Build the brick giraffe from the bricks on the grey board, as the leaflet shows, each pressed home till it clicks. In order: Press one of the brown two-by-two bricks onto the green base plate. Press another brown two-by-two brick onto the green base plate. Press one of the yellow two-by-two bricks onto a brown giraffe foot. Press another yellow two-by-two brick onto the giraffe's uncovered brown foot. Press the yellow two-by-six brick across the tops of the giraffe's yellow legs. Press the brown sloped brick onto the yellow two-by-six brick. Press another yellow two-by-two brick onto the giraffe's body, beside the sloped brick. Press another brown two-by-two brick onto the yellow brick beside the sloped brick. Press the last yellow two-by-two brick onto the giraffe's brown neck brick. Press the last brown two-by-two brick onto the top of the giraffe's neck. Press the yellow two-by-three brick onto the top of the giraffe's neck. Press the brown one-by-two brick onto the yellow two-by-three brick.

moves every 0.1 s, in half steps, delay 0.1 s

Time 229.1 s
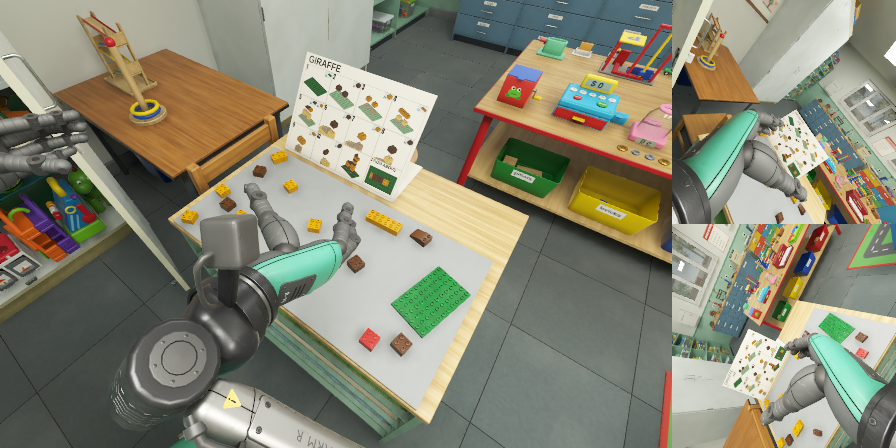C552 R489566311483517597590544508096t515488623i521606624m504606625r487607622l472604602e532598230 L414557330590515541543491410096t515512623i521394624m504394625r487393622l472396602e323605307

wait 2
Li501500500r500511501l500502501
Li502500500m501500500r500542494l502524507
Li502500500m502500500r502563467l506554496
Lr503551448l507561468
Lr502523457l505538455
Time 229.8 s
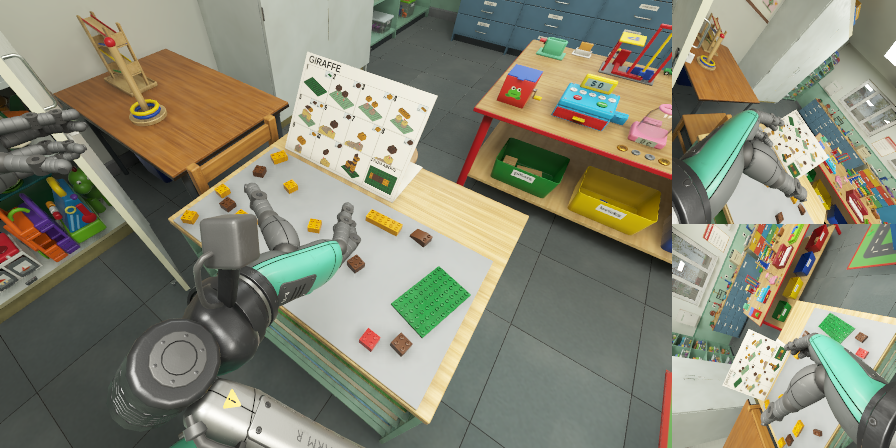C552 R489566311483517597590543508096t515488623i521606624m504606625r487607622l472604602e532598230 L414557330590515541543491410096t515512623i523395624m505394625r488438613l474424609e323605307

Ll501511465
Ll500500486
Lr500500498l500498495
Lr500500498l500499497
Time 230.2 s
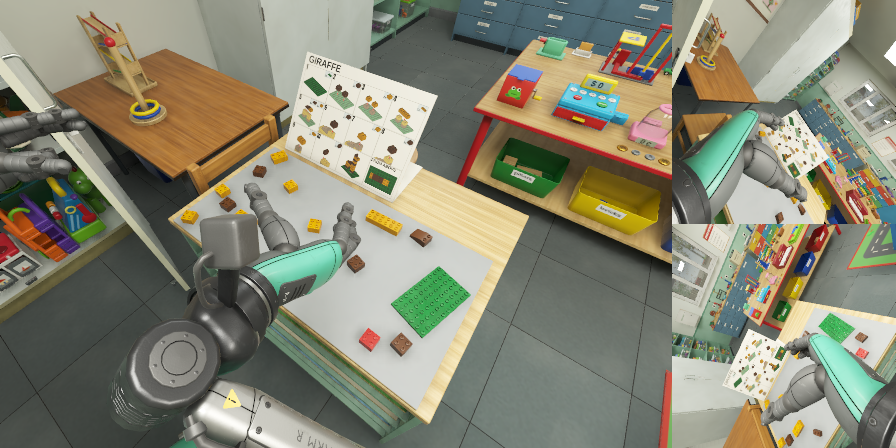C552 R489566311483517597590543508096t515488623i521606624m504606625r487607622l472604602e532598230 L414557330590515541543491410096t515512623i523394624m506394625r490461570l478462563e323605307

Ri501500500r500489501l500498501 Lr500500498
Ri502500500m501500500r500458494l502476507 Lr500500498l501500499
Ri502500500m502500500r502437467l506446496 Ll501500499
Rm502500500r503450448l507439468 Lr500500498
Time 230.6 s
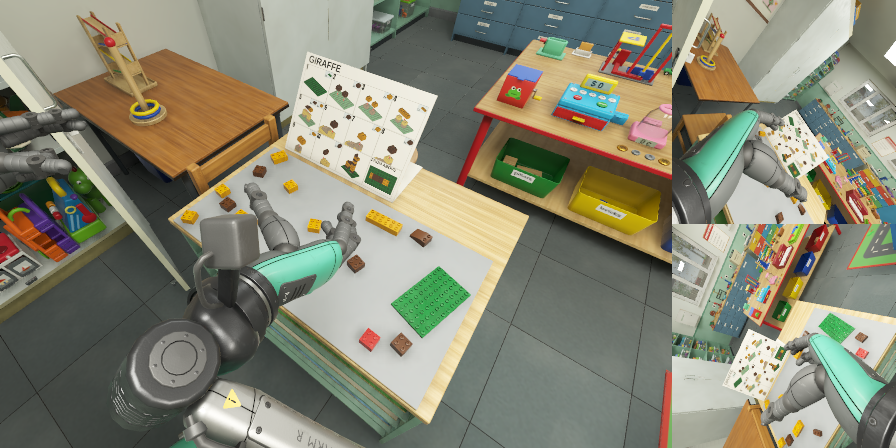C552 R489566311483517597590543508096t515488623i523605624m504606625r487577620l473589608e532598230 L414557330590515541543491410096t515512623i523394624m506394625r490461568l479461560e323605307

Rr502477457l505462455 Lr500499499
Rl501489465 Lr500499499
Rl500500486
Rr500500498l500502495
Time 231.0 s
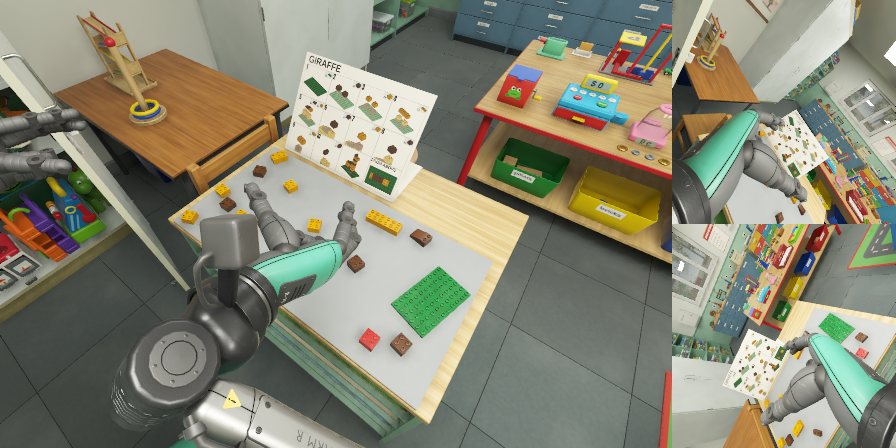C552 R489566311483517597590543508096t515488623i523606624m506606625r490539571l478538564e532598230 L414557330590515541543491410096t515512623i523394624m506394625r490460567l479461560e323605307

Rr500500498l500501497 B502499499
Rr500500498 B507497496
Rr500500498 B514493492
Rl501500499 B522489487
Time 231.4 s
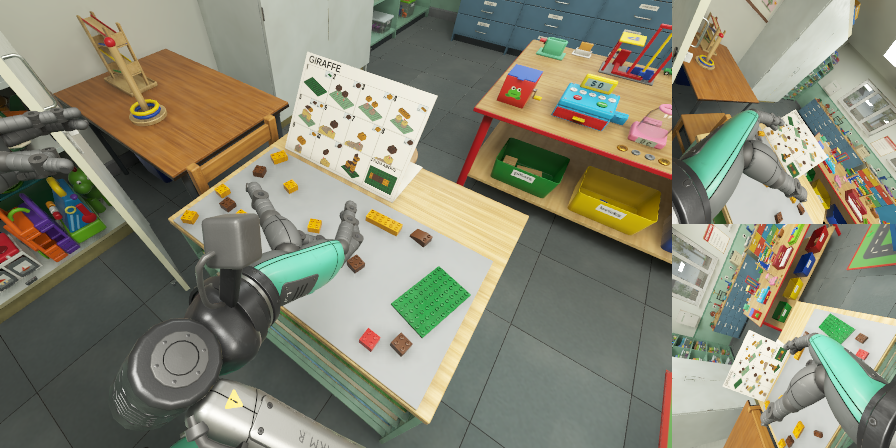C552 R490566311484517597590543508096t515488623i523606624m506606625r490539568l478539561e533598230 L416557330590514541542492410096t515512623i523394624m506394625r490460566l479461560e324605308

Rr500500499 B529486484
R507502502r500501499 B534483481
B537482479
Rr500501499 B539480477
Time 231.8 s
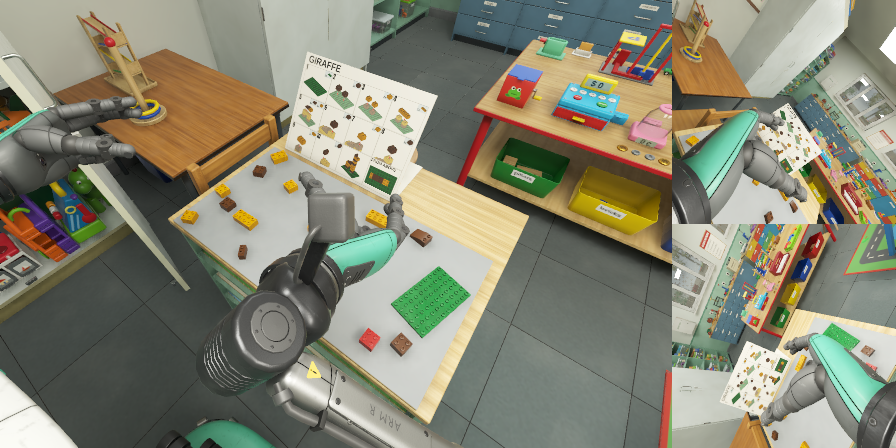C552 R506566316488517598590543503096t515488623i523606624m506606625r490540567l479539560e543598232 L433557338592515537538491408096t515512623i523394624m506394625r490460566l479461560e338605319

B539480476
B539480477
B537482478
B533483480
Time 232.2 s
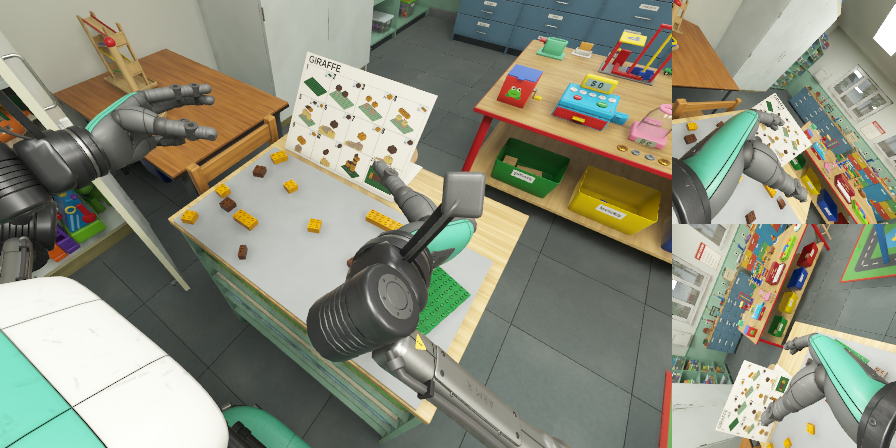C552 R528566319495517598590544497096t515488623i523606624m506606625r490540566l479539560e559598233 L456557346594515530532491406096t515512623i523394624m506394625r490460566l479461560e360605333

B528486483
B522489487
B516493491
hold
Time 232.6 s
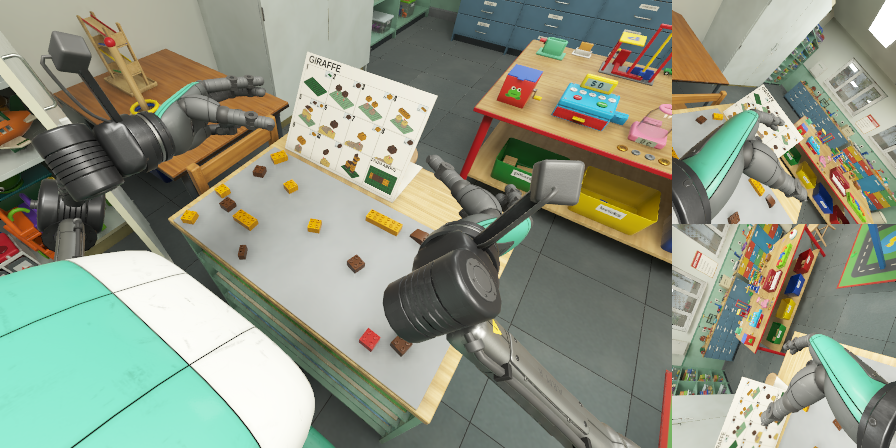C552 R543566321499517599590544493096t515488623i523606624m506606625r490540566l479539560e571598234 L473557351595515526528491404096t515512623i523394624m506394625r490460566l479461560e377605343

hold
hold
hold
hold
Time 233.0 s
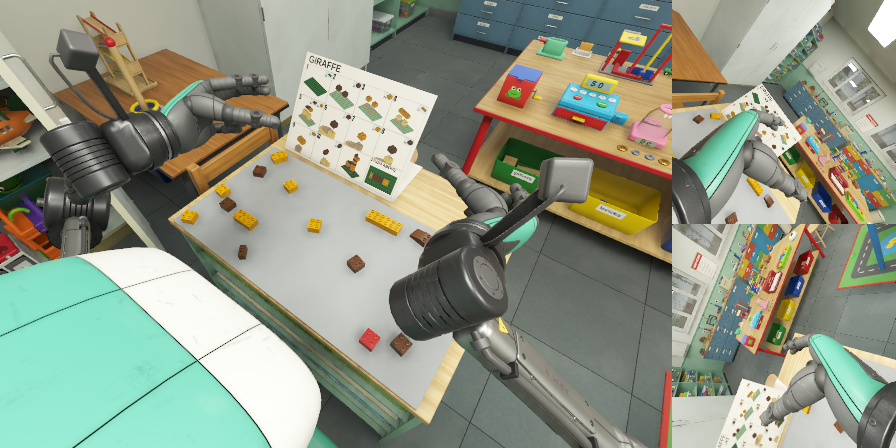C552 R543566321499517599590543493096t515488623i523606624m506606625r490540566l479539560e572598234 L473557352596514526527491404096t515512623i523394624m506394625r490460566l479461560e380605345

hold
hold
hold
hold
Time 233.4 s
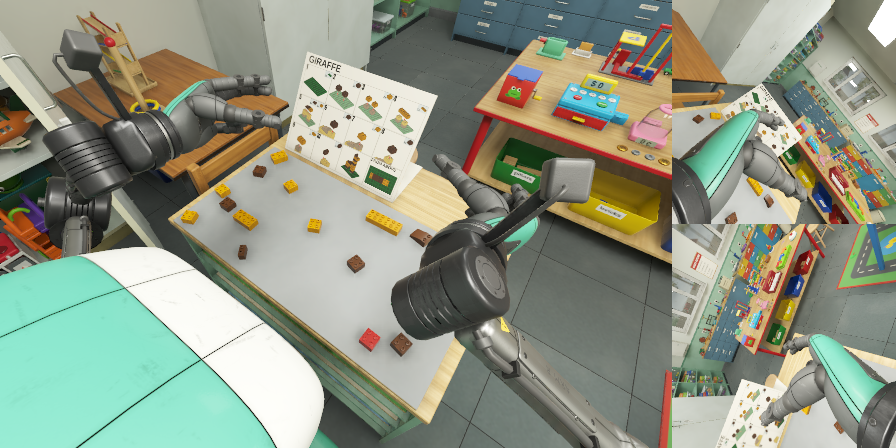C552 R544566321500517599590544493096t515488623i523606624m506606625r490540566l479539560e572598234 L474557352595515526527491404096t515512623i523394624m506394625r490460566l479461560e380605345

L501500502
L503504510501500504500
L505508524506502511500e500514500
L504512539508502517500e503520500
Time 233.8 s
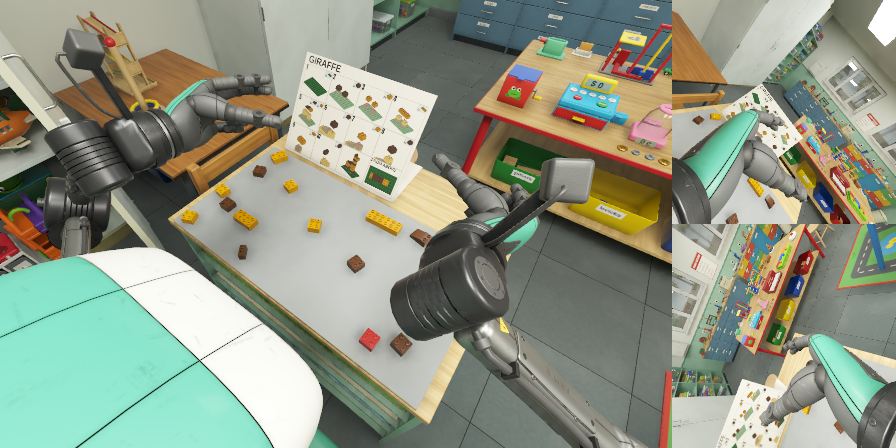C552 R544566321500517599590544493096t515488623i523606624m506606625r490540566l479539560e572598234 L474558353595516526527492404096t515512623i523394624m506394625r490460566l479461560e380605345

L506522555509502523500e504528499
L506532572513502528500e502532496
L504546589516502535500e500536493
L499562603517502542500e498544491
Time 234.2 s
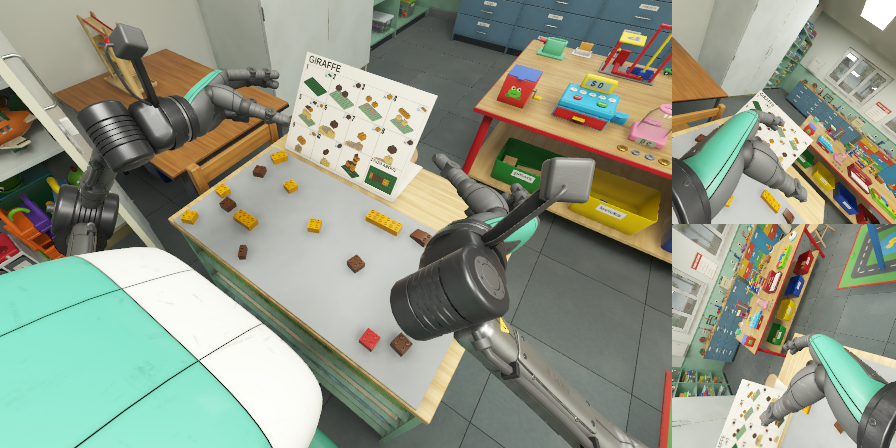C552 R544566321499517599590544493096t515488623i523606624m506606625r490540566l479539560e572598234 L475564365592531526525505403096t515512623i523394624m506394625r490460566l479461560e380611344

L491576612519502548500e496546488
L481596619519500553500e494550485
L471614621520500557500e490552480
L459628620518502561500e489550476
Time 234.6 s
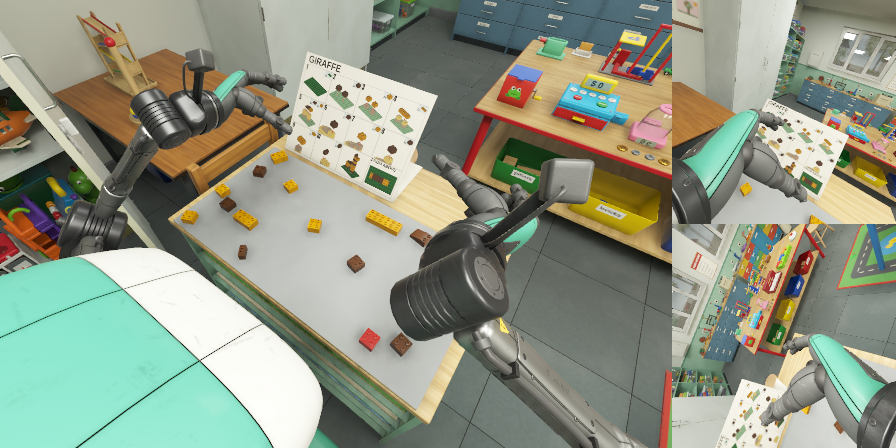C552 R544566321500517599590544493096t515488623i523606624m506606625r490540566l479539560e572599234 L472582388577557530519524405096t515512623i523394624m506394625r490460566l479461560e379620342

L446638612516504565500e487548472
L435644601515504566500e486544471
L428644588511504564500e483540470
L425636573508506561500e483534470
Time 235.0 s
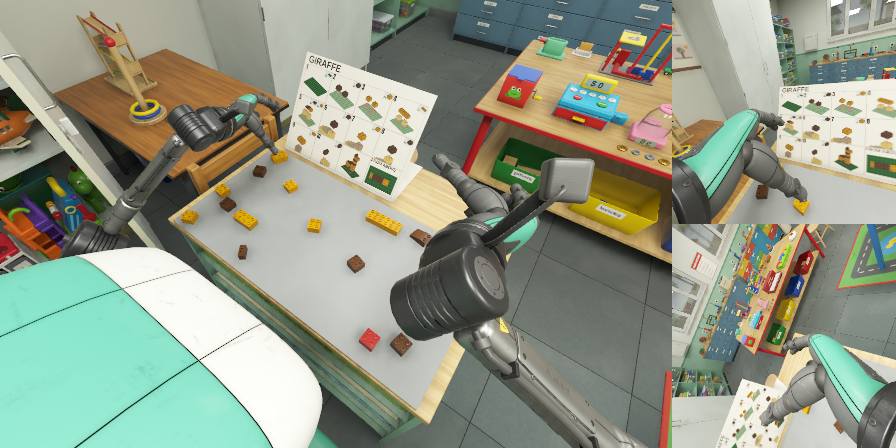C552 R544566321499517599590544493096t515488623i523606624m506606625r490540566l479539560e572598234 L459611410546582534501538408096t515512623i523394624m506394625r490460566l479461560e377629337

L425624556506506555500e484528472
L431604541504506549500e485524476
L441582529501506539500e488516481
L457558519500504527500e492512486
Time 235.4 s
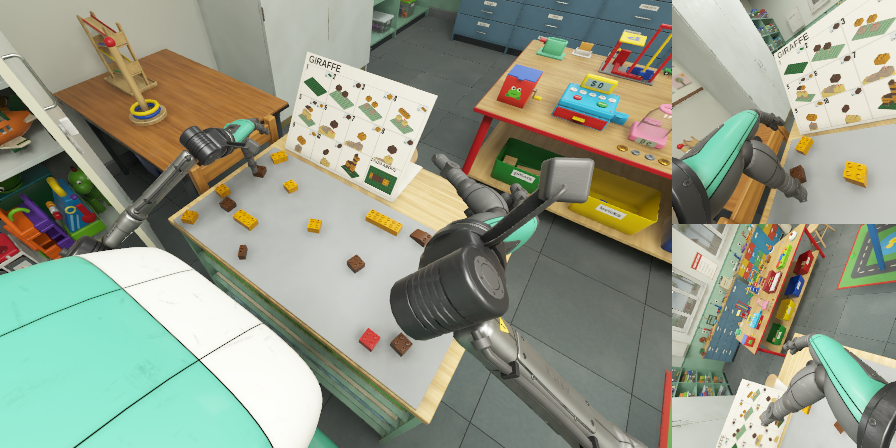C552 R544566321499517599590543493096t515488623i523606624m506606625r490540566l479539560e572598234 L445633420518592536484538409096t515512623i523394624m506394625r490460566l479461560e373635331

L476530511502502516500e496506491
L491512502
hold
hold
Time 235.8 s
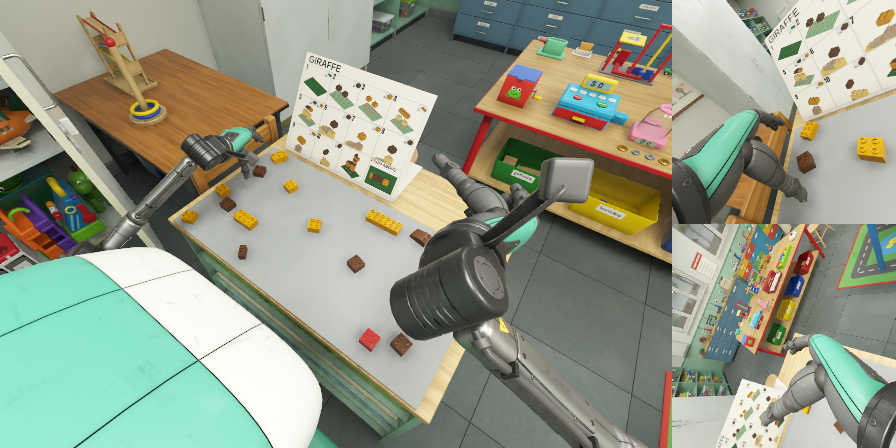C552 R544566321499517599590543493096t515488623i523606624m506606625r490540566l479539560e572598234 L438641423506593536477536410096t515512623i523394624m506394625r490460566l479461560e372637329

L500498500
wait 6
R500502500499498498500
R498506501495496496500
R498514501491492494500
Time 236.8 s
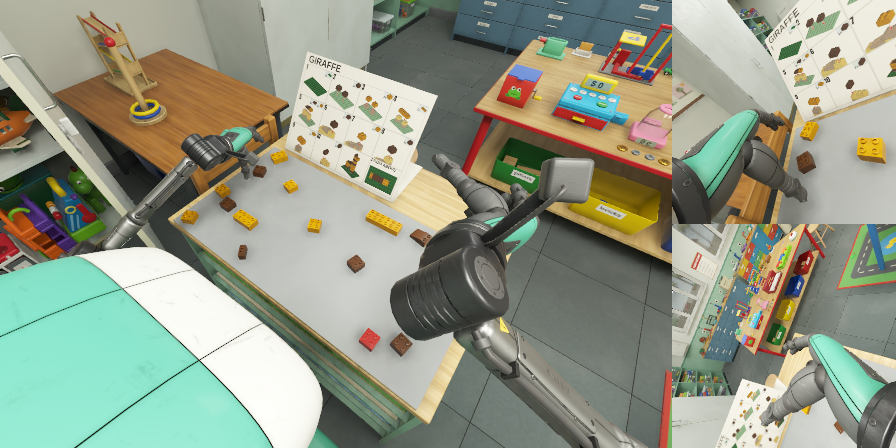C552 R544566321499517599590543493096t515488623i523606624m506606625r490540566l479539560e572598234 L438641423506593536477536410096t515512623i523394624m506394625r490460566l479461560e372637329

R497522502486488491500e502514496
R497530502482484486500e500522497
R495536504478478484500e503524490
R492542503476474481500e502524486
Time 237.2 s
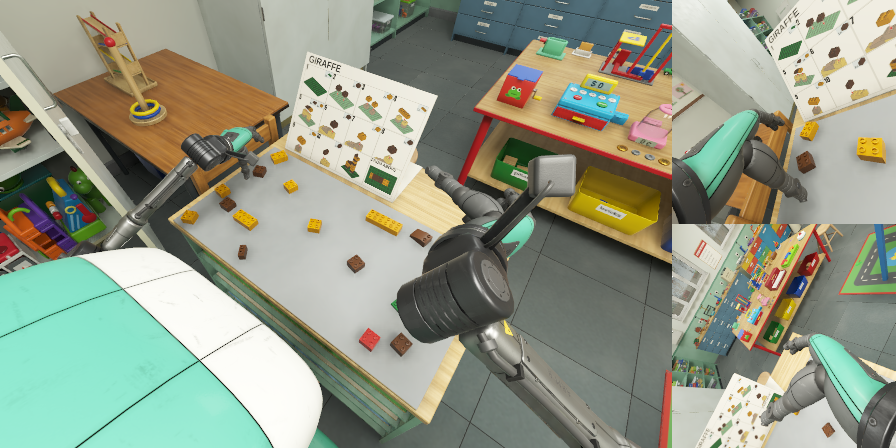C552 R543571322493526596593537497096t515488623i523606624m506606625r490540566l479539560e573601233 L438641423506593536477536410096t515512623i523394624m506394625r490460566l479461560e372637329

R491548502471468477500e504528485
R490554500468464474500e502532483
R490562497469460471500e502536479
R487562492470456470500e501536474
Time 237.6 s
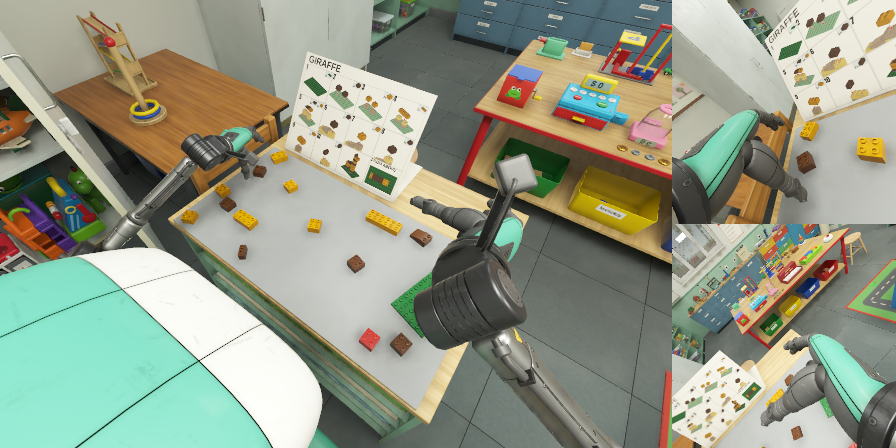C552 R541581322479546586597523511096t515488623i523606624m506606625r490540566l479539560e573607230 L438641423506593536477536410096t515512623i523394624m506394625r490460566l479461560e372637329

R486568488468450467500e500538473
R485568484469446465500e499536471
R484570479471444464500e499538468
R485572476473442463500e498536467
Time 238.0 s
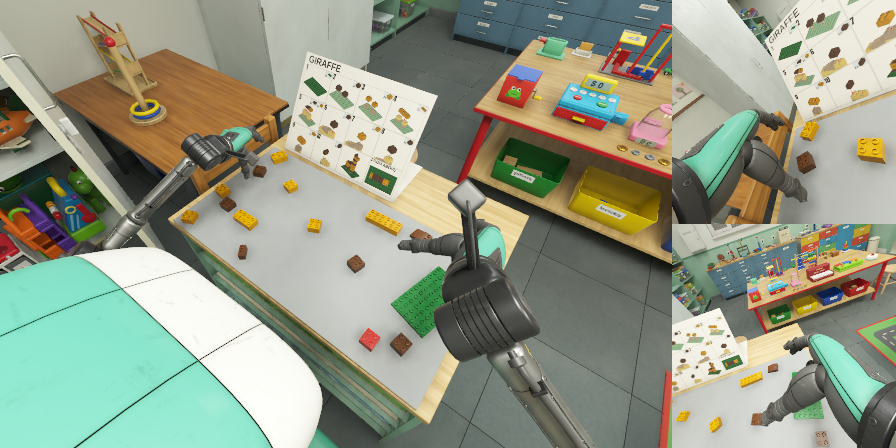C552 R538596319466568565591507541096t515488623i523606624m506606625r490540566l479539560e573614224 L438641423506593536477536410096t515512623i523394624m506394625r490460566l479461560e372637329

R485568474476438461500e494534465
R486566471479436461500e493534463
R485564469484434462500e493532460
R486564468487434462500e492530459
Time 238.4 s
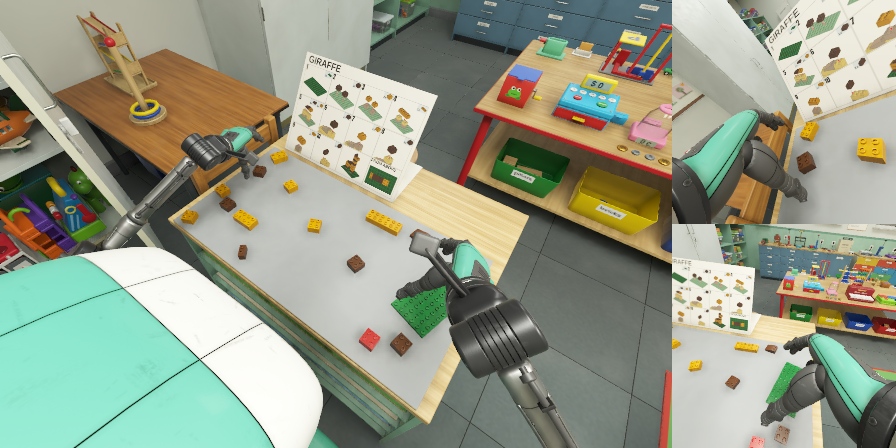C552 R535610313465586537566495575096t515488623i523606624m506606625r490540566l479539560e572621217 L438640423506593536477536410096t515512623i523394624m506394625r490460566l479461560e372637329

R488560467490434463500e492526459
R489554466494434465500e490522460 L500496500
R489550466497436465500e490520460
R490546470501438467500e490516463
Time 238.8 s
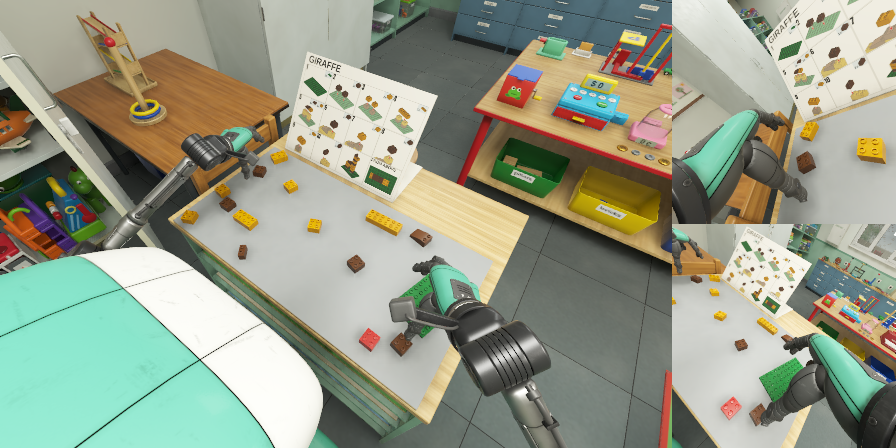C552 R533623306477596517524488596096t515488623i523606624m506606625r490540566l479539560e571626209 L438641423506593536477536410096t515512623i523394624m506394625r490460566l479461560e372637329

R490542473503442468500e488512464
R491540474504446472500e489512466
R493532478507448472500e491508467
R494530479508452477500e493506470
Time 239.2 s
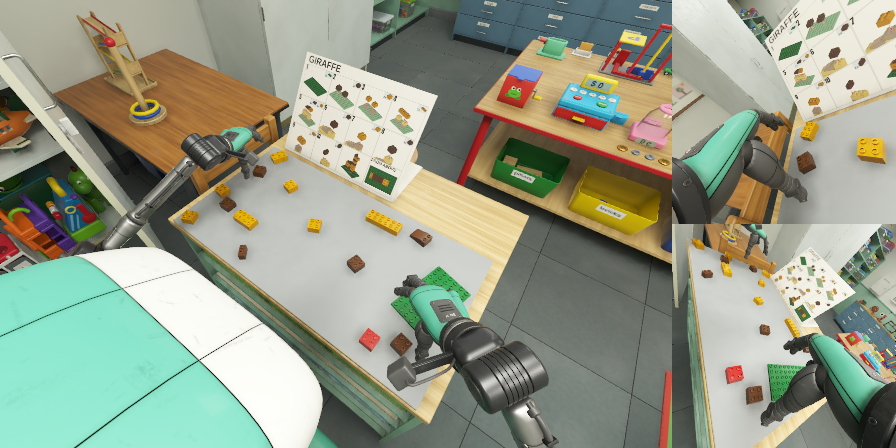C552 R531632300493599513481486597096t515488623i523606624m506606625r490540566l479539560e569629202 L438640423506593536477536410096t515512623i523394624m506394625r490460566l479461560e372637329

R494526482509456478500e493504473
R494524485508462481500e492504476
R493518488510468483500e492502479
R494514489508472484500
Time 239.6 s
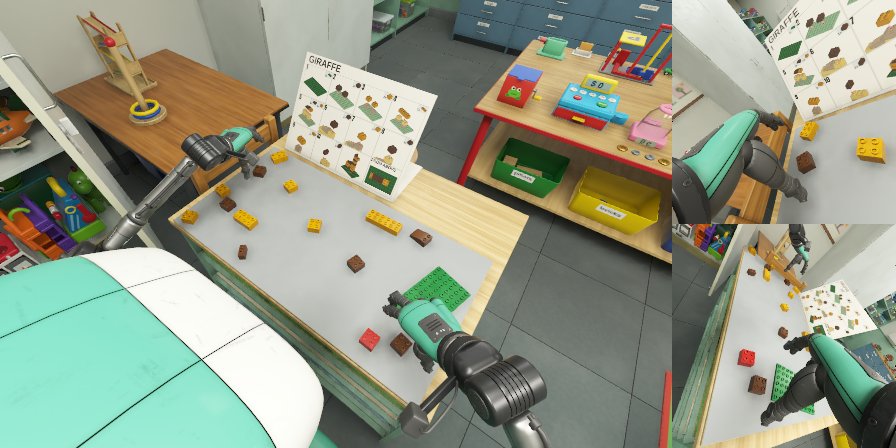C552 R531638296503598519450485585096t515488623i523606624m506606625r490540566l479539560e567630196 L438641423506593536477536410096t515512623i523394624m506394625r490460566l479461560e372637329

R497512492506476488500
R496510495506482491500
R498506497504488495500
R498502497
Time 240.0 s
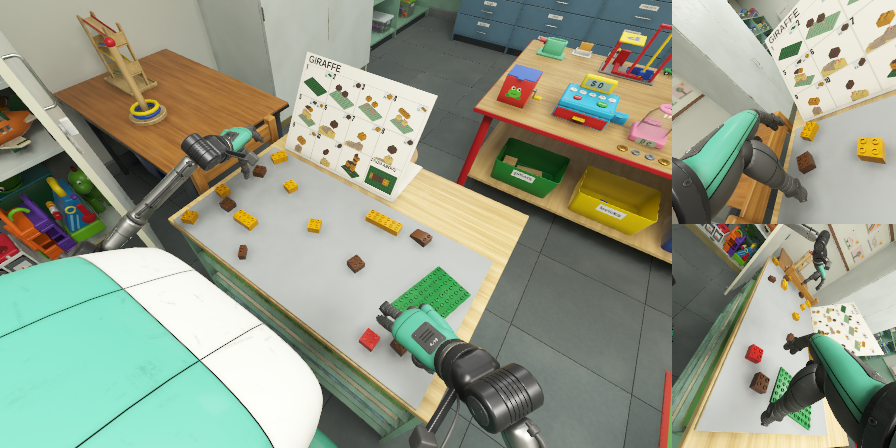C552 R530640295509596525435486575096t515488623i523606624m506606625r490540566l479539560e566630193 L438641423506593536477536410096t515512623i523394624m506394625r490460566l479461560e372637329

R499500498502498499500
hold
hold
L501504504496500501500t500497501i500506501m500503500
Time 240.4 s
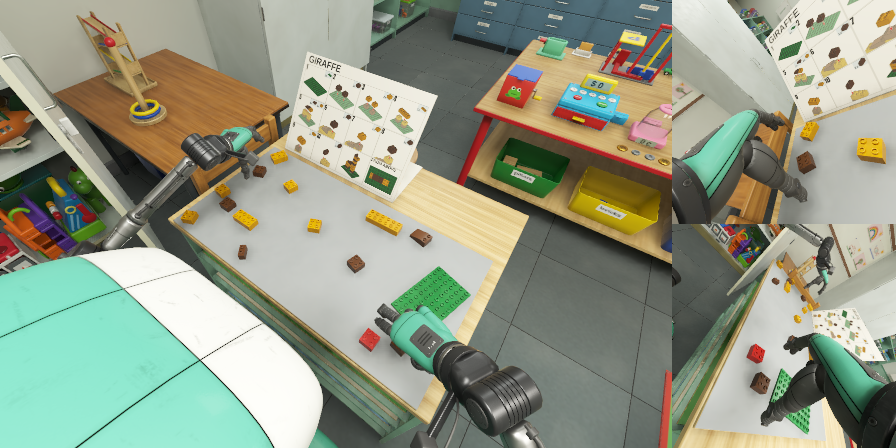C552 R530641295509596527433486573096t515488623i523606624m506606625r490540566l479539560e566630192 L438641423506593536477536410096t515512623i523394624m506394625r490460566l479461560e372637329

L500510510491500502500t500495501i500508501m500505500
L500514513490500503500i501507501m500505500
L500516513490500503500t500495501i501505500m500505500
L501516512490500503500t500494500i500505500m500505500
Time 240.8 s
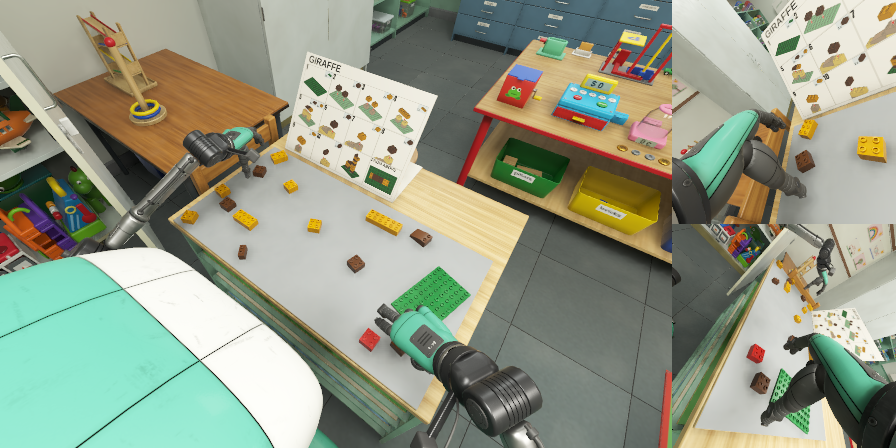C552 R530641295509596527433486573096t515488623i523606624m506606625r490540566l479539560e566630192 L438642425505595531477532408092t515508624i523402625m506398625r490460566l479461560e374636331

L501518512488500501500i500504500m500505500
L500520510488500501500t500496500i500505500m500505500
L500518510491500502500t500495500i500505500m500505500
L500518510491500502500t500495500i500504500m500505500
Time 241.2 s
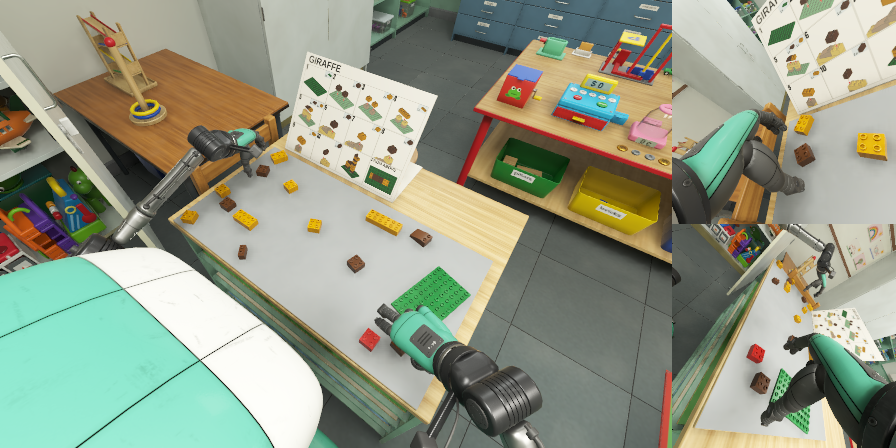C552 R530641295509596527433486573096t515488623i523606624m506606625r490540566l479539560e566630192 L438646427504597524477524406080t515502624i524408626m506404625r490460566l479461560e377636333

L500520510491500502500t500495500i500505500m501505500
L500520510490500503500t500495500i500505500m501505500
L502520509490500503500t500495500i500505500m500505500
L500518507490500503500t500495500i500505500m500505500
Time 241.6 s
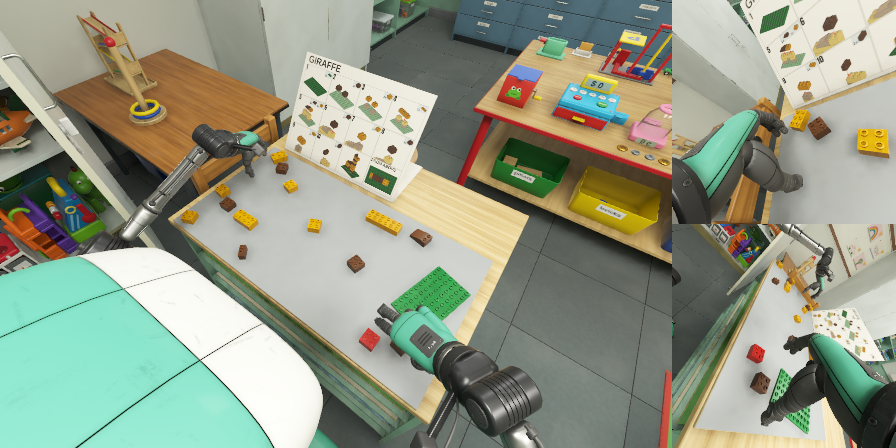C552 R530641295509596527433486573096t515488623i523606624m506606625r490540566l479539560e566630192 L438651428503599517477517404068t515496624i524414625m507411625r490460566l479461560e380636335

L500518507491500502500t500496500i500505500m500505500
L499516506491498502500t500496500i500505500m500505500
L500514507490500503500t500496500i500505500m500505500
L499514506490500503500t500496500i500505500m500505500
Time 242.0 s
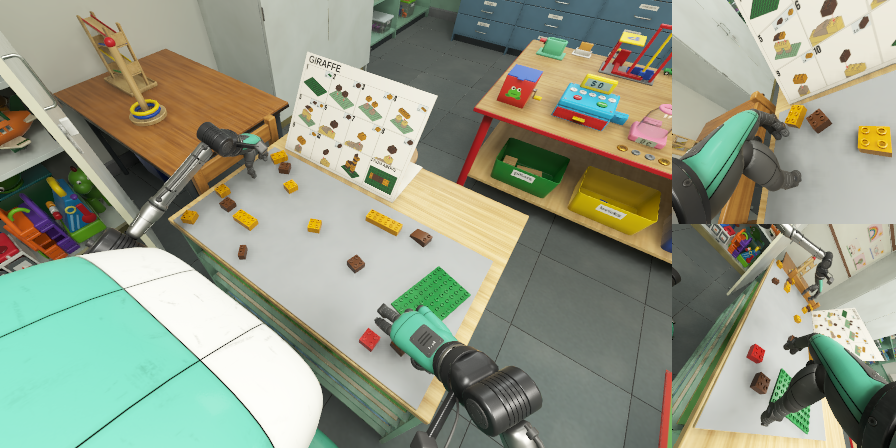C552 R530641295509596527433486573096t515488623i523606624m506606625r490540566l479539560e566630192 L438654430502599510477510403057t515490624i524421625m506417625r490460566l479461560e383636337

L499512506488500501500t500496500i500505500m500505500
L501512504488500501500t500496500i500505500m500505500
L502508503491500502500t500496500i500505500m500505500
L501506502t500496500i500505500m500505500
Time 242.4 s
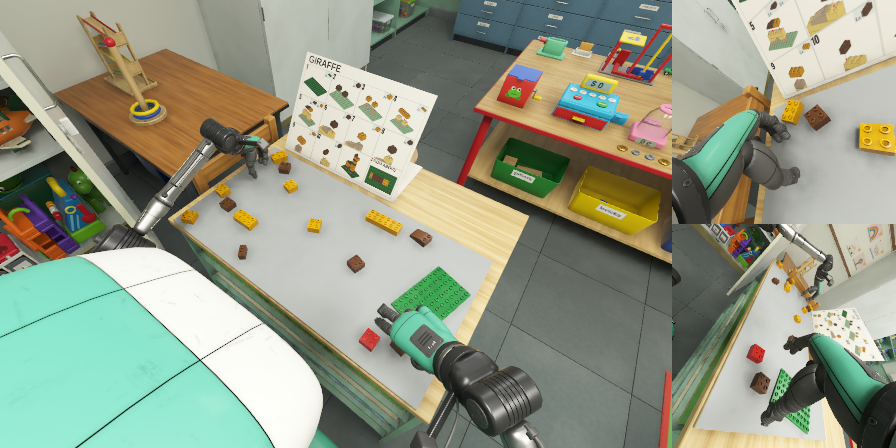C552 R530641295509596527433486573096t515488623i523606624m506606625r490540566l479539560e566630192 L438657431501600502477502403045t515485624i524427626m506423625r490460566l479461560e387636339

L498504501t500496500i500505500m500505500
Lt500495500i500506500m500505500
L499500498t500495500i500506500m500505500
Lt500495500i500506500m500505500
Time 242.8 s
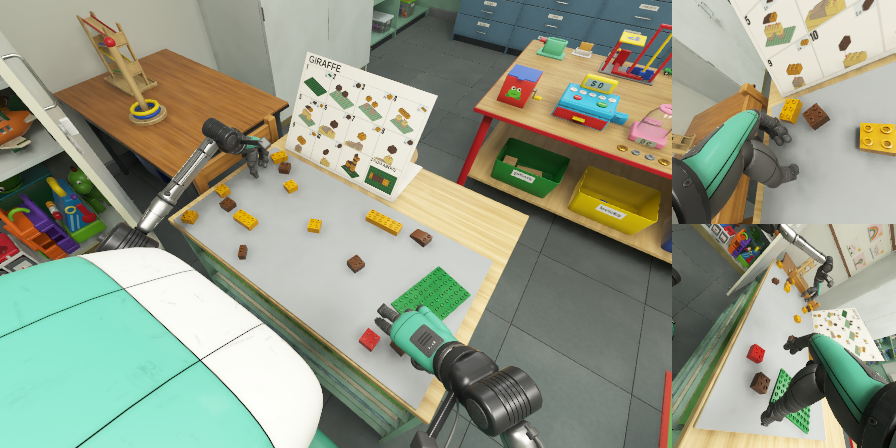C552 R530641295509596527433486573096t515488623i523606624m506606625r490540566l479539560e566630192 L438658431500600500477500403034t515481624i524433626m506430625r490460566l479461560e388635340

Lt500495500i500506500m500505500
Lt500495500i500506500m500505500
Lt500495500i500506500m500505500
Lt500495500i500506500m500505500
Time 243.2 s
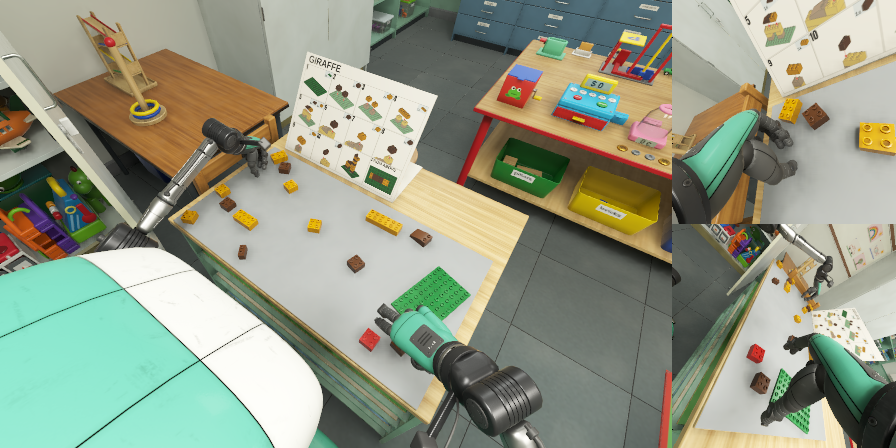C552 R530641295509596527433486573096t515488623i523606624m506606625r490540566l479539560e566630192 L438658431500600500477500403021t515475624i524441626m506436625r490460566l479461560e388636339

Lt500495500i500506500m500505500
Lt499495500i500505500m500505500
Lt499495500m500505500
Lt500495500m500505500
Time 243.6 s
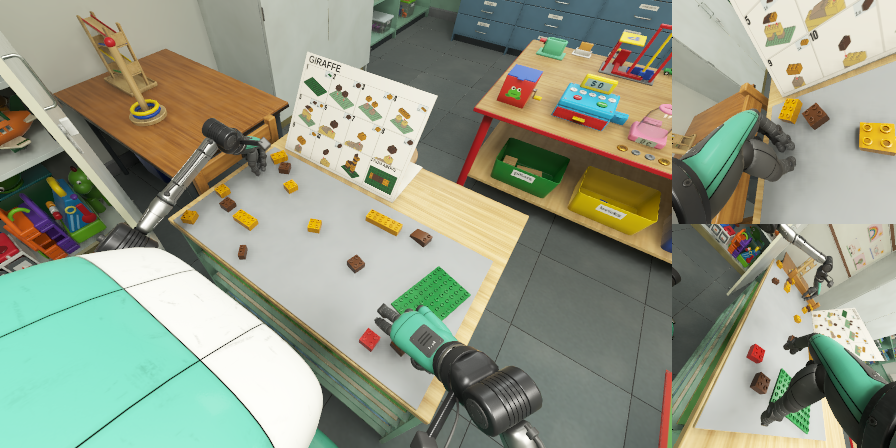C552 R530641295509596527433486573096t515488623i523606624m506606625r490540566l479539560e566630192 L438658431500600500477500403009t515469625i524447626m506442625r490460566l479461560e387636339

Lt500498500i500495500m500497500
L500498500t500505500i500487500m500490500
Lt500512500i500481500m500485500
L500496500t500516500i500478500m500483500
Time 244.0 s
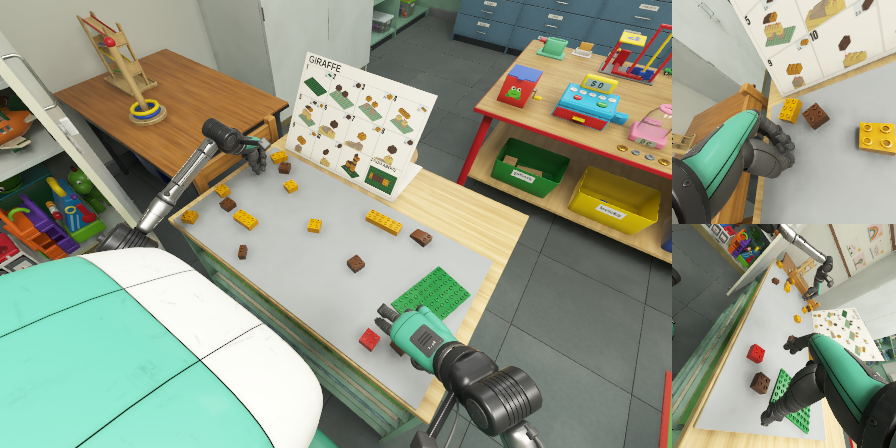C552 R530641295509596527433486573096t515488623i523606624m506606625r490540566l479539560e566630192 L438658431500600500477500403008t515466625i524445626m506441625r490460566l479461560e387635339

L500494500t500518500i500481500m500483500
L500484500502500499500t500515500i500485500m500485500
L499476498506500498500
L497464492525498497500
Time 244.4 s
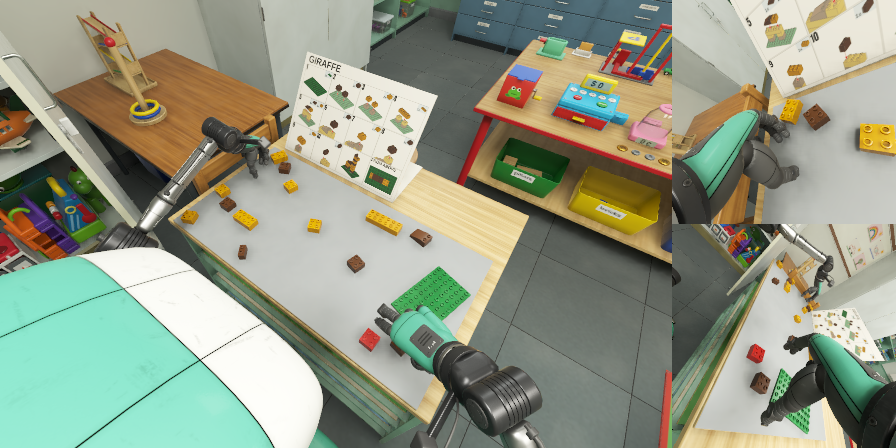C552 R530641295509596527433486573096t515488623i523606624m506606625r490540566l479539560e566630192 L438657431500600500477500403051t515486625i524420626m506420626r490460566l479461560e388635340

L495460486544498492500
L494458479550500490500
L496460478541500492500t500501500
L498470484525500494500
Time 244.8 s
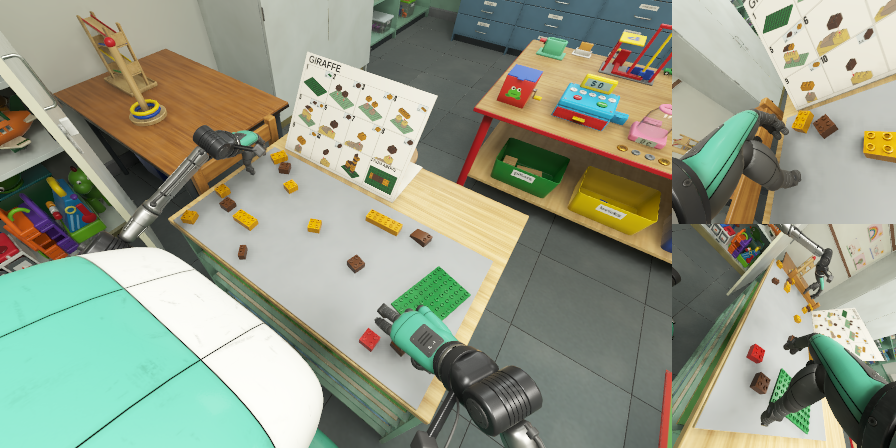C552 R530641295509596527433486573096t515488623i523606624m506606625r490540566l479539560e566630192 L437649429504597525478525406059t515490625i524416626m506416625r490460566l479461560e378637333

L500484490
L499494496
hold
hold
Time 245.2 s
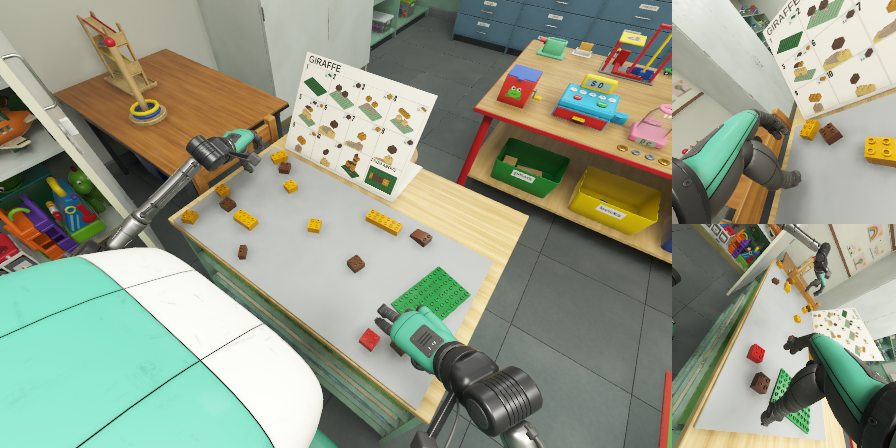C552 R530641295509596527433486573096t515488623i523606624m506606625r490540566l479539560e566630192 L438645427506593536479536409060t515491625i524416626m506416625r490460566l479461560e373637330

hold
hold
L507494500
L517490502
L536488508500498497500
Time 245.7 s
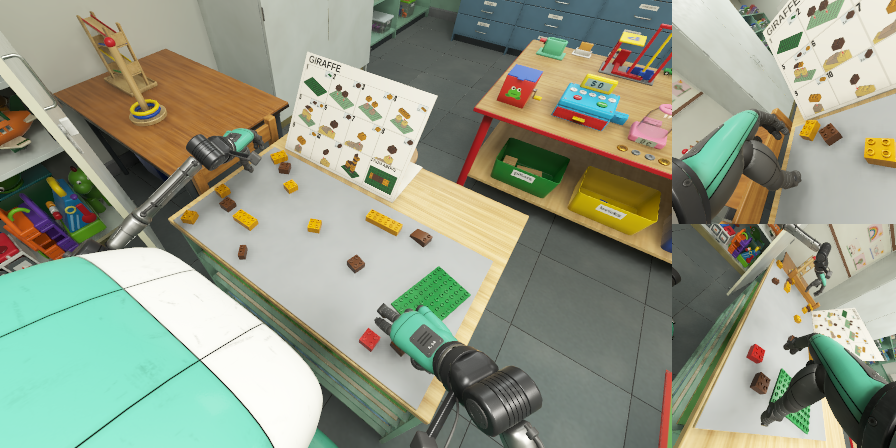C552 R530641295509596527433486573096t515488623i523606624m506606625r490540566l479539560e566630192 L438644427506593535479536409060t515491625i524416626m506416625r490460566l479461560e374637330

L554490512501496494500
L564494515501494494500
L562498513501494494500
L551504512501496494500
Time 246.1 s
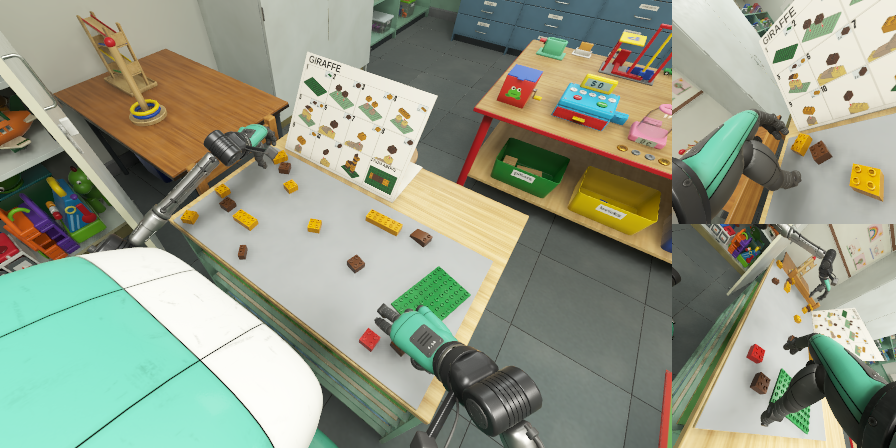C552 R530641295509596527433486573096t515488623i523606624m506606625r490540566l479539560e566630192 L449643430508593536482536409060t515491625i524416626m506416625r490460566l479461560e382639335

L539510509501498494500
L524514505500498497500
L511514502
L503508500
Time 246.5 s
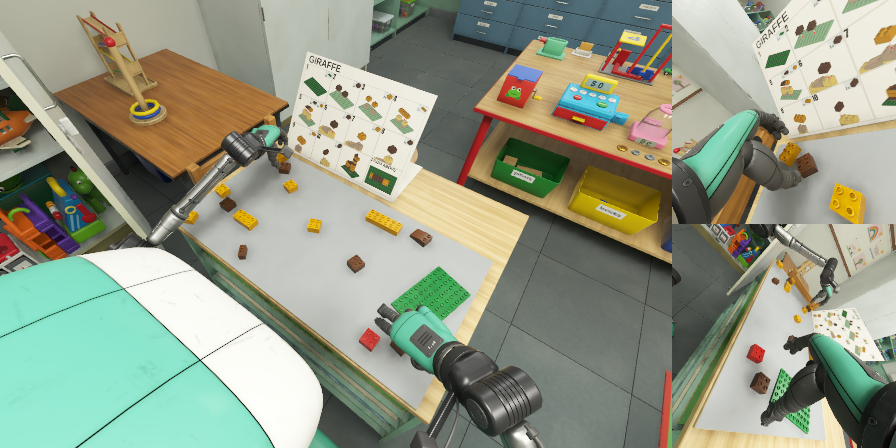C552 R530641295509596527433486573096t515488623i523606624m506606625r490540566l479539560e566630192 L456645432510593536485537408060t515491625i524416626m506416625r490460566l479461560e390641337

hold
L500500500
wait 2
L502512506488500504500t500496500i500502500m500505500
L502524513473500507500
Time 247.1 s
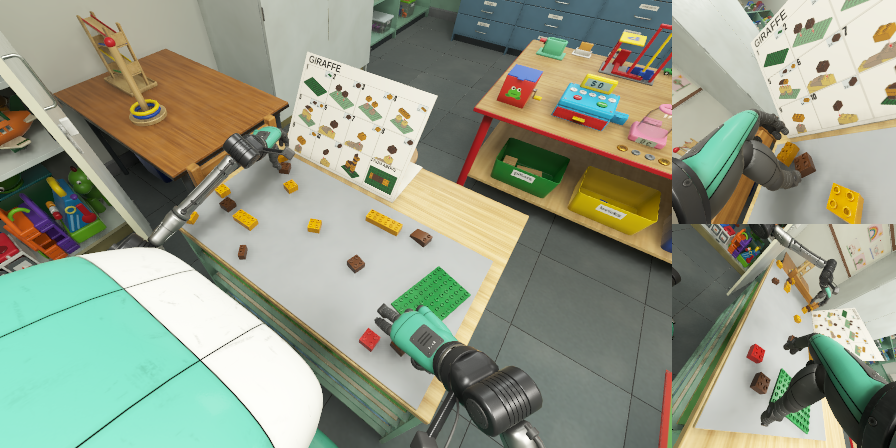C552 R530641295509596527433486573096t515488623i523606624m506606625r490540566l479539560e566630192 L456646432510593535485536408060t515491625i524416626m506416625r490460566l479461560e391642337

L505532516466500511500i500503500m500505500
L505534514466500511500t500496500i500503500m500505500
L506536511466500511500i500504500m500505500
L504532509467500509500t500496500i500505500m500505500
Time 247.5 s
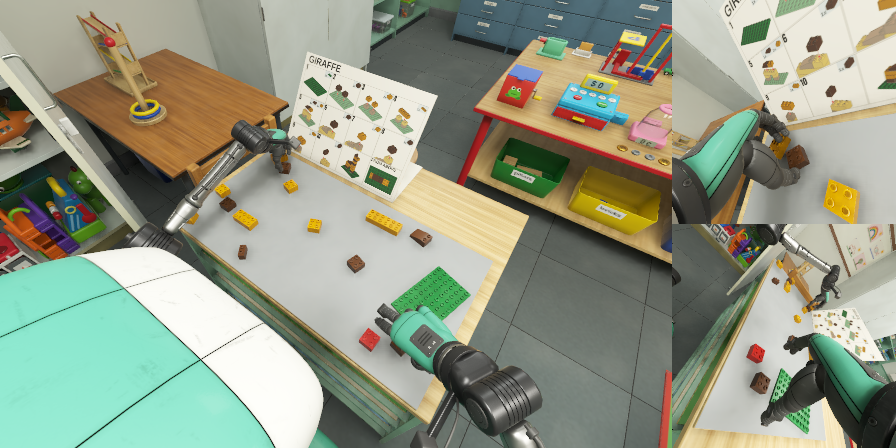C552 R530641295509596527433486573096t515488623i523606624m506606625r490540566l479539560e566630192 L457653434503599513484513402050t515486625i524419626m506423626r490460566l479461560e399638341

L502526506479500506500t500496500i500506500m500505500
L500518500t500496500i500507500m500505500
L499510498t500495500i500508500m500505500
Lt500495500i500508500m500505500
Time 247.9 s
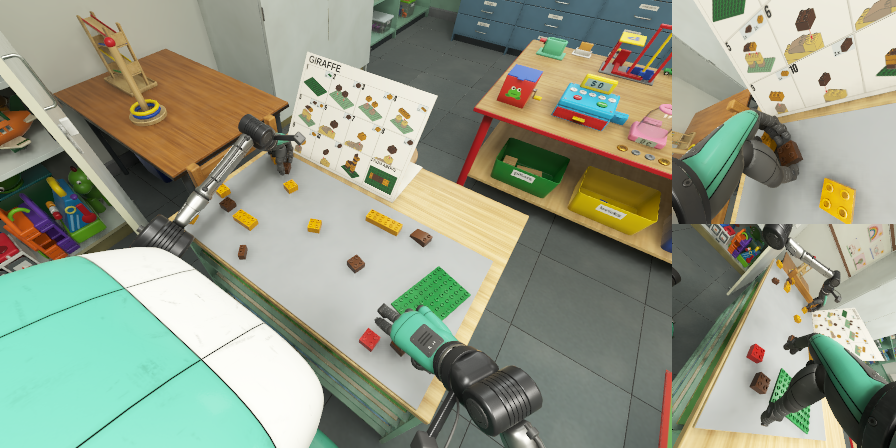C552 R530641295509596527433486573096t515488623i523606624m506606625r490540566l479539560e566630192 L457659434500600500483500401038t515481625i524427626m506429626r490460566l479461560e406635344

Lt500495500i500508500m500505500
Lt500495500i500508500m500506500
Lt500499499i500503499m500503499
Lt500492498i499505498r500500499l500500499
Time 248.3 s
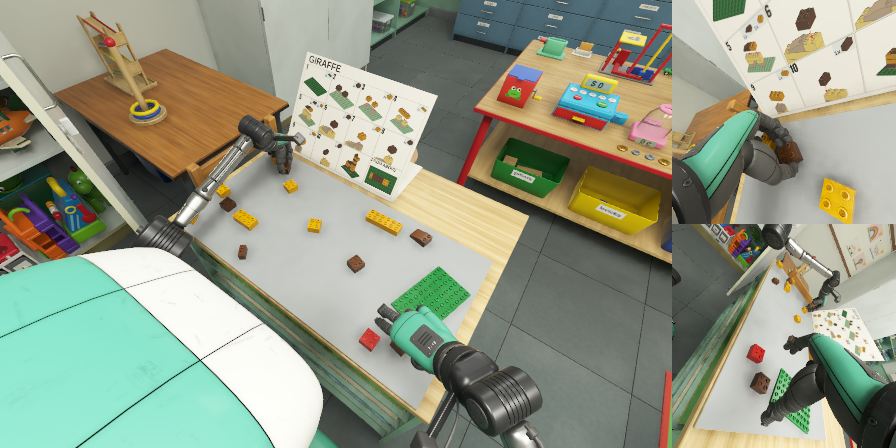C552 R530641295509596527433486573096t515488623i523606624m506606625r490540566l479539560e566630192 L457659434500600500484500401029t515478625i524435627m506434626r490460566l479461560e405636344

Lt501484496i499507497m500505497r500500497l500500497
L500492500t502475493i498511496m499509496
L500480497t504467489i498516495m499514494r500500497l501500497
L508462487506504498500r500500497l501499498
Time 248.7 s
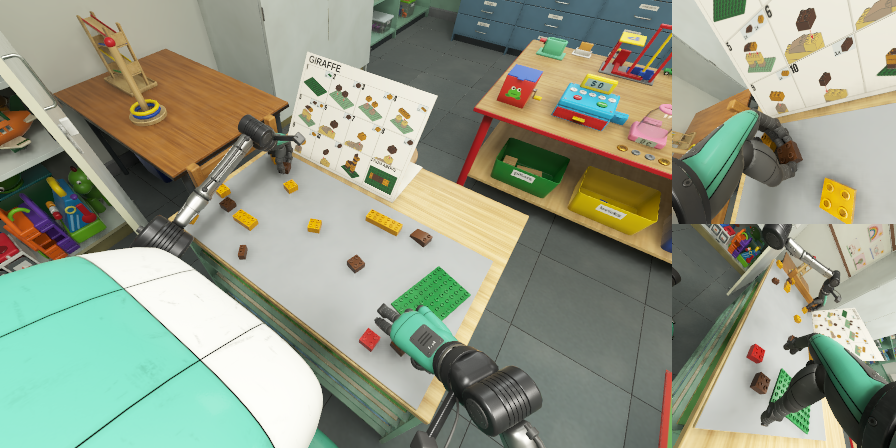C552 R530641295509596527433486573096t515488623i523606624m506606625r490540566l479539560e566630192 L457658434500600500484500401027t515477624i524436625m506435625r490460564l479460557e405635344

L519446471515512496500i497517494l501499498e471500494
L529442451527520493500i497517494m499514494r500500497l500500498
L535450434539526489500l500500498
L546462418542534489500r500499497l500500498
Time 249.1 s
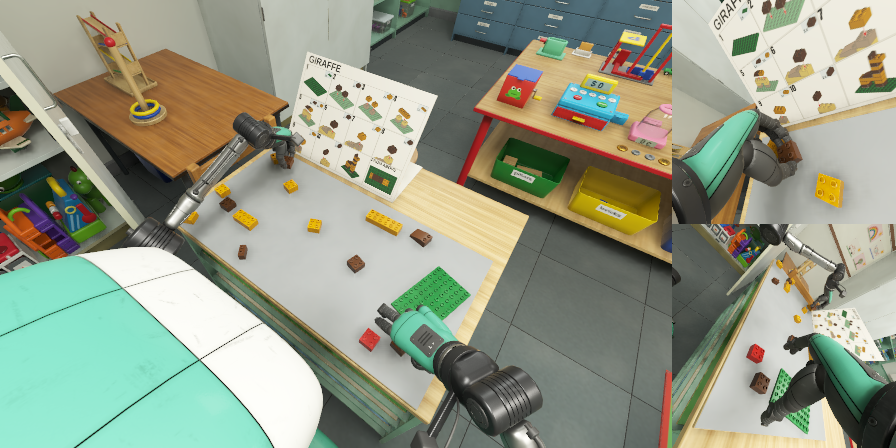C552 R530641295509596527433486573096t515488623i523606624m506606625r490540566l479539560e566630192 L461648428504599514475514404026t515476624i524435626m506435625r490460560l479460554e400636343

L558470404534542492500
L568476397522550499500m500514494r500499498l500499498
L573484394512556506500
L571490395506560511500r500499498
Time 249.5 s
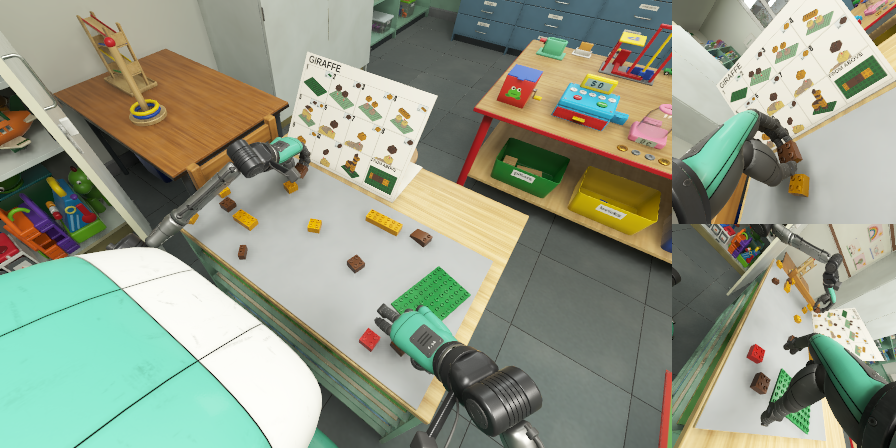C552 R530641295509596527433486573096t515488623i523606624m506606625r490540566l479539560e566630192 L474642410514594532449534421026t515476624i524435626m506435625r490459558l478459552e389641336

L571494398504562512500
L567496403504562512500
L567498405506562511500r499498499
L565502407506564511500
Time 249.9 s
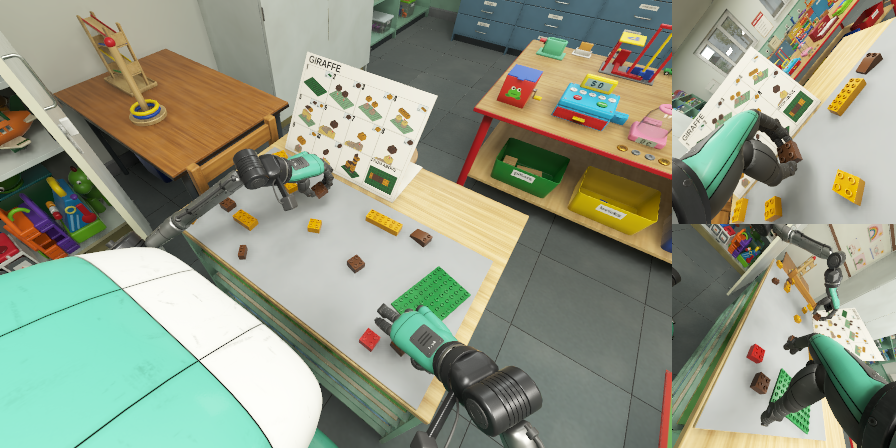C552 R530641295509596527433486573096t515488623i523606624m506606625r490540566l479539560e566630192 L488641390518594528419531451026t515476624i524436626m506435625r490458556l478459551e389640337

L565502409506564511500
L563504411507562510500
L565504409509562508500
L564506408509562508500
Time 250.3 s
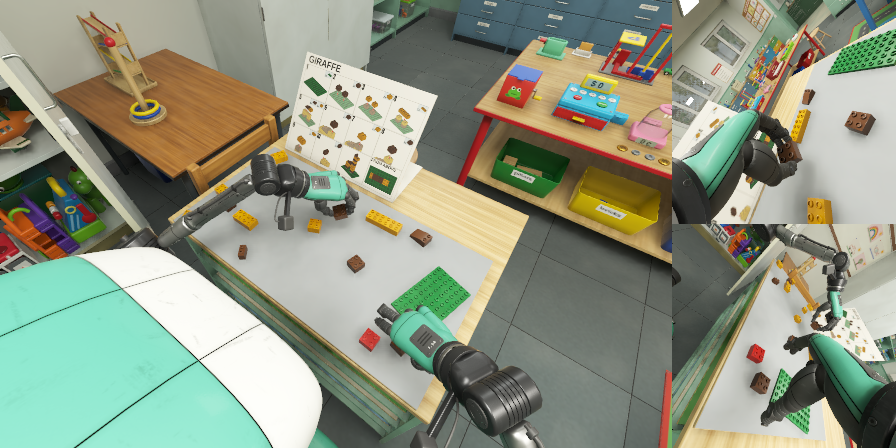C552 R530641295509596527433486573096t515488623i523606624m506606625r490540566l479539560e566630192 L502642372522594524404525491026t515476624i524436626m506435625r490457556l478459551e395640339

L565508407509562508500
L567510405508562507500
L569510402508560507500
L571510398508560507500
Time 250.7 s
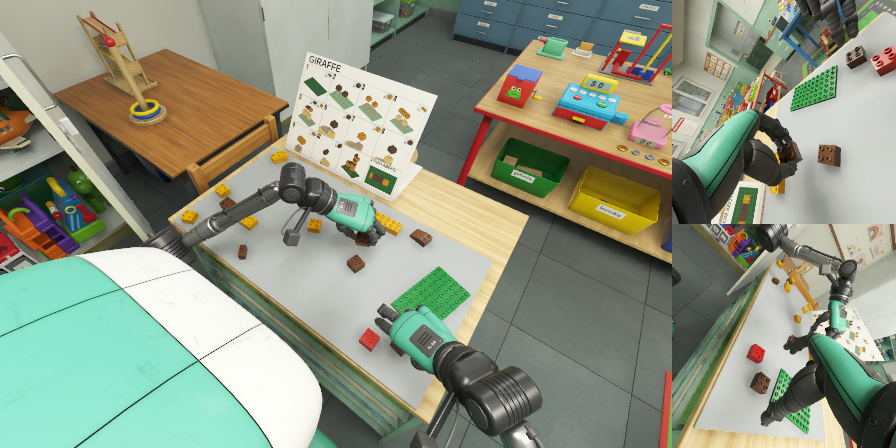C552 R530641295509596527433486573096t515488623i523606624m506606625r490540566l479539560e566630192 L515644353526595519408519534026t515476624i524436626m506435625r490457556l478459551e407640341

L574514395506558508500
L573516401499552516500
L568516410490544530500
L562514422487536540500
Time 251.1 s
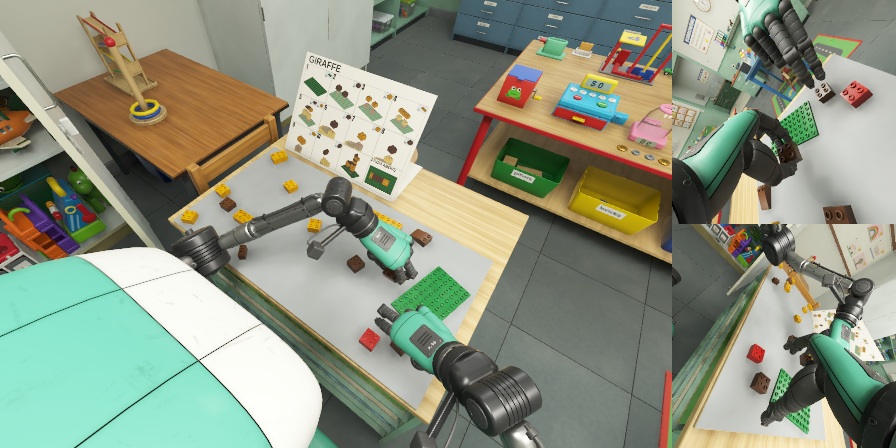C552 R530641295509596527433486573096t515488623i523606624m506606625r490540566l479539560e566630192 L530647332523597511426510567026t515476624i524436626m506435625r490457556l478459551e426639341

L554514432489528538500
L544516442492518526500
L534518455495510514500
L522518469498506507500
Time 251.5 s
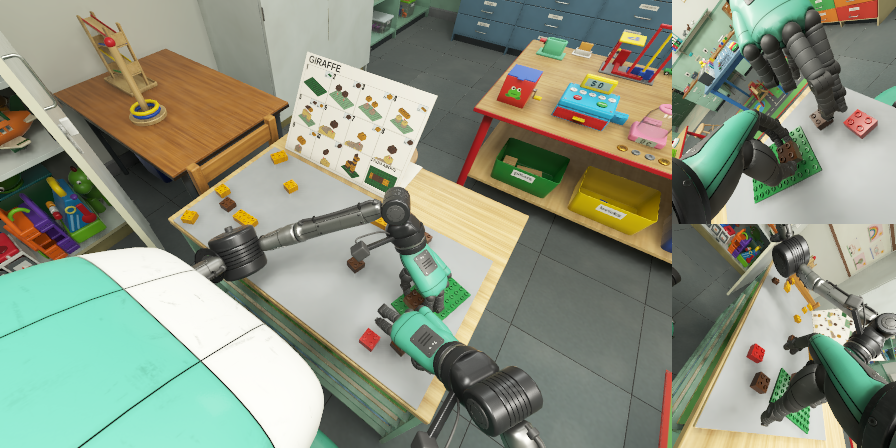C552 R530641295509596527433486573096t515488623i523606624m506606625r490540566l479539560e566630192 L540651319501600501438500578026t515476624i524436626m506435625r490457556l478459551e448632336

L513516480
L506512491
hold
hold
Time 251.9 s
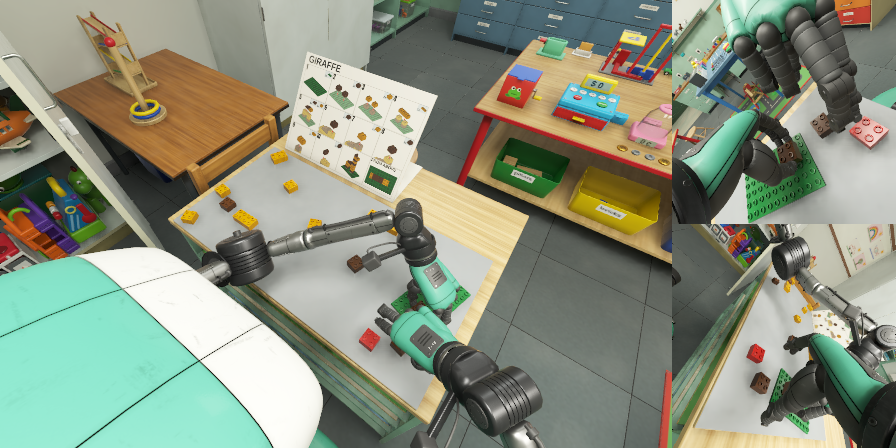C552 R530641295509596527433486573096t515488623i523606624m506606625r490540566l479539560e566630192 L543654315499600500440500580026t515476624i524436626m506435625r490457556l478459551e453632333

hold
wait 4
L499500506500498500500
L500502510
L498504511500496500500
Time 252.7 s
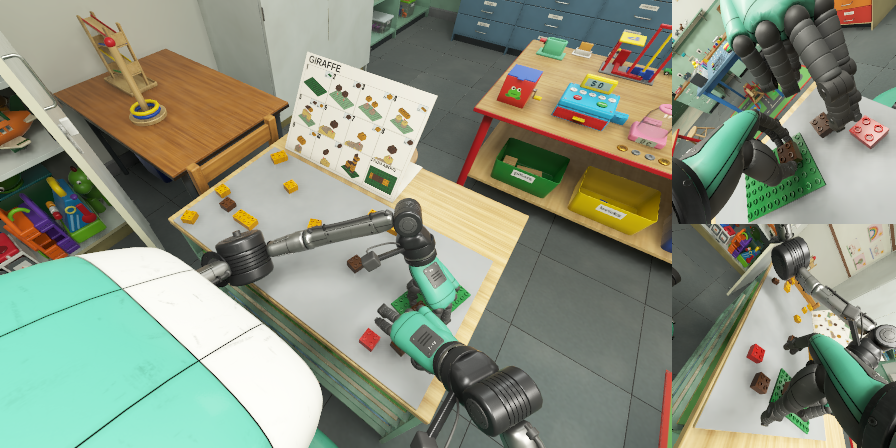C552 R530641295509596527433486573096t515488623i523606624m506606625r490540566l479539560e566630192 L543654316500600500439500579026t515476624i524436626m506435625r490457556l478459551e452632333

L499504508
L500502507
L501502504500498500500
L500504503t505468489
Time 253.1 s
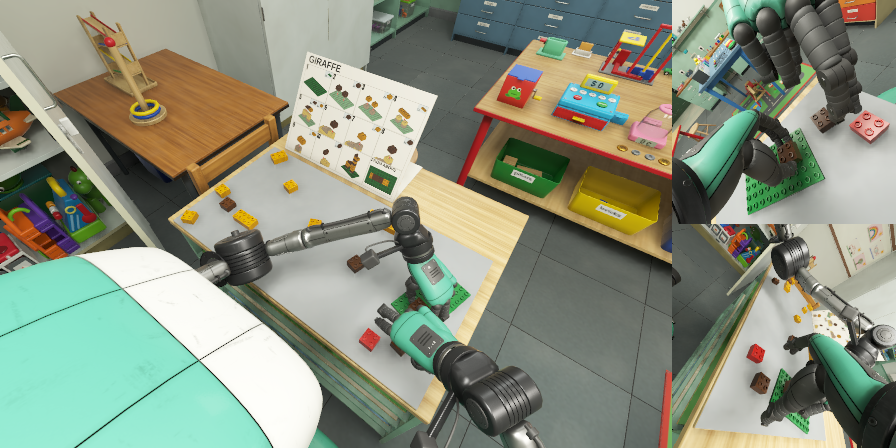C552 R530641295509596527433486573096t515488623i523606624m506606625r490540566l479539560e566630192 L542655318500600500438500578026t515476624i524436626m506435625r490457556l478459551e452632334

L498508501
L500508500
L500506500
L499506498
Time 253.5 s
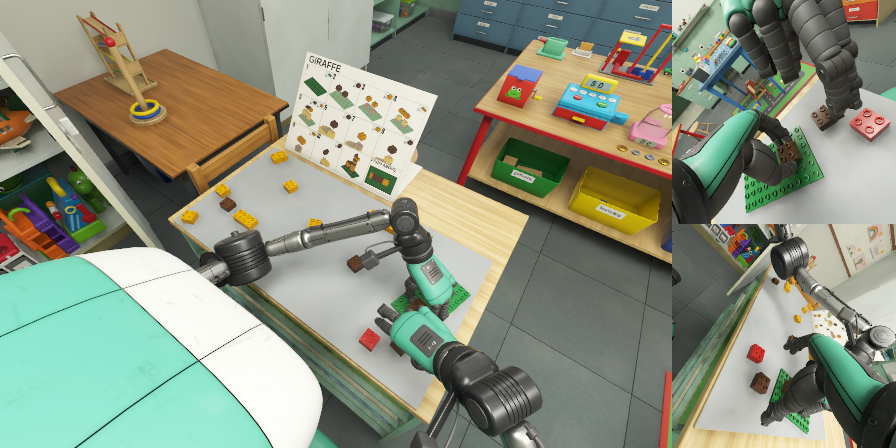C552 R530641295509596527433486573096t515488623i523606624m506606625r490540566l479539560e566630192 L542656318500600500437500578026t515476624i524435626m506435625r490457556l478459551e451633334

L499504498
hold
L500502500
hold
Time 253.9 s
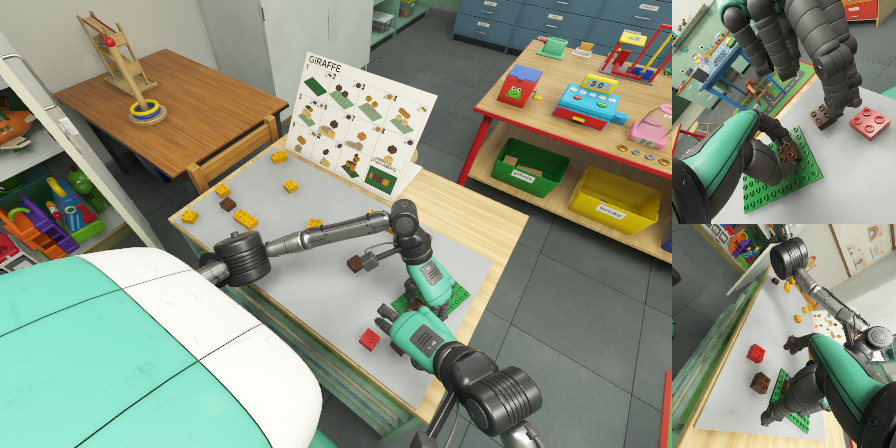C552 R530641295509596527433486573096t515488623i523606624m506606625r490540566l479539560e566630192 L542657318500600500437500578026t515476624i524435626m506435625r490457556l478459551e451633333

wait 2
L500506500
L500510500
L500514500
L500516500500500500500
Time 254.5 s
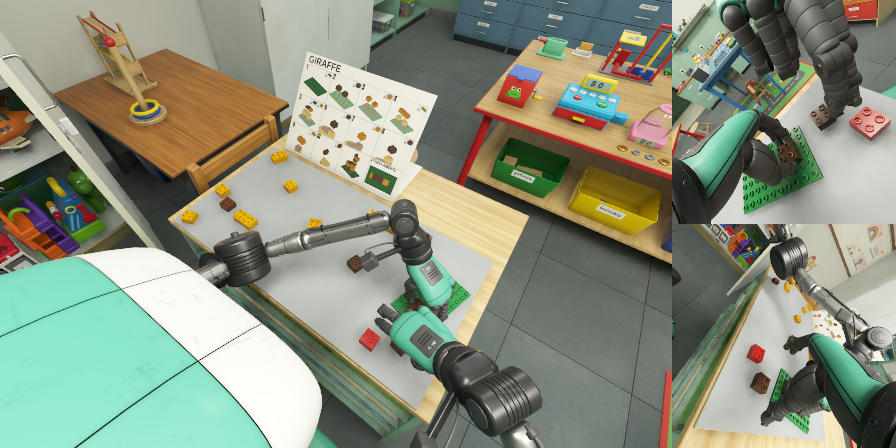C552 R530641295509596527433486573096t515488623i523606624m506606625r490540566l479539560e566630192 L542657318500600500437500578025t515476624i524436626m506435625r490457556l478459551e451633333

L500516500
L500514500
L500516500
hold
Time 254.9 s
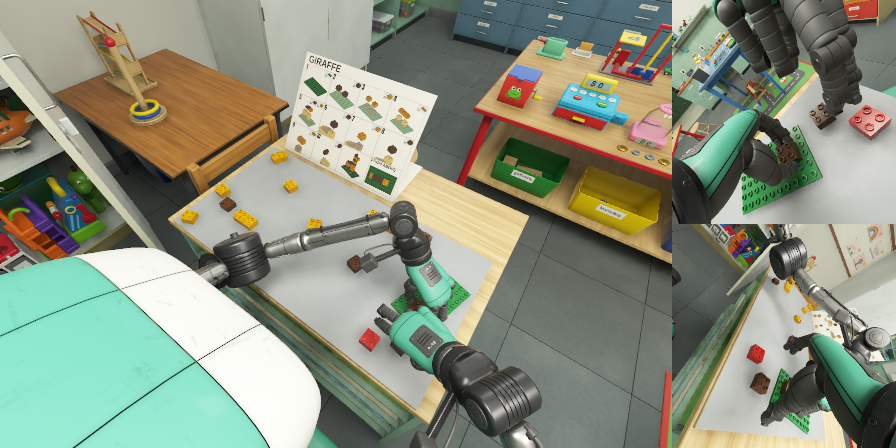C552 R530641295509596527433486573096t515488623i523606624m506606625r490540566l479539560e566630192 L542658318500600500437500578025t515476624i524436625m506435624r490457556l478459551e451634333

L500518500
hold
Li497517494m500513495
Lt503468489m500514495
hold
L500516500t502475493i499513496m499510496
L500506500t501491498i500504499m499504499
L500498500t500501500i500499500m500499500
L500494500t500501500i499499500m500499500
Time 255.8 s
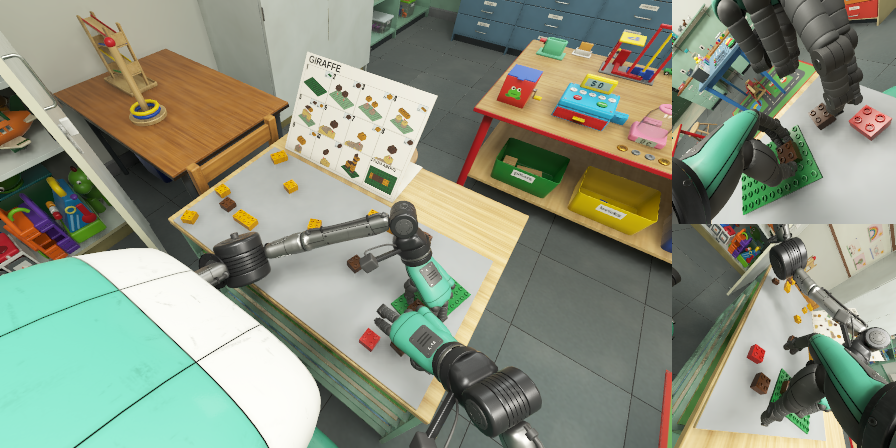C552 R530641295509596527433486573096t515488623i523606624m506606625r490540566l479539560e566630192 L542658318500600500437500578027t515477624i524435625m506435625r490457556l478459551e451634333

L500492500t500501500i499498500m500498500
L498482501t500501500i500498500m500498500
L496470501500498497500t500504500i500493500m500494500r500501501l500501501
L486454505504492489500t500509500i500488500m500489500r500501502l500501504
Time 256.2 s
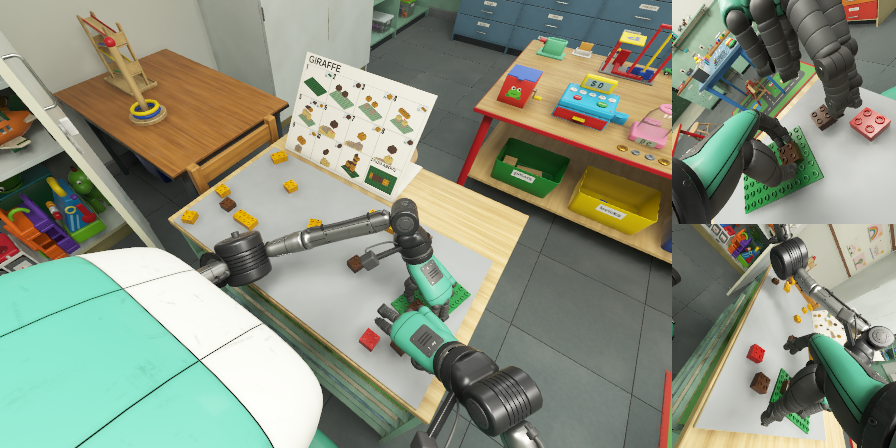C552 R530641295509596527433486573096t515488623i523606624m506606625r490540566l479539560e566630192 L542655318500600500437500578032t515479624i523433626m506432625r490457556l478459551e451633333

L477444512507486480500t500512500i500484500m500485500r500502506l500501503
L461440521508476467500t500508500r500501504l501501506
L449442528506466461500r500501507
L435450536504458465500m500498500l501501504
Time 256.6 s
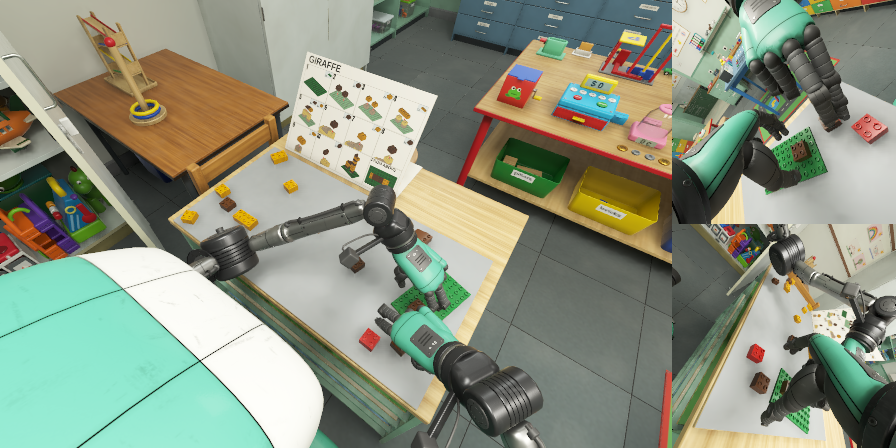C552 R530641295509596527433486573096t515488623i523606624m506606625r490540566l479539560e566630192 L539646321513599505430505572057t515490624i523417626m507418625r490459561l478460555e443634338

L428456544498452474500r500501503
L424464549492446486500r500500501
L422468553489444496500r500500501
L422474553490448500500
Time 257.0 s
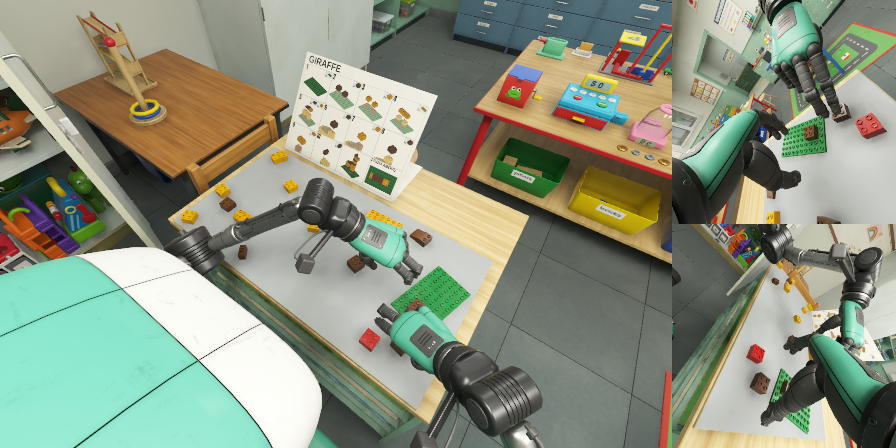C552 R530641295509596527433486573096t515488623i523606624m506606625r490540566l479539560e566630192 L525636329529595513413520545060t515491624i523416626m507416625r490460565l479461559e422640341

L424480552492452503500
L430488547494462502500
L441492541497472500500
L452500533499482498500
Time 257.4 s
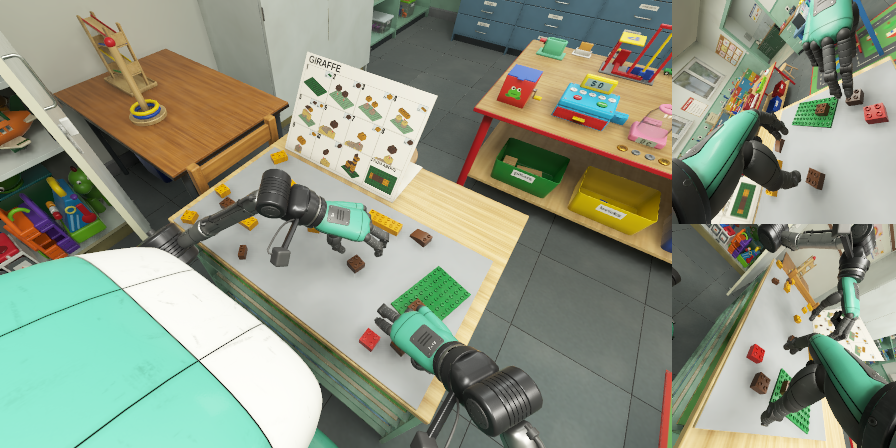C552 R530641295509596527433486573096t515488623i523606624m506606625r490540566l479539560e566630192 L508632340524596516403523511060t515491624i523416626m507416625r490460566l479461559e407639342

L462504526
L475508516500498500500
L487510510
L495508504500500500500
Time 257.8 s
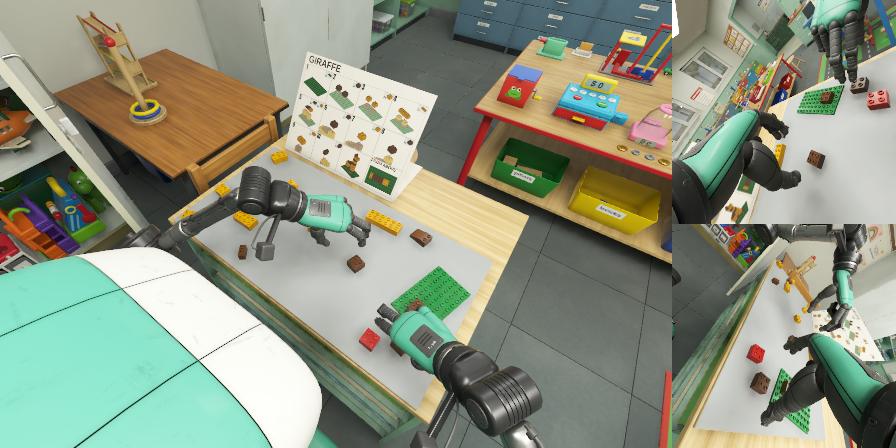C552 R530641295509596527433486573096t515488623i523606624m506606625r490540566l479539560e566630192 L501632345524595518403524505060t515491624i523416626m507416625r490460566l479461559e398639341

hold
hold
hold
R501504502496500501500t500505501i500492501m500495500
R502510506494500502500
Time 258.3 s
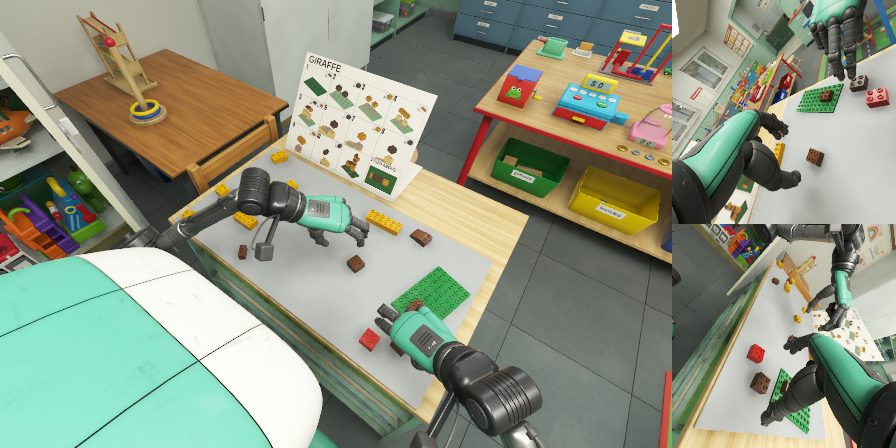C552 R530641295509596527433486573096t515488623i523605624m506606625r490540566l479539560e566630192 L501633345524595518403524505060t515491624i523416626m507416625r490460566l479461559e396639340

R502514509492500503500t500504501i501493501m500495500
R502516509492500503500t500507500i501495500m500495500
R503516508492500503500i500495500m500495500
R503516508492500503500t500505500i500496500m500495500
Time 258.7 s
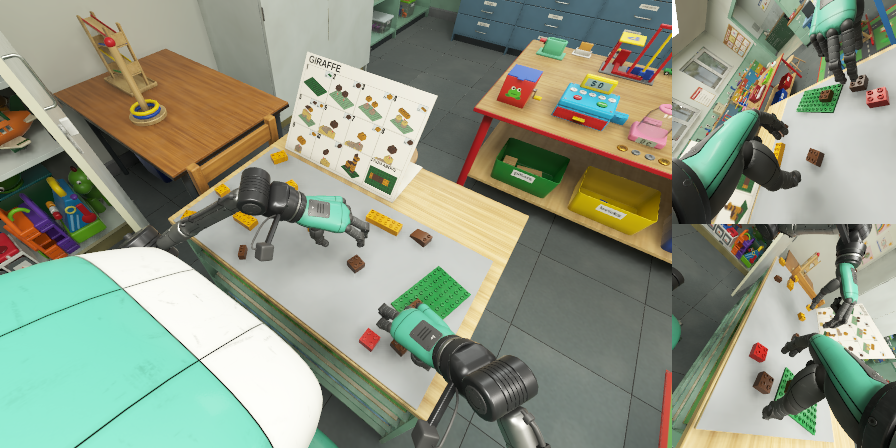C552 R530644296507597521433489574086t515496624i524595626m506599625r490540566l479539560e566632196 L501633345524595518403524505060t515491624i523416626m507416625r490460566l479461559e396639340

R503518508491500502500t500505500i500496500m500495500
R503518508492502503500t500506500i500496500m500495500
R502520506492502503500t500506500i500496500m500495500
R504520505492500503500t500506500i500496500m500495500
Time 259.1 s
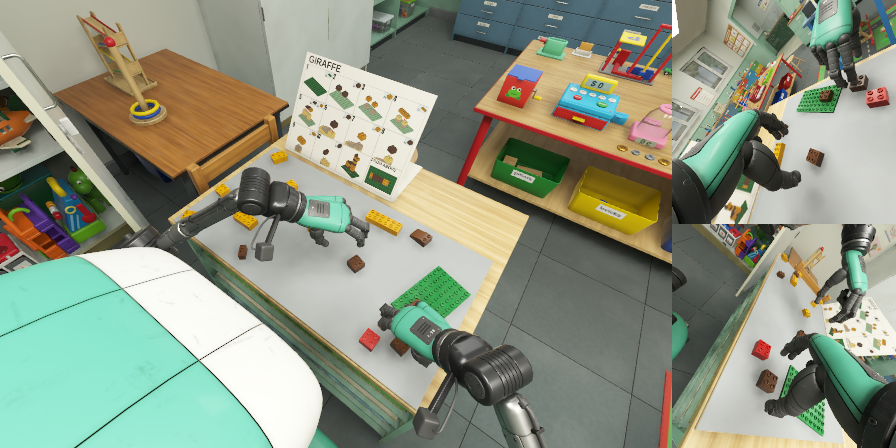C552 R531648298505599516434492575073t515503624i524590626m506593625r490540566l479539560e566634199 L501633345524595518403524505060t515491624i523416626m507416625r490460566l479461559e396639340

R504518505494500502500t500505500i500496500m500495500
R502518506494500502500t500505500i500496500m500495500
R502518506492500503500t500505500i500495500m500495500
R502518506491500502500t500505500i500495500m500495500
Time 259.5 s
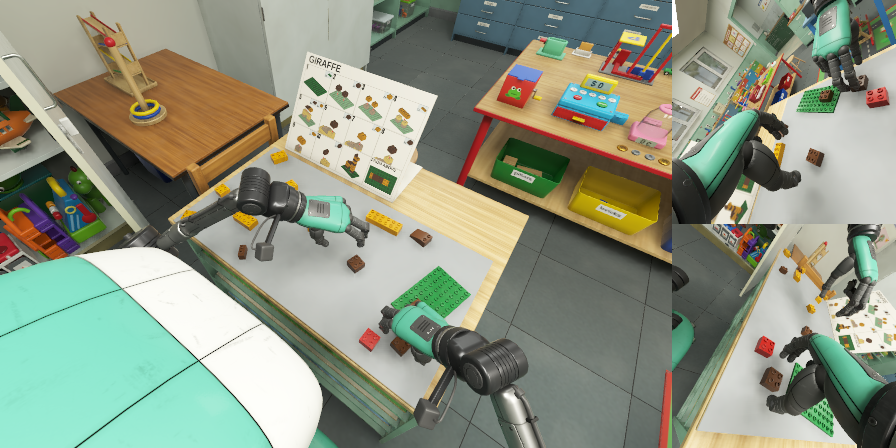C552 R531652299504599511434494575062t515509624i524585626m506586625r490540566l479539560e565636201 L501633345524595518403524505060t515491624i523416626m507416625r490460566l479461559e396639340

R504516505492502503500t500505500i500495500m500495500
R501516504492502503500t500504500i500495500m500495500
R502514503492500503500t500504500i500495500m500495500
R501512502493500500500t500504500i500495500m500495500
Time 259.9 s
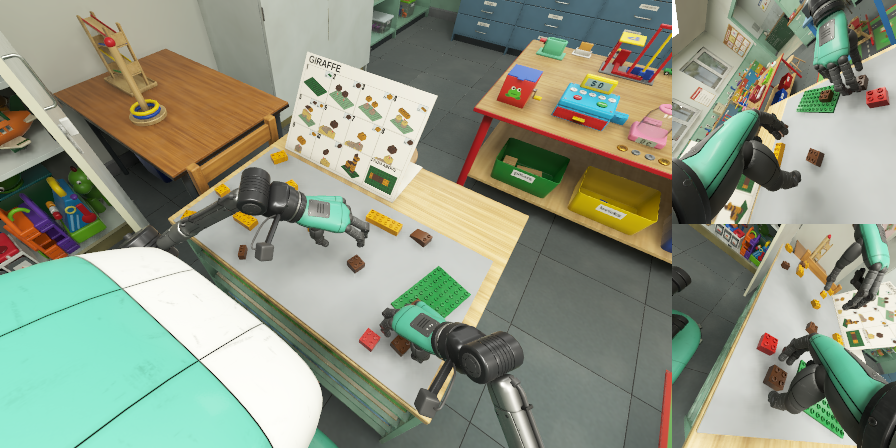C552 R532655299501600505435497576050t515515624i524578626m506580625r490540566l479539560e565637204 L501633345524595518403524505060t515491624i523416626m507416625r490460566l479461559e396639340

R501510502494500502500t500504500i500495500m500495500
R500508503494500502500t500504500i500495500m500495500
R501506502t500504500i500494500m500495500
R500504500498500501500t500504500i500494500m500495500
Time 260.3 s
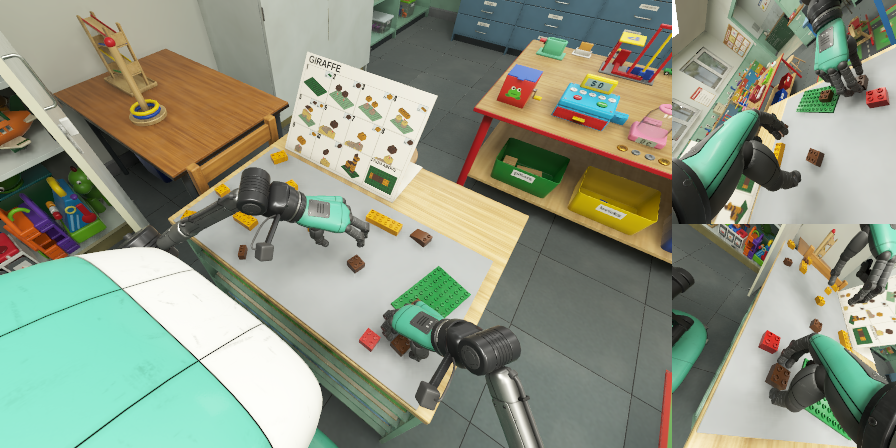C552 R532657300500600500434500575039t515519624i524572626m506574625r490540566l479539560e565638206 L501633345524595518403524505060t515491624i523416626m507416625r490460566l479461559e396639340

Rt500504500i500494500m501495500
Rt500504500i500494500m501495500
R500500500t500504500i500494500m500495500
Rt500499500i500499500m500495500
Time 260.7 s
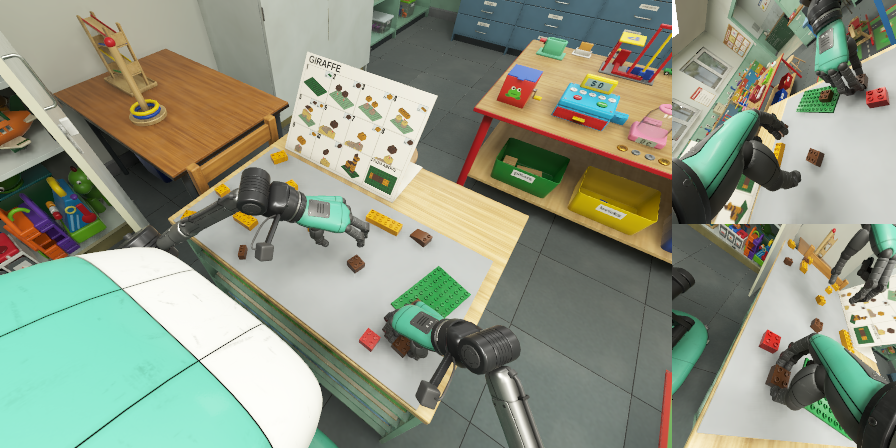C552 R532658300500600500434500575030t515522624i524566626m507568625r490540566l479539560e565638206 L501633345524595518403524505060t515491624i523416626m507416625r490460566l479461559e396639340

Rt500502500i500497499m500499500
Rt501509498i499494498m500497498r500500498l500500499
Rt501517497i499492498m499495498r500500497l500500497
R500496500t502525493i498488496m499491496r500500497 L494498502
R500488500t503532489i497484495m499487495r500500497l501500497 L484496505
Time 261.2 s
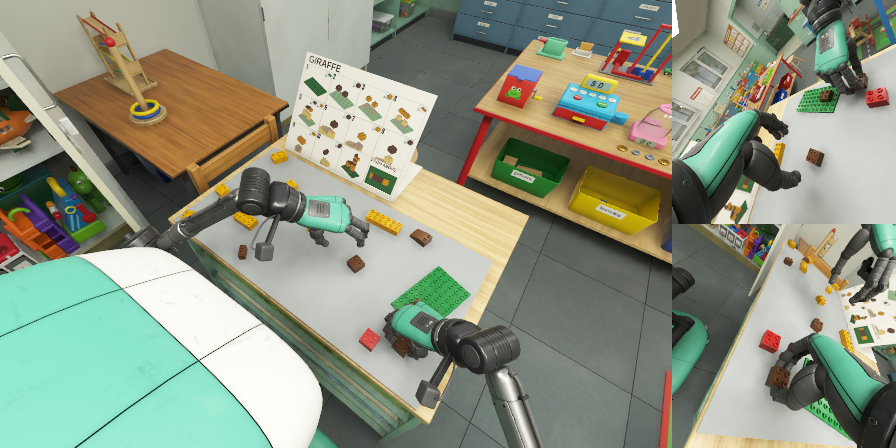C552 R532658300500600500434500575028t515523624i524564626m506566625r490540565l479539558e565638206 L501633345524595518403524505060t515491624i523416626m507416625r490460566l479461559e396639340

R501476502t504532489i497483494m500486494r500500497 L466494511
R504464505503502498500t504532489i497481494m500485494r500500497l501501498 L442496519502500503500
R508452511511502494500r500500497l500500498 L416498528505502506500
R516448521521502492500l500500498 L393502537506502508500
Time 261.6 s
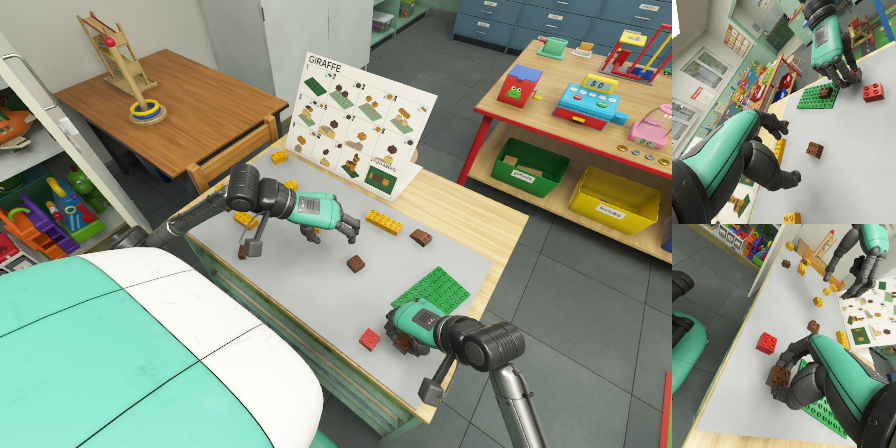C552 R532654300500600501435499576026t515524624i523565626m507566625r490540561l479540555e566637207 L494632347524595518403523505060t515491624i523416626m507416625r490460566l479461559e390638339

R524450532529504489500r500501497l500500498 L381504541507504510500
R531458542535506487500 L377506542507504512500e400468442
R537466553530506487500 L377508542508506514500e435508439
R548478564520508493500t504533488i498482493r500501498l500501499 L372510543506506515500e462544436
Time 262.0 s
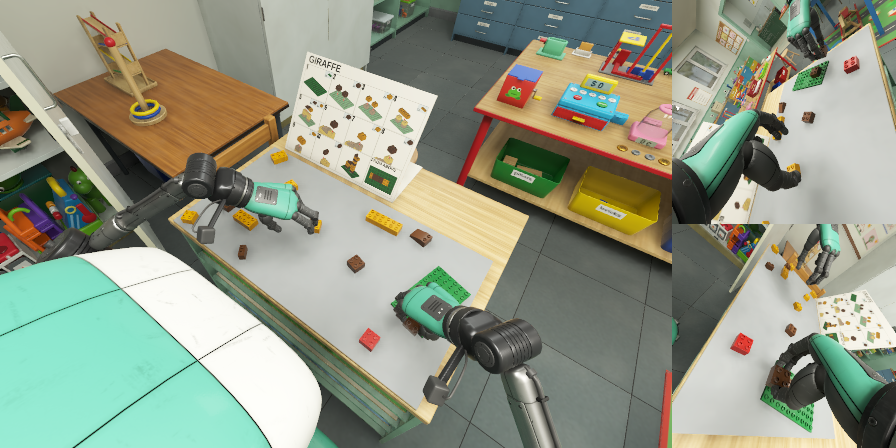C552 R537644307507598519436490577026t515524624i523564626m507565625r490541558l479540553e566636208 L472633355519596523402517509060t515491624i523416626m507416625r490460566l479461559e368630330

R552488573504508499500 L367512546506506515500
R552498573488508507500 L364512549505506516500
R547510567476506511500r499501499l500501499 L363516547503506518500
R541522559470506513500 L365518546503506518500
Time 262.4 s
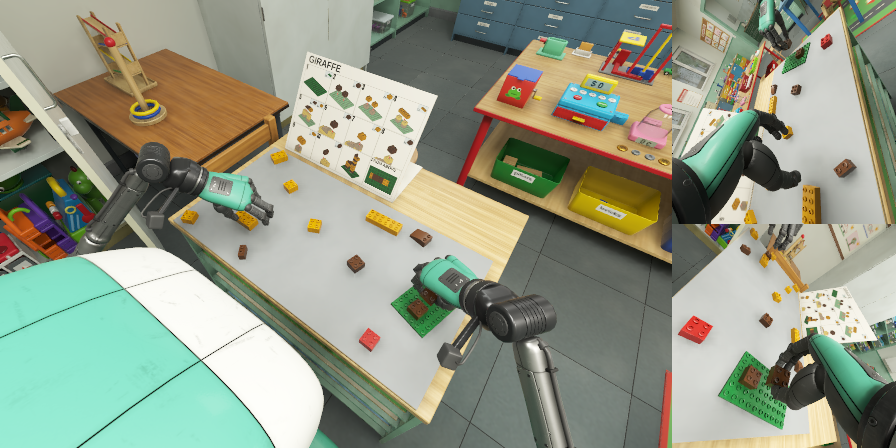C552 R547641321509597523440487579026t515524624i524564626m507565625r490541556l478541552e566636219 L446635363511596527401508514060t515491624i523416626m507416625r490460566l479461559e363639317

R532530546470504513500 L369518545503506518500
R522534533476504511500 L378520541503504518500e483496478
R514534522485502506500 L392520536502504516500e473482477
R508532511 L405522530501502514500e476480481
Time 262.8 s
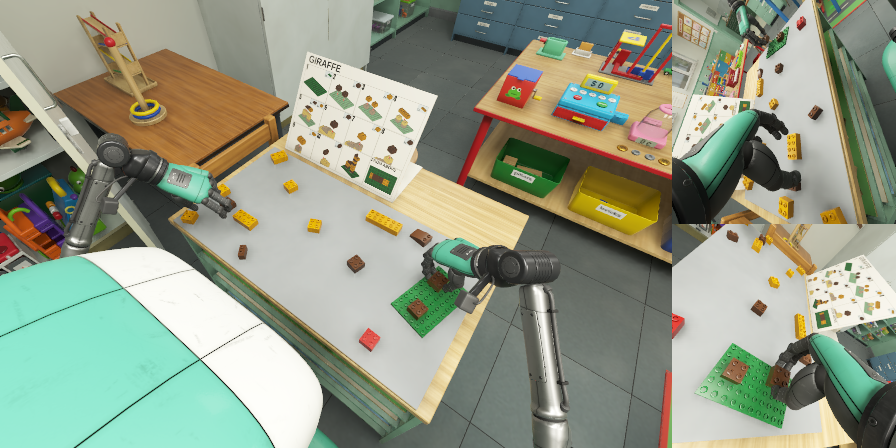C552 R553646330501600503443498582026t515524624i524564626m507565625r490542556l478542551e565633234 L419638372503596529402497518060t515491624i523416626m507416625r490460566l479461559e360642311

R502528503 L421522524500502510500e477480482
R503520500 L437522519e480486480
R500514500 L456522515501500504500e486494485
R500504500 L474520509e496502488
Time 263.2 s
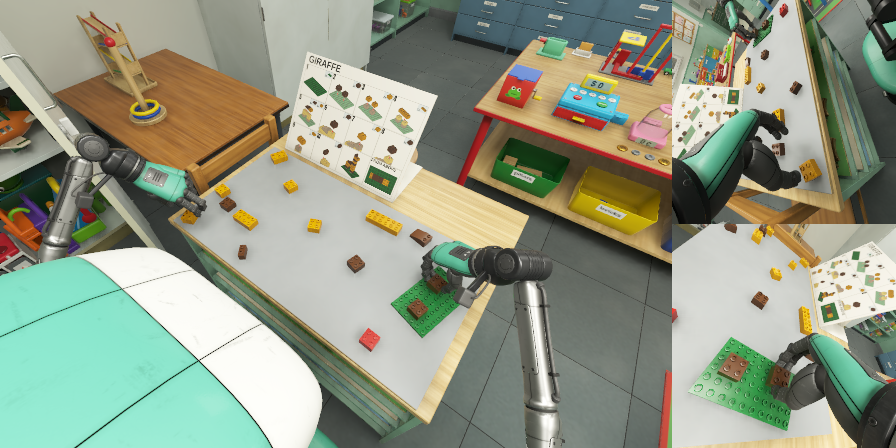C552 R554652332500600500443500582026t515524624i524564626m507565625r490542556l478542551e564635236 L403642377497596529402491520060t515491624i523416626m507416625r490460566l479461559e356638307

L488518504
hold
hold
hold
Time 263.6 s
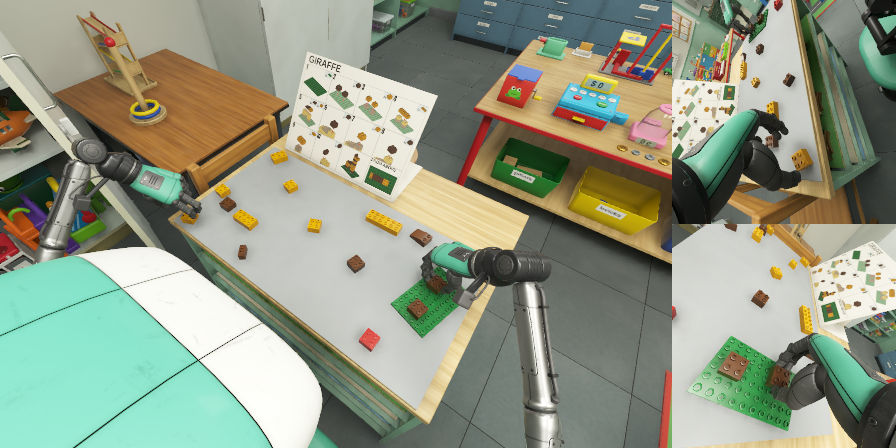C552 R554653332500600500444500583026t515524624i524564626m507565625r490542556l478542551e563635235 L399646379496596529403490520060t515491624i523416626m507416625r490460566l479461559e355639305

hold
hold
R501500494498502501500 L500512513489500498500t500496500i500504500m500504500
R500502487498504501500 L497526527478500497500t500490500i500510500m500510500
R502506486498504501500 L497538532472500496500t500488500i500512500m500512500
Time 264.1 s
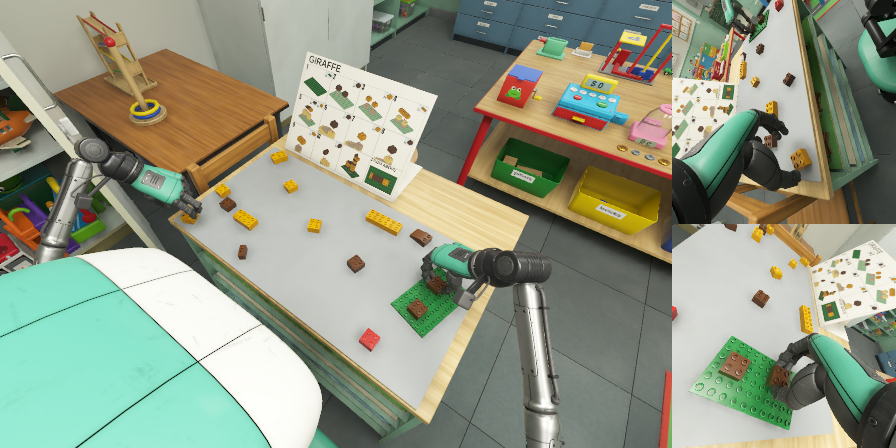C552 R554653331500600499444500583026t515524624i524564626m507565625r490542556l478542551e564635235 L399647380496597525402491520056t515489624i523418626m507418625r490460566l479461559e355638306

R500506487 L497540527472500496500t500489500i500511500m500511500
R502504489500502500500 L498538521472500496500t501497500i500502500m500501500
R501502492500502500500t505533488r500501500 L499534516475500496500t501487497i499507498m500506498r500500498l500499498
R502504496 L499528508483500498500t500498500i500502500m500502500r501500500l501500500
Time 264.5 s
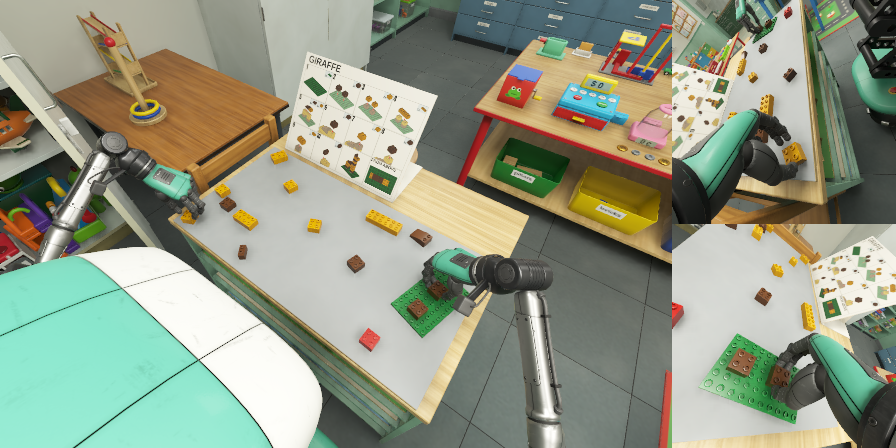C552 R555654328500600499446501584026t515524624i524564626m507565625r490542556l478542551e564636232 L399655384499600505402498521034t515478624i523428626m507428625r490460566l479461559e356632314

R500506497 L498520501t500494498i500505499m500504499r500500499
R499506498 L499514498t501484496i499509498m499508498r500500498l500500498
R498506501 Lt503474491i499514496m499512496r500500497l500500497
Lt502477493i499512497r500500497
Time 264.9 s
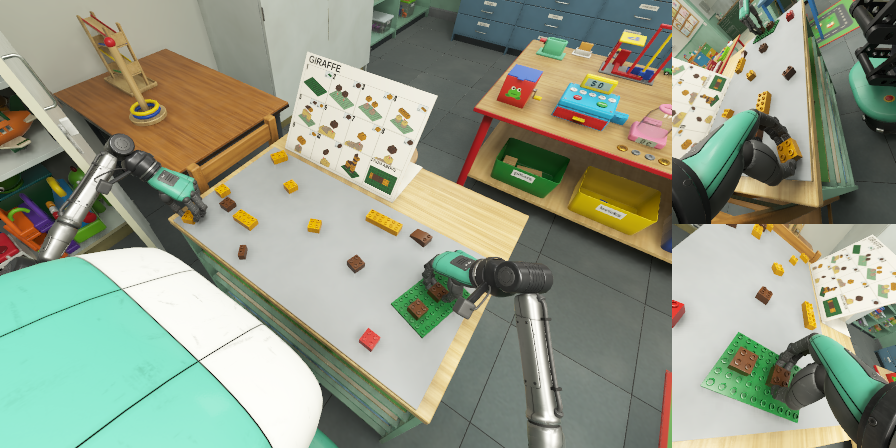C552 R555655328499600499446500584026t515524624i524564626m507565625r490543556l478542551e564636231 L399659385500600500402500521027t515473623i523432625m506431624r490460564l479461558e356630316

Lt502478493i499512497r500500497l501499498
Lt502481495i499511498m500510498r500500497l501499498
Lt502484496i499509498m500508498l501499498
Lt502488497i499507498m500506498r500500497l500500498
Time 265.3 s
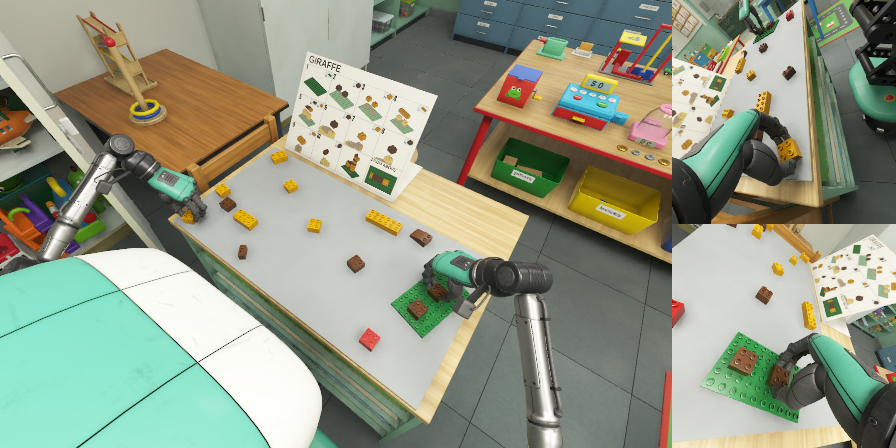C552 R555655328499600499446500584026t515524624i524564626m507565625r490543556l478542551e564636232 L399658385500600500402500521026t515473624i524432625m506432625r490460560l479460555e356630316

Lt501492498i499505499m500504499l500500498
Lt501495499i500503499m500503499r500499497l500500498
Lt501497500i500503500m500502500l500499499
Lt501496500r499498499
R500506500 Lt501493498i499504499m500503499l500499499
R500512500 Lt501494499r499498499
R500516500 Lt501496499i500503499m500502499r500499500
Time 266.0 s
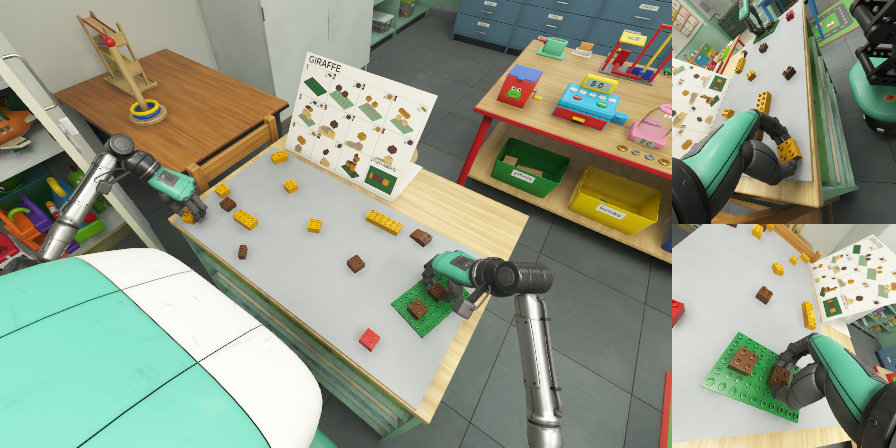C552 R555655328499600499446500584026t515524624i524564626m507565625r490543556l478542551e564636231 L399658385500600500402500521028t515474624i523432625m507431625r490458557l478459552e356630316

R500518500 Lt501495499m499503499l500500501
R500518500498500501500 Lt501490498i500505499m499504499
R500516500 Lt501488498i499506499m500505499l500499500
R500518500 Lt502488497i499507499m500506499r500500499l500500499
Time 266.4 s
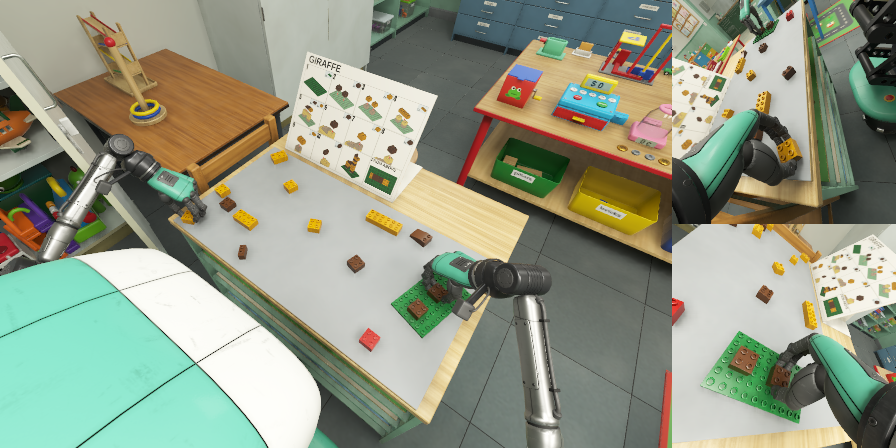C552 R555656328499600500446500584025t515524624i524563626m507565625r490543556l478542551e564636231 L398659385500600500402500521028t515474624i524432625m506431624r490457557l478459552e356630316

R500520500t506533488i497483494m498487495
Lt501491498i499506499m500505499
Lt501494499i499504499m500503499
R500520500t504533488m500486494 Lt501496499i500503499m500502499
Lt501498500i500502500r500500501l501500501
Lm500501500r500501502l501501502
Lt501493499i500504500m500503500
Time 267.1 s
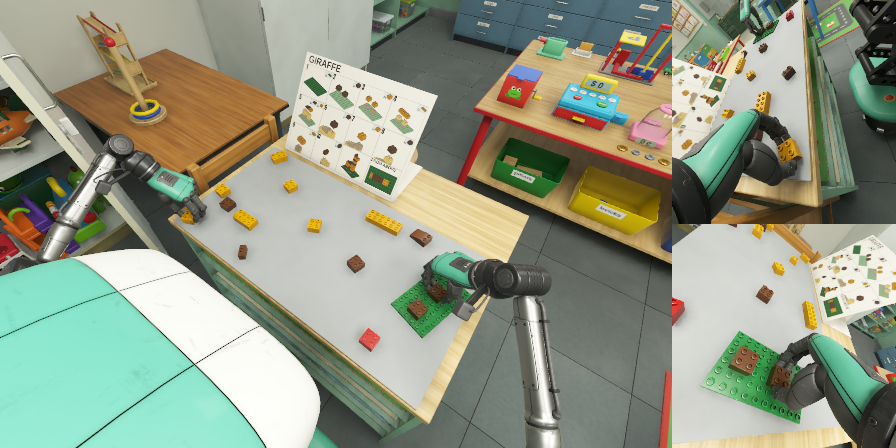C552 R555656328499600500446500584025t514524624i524563625m507565624r490543556l478542551e564637231 L398659385500600500402500521029t516475624i523431625m506431625r490457557l478459551e356630316

Li500504499l500500501
Lt501495499e511520502
Rt504531489i497484494m499487495 Lt500497499i499503499m500502499e517530502
R500512500t502516497i499492498m499494498 L506496501t501489497i499506498m500505498r500500501l501500501
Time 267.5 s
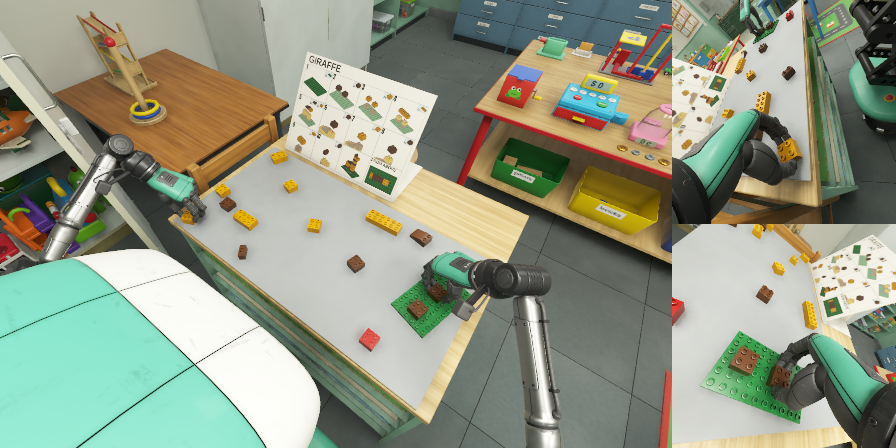C552 R555656328499600500446500584025t514524624i524563625m507565624r490543556l478542551e564637231 L398659385501600500402501521028t516475624i524432625m507432625r490458558l478459553e357631316

R500502500t501500500i501500500m500500501 L510484497t502477493i498511497m499510496
R500498500t500499500i500501500m500501500 L528472487506502501500t503469489i498515496m499514495r500499499l501500500
R500496500t500499500i500502500m501502500 L550466473514504502500r500499498l500499498
R500488497t500499500i500502500m500502500 L576464458527506500500i499516495e498522474
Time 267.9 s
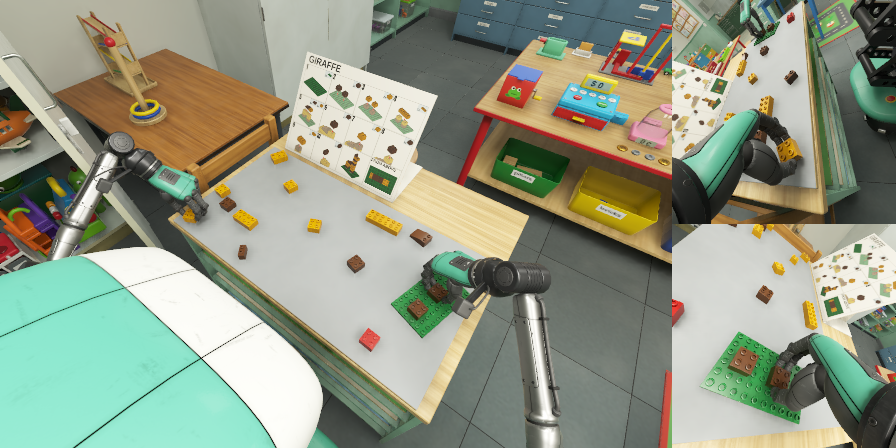C552 R555656328499600499446501584030t514521624i524565626m506566625r490543556l478542551e564637232 L402655383500600502402500522026t516473624i523432625m506432625r490458558l479459553e358634316

R503474498t500498500i500503500m500503500 L598466444540510497500m500514495r500499498
R512456493508508497500t500494500i500511500m500509500r500500503l500500502 L612470436539512496500l500500499
R525442484517516490500t501490500i500516500m500514500r500499504l501498505 L619474436524516492500
R543438473530528483500t501490500i500515500m500514501r500498507l500499503 L623478438508518491500
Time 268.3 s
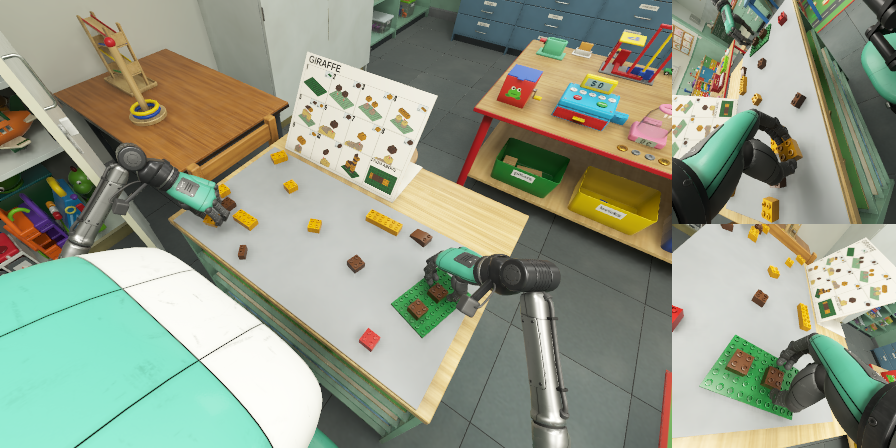C552 R556650327500600502449499586041t514517624i524572626m507573625r490543558l478542552e565635231 L422649373501597526404494528026t516473624i524433625m507432625r490457556l478458551e359640311

R557444465538536481500l501498505 L623480438500520490500
R571454458536544485500t500498500m500504500r500500503 L625482437497522492500e519474553
R581460455530552493500r500500502 L625482437497524492500
R585466457520556500500r500500502l500500502 L620484441497524492500
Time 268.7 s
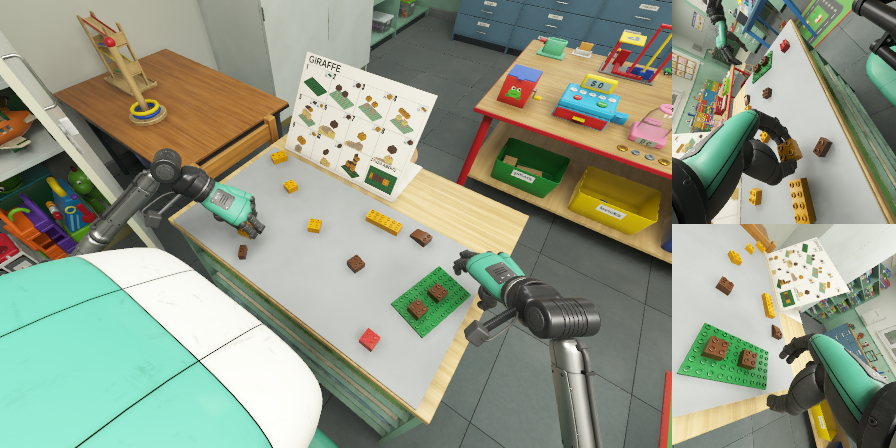C552 R569639321515596523472481594060t515509624i524584626m507584626r490541564l479539558e568634215 L447645361510596526409498541026t516473624i524433625m507432625r490457556l478458551e361637318

R583474461511554504500 L612488446497520492500
R583478461508554507500r500499501 L609488449495520494500
R589482459505556506500r500499501 L614490445497522492500
R594486455504554505500 L623490441497524492500
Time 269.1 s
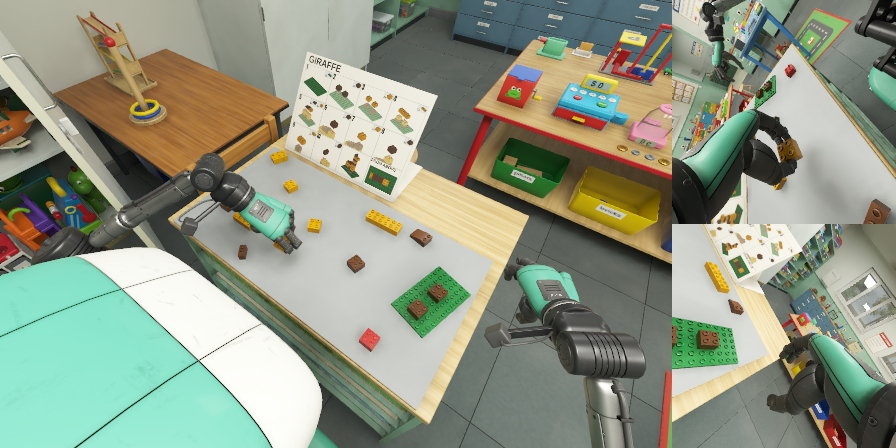C552 R586633313521595524511473596060t515509624i524584626m507584625r490540566l478539559e568631203 L470642350516596522416502554026t516473624i524433625m507433625r490457556l478458551e369628331

R588490457505544504500 L626490439497524492500
R575496464506532501500 L627490440498522494500
R560502470504520499500 L626494439498522494500
R545506477503510498500 L626498439498520494500
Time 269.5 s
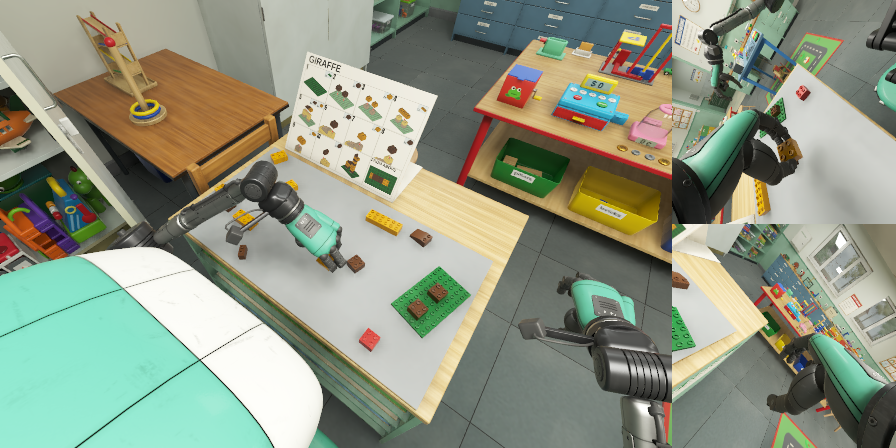C552 R603632305525595521538471588060t515509624i524584626m507584625r490540566l478539559e568629198 L496641338523596517426506567026t516473624i524433625m507433625r490457556l478458551e394637341

R529510486 L625500440496520495500
R517510492 L624504443496518501500
L618508447490514517500
L610514453487512532500
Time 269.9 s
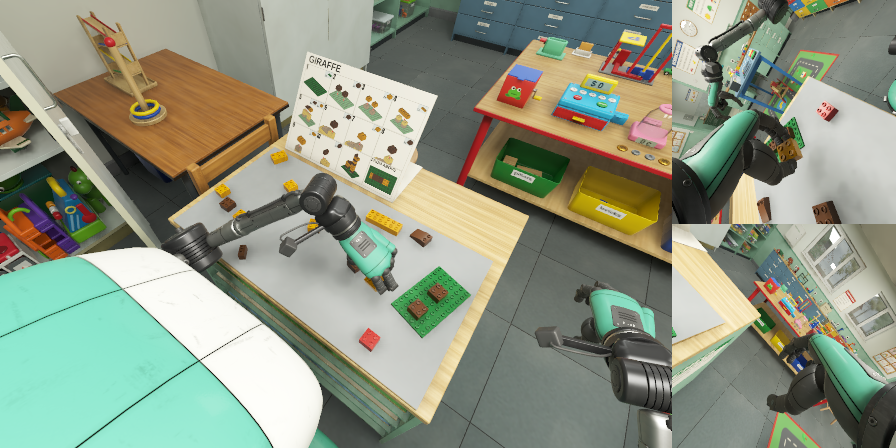C552 R609634302526594521540469586060t515509624i524584626m507584625r490540566l478539559e568628195 L521641326525596511435508576026t516473624i524433625m507433625r490457556l478458551e421639342

L595518460487510537500
L579524466489506533500
L558528474493504520500
L538530484497502510500
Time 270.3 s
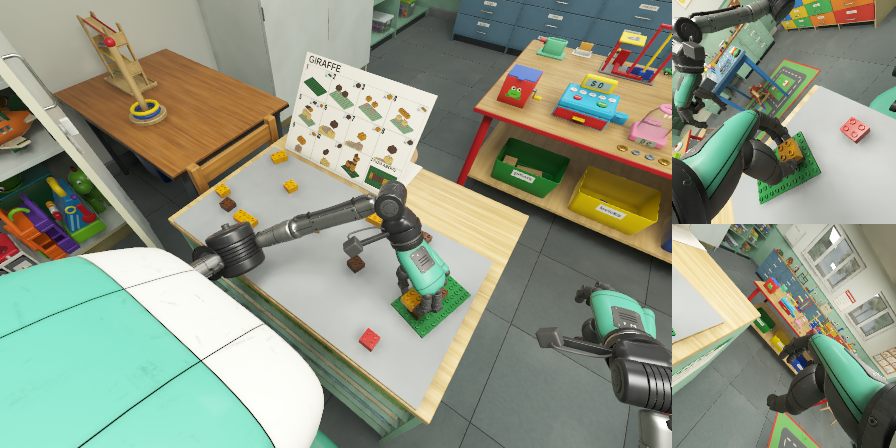C552 R609634302526594521540469586060t515509624i524584626m507584625r490540566l478539559e567628195 L538645318502600501439501579026t516473624i524433625m507433625r490457556l478458551e447631337

L520528493500500503500
L509522498
hold
R499500498 L500504500
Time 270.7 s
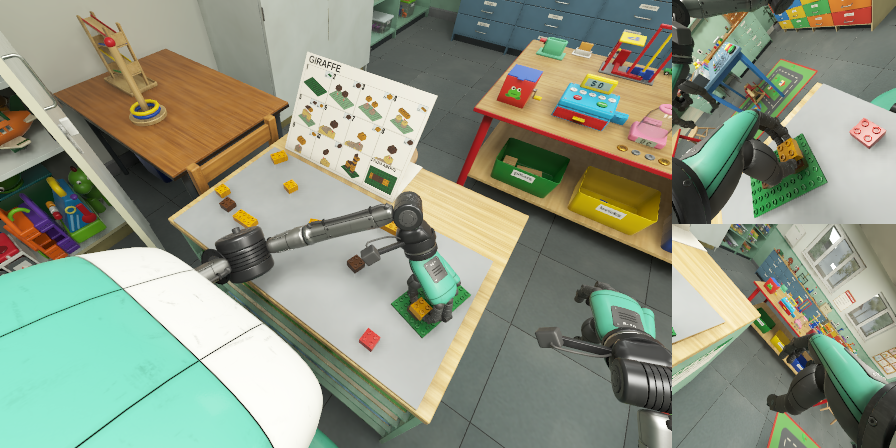C552 R609634302526594521540469586060t515509624i524584626m507584625r490540566l478539559e567628195 L542650316500600500439500580026t516473624i524433625m507433625r490457556l478458551e453630334

hold
hold
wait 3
L501500504
L502502509
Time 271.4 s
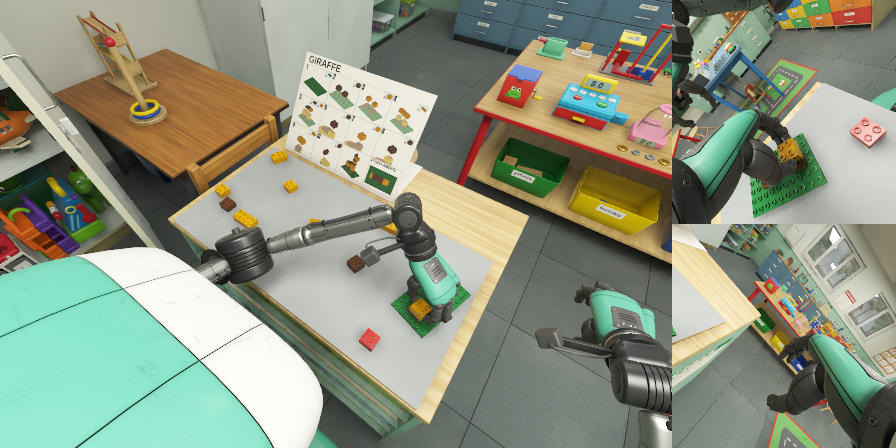C552 R609634302526594521540469586060t515509624i524584626m507584625r490540566l478539559e567628194 L542651316500600500439500579026t516473624i524433625m507433625r490457556l478458551e453630334

L501502512
L501502512500498500500
hold
L501502504
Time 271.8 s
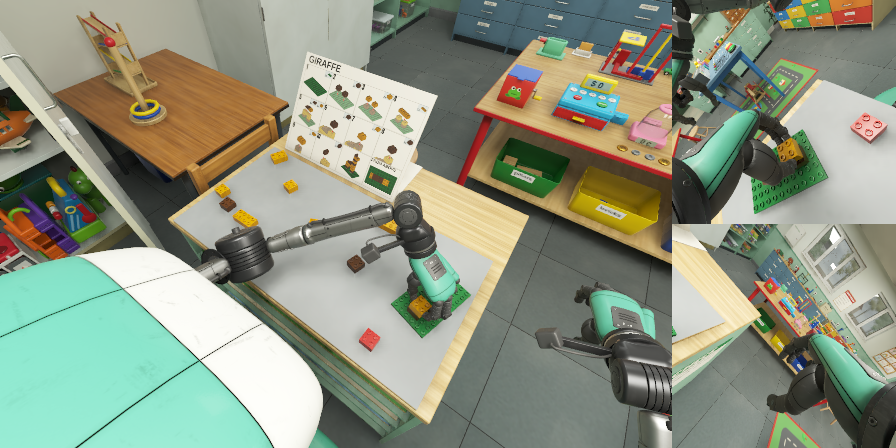C552 R609634302526594521540469586060t515509624i524584626m507584625r490540566l478539559e567628194 L542651318500600500439500579026t516473624i524433625m507433625r490457556l478458551e453630334

L500504503
L500506503
L500506500
L500504500
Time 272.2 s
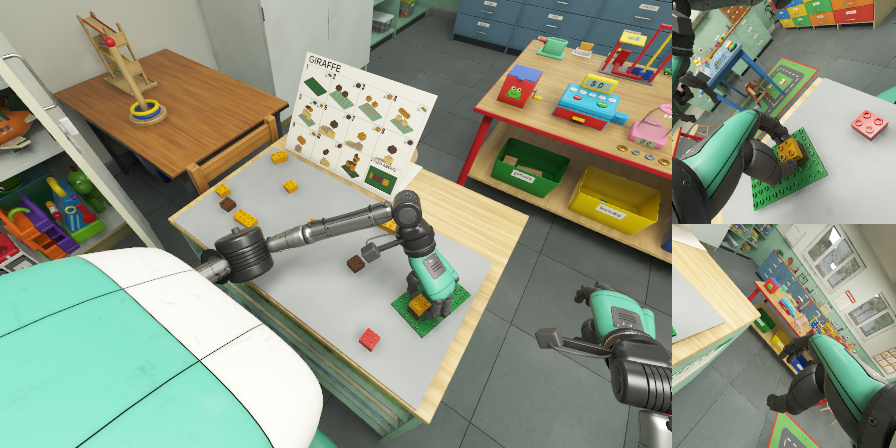C552 R609634302526594521540469586060t515509624i524584626m507584625r490540566l478539559e567628194 L543652319500600500439500579026t516473624i524433625m507433625r490457556l478458551e452630334

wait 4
Lt504470489m498515494
hold
hold
L500506500
L500510500
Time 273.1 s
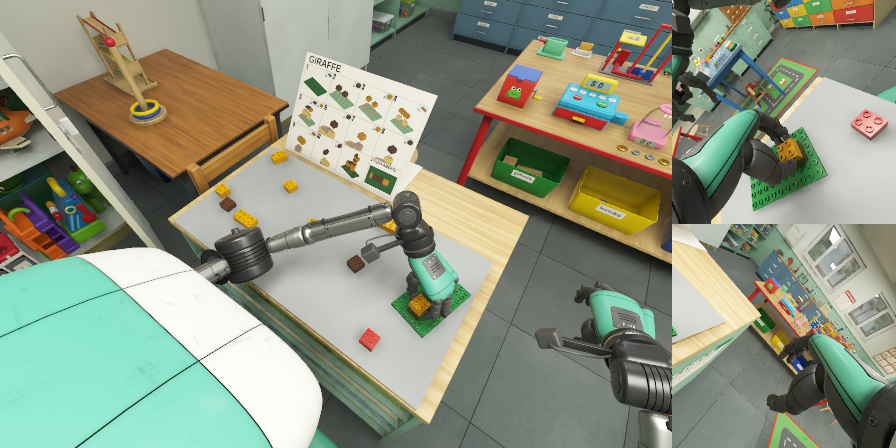C552 R609634302526594521540469586060t515509624i524584626m507584625r490540566l478539559e567628194 L543652319500600500439500579026t516473624i524433625m506433625r490457556l478458551e452630334

L500514500
L500516500
L500516500
L500514500
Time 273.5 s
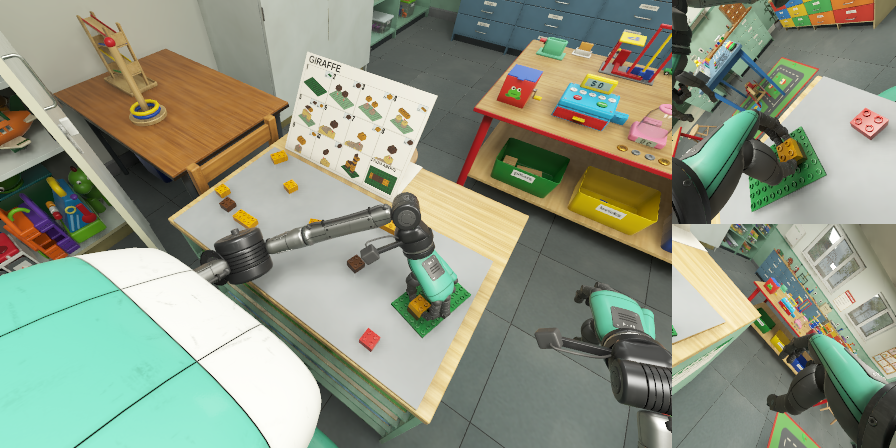C552 R609634302526594521540469586060t515509624i524584626m507584625r490540566l478539559e567628194 L543653319500600500439500579025t516474624i524433625m506433624r490457556l478458551e452631334

L500516500
L500518500
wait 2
L500506500t502484496i499508498m500507498
L500498500t500499500i500500501m500501500
L500496500t500501500i500499500m500499500
L500492500t500501500i500499500m500499500
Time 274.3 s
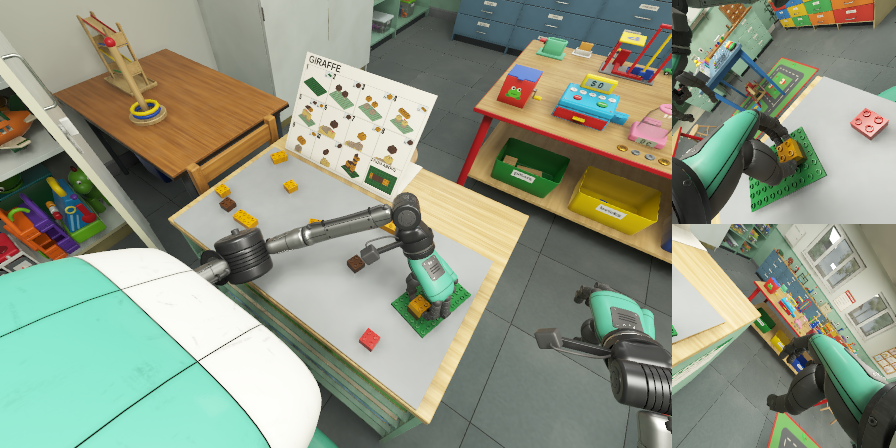C552 R609634302526594521540469586060t515509624i524584626m507584625r490540566l478539559e567628194 L543653319500600500439500579027t516475624i524433625m506433625r490457556l478458551e452631334

L498482501t500501500i500498500m500498500
L495466504500500497500t500502500i500497500m500498500
L487446510504496489500t500509500i500491500m500491500r500502503l500501503
L473434520507490480500t500513500i500486500m500486500r500501503
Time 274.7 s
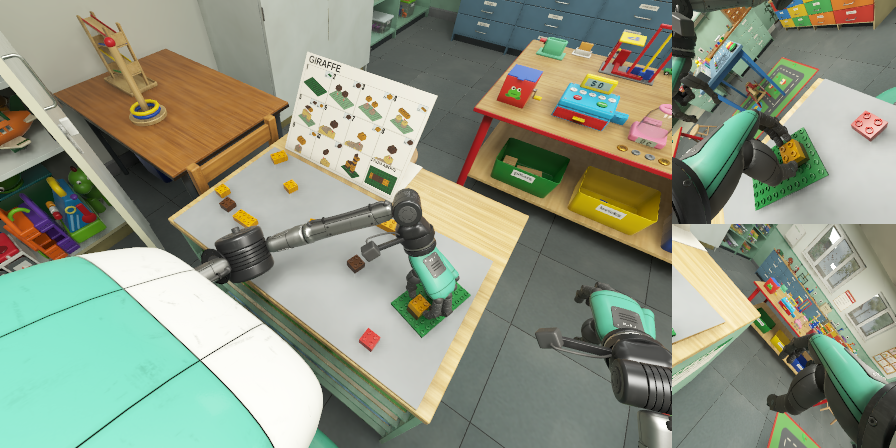C552 R609634302526594521540469586060t515509624i524584626m507584625r490540566l478539559e567628194 L543651319500600500439500579031t516477624i524431625m506431625r490457556l478458551e453630334

L450434540511484464500t500512500r500502506l501502506
L427446556512478456500m500493500l500500503
L409464575509470466500r500500504l500500503
L400482587504464482500i500499500r500500502l500500502
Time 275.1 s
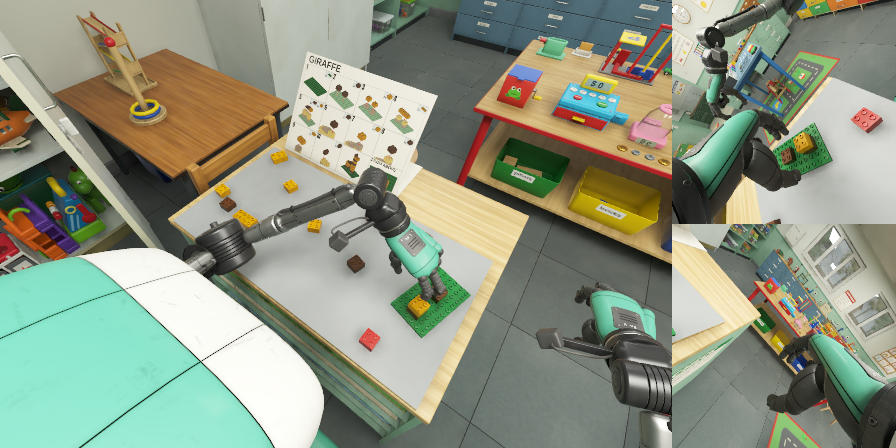C552 R609634302526594522540469586060t515509624i524584626m507584625r490540566l478539559e567628194 L534637327521597509432508572058t515490624i524417625m506417625r490459562l478460556e438633341

L398498594500460493500r500500502
L399508595496460498500r500500502
L400518594496460501500r500500502l501500501
L404522592497462502500r500501501
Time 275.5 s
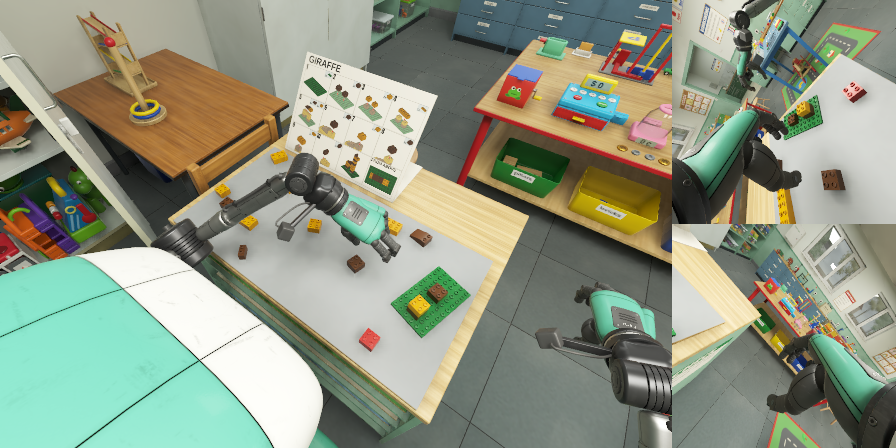C552 R609634302526594522540469586060t515509624i524584626m507584625r490540566l478539559e567628194 L514635345527595517416515552060t516491624i524416625m506416625r490459565l478460558e413637343

L410524584499466506500r500501501
L417522576502470506500l500501501
L429522565502478503500
L439522555503484500500
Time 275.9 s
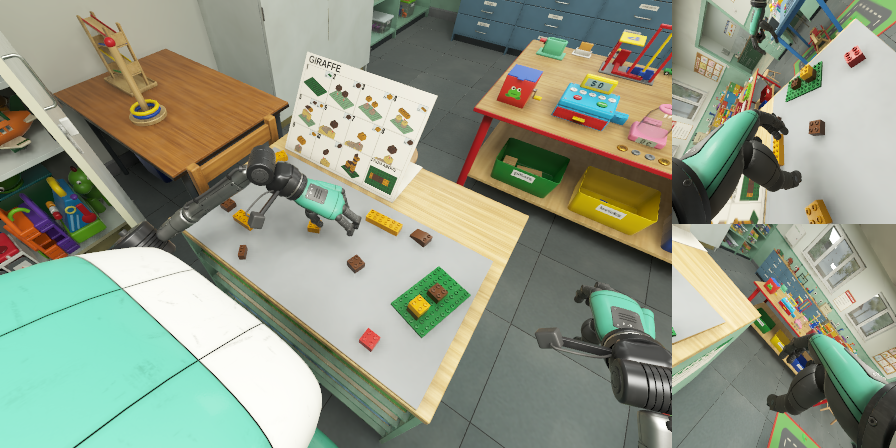C552 R609634302526594521540469586060t515509624i524584626m507584625r490540566l478539559e567628194 L495640362520595522406513530060t516491624i524416625m506416625r490460566l479460559e393637341

L452520543503490500500
L463516535e463488490
L475514523500498500500
L485512514
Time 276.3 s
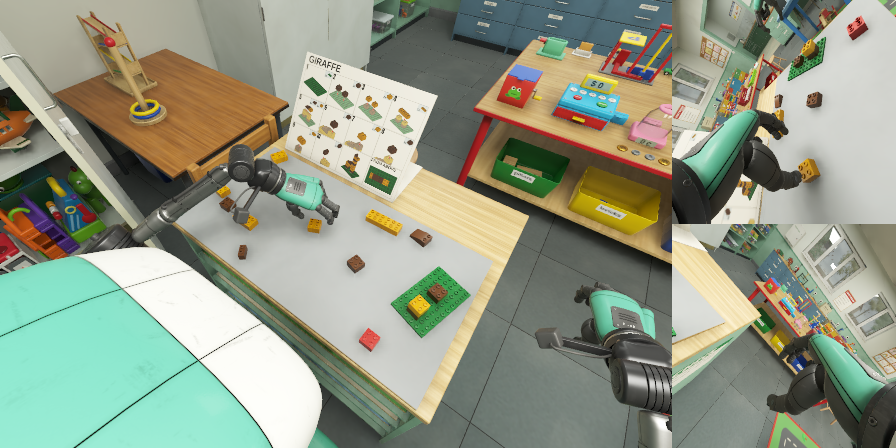C552 R609634302526594521540469586060t515509624i524584626m507584625r490540566l478539559e567628194 L484643371519595525403513523060t516491624i524416625m506416625r490460566l479461560e383635338

L494508505
hold
L500500500
hold
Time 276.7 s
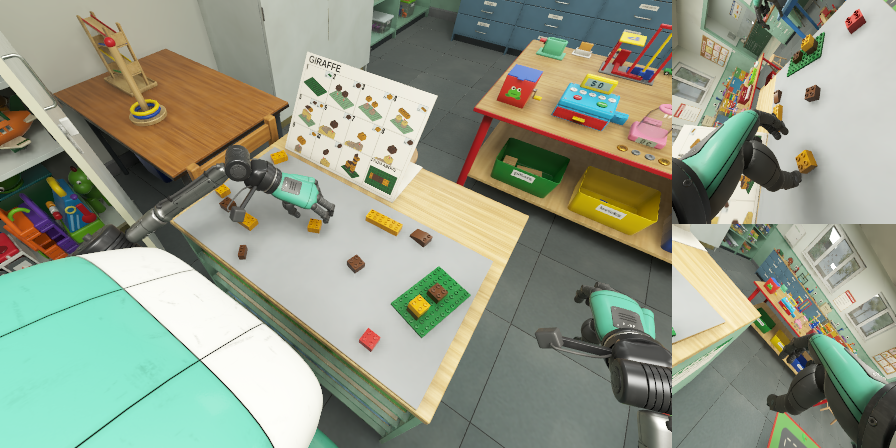C552 R609634302526594521540469586060t515509624i524584626m507584625r490540566l478539559e567628194 L482645373519595525403513522060t516491624i524416625m506416625r490460566l479461560e381634337

hold
L503512510490500507500t499495500i500505500m500505500
L506526518481500514500
L508538521476500518500t500495500i500505500m500505500
L507542520477498519500t500496500i500505500m500505500
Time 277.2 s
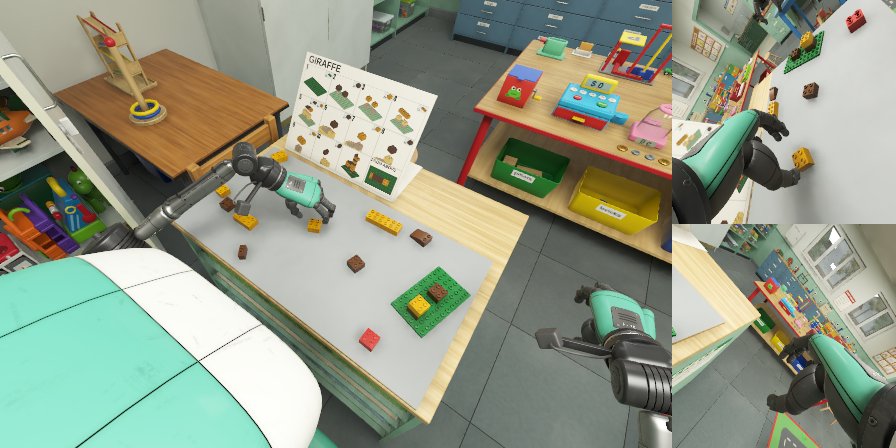C552 R609634302526594521540469586060t515509624i524584626m507584625r490540566l478539559e567628194 L483648375514597519403510522053t515488624i524420625m506420625r490460566l479461560e385635339

L504540515477498519500t500496500i500505500
L503536510478500517500t500496500i500505500m500504500
L504530505486500511500t500496500i500505500m500504500
L501522502t500496500i500505500m500504500
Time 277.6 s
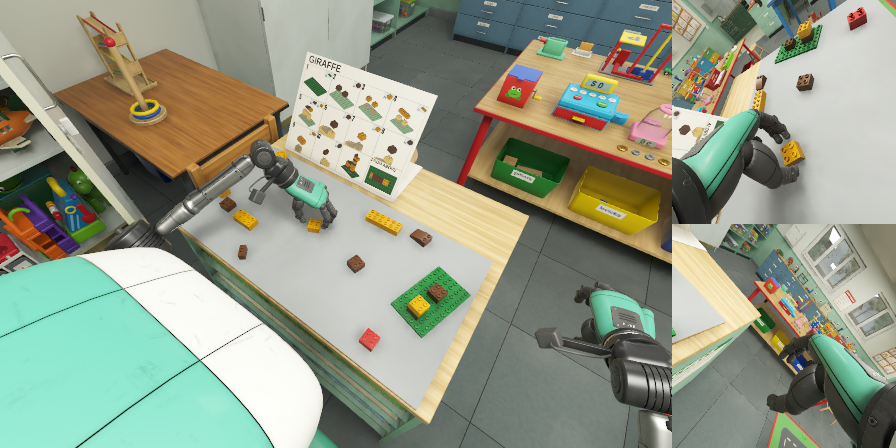C552 R609634302526594521540469586060t515509624i524584626m507584625r490540566l478539559e567628194 L483657377501600500402501520042t515483624i524426625m506425625r490460566l479461560e394636342

L498510501t500496500i500505500m500504500
Lt500496500i500505500m500504500
Lt500496500i500505500m500504500
Lt500496500i500505500m500504500
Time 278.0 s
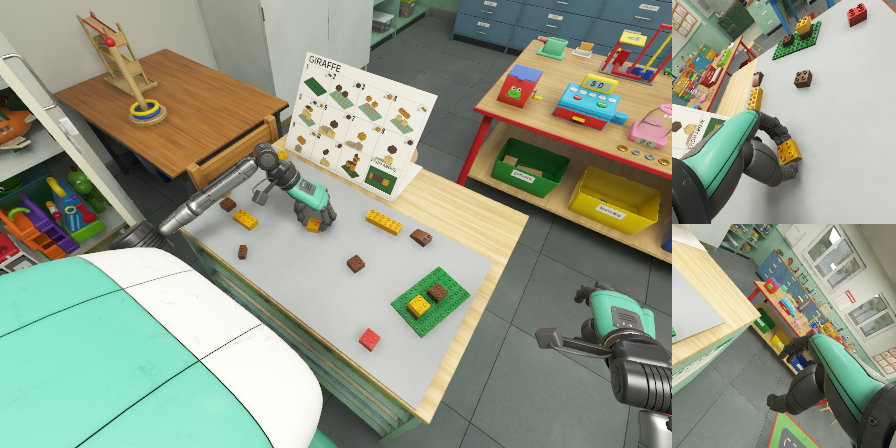C552 R609634302526594521540469586060t515509624i524584626m507584625r490540566l478539559e567628194 L483659378500600500402500520032t515478624i524432626m506430625r490460566l479461560e395636342

Lt500499500i500503500m500504500
Li500500499m500504501
Lt500494499i499503499m500501500
L502494499t501484496i499508498m500504498r500500498l500499498
L505482496t502473492i498513496m500509495r500500497l501500497
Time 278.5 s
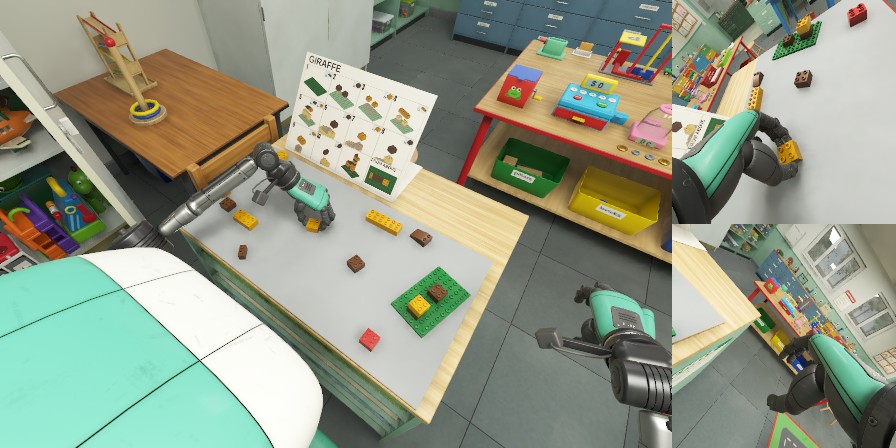C552 R609634302526594521540469586060t515509624i524584626m507584625r490540566l478539559e567628194 L483659378500600500402500520029t515477625i524434625m506433626r490460566l479461560e395636342

L519468486505502496500t503468489i498517495m500514494l501500497
L537460470510506490500r500500497l501499497
L557460453521512482500t504469489i498517494m499514494r500500497l501500498
L573464438531520472500r500500497l500500498
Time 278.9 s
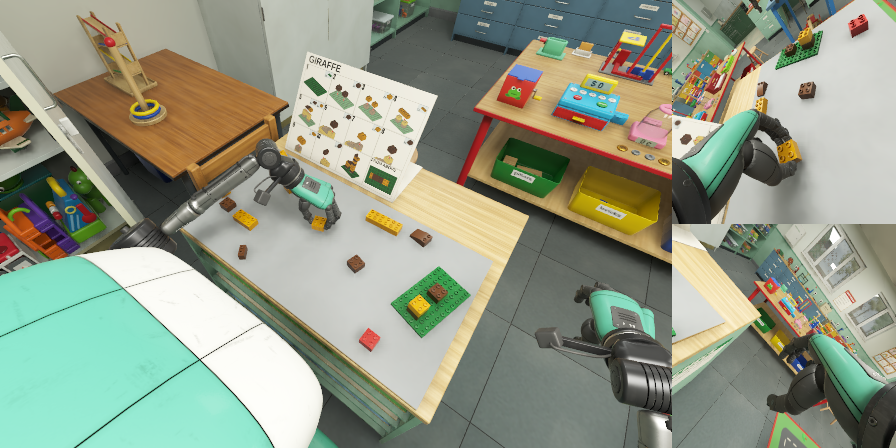C552 R609634302526594521540469586060t515509624i524584626m507584625r490540566l478539559e567628194 L489653374504600505403503523026t514475624i524435626m507434625r490460562l479460556e396636342

L588470427532526469500i497517494r500500497l500500498
L600476420522532476500
L609480422512536486500r500499497l500499498
L613484421506538495500
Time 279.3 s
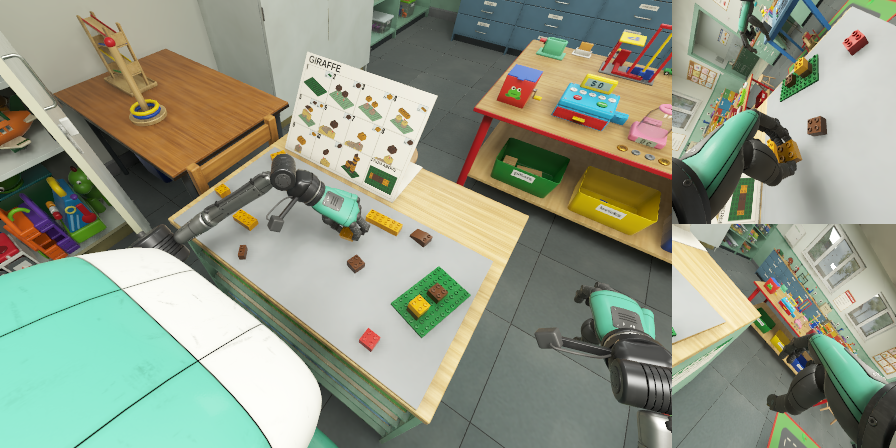C552 R609634302526594521540469586060t515509624i524584626m507584625r490540566l478539559e567628194 L508647360524595520410513542026t514475624i524435625m506434625r491460559l479460553e402640341

L613488421504538499500
L612490419503538500500r499499499l500499499
L608494424496534511500
L604498432489530528500
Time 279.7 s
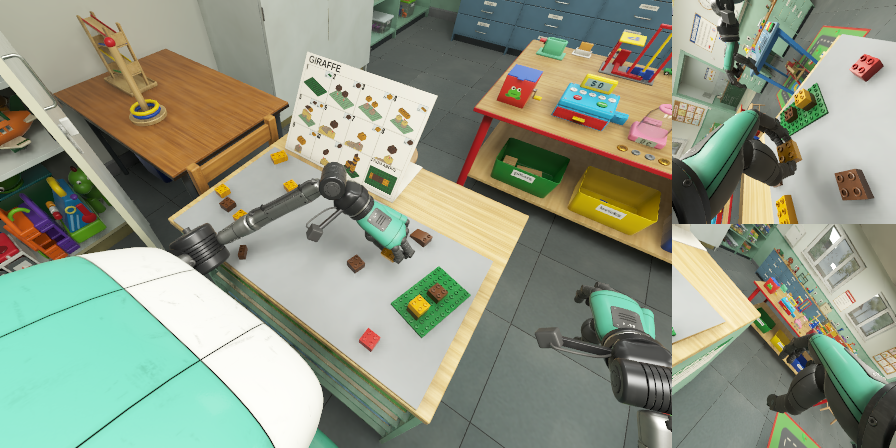C552 R609634302526594521540469586060t515509624i524584626m507584625r490540566l478539559e567628194 L531645345528595516425512565026t514475624i524435625m506434625r490459557l478459552e425639342

L596502441484524539500r500499499l500499499
L583506448486518538500
L565512457489512528500
L548516467493506518500e564450465
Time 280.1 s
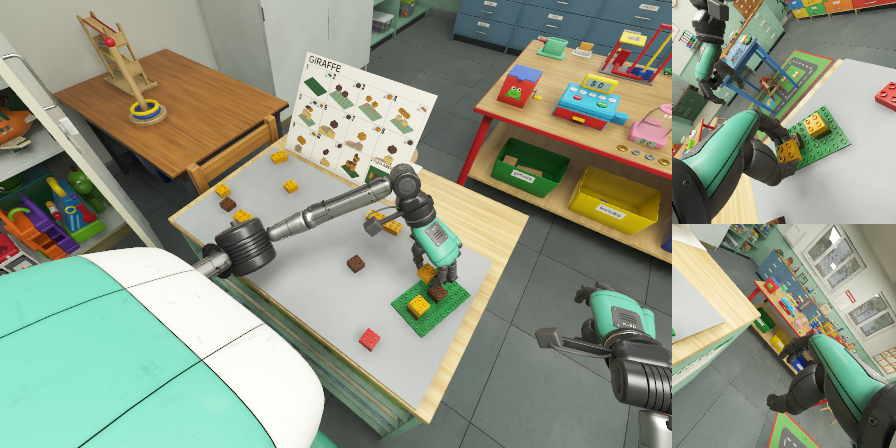C552 R609634302526594521540469586060t515509624i524584626m507584625r490540566l478539559e567628194 L547646334508600503433503575026t514475624i524435625m506434625r490458556l478458551e454626336

L532520479e531466482
L517518490e511484494
L506514495e501498502
L502508499
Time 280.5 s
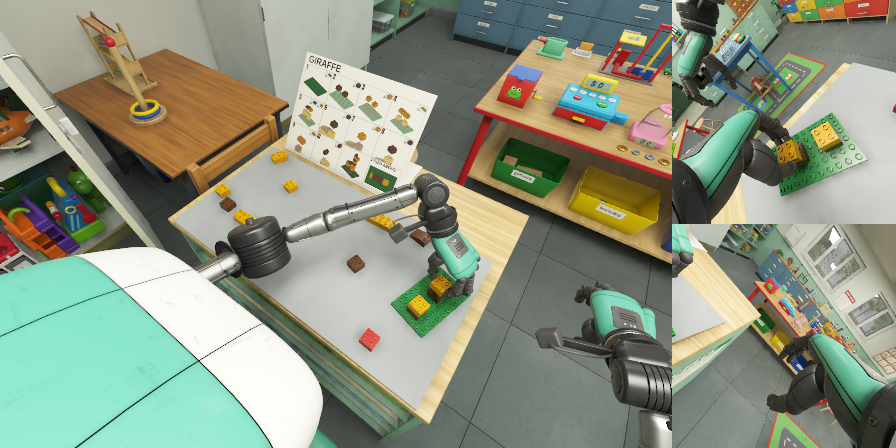C552 R609634302526594521540469586060t515509624i524584626m507584625r490540566l478539559e567628194 L555650328500600500435500576026t514475624i524435625m506434625r490458556l478458551e463618330

L501502502500500500500
hold
hold
L499498498t505468488r500499500
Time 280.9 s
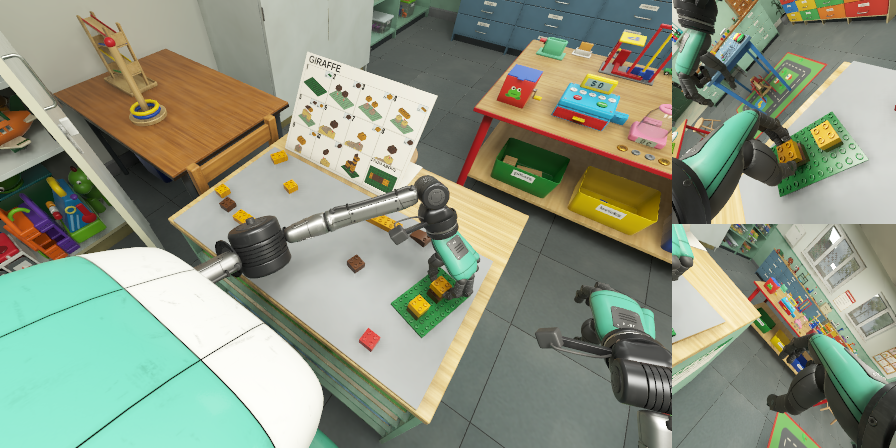C552 R609634302526594521540469586060t515509624i524584626m507584625r490540566l478539559e567628194 L555651328500600500435500576026t514475624i524435625m506434625r490458556l478458551e463618330

hold
hold
hold
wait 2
L500502500498500501500
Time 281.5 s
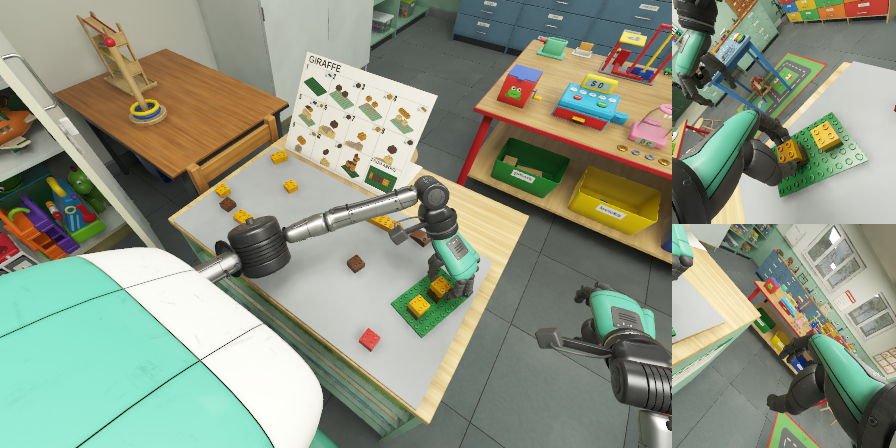C552 R609634302526594521540469586060t515509624i524584626m507584625r490540566l478539559e567628194 L555650328500600500435500576026t515475624i524435625m506434625r490457556l478458551e463618330

L500502500497500502500
L499504498497500502500e503490500
L499504498497500502500e500488503
L500504500e498492504
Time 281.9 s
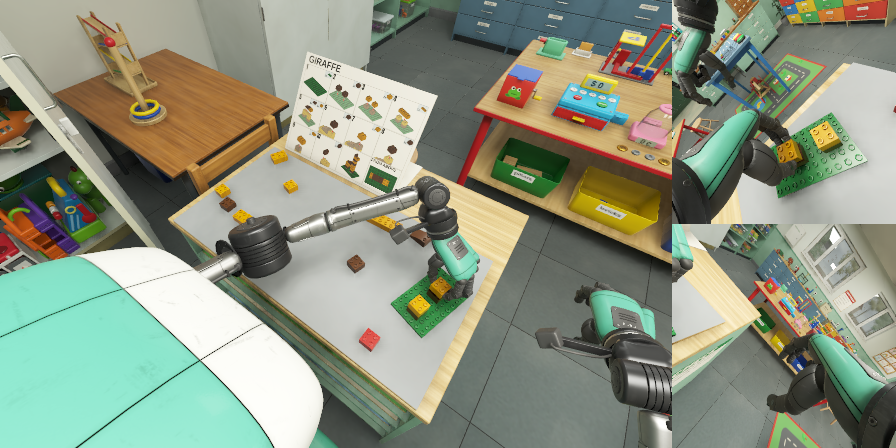C552 R609634302526594521540469586060t515509624i524584626m507584625r490540566l478539559e567628194 L555651328499600498435500576026t515475624i524435625m506434625r490457556l478458551e464617330

L500506500e500496503
L500506500e498496504
L500506500e496494505
L499510498e496498505
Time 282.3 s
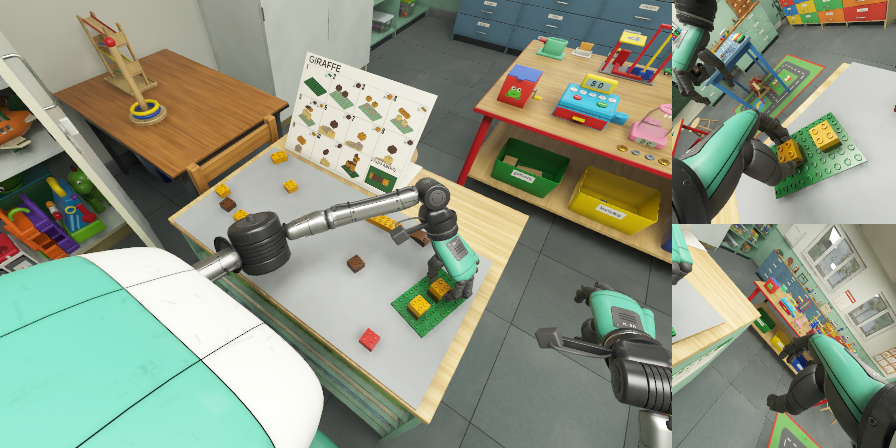C552 R609634302526594521540469586060t515509624i524584626m507584625r490540566l478539559e567628194 L555652328498600498435501576026t515475624i524435625m506434625r490457556l478458551e463616331

L499516498e497502502
L500522500e497504502
L500526500e497504502
L499524498
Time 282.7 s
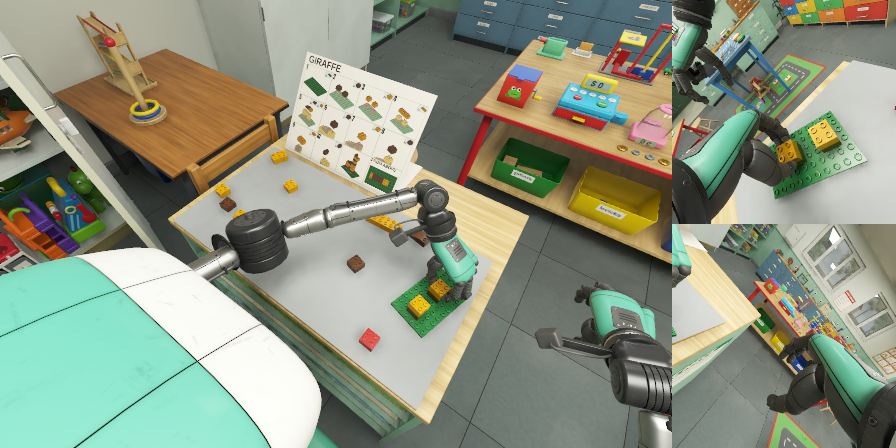C552 R609634302526594521540469586060t515509624i524584626m507584625r490540566l478539559e567628194 L555653328499600498435501576025t515475624i524436625m506434624r490457556l478458551e463615332

Lt503468489
hold
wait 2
R498498507 L498510501t503475493i499512497m500510497
R493496510 L498498501t501491498i500504499m500503499
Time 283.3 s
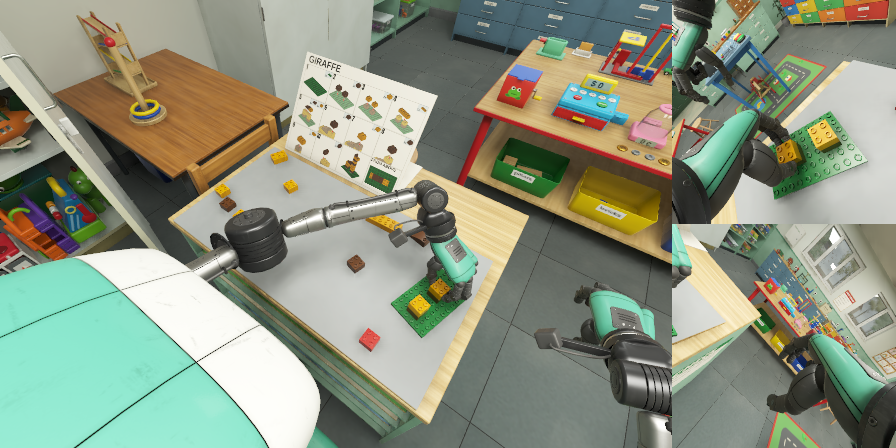C552 R609634302526594521540469586060t515509624i524584626m507584625r490540566l478539559e567628194 L555653328499600498435501576025t514476624i523436625m506434624r490457556l478458551e463614332

R483494520 L500496500t500501500i500499500m500500499
R471492529501500502500 L497494500t500501500m500499500
R457494539504500502500 L497482500t500501500i499499500m500499500
R449496548505502504500 L495468504500500497500t500502500i500498500m500498500
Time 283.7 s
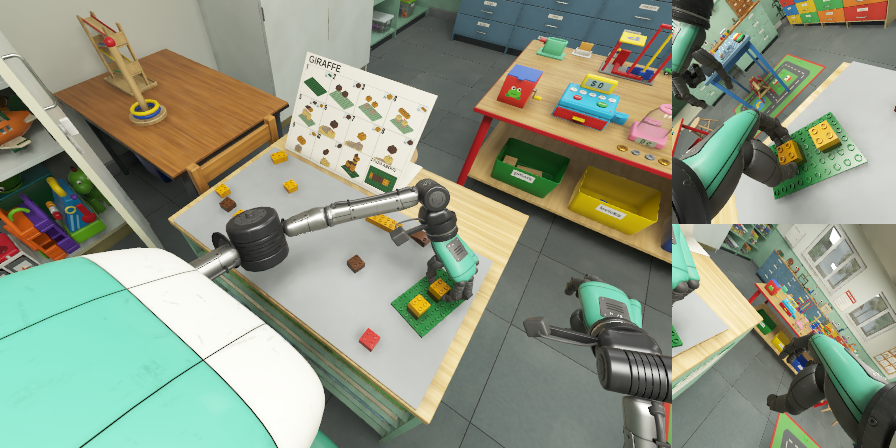C552 R605633307525594522540469586060t515509624i524584626m507584625r490540566l478539559e568630198 L555652328498600498435501576030t514478624i524434625m506433624r490457556l478458551e463614332

R439500558506502505500 L484450512504494489500t500505500i500493500m500494500r500501501l500501501
R432502566508502507500 L468438524509486478500t500509500i500487500m500488501r500502504l501502504
R427502569508502507500e493522560 L447442539514480465500t500512500i500485500m500485501l500501503
R427502569508502507500 L433454550517476455500t500508500i500489500m500490501r500501507l501502505
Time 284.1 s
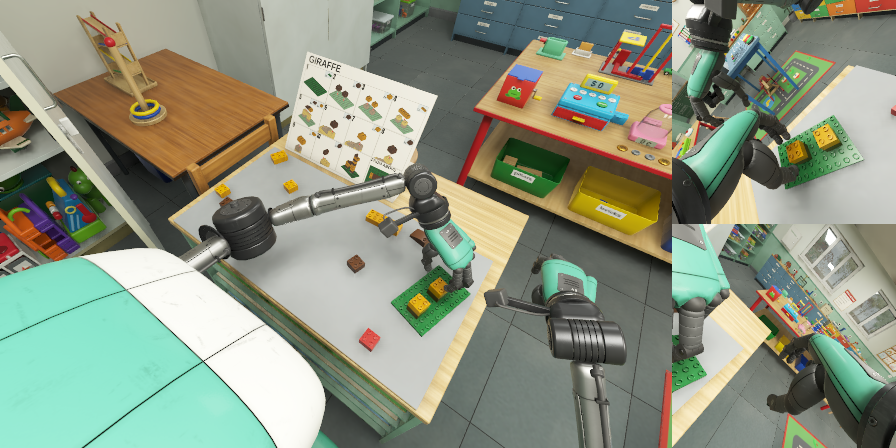C552 R592633319522594526542467584060t515509624i524584626m507584625r490540566l478539559e567635208 L551642332508600502431504572046t514485624i524424626m506424625r490459559l478459553e456614338

R427504569508502507500 L416466565513468460500m500495500l500500503e349526558
R425506570508504507500 L406474575505460474500t501501500r500500504l500500503
R426506572508504507500 L400484584498454487500r500500502l500500502
R426506572506504508500 L398494588492450493500r500500502
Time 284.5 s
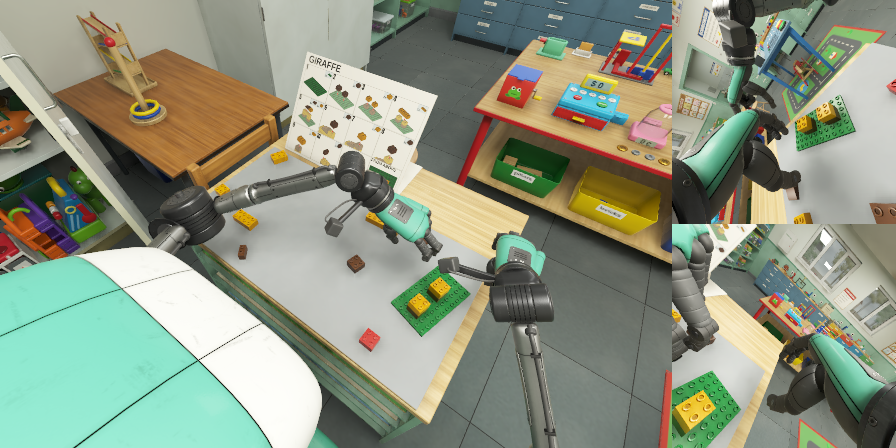C552 R577634333518594530546465582060t515509624i524584626m507584625r490540566l478539559e564639222 L535635346529594516418516554060t515491624i524416626m506416625r490459565l478460557e427618349

R426508572506502508500 L399500592492446496500
R425508570505504506500 L398502594490442497500l500500501e384490494
R424508572505504506500 L398508594491440494500e388486486
R425508570505504506500 L399510592491440494500e394484479
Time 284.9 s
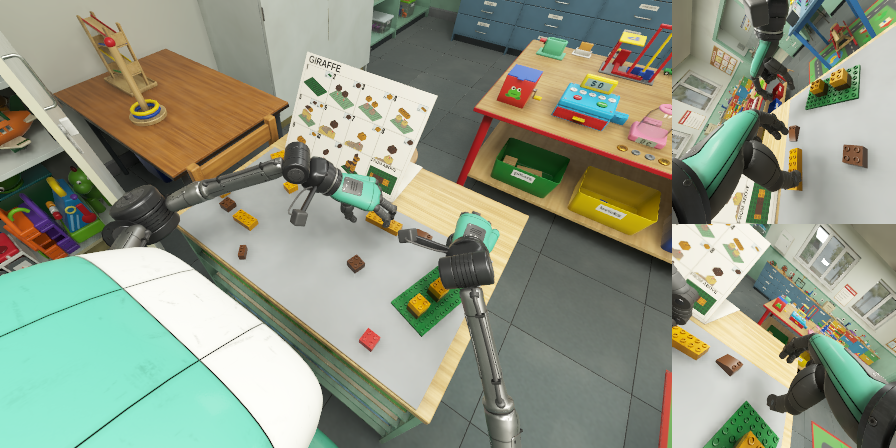C552 R561635348514594532550465580060t515509624i524584626m507584625r490540566l478539559e558642237 L514635365526594521404522518060t515491624i524416626m506416625r490459566l478460559e403619350

R428510571506502508500 L401514591492442493500l501501501
R430512567506502508500 L401514591494444495500
R435512563506502505500e462498553 L400518590495448496500
R440512557506502505500e473486545 L402518590495452496500
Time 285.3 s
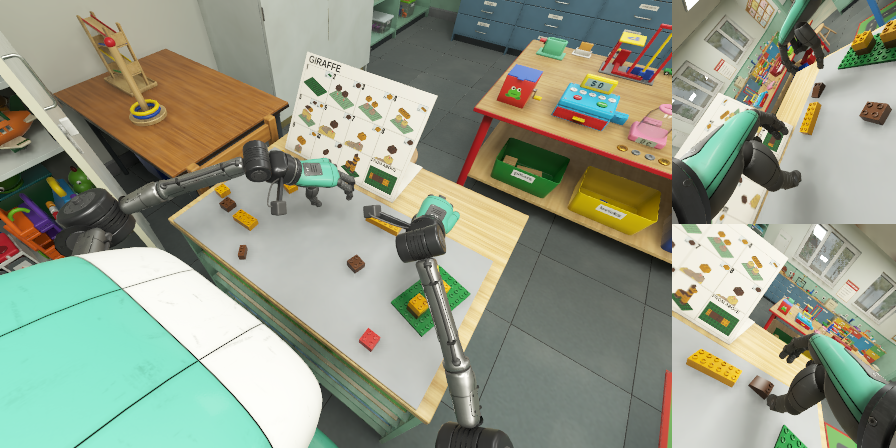C552 R547638362510593535553466578060t515509624i524584626m507584625r490540566l478539559e550643251 L493638383521594526406527478060t515491624i524416626m506416625r490459566l479461560e383616345

R448514551504500505500e485478536 L409520582499456498500
R453512545504500505500e482482533 L417516576500464500500
R460514537504500505500e479492528 L429516565502472499500
R465514533 L439514558502478499500
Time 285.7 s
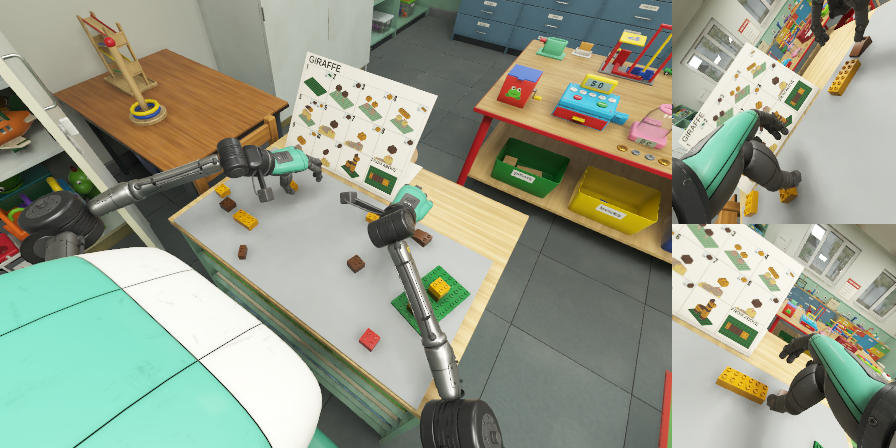C552 R536640372507593537555465576060t515509625i524584626m507584625r490540566l478539559e545639259 L474641399515595529417528452060t515491624i524416626m506416625r490459566l479461560e372612339

R473516525 L451514544502486499500
R480516517 L461512534502492499500
R488514511 L474512522
R495512506 L484510515
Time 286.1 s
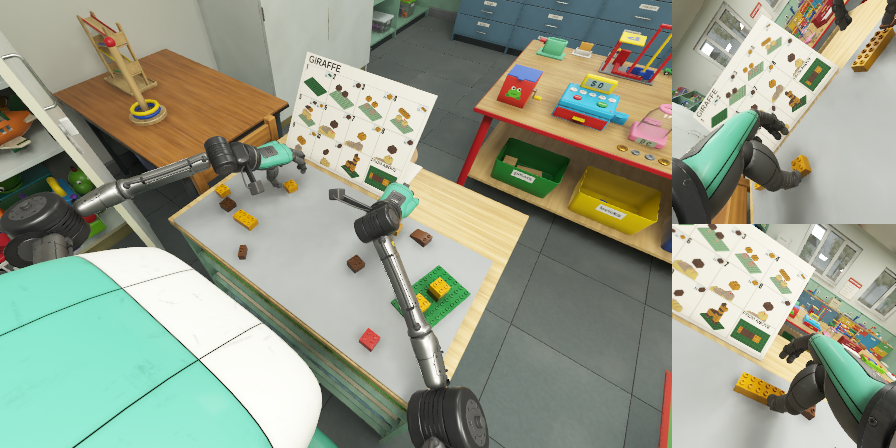C552 R531644377506592538555465576060t515509625i524584626m507584625r490540566l478539559e541639263 L464644408513594531422529445060t515491624i524416626m506416625r490459566l479461560e367610336

L493508508
hold
hold
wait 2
R499514506487502502500t500505500i500496500m500495500
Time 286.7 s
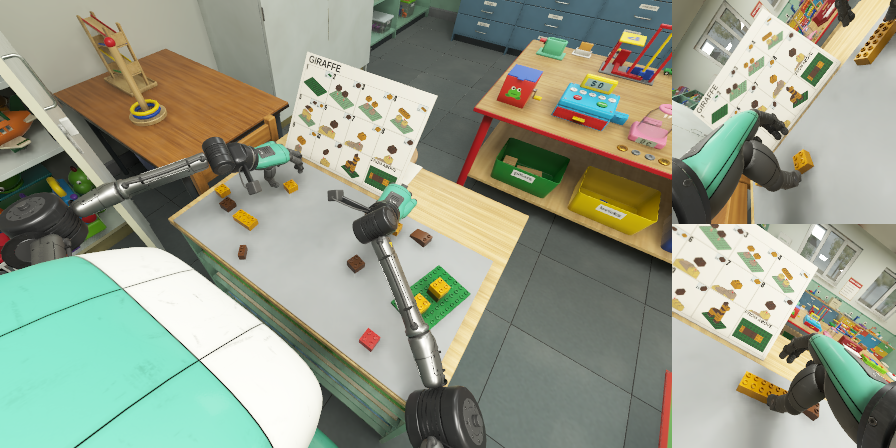C552 R531645377506592538555465576060t515509625i524584626m507584625r490540566l478539559e540640263 L463646410513594532422529445060t515491624i524416626m506416625r490459566l479461560e367609336

R500528510472502506500
R497536512463502507500i500495500m500495500
R497540510462500506500t500504500i500495500m500495500e480454540
R497540510462500506500t500504500i500495500m500495500e483446540
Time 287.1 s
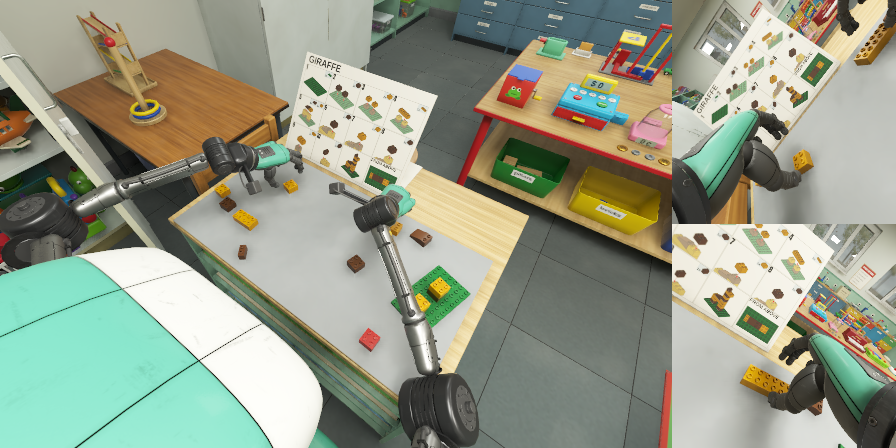C552 R530650379504597523557479580051t515514625i524580626m507580625r490540566l478539559e537636268 L463646409513594532422529445060t515491624i524416626m506416625r490459566l479461560e367609336

R500534507466500505500t500504500i500494500m500495500e481444539
R501528504478502504500t500504500i500494500m500495500e486464525
R501518502t500504500i500494500m500495500e498482507
Rt500504500i500494500m500495500
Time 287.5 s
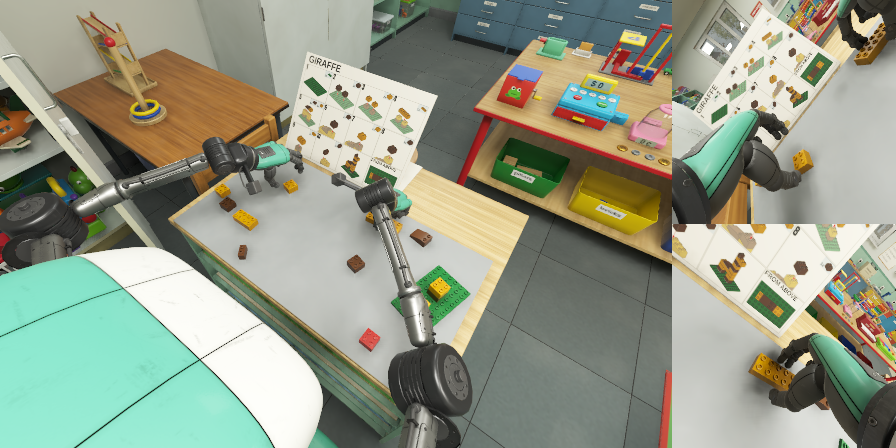C552 R530657379500600501557499582040t515518625i524573626m507573625r490540566l478539559e533626276 L463646410513594532422529445060t515491624i524416626m506416625r490459566l479461560e367609336

R502502499t500504500i500494500m500495500
Rt500505500i500494500m500495500
Rt500505500i500493500m500495500
Rt500502500i499498500m500499500
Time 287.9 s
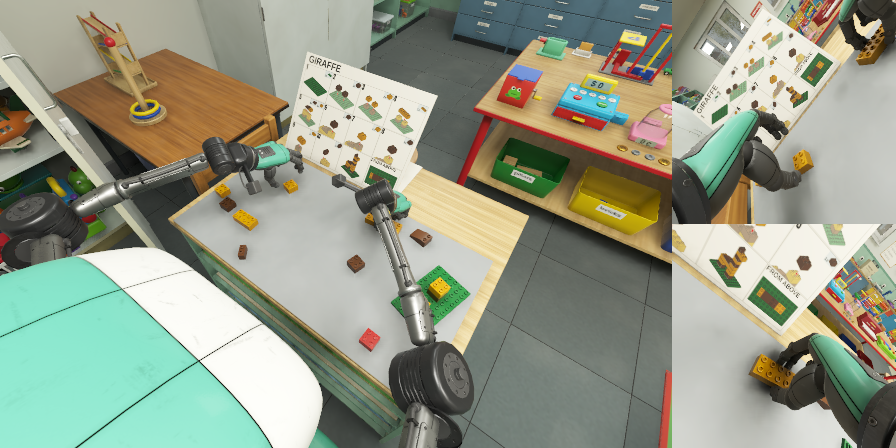C552 R530658379500600500558500582030t515522625i524566626m507567625r490540566l478539559e533625275 L463646409513594532422529445060t515491624i524416626m506416625r490459566l479461560e367609336

Rt501508498i499496498m499497498r500500499l501500499
Rt501516496i498493497m499495497r500500497l501500497
R499492498t502525493i498488496m499489496
R499478498t504536486i497481493m499484493r500500497e511482502
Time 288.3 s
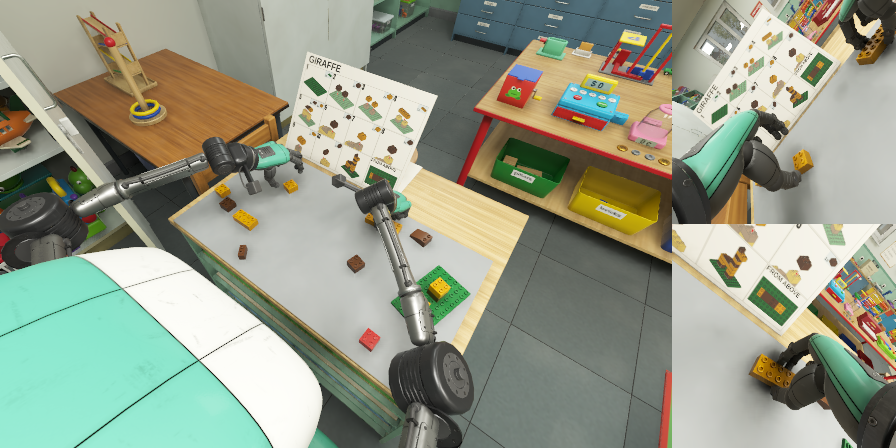C552 R530659379500600500558500582027t515524624i524565625m506566625r490540564l479539557e533626275 L463646409513594532422529445060t515491624i524416626m506416625r490459566l479461560e367609336

R501458492506492498500t504537485m499483493r500500497l501500498e532482489
R506438478515482496500t504537485i498479493m500483493l501501498e558496467
R513432460527470493500r500500497l500501498
R517440442536462488500m500482492r500501497l500500498e584544412
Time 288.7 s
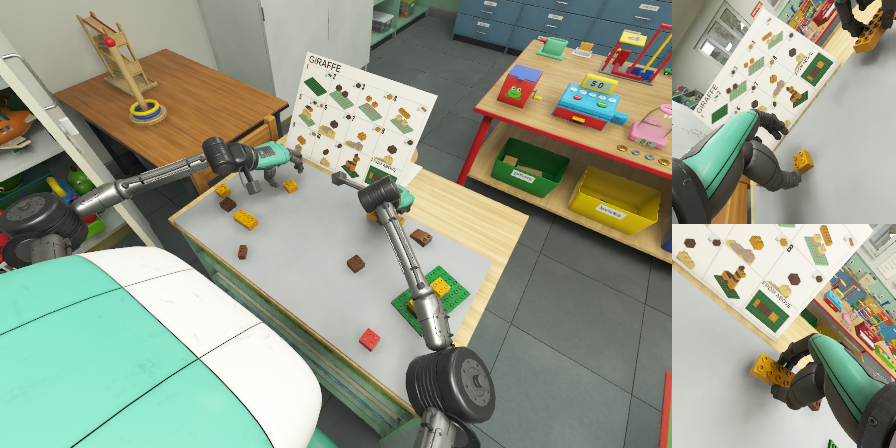C552 R531649377502600507551493586025t515525624i524565626m506566625r490540561l479540555e539623273 L463646410513594532422529445060t515491624i524416626m506416625r490459566l479461560e367609336

R520452430537454483500e581550395
R522464422532450479500r500501498l500501498e575536387
R523474421519446478500
R525482419505442476500
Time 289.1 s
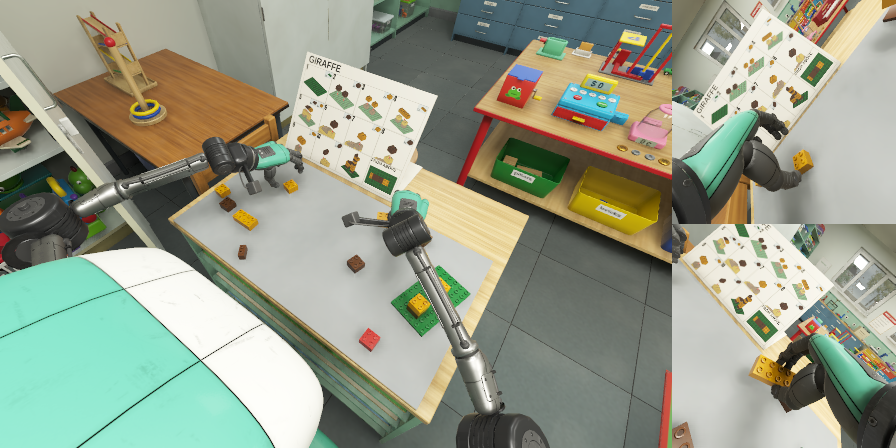C552 R535640364508594532520467592025t515525624i525564626m507566625r490541558l478541552e556631254 L463645409513594532422529445060t515491624i524416626m506416625r490459566l479461560e367610336

R528486420492440479500r500501498l500501499
R528492420481442482500
R530496423470444487500
R529500429464448495500i496480492r499502499
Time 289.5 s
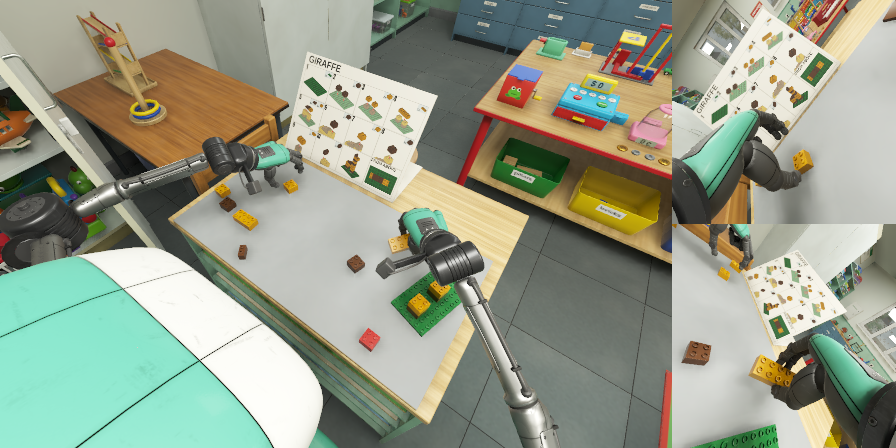C552 R541638348509595529478473594025t515525624i525564626m507566625r490542556l478542551e567628236 L463646409513594532422529445060t515491624i524416626m506416625r490459566l479461560e367609336

R529504431458452501500
R529510431460456507500
R527514435469466508500
R522520446479478506500
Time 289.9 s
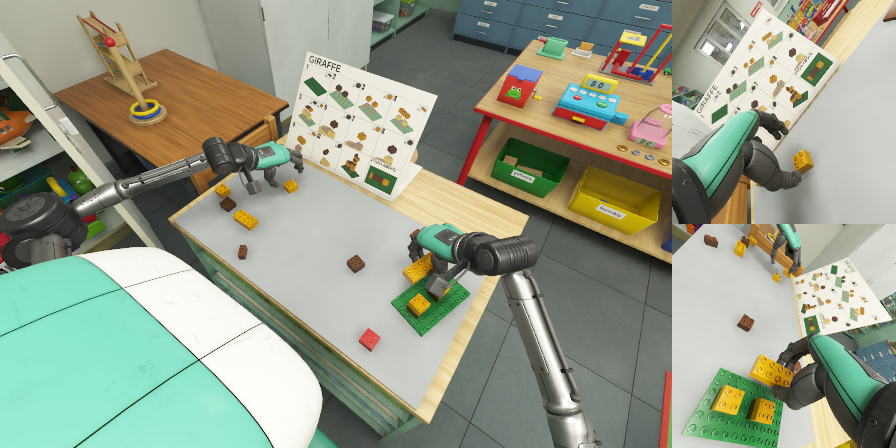C552 R545639335503600509451494587025t515525624i524564626m507566625r490543556l478542551e570622233 L463646410513594532422529445060t515491624i524416626m506416625r490459566l479461560e367609336

R513524463490488503500
R507522480
R501516492t506537484
hold
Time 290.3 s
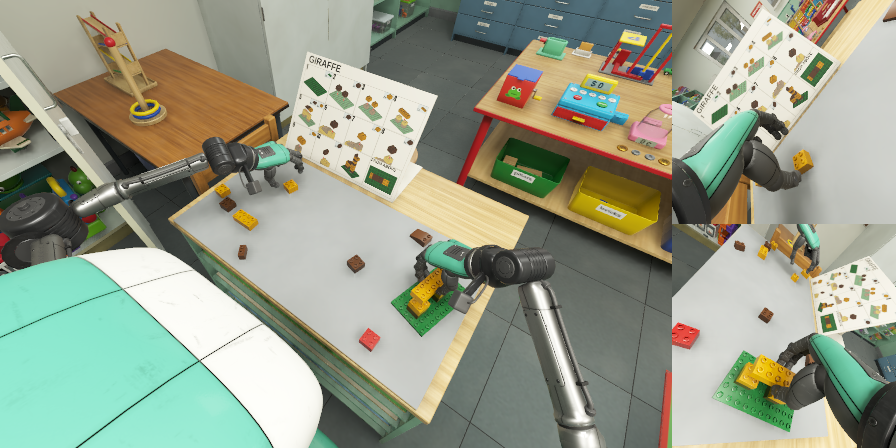C552 R548644326500600500442500582025t515525624i524564626m507566625r490543556l478542551e571622229 L463646409513594532422529445060t515491624i524416626m506416625r490459566l479461560e367609336

hold
hold
hold
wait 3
R500502493498502501500
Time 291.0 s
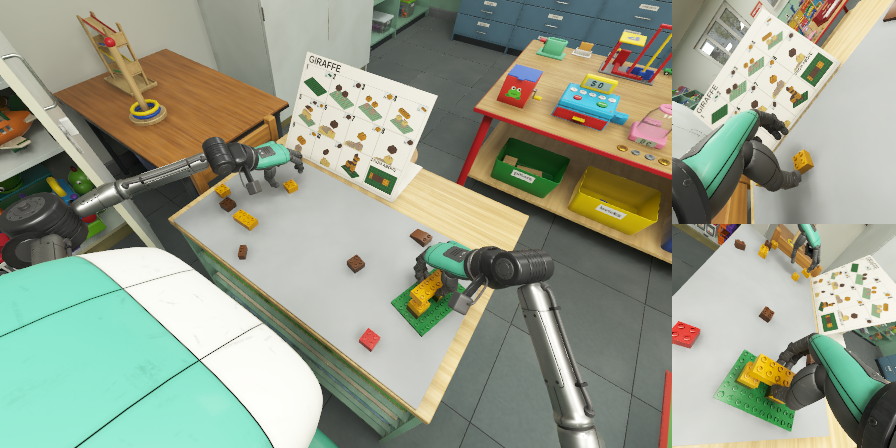C552 R548644326500600500442500582025t516525624i524565626m507566625r490543556l478542551e570623229 L463646409513594532422529445060t515491624i524416626m506416625r490459566l479461560e367609336

R500504487
R502504486501504502500
R502504489
R501504494
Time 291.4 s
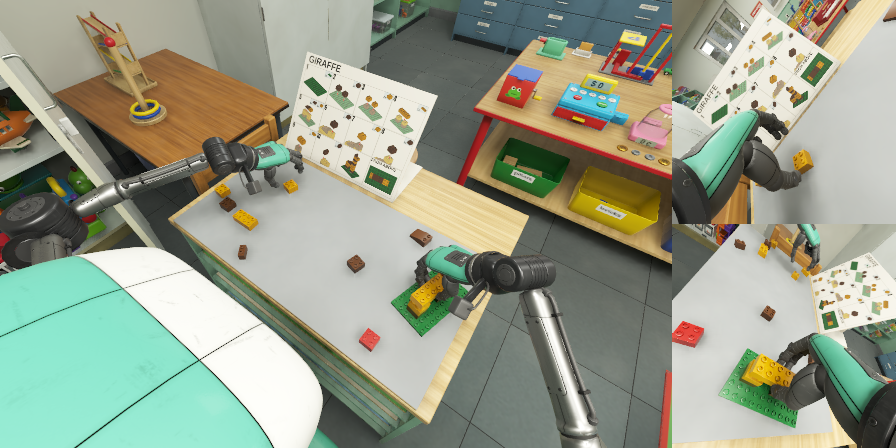C552 R549645324499600500444500583025t516525624i524565626m507566625r490543556l478542551e571623227 L463646409513594532422529445060t515491624i524416626m506416625r490459566l479461560e367609336

R499506498
R500506500
R500506500
hold
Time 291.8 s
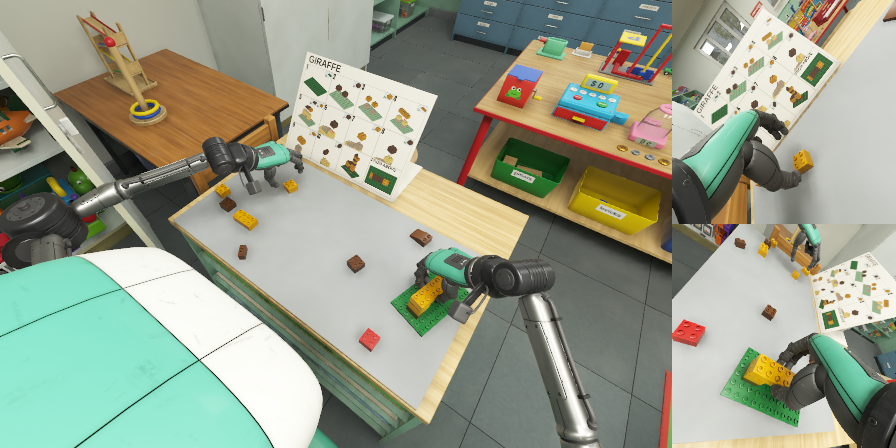C552 R549646324499600500444499583025t516525624i524565626m507566625r490543556l478542551e571624225 L463646409513594532422529445060t515491624i524416626m506416625r490459566l479461560e367609336

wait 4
R500506500
R500512500
R500518500
R500520500
R502524499m498484493
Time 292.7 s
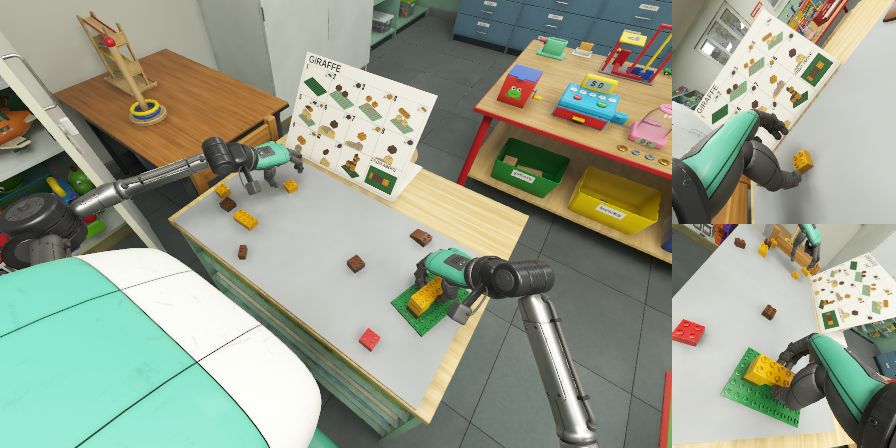C552 R549647324499600501444499583025t516524624i524564625m507565624r490543556l478542551e571624225 L463645409513594532422529445060t515491624i524416626m506416625r490459566l479461560e367609336

R502526499
R502526499t504538485m499483493
hold
R502524499
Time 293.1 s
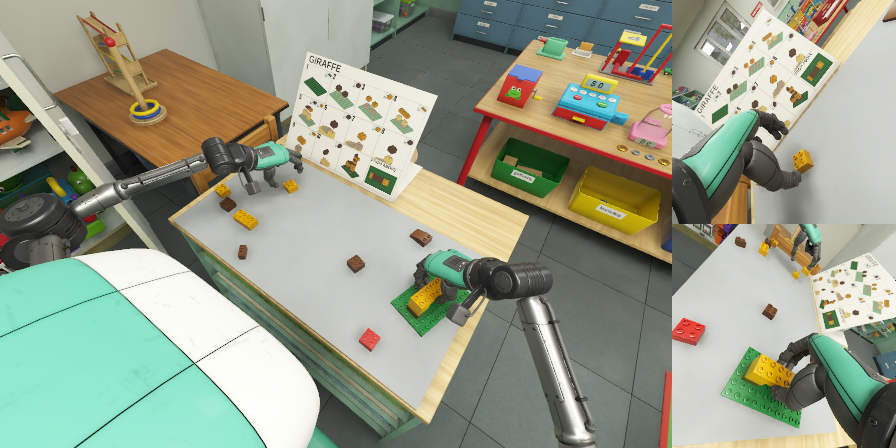C552 R548647324499600501444499583025t515524624i524564625m506565624r490543556l478542551e571624225 L463645409513594532422529445060t515491624i524416626m506416625r490459566l479461560e367609336

hold
hold
R502510499t502520495i498490497m499491497
R502498499t501500500i500499500m500499500
R502496499t500499500i500501500m500501500
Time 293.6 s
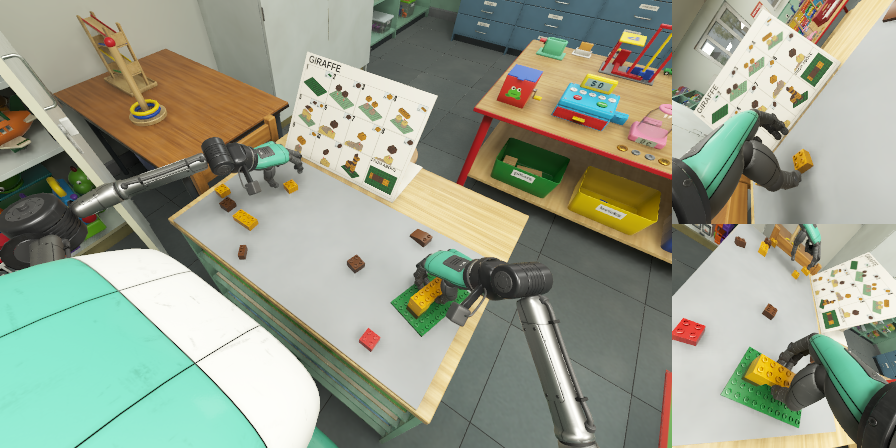C552 R548647324499600501444499583026t515524624i524564625m506565624r490543556l478542551e571624225 L463646409513594532422529445060t515491624i524416626m506416625r490459566l479461560e367610336

R502492499t500499500i500501500m500501500
R500480500t500499500i500502500m500502500
R500466503502504499500t500498500i500502500m500502500
R500450507512516496500t500494500i500509500m500508500r500498504l501498502
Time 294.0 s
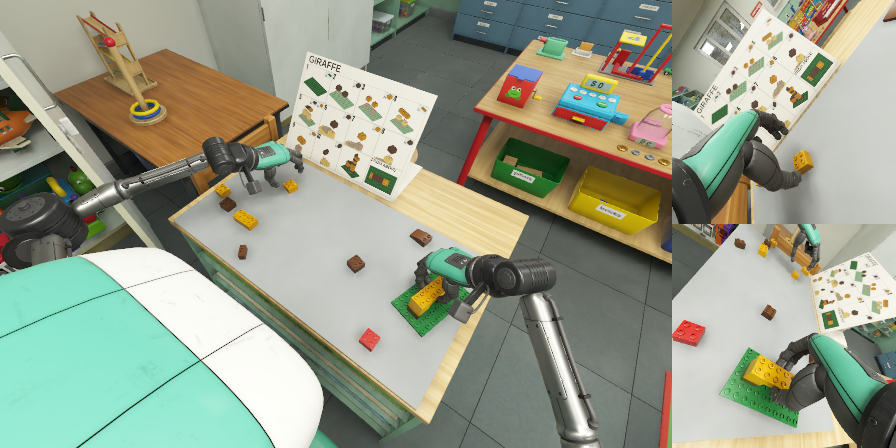C552 R549645324499600500444499583031t515521624i524567626m506567625r490543556l478542551e571624226 L463645409513594532422529445060t515491624i524416626m506416625r490459566l479461560e367609336

R500442513524530492500t500490500i500514500m500514501r500499503l500499503
R499444523533544491500t500489500i500515500m500515501r500498507l501498505
R499456533535550494500t500493500m500509500r500500504l500499504
R502474543534554499500r500500504
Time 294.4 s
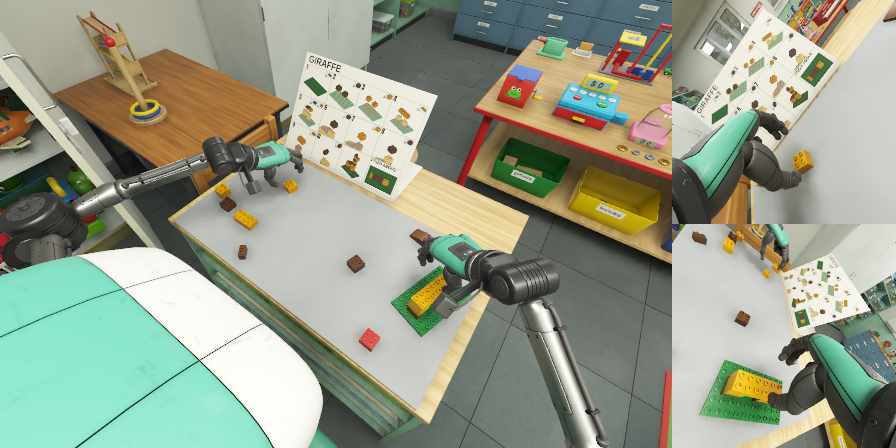C552 R549634328506599516465487593056t515511624i524582626m506582626r490541561l478540555e572621222 L463645409513594532422529445060t515491624i524416626m506416625r490459566l479461560e367609336

R504490549529556506500m500501500r500500502l500500502 L500500500
R504502552521558512500r500500502
R505506554516560515500r500500502l501500502
R505512554512560519500e480522557
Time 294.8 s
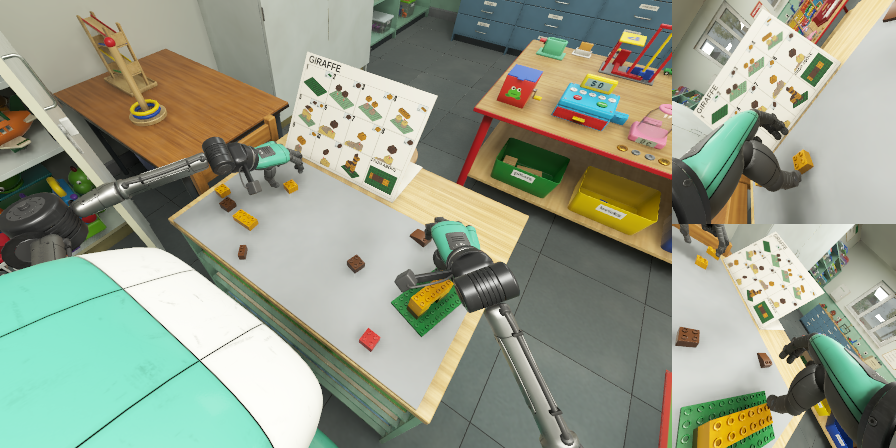C552 R550632338511595530503470595060t515509624i524584626m506584626r490541564l478540558e571624224 L463645409513594532422529445060t515491624i524416626m506416625r490459566l479461560e367609336

R505518554510560520500r500499501e476522565
R508522554508562521500r500499501e471522571
R507528557508562521500e462524576
R507530560510558520500e456520575
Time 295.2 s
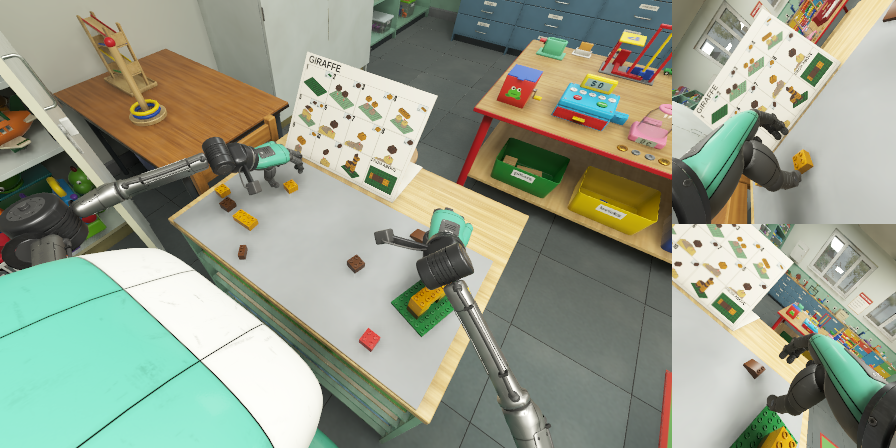C552 R551636349510594532546468583060t515509624i524584626m506584626r490540566l479540559e566629237 L463646409513594532422529445060t515491624i524416626m506416625r490459566l479461560e367610336

R504534559512552516500e452518570
R504536552510540513500e460516557
R503532545505524506500
R504526529502510503500
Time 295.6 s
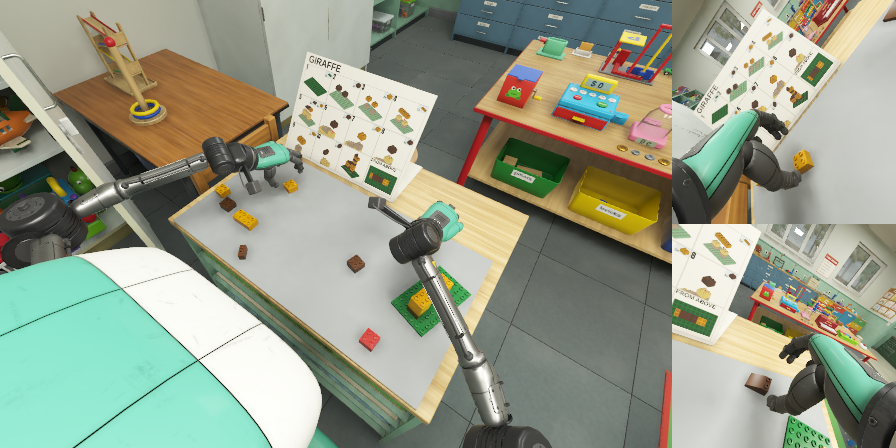C552 R552642361510593535573469561060t515509624i524584626m506584626r490540566l479540559e558632250 L463646409513594532422529445060t515491624i524416626m506416625r490459566l479461560e367609336

R502518516
hold
R500504500
hold
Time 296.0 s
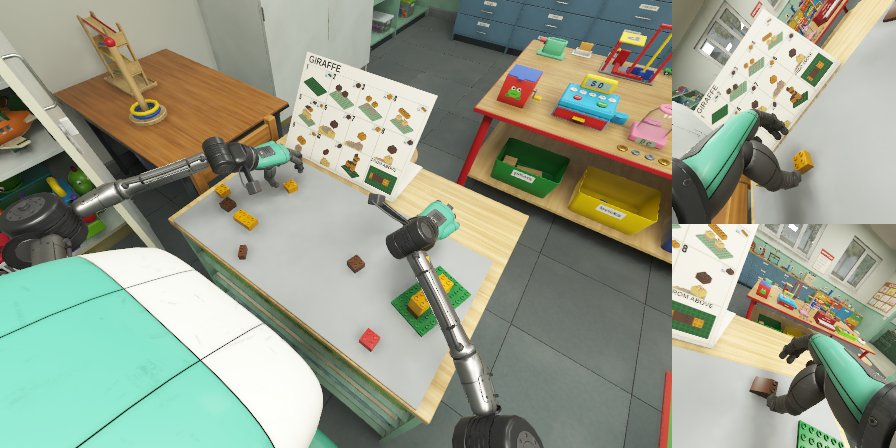C552 R553645364510593535574469559060t515509624i524584626m506584626r490540566l479540559e555633253 L463645409513594532422529445060t515491624i524416626m506416625r490459566l479461560e367609336

R500502500
hold
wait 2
R502512509487500502500t500505500i499495500m500495500 L501512512489500506500t500495500i500504500m500505500
R504526515473502507500 L502526523477500509500
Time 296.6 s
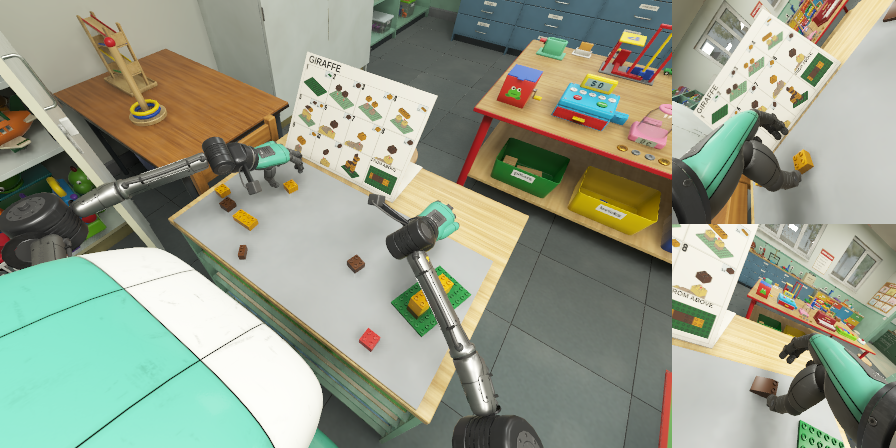C552 R553645364510593535574469559060t515509624i524584626m506584626r490540566l479540559e555634253 L463645409513594532422529445060t515491624i524416626m506416625r490459566l479461560e367609336

R504538519466502511500t500505500i500495500m500495500 L504538529470498513500t500495500i500505500m500505500
R503542518466500511500t500504500i500495500m500494500 L505540526470498513500t500496500i500505500m500505500
R504540515466500511500t500504500i500495500m500494500 L504538519471498514500t500496500i500505500m500505500
R502536509469502508500t500504500i500495500m500494500 L502534513472500513500t500496500i500506500m500505500
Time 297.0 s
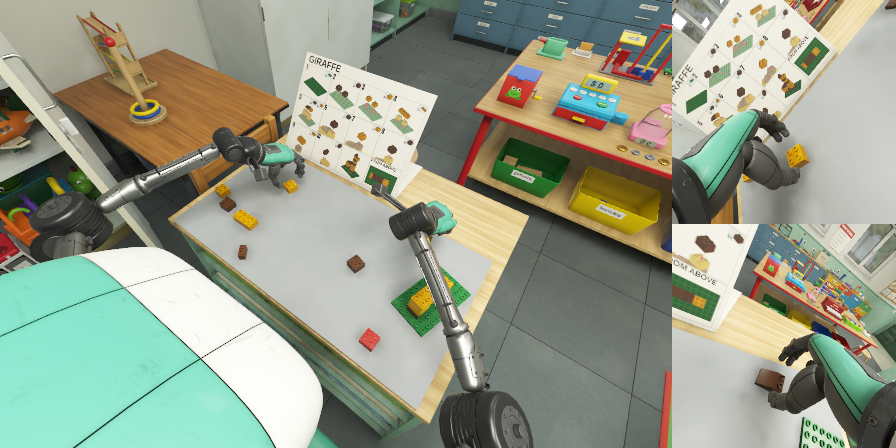C552 R553652367505599515576487564049t515514624i524578626m506578626r490540566l479540559e550630261 L463652414506599514421513441049t515485624i524421626m506422625r490459566l479461560e375614341

R501528504479502506500t500504500i500494500m500494500 L502528506482500509500t500496500i500506500m500505500
R500520500t500504500i500494500m500494500 L498520501t500496500i500506500m500505500
R502510499t500504500i500494500m500494500 L499508498t500496500i500506500m500505500
Rt500504500i500494500m500494500 Lt499496500i500506500m500505500
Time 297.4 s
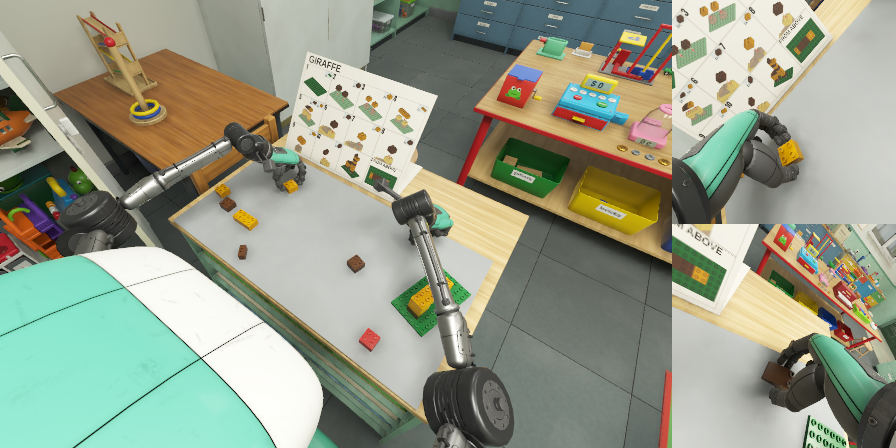C552 R553658367500600500577500564036t515519624i524571626m506570626r490540566l479540559e545627267 L464659415500600500420500440037t516481624i524429626m506429625r490459566l479461560e383617344

Rt500505500i500494500m500494500 Lt499496500i500506500m500505500
Rt500501500i500494500m500494500 Lt500496500i500506500m500505500
Rt500504499i500498499m500498499 Lt500499500i500502500m500501500
Rt501511497i499496498m500496497r500500498l500500499 Lt501492498i499504498m500503498r500500499l500500499
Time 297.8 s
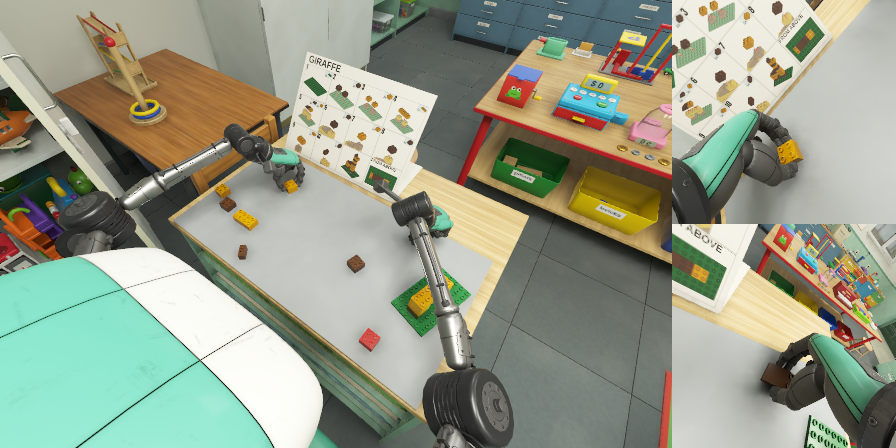C552 R553659367500600500577500564029t515520625i524564626m506564626r490540566l479540559e545627267 L464659415500600500420500440029t515478625i524435626m506434626r490459566l479461560e382617344

Rt501519496i499494498m499494497r500500497l500500497 Lt501485496i499506497m500505497r500500497l500500497
Rt501519496i499492498m499492497l501500497 Lt502481495i499509497m500507497
R500496500t502521495i499490497m499490496r500500497 L500500500r500500497l501500497
R499484498t503531489i498484494m499484493r500500497l501501498 Lm500508497r500500497l501499497
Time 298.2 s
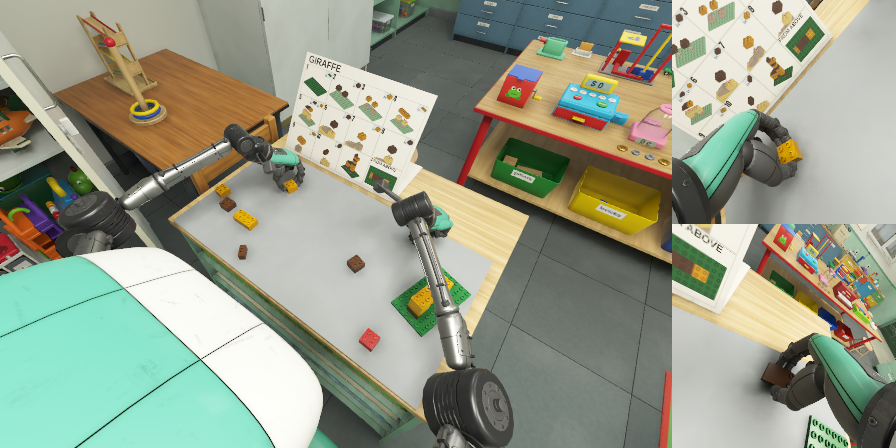C552 R553659367500600500577500564027t515523624i524565626m506565626r490540563l479540556e545627267 L463659415500600500420500440027t515476624i524435625m506434625r490460564l479461557e382617344

R499468498502496499500t504534488i497482494m499483492l500500498
R498450491511484494500t504536487i497481494m500482492r500500497l500500498 Lr500500497l500500498
R498438481521470492500l500500498e549504451 Lr500500497l500500498
R496438468528460487500i498481493r500501497l500501498
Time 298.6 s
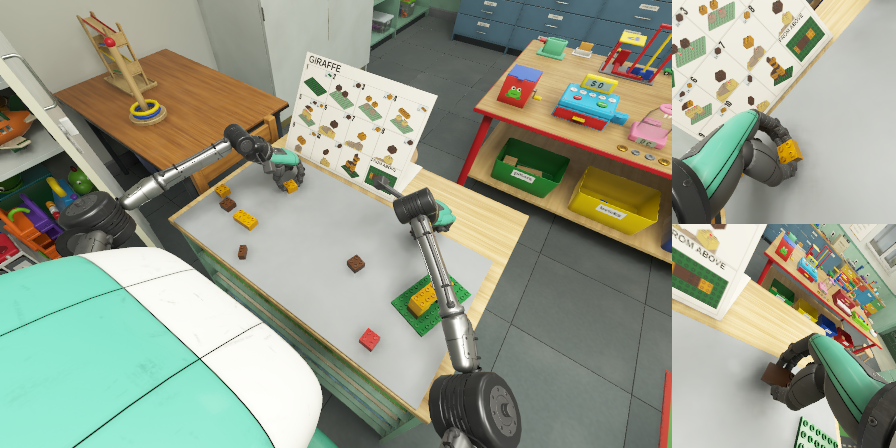C552 R553652366503600505572495569026t515523624i523564626m506564625r490540560l479540554e547627266 L463659415500600500420500440027t515476624i524435625m507434625r491460560l479460554e382617344

R494442462530454483500 Lr499499497l500499498
R491454454527448480500
R490460453523446478500t504537486i497483493r500501498l500501498
R490470450513444478500
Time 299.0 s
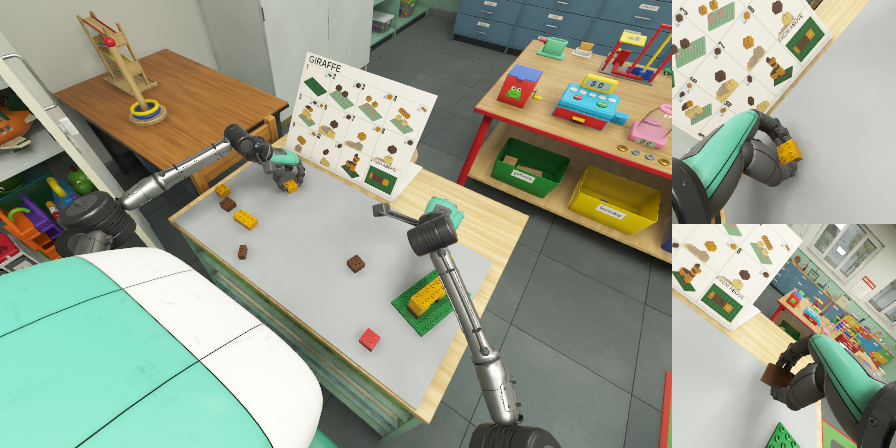C552 R552641359510596526544472585025t515523624i524563625m507563625r490541558l478541552e559630250 L463659415500600500420500440027t515476624i524435625m507434625r490459557l479460552e382617344

R491474447503442478500 Lr500499499l500499499
R492478446494440479500r500502499
R494482445488440481500
R494486445482442486500
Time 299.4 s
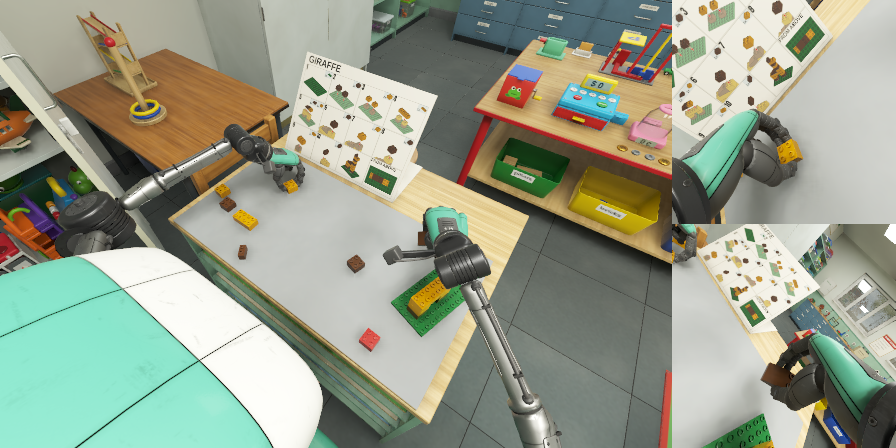C552 R550636349513594533503467594025t515523624i523564625m507563625r490543556l478542551e567628235 L463659415500600500420500440027t515476624i524435625m507434625r490458556l478459551e382617344

R495490446476442491500
R493492448468444497500
R493496448464446502500
R494502445462450506500
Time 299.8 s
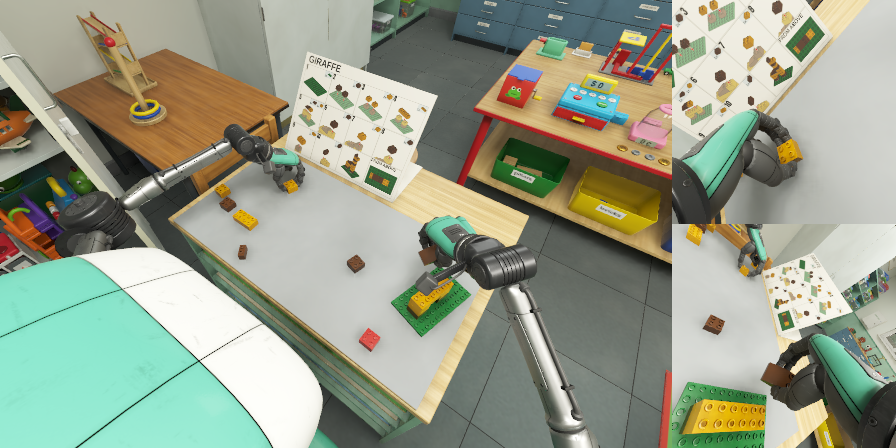C552 R549634338508598521464484592025t515523624i523564625m507563625r490543555l478542551e571622229 L463659415500600500420500440027t515476624i524435625m507434625r490458556l478459551e382617344

R494508442464454509500
R495514446473466507500
R495520456485478506500
R497524472492490503500
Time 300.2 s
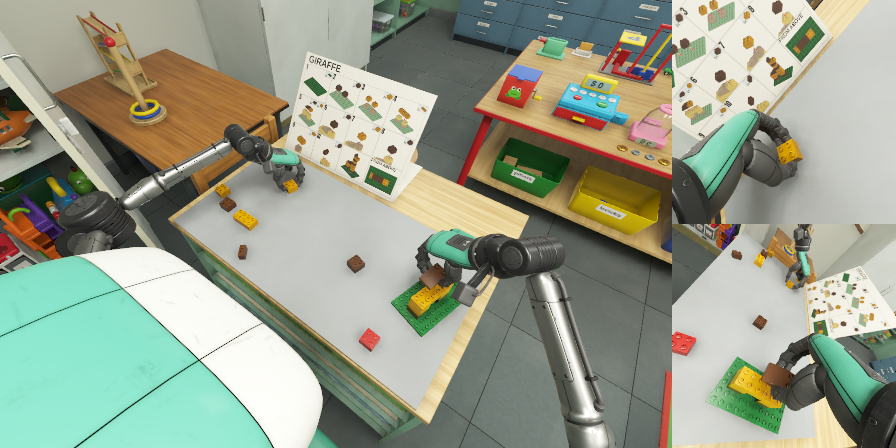C552 R548636326501600502440499580025t515523624i523564625m507563625r490543555l478542551e571620230 L463659415500600500420500440027t515476624i524435625m507434625r490458556l478459551e382617344

R498520487
R498512497
hold
R500500500
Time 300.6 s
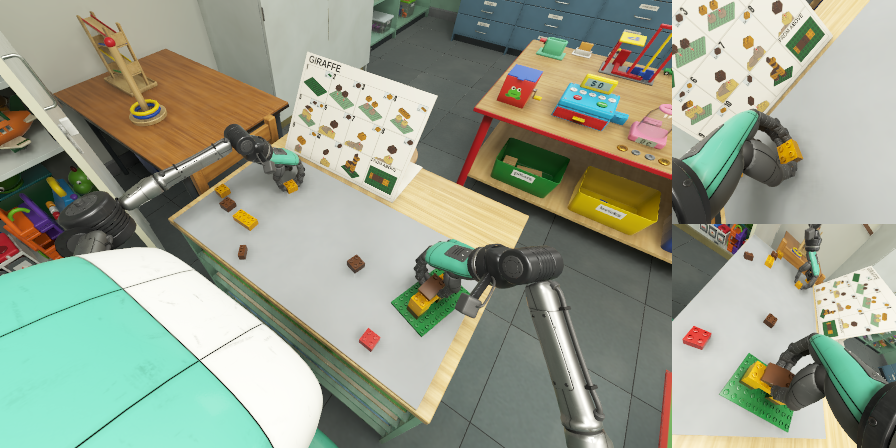C552 R547639323500600500438500578025t515523624i523564625m507563625r490543555l478542551e571621228 L463659415500600500420500440027t515476624i524435625m507434625r490458556l478459551e382617344

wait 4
R500504497500502500500
R502508496500504500500
R502510496500504500500
R499508498
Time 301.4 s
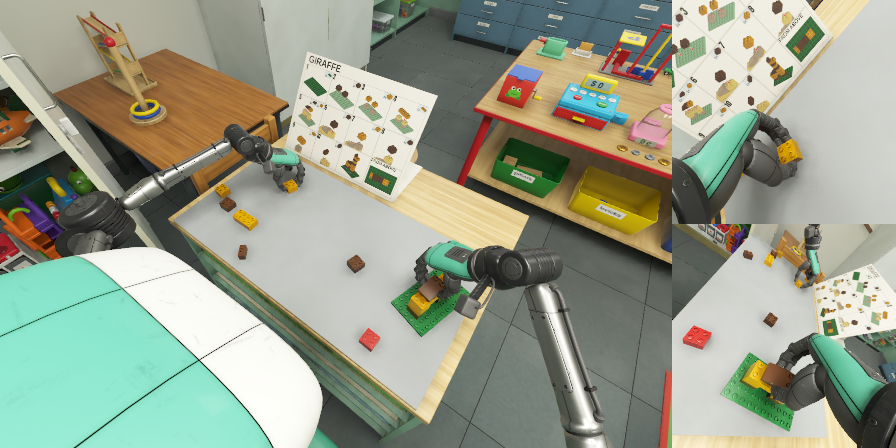C552 R547640323500600500439500579025t515523624i523564625m507563625r490543555l478542551e571622227 L463659415500600500420500440027t515476624i524435625m507434625r490458556l478459551e382617344

R499506498
R500506500
R500510500
R500516500
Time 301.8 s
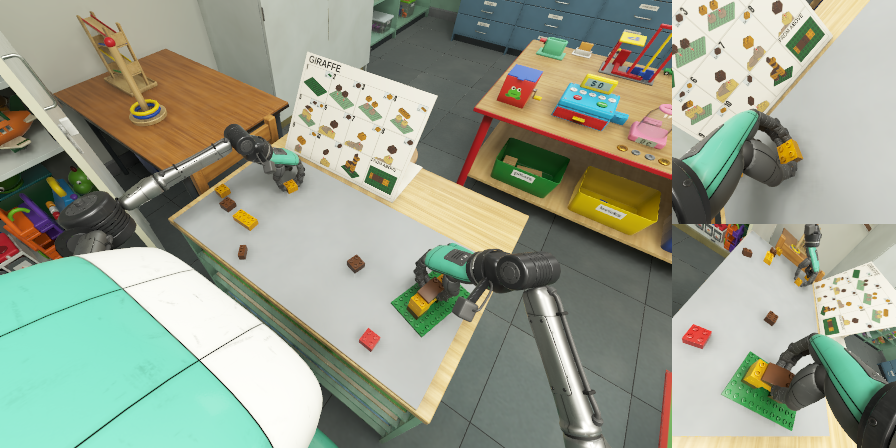C552 R547642323500600500440500580025t515523624i523564625m507563625r490543555l478542551e571622227 L463659415500600500420500440027t515476624i524435625m507434625r490458556l478459551e382617344

R500522500t505537485i498483494e501502492
R500528500
R500526500
Rt504536487
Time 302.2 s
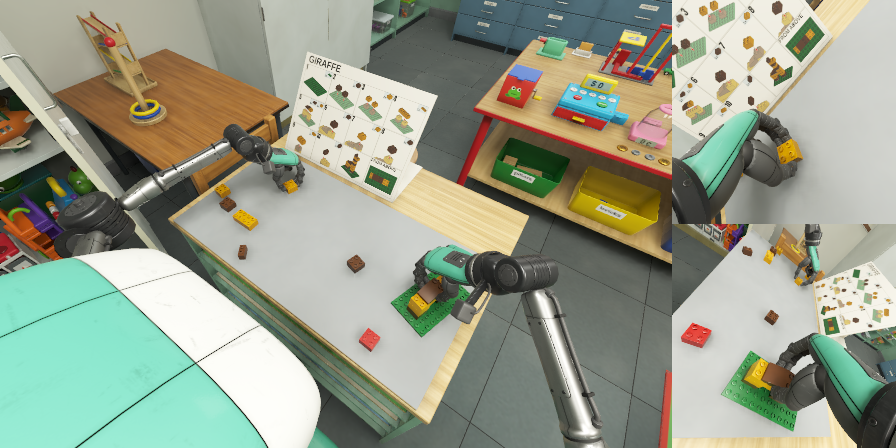C552 R547643323500600501440499580025t515523624i524563625m507563625r490543555l478542551e571622226 L463659415500600500420500440027t515476624i524435625m507434625r490458556l478459551e382617344

hold
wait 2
R500510500t502519496i499491498m499491497 L503486500t504475493i498514496m499511496r500499500
R500500500t500499500i500499500m500499500 L506472495502500499500t504469490i497516495m499514495
R500496500i500501500m500501500 L521454482509506496500t504468489i497517494
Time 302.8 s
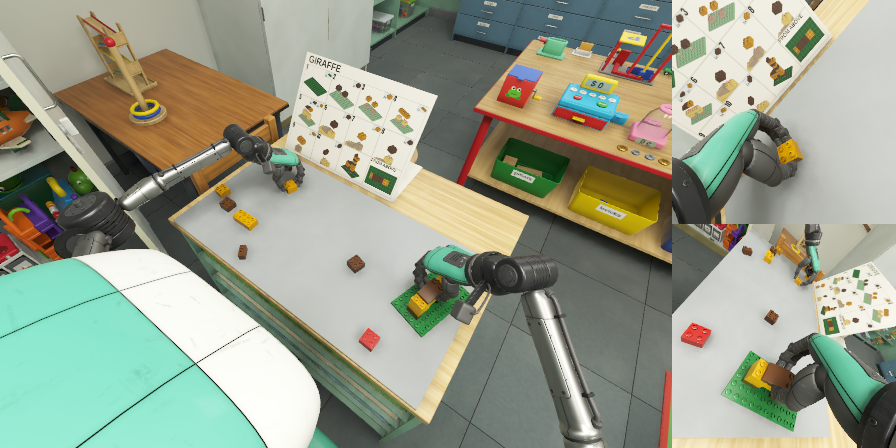C552 R547643323500600501440499580026t515523624i524563625m507563625r490543555l478542551e571622226 L463658414500600500420500440026t515476624i524435625m507434625r490458556l478459551e382617344

R502494499t500499500i500502500m500502500 L537444463521514492500m499514495e477480492
R500484497t500499500i500502500m500502500 L551444442534522485500
R502470496502500499500i500503500m500502500 L562452426541528482500
R504452485511502494500t500495500i500509500m500510500r500498504l500499503 L576460414535536484500
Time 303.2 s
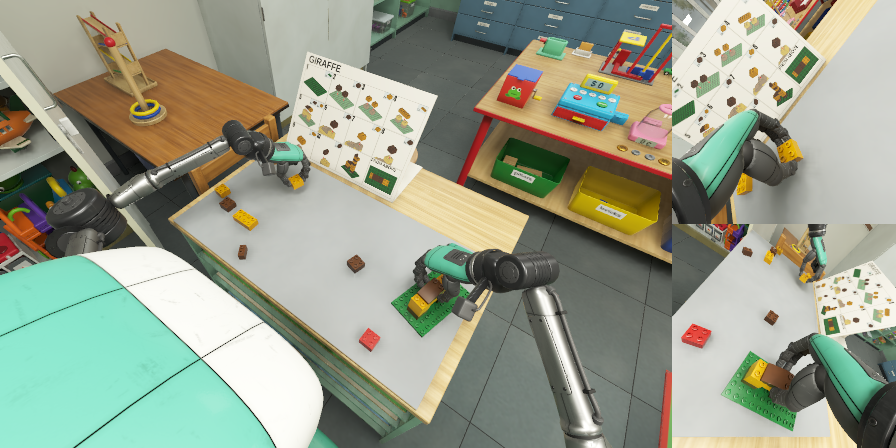C552 R547642323500600500440500580031t515520624i524566625m507566625r490543555l478542551e571621227 L470648409506599514416512447026t516475624i523435625m506435625r490457556l478459551e378614343

R510440470522506489500t500490500i500514500m500515500 L586462408523544491500
R520444443532510483500t500489500i500515500m499516500r500498507l501498506 L594468405512550499500
R528454420536512481500t500494500r500500504l501499503 L598468404506554505500
R536474398526514485500r500500504 L600472403506556508500e575512531
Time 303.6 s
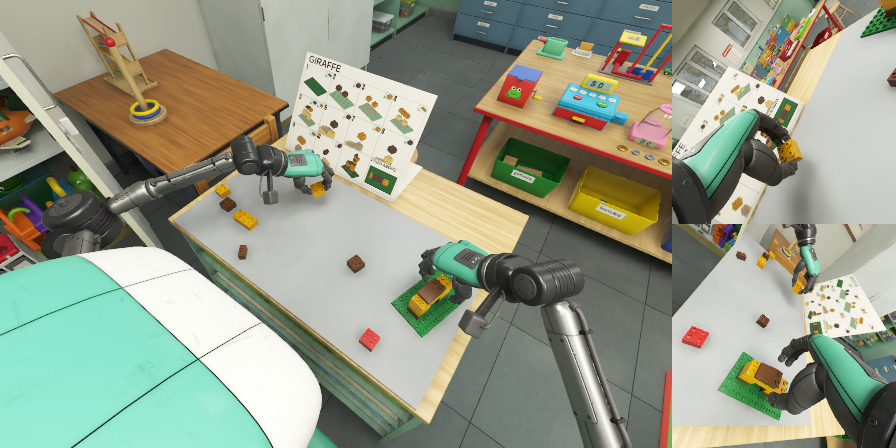C552 R550631318507599513443493582053t515511624i524579625m507580625r490541560l478540554e573618217 L488641392519594528406526477026t516475624i523435625m506435625r490457556l478459551e379615343

R541488387511516492500l500500502 L598474404506558508500e584508530
R542504392498516497500r500500502 L598480404508558507500e593508525
R540510403490516500500r500500502 L598480404506560505500e602506519
R535516417490512500500l500500502 L598484404506558505500
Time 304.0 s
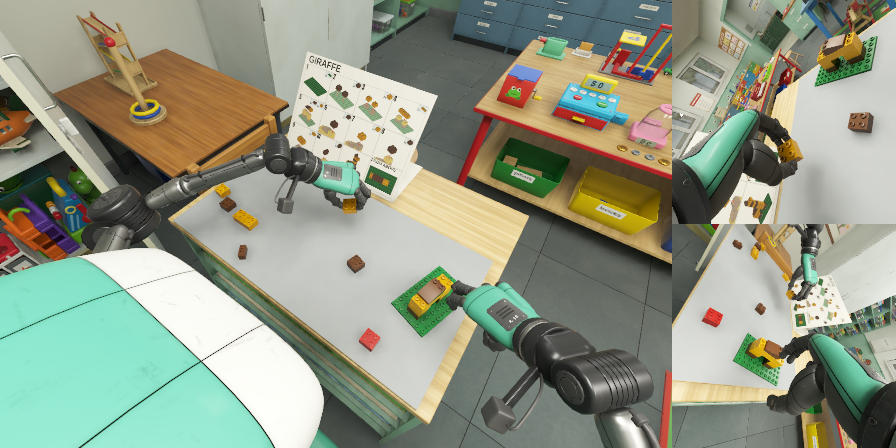C552 R557627299516596524450487586060t515509624i524584625m506584625r490541564l478540557e569608186 L506636375523594524403521511026t516475624i523435625m506435625r490457556l478459551e396617349

R529516429496508498500r500499501 L600484406508556504500t502469489r500499499
R523518443499504498500 L600488406506552505500
R518516454e461458457 L598490407504550509500
R513516470500502500500 L594494415494542522500
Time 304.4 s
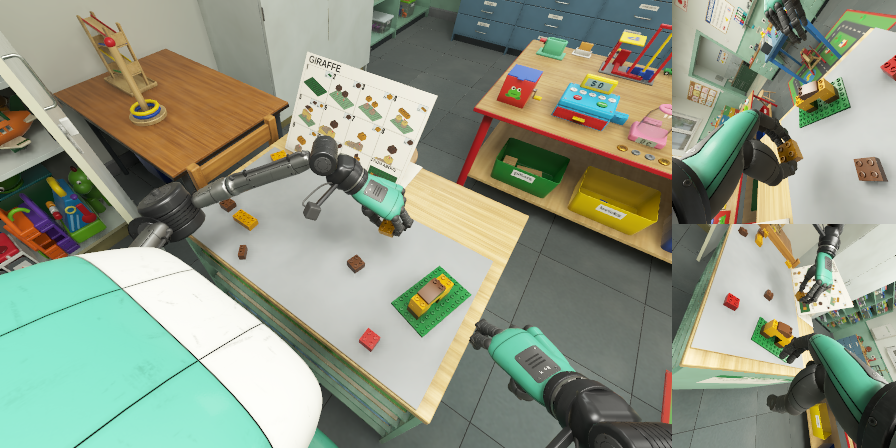C552 R564631282520596519457491590060t515509624i524584625m506584625r490540566l478540559e559592169 L529633353528594518417515553026t515475624i523435625m506435625r490457556l478459551e419617351

R506512485 L588496424486534535500
R501508494 L578500434484526539500
L567504443487522537500
L553510453491514524500
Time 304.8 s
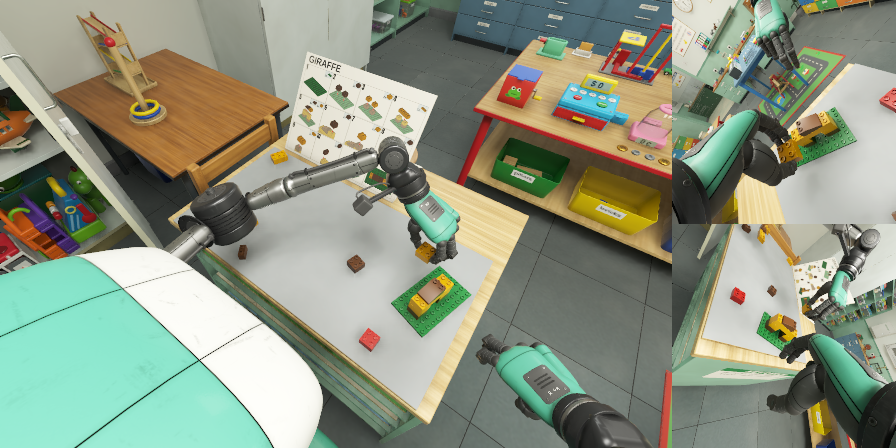C552 R566633278520596519458491590060t515509624i524584625m506584625r490540566l478540559e556589166 L547632337512599505432504573026t515475624i523435625m506435625r490457556l478459551e449610343

L540514463497506512500e558470454
L524518479e524484479
L511514492500500500500e508492494
L503510498
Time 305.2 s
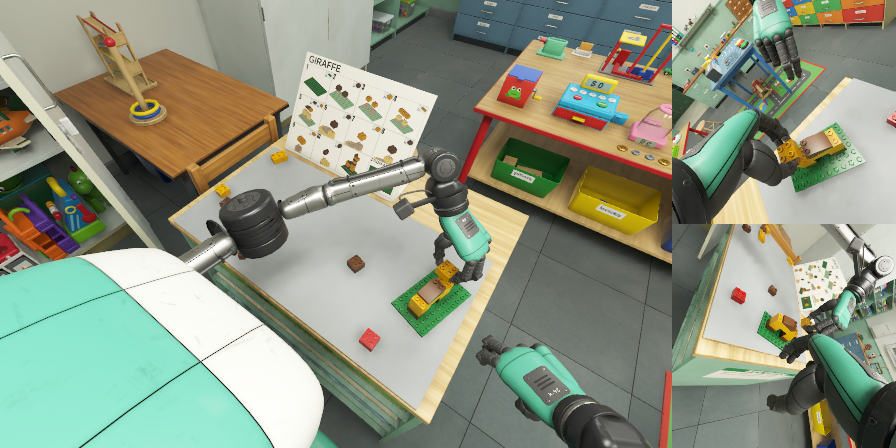C552 R566634278520596519458491590060t515509624i524584625m506584625r490540566l478540559e556589166 L555635329500600500436499577026t515475624i523435625m506435625r490457556l478459551e464603333

R500500500
hold
hold
hold
hold
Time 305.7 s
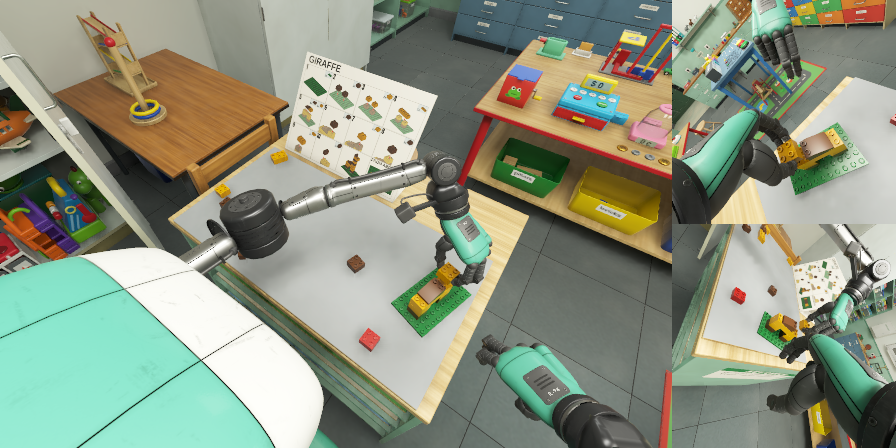C552 R566634278520596519458491590060t515509624i524584625m506584625r490540566l478540559e556589166 L556636329500600500436500577026t515475624i523435625m506435625r490457556l478459551e464604332

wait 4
L502510499500504500500
L503520498500506500500
L502524496t501469489m500515494e503500498
L499518498e495496504
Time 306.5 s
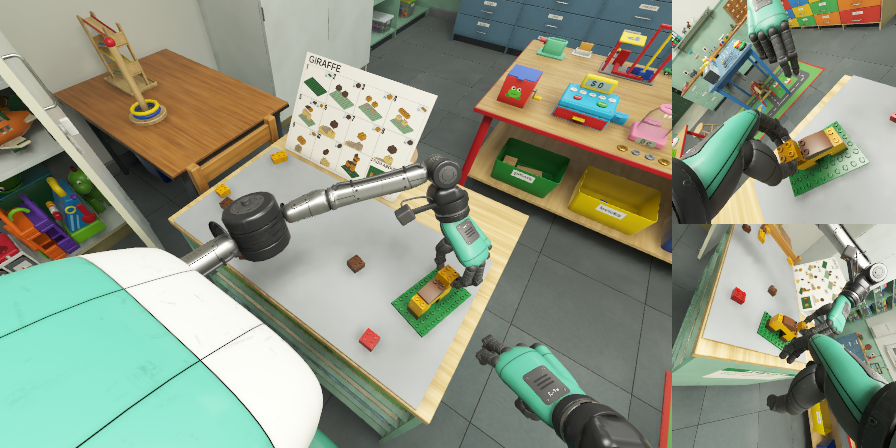C552 R566634278520596519458491590060t515509624i524584625m506584625r490540566l478540559e556589166 L556639329500600500438500579026t515475624i523435625m506435625r490457556l478459551e465604332

L497512500e495496506
L497510500e496498505
L499508498
L499504498
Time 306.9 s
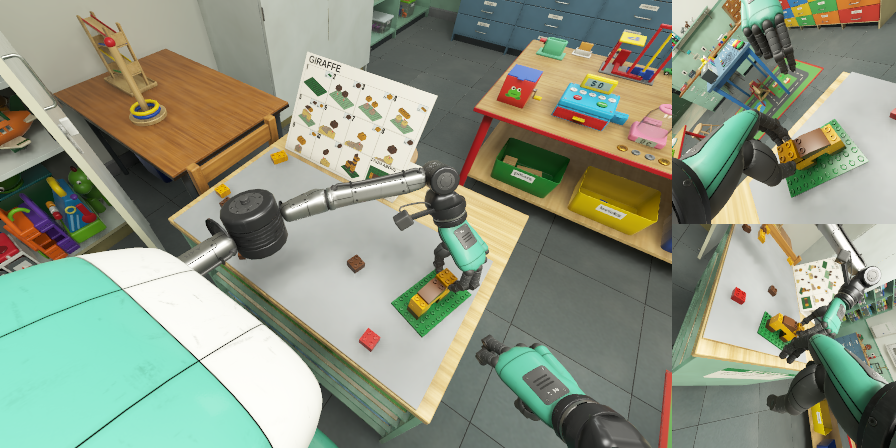C552 R566634278520596519458491590060t515509624i524584625m506584625r490540566l478540559e556589166 L556642328500600500438500579025t514475624i523435625m507434625r490457556l478459551e464604332

L499506498
L500506500t504469489i498516495
L500512500
L500518500
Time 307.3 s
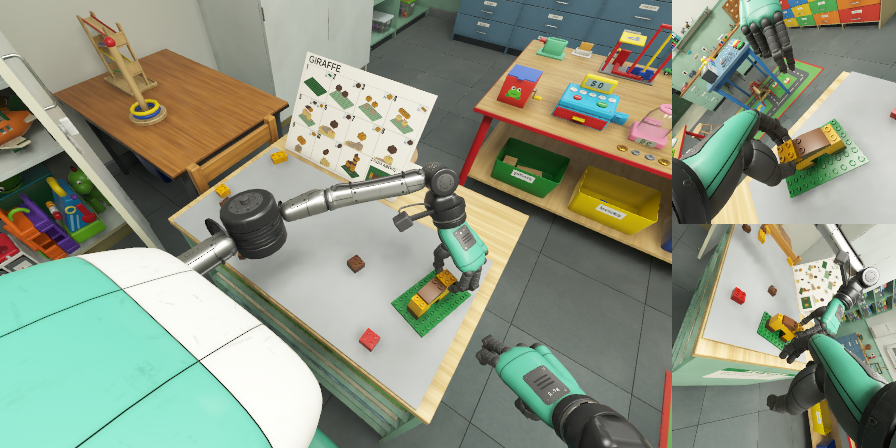C552 R566633278520596519458491590060t515509624i524584625m506584625r490540566l478540559e556589166 L556642328500600500438500579025t514475624i523436625m507434625r490457556l478459551e463604333

L500524500
L500530500
L498530501
hold
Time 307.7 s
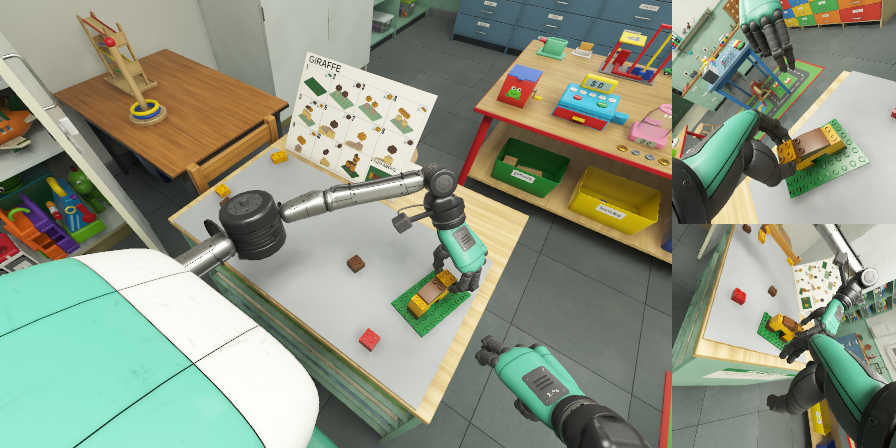C552 R566633278520596519458491590060t515509624i524584625m506584625r490540566l478540559e556589166 L556643328501600500438501579025t513476624i523436625m507435625r490457556l478459551e463604333

hold
hold
hold
hold
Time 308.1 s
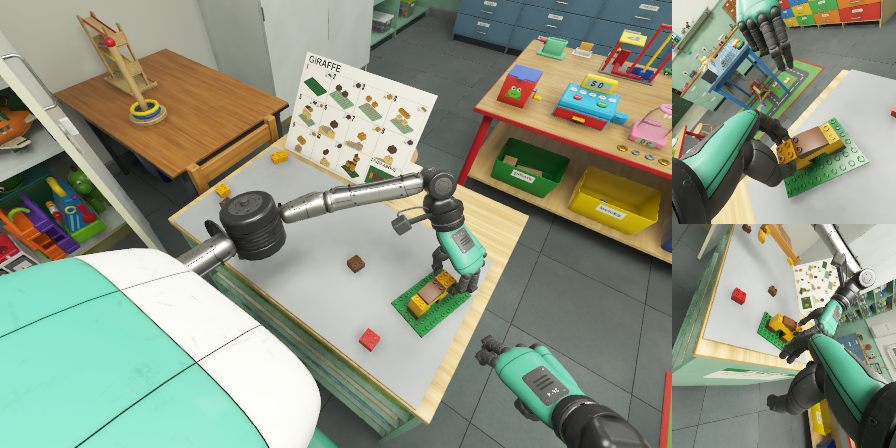C552 R566634278520596519458491590060t515509624i524584625m506584625r490540566l478540559e556589166 L556644328501600500438500579025t514476624i523436625m507435625r490457556l478459551e463605333

hold
L500508503t502483496i499508498m499507498
L500500503t500499500i500501500m500501500
L501496502t500501500i500499500m500499500
L500494503t500501500i500499500m500499500
L498482501t500501500i500498500m500498500
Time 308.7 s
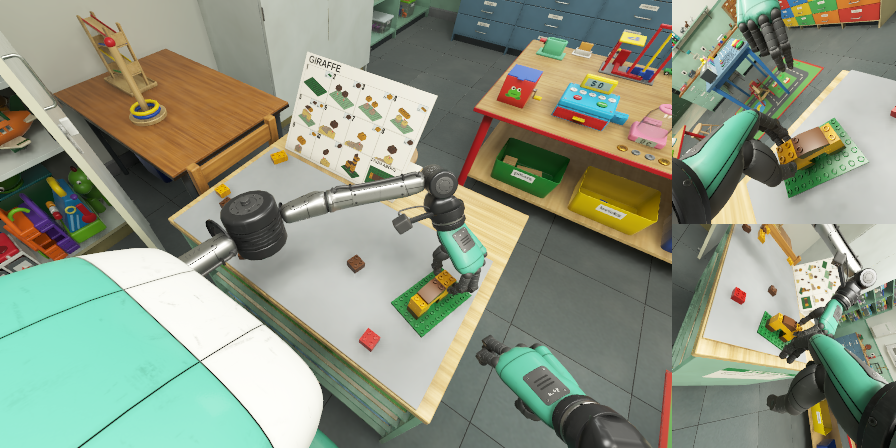C552 R566634278520596519458491590060t515509624i524584625m506584625r490540566l478540559e556589166 L556643328500600500438500579029t514478624i523435626m507434625r490457556l478459551e463605333

L494466502500500497500t500502500i500498500m500498500
L484446505504500489500t500507500i500490500m500491500r500502504l500500502
L467436512508500481500t501511500i500486500m500486500r500501503l500501503
L443438525513498468500t501511500i500485500m500486500r500502507l501502506e395496573
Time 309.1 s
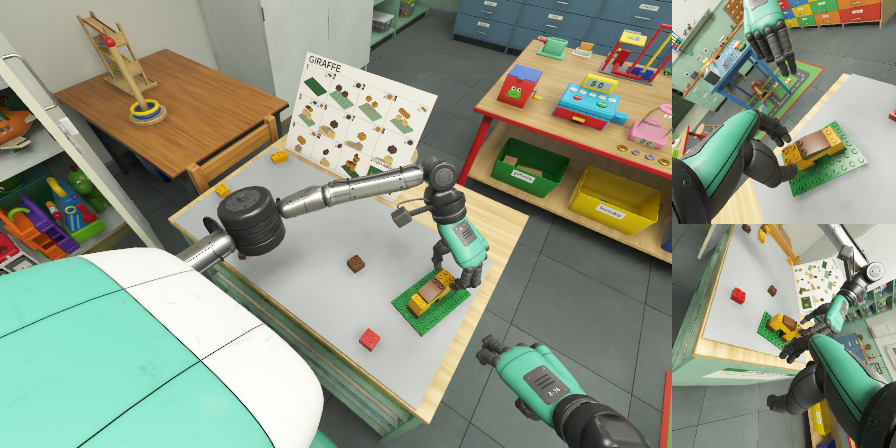C552 R566634278520596519458491590060t515509624i524584625m506584625r490540566l478540559e556589166 L555637329503600501438501579036t514481624i523430626m507430625r490457556l478459551e461603335

L422448533515496459500t501506500r500501504l500501503e364506579
L401460541514496465500r500500504
L388470551510494480500r500500502l500500502
L381482558508494494500r500500502
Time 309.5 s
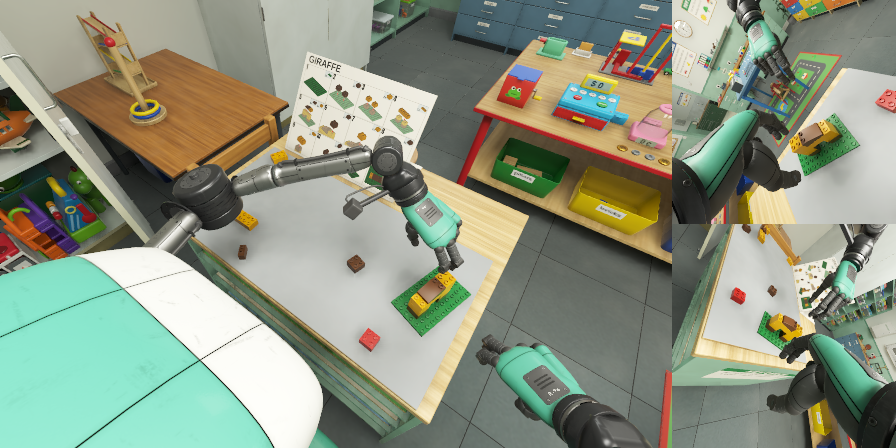C552 R566634278520596519458491590060t515509624i524584625m506584625r490540566l478540559e556589166 L541626335526596512438507578060t515491624i523416626m507416625r490459563l478460556e437604349

L378494561505492504500r500500502e383504517
L377504562503492508500r500500502l500500502e388502506
L375510563502492509500r500501501e389500498
L377514562502492509500r500501501e389502488
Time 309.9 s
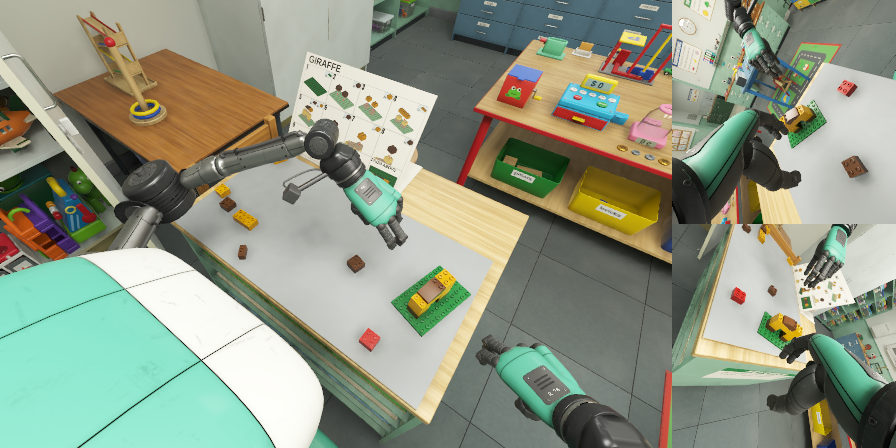C552 R566634278520596519458491590060t515509624i524584625m506584625r490540566l478540559e556589166 L517624347527595518433504574060t515491624i523416626m507416625r490459565l478460558e412605353

L377520562503490508500l501501501e394502482
L378520563503490508500e398500474
L378524563502490509500e405498469
L378524563503492510500
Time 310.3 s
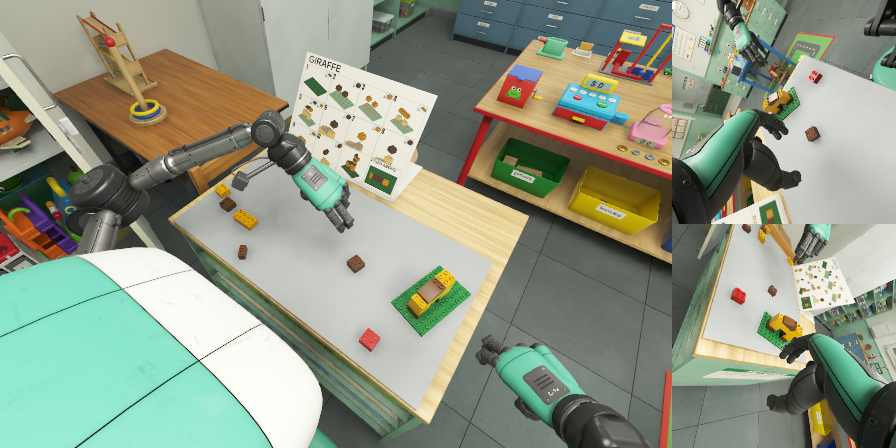C552 R566634278520596519458491590060t515509624i524584625m506584625r490540566l478540559e556589166 L492627359522595522429500570060t515491624i523416626m507416625r490460566l479461560e390605349

L378526561504492509500
L380526559504490509500
L380528559504490509500
L381530561503492510500
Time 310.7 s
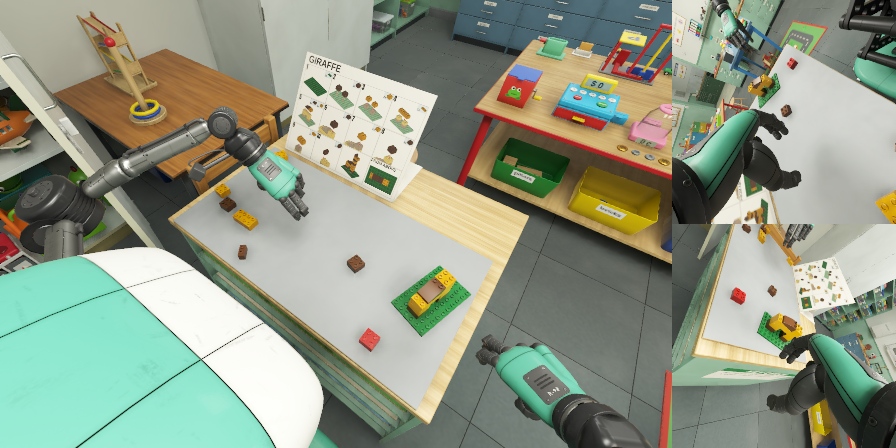C552 R566634278520596519458491590060t515509624i524584625m506584625r490540566l478540559e556589166 L467632371515595526424494565060t515491624i523416626m507416625r490460566l479461560e373604341

L383528560503492510500
L390528557503492510500
L399526552504494512500
L412524546503494510500
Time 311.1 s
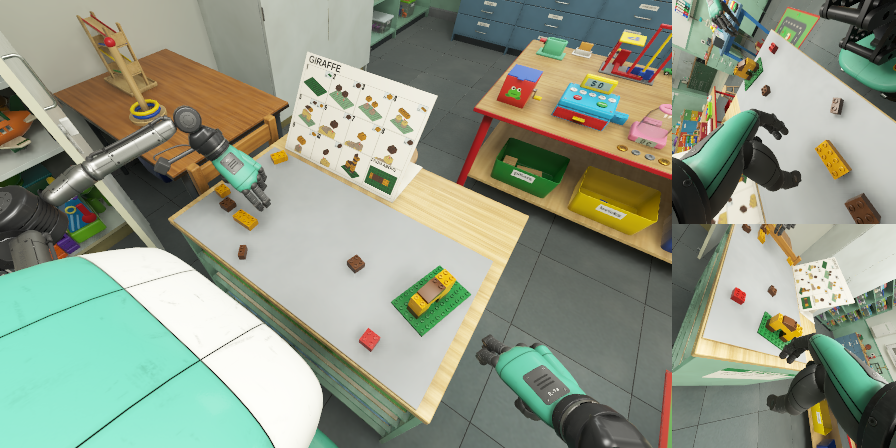C552 R566634278520596519458491590060t515509624i524584625m506584625r490540566l478540559e556589166 L443638383507596529421488560060t515491624i523416626m507416625r490460566l479461560e362602332

L423522537503496508500
L437520532
L449516525
L464514519501498502500
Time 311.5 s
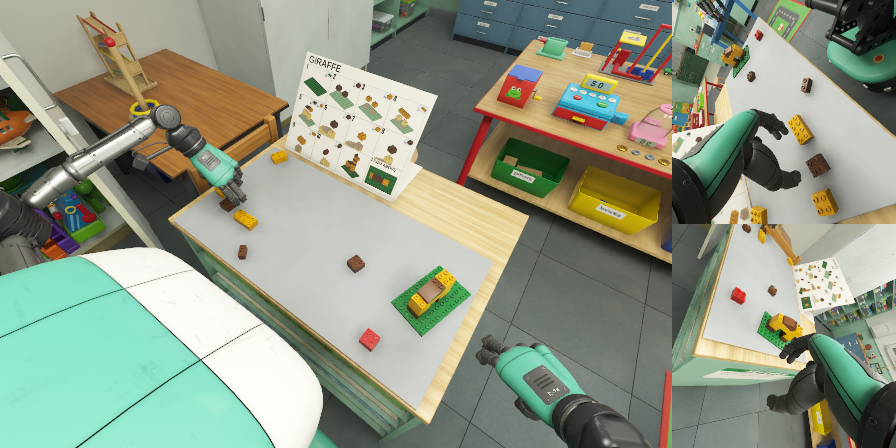C552 R566634278520596519458491590060t515509624i524584625m506584625r490540566l478540559e556589166 L426642391502595531420483558060t515491624i523416626m507416625r490460566l479461560e358601329

L478512511
L489508506
L496504501500500500500
hold
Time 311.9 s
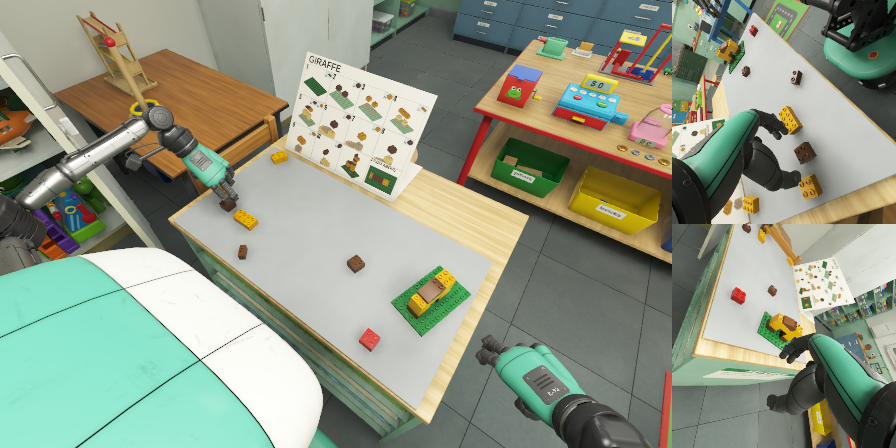C552 R566634278520596519458491590060t515509624i524584625m506584625r490540566l478540559e556589166 L421645394501595531420482557060t515491624i523416626m507416625r490460566l479461560e358600328

hold
hold
L502512506488500501500t500497500i500502500m499503500
L503526510476500501500t500495500i500504500m499505500
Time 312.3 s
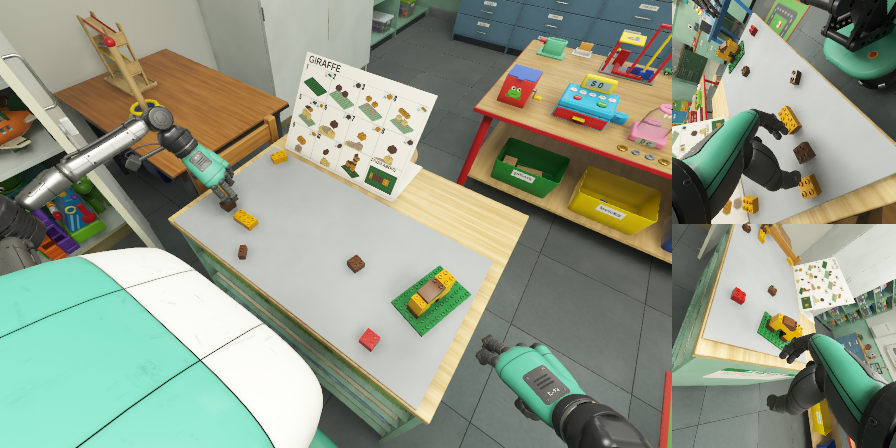C552 R566634278520596519458491590060t515509624i524584625m506584625r490540566l478540559e556589166 L420645394501595531420482557060t515491624i523416626m507416625r490460566l479461560e358600328

L504538515468500501500t500495500
L502540513470498503500t500496500i500504500m500505500
L503538510471498501500t500496500i500505500m500505500e542520533
L500536507474500502500t500496500i500505500m500505500e541514532
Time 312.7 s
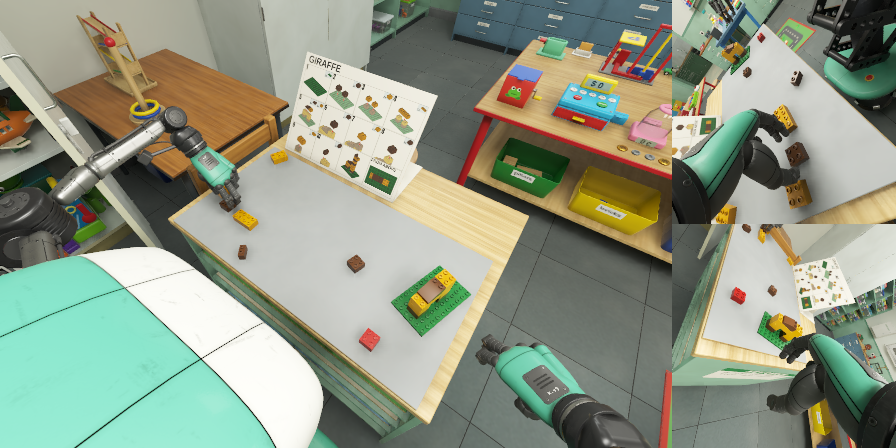C552 R566634278520596519458491590060t515509624i524584625m506584625r490540566l478540559e556589166 L421653396500599510420494559049t515485624i523420626m506422625r490460566l479461560e365605335

L501528504483500500500t500496500i500506500m500505500
L500522503t500496500i500506500m500505500
L500510500t500496500i500507500m500505500
Lt500496500i500507500m500505500
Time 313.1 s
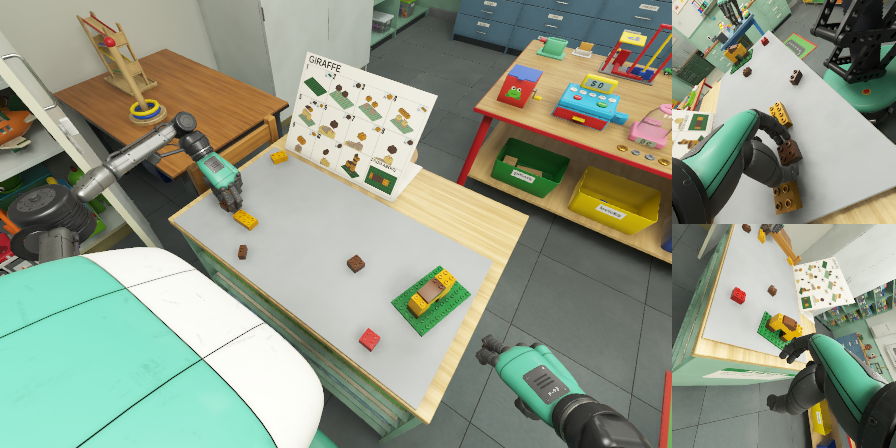C552 R566634278520596519458491590060t515509624i524584625m506584625r490540566l478540559e556589166 L421659396501600500420501560037t515481625i523428626m506429625r490460566l479461560e371607339

Lt500495500i500507500m500505500
Lt500495500i500507500m500505500
Lt499500500i500502500m500505500
Lt500495499i500504499m500502499
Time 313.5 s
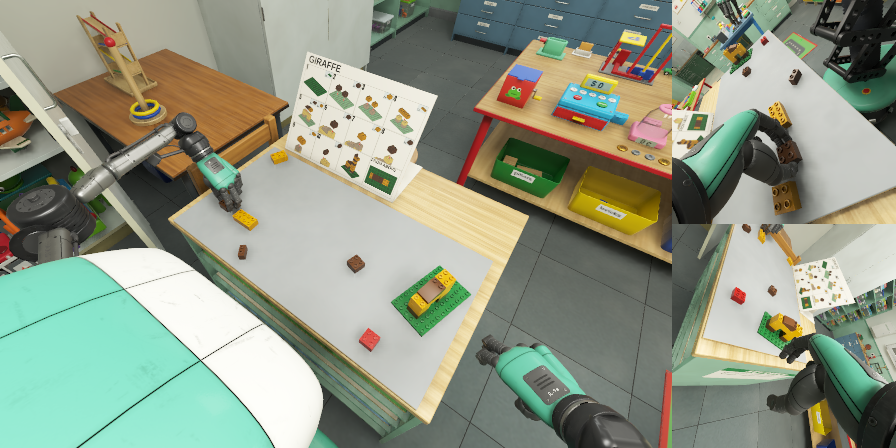C552 R566634278520596519458491590060t515509624i524584625m506584625r490540566l478540559e556589166 L421659396500600500420500560029t515478625i524435626m506434626r490460566l479461560e370607339

Lt501487497i499506498m500503498r500500497l500499498
L500492500t502477494i499510497m500507497l501500497
L502478499t503468489i498515494m500513494r500500497l501500497
L512458493506500501500t503468489i498517494m499514494r500500497l501500497
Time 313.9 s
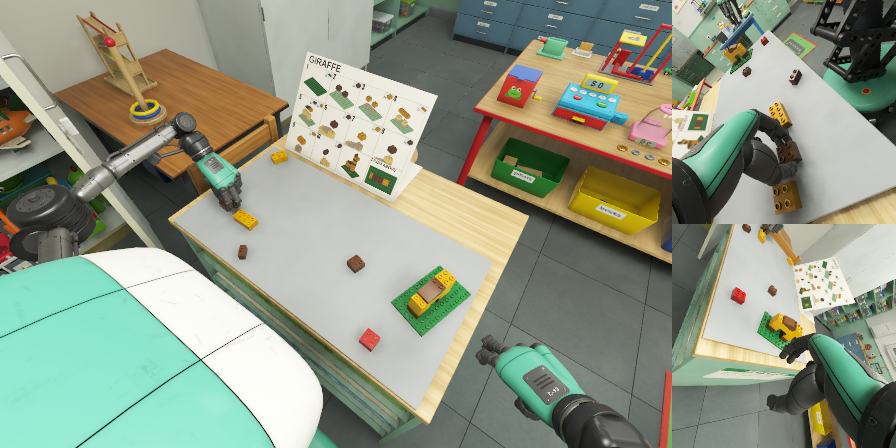C552 R566634278520596519458491590060t515509624i524584625m506584625r490540566l478540559e556589166 L421658396500600500420500560026t515476624i524435626m506434625r490460564l479461558e370607339

L525442484514502499500t504468489i497518494m499516494r500500497
L549434469526502495500r500500497l500500498
L573432454541504492500r500500497l500500498
L594438442540506487500t504467488l500500498
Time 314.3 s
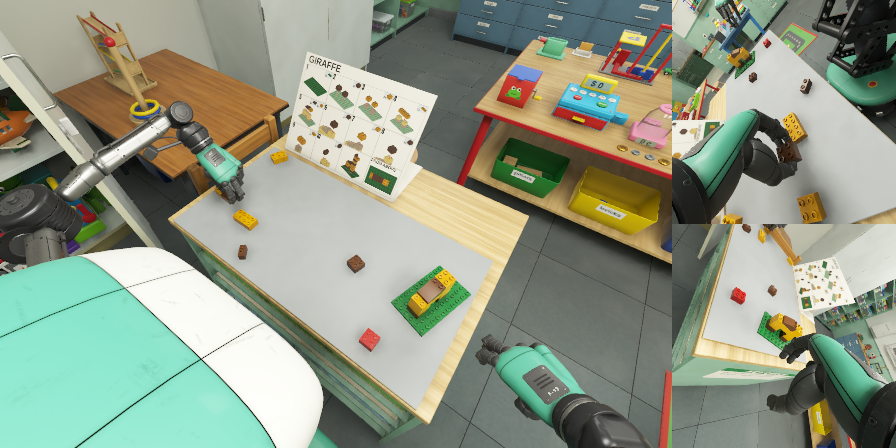C552 R566634278520596519458491590060t515509624i524584625m506584625r490540566l478540559e556589166 L428647392502599513420494560026t515476624i523436626m506435625r491460560l479461555e367605336

L608446437526506488500m499514494r500499497l500499498
L615456437509508488500
L619464439500508490500
L619468439496510491500r499499499l500499499e551506539
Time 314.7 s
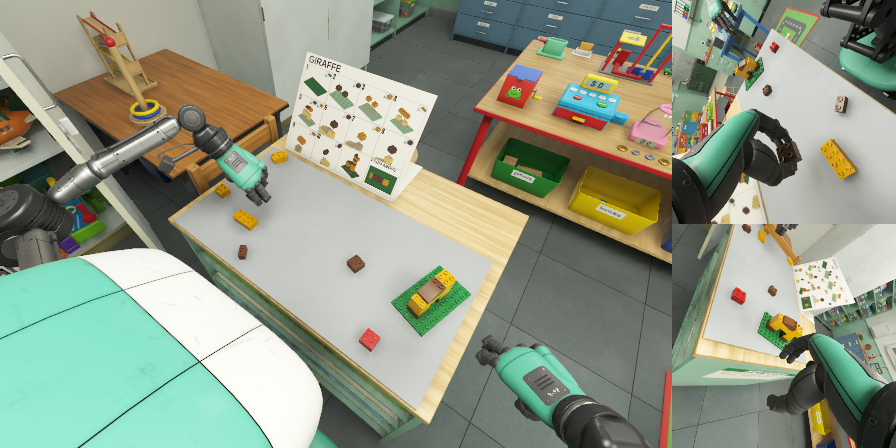C552 R566634278520596519458491590060t515509624i524584625m506584625r490540566l478540559e556589166 L450636381510595529423489562025t515476624i523436626m505435625r491459557l479460552e365603335

L618470437494510492500
L617474436496510491500
L619480436496510491500r500499499l500499499
L621480438496510491500e583506538
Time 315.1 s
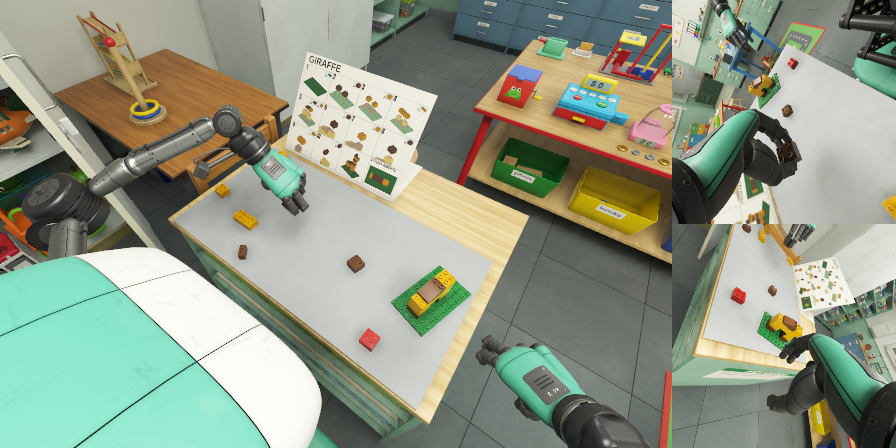C552 R566634278520596519458491590060t515509624i524584625m506584625r490540566l478540559e556589166 L475631369517595525426495568025t515476624i523436626m505435625r490459557l478459552e377604343

L621482438495510494500e591502535
L619484436497510492500e594500530
L621488435497510492500e599502523
L621488438497508492500e604502515
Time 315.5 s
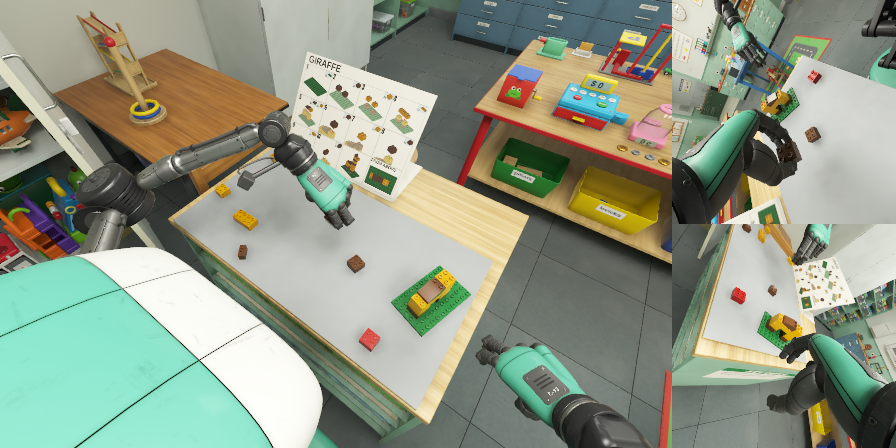C552 R566634278520596519458491590060t515509624i524584625m506584625r490540566l478540559e556589166 L500627356523595521431501573025t515476624i523436626m505435625r490458556l478458551e395605351

L621492438495508494500e608500507
L621496438495508494500e609500499
L621500438495508494500e611498492
L619504442491506504500e624490480
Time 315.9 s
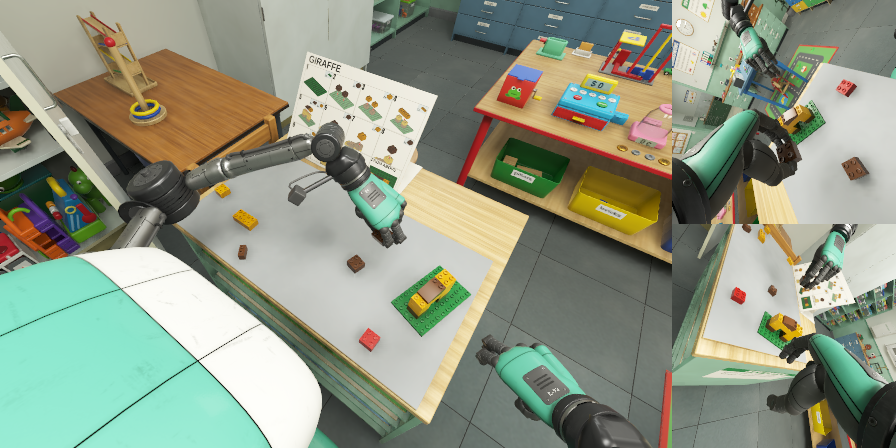C552 R566634278520596519458491590060t515509624i524584625m506584625r490540566l478540559e556589166 L525626343527595516436505577025t515476624i523436626m505435625r490458556l478458551e417605353

L612508449485504524500
L599512456482504536500
L586518461483504538500
L569524469489502528500
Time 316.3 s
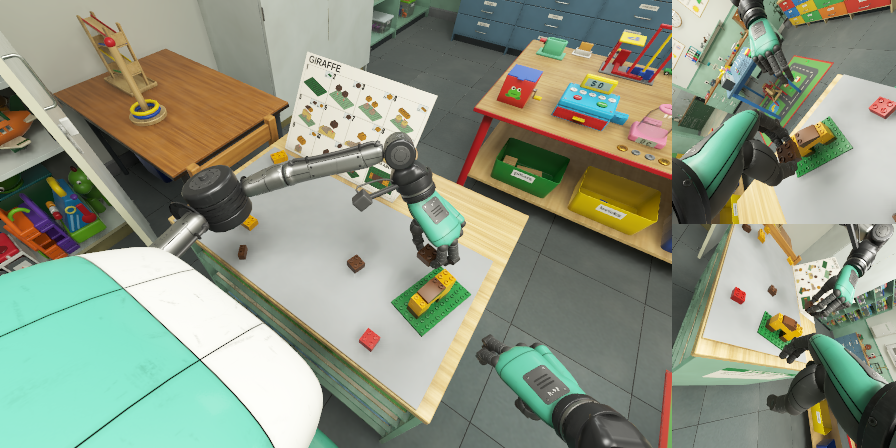C552 R566634278520596519458491590060t515509624i524584625m506584625r490540566l478540559e556589166 L546628333511599504438504578025t515476624i523436626m505435625r490458556l478458551e445602345

L548528477496500518500
L529530486499500508500
L514526495
L506518501
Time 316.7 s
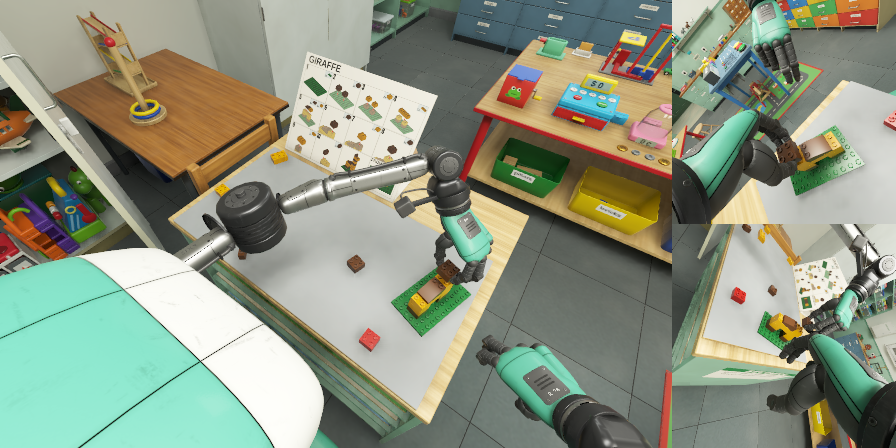C552 R566634278520596519458491590060t515509624i524584625m506584625r490540566l478540559e556589166 L555634328499600500439500579025t515476624i523436626m505435625r490458556l478458551e463600333

hold
hold
hold
hold
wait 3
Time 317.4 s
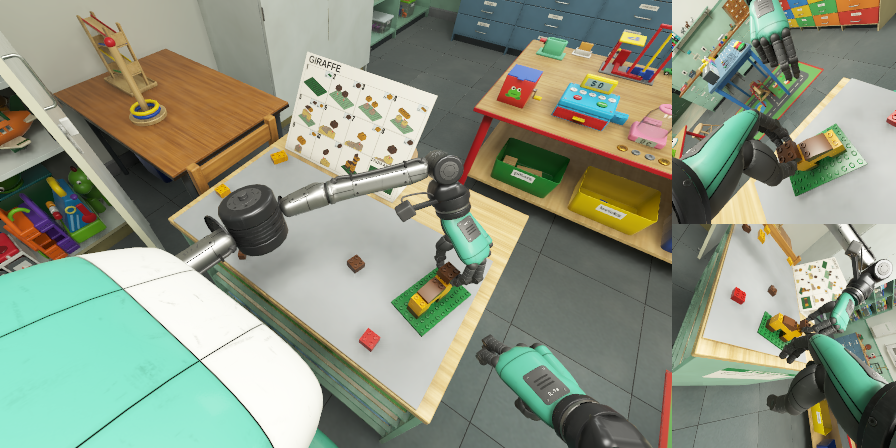C552 R566634278520596519458491590060t515509624i524584625m506584625r490540566l478540559e556589166 L555636328499600500438500579025t515476624i523436626m505435625r490458556l478458551e464601332

L500504500
L502508499500502500500e499494498
L502508499e500492500
L500504500e498492501
L500506500t503468488m500515493r500499500e497498502
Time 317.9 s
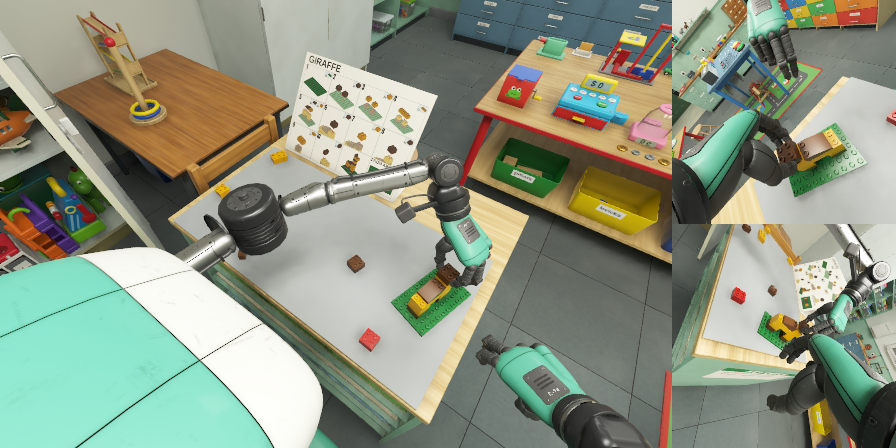C552 R566634278520596519458491590060t515509624i524584625m506584625r490540566l478540559e556589166 L556637328499600500439499579025t515476624i523436626m505435625r490458556l478458551e464600332

L500506500
L499510498
L499516498
L499522498
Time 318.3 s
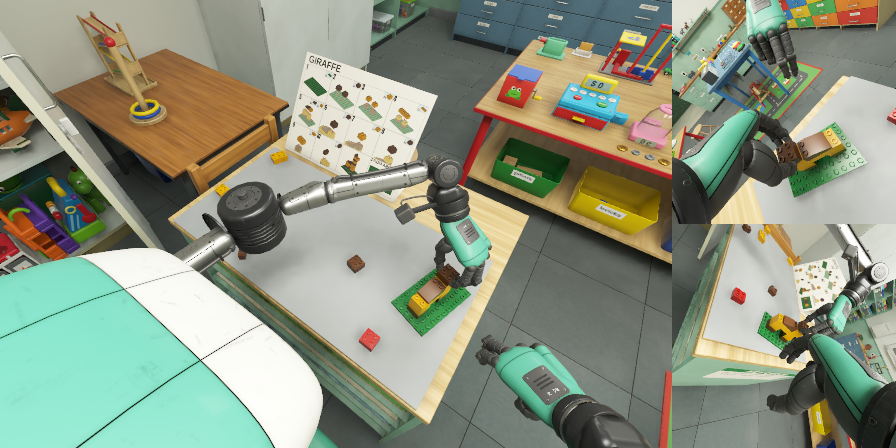C552 R566634278520596519458491590060t515509624i524584625m506584625r490540566l478540559e556589166 L556638328500600500439500579025t515476624i523436626m506436625r490457556l478458551e464600332

L500524500
L500522500t503467489m500513495
hold
hold
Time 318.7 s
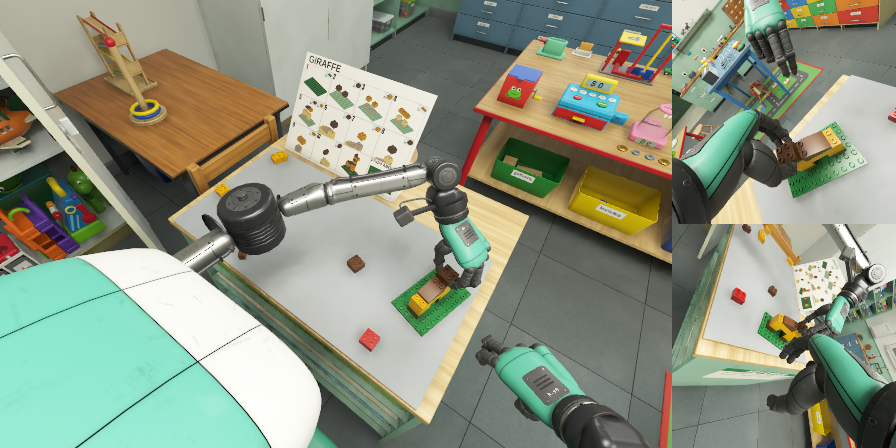C552 R566633278520596519458491590060t515509624i524584625m506584625r490540566l478540559e556589166 L556639328500600500439500579025t515477624i523437625m506436624r490457556l478458551e464600333

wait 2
L498508501t502482496i499509498m500507498
L498498501t501500500i500501500m500501500
L500496500t500501500i500499500m500499500
L497492500t500501500i500499500m500499500
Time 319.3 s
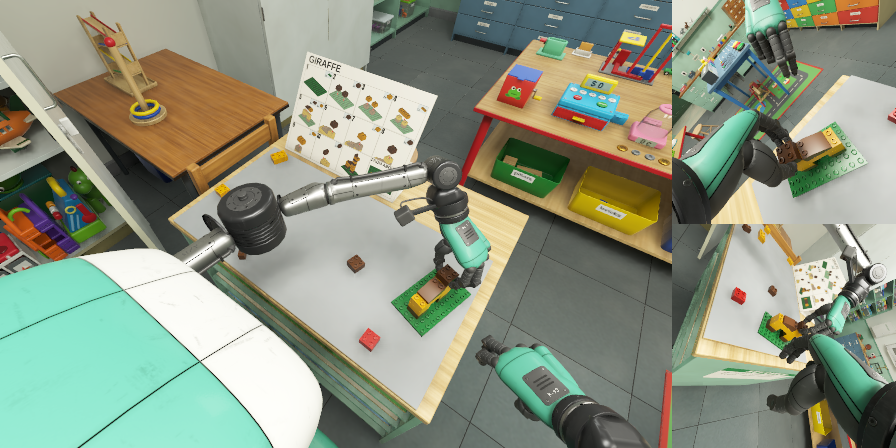C552 R566634278520596519458491590060t515509624i524584625m506584625r490540566l478540559e556589166 L556638328500600500439500579027t515478624i523436626m507435625r490457556l478458551e464600333

L497482500t499501500i500498500m500498500
L494466502500500497500t499502500i500497500m500498500
L483448508503500490500t500507500i500489500m500491500r500501504l500501503
L468438517507500480500t500510499i500485499m500486500
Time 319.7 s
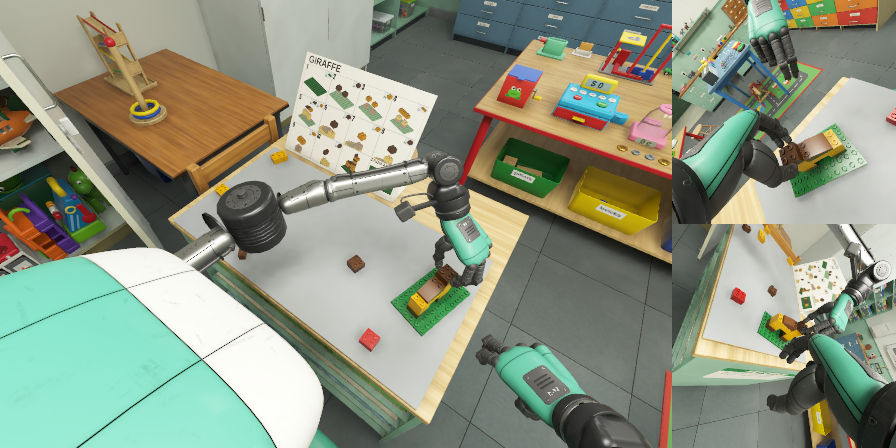C552 R566633278520596519458491590060t515509624i524584625m506584625r490540566l478540559e556589166 L555635328500600500439500579032t515480624i523434626m507433625r490457556l478458551e463599333

L444438529513498468500t501510500i500485499m500485500r500503504l501502506e395490573
L423448537516498458500t500505500r500501505l500501503e362502580
L402460546515498464500r500501505l500500503e353508567
L389474555512498479500r500500504l500500502e363512547
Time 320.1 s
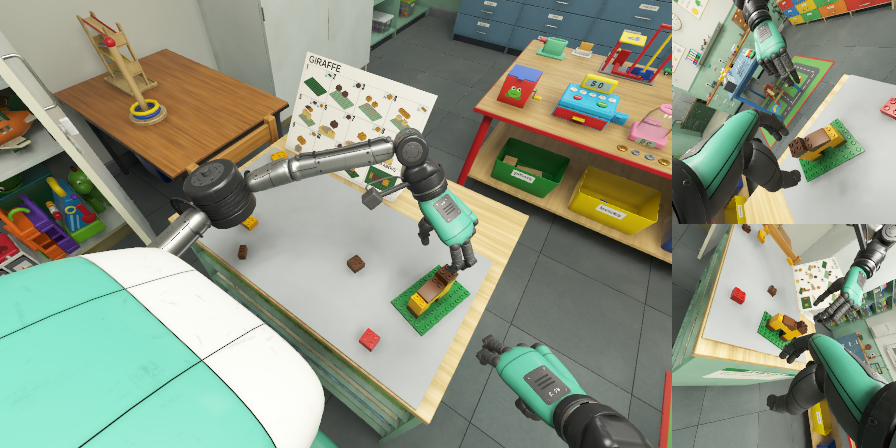C552 R566633278520596519458491590060t515509624i524584625m506584625r490540566l478540559e556589166 L546623334520598509439505579059t515491624i523417625m507417625r490460561l478460556e444597346

L383484564508496494500e380506529
L383498567505496504500r500500501e390508517
L381502568505494506500r500500501l500500501e396506508
L381508568504494509500e400506500
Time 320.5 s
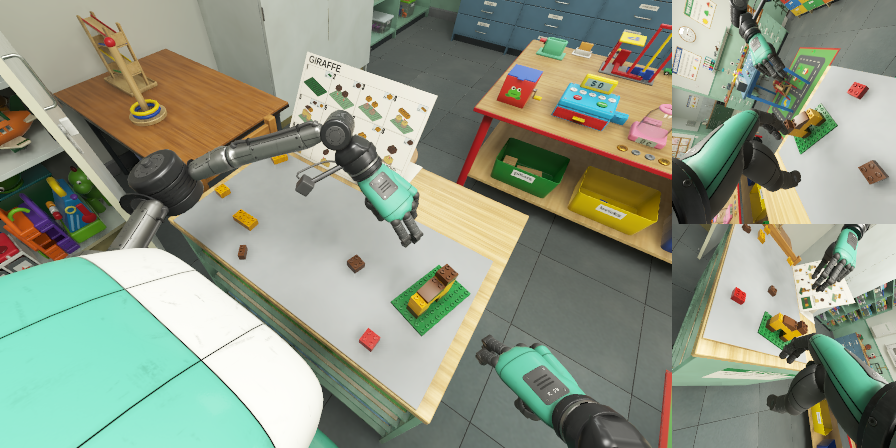C552 R566634278520596519458491590060t515509624i524584625m506584625r490540566l478540559e556589166 L524619346529594517437505578060t515491624i523416625m507416625r490460565l478460558e419599353

L380514567504494509500e402508493
L381516568504496509500l501501501e408506486
L381522568504494509500e411506481
L381524568503494510500e419506478
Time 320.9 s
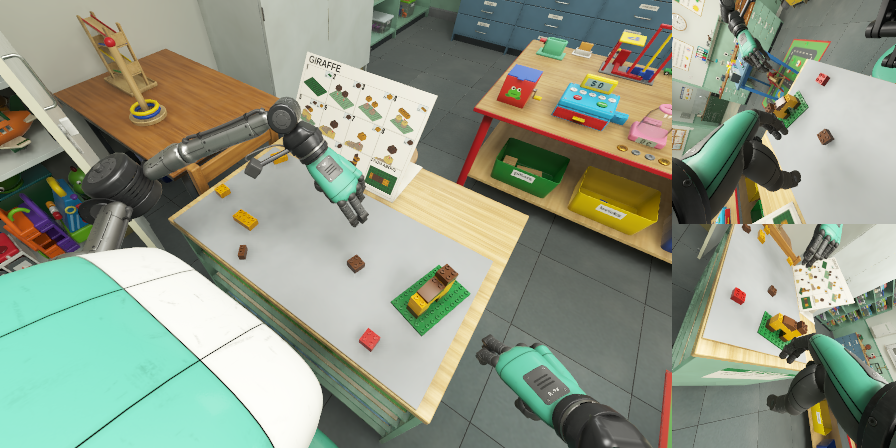C552 R566634278520596519458491590060t515509624i524584625m506584625r490540566l478540559e556589166 L499621359524595522434499575060t515491624i523416625m507416625r490460566l478460559e398600351

L383526567504494509500e420504472
L384526569504494509500
L384526569504494509500
L386528567503494510500
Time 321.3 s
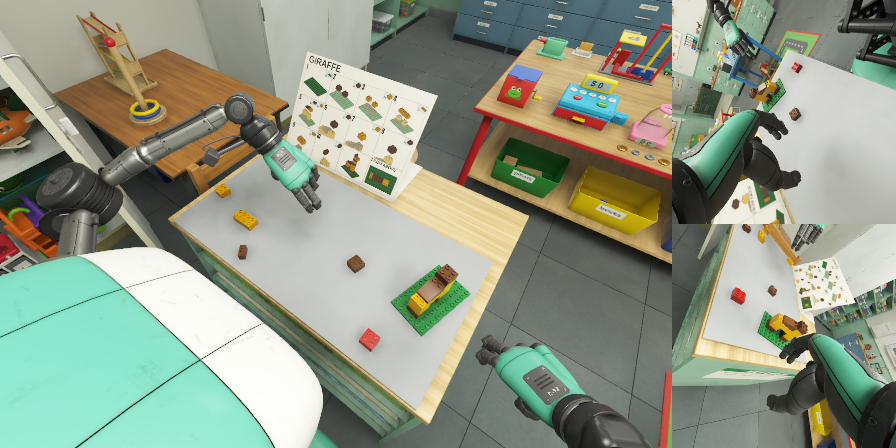C552 R566634278520596519458491590060t515509624i524584625m506584625r490540566l478540559e556589166 L475626372517595526431493572060t515491624i523416625m507416625r490460566l479461560e381601346

L385530566503494510500
L385530566504494509500
L386530565504494509500
L389530565504494509500
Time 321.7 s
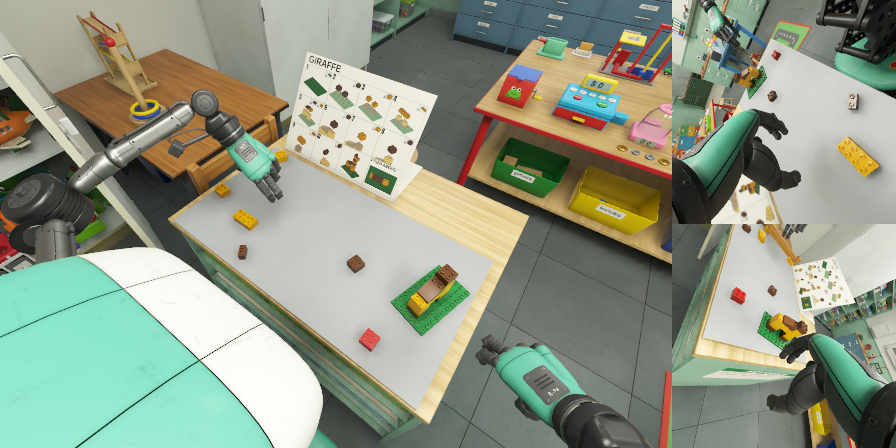C552 R566634278520596519458491590060t515509624i524584625m506584625r490540566l478540559e556589166 L451632386511595528429487569060t515491624i523416625m507416625r490460566l479461560e371602340

L395530560504496512500
L405530556504496512500
L419526548503496510500
L428524541
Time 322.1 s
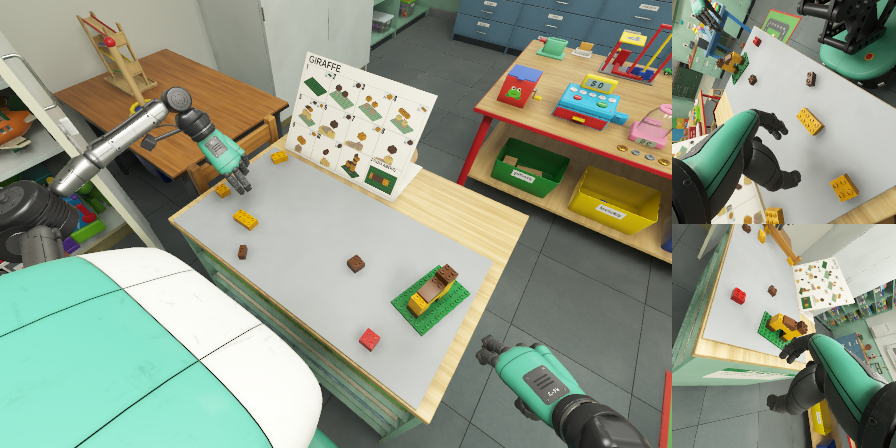C552 R566634278520596519458491590060t515509624i524584625m506584625r490540566l478540559e556589166 L429638398503595531427481566060t515491624i523416625m507416625r490460566l479461560e366602336

L442520533502498503500
L453518527
L469516518
L480516510
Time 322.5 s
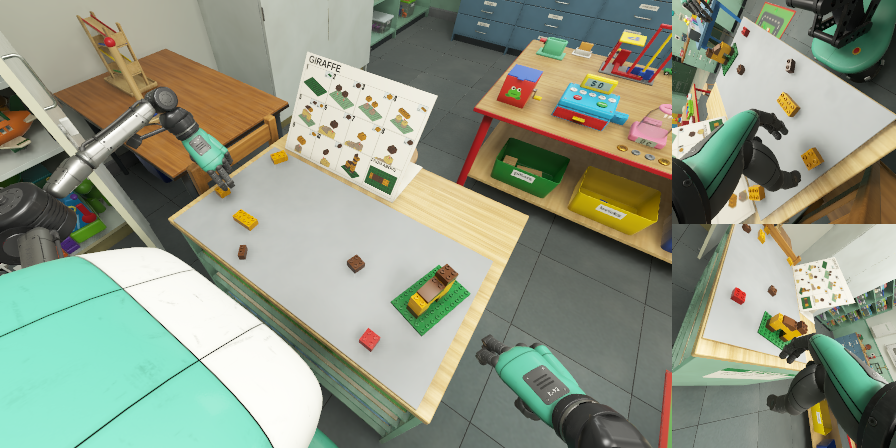C552 R566634278520596519458491590060t515509624i524584625m506584625r490540566l478540559e556589166 L416643405500595532427478565060t515491624i523416625m507416625r490460566l479461560e366603335

L491510504
L498504501
hold
hold
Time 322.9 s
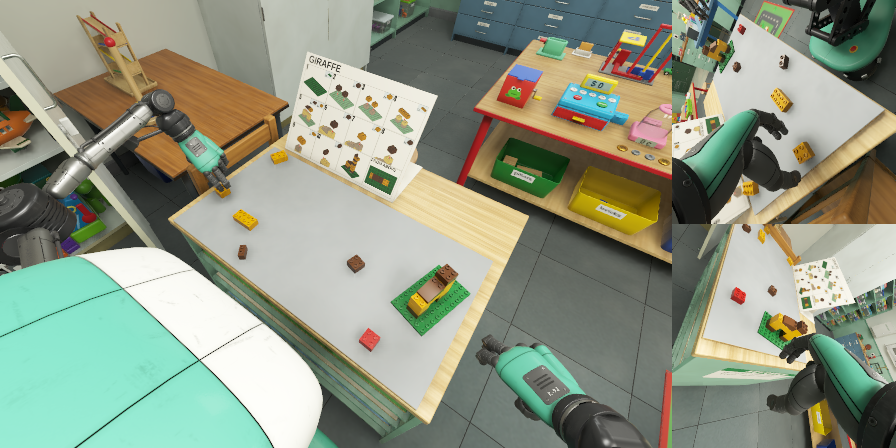C552 R566634278520596519458491590060t515509624i524584625m506584625r490540566l478540559e556589166 L414645406500595533427478565060t515491624i523416625m507416625r490460566l479461560e365603335

hold
L500512507488500501500t500496500i500504500m500504500e522498519
L501526514476500501500t500495500i500505500m500505500
L504536519470500500500t500495500i500505500m500505500
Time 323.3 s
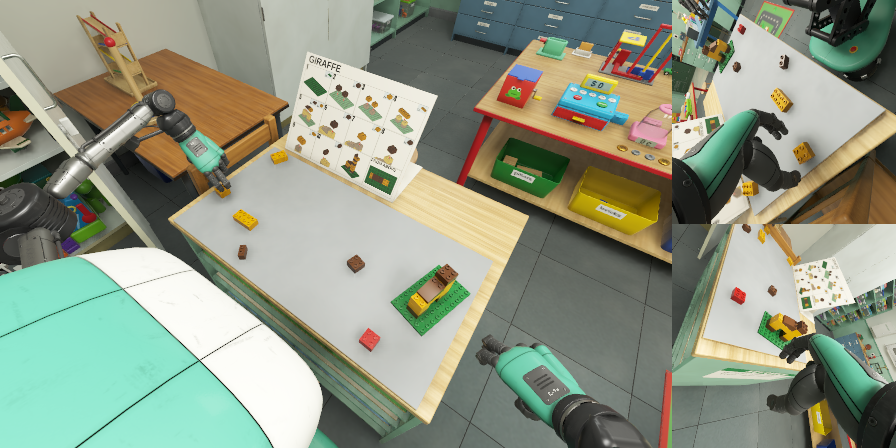C552 R566634278520596519458491590060t515509624i524584625m506584625r490540566l478540559e556589166 L414646406500595530427479565058t515490624i523416625m507417625r490460566l479461560e367603336

L504542515468500501500t500496500i500505500m500505500
L502540513468500501500t500496500i500504500m500505500
L500536510471498501500t500496500i500505500m500505500
L501530504481498502500t500496500i500504500m500505500
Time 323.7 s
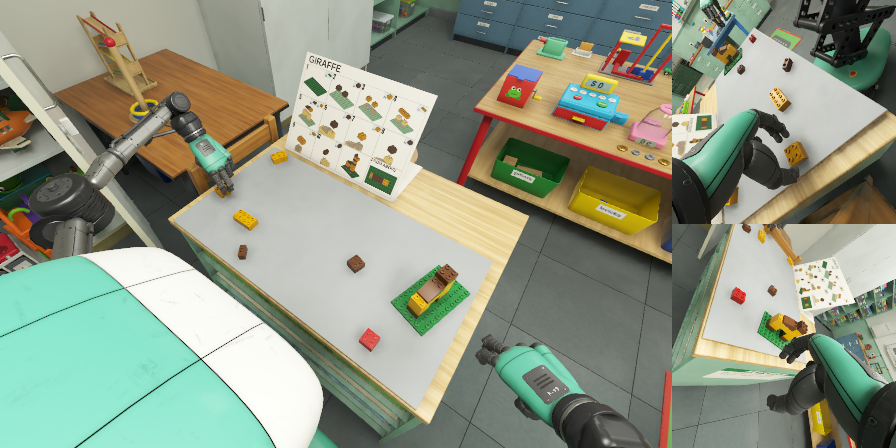C552 R566634278520596519458491590060t515509624i524584625m506584625r490540566l478540559e556589166 L414654409500600508427494568046t515484624i523423625m507424625r490460566l479461560e380606345

L500522500t500496500i500504500m500505500
Lt500496500i500504500m500505500
L497502500t500496500i500504500m500505500
Lt500496500i500504500m500505500
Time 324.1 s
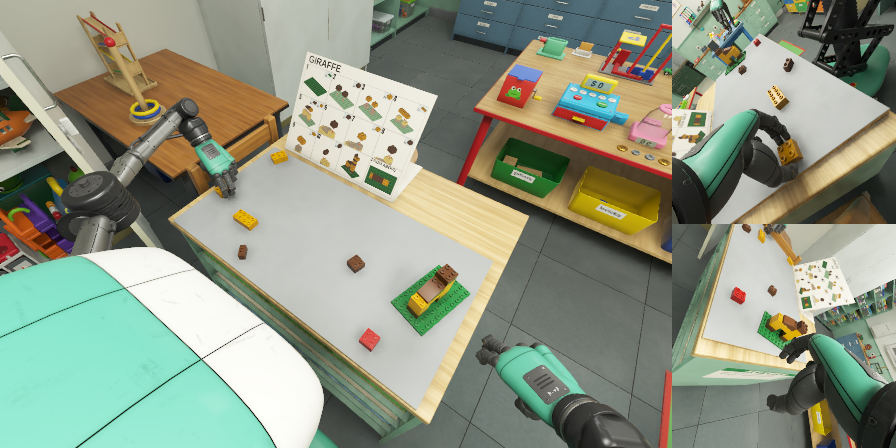C552 R566634278520596519458491590060t515509624i524584625m506584625r490540566l478540559e556589166 L415659409500600500427500568037t515480624i523428625m507429625r490460566l479461560e388608348

Lt500496500i500504500m500505500
Lt500500499i500504500m499500500
Lt500501500i500504500m500499500
Lt500497500i500499500m500501500
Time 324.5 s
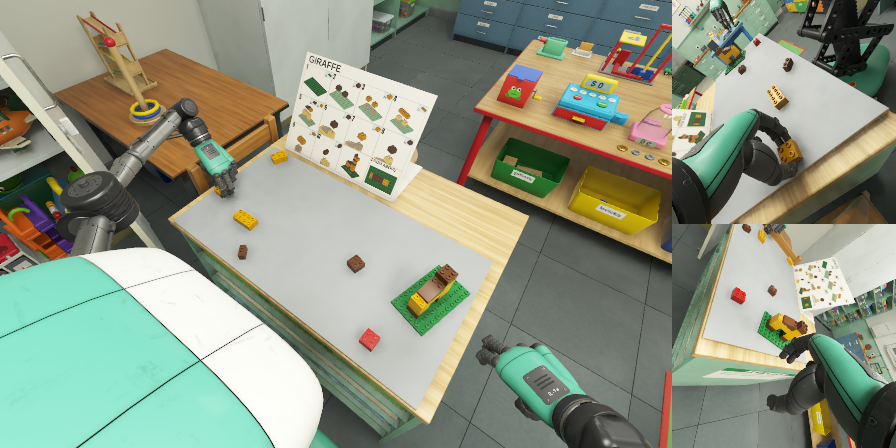C552 R566634278520596519458491590060t515509624i524584625m506584625r490540566l478540559e556589166 L414659409500600500426500568029t515478625i523433625m506434626r490460566l479461560e388608348

L502492499t501486498i500503499m500506498r500500499l500500499
L503480498t502475494i499508498m499512496r500500497l500500497
L514464492504500499500t503468488i498515495m499516493l501500497
L528452481513502498500t503469489r500500497
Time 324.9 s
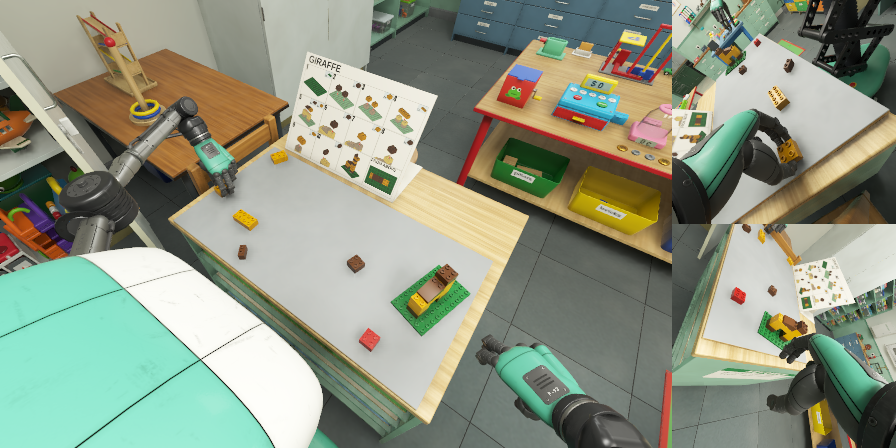C552 R566634278520596519458491590060t515509624i524584625m506584625r490540566l478540559e556589166 L415657409500600500426500568027t515475624i524433625m506434625r490460565l479461558e387607348

L548448467525502497500i498517495m500518493r500500497l501499497
L563452453535502494500
L574456445540502490500m499517493r500500497l500500498
L589460439532504489500t502469488i498515495r500500497l500500498
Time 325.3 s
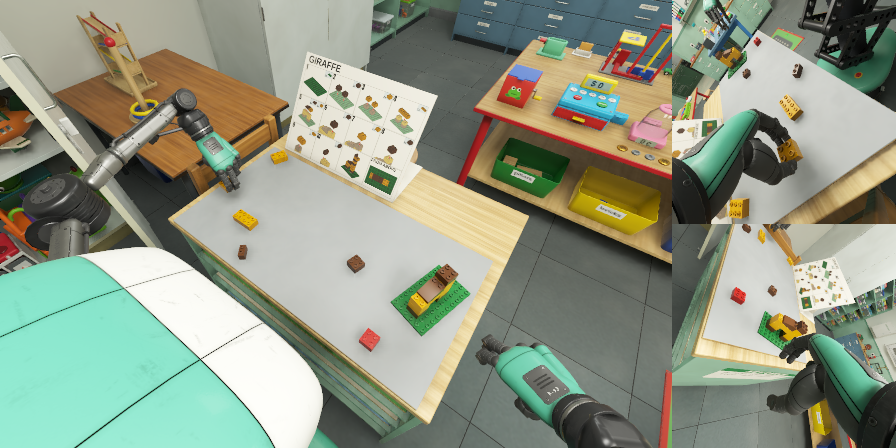C552 R566634278520596519458491590060t515509624i524584625m506584625r490540566l478540559e556589166 L423648404501599516427490568026t515475624i523434625m507434625r491460561l479460555e375605342

L603462434517506490500
L611466432504506489500
L614468433500506490500r499499498l500499499e522492516
L614472433496508491500e535494524
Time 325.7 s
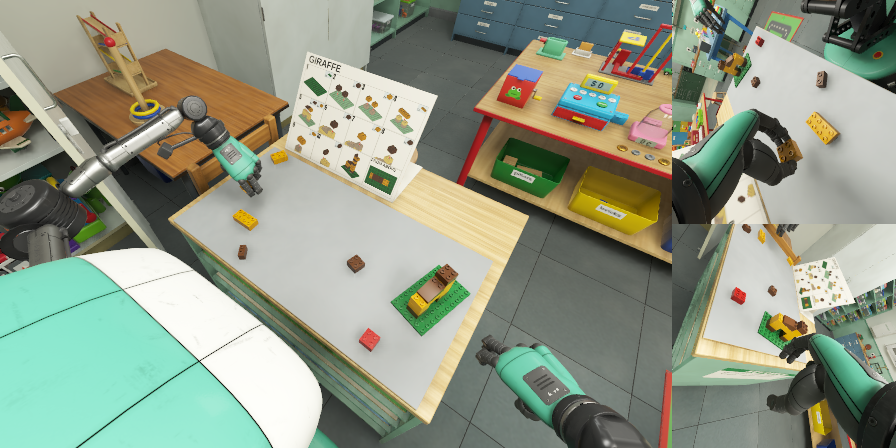C552 R566634278520596519458491590060t515509624i524584625m506584625r490540566l478540559e556589166 L443640392508595531428484568025t515475624i523434625m506434626r491460558l479460553e369603338

L613472434496508491500
L613478434494508492500r500499499l500499499
L613478434496508491500
L613478431496508491500
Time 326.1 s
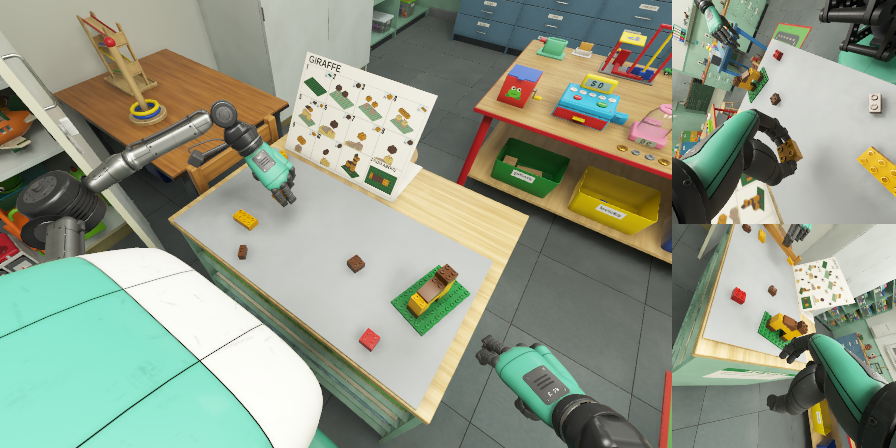C552 R566634278520596519458491590060t515509624i524584625m506584625r490540566l478540559e556589166 L467634379515595528431490572025t515475624i523434625m506434626r490459557l479459552e378603344

L614480433496506491500r500498499e571498529
L614482433494508492500e573496525
L614484433494508492500
L614484433496508491500
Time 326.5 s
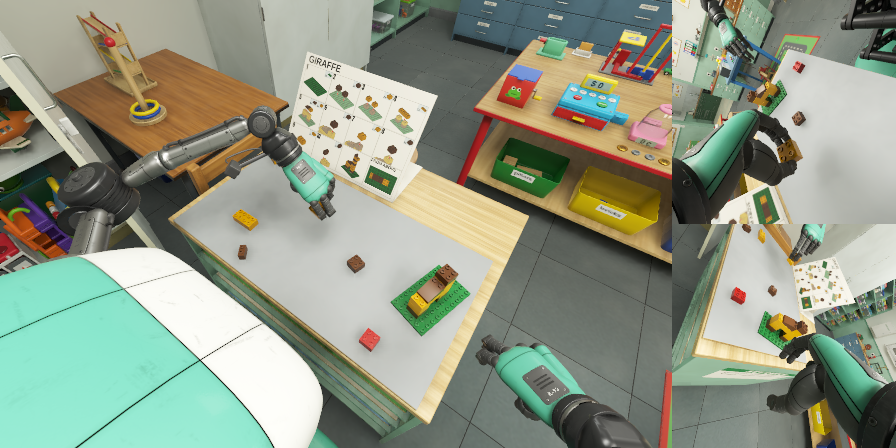C552 R566634278520596519458491590060t515509624i524584625m506584625r490540566l478540559e556589166 L491631366521595523435496576025t515475624i523434625m506434626r490457556l478458551e392603350

L614486433497506492500
L614488433495506494500e596494508
L614488433495506494500e598490502
L613492434495506496500e602492494
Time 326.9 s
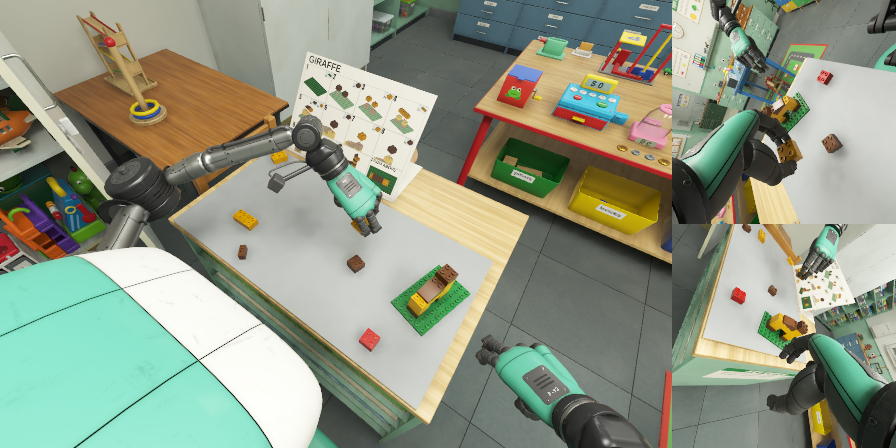C552 R566634278520596519458491590060t515509624i524584625m506584625r490540566l478540559e556589166 L514628352526595519439501579025t515475624i523434625m506434626r490457556l478458551e411603353

L611492438491506502500e612492484
L607496443486504518500e635482467
L600498450482502533500e651472445
L589502456483502538500e648470427
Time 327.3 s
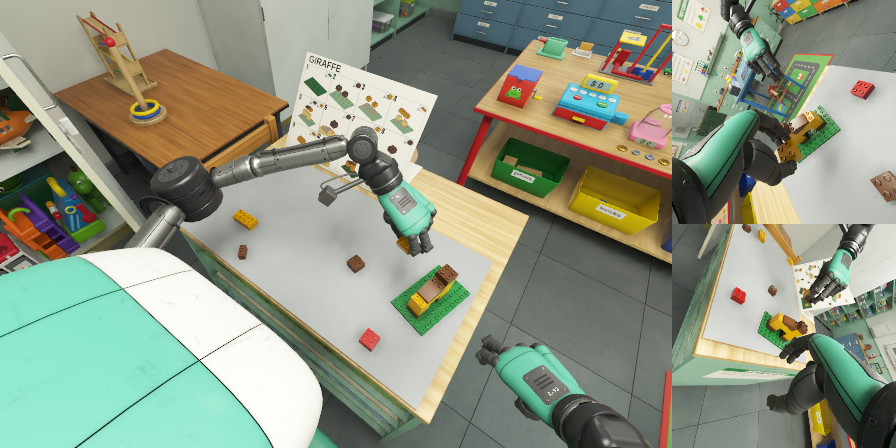C552 R566633278520596519458491590060t515509624i524584625m506584625r490540566l478540559e556589166 L537626339523597511442505581025t515475624i523434625m506434626r490457556l478458551e434600350

L574506462487502532500
L556510468493500520500
L541512475497500510500
L525514487e530490470
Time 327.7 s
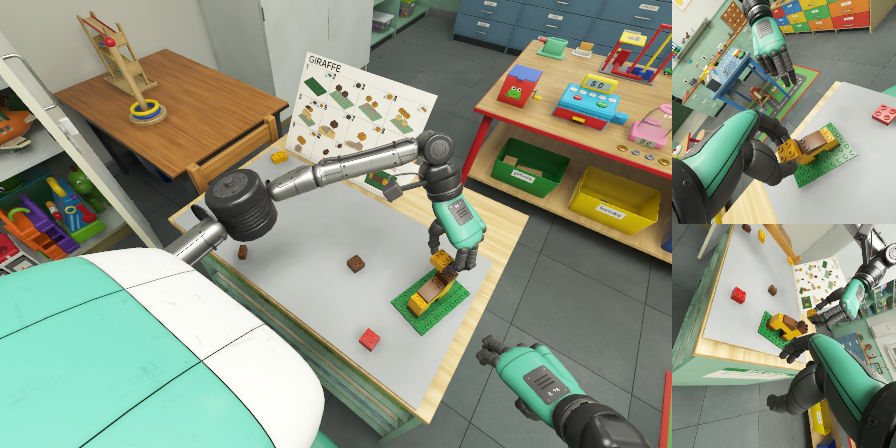C552 R567634278520596519458491590060t515509624i524584625m506584625r490540566l478540559e556589166 L552628331501600500442500582025t515475624i523434625m506434626r490457556l478458551e461596335

L515512494e511492484
L507506500e502496496
L502504499e498502501
hold
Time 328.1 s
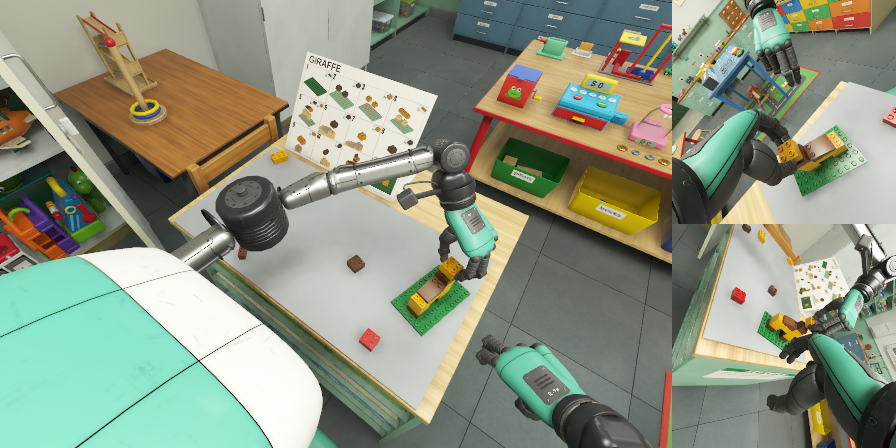C552 R566634278520596519458491590060t515509624i524584625m506584625r490540566l478540559e556589166 L556630329500600500442500582025t515475624i523434625m506434626r490457556l478458551e466594330

hold
hold
hold
hold
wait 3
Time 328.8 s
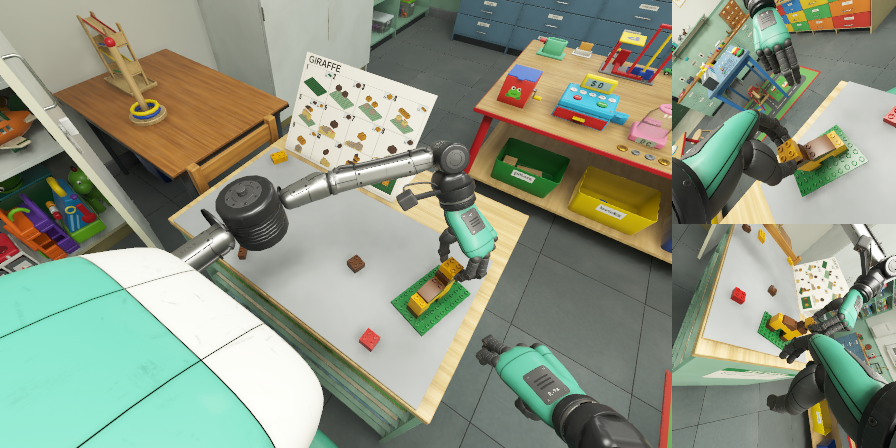C552 R566634278520596519458491590060t515509624i524584625m506584625r490540566l478540559e556589166 L556631329500600500442500582025t515475624i523434625m506434626r490457556l478458551e465595331

L498502501497500500500
L498504501
L500506503
L500506500t501469489
L500506500
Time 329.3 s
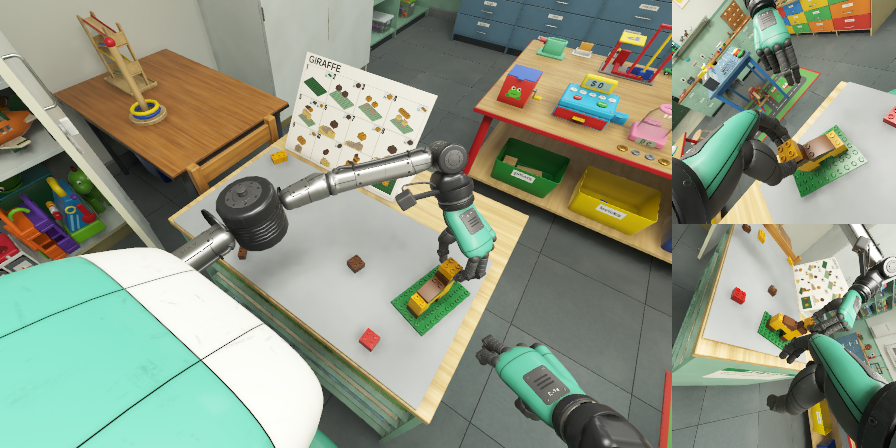C552 R566634278520596519458491590060t515509624i524584625m506584625r490540566l478540559e556589166 L556631329500600499442501582025t515475624i523434625m506434626r490457556l478458551e465595331

L499506498
L498510501
L498516501
L500522500
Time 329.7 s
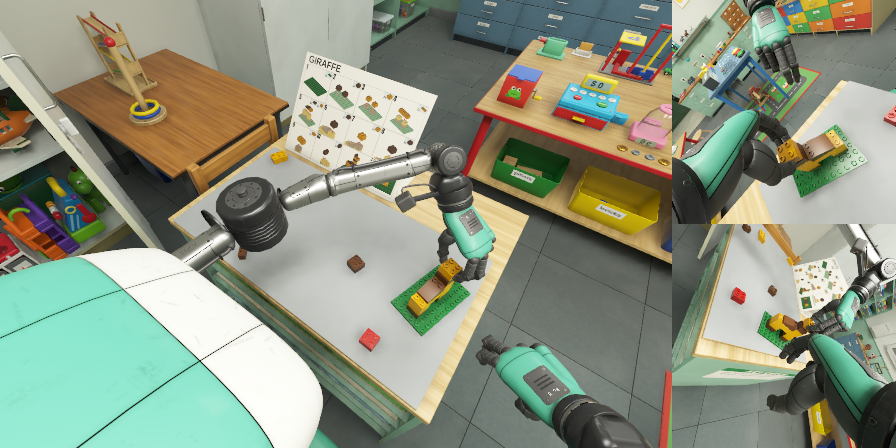C552 R566633278520596519458491590060t515509624i524584625m506584625r490540566l478540559e556589166 L556632329501600499442501581025t514475624i523434625m506434625r490457556l478458551e465596331

L500528500
L500528500t505468488
hold
hold
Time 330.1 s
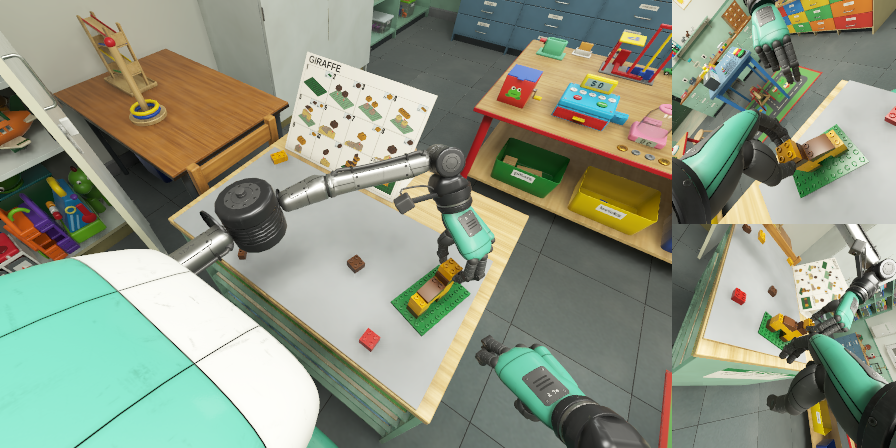C552 R566633278520596519458491590060t515509624i524584625m506584625r490540566l478540559e556589166 L556633329502600499442502581025t513475624i523435625m506435625r490457556l478458551e465596331

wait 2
L498510501500498503500
L498498501500496503500
L498498501
L498500501
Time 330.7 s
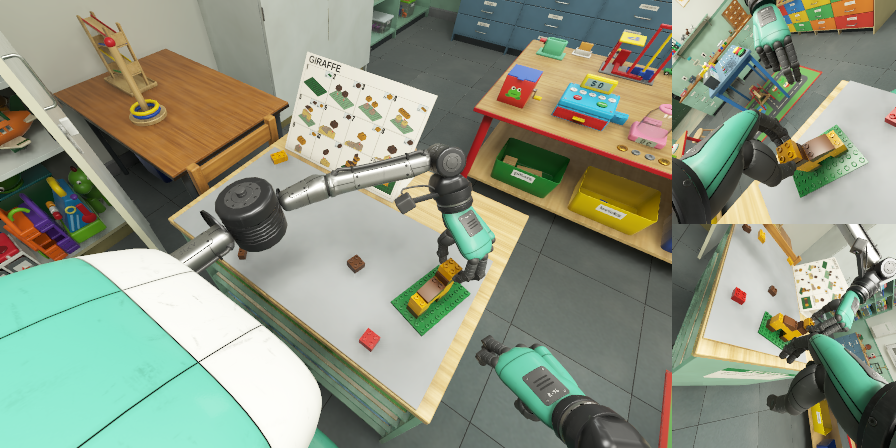C552 R566634278520596519458491590060t515509624i524584625m506584625r490540566l478540559e556589166 L556632329501600499441501581025t514475624i523435625m506435625r490457556l478458551e465596331

L498502501
L497504500
hold
L500504500
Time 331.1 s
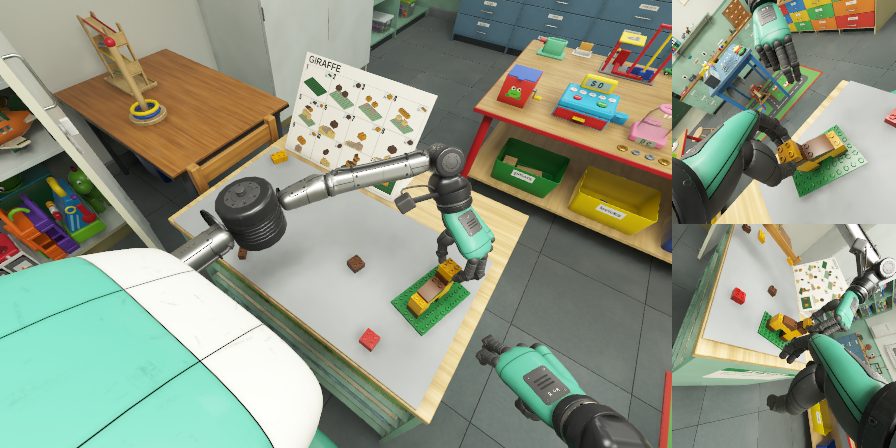C552 R566633278520596519458491590060t515509624i524584625m506584625r490540566l478540559e556589166 L555632329500600499440501580026t514475624i523435625m506435625r490457556l478458551e464596332

hold
L500504500
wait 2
L500508500
L500512500
L500514500
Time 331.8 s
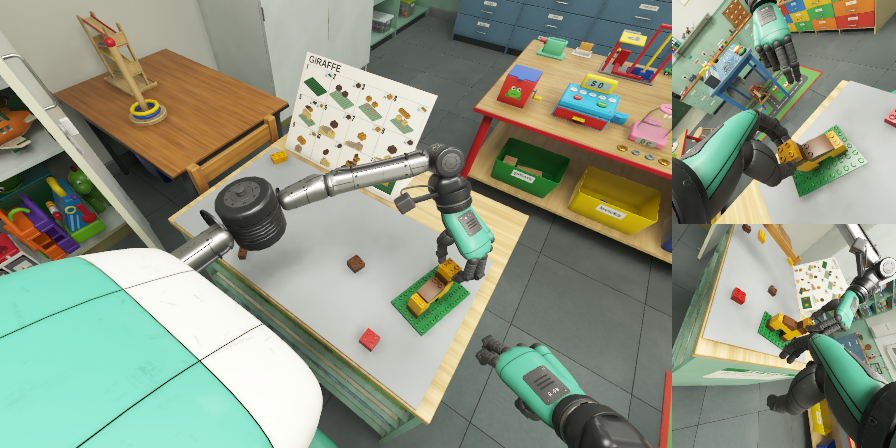C552 R566633278520596519458491590060t515509624i524584625m506584625r490540566l478540559e556589166 L555633329500600499440501580026t514475624i523435625m506435625r490457556l478458551e464596332

L500516500
L500516500
L500516500
hold
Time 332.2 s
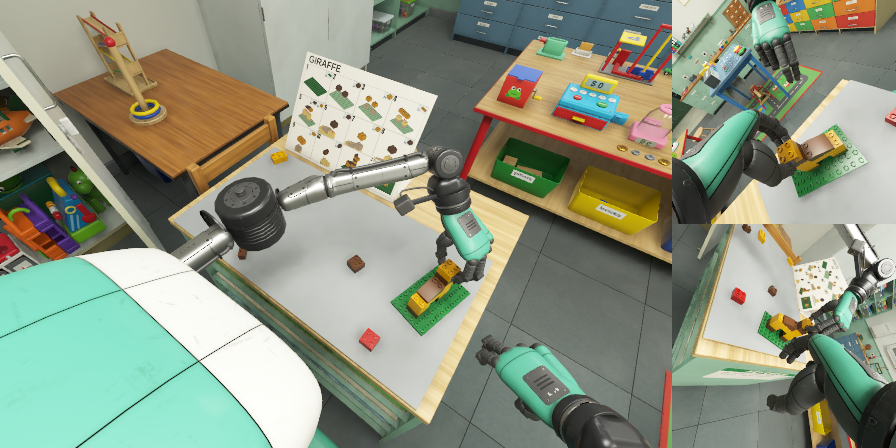C552 R566633278520596519458491590060t515509624i524584625m506584625r490540566l478540559e556589166 L555633329501600499440501580025t514475624i523435625m506435625r490457556l478458551e464597332

L500518500t503468489
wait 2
L500508500t501483496i500507498m500508497
L500498500t501500500i500501500m500501500
L500496500t500501500i500499500m500499500e502488499
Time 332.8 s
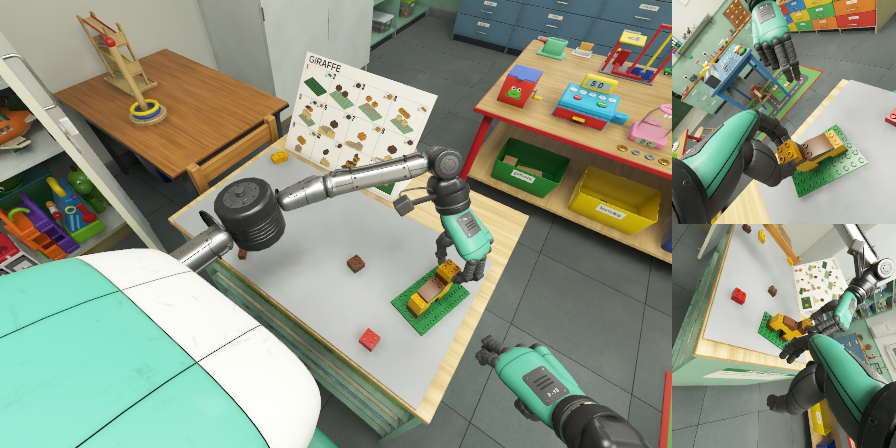C552 R566634278520596519458491590060t515509624i524584625m506584625r490540566l478540559e556589166 L555633329501600499440501580026t514476624i523435625m506435625r490457556l478458551e464597332

L500494500t500501500i500498500m500499500e499484498
L498480501t500501500i500498500m500498500
L495466504499498498500t500502500i500498500m500498500
L487446512504490489500t500507500i500492501m500490500r500501504l500500502
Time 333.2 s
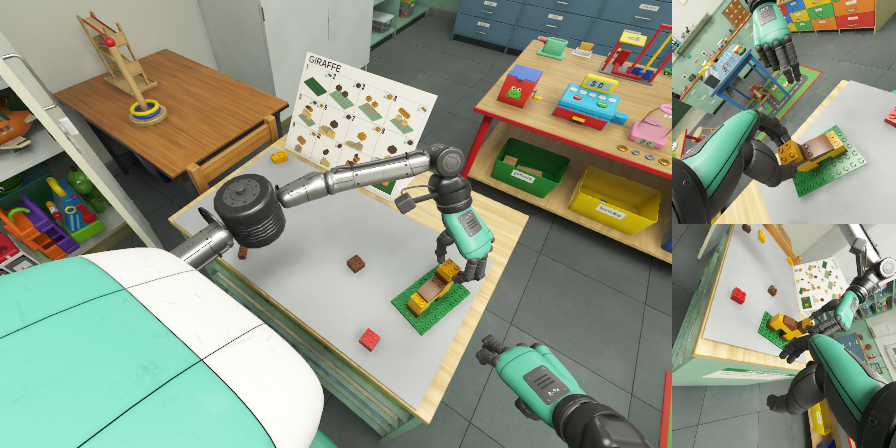C552 R566634278520596519458491590060t515509624i524584625m506584625r490540566l478540559e556589166 L555632329500600499440501580031t514478624i523432625m506433625r490457556l478458551e464595332

L473436525511480477500t501511500i500486500m500485500l500501503
L454436542514470465500t501511500i500486500m500486500r500502507l501503504
L439446555512464456500t501507500l501502505
L427460569507456462500t500503500r500499503l500500503
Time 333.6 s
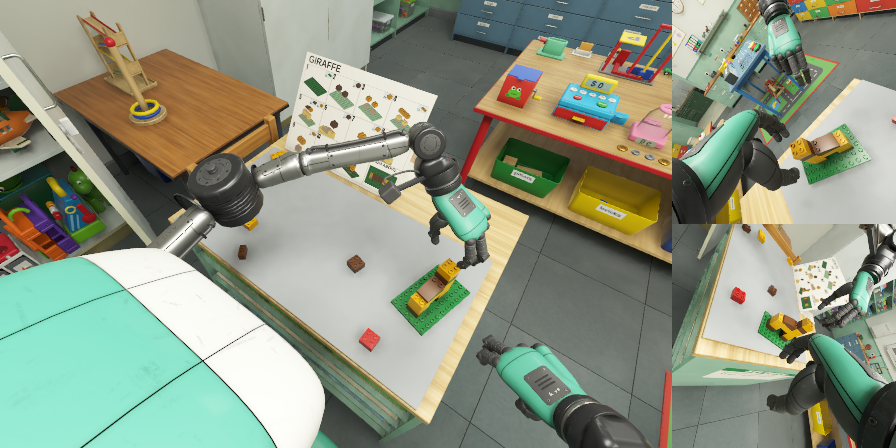C552 R566634278520596519458491590060t515509624i524584625m506584625r490540566l478540559e556589166 L551620334514599506431505572054t515488624i523420625m506419625r490458560l478460554e450591342

L421472578500448473500r500500502l500500503
L422484586494442485500r500500502e375494523
L422494586490440490500e388492511
R498496504 L425500583487438492500r500501501l500500501e404488502
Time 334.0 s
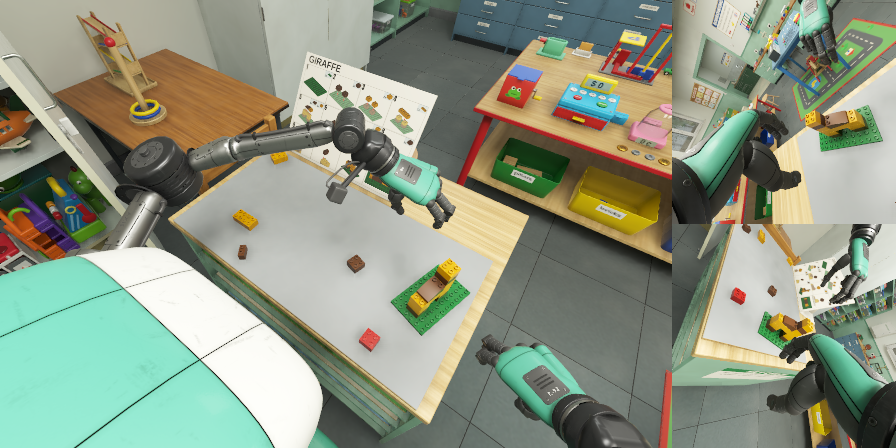C552 R566634278520596519458491590060t515509624i524584625m506584625r490540566l478540559e556589166 L536614350530594517413520545060t515491624i523416625m506416625r490459565l479461558e421591352

R492494509 L428504581487438492500r500501501
R483494520 L431506578487438492500
R474496532500498500500 L434508576487438492500
R463498545501496502500 L436512575488438491500
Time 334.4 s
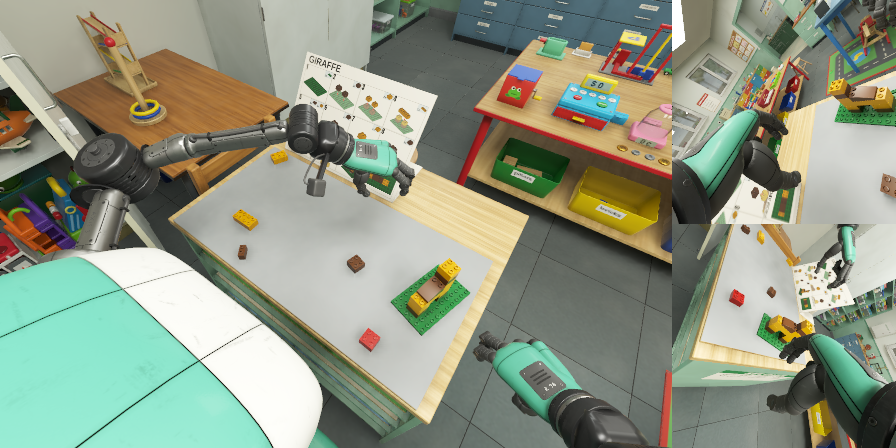C552 R565633280520596519458491590060t515509624i524584625m506584625r490540566l478540559e557591167 L521614367527594521404527502060t515491624i523416625m506416625r490460566l478461559e403590351

R455500553505496504500 L438514574490438490500
R447502562506494505500 L436516572490438490500e457504489
R441500571509492506500 L438514571489436488500e466506491
R436502578508490507500 L438514571489436488500e474504492
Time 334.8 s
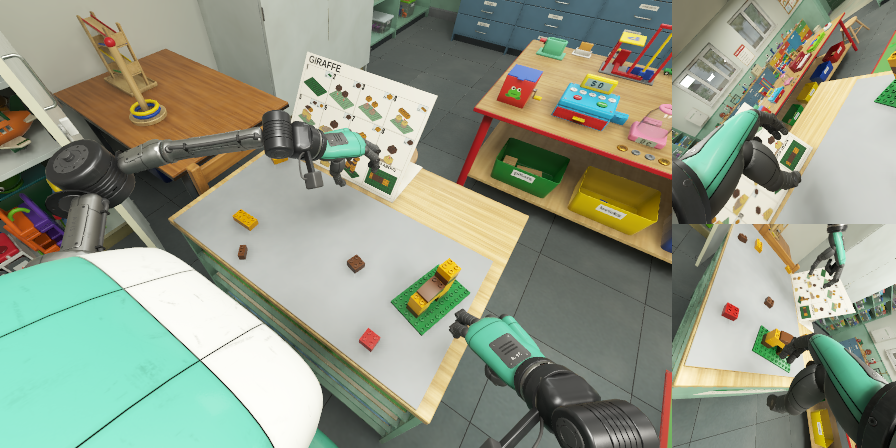C552 R556633290517596522455488589060t515509624i524584625m506584625r490540566l478540559e565601177 L508617381524594524414532460060t515491624i523416625m506416625r490460566l478461559e392591349

R434504579506490505500 L439518573490438487500
R434508579505490504500 L438520574492438489500
R434508579505490504500 L436524572492438489500
R432508580505488504500e506546602 L436520575492438486500
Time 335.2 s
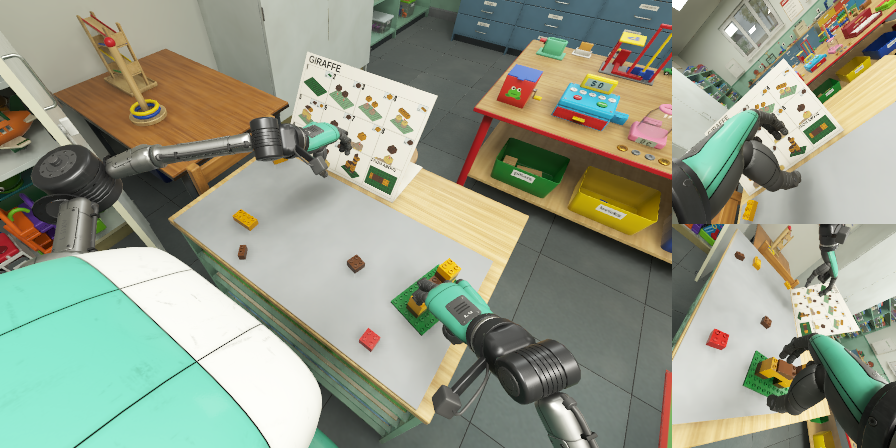C552 R542634306511596526450483585060t515509624i524584625m506584625r490540566l478540559e571616197 L495620396521594528443535426060t515491624i523416625m506416625r490460566l478461559e387593348

R434510579505488504500e500536600 L436522575494438485500
R434512576505490504500 L433526577495436486500e508506504
R438512574505490504500 L431528578495438486500e511504504
R443512567505490504500 L428530584495438486500e514504505
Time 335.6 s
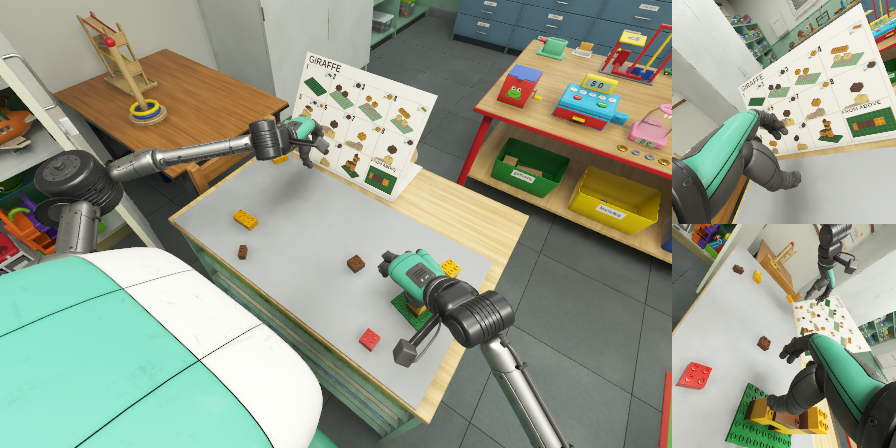C552 R529636322507595529444480580060t515509624i524584625m506584625r490540566l478540559e571625218 L481625411518593531483534407060t515491624i523416625m506416625r490460566l478461559e387595348

R448512561504492502500 L424534589496440485500
R453514555504494502500 L424540586498444487500
R460514550504496502500 L429542582497450490500
R467514542504496502500 L439540573500460493500
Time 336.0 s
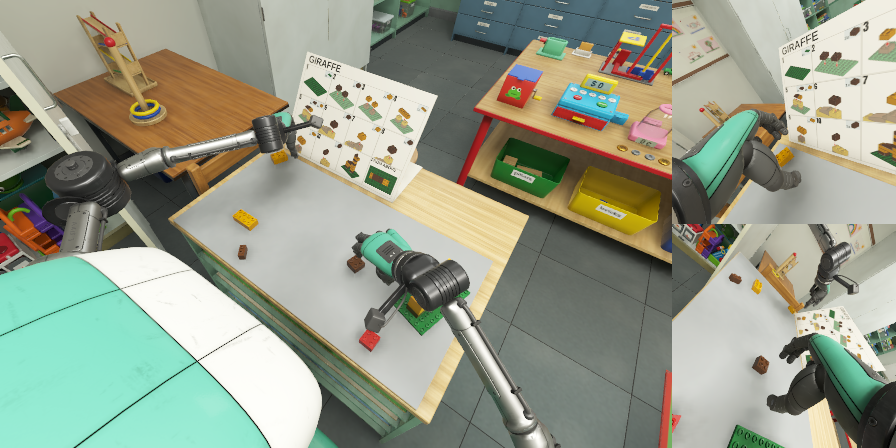C552 R517639335503595531439477576060t515509624i524584625m506584625r490540566l478540559e567629233 L465632428513593535526531408060t515491624i523416625m506416625r490460566l478461559e390597349

R471516534504498502500 L450538560502470493500
R478518524 L462538543502480493500e510508503
R482518516 L473536530502488496500
R492514509 L485530516500494497500
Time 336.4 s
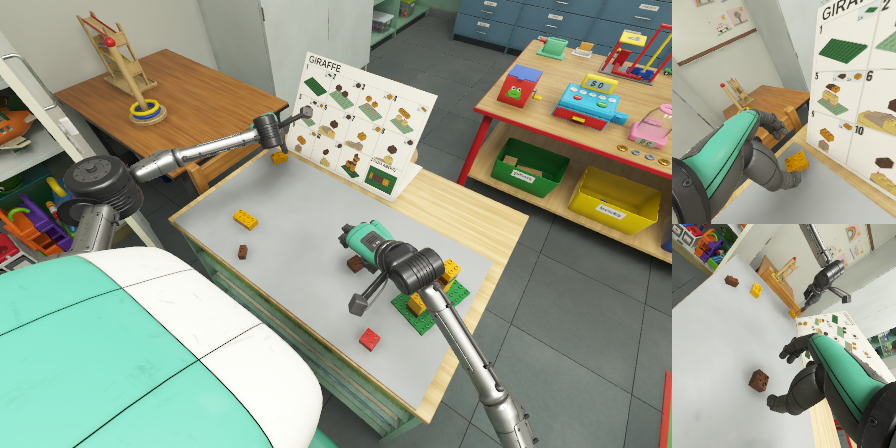C552 R511642343502594533438475575060t515509624i524584625m506584625r490540566l478540559e564631240 L454640441510592537548528417060t515491624i523416625m506416625r490460566l478461559e393600350

R495510504 L493522508500498500500
R498506501 L498512501
hold
hold
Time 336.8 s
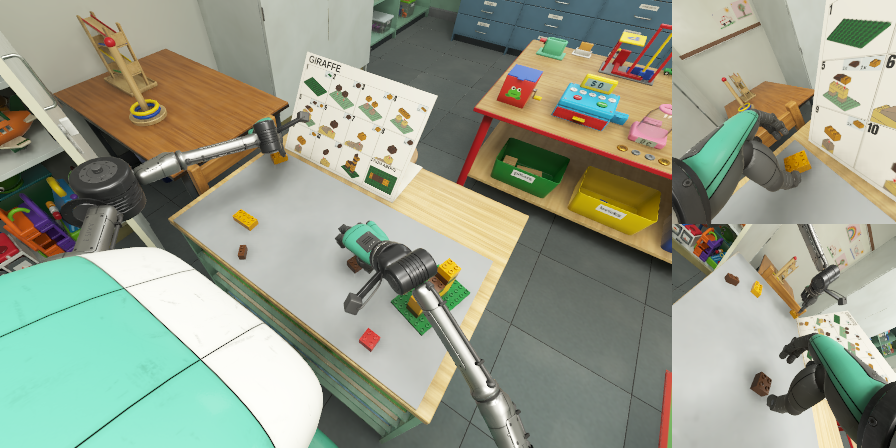C552 R510645344502594533438475575060t515509624i524584625m506584625r490540566l478540559e563633241 L452645444510592538550528418060t515491624i523416625m506416625r490460566l478461559e394601350

hold
hold
R502514506488500501500t500505500i500495500m500495500 L500512510485500504500t500495500i501505500m500505500
R504528515476500501500 L501526522472498509500
R504538519468500501500t500505500i500495500m500495500 L503536528463498510500t500495500i500505500m500505500
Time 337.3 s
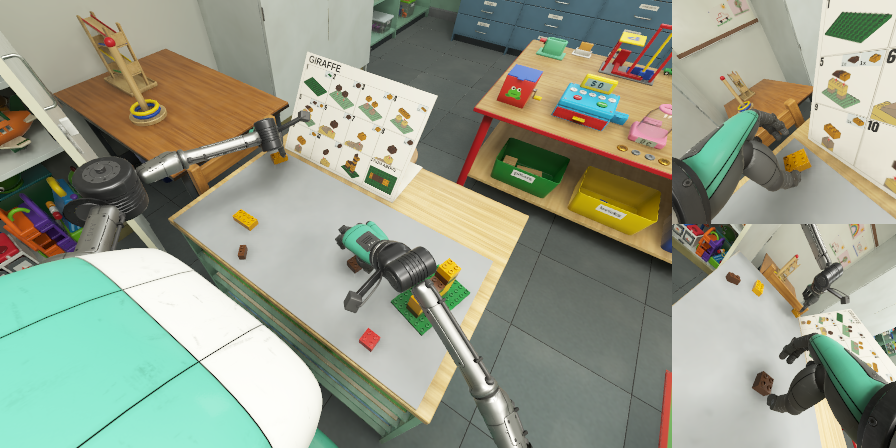C552 R510647345502596528439478576055t515511624i524581625m506582625r490540566l478540559e562632242 L452647444508594532550524417056t515489624i524419625m506418625r490460566l478461559e395601351

R503540518467500502500t500504500i500495500m500495500 L503540525463498510500t500496500i500505500m500505500
R502540513467502502500t500504500i500495500m500495500 L502538519464498509500t500496500i500505500m500505500
R502534509470502503500t500504500i500495500m500495500 L501534512467498509500t500496500i500505500m500505500
R501528504481500502500t500504500i500495500m500495500 L501526504479500506500t500496500i500505500m500505500
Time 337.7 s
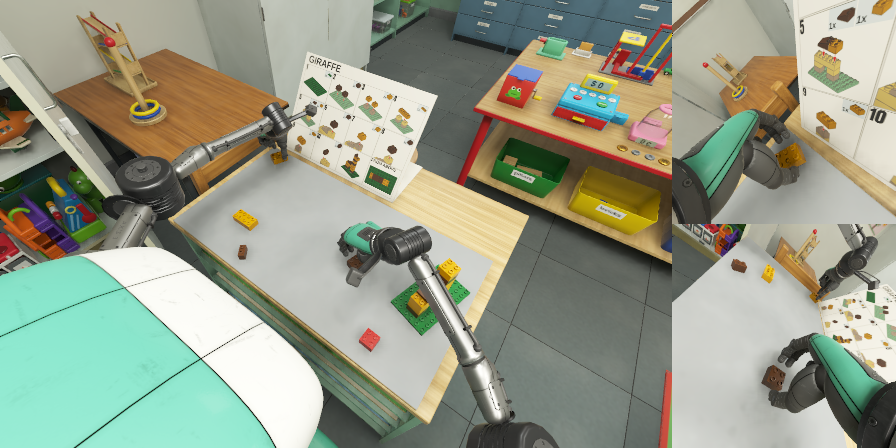C552 R510655347500600506439496579044t515516624i524575625m506576625r490540566l478540559e558630250 L452655448502600507550505413044t515484624i524425625m506425625r490460566l478461559e412603353

R500520500t500504500i500495500m500495500 L500520500492500503500t500496500i500505500m500505500
R499510498t500504500i500495500m500495500 L496508501t500496500i500505500m500505500
R499502498t500504500i500495500m500495500 Lt500496500i500505500m500505500
Rt500505500i500495500m500495500 Lt500496500i500505500m500505500
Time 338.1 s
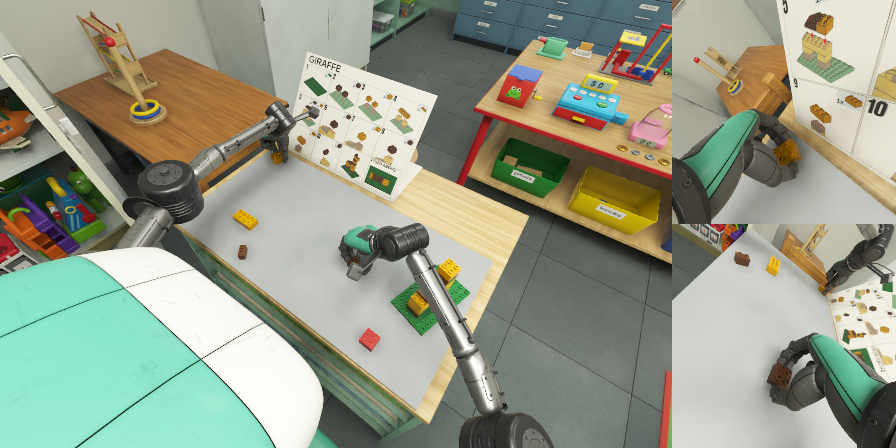C552 R510658347500600500439500579033t515521625i524569625m506569625r490540566l478540559e557631253 L452659448500600500550500413033t515479624i524431625m506431625r490460566l478461559e421605352

Rt500505500i500495500m500495500 L500500500t500495500i500505500m500505500
Rt500501500i500499500m500499500 Lt500500499i500502500m500501500
Rt500508498i499497498m500497498r500500499l501500499 Lt500493498i499502499m500503498r500500499
Rt501515496i499494498m500494497r500500497l501500497 Lt501486497i499505498m500505497r500500497l501500498
Rt501518495i499492498m500492497 Lt502481496i499507498m500508497
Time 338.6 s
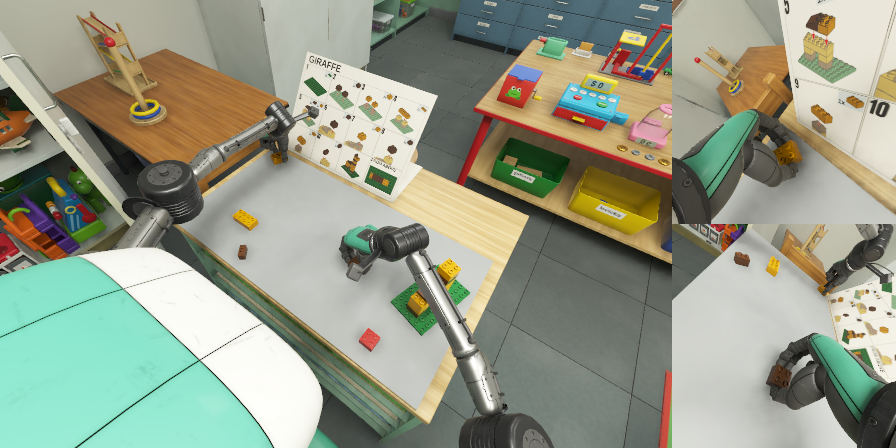C552 R511658347500600500439500579029t515523625i524566625m506567625r490540565l478540559e557631253 L452659448500600500550500413029t515478624i524434625m506434625r490460566l478461559e421605352

R500496500t502520494i499490497m499491496r500500497 Lr500500497l501499497
R500486500t503528490i498485495m499486494r500500497l500500498 Li499508498r500500497
R502472499t503529490i498484495m499485494l500500498 Lt501484496l500500498
R506452495507502500500t503530489i498484495r500500497l500501498 Li499509498r500500497l500500498
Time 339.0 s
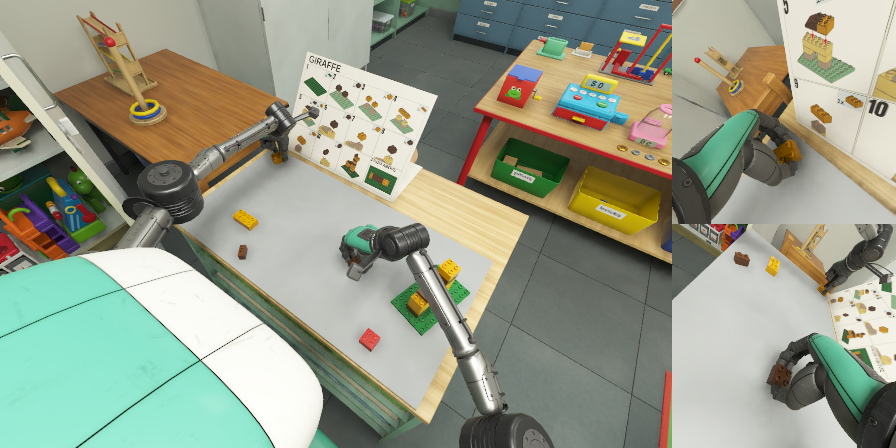C552 R511658347500600500439500579026t515525624i524566625m506566625r491540562l479540556e557630253 L452659448500600500550500413027t515476624i524434625m506434625r490460562l479460556e421605352

R516436491516502498500m499485494r500500497l500501498e523480481
R530422480532502496500e537484453 Lr500500497l500499498
R547414473542502493500r499501498l500501498
R567416463538504491500 Lr499499498l500499498
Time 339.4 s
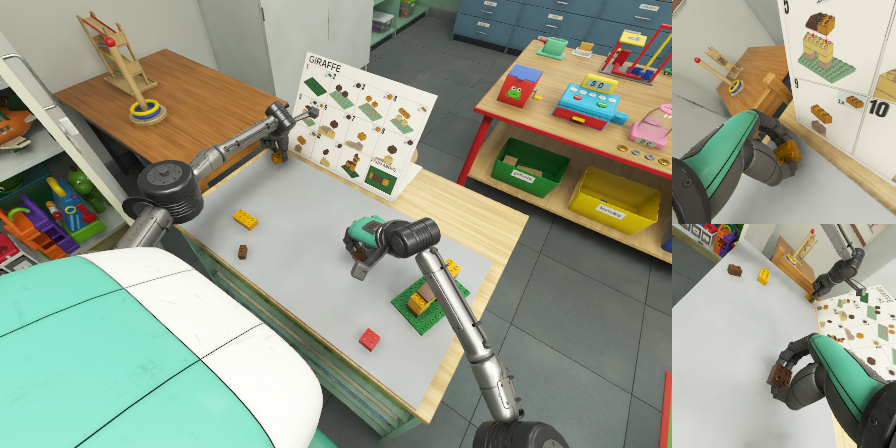C552 R514646346501599512440491579026t515525624i524566625m506566625r491540558l479541553e561627249 L452659448500600500550500413027t515476624i524434625m506434625r491460559l479460554e421605352

R582420459527504493500
R592430459505504494500r500501499l500501499
R596440461488504497500 Lr500499499l500499499
R593452468470504503500
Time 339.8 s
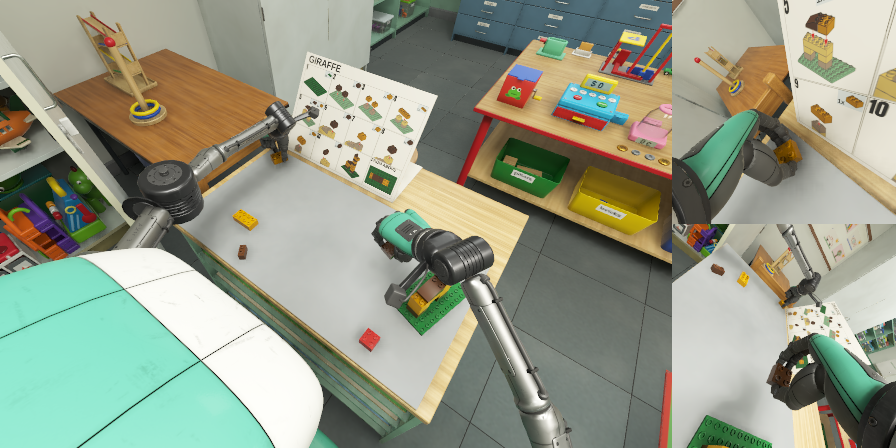C552 R529630339507595530441479578026t515525624i524566625m506566625r490541557l478542552e569624235 L452659448500600500550500413027t515476624i524434625m506434625r490459557l478459552e421605352

R587464470460504510500r500502499l500500499
R575476474461502511500 Lr500498499
R567488475470502510500
R552502479481502504500
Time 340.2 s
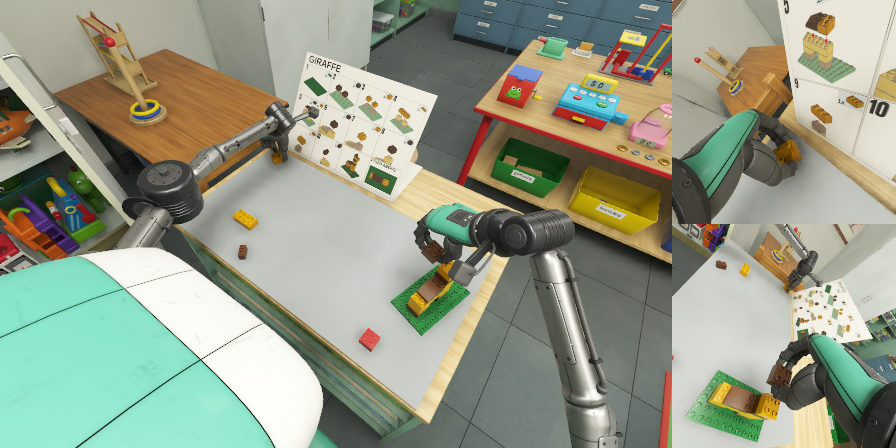C552 R547622332502600508443494582026t515525624i524566625m506566625r490543556l478542551e570616236 L452659448500600500550500413027t515476624i524434625m506434625r490458556l478458551e421605352

R538514484491500502500
R521518492
R509516496
R502510499
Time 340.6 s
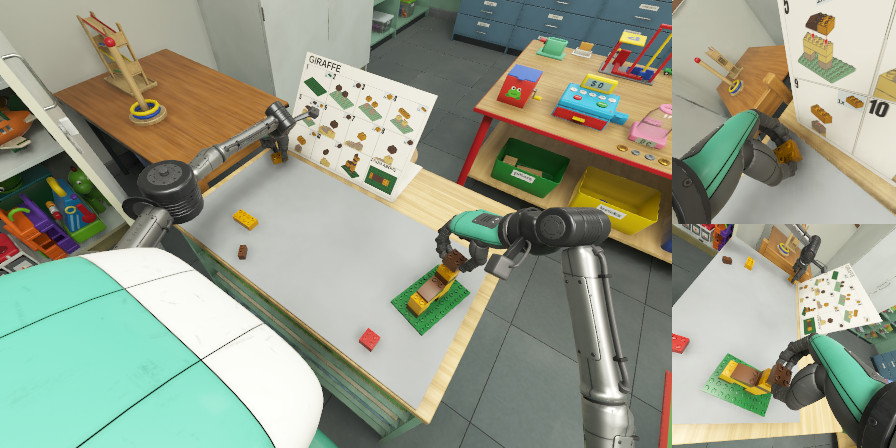C552 R555624328500600500443500582026t515525624i524566625m506566625r490543556l478542551e571615236 L452659448500600500550500413027t515476624i524434625m506434625r490457556l478458551e421605352

hold
hold
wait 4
R497502502500498500500
R495508504500496500500
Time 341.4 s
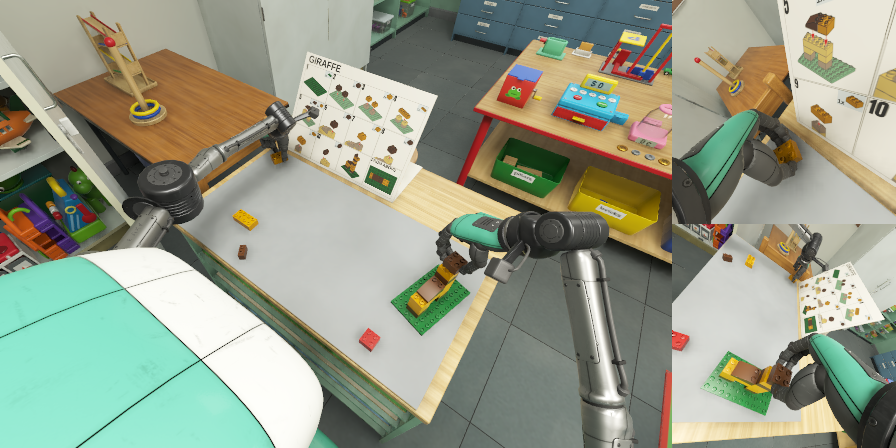C552 R555625328500600500443500583026t515525624i524566625m506566625r490543556l478542551e571615235 L452659448500600500550500413027t515476624i524434625m506434625r490457556l478458551e421605352

R495510504
R498508501
R500504500i497483494
R500506500
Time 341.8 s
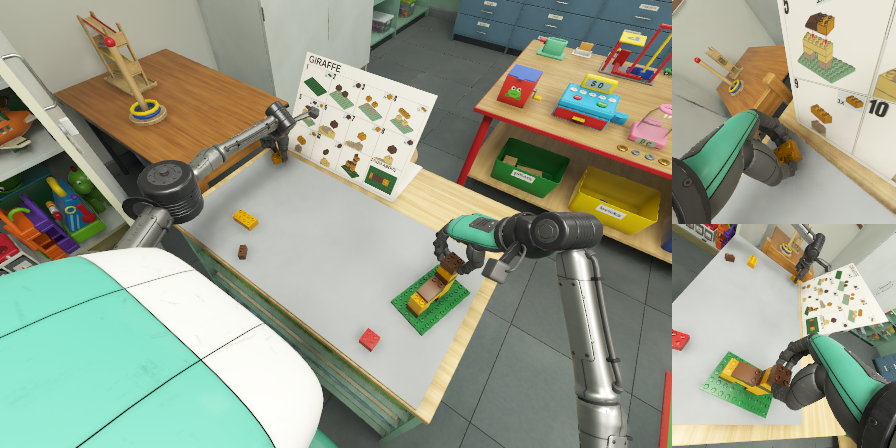C552 R555627329500600500442500581026t515525624i524566625m506566625r490543556l478542551e570616236 L452659448500600500550500413027t515476624i524434625m506434625r490457556l478458551e421605352

R500510500
R499514498
R500520500e501502492
R500526500498500501500
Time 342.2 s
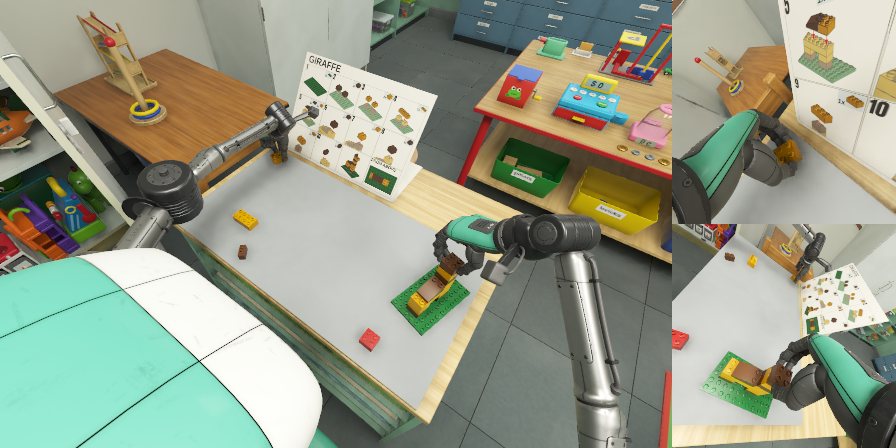C552 R555627329500600501442500582026t515525624i524565625m506566625r490543556l478542551e570617236 L452659448500600500550500413027t515476624i524434625m506434625r490457556l478458551e421605352

hold
hold
Rt504531489i498485496
hold
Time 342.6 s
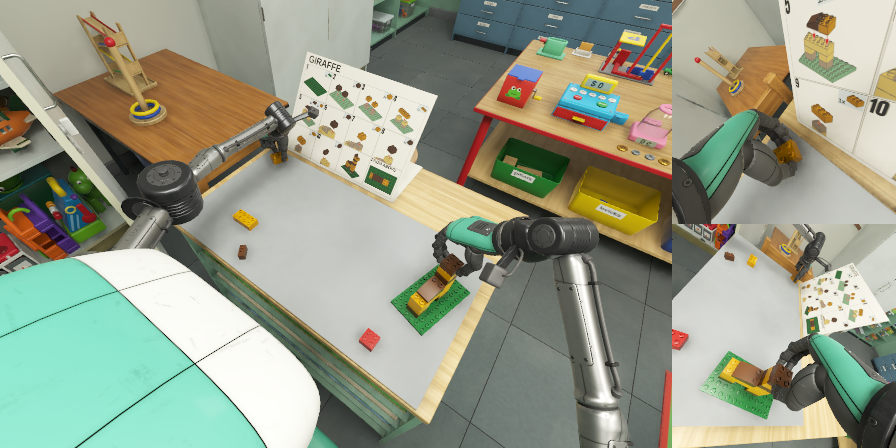C552 R555628329500600501442499582025t515524624i524565625m506565624r490543556l478542551e570616235 L452659448500600500550500413027t515476624i524434625m506434625r490457556l478458551e421605352

hold
R500508500t502516496i499492498m500493498 L501486502t503476493i498513496m499512496
R500498500t500499500i500500499m500499500 L504472499t504470490i498515495m499515494
R500496500i500501500m500501500 L512454486509508498500t504469489i498517494m499516493
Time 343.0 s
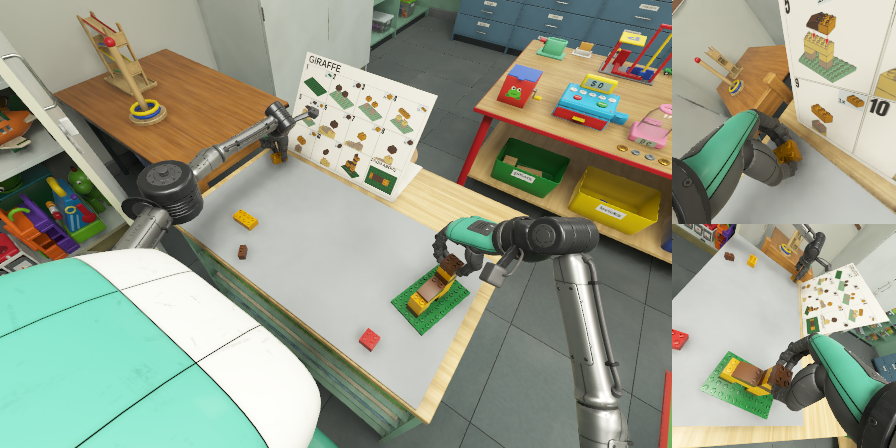C552 R555628329500600501442499582026t515524624i524565625m506565624r490543556l478542551e570616235 L452658448500600500550500413026t515476624i524434625m506434625r490457556l478458551e421605352

R502494499t500499500i500502500m500502500 L521442472518516497500t503468489m500515494
R499484496t500499500i500502500m500502500 L525442457530522493500e392472498
R499474496t500498500i500502500m500502500 L533448448538526491500
R502462486506502495500t500493500i500509500m500508500r500498504l501498503 L544458435538534491500
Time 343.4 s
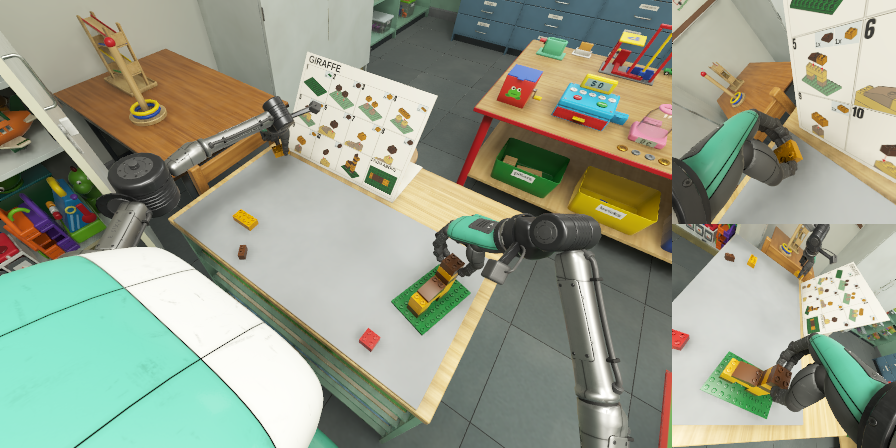C552 R555627329499600500442500582031t515522624i524567625m506568625r490543556l478542551e570616236 L456648444502599512542510410026t515476624i525435625m507435625r490457556l478458551e407600353

R506448471516504491500t500489500i500514500m500514500r500499503l500499503 L557456425536544495500
R512442439528508484500t500490500i500514500m500514500r500498507l500499503 L564458418526552501500
R517448405539510479500r500500504l501497503 L567458413513556508500
R521466380533514481500r500500504l501498504e509490331 L568462414505558514500e476484491
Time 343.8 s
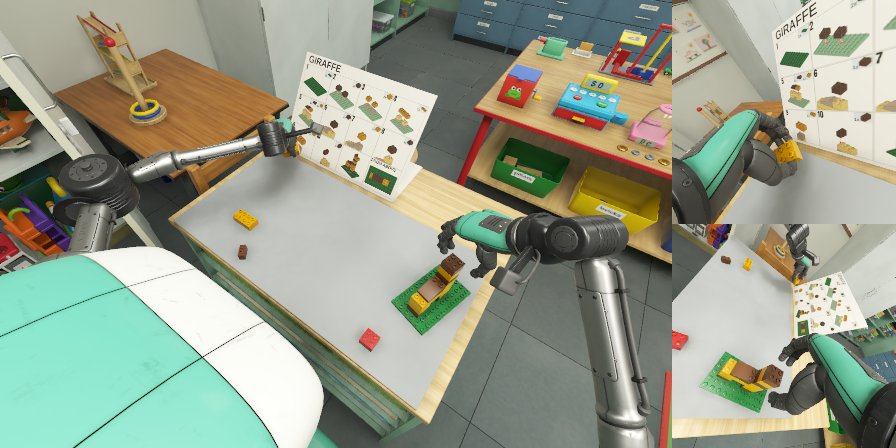C552 R556617323506599510444495583054t515512624i524580625m506581625r490542560l478541554e573614228 L467639431512593534516532407026t515476624i525435625m507435625r490457556l478458551e391599349

R523482371516516488500r500500502e492472329 L568466417505560516500
R524498375500516497500r500500502 L564472425505560516500
R523510386491516502500l500500502 L561476427504560515500
R520520400490514503500r500499501 L559478429505560514500
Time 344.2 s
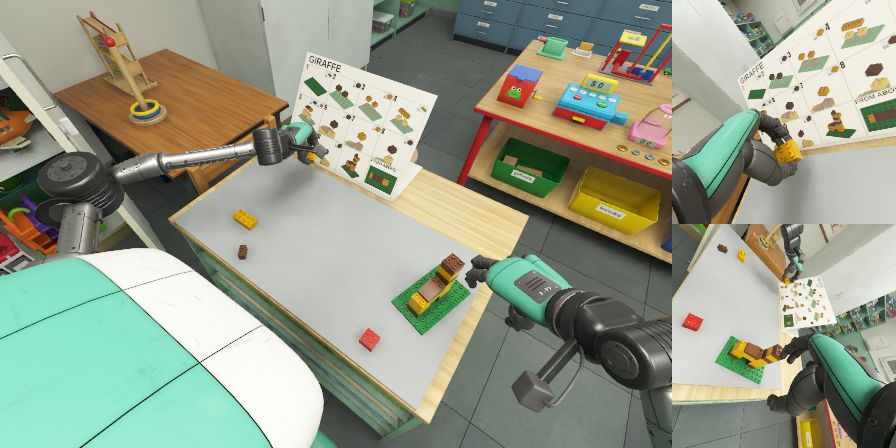C552 R561612302517596524451487586060t515509624i524584625m506584625r490541564l479539557e572609195 L479632417515593533480536409026t515476624i525435625m507435625r490457556l478458551e387596348

R518526414493510500500r500499501 L559478429507560512500
R514532432499506498500r500499501 L558480430507560512500
R510534453 L559480431507560512500
R506532471500502500500 L557480433508560514500t505468489e515482504
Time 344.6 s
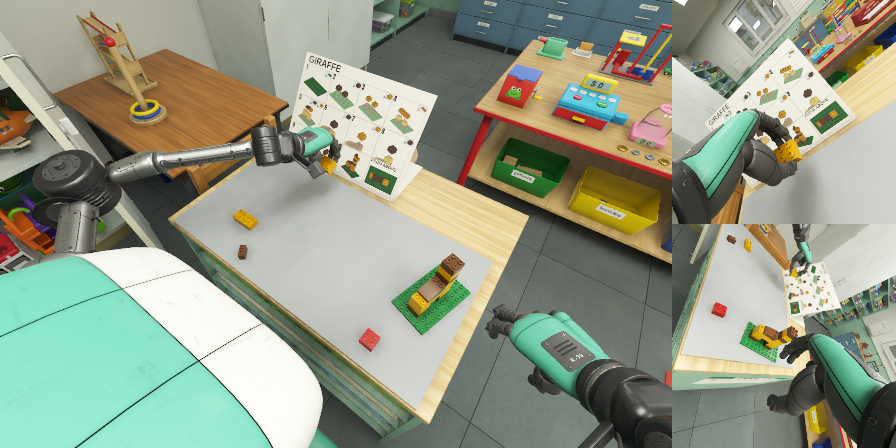C552 R565617283519596519459490591060t515509624i524584625m506584625r490540565l478539559e561594171 L492628402519593530441535427026t515476624i525435625m507435625r490457556l478458551e386595348

R503528488 L557482433508558514500
R502518496 L557484433508558511500
L559486431508560511500
L559484431510560510500
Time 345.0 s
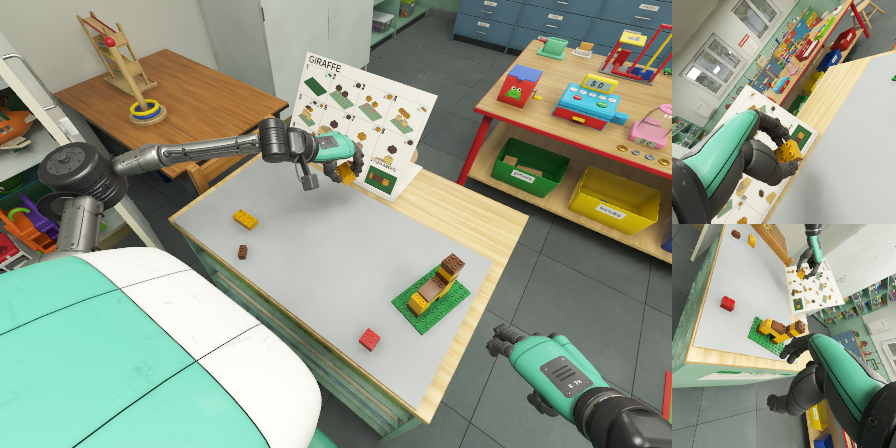C552 R566623278519596519461490591060t515509624i524584625m506584625r490540566l478539559e556588166 L505624387522594527412531464026t516476624i525435625m507435625r490457556l478458551e391592349

L559484429510560510500
L560486426510560510500e557490510
L562486426510560510500
L567486423512560509500
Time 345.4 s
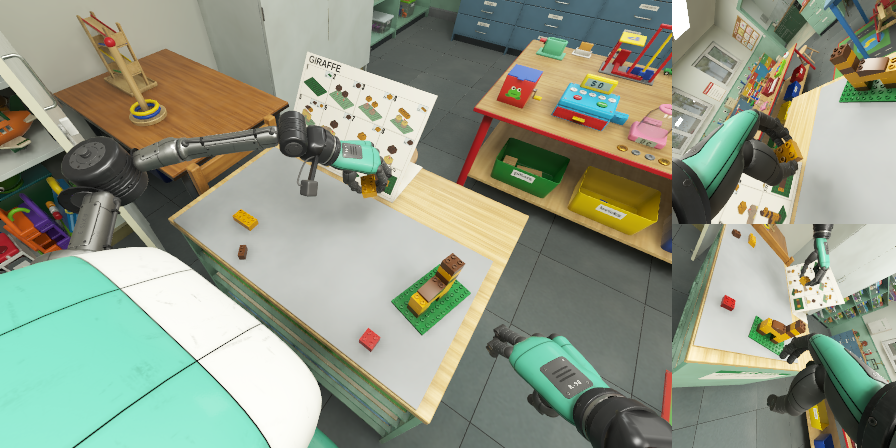C552 R566623278520596519461490591060t515509624i524584625m506584625r490540566l478539559e556589166 L518621372525594523403525505026t516476624i525435625m507435625r490457556l478458551e401590351

L569488419510560507500
L571488415509560508500
L573488414505558514500e609498489
L572492419497552522500e628488475
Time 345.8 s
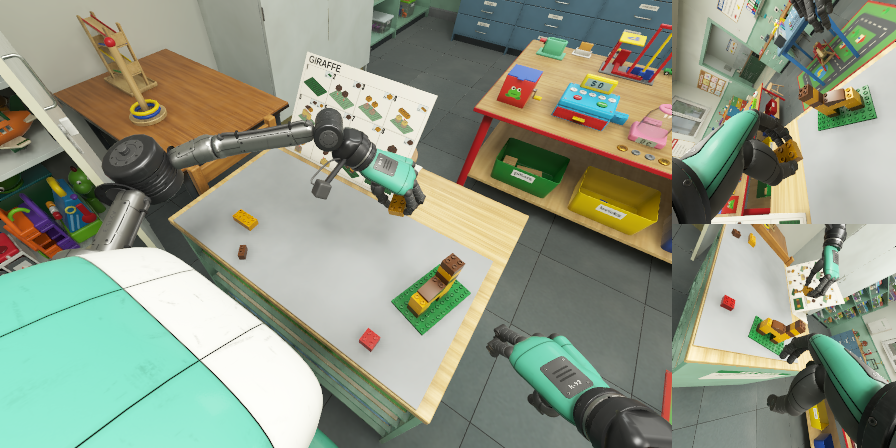C552 R566623278520596519461490591060t515509624i524584625m506584625r490540566l478539559e556589166 L532618356528594519413517546026t516476624i525435625m507435625r490457556l478458551e418591352

L571494428491542534500e647480453
L567496435486534538500e653484434
L560500440486528535500e645486417
L549506449492522526500
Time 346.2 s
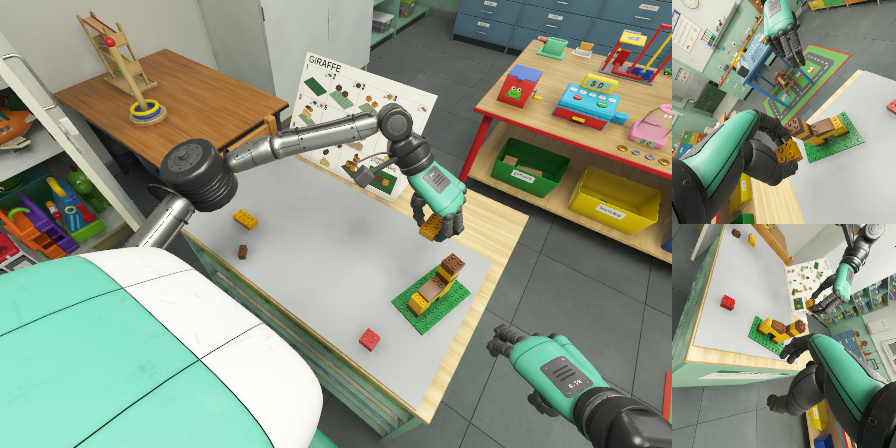C552 R566623278520596519461490591060t515509624i524584625m506584625r490540566l478539559e556589166 L546617341512599506429505571026t516476624i525435625m507435625r490457556l478458551e446588344

L536508458496512515500
L524514472499506506500
L512514486
L506510495
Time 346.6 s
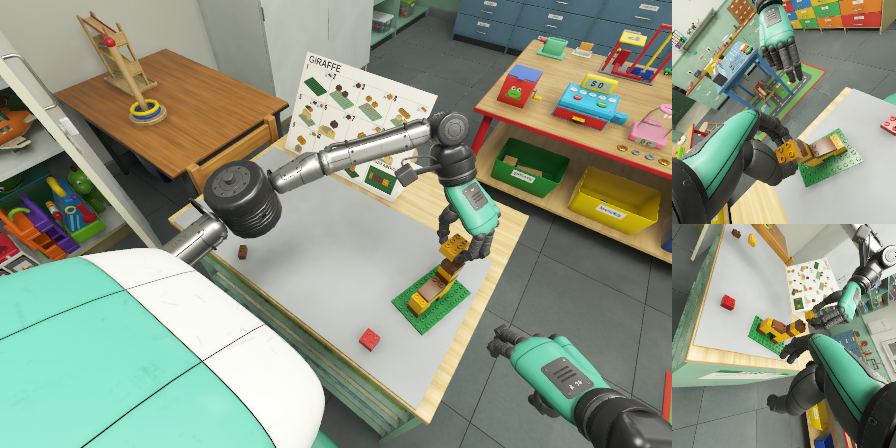C552 R566623278520596519461490591060t515509624i524584625m506584625r490540566l478539559e556589166 L554619331500600500437500578026t516476624i525435625m507435625r490457556l478458551e464587331

L502504499t502468489
hold
L500500500
hold
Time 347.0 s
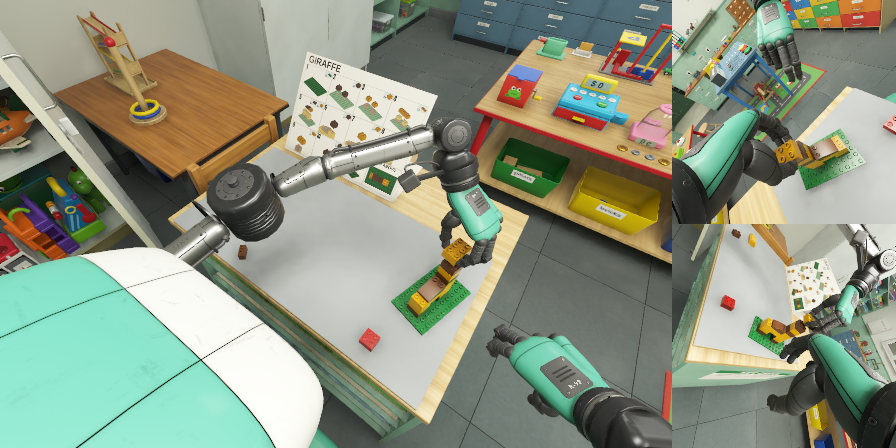C552 R566623278519596519461490591060t515509624i524584625m506584625r490540566l478539559e556589166 L555620331500600501438500578026t516476624i525435625m507435625r490457556l478458551e464588330

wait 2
L502500496
L504502492500502500500
L506506491
L504506492
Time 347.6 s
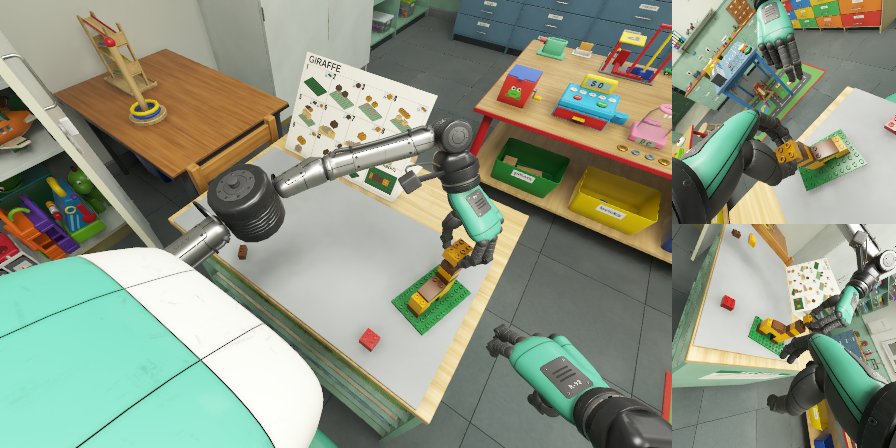C552 R566623278520596519461490591060t515509624i524584625m506584625r490540566l478539559e556589166 L555621330500600501438500578026t515476624i525435625m507435625r490457556l478458551e465588330

L502506496
L500506500
L498506501
L500504500
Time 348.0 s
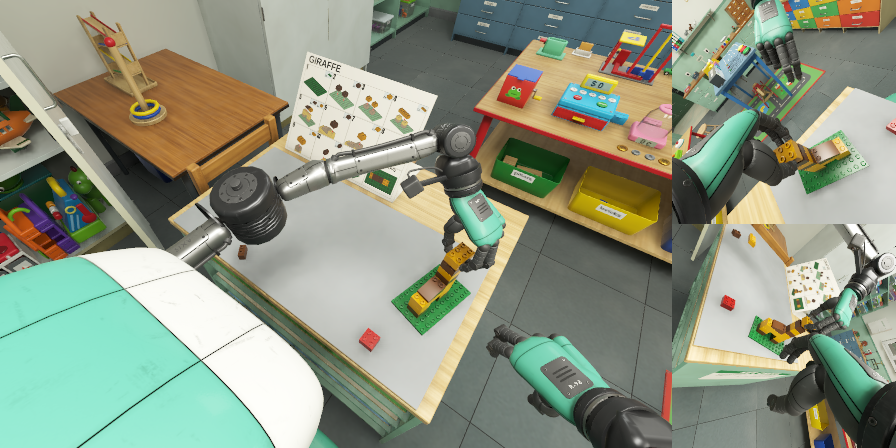C552 R566623278519596519461490591060t515509624i524584625m506584625r490540566l478539559e556589166 L556622329500600501438500579026t515476624i525435625m507435625r490457556l478458551e465589329

L500504500t504468489
hold
hold
R500500500
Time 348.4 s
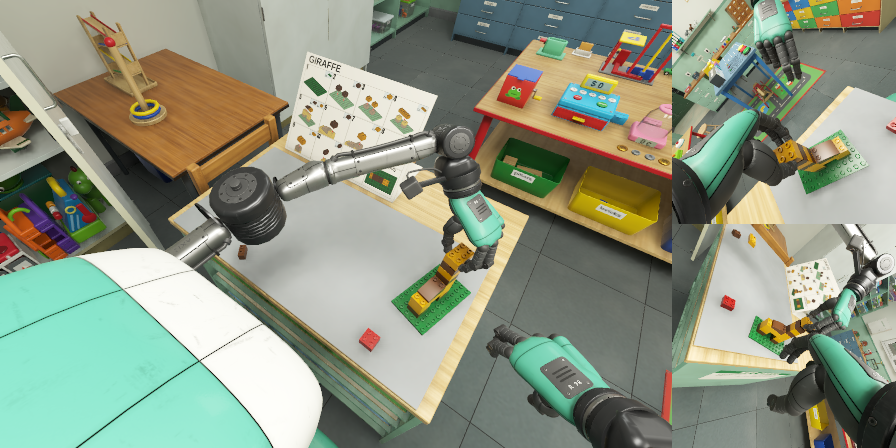C552 R566623278520596519461490591060t515509624i524584625m506584625r490540566l478539559e556589166 L556623329500600501438500579026t515476624i525435625m507435625r490457556l478458551e465589330

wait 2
L500506500
L500510500
L500514500
L500516500
L500516500
L500514500
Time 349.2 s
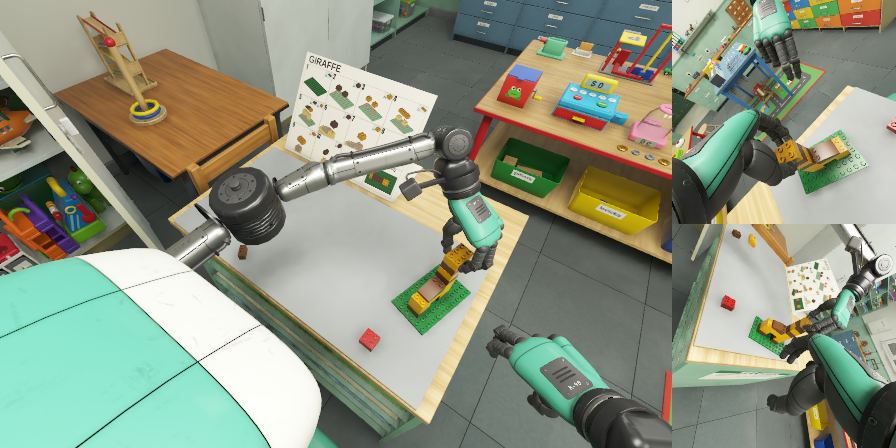C552 R566623278520596519461490591060t515509624i524584625m506584625r490540566l478539559e556589166 L556623329501600501438500579025t515476624i525435625m507435625r490457556l478458551e465590330

L500516500
hold
L500518500
Lt505467488i497515495
Lt503468488
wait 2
L501506502t502483496i499508498m499508497
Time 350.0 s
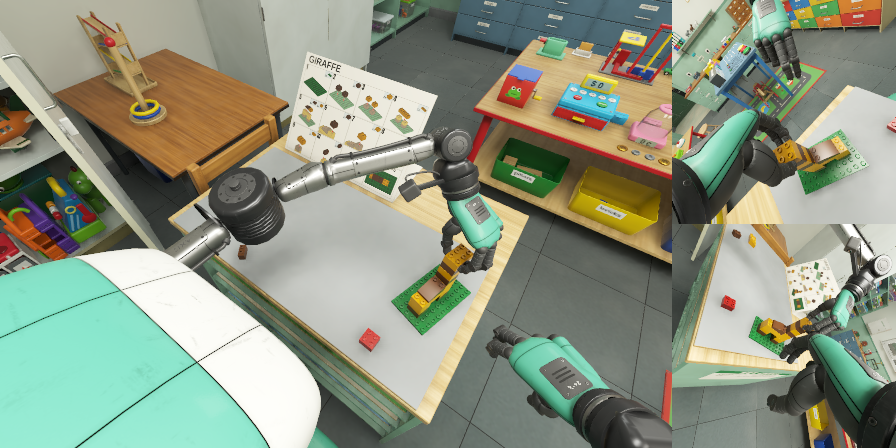C552 R566623278520596519461490591060t515509624i524584625m506584625r490540566l478539559e556589166 L556624329501600501438500579025t515476624i524436625m507435625r490457556l478458551e465590330

L501496502t501500500i501500500m500500501
L501494502t500501500i500499500m500499500
L500492500t500501500i500498500m500499500
L497480500t500501500i499498500m500498500
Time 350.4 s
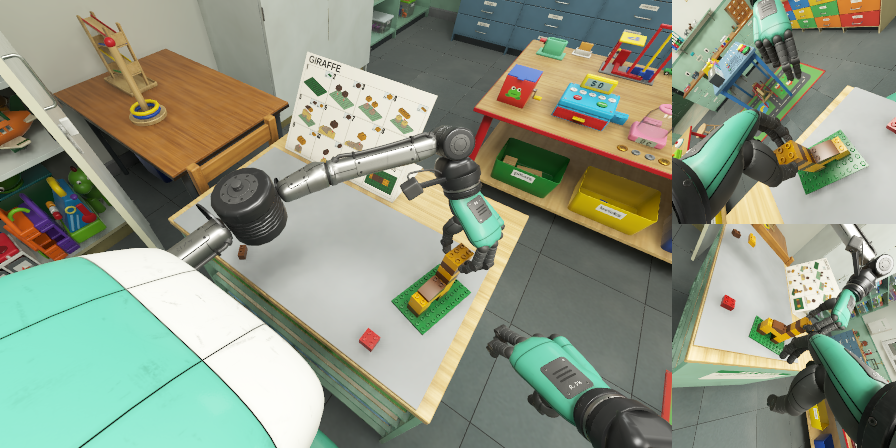C552 R566623278519596519461490591060t515509624i524584625m506584625r490540566l478539559e556589166 L556623329500600501438500579030t515479624i525434625m507434625r490457556l478458551e465590330

L491466502t500502500i500498500m500498500
L474452505503504490500t500506500i500492500m500490500r500502504l501502502
L450448510507506480500t500511500i500486500m500486500r500501503l500501503
L428454516513508470500t500510500i499486500m500486500r500502507l501502505e382490585
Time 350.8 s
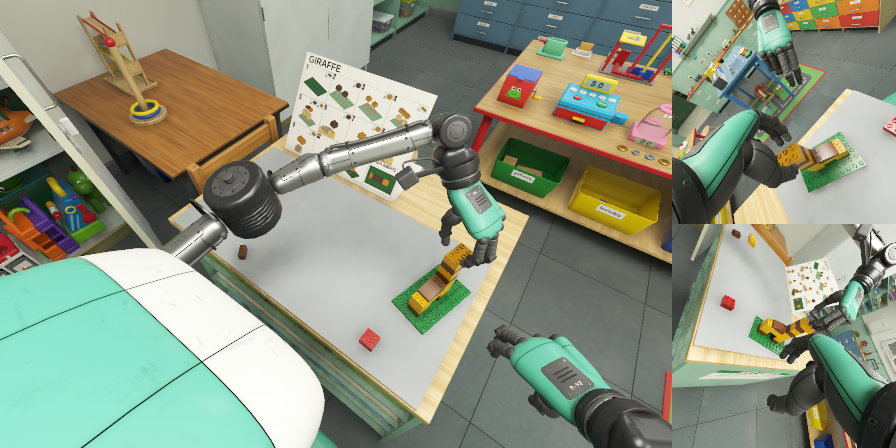C552 R567623278519596519461490591060t515509624i524584625m506584625r490540566l478539559e556589166 L553616330504600502440501580040t515482624i524428625m507427626r490458558l479459552e463588331

L413466517517510465500i499491500l500501504e362496580
L402478518516512468500i500496500r500500504e362506565
L384486521514514479500r500500502l500500502e370514549
L371494528511518494500i500499500r500500502e382514533
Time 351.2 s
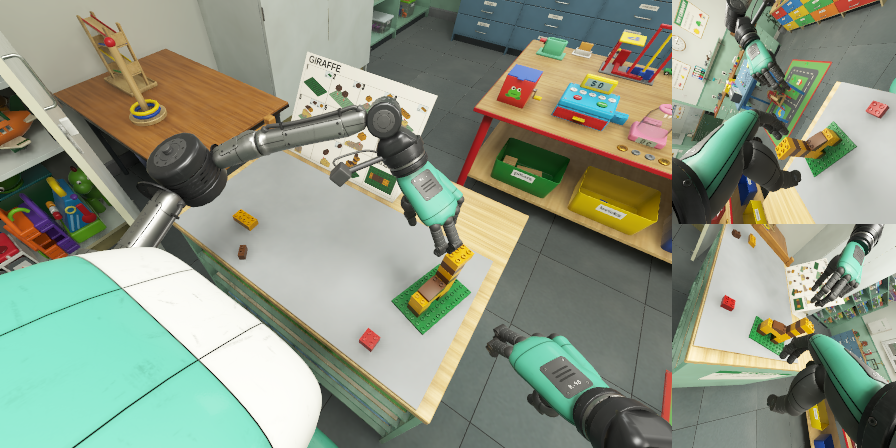C552 R566623278519596519461490591060t515509624i524584625m506584625r490540566l478539559e556589166 L536609334526596513446504584059t515490624i524416625m507416626r490459564l478460557e437586347

L362504533510520507500l500500502e390510520
L361510534511522512500r500500502e398512511
L361516534510522513500e401516504
L362522533509524516500e403518497
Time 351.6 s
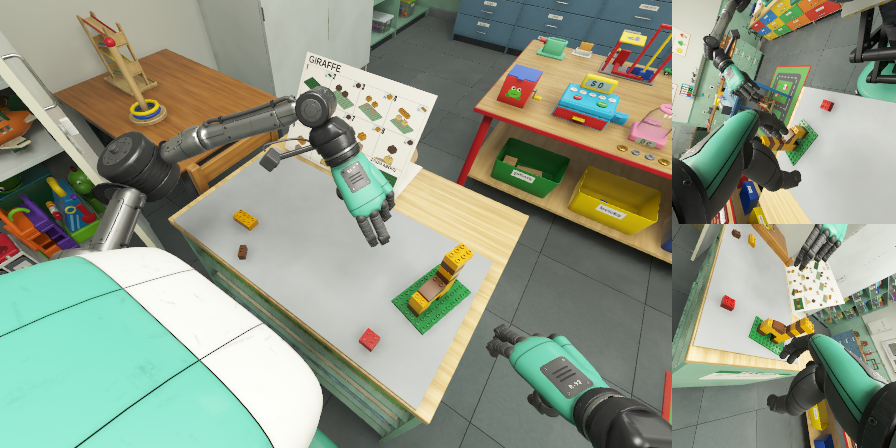C552 R566623278519596519461490591060t515509624i524584625m506584625r490540566l478539559e556589166 L509610340526595518458495590060t515491624i524416625m507416626r490459566l478460559e414589352

L364526531509524516500e407512489
L364530531510524517500
L365534533509522516500
L367540532508522517500
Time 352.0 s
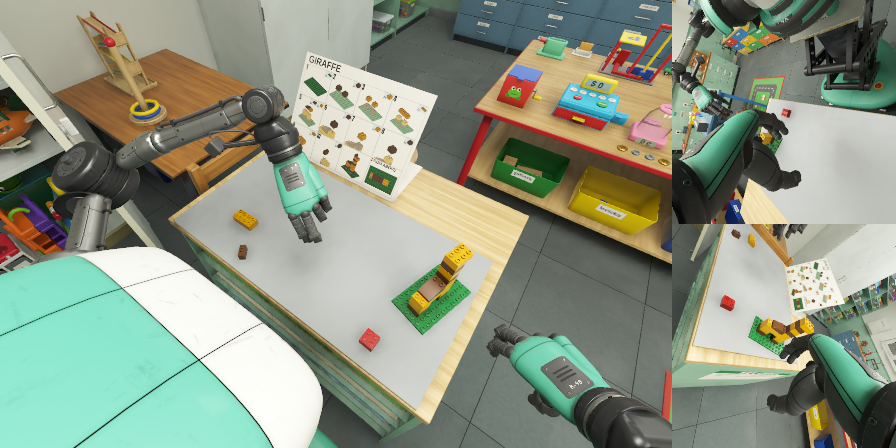C552 R566623278519596519461490591060t515509624i524584625m506584625r490540566l478539559e556589166 L481615346521596521473485595060t515491624i524416625m507416625r490459566l478460559e394592350

L369546532509522518500
L375550530506520518500
L387556529496516521500
L402560526487514522500
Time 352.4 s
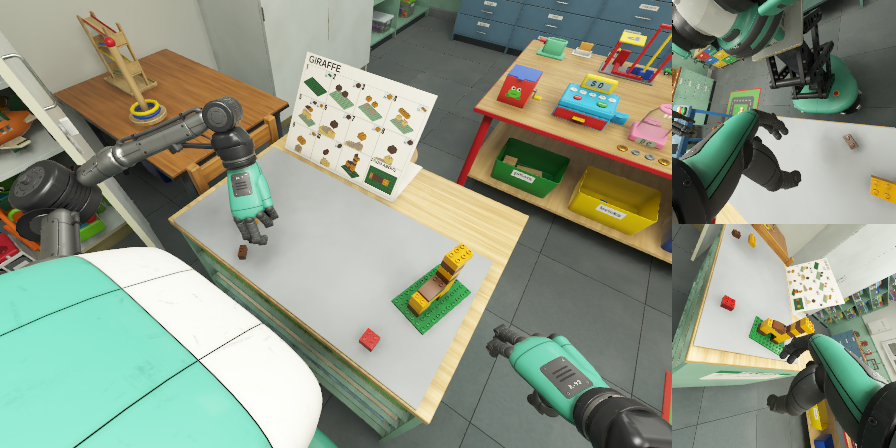C552 R566623278519596519461490591060t515509624i524584625m506584625r490540566l478539559e556589166 L455625352514596523489478597060t515491624i524416625m507416625r490459566l478460559e377597343

L422562523484512519500
L442562519485510514500
L461560511490506510500
L478552507495502506500
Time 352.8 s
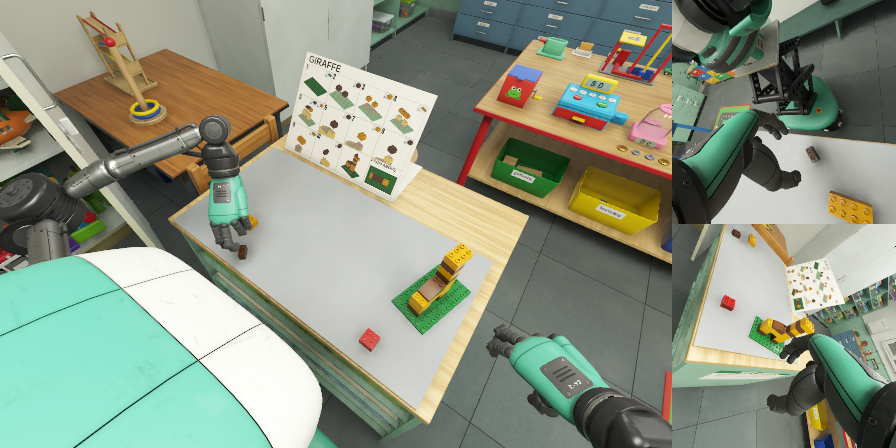C552 R566623278519596519461490591060t515509624i524584625m506584625r490540566l478539559e556589166 L440637355504599513498487599060t515491624i524416625m507416625r490459566l478460559e370600339

L491540502497500502500
L497526500
hold
hold
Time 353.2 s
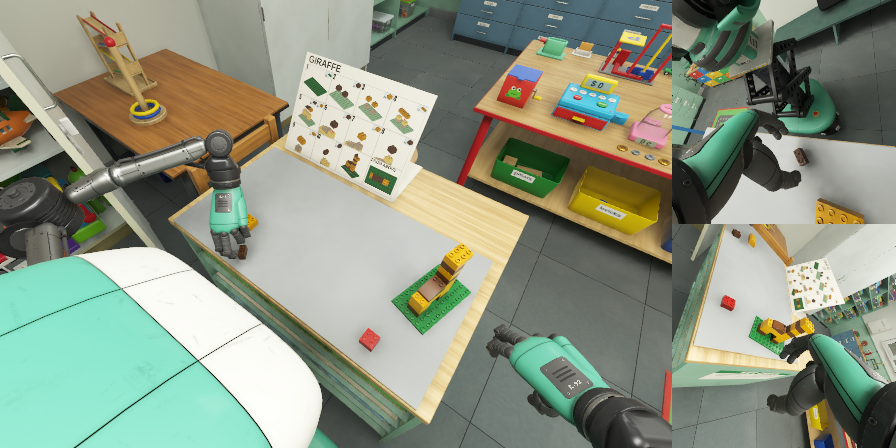C552 R566623278520596519461490591060t515509624i524584625m506584625r490540566l478539559e556589166 L438645355503599511499489599060t515491624i524416625m507416625r490459566l478460559e369602338

hold
hold
L500500500
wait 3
Lt500501500i500498500m499502499
Lt500506501i498492501m498516493
Lt500514500i494485500m498530478
Lt500518499i494485500m500533461
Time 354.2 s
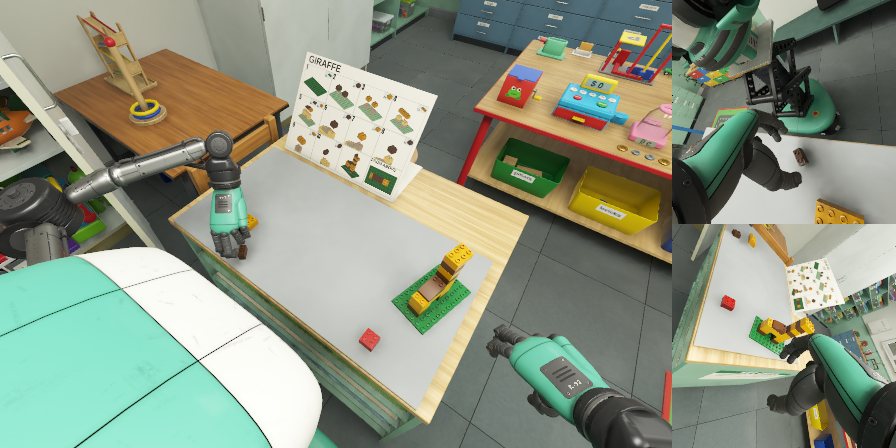C552 R566623278519596519461490591060t515509624i524584625m506584625r490540566l478539559e556589166 L438645355503599511499489599061t515495625i523410626m505427621r490459566l478460559e368602338

Lt500515498i494487498m502523462
hold
hold
Lm500501494
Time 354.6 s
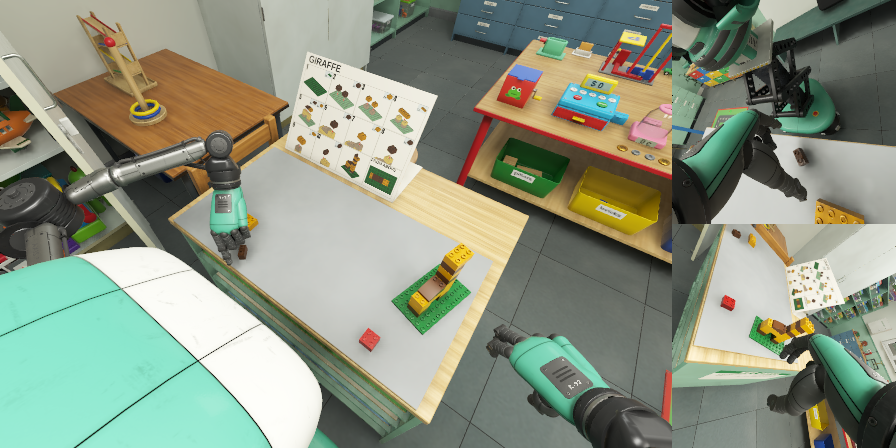C552 R566623278520596519461490591060t515509624i524584625m506584625r490540566l478539559e556589166 L438645355503599511499489599071t515512623i516396624m506456580r490459566l478460559e368602338

Lt500499500i499501500
L500500500t500494501i499507501
L500502500t500489501i500511501
L500504500t500485501i500509500
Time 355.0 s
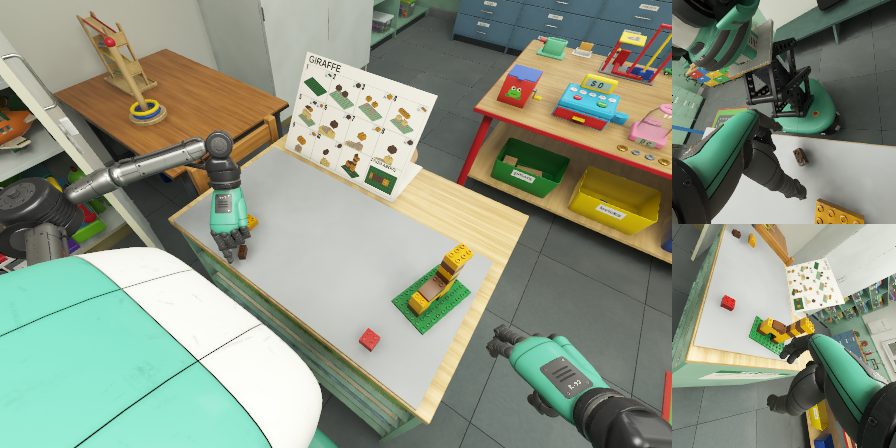C552 R566623278520596519461490591060t515509624i524584625m506584625r490540566l478539559e556589166 L438645355503599511499489599063t515508624i515403626m506457575r490459566l478460559e368602338

L500506500t500487501
L500506500t500490500i500507499
L500506500t500496500i500502500m500500499r500500499
Lt500501500i500499500r500501500
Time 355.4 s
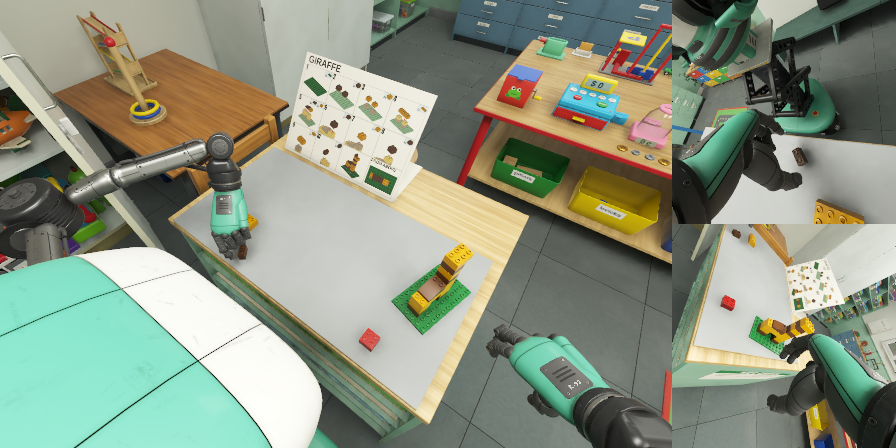C552 R566623278520596519461490591060t515509624i524584625m506584625r490540566l478539559e556589166 L438646356503599511499489599043t515493625i515413626m506457575r490459566l478460559e368602338

Lt500498500i500503500
Lt500495500i500506500r500500499l501500500
Lt501487499i501513499m500500497r500500497l501500498
Lt500499500i500501500m500500501r499500500l501501500
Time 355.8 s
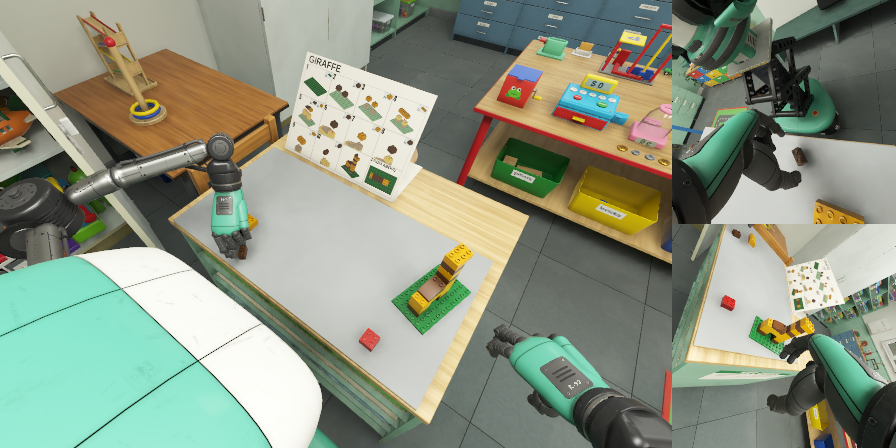C552 R566623278520596519461490591060t515509624i524584625m506584625r490540566l478539559e556589166 L438647356503599511499489599038t515490625i515417626m506457574r490460565l479460559e368602338

Lt500503500i500497500m500500501r500500501
hold
Ll500500501
hold
L500504500t500496500i500504500
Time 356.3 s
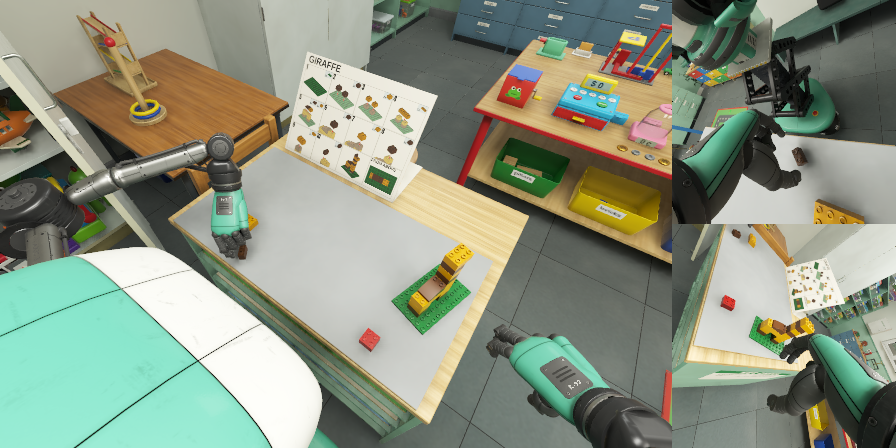C552 R566623278520596519461490591060t515509624i524584625m506584625r490540566l478539559e556589166 L438647356503599511499489599039t515490625i515416626m506457574r490460566l479461560e368602338

L501516502496500501500t500495500
L504526505491500502500i500505500e512500509
L506534505490500503500t500496500i500505500
L505534504490500503500t500497500i500505500
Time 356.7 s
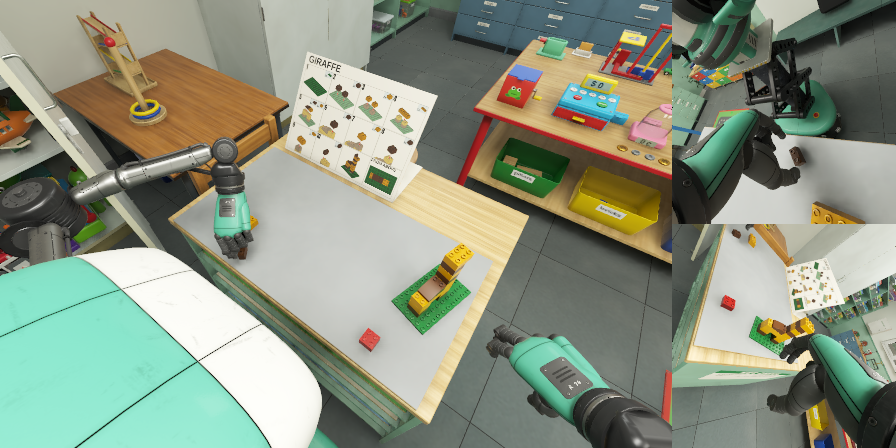C552 R566623278520596519461490591060t515509624i524584625m506584625r490540566l478539559e556589166 L439650356502600508499492600033t515486625i515420626m506457574r490460566l479461560e369603338

L504536502490498503500t500497500i500505500
L501532502491498502500t500496500i500505500
L501526502t500496500i500505500
L500516500t500496500i500505500
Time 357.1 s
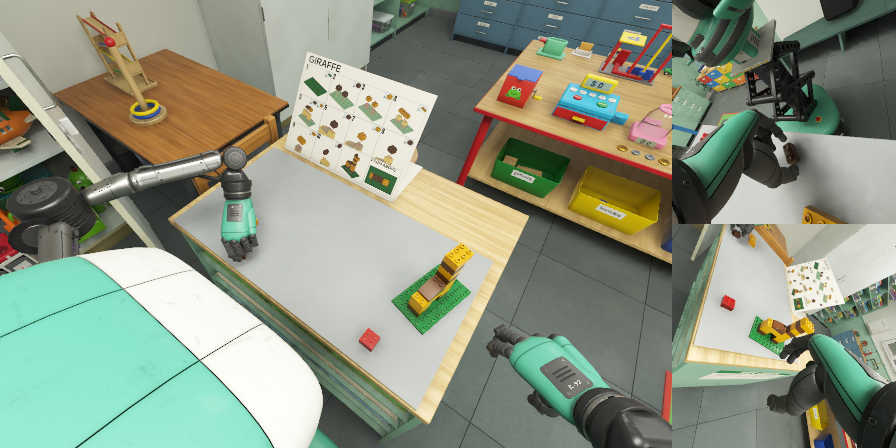C552 R566623278520596519461490591060t515509624i524584625m506584625r490540566l478539559e556589166 L439657356500600500498500600025t515482625i515427626m506457574r490460566l479461560e372604340

L500506500t500496500i500506500
Lt500495500i500506500
L499500498t500495500i500506500
Lt500498500i500504500
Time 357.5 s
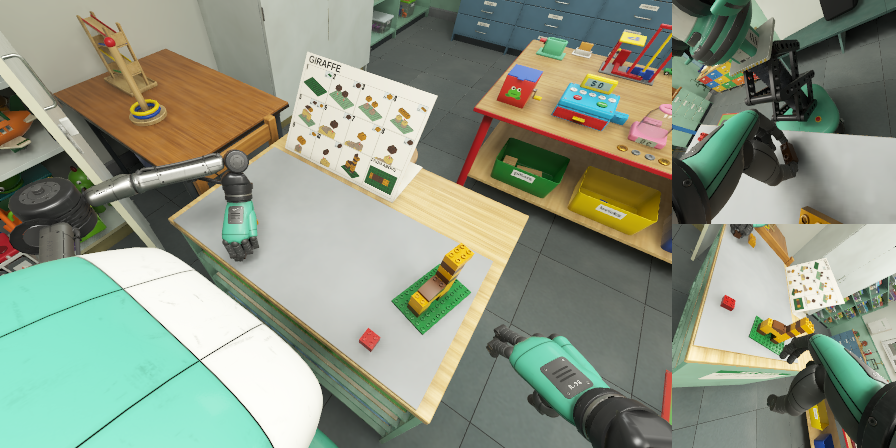C552 R566623278520596519461490591060t515509624i524584625m506584625r490540566l478539559e556589166 L439659356500600500498500600017t515477625i515433626m506457574r490460566l479461560e372605341

Lt500494499i500506498l500500499
L500500500t501488497i502512496m500500497r500500497l500500498
Lt501482495i502517494l501500497
Lm500500497r500500497
L500494500t502478494i504521493m500500497r500500497l501499497
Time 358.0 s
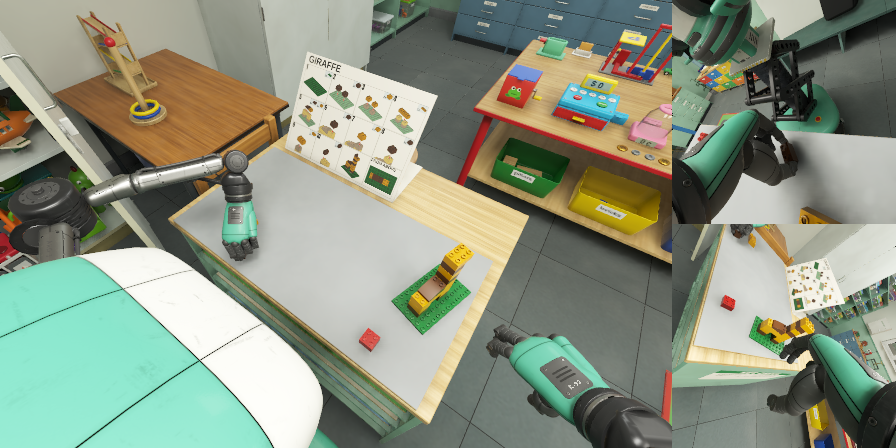C552 R566623278519596519461490591060t515509624i524584625m506584625r490540566l478539559e556589166 L439659356500600500498500600015t515476624i515435625m506457572r490460564l479461558e372605340

L502482499t503471490i505527489m500500497r500500497
L506464498503500500500i505528489m500500497r500500497l500500498
L516444495509498498500t503470490i504529488m500500497r500500497l500500498
L534428489518494491500m500500497l500500498
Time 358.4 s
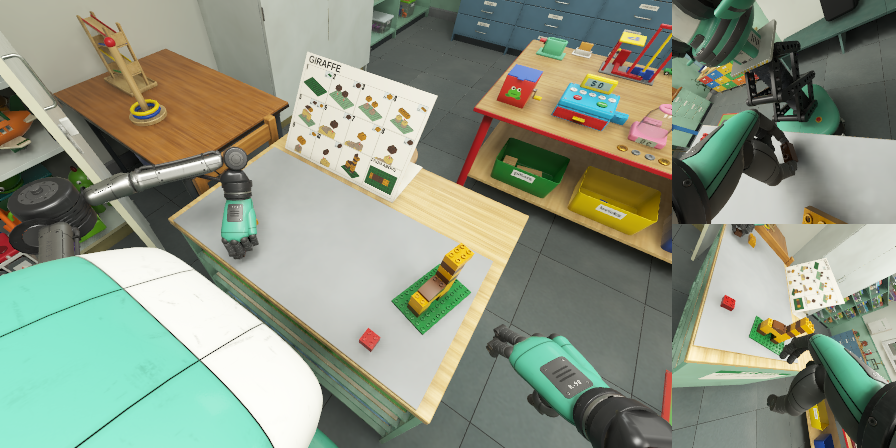C552 R566623278520596519461490591060t515509624i524584625m506584625r490540566l478539559e556589166 L440656356500600501498499600014t515475624i515435625m506456568r491460560l479460555e372604341

L559420479528490481500
L583420471532486476500m500500497r499499498l500499498
L603426468520482477500e529478519
L613434468506480481500
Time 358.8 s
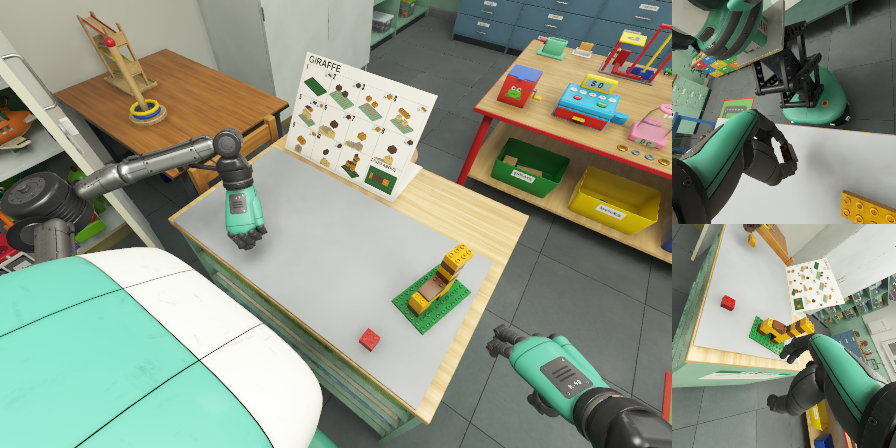C552 R566623278520596519461490591060t515509624i524584625m506584625r490540566l478539559e556589166 L451640353510598519491482598015t515475624i515435625m507456565r490460558l479460553e373601341

L622442469495480484500m500499499r500499499l500499499
L625448470491480484500
L626452469489478486500e584480530
L627456466489478486500r500498499
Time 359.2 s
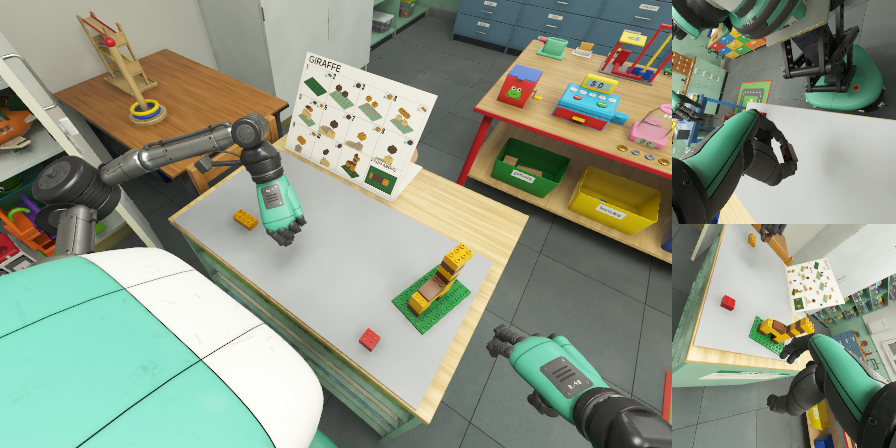C552 R566623278520596519461490591060t515509624i524584625m506584625r490540566l478539559e556589166 L475628348518596521475484596015t515475624i515435625m507456563r490459556l478459551e386597348

L629460466489478486500
L631466468489478486500
L631468468489476486500e590486508
L631470468489478488500e597480500
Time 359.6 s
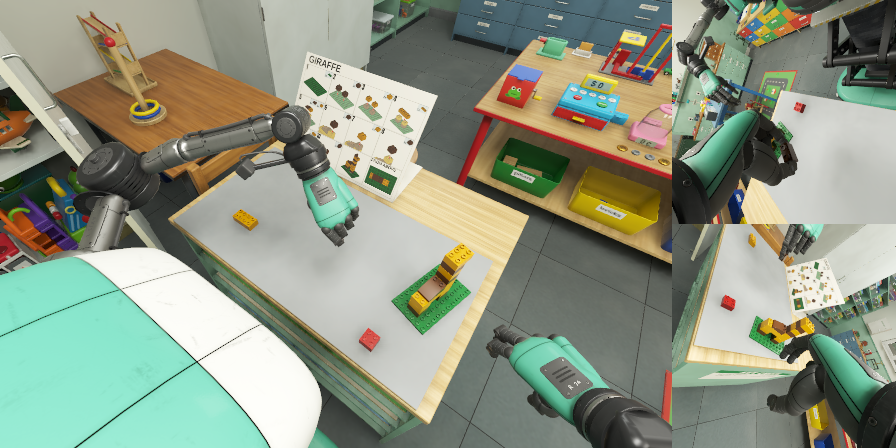C552 R566623278520596519461490591060t515509624i524584625m506584625r490540566l478539559e556589166 L501619341524596517460494591015t515475624i515435625m507455563r490457556l478459551e405594352

L631474468488480491500e604480492
L629476469488482497500e610480483
L624484473484482515500e637476466
L616488479481484532500e650474443
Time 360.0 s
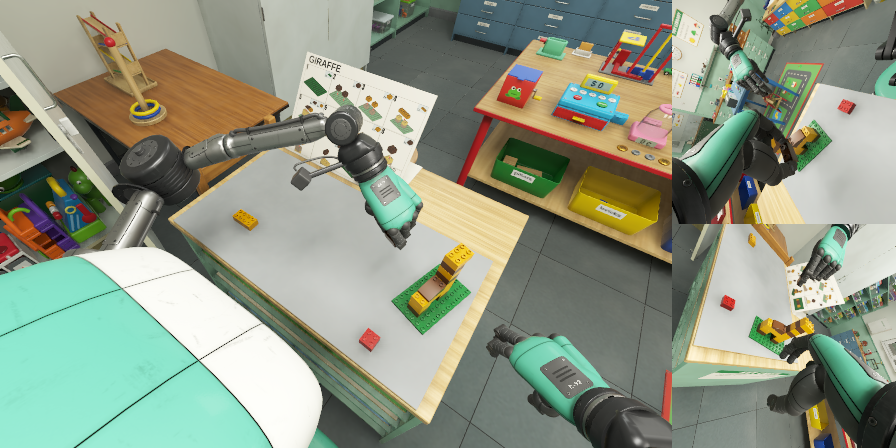C552 R566623278520596519461490591060t515509624i524584625m506584625r490540566l478539559e556589166 L528614334526596512448503585015t515475624i515435625m507455563r490457556l478459551e426590351

L603494481482488536500e651476425
L586502481487492530500
L566510485493494520500
L547514490
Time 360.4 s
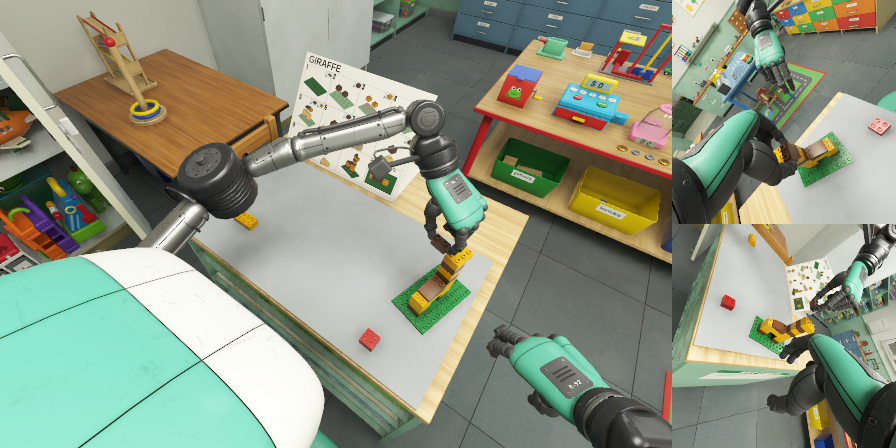C552 R567623278519596519461490591060t515509624i524584625m506584625r490540566l478539559e556589166 L548612330504600501440502580015t515475624i515435625m507455563r490457556l478459551e455585337

L526516495
L513514498500500500500
L504510499
hold
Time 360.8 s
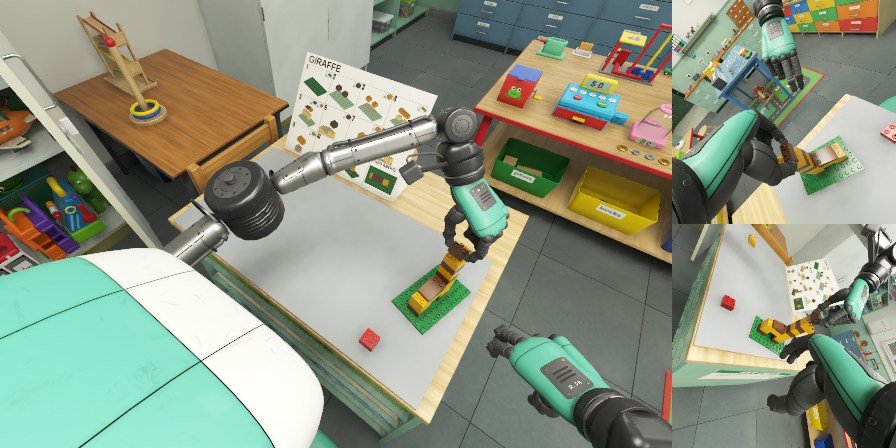C552 R566623278520596519461490591060t515509624i524584625m506584625r490540566l478539559e556589166 L554615328500600499439500579015t515475624i515435625m507455563r490457556l478459551e465586329

L498500501
hold
hold
hold
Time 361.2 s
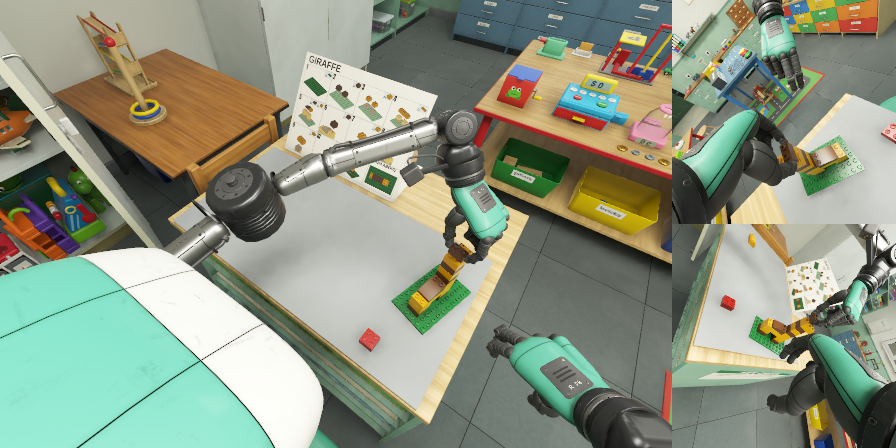C552 R566623278519596519461490591060t515509624i524584625m506584625r490540566l478539559e556589166 L554616328500600499439501579015t515475624i515435625m507455563r490457556l478459551e465586329

hold
L500504500502500499500
L500510500502502499500
L498510501
L500508500
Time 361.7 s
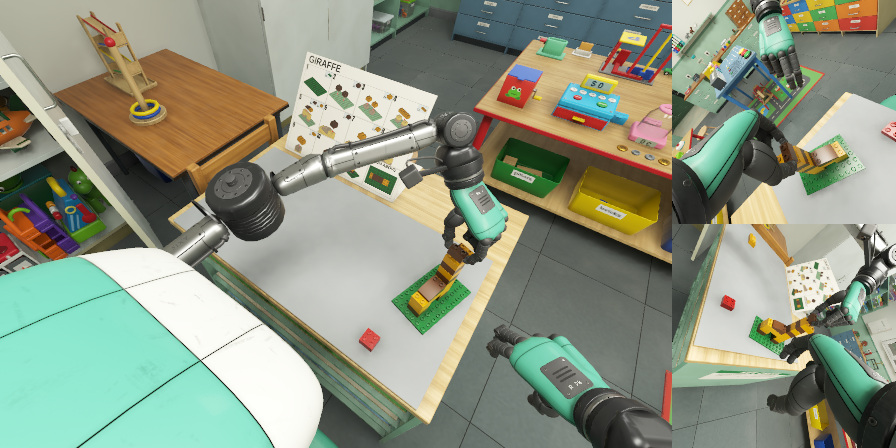C552 R566623278520596519461490591060t515509624i524584625m506584625r490540566l478539559e556589166 L554617328500600500439500580015t515475624i515435625m507455563r490457556l478459551e465587330

L500506500
hold
L499504498
hold
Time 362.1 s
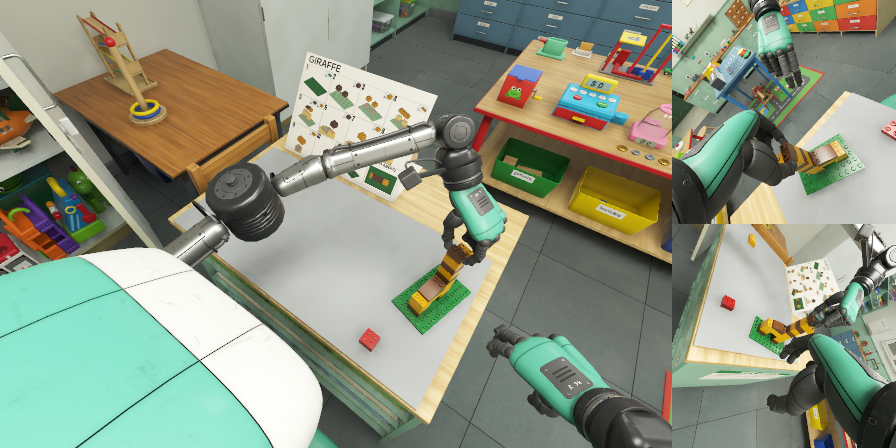C552 R566623278520596519461490591060t515509624i524584625m506584625r490540566l478539559e556589166 L554618328500600500439500580015t515475624i515435625m507455563r490457556l478459551e464587330

L500504500
hold
hold
L500500500
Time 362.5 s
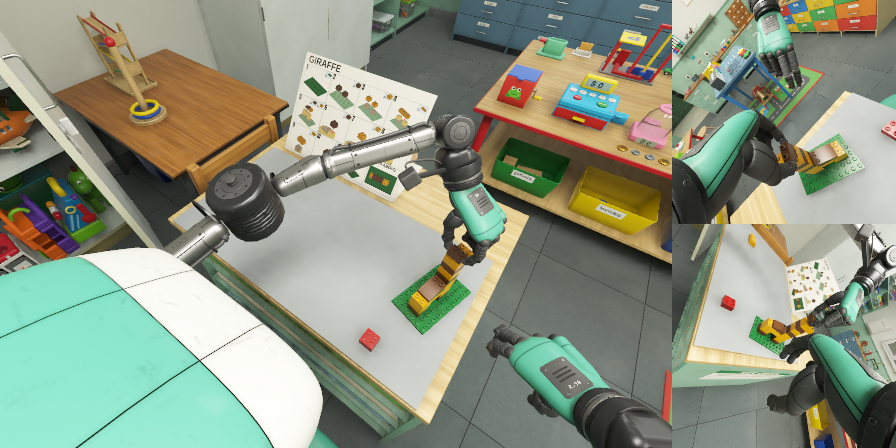C552 R566623278520596519461490591060t515509624i524584625m506584625r490540566l478539559e556589166 L554618328500600500440500580015t515475624i515435625m507455563r490457556l478459551e464588330

L499496498500498500500
hold
L500500500
L500504500
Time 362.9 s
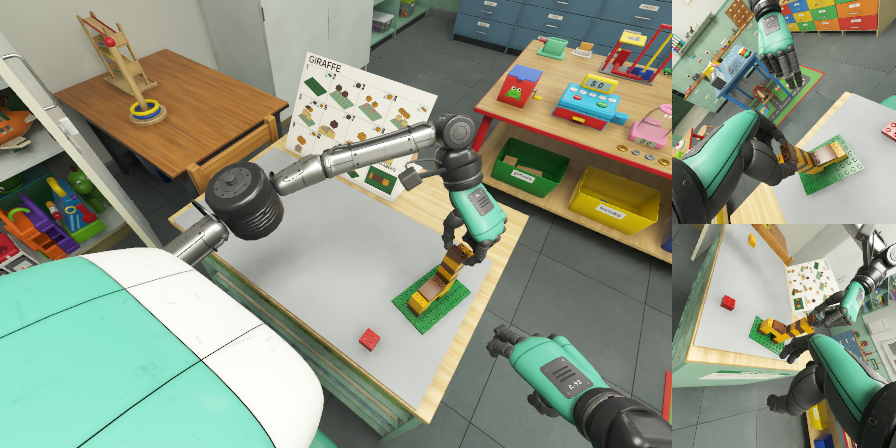C552 R566623278519596519461490591060t515509624i524584625m506584625r490540566l478539559e556589166 L554617328500600500439500579015t515475624i515435625m507455563r490457556l478459551e464587330

L500506500
hold
hold
hold
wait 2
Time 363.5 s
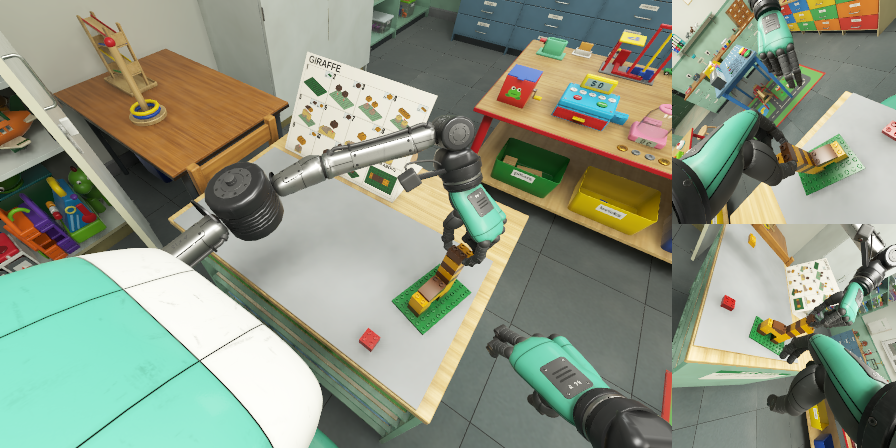C552 R566623278520596519461490591060t515509624i524584625m506584625r490540566l478539559e556589166 L554618328500600500439500579015t515475624i515435625m507455563r490457556l478459551e464588331

L500506500
L500508500
L500510500
L500510500
L500510500
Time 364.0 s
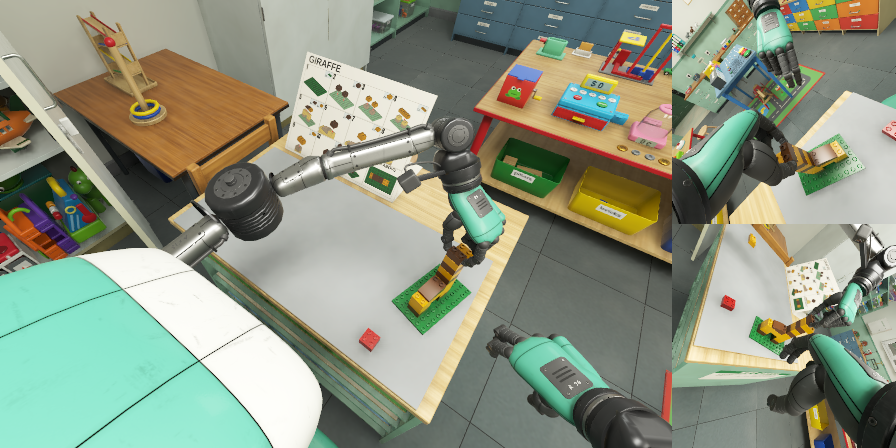C552 R566623278520596519461490591060t515509624i524584625m506584625r490540566l478539559e556589166 L554619328501600500439500579015t515475624i515435625m507455563r490457556l478459551e464588331

L500510500
L500512500
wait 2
L500504500t501484496i503515496
L500498500t501500500i500501500
L500496500t500501500i500499500
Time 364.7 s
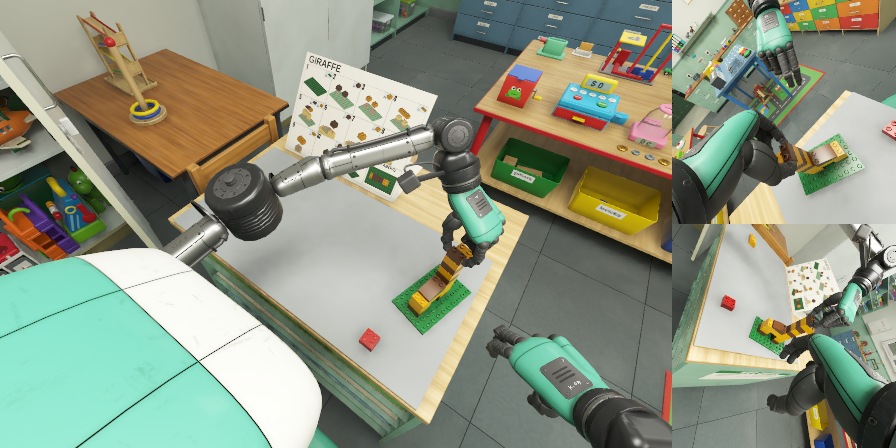C552 R566623278520596519461490591060t515509624i524584625m506584625r490540566l478539559e556589166 L554619328501600500439500579016t515476624i515435625m507455563r490457556l478459551e464588331

L500492500t500501500i500499500
L498482501t500501500i500498500
L494470502502500499500t500502500i500498500
L483456510504496489500t500507500i500491500m500501504r500502504l500500502
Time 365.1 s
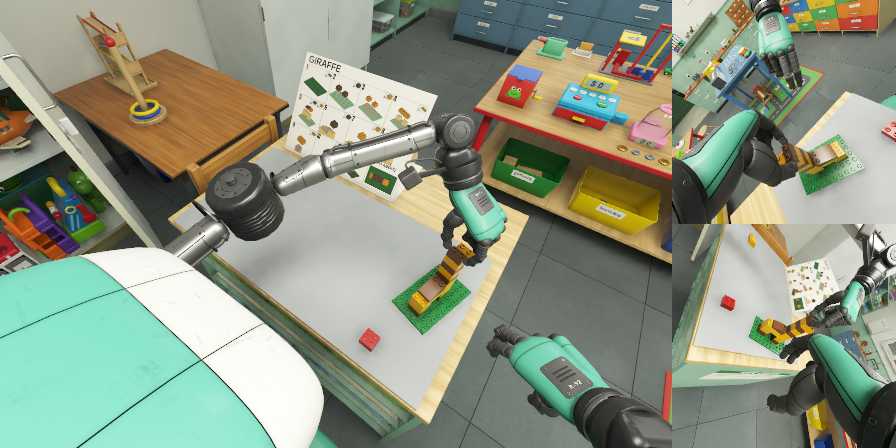C552 R566623278519596519461490591060t515509624i524584625m506584625r490540566l478539559e556589166 L554616328500600500439500579019t515478624i515432626m507455563r490457556l478459551e464588330

L467448519511492477500t500512500i500486500m500500506l500501503
L445456531512486466500t500515500i500483500m500500507r500502507l501502506e376490585
L431470538513484460500t500515500i500484500m500500506
L416486548511480464500t500509500m500501505l500500503
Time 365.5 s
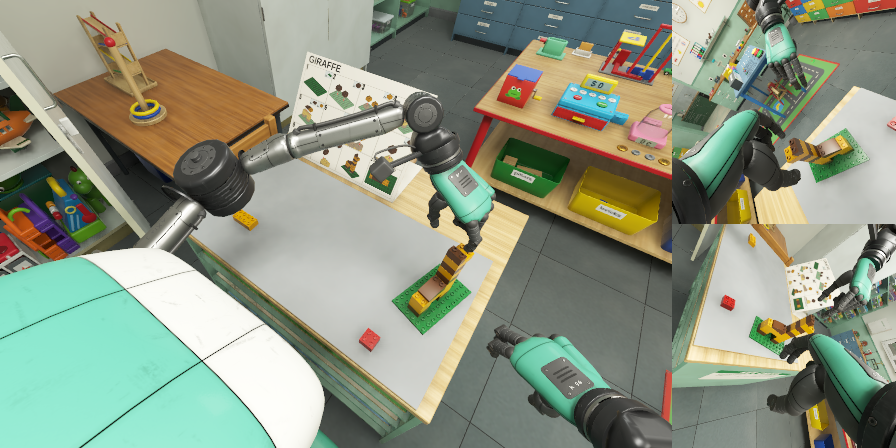C552 R566623278519596519461490591060t515509624i524584625m506584625r490540566l478539559e556589166 L547608333517598508434505575041t515491625i515416626m507456570r490459561l479460555e451585340

L401496558505474476500r500500502l500500502
L396506565498470491500r500500502l500500502e368512531
L403516564497470502500m500500501r500500502e391504514
L415520556498474507500r500500502
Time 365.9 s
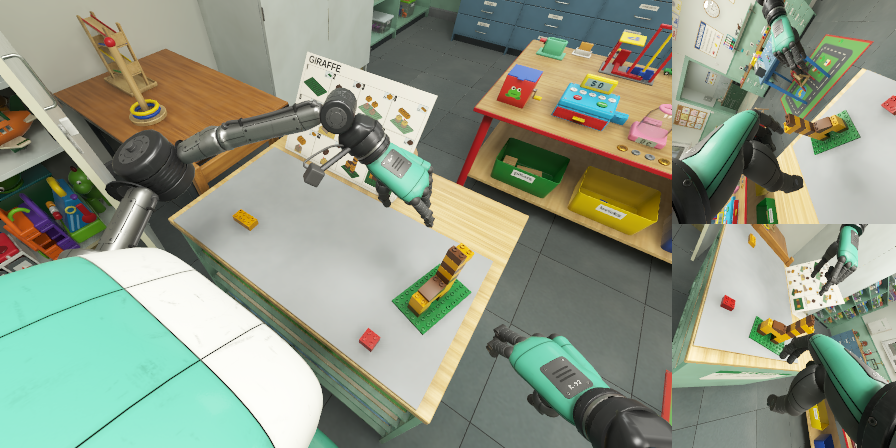C552 R566623278519596519461490591060t515509624i524584625m506584625r490540566l478539559e556589166 L528607345528595516422513562050t515498625i515408626m507457573r490460565l478460559e421588351

L426520548501480504500
L440520540501488502500
L452518533502494499500
L467516522l500501501
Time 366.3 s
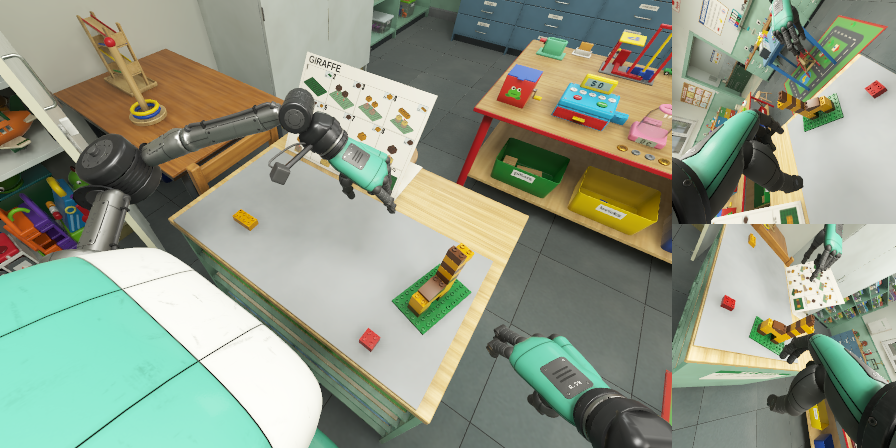C552 R566623278519596519461490591060t515509624i524584625m506584625r490540566l478539559e556589166 L514611355525595520415511551050t515498625i515408626m507457574r490460566l478460559e405590351

L480514513500498500500
L489512506
hold
hold
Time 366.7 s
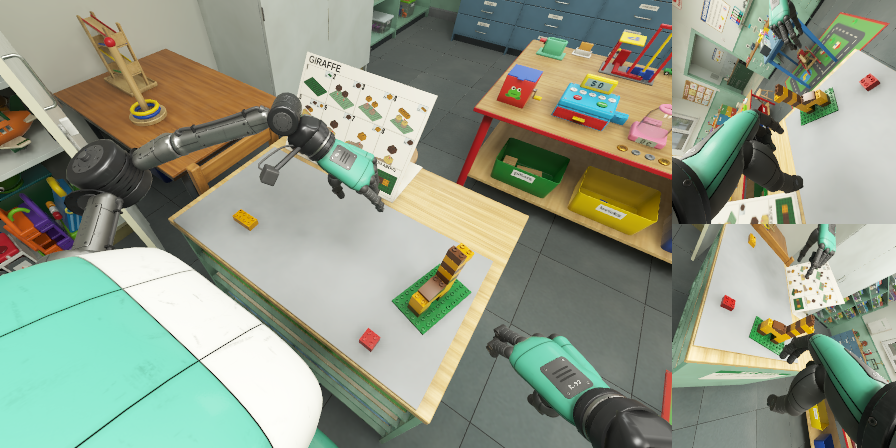C552 R566623278519596519461490591060t515509624i524584625m506584625r490540566l478539559e556589166 L510614357525595520414512550050t515498625i515408626m507457574r490460566l478461560e400592351

hold
hold
hold
hold
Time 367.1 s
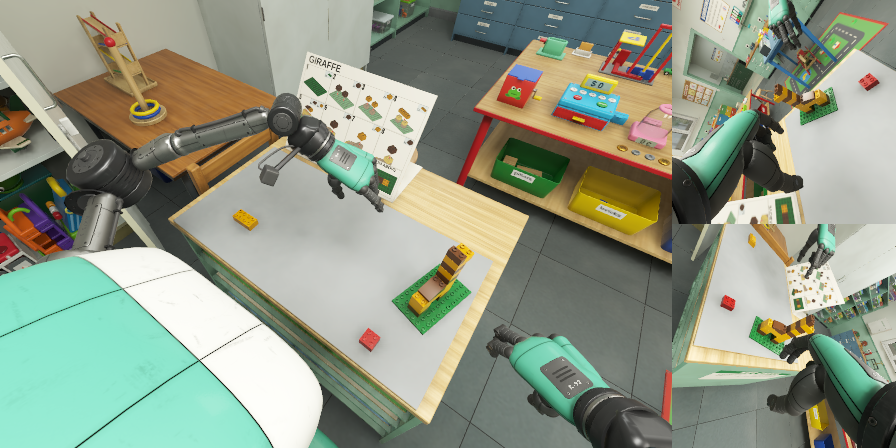C552 R566623278520596519461490591060t515509624i524584625m506584625r490540566l478539559e556589166 L510614357525595520414511550050t515498625i515408626m507457574r490460566l478461560e400592351

hold
hold
hold
hold
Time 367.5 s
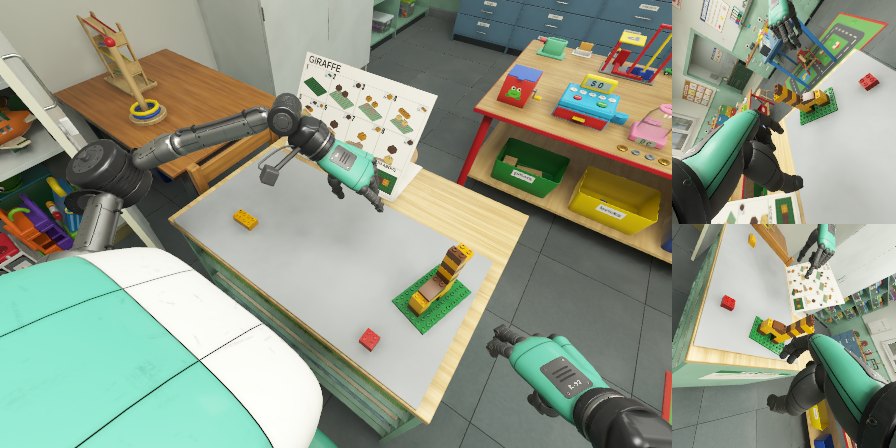C552 R566623278519596519461490591060t515509624i524584625m506584625r490540566l478539559e556589166 L510614357524595520414511550050t515498625i515408626m507457574r490460566l478461560e400592351

done
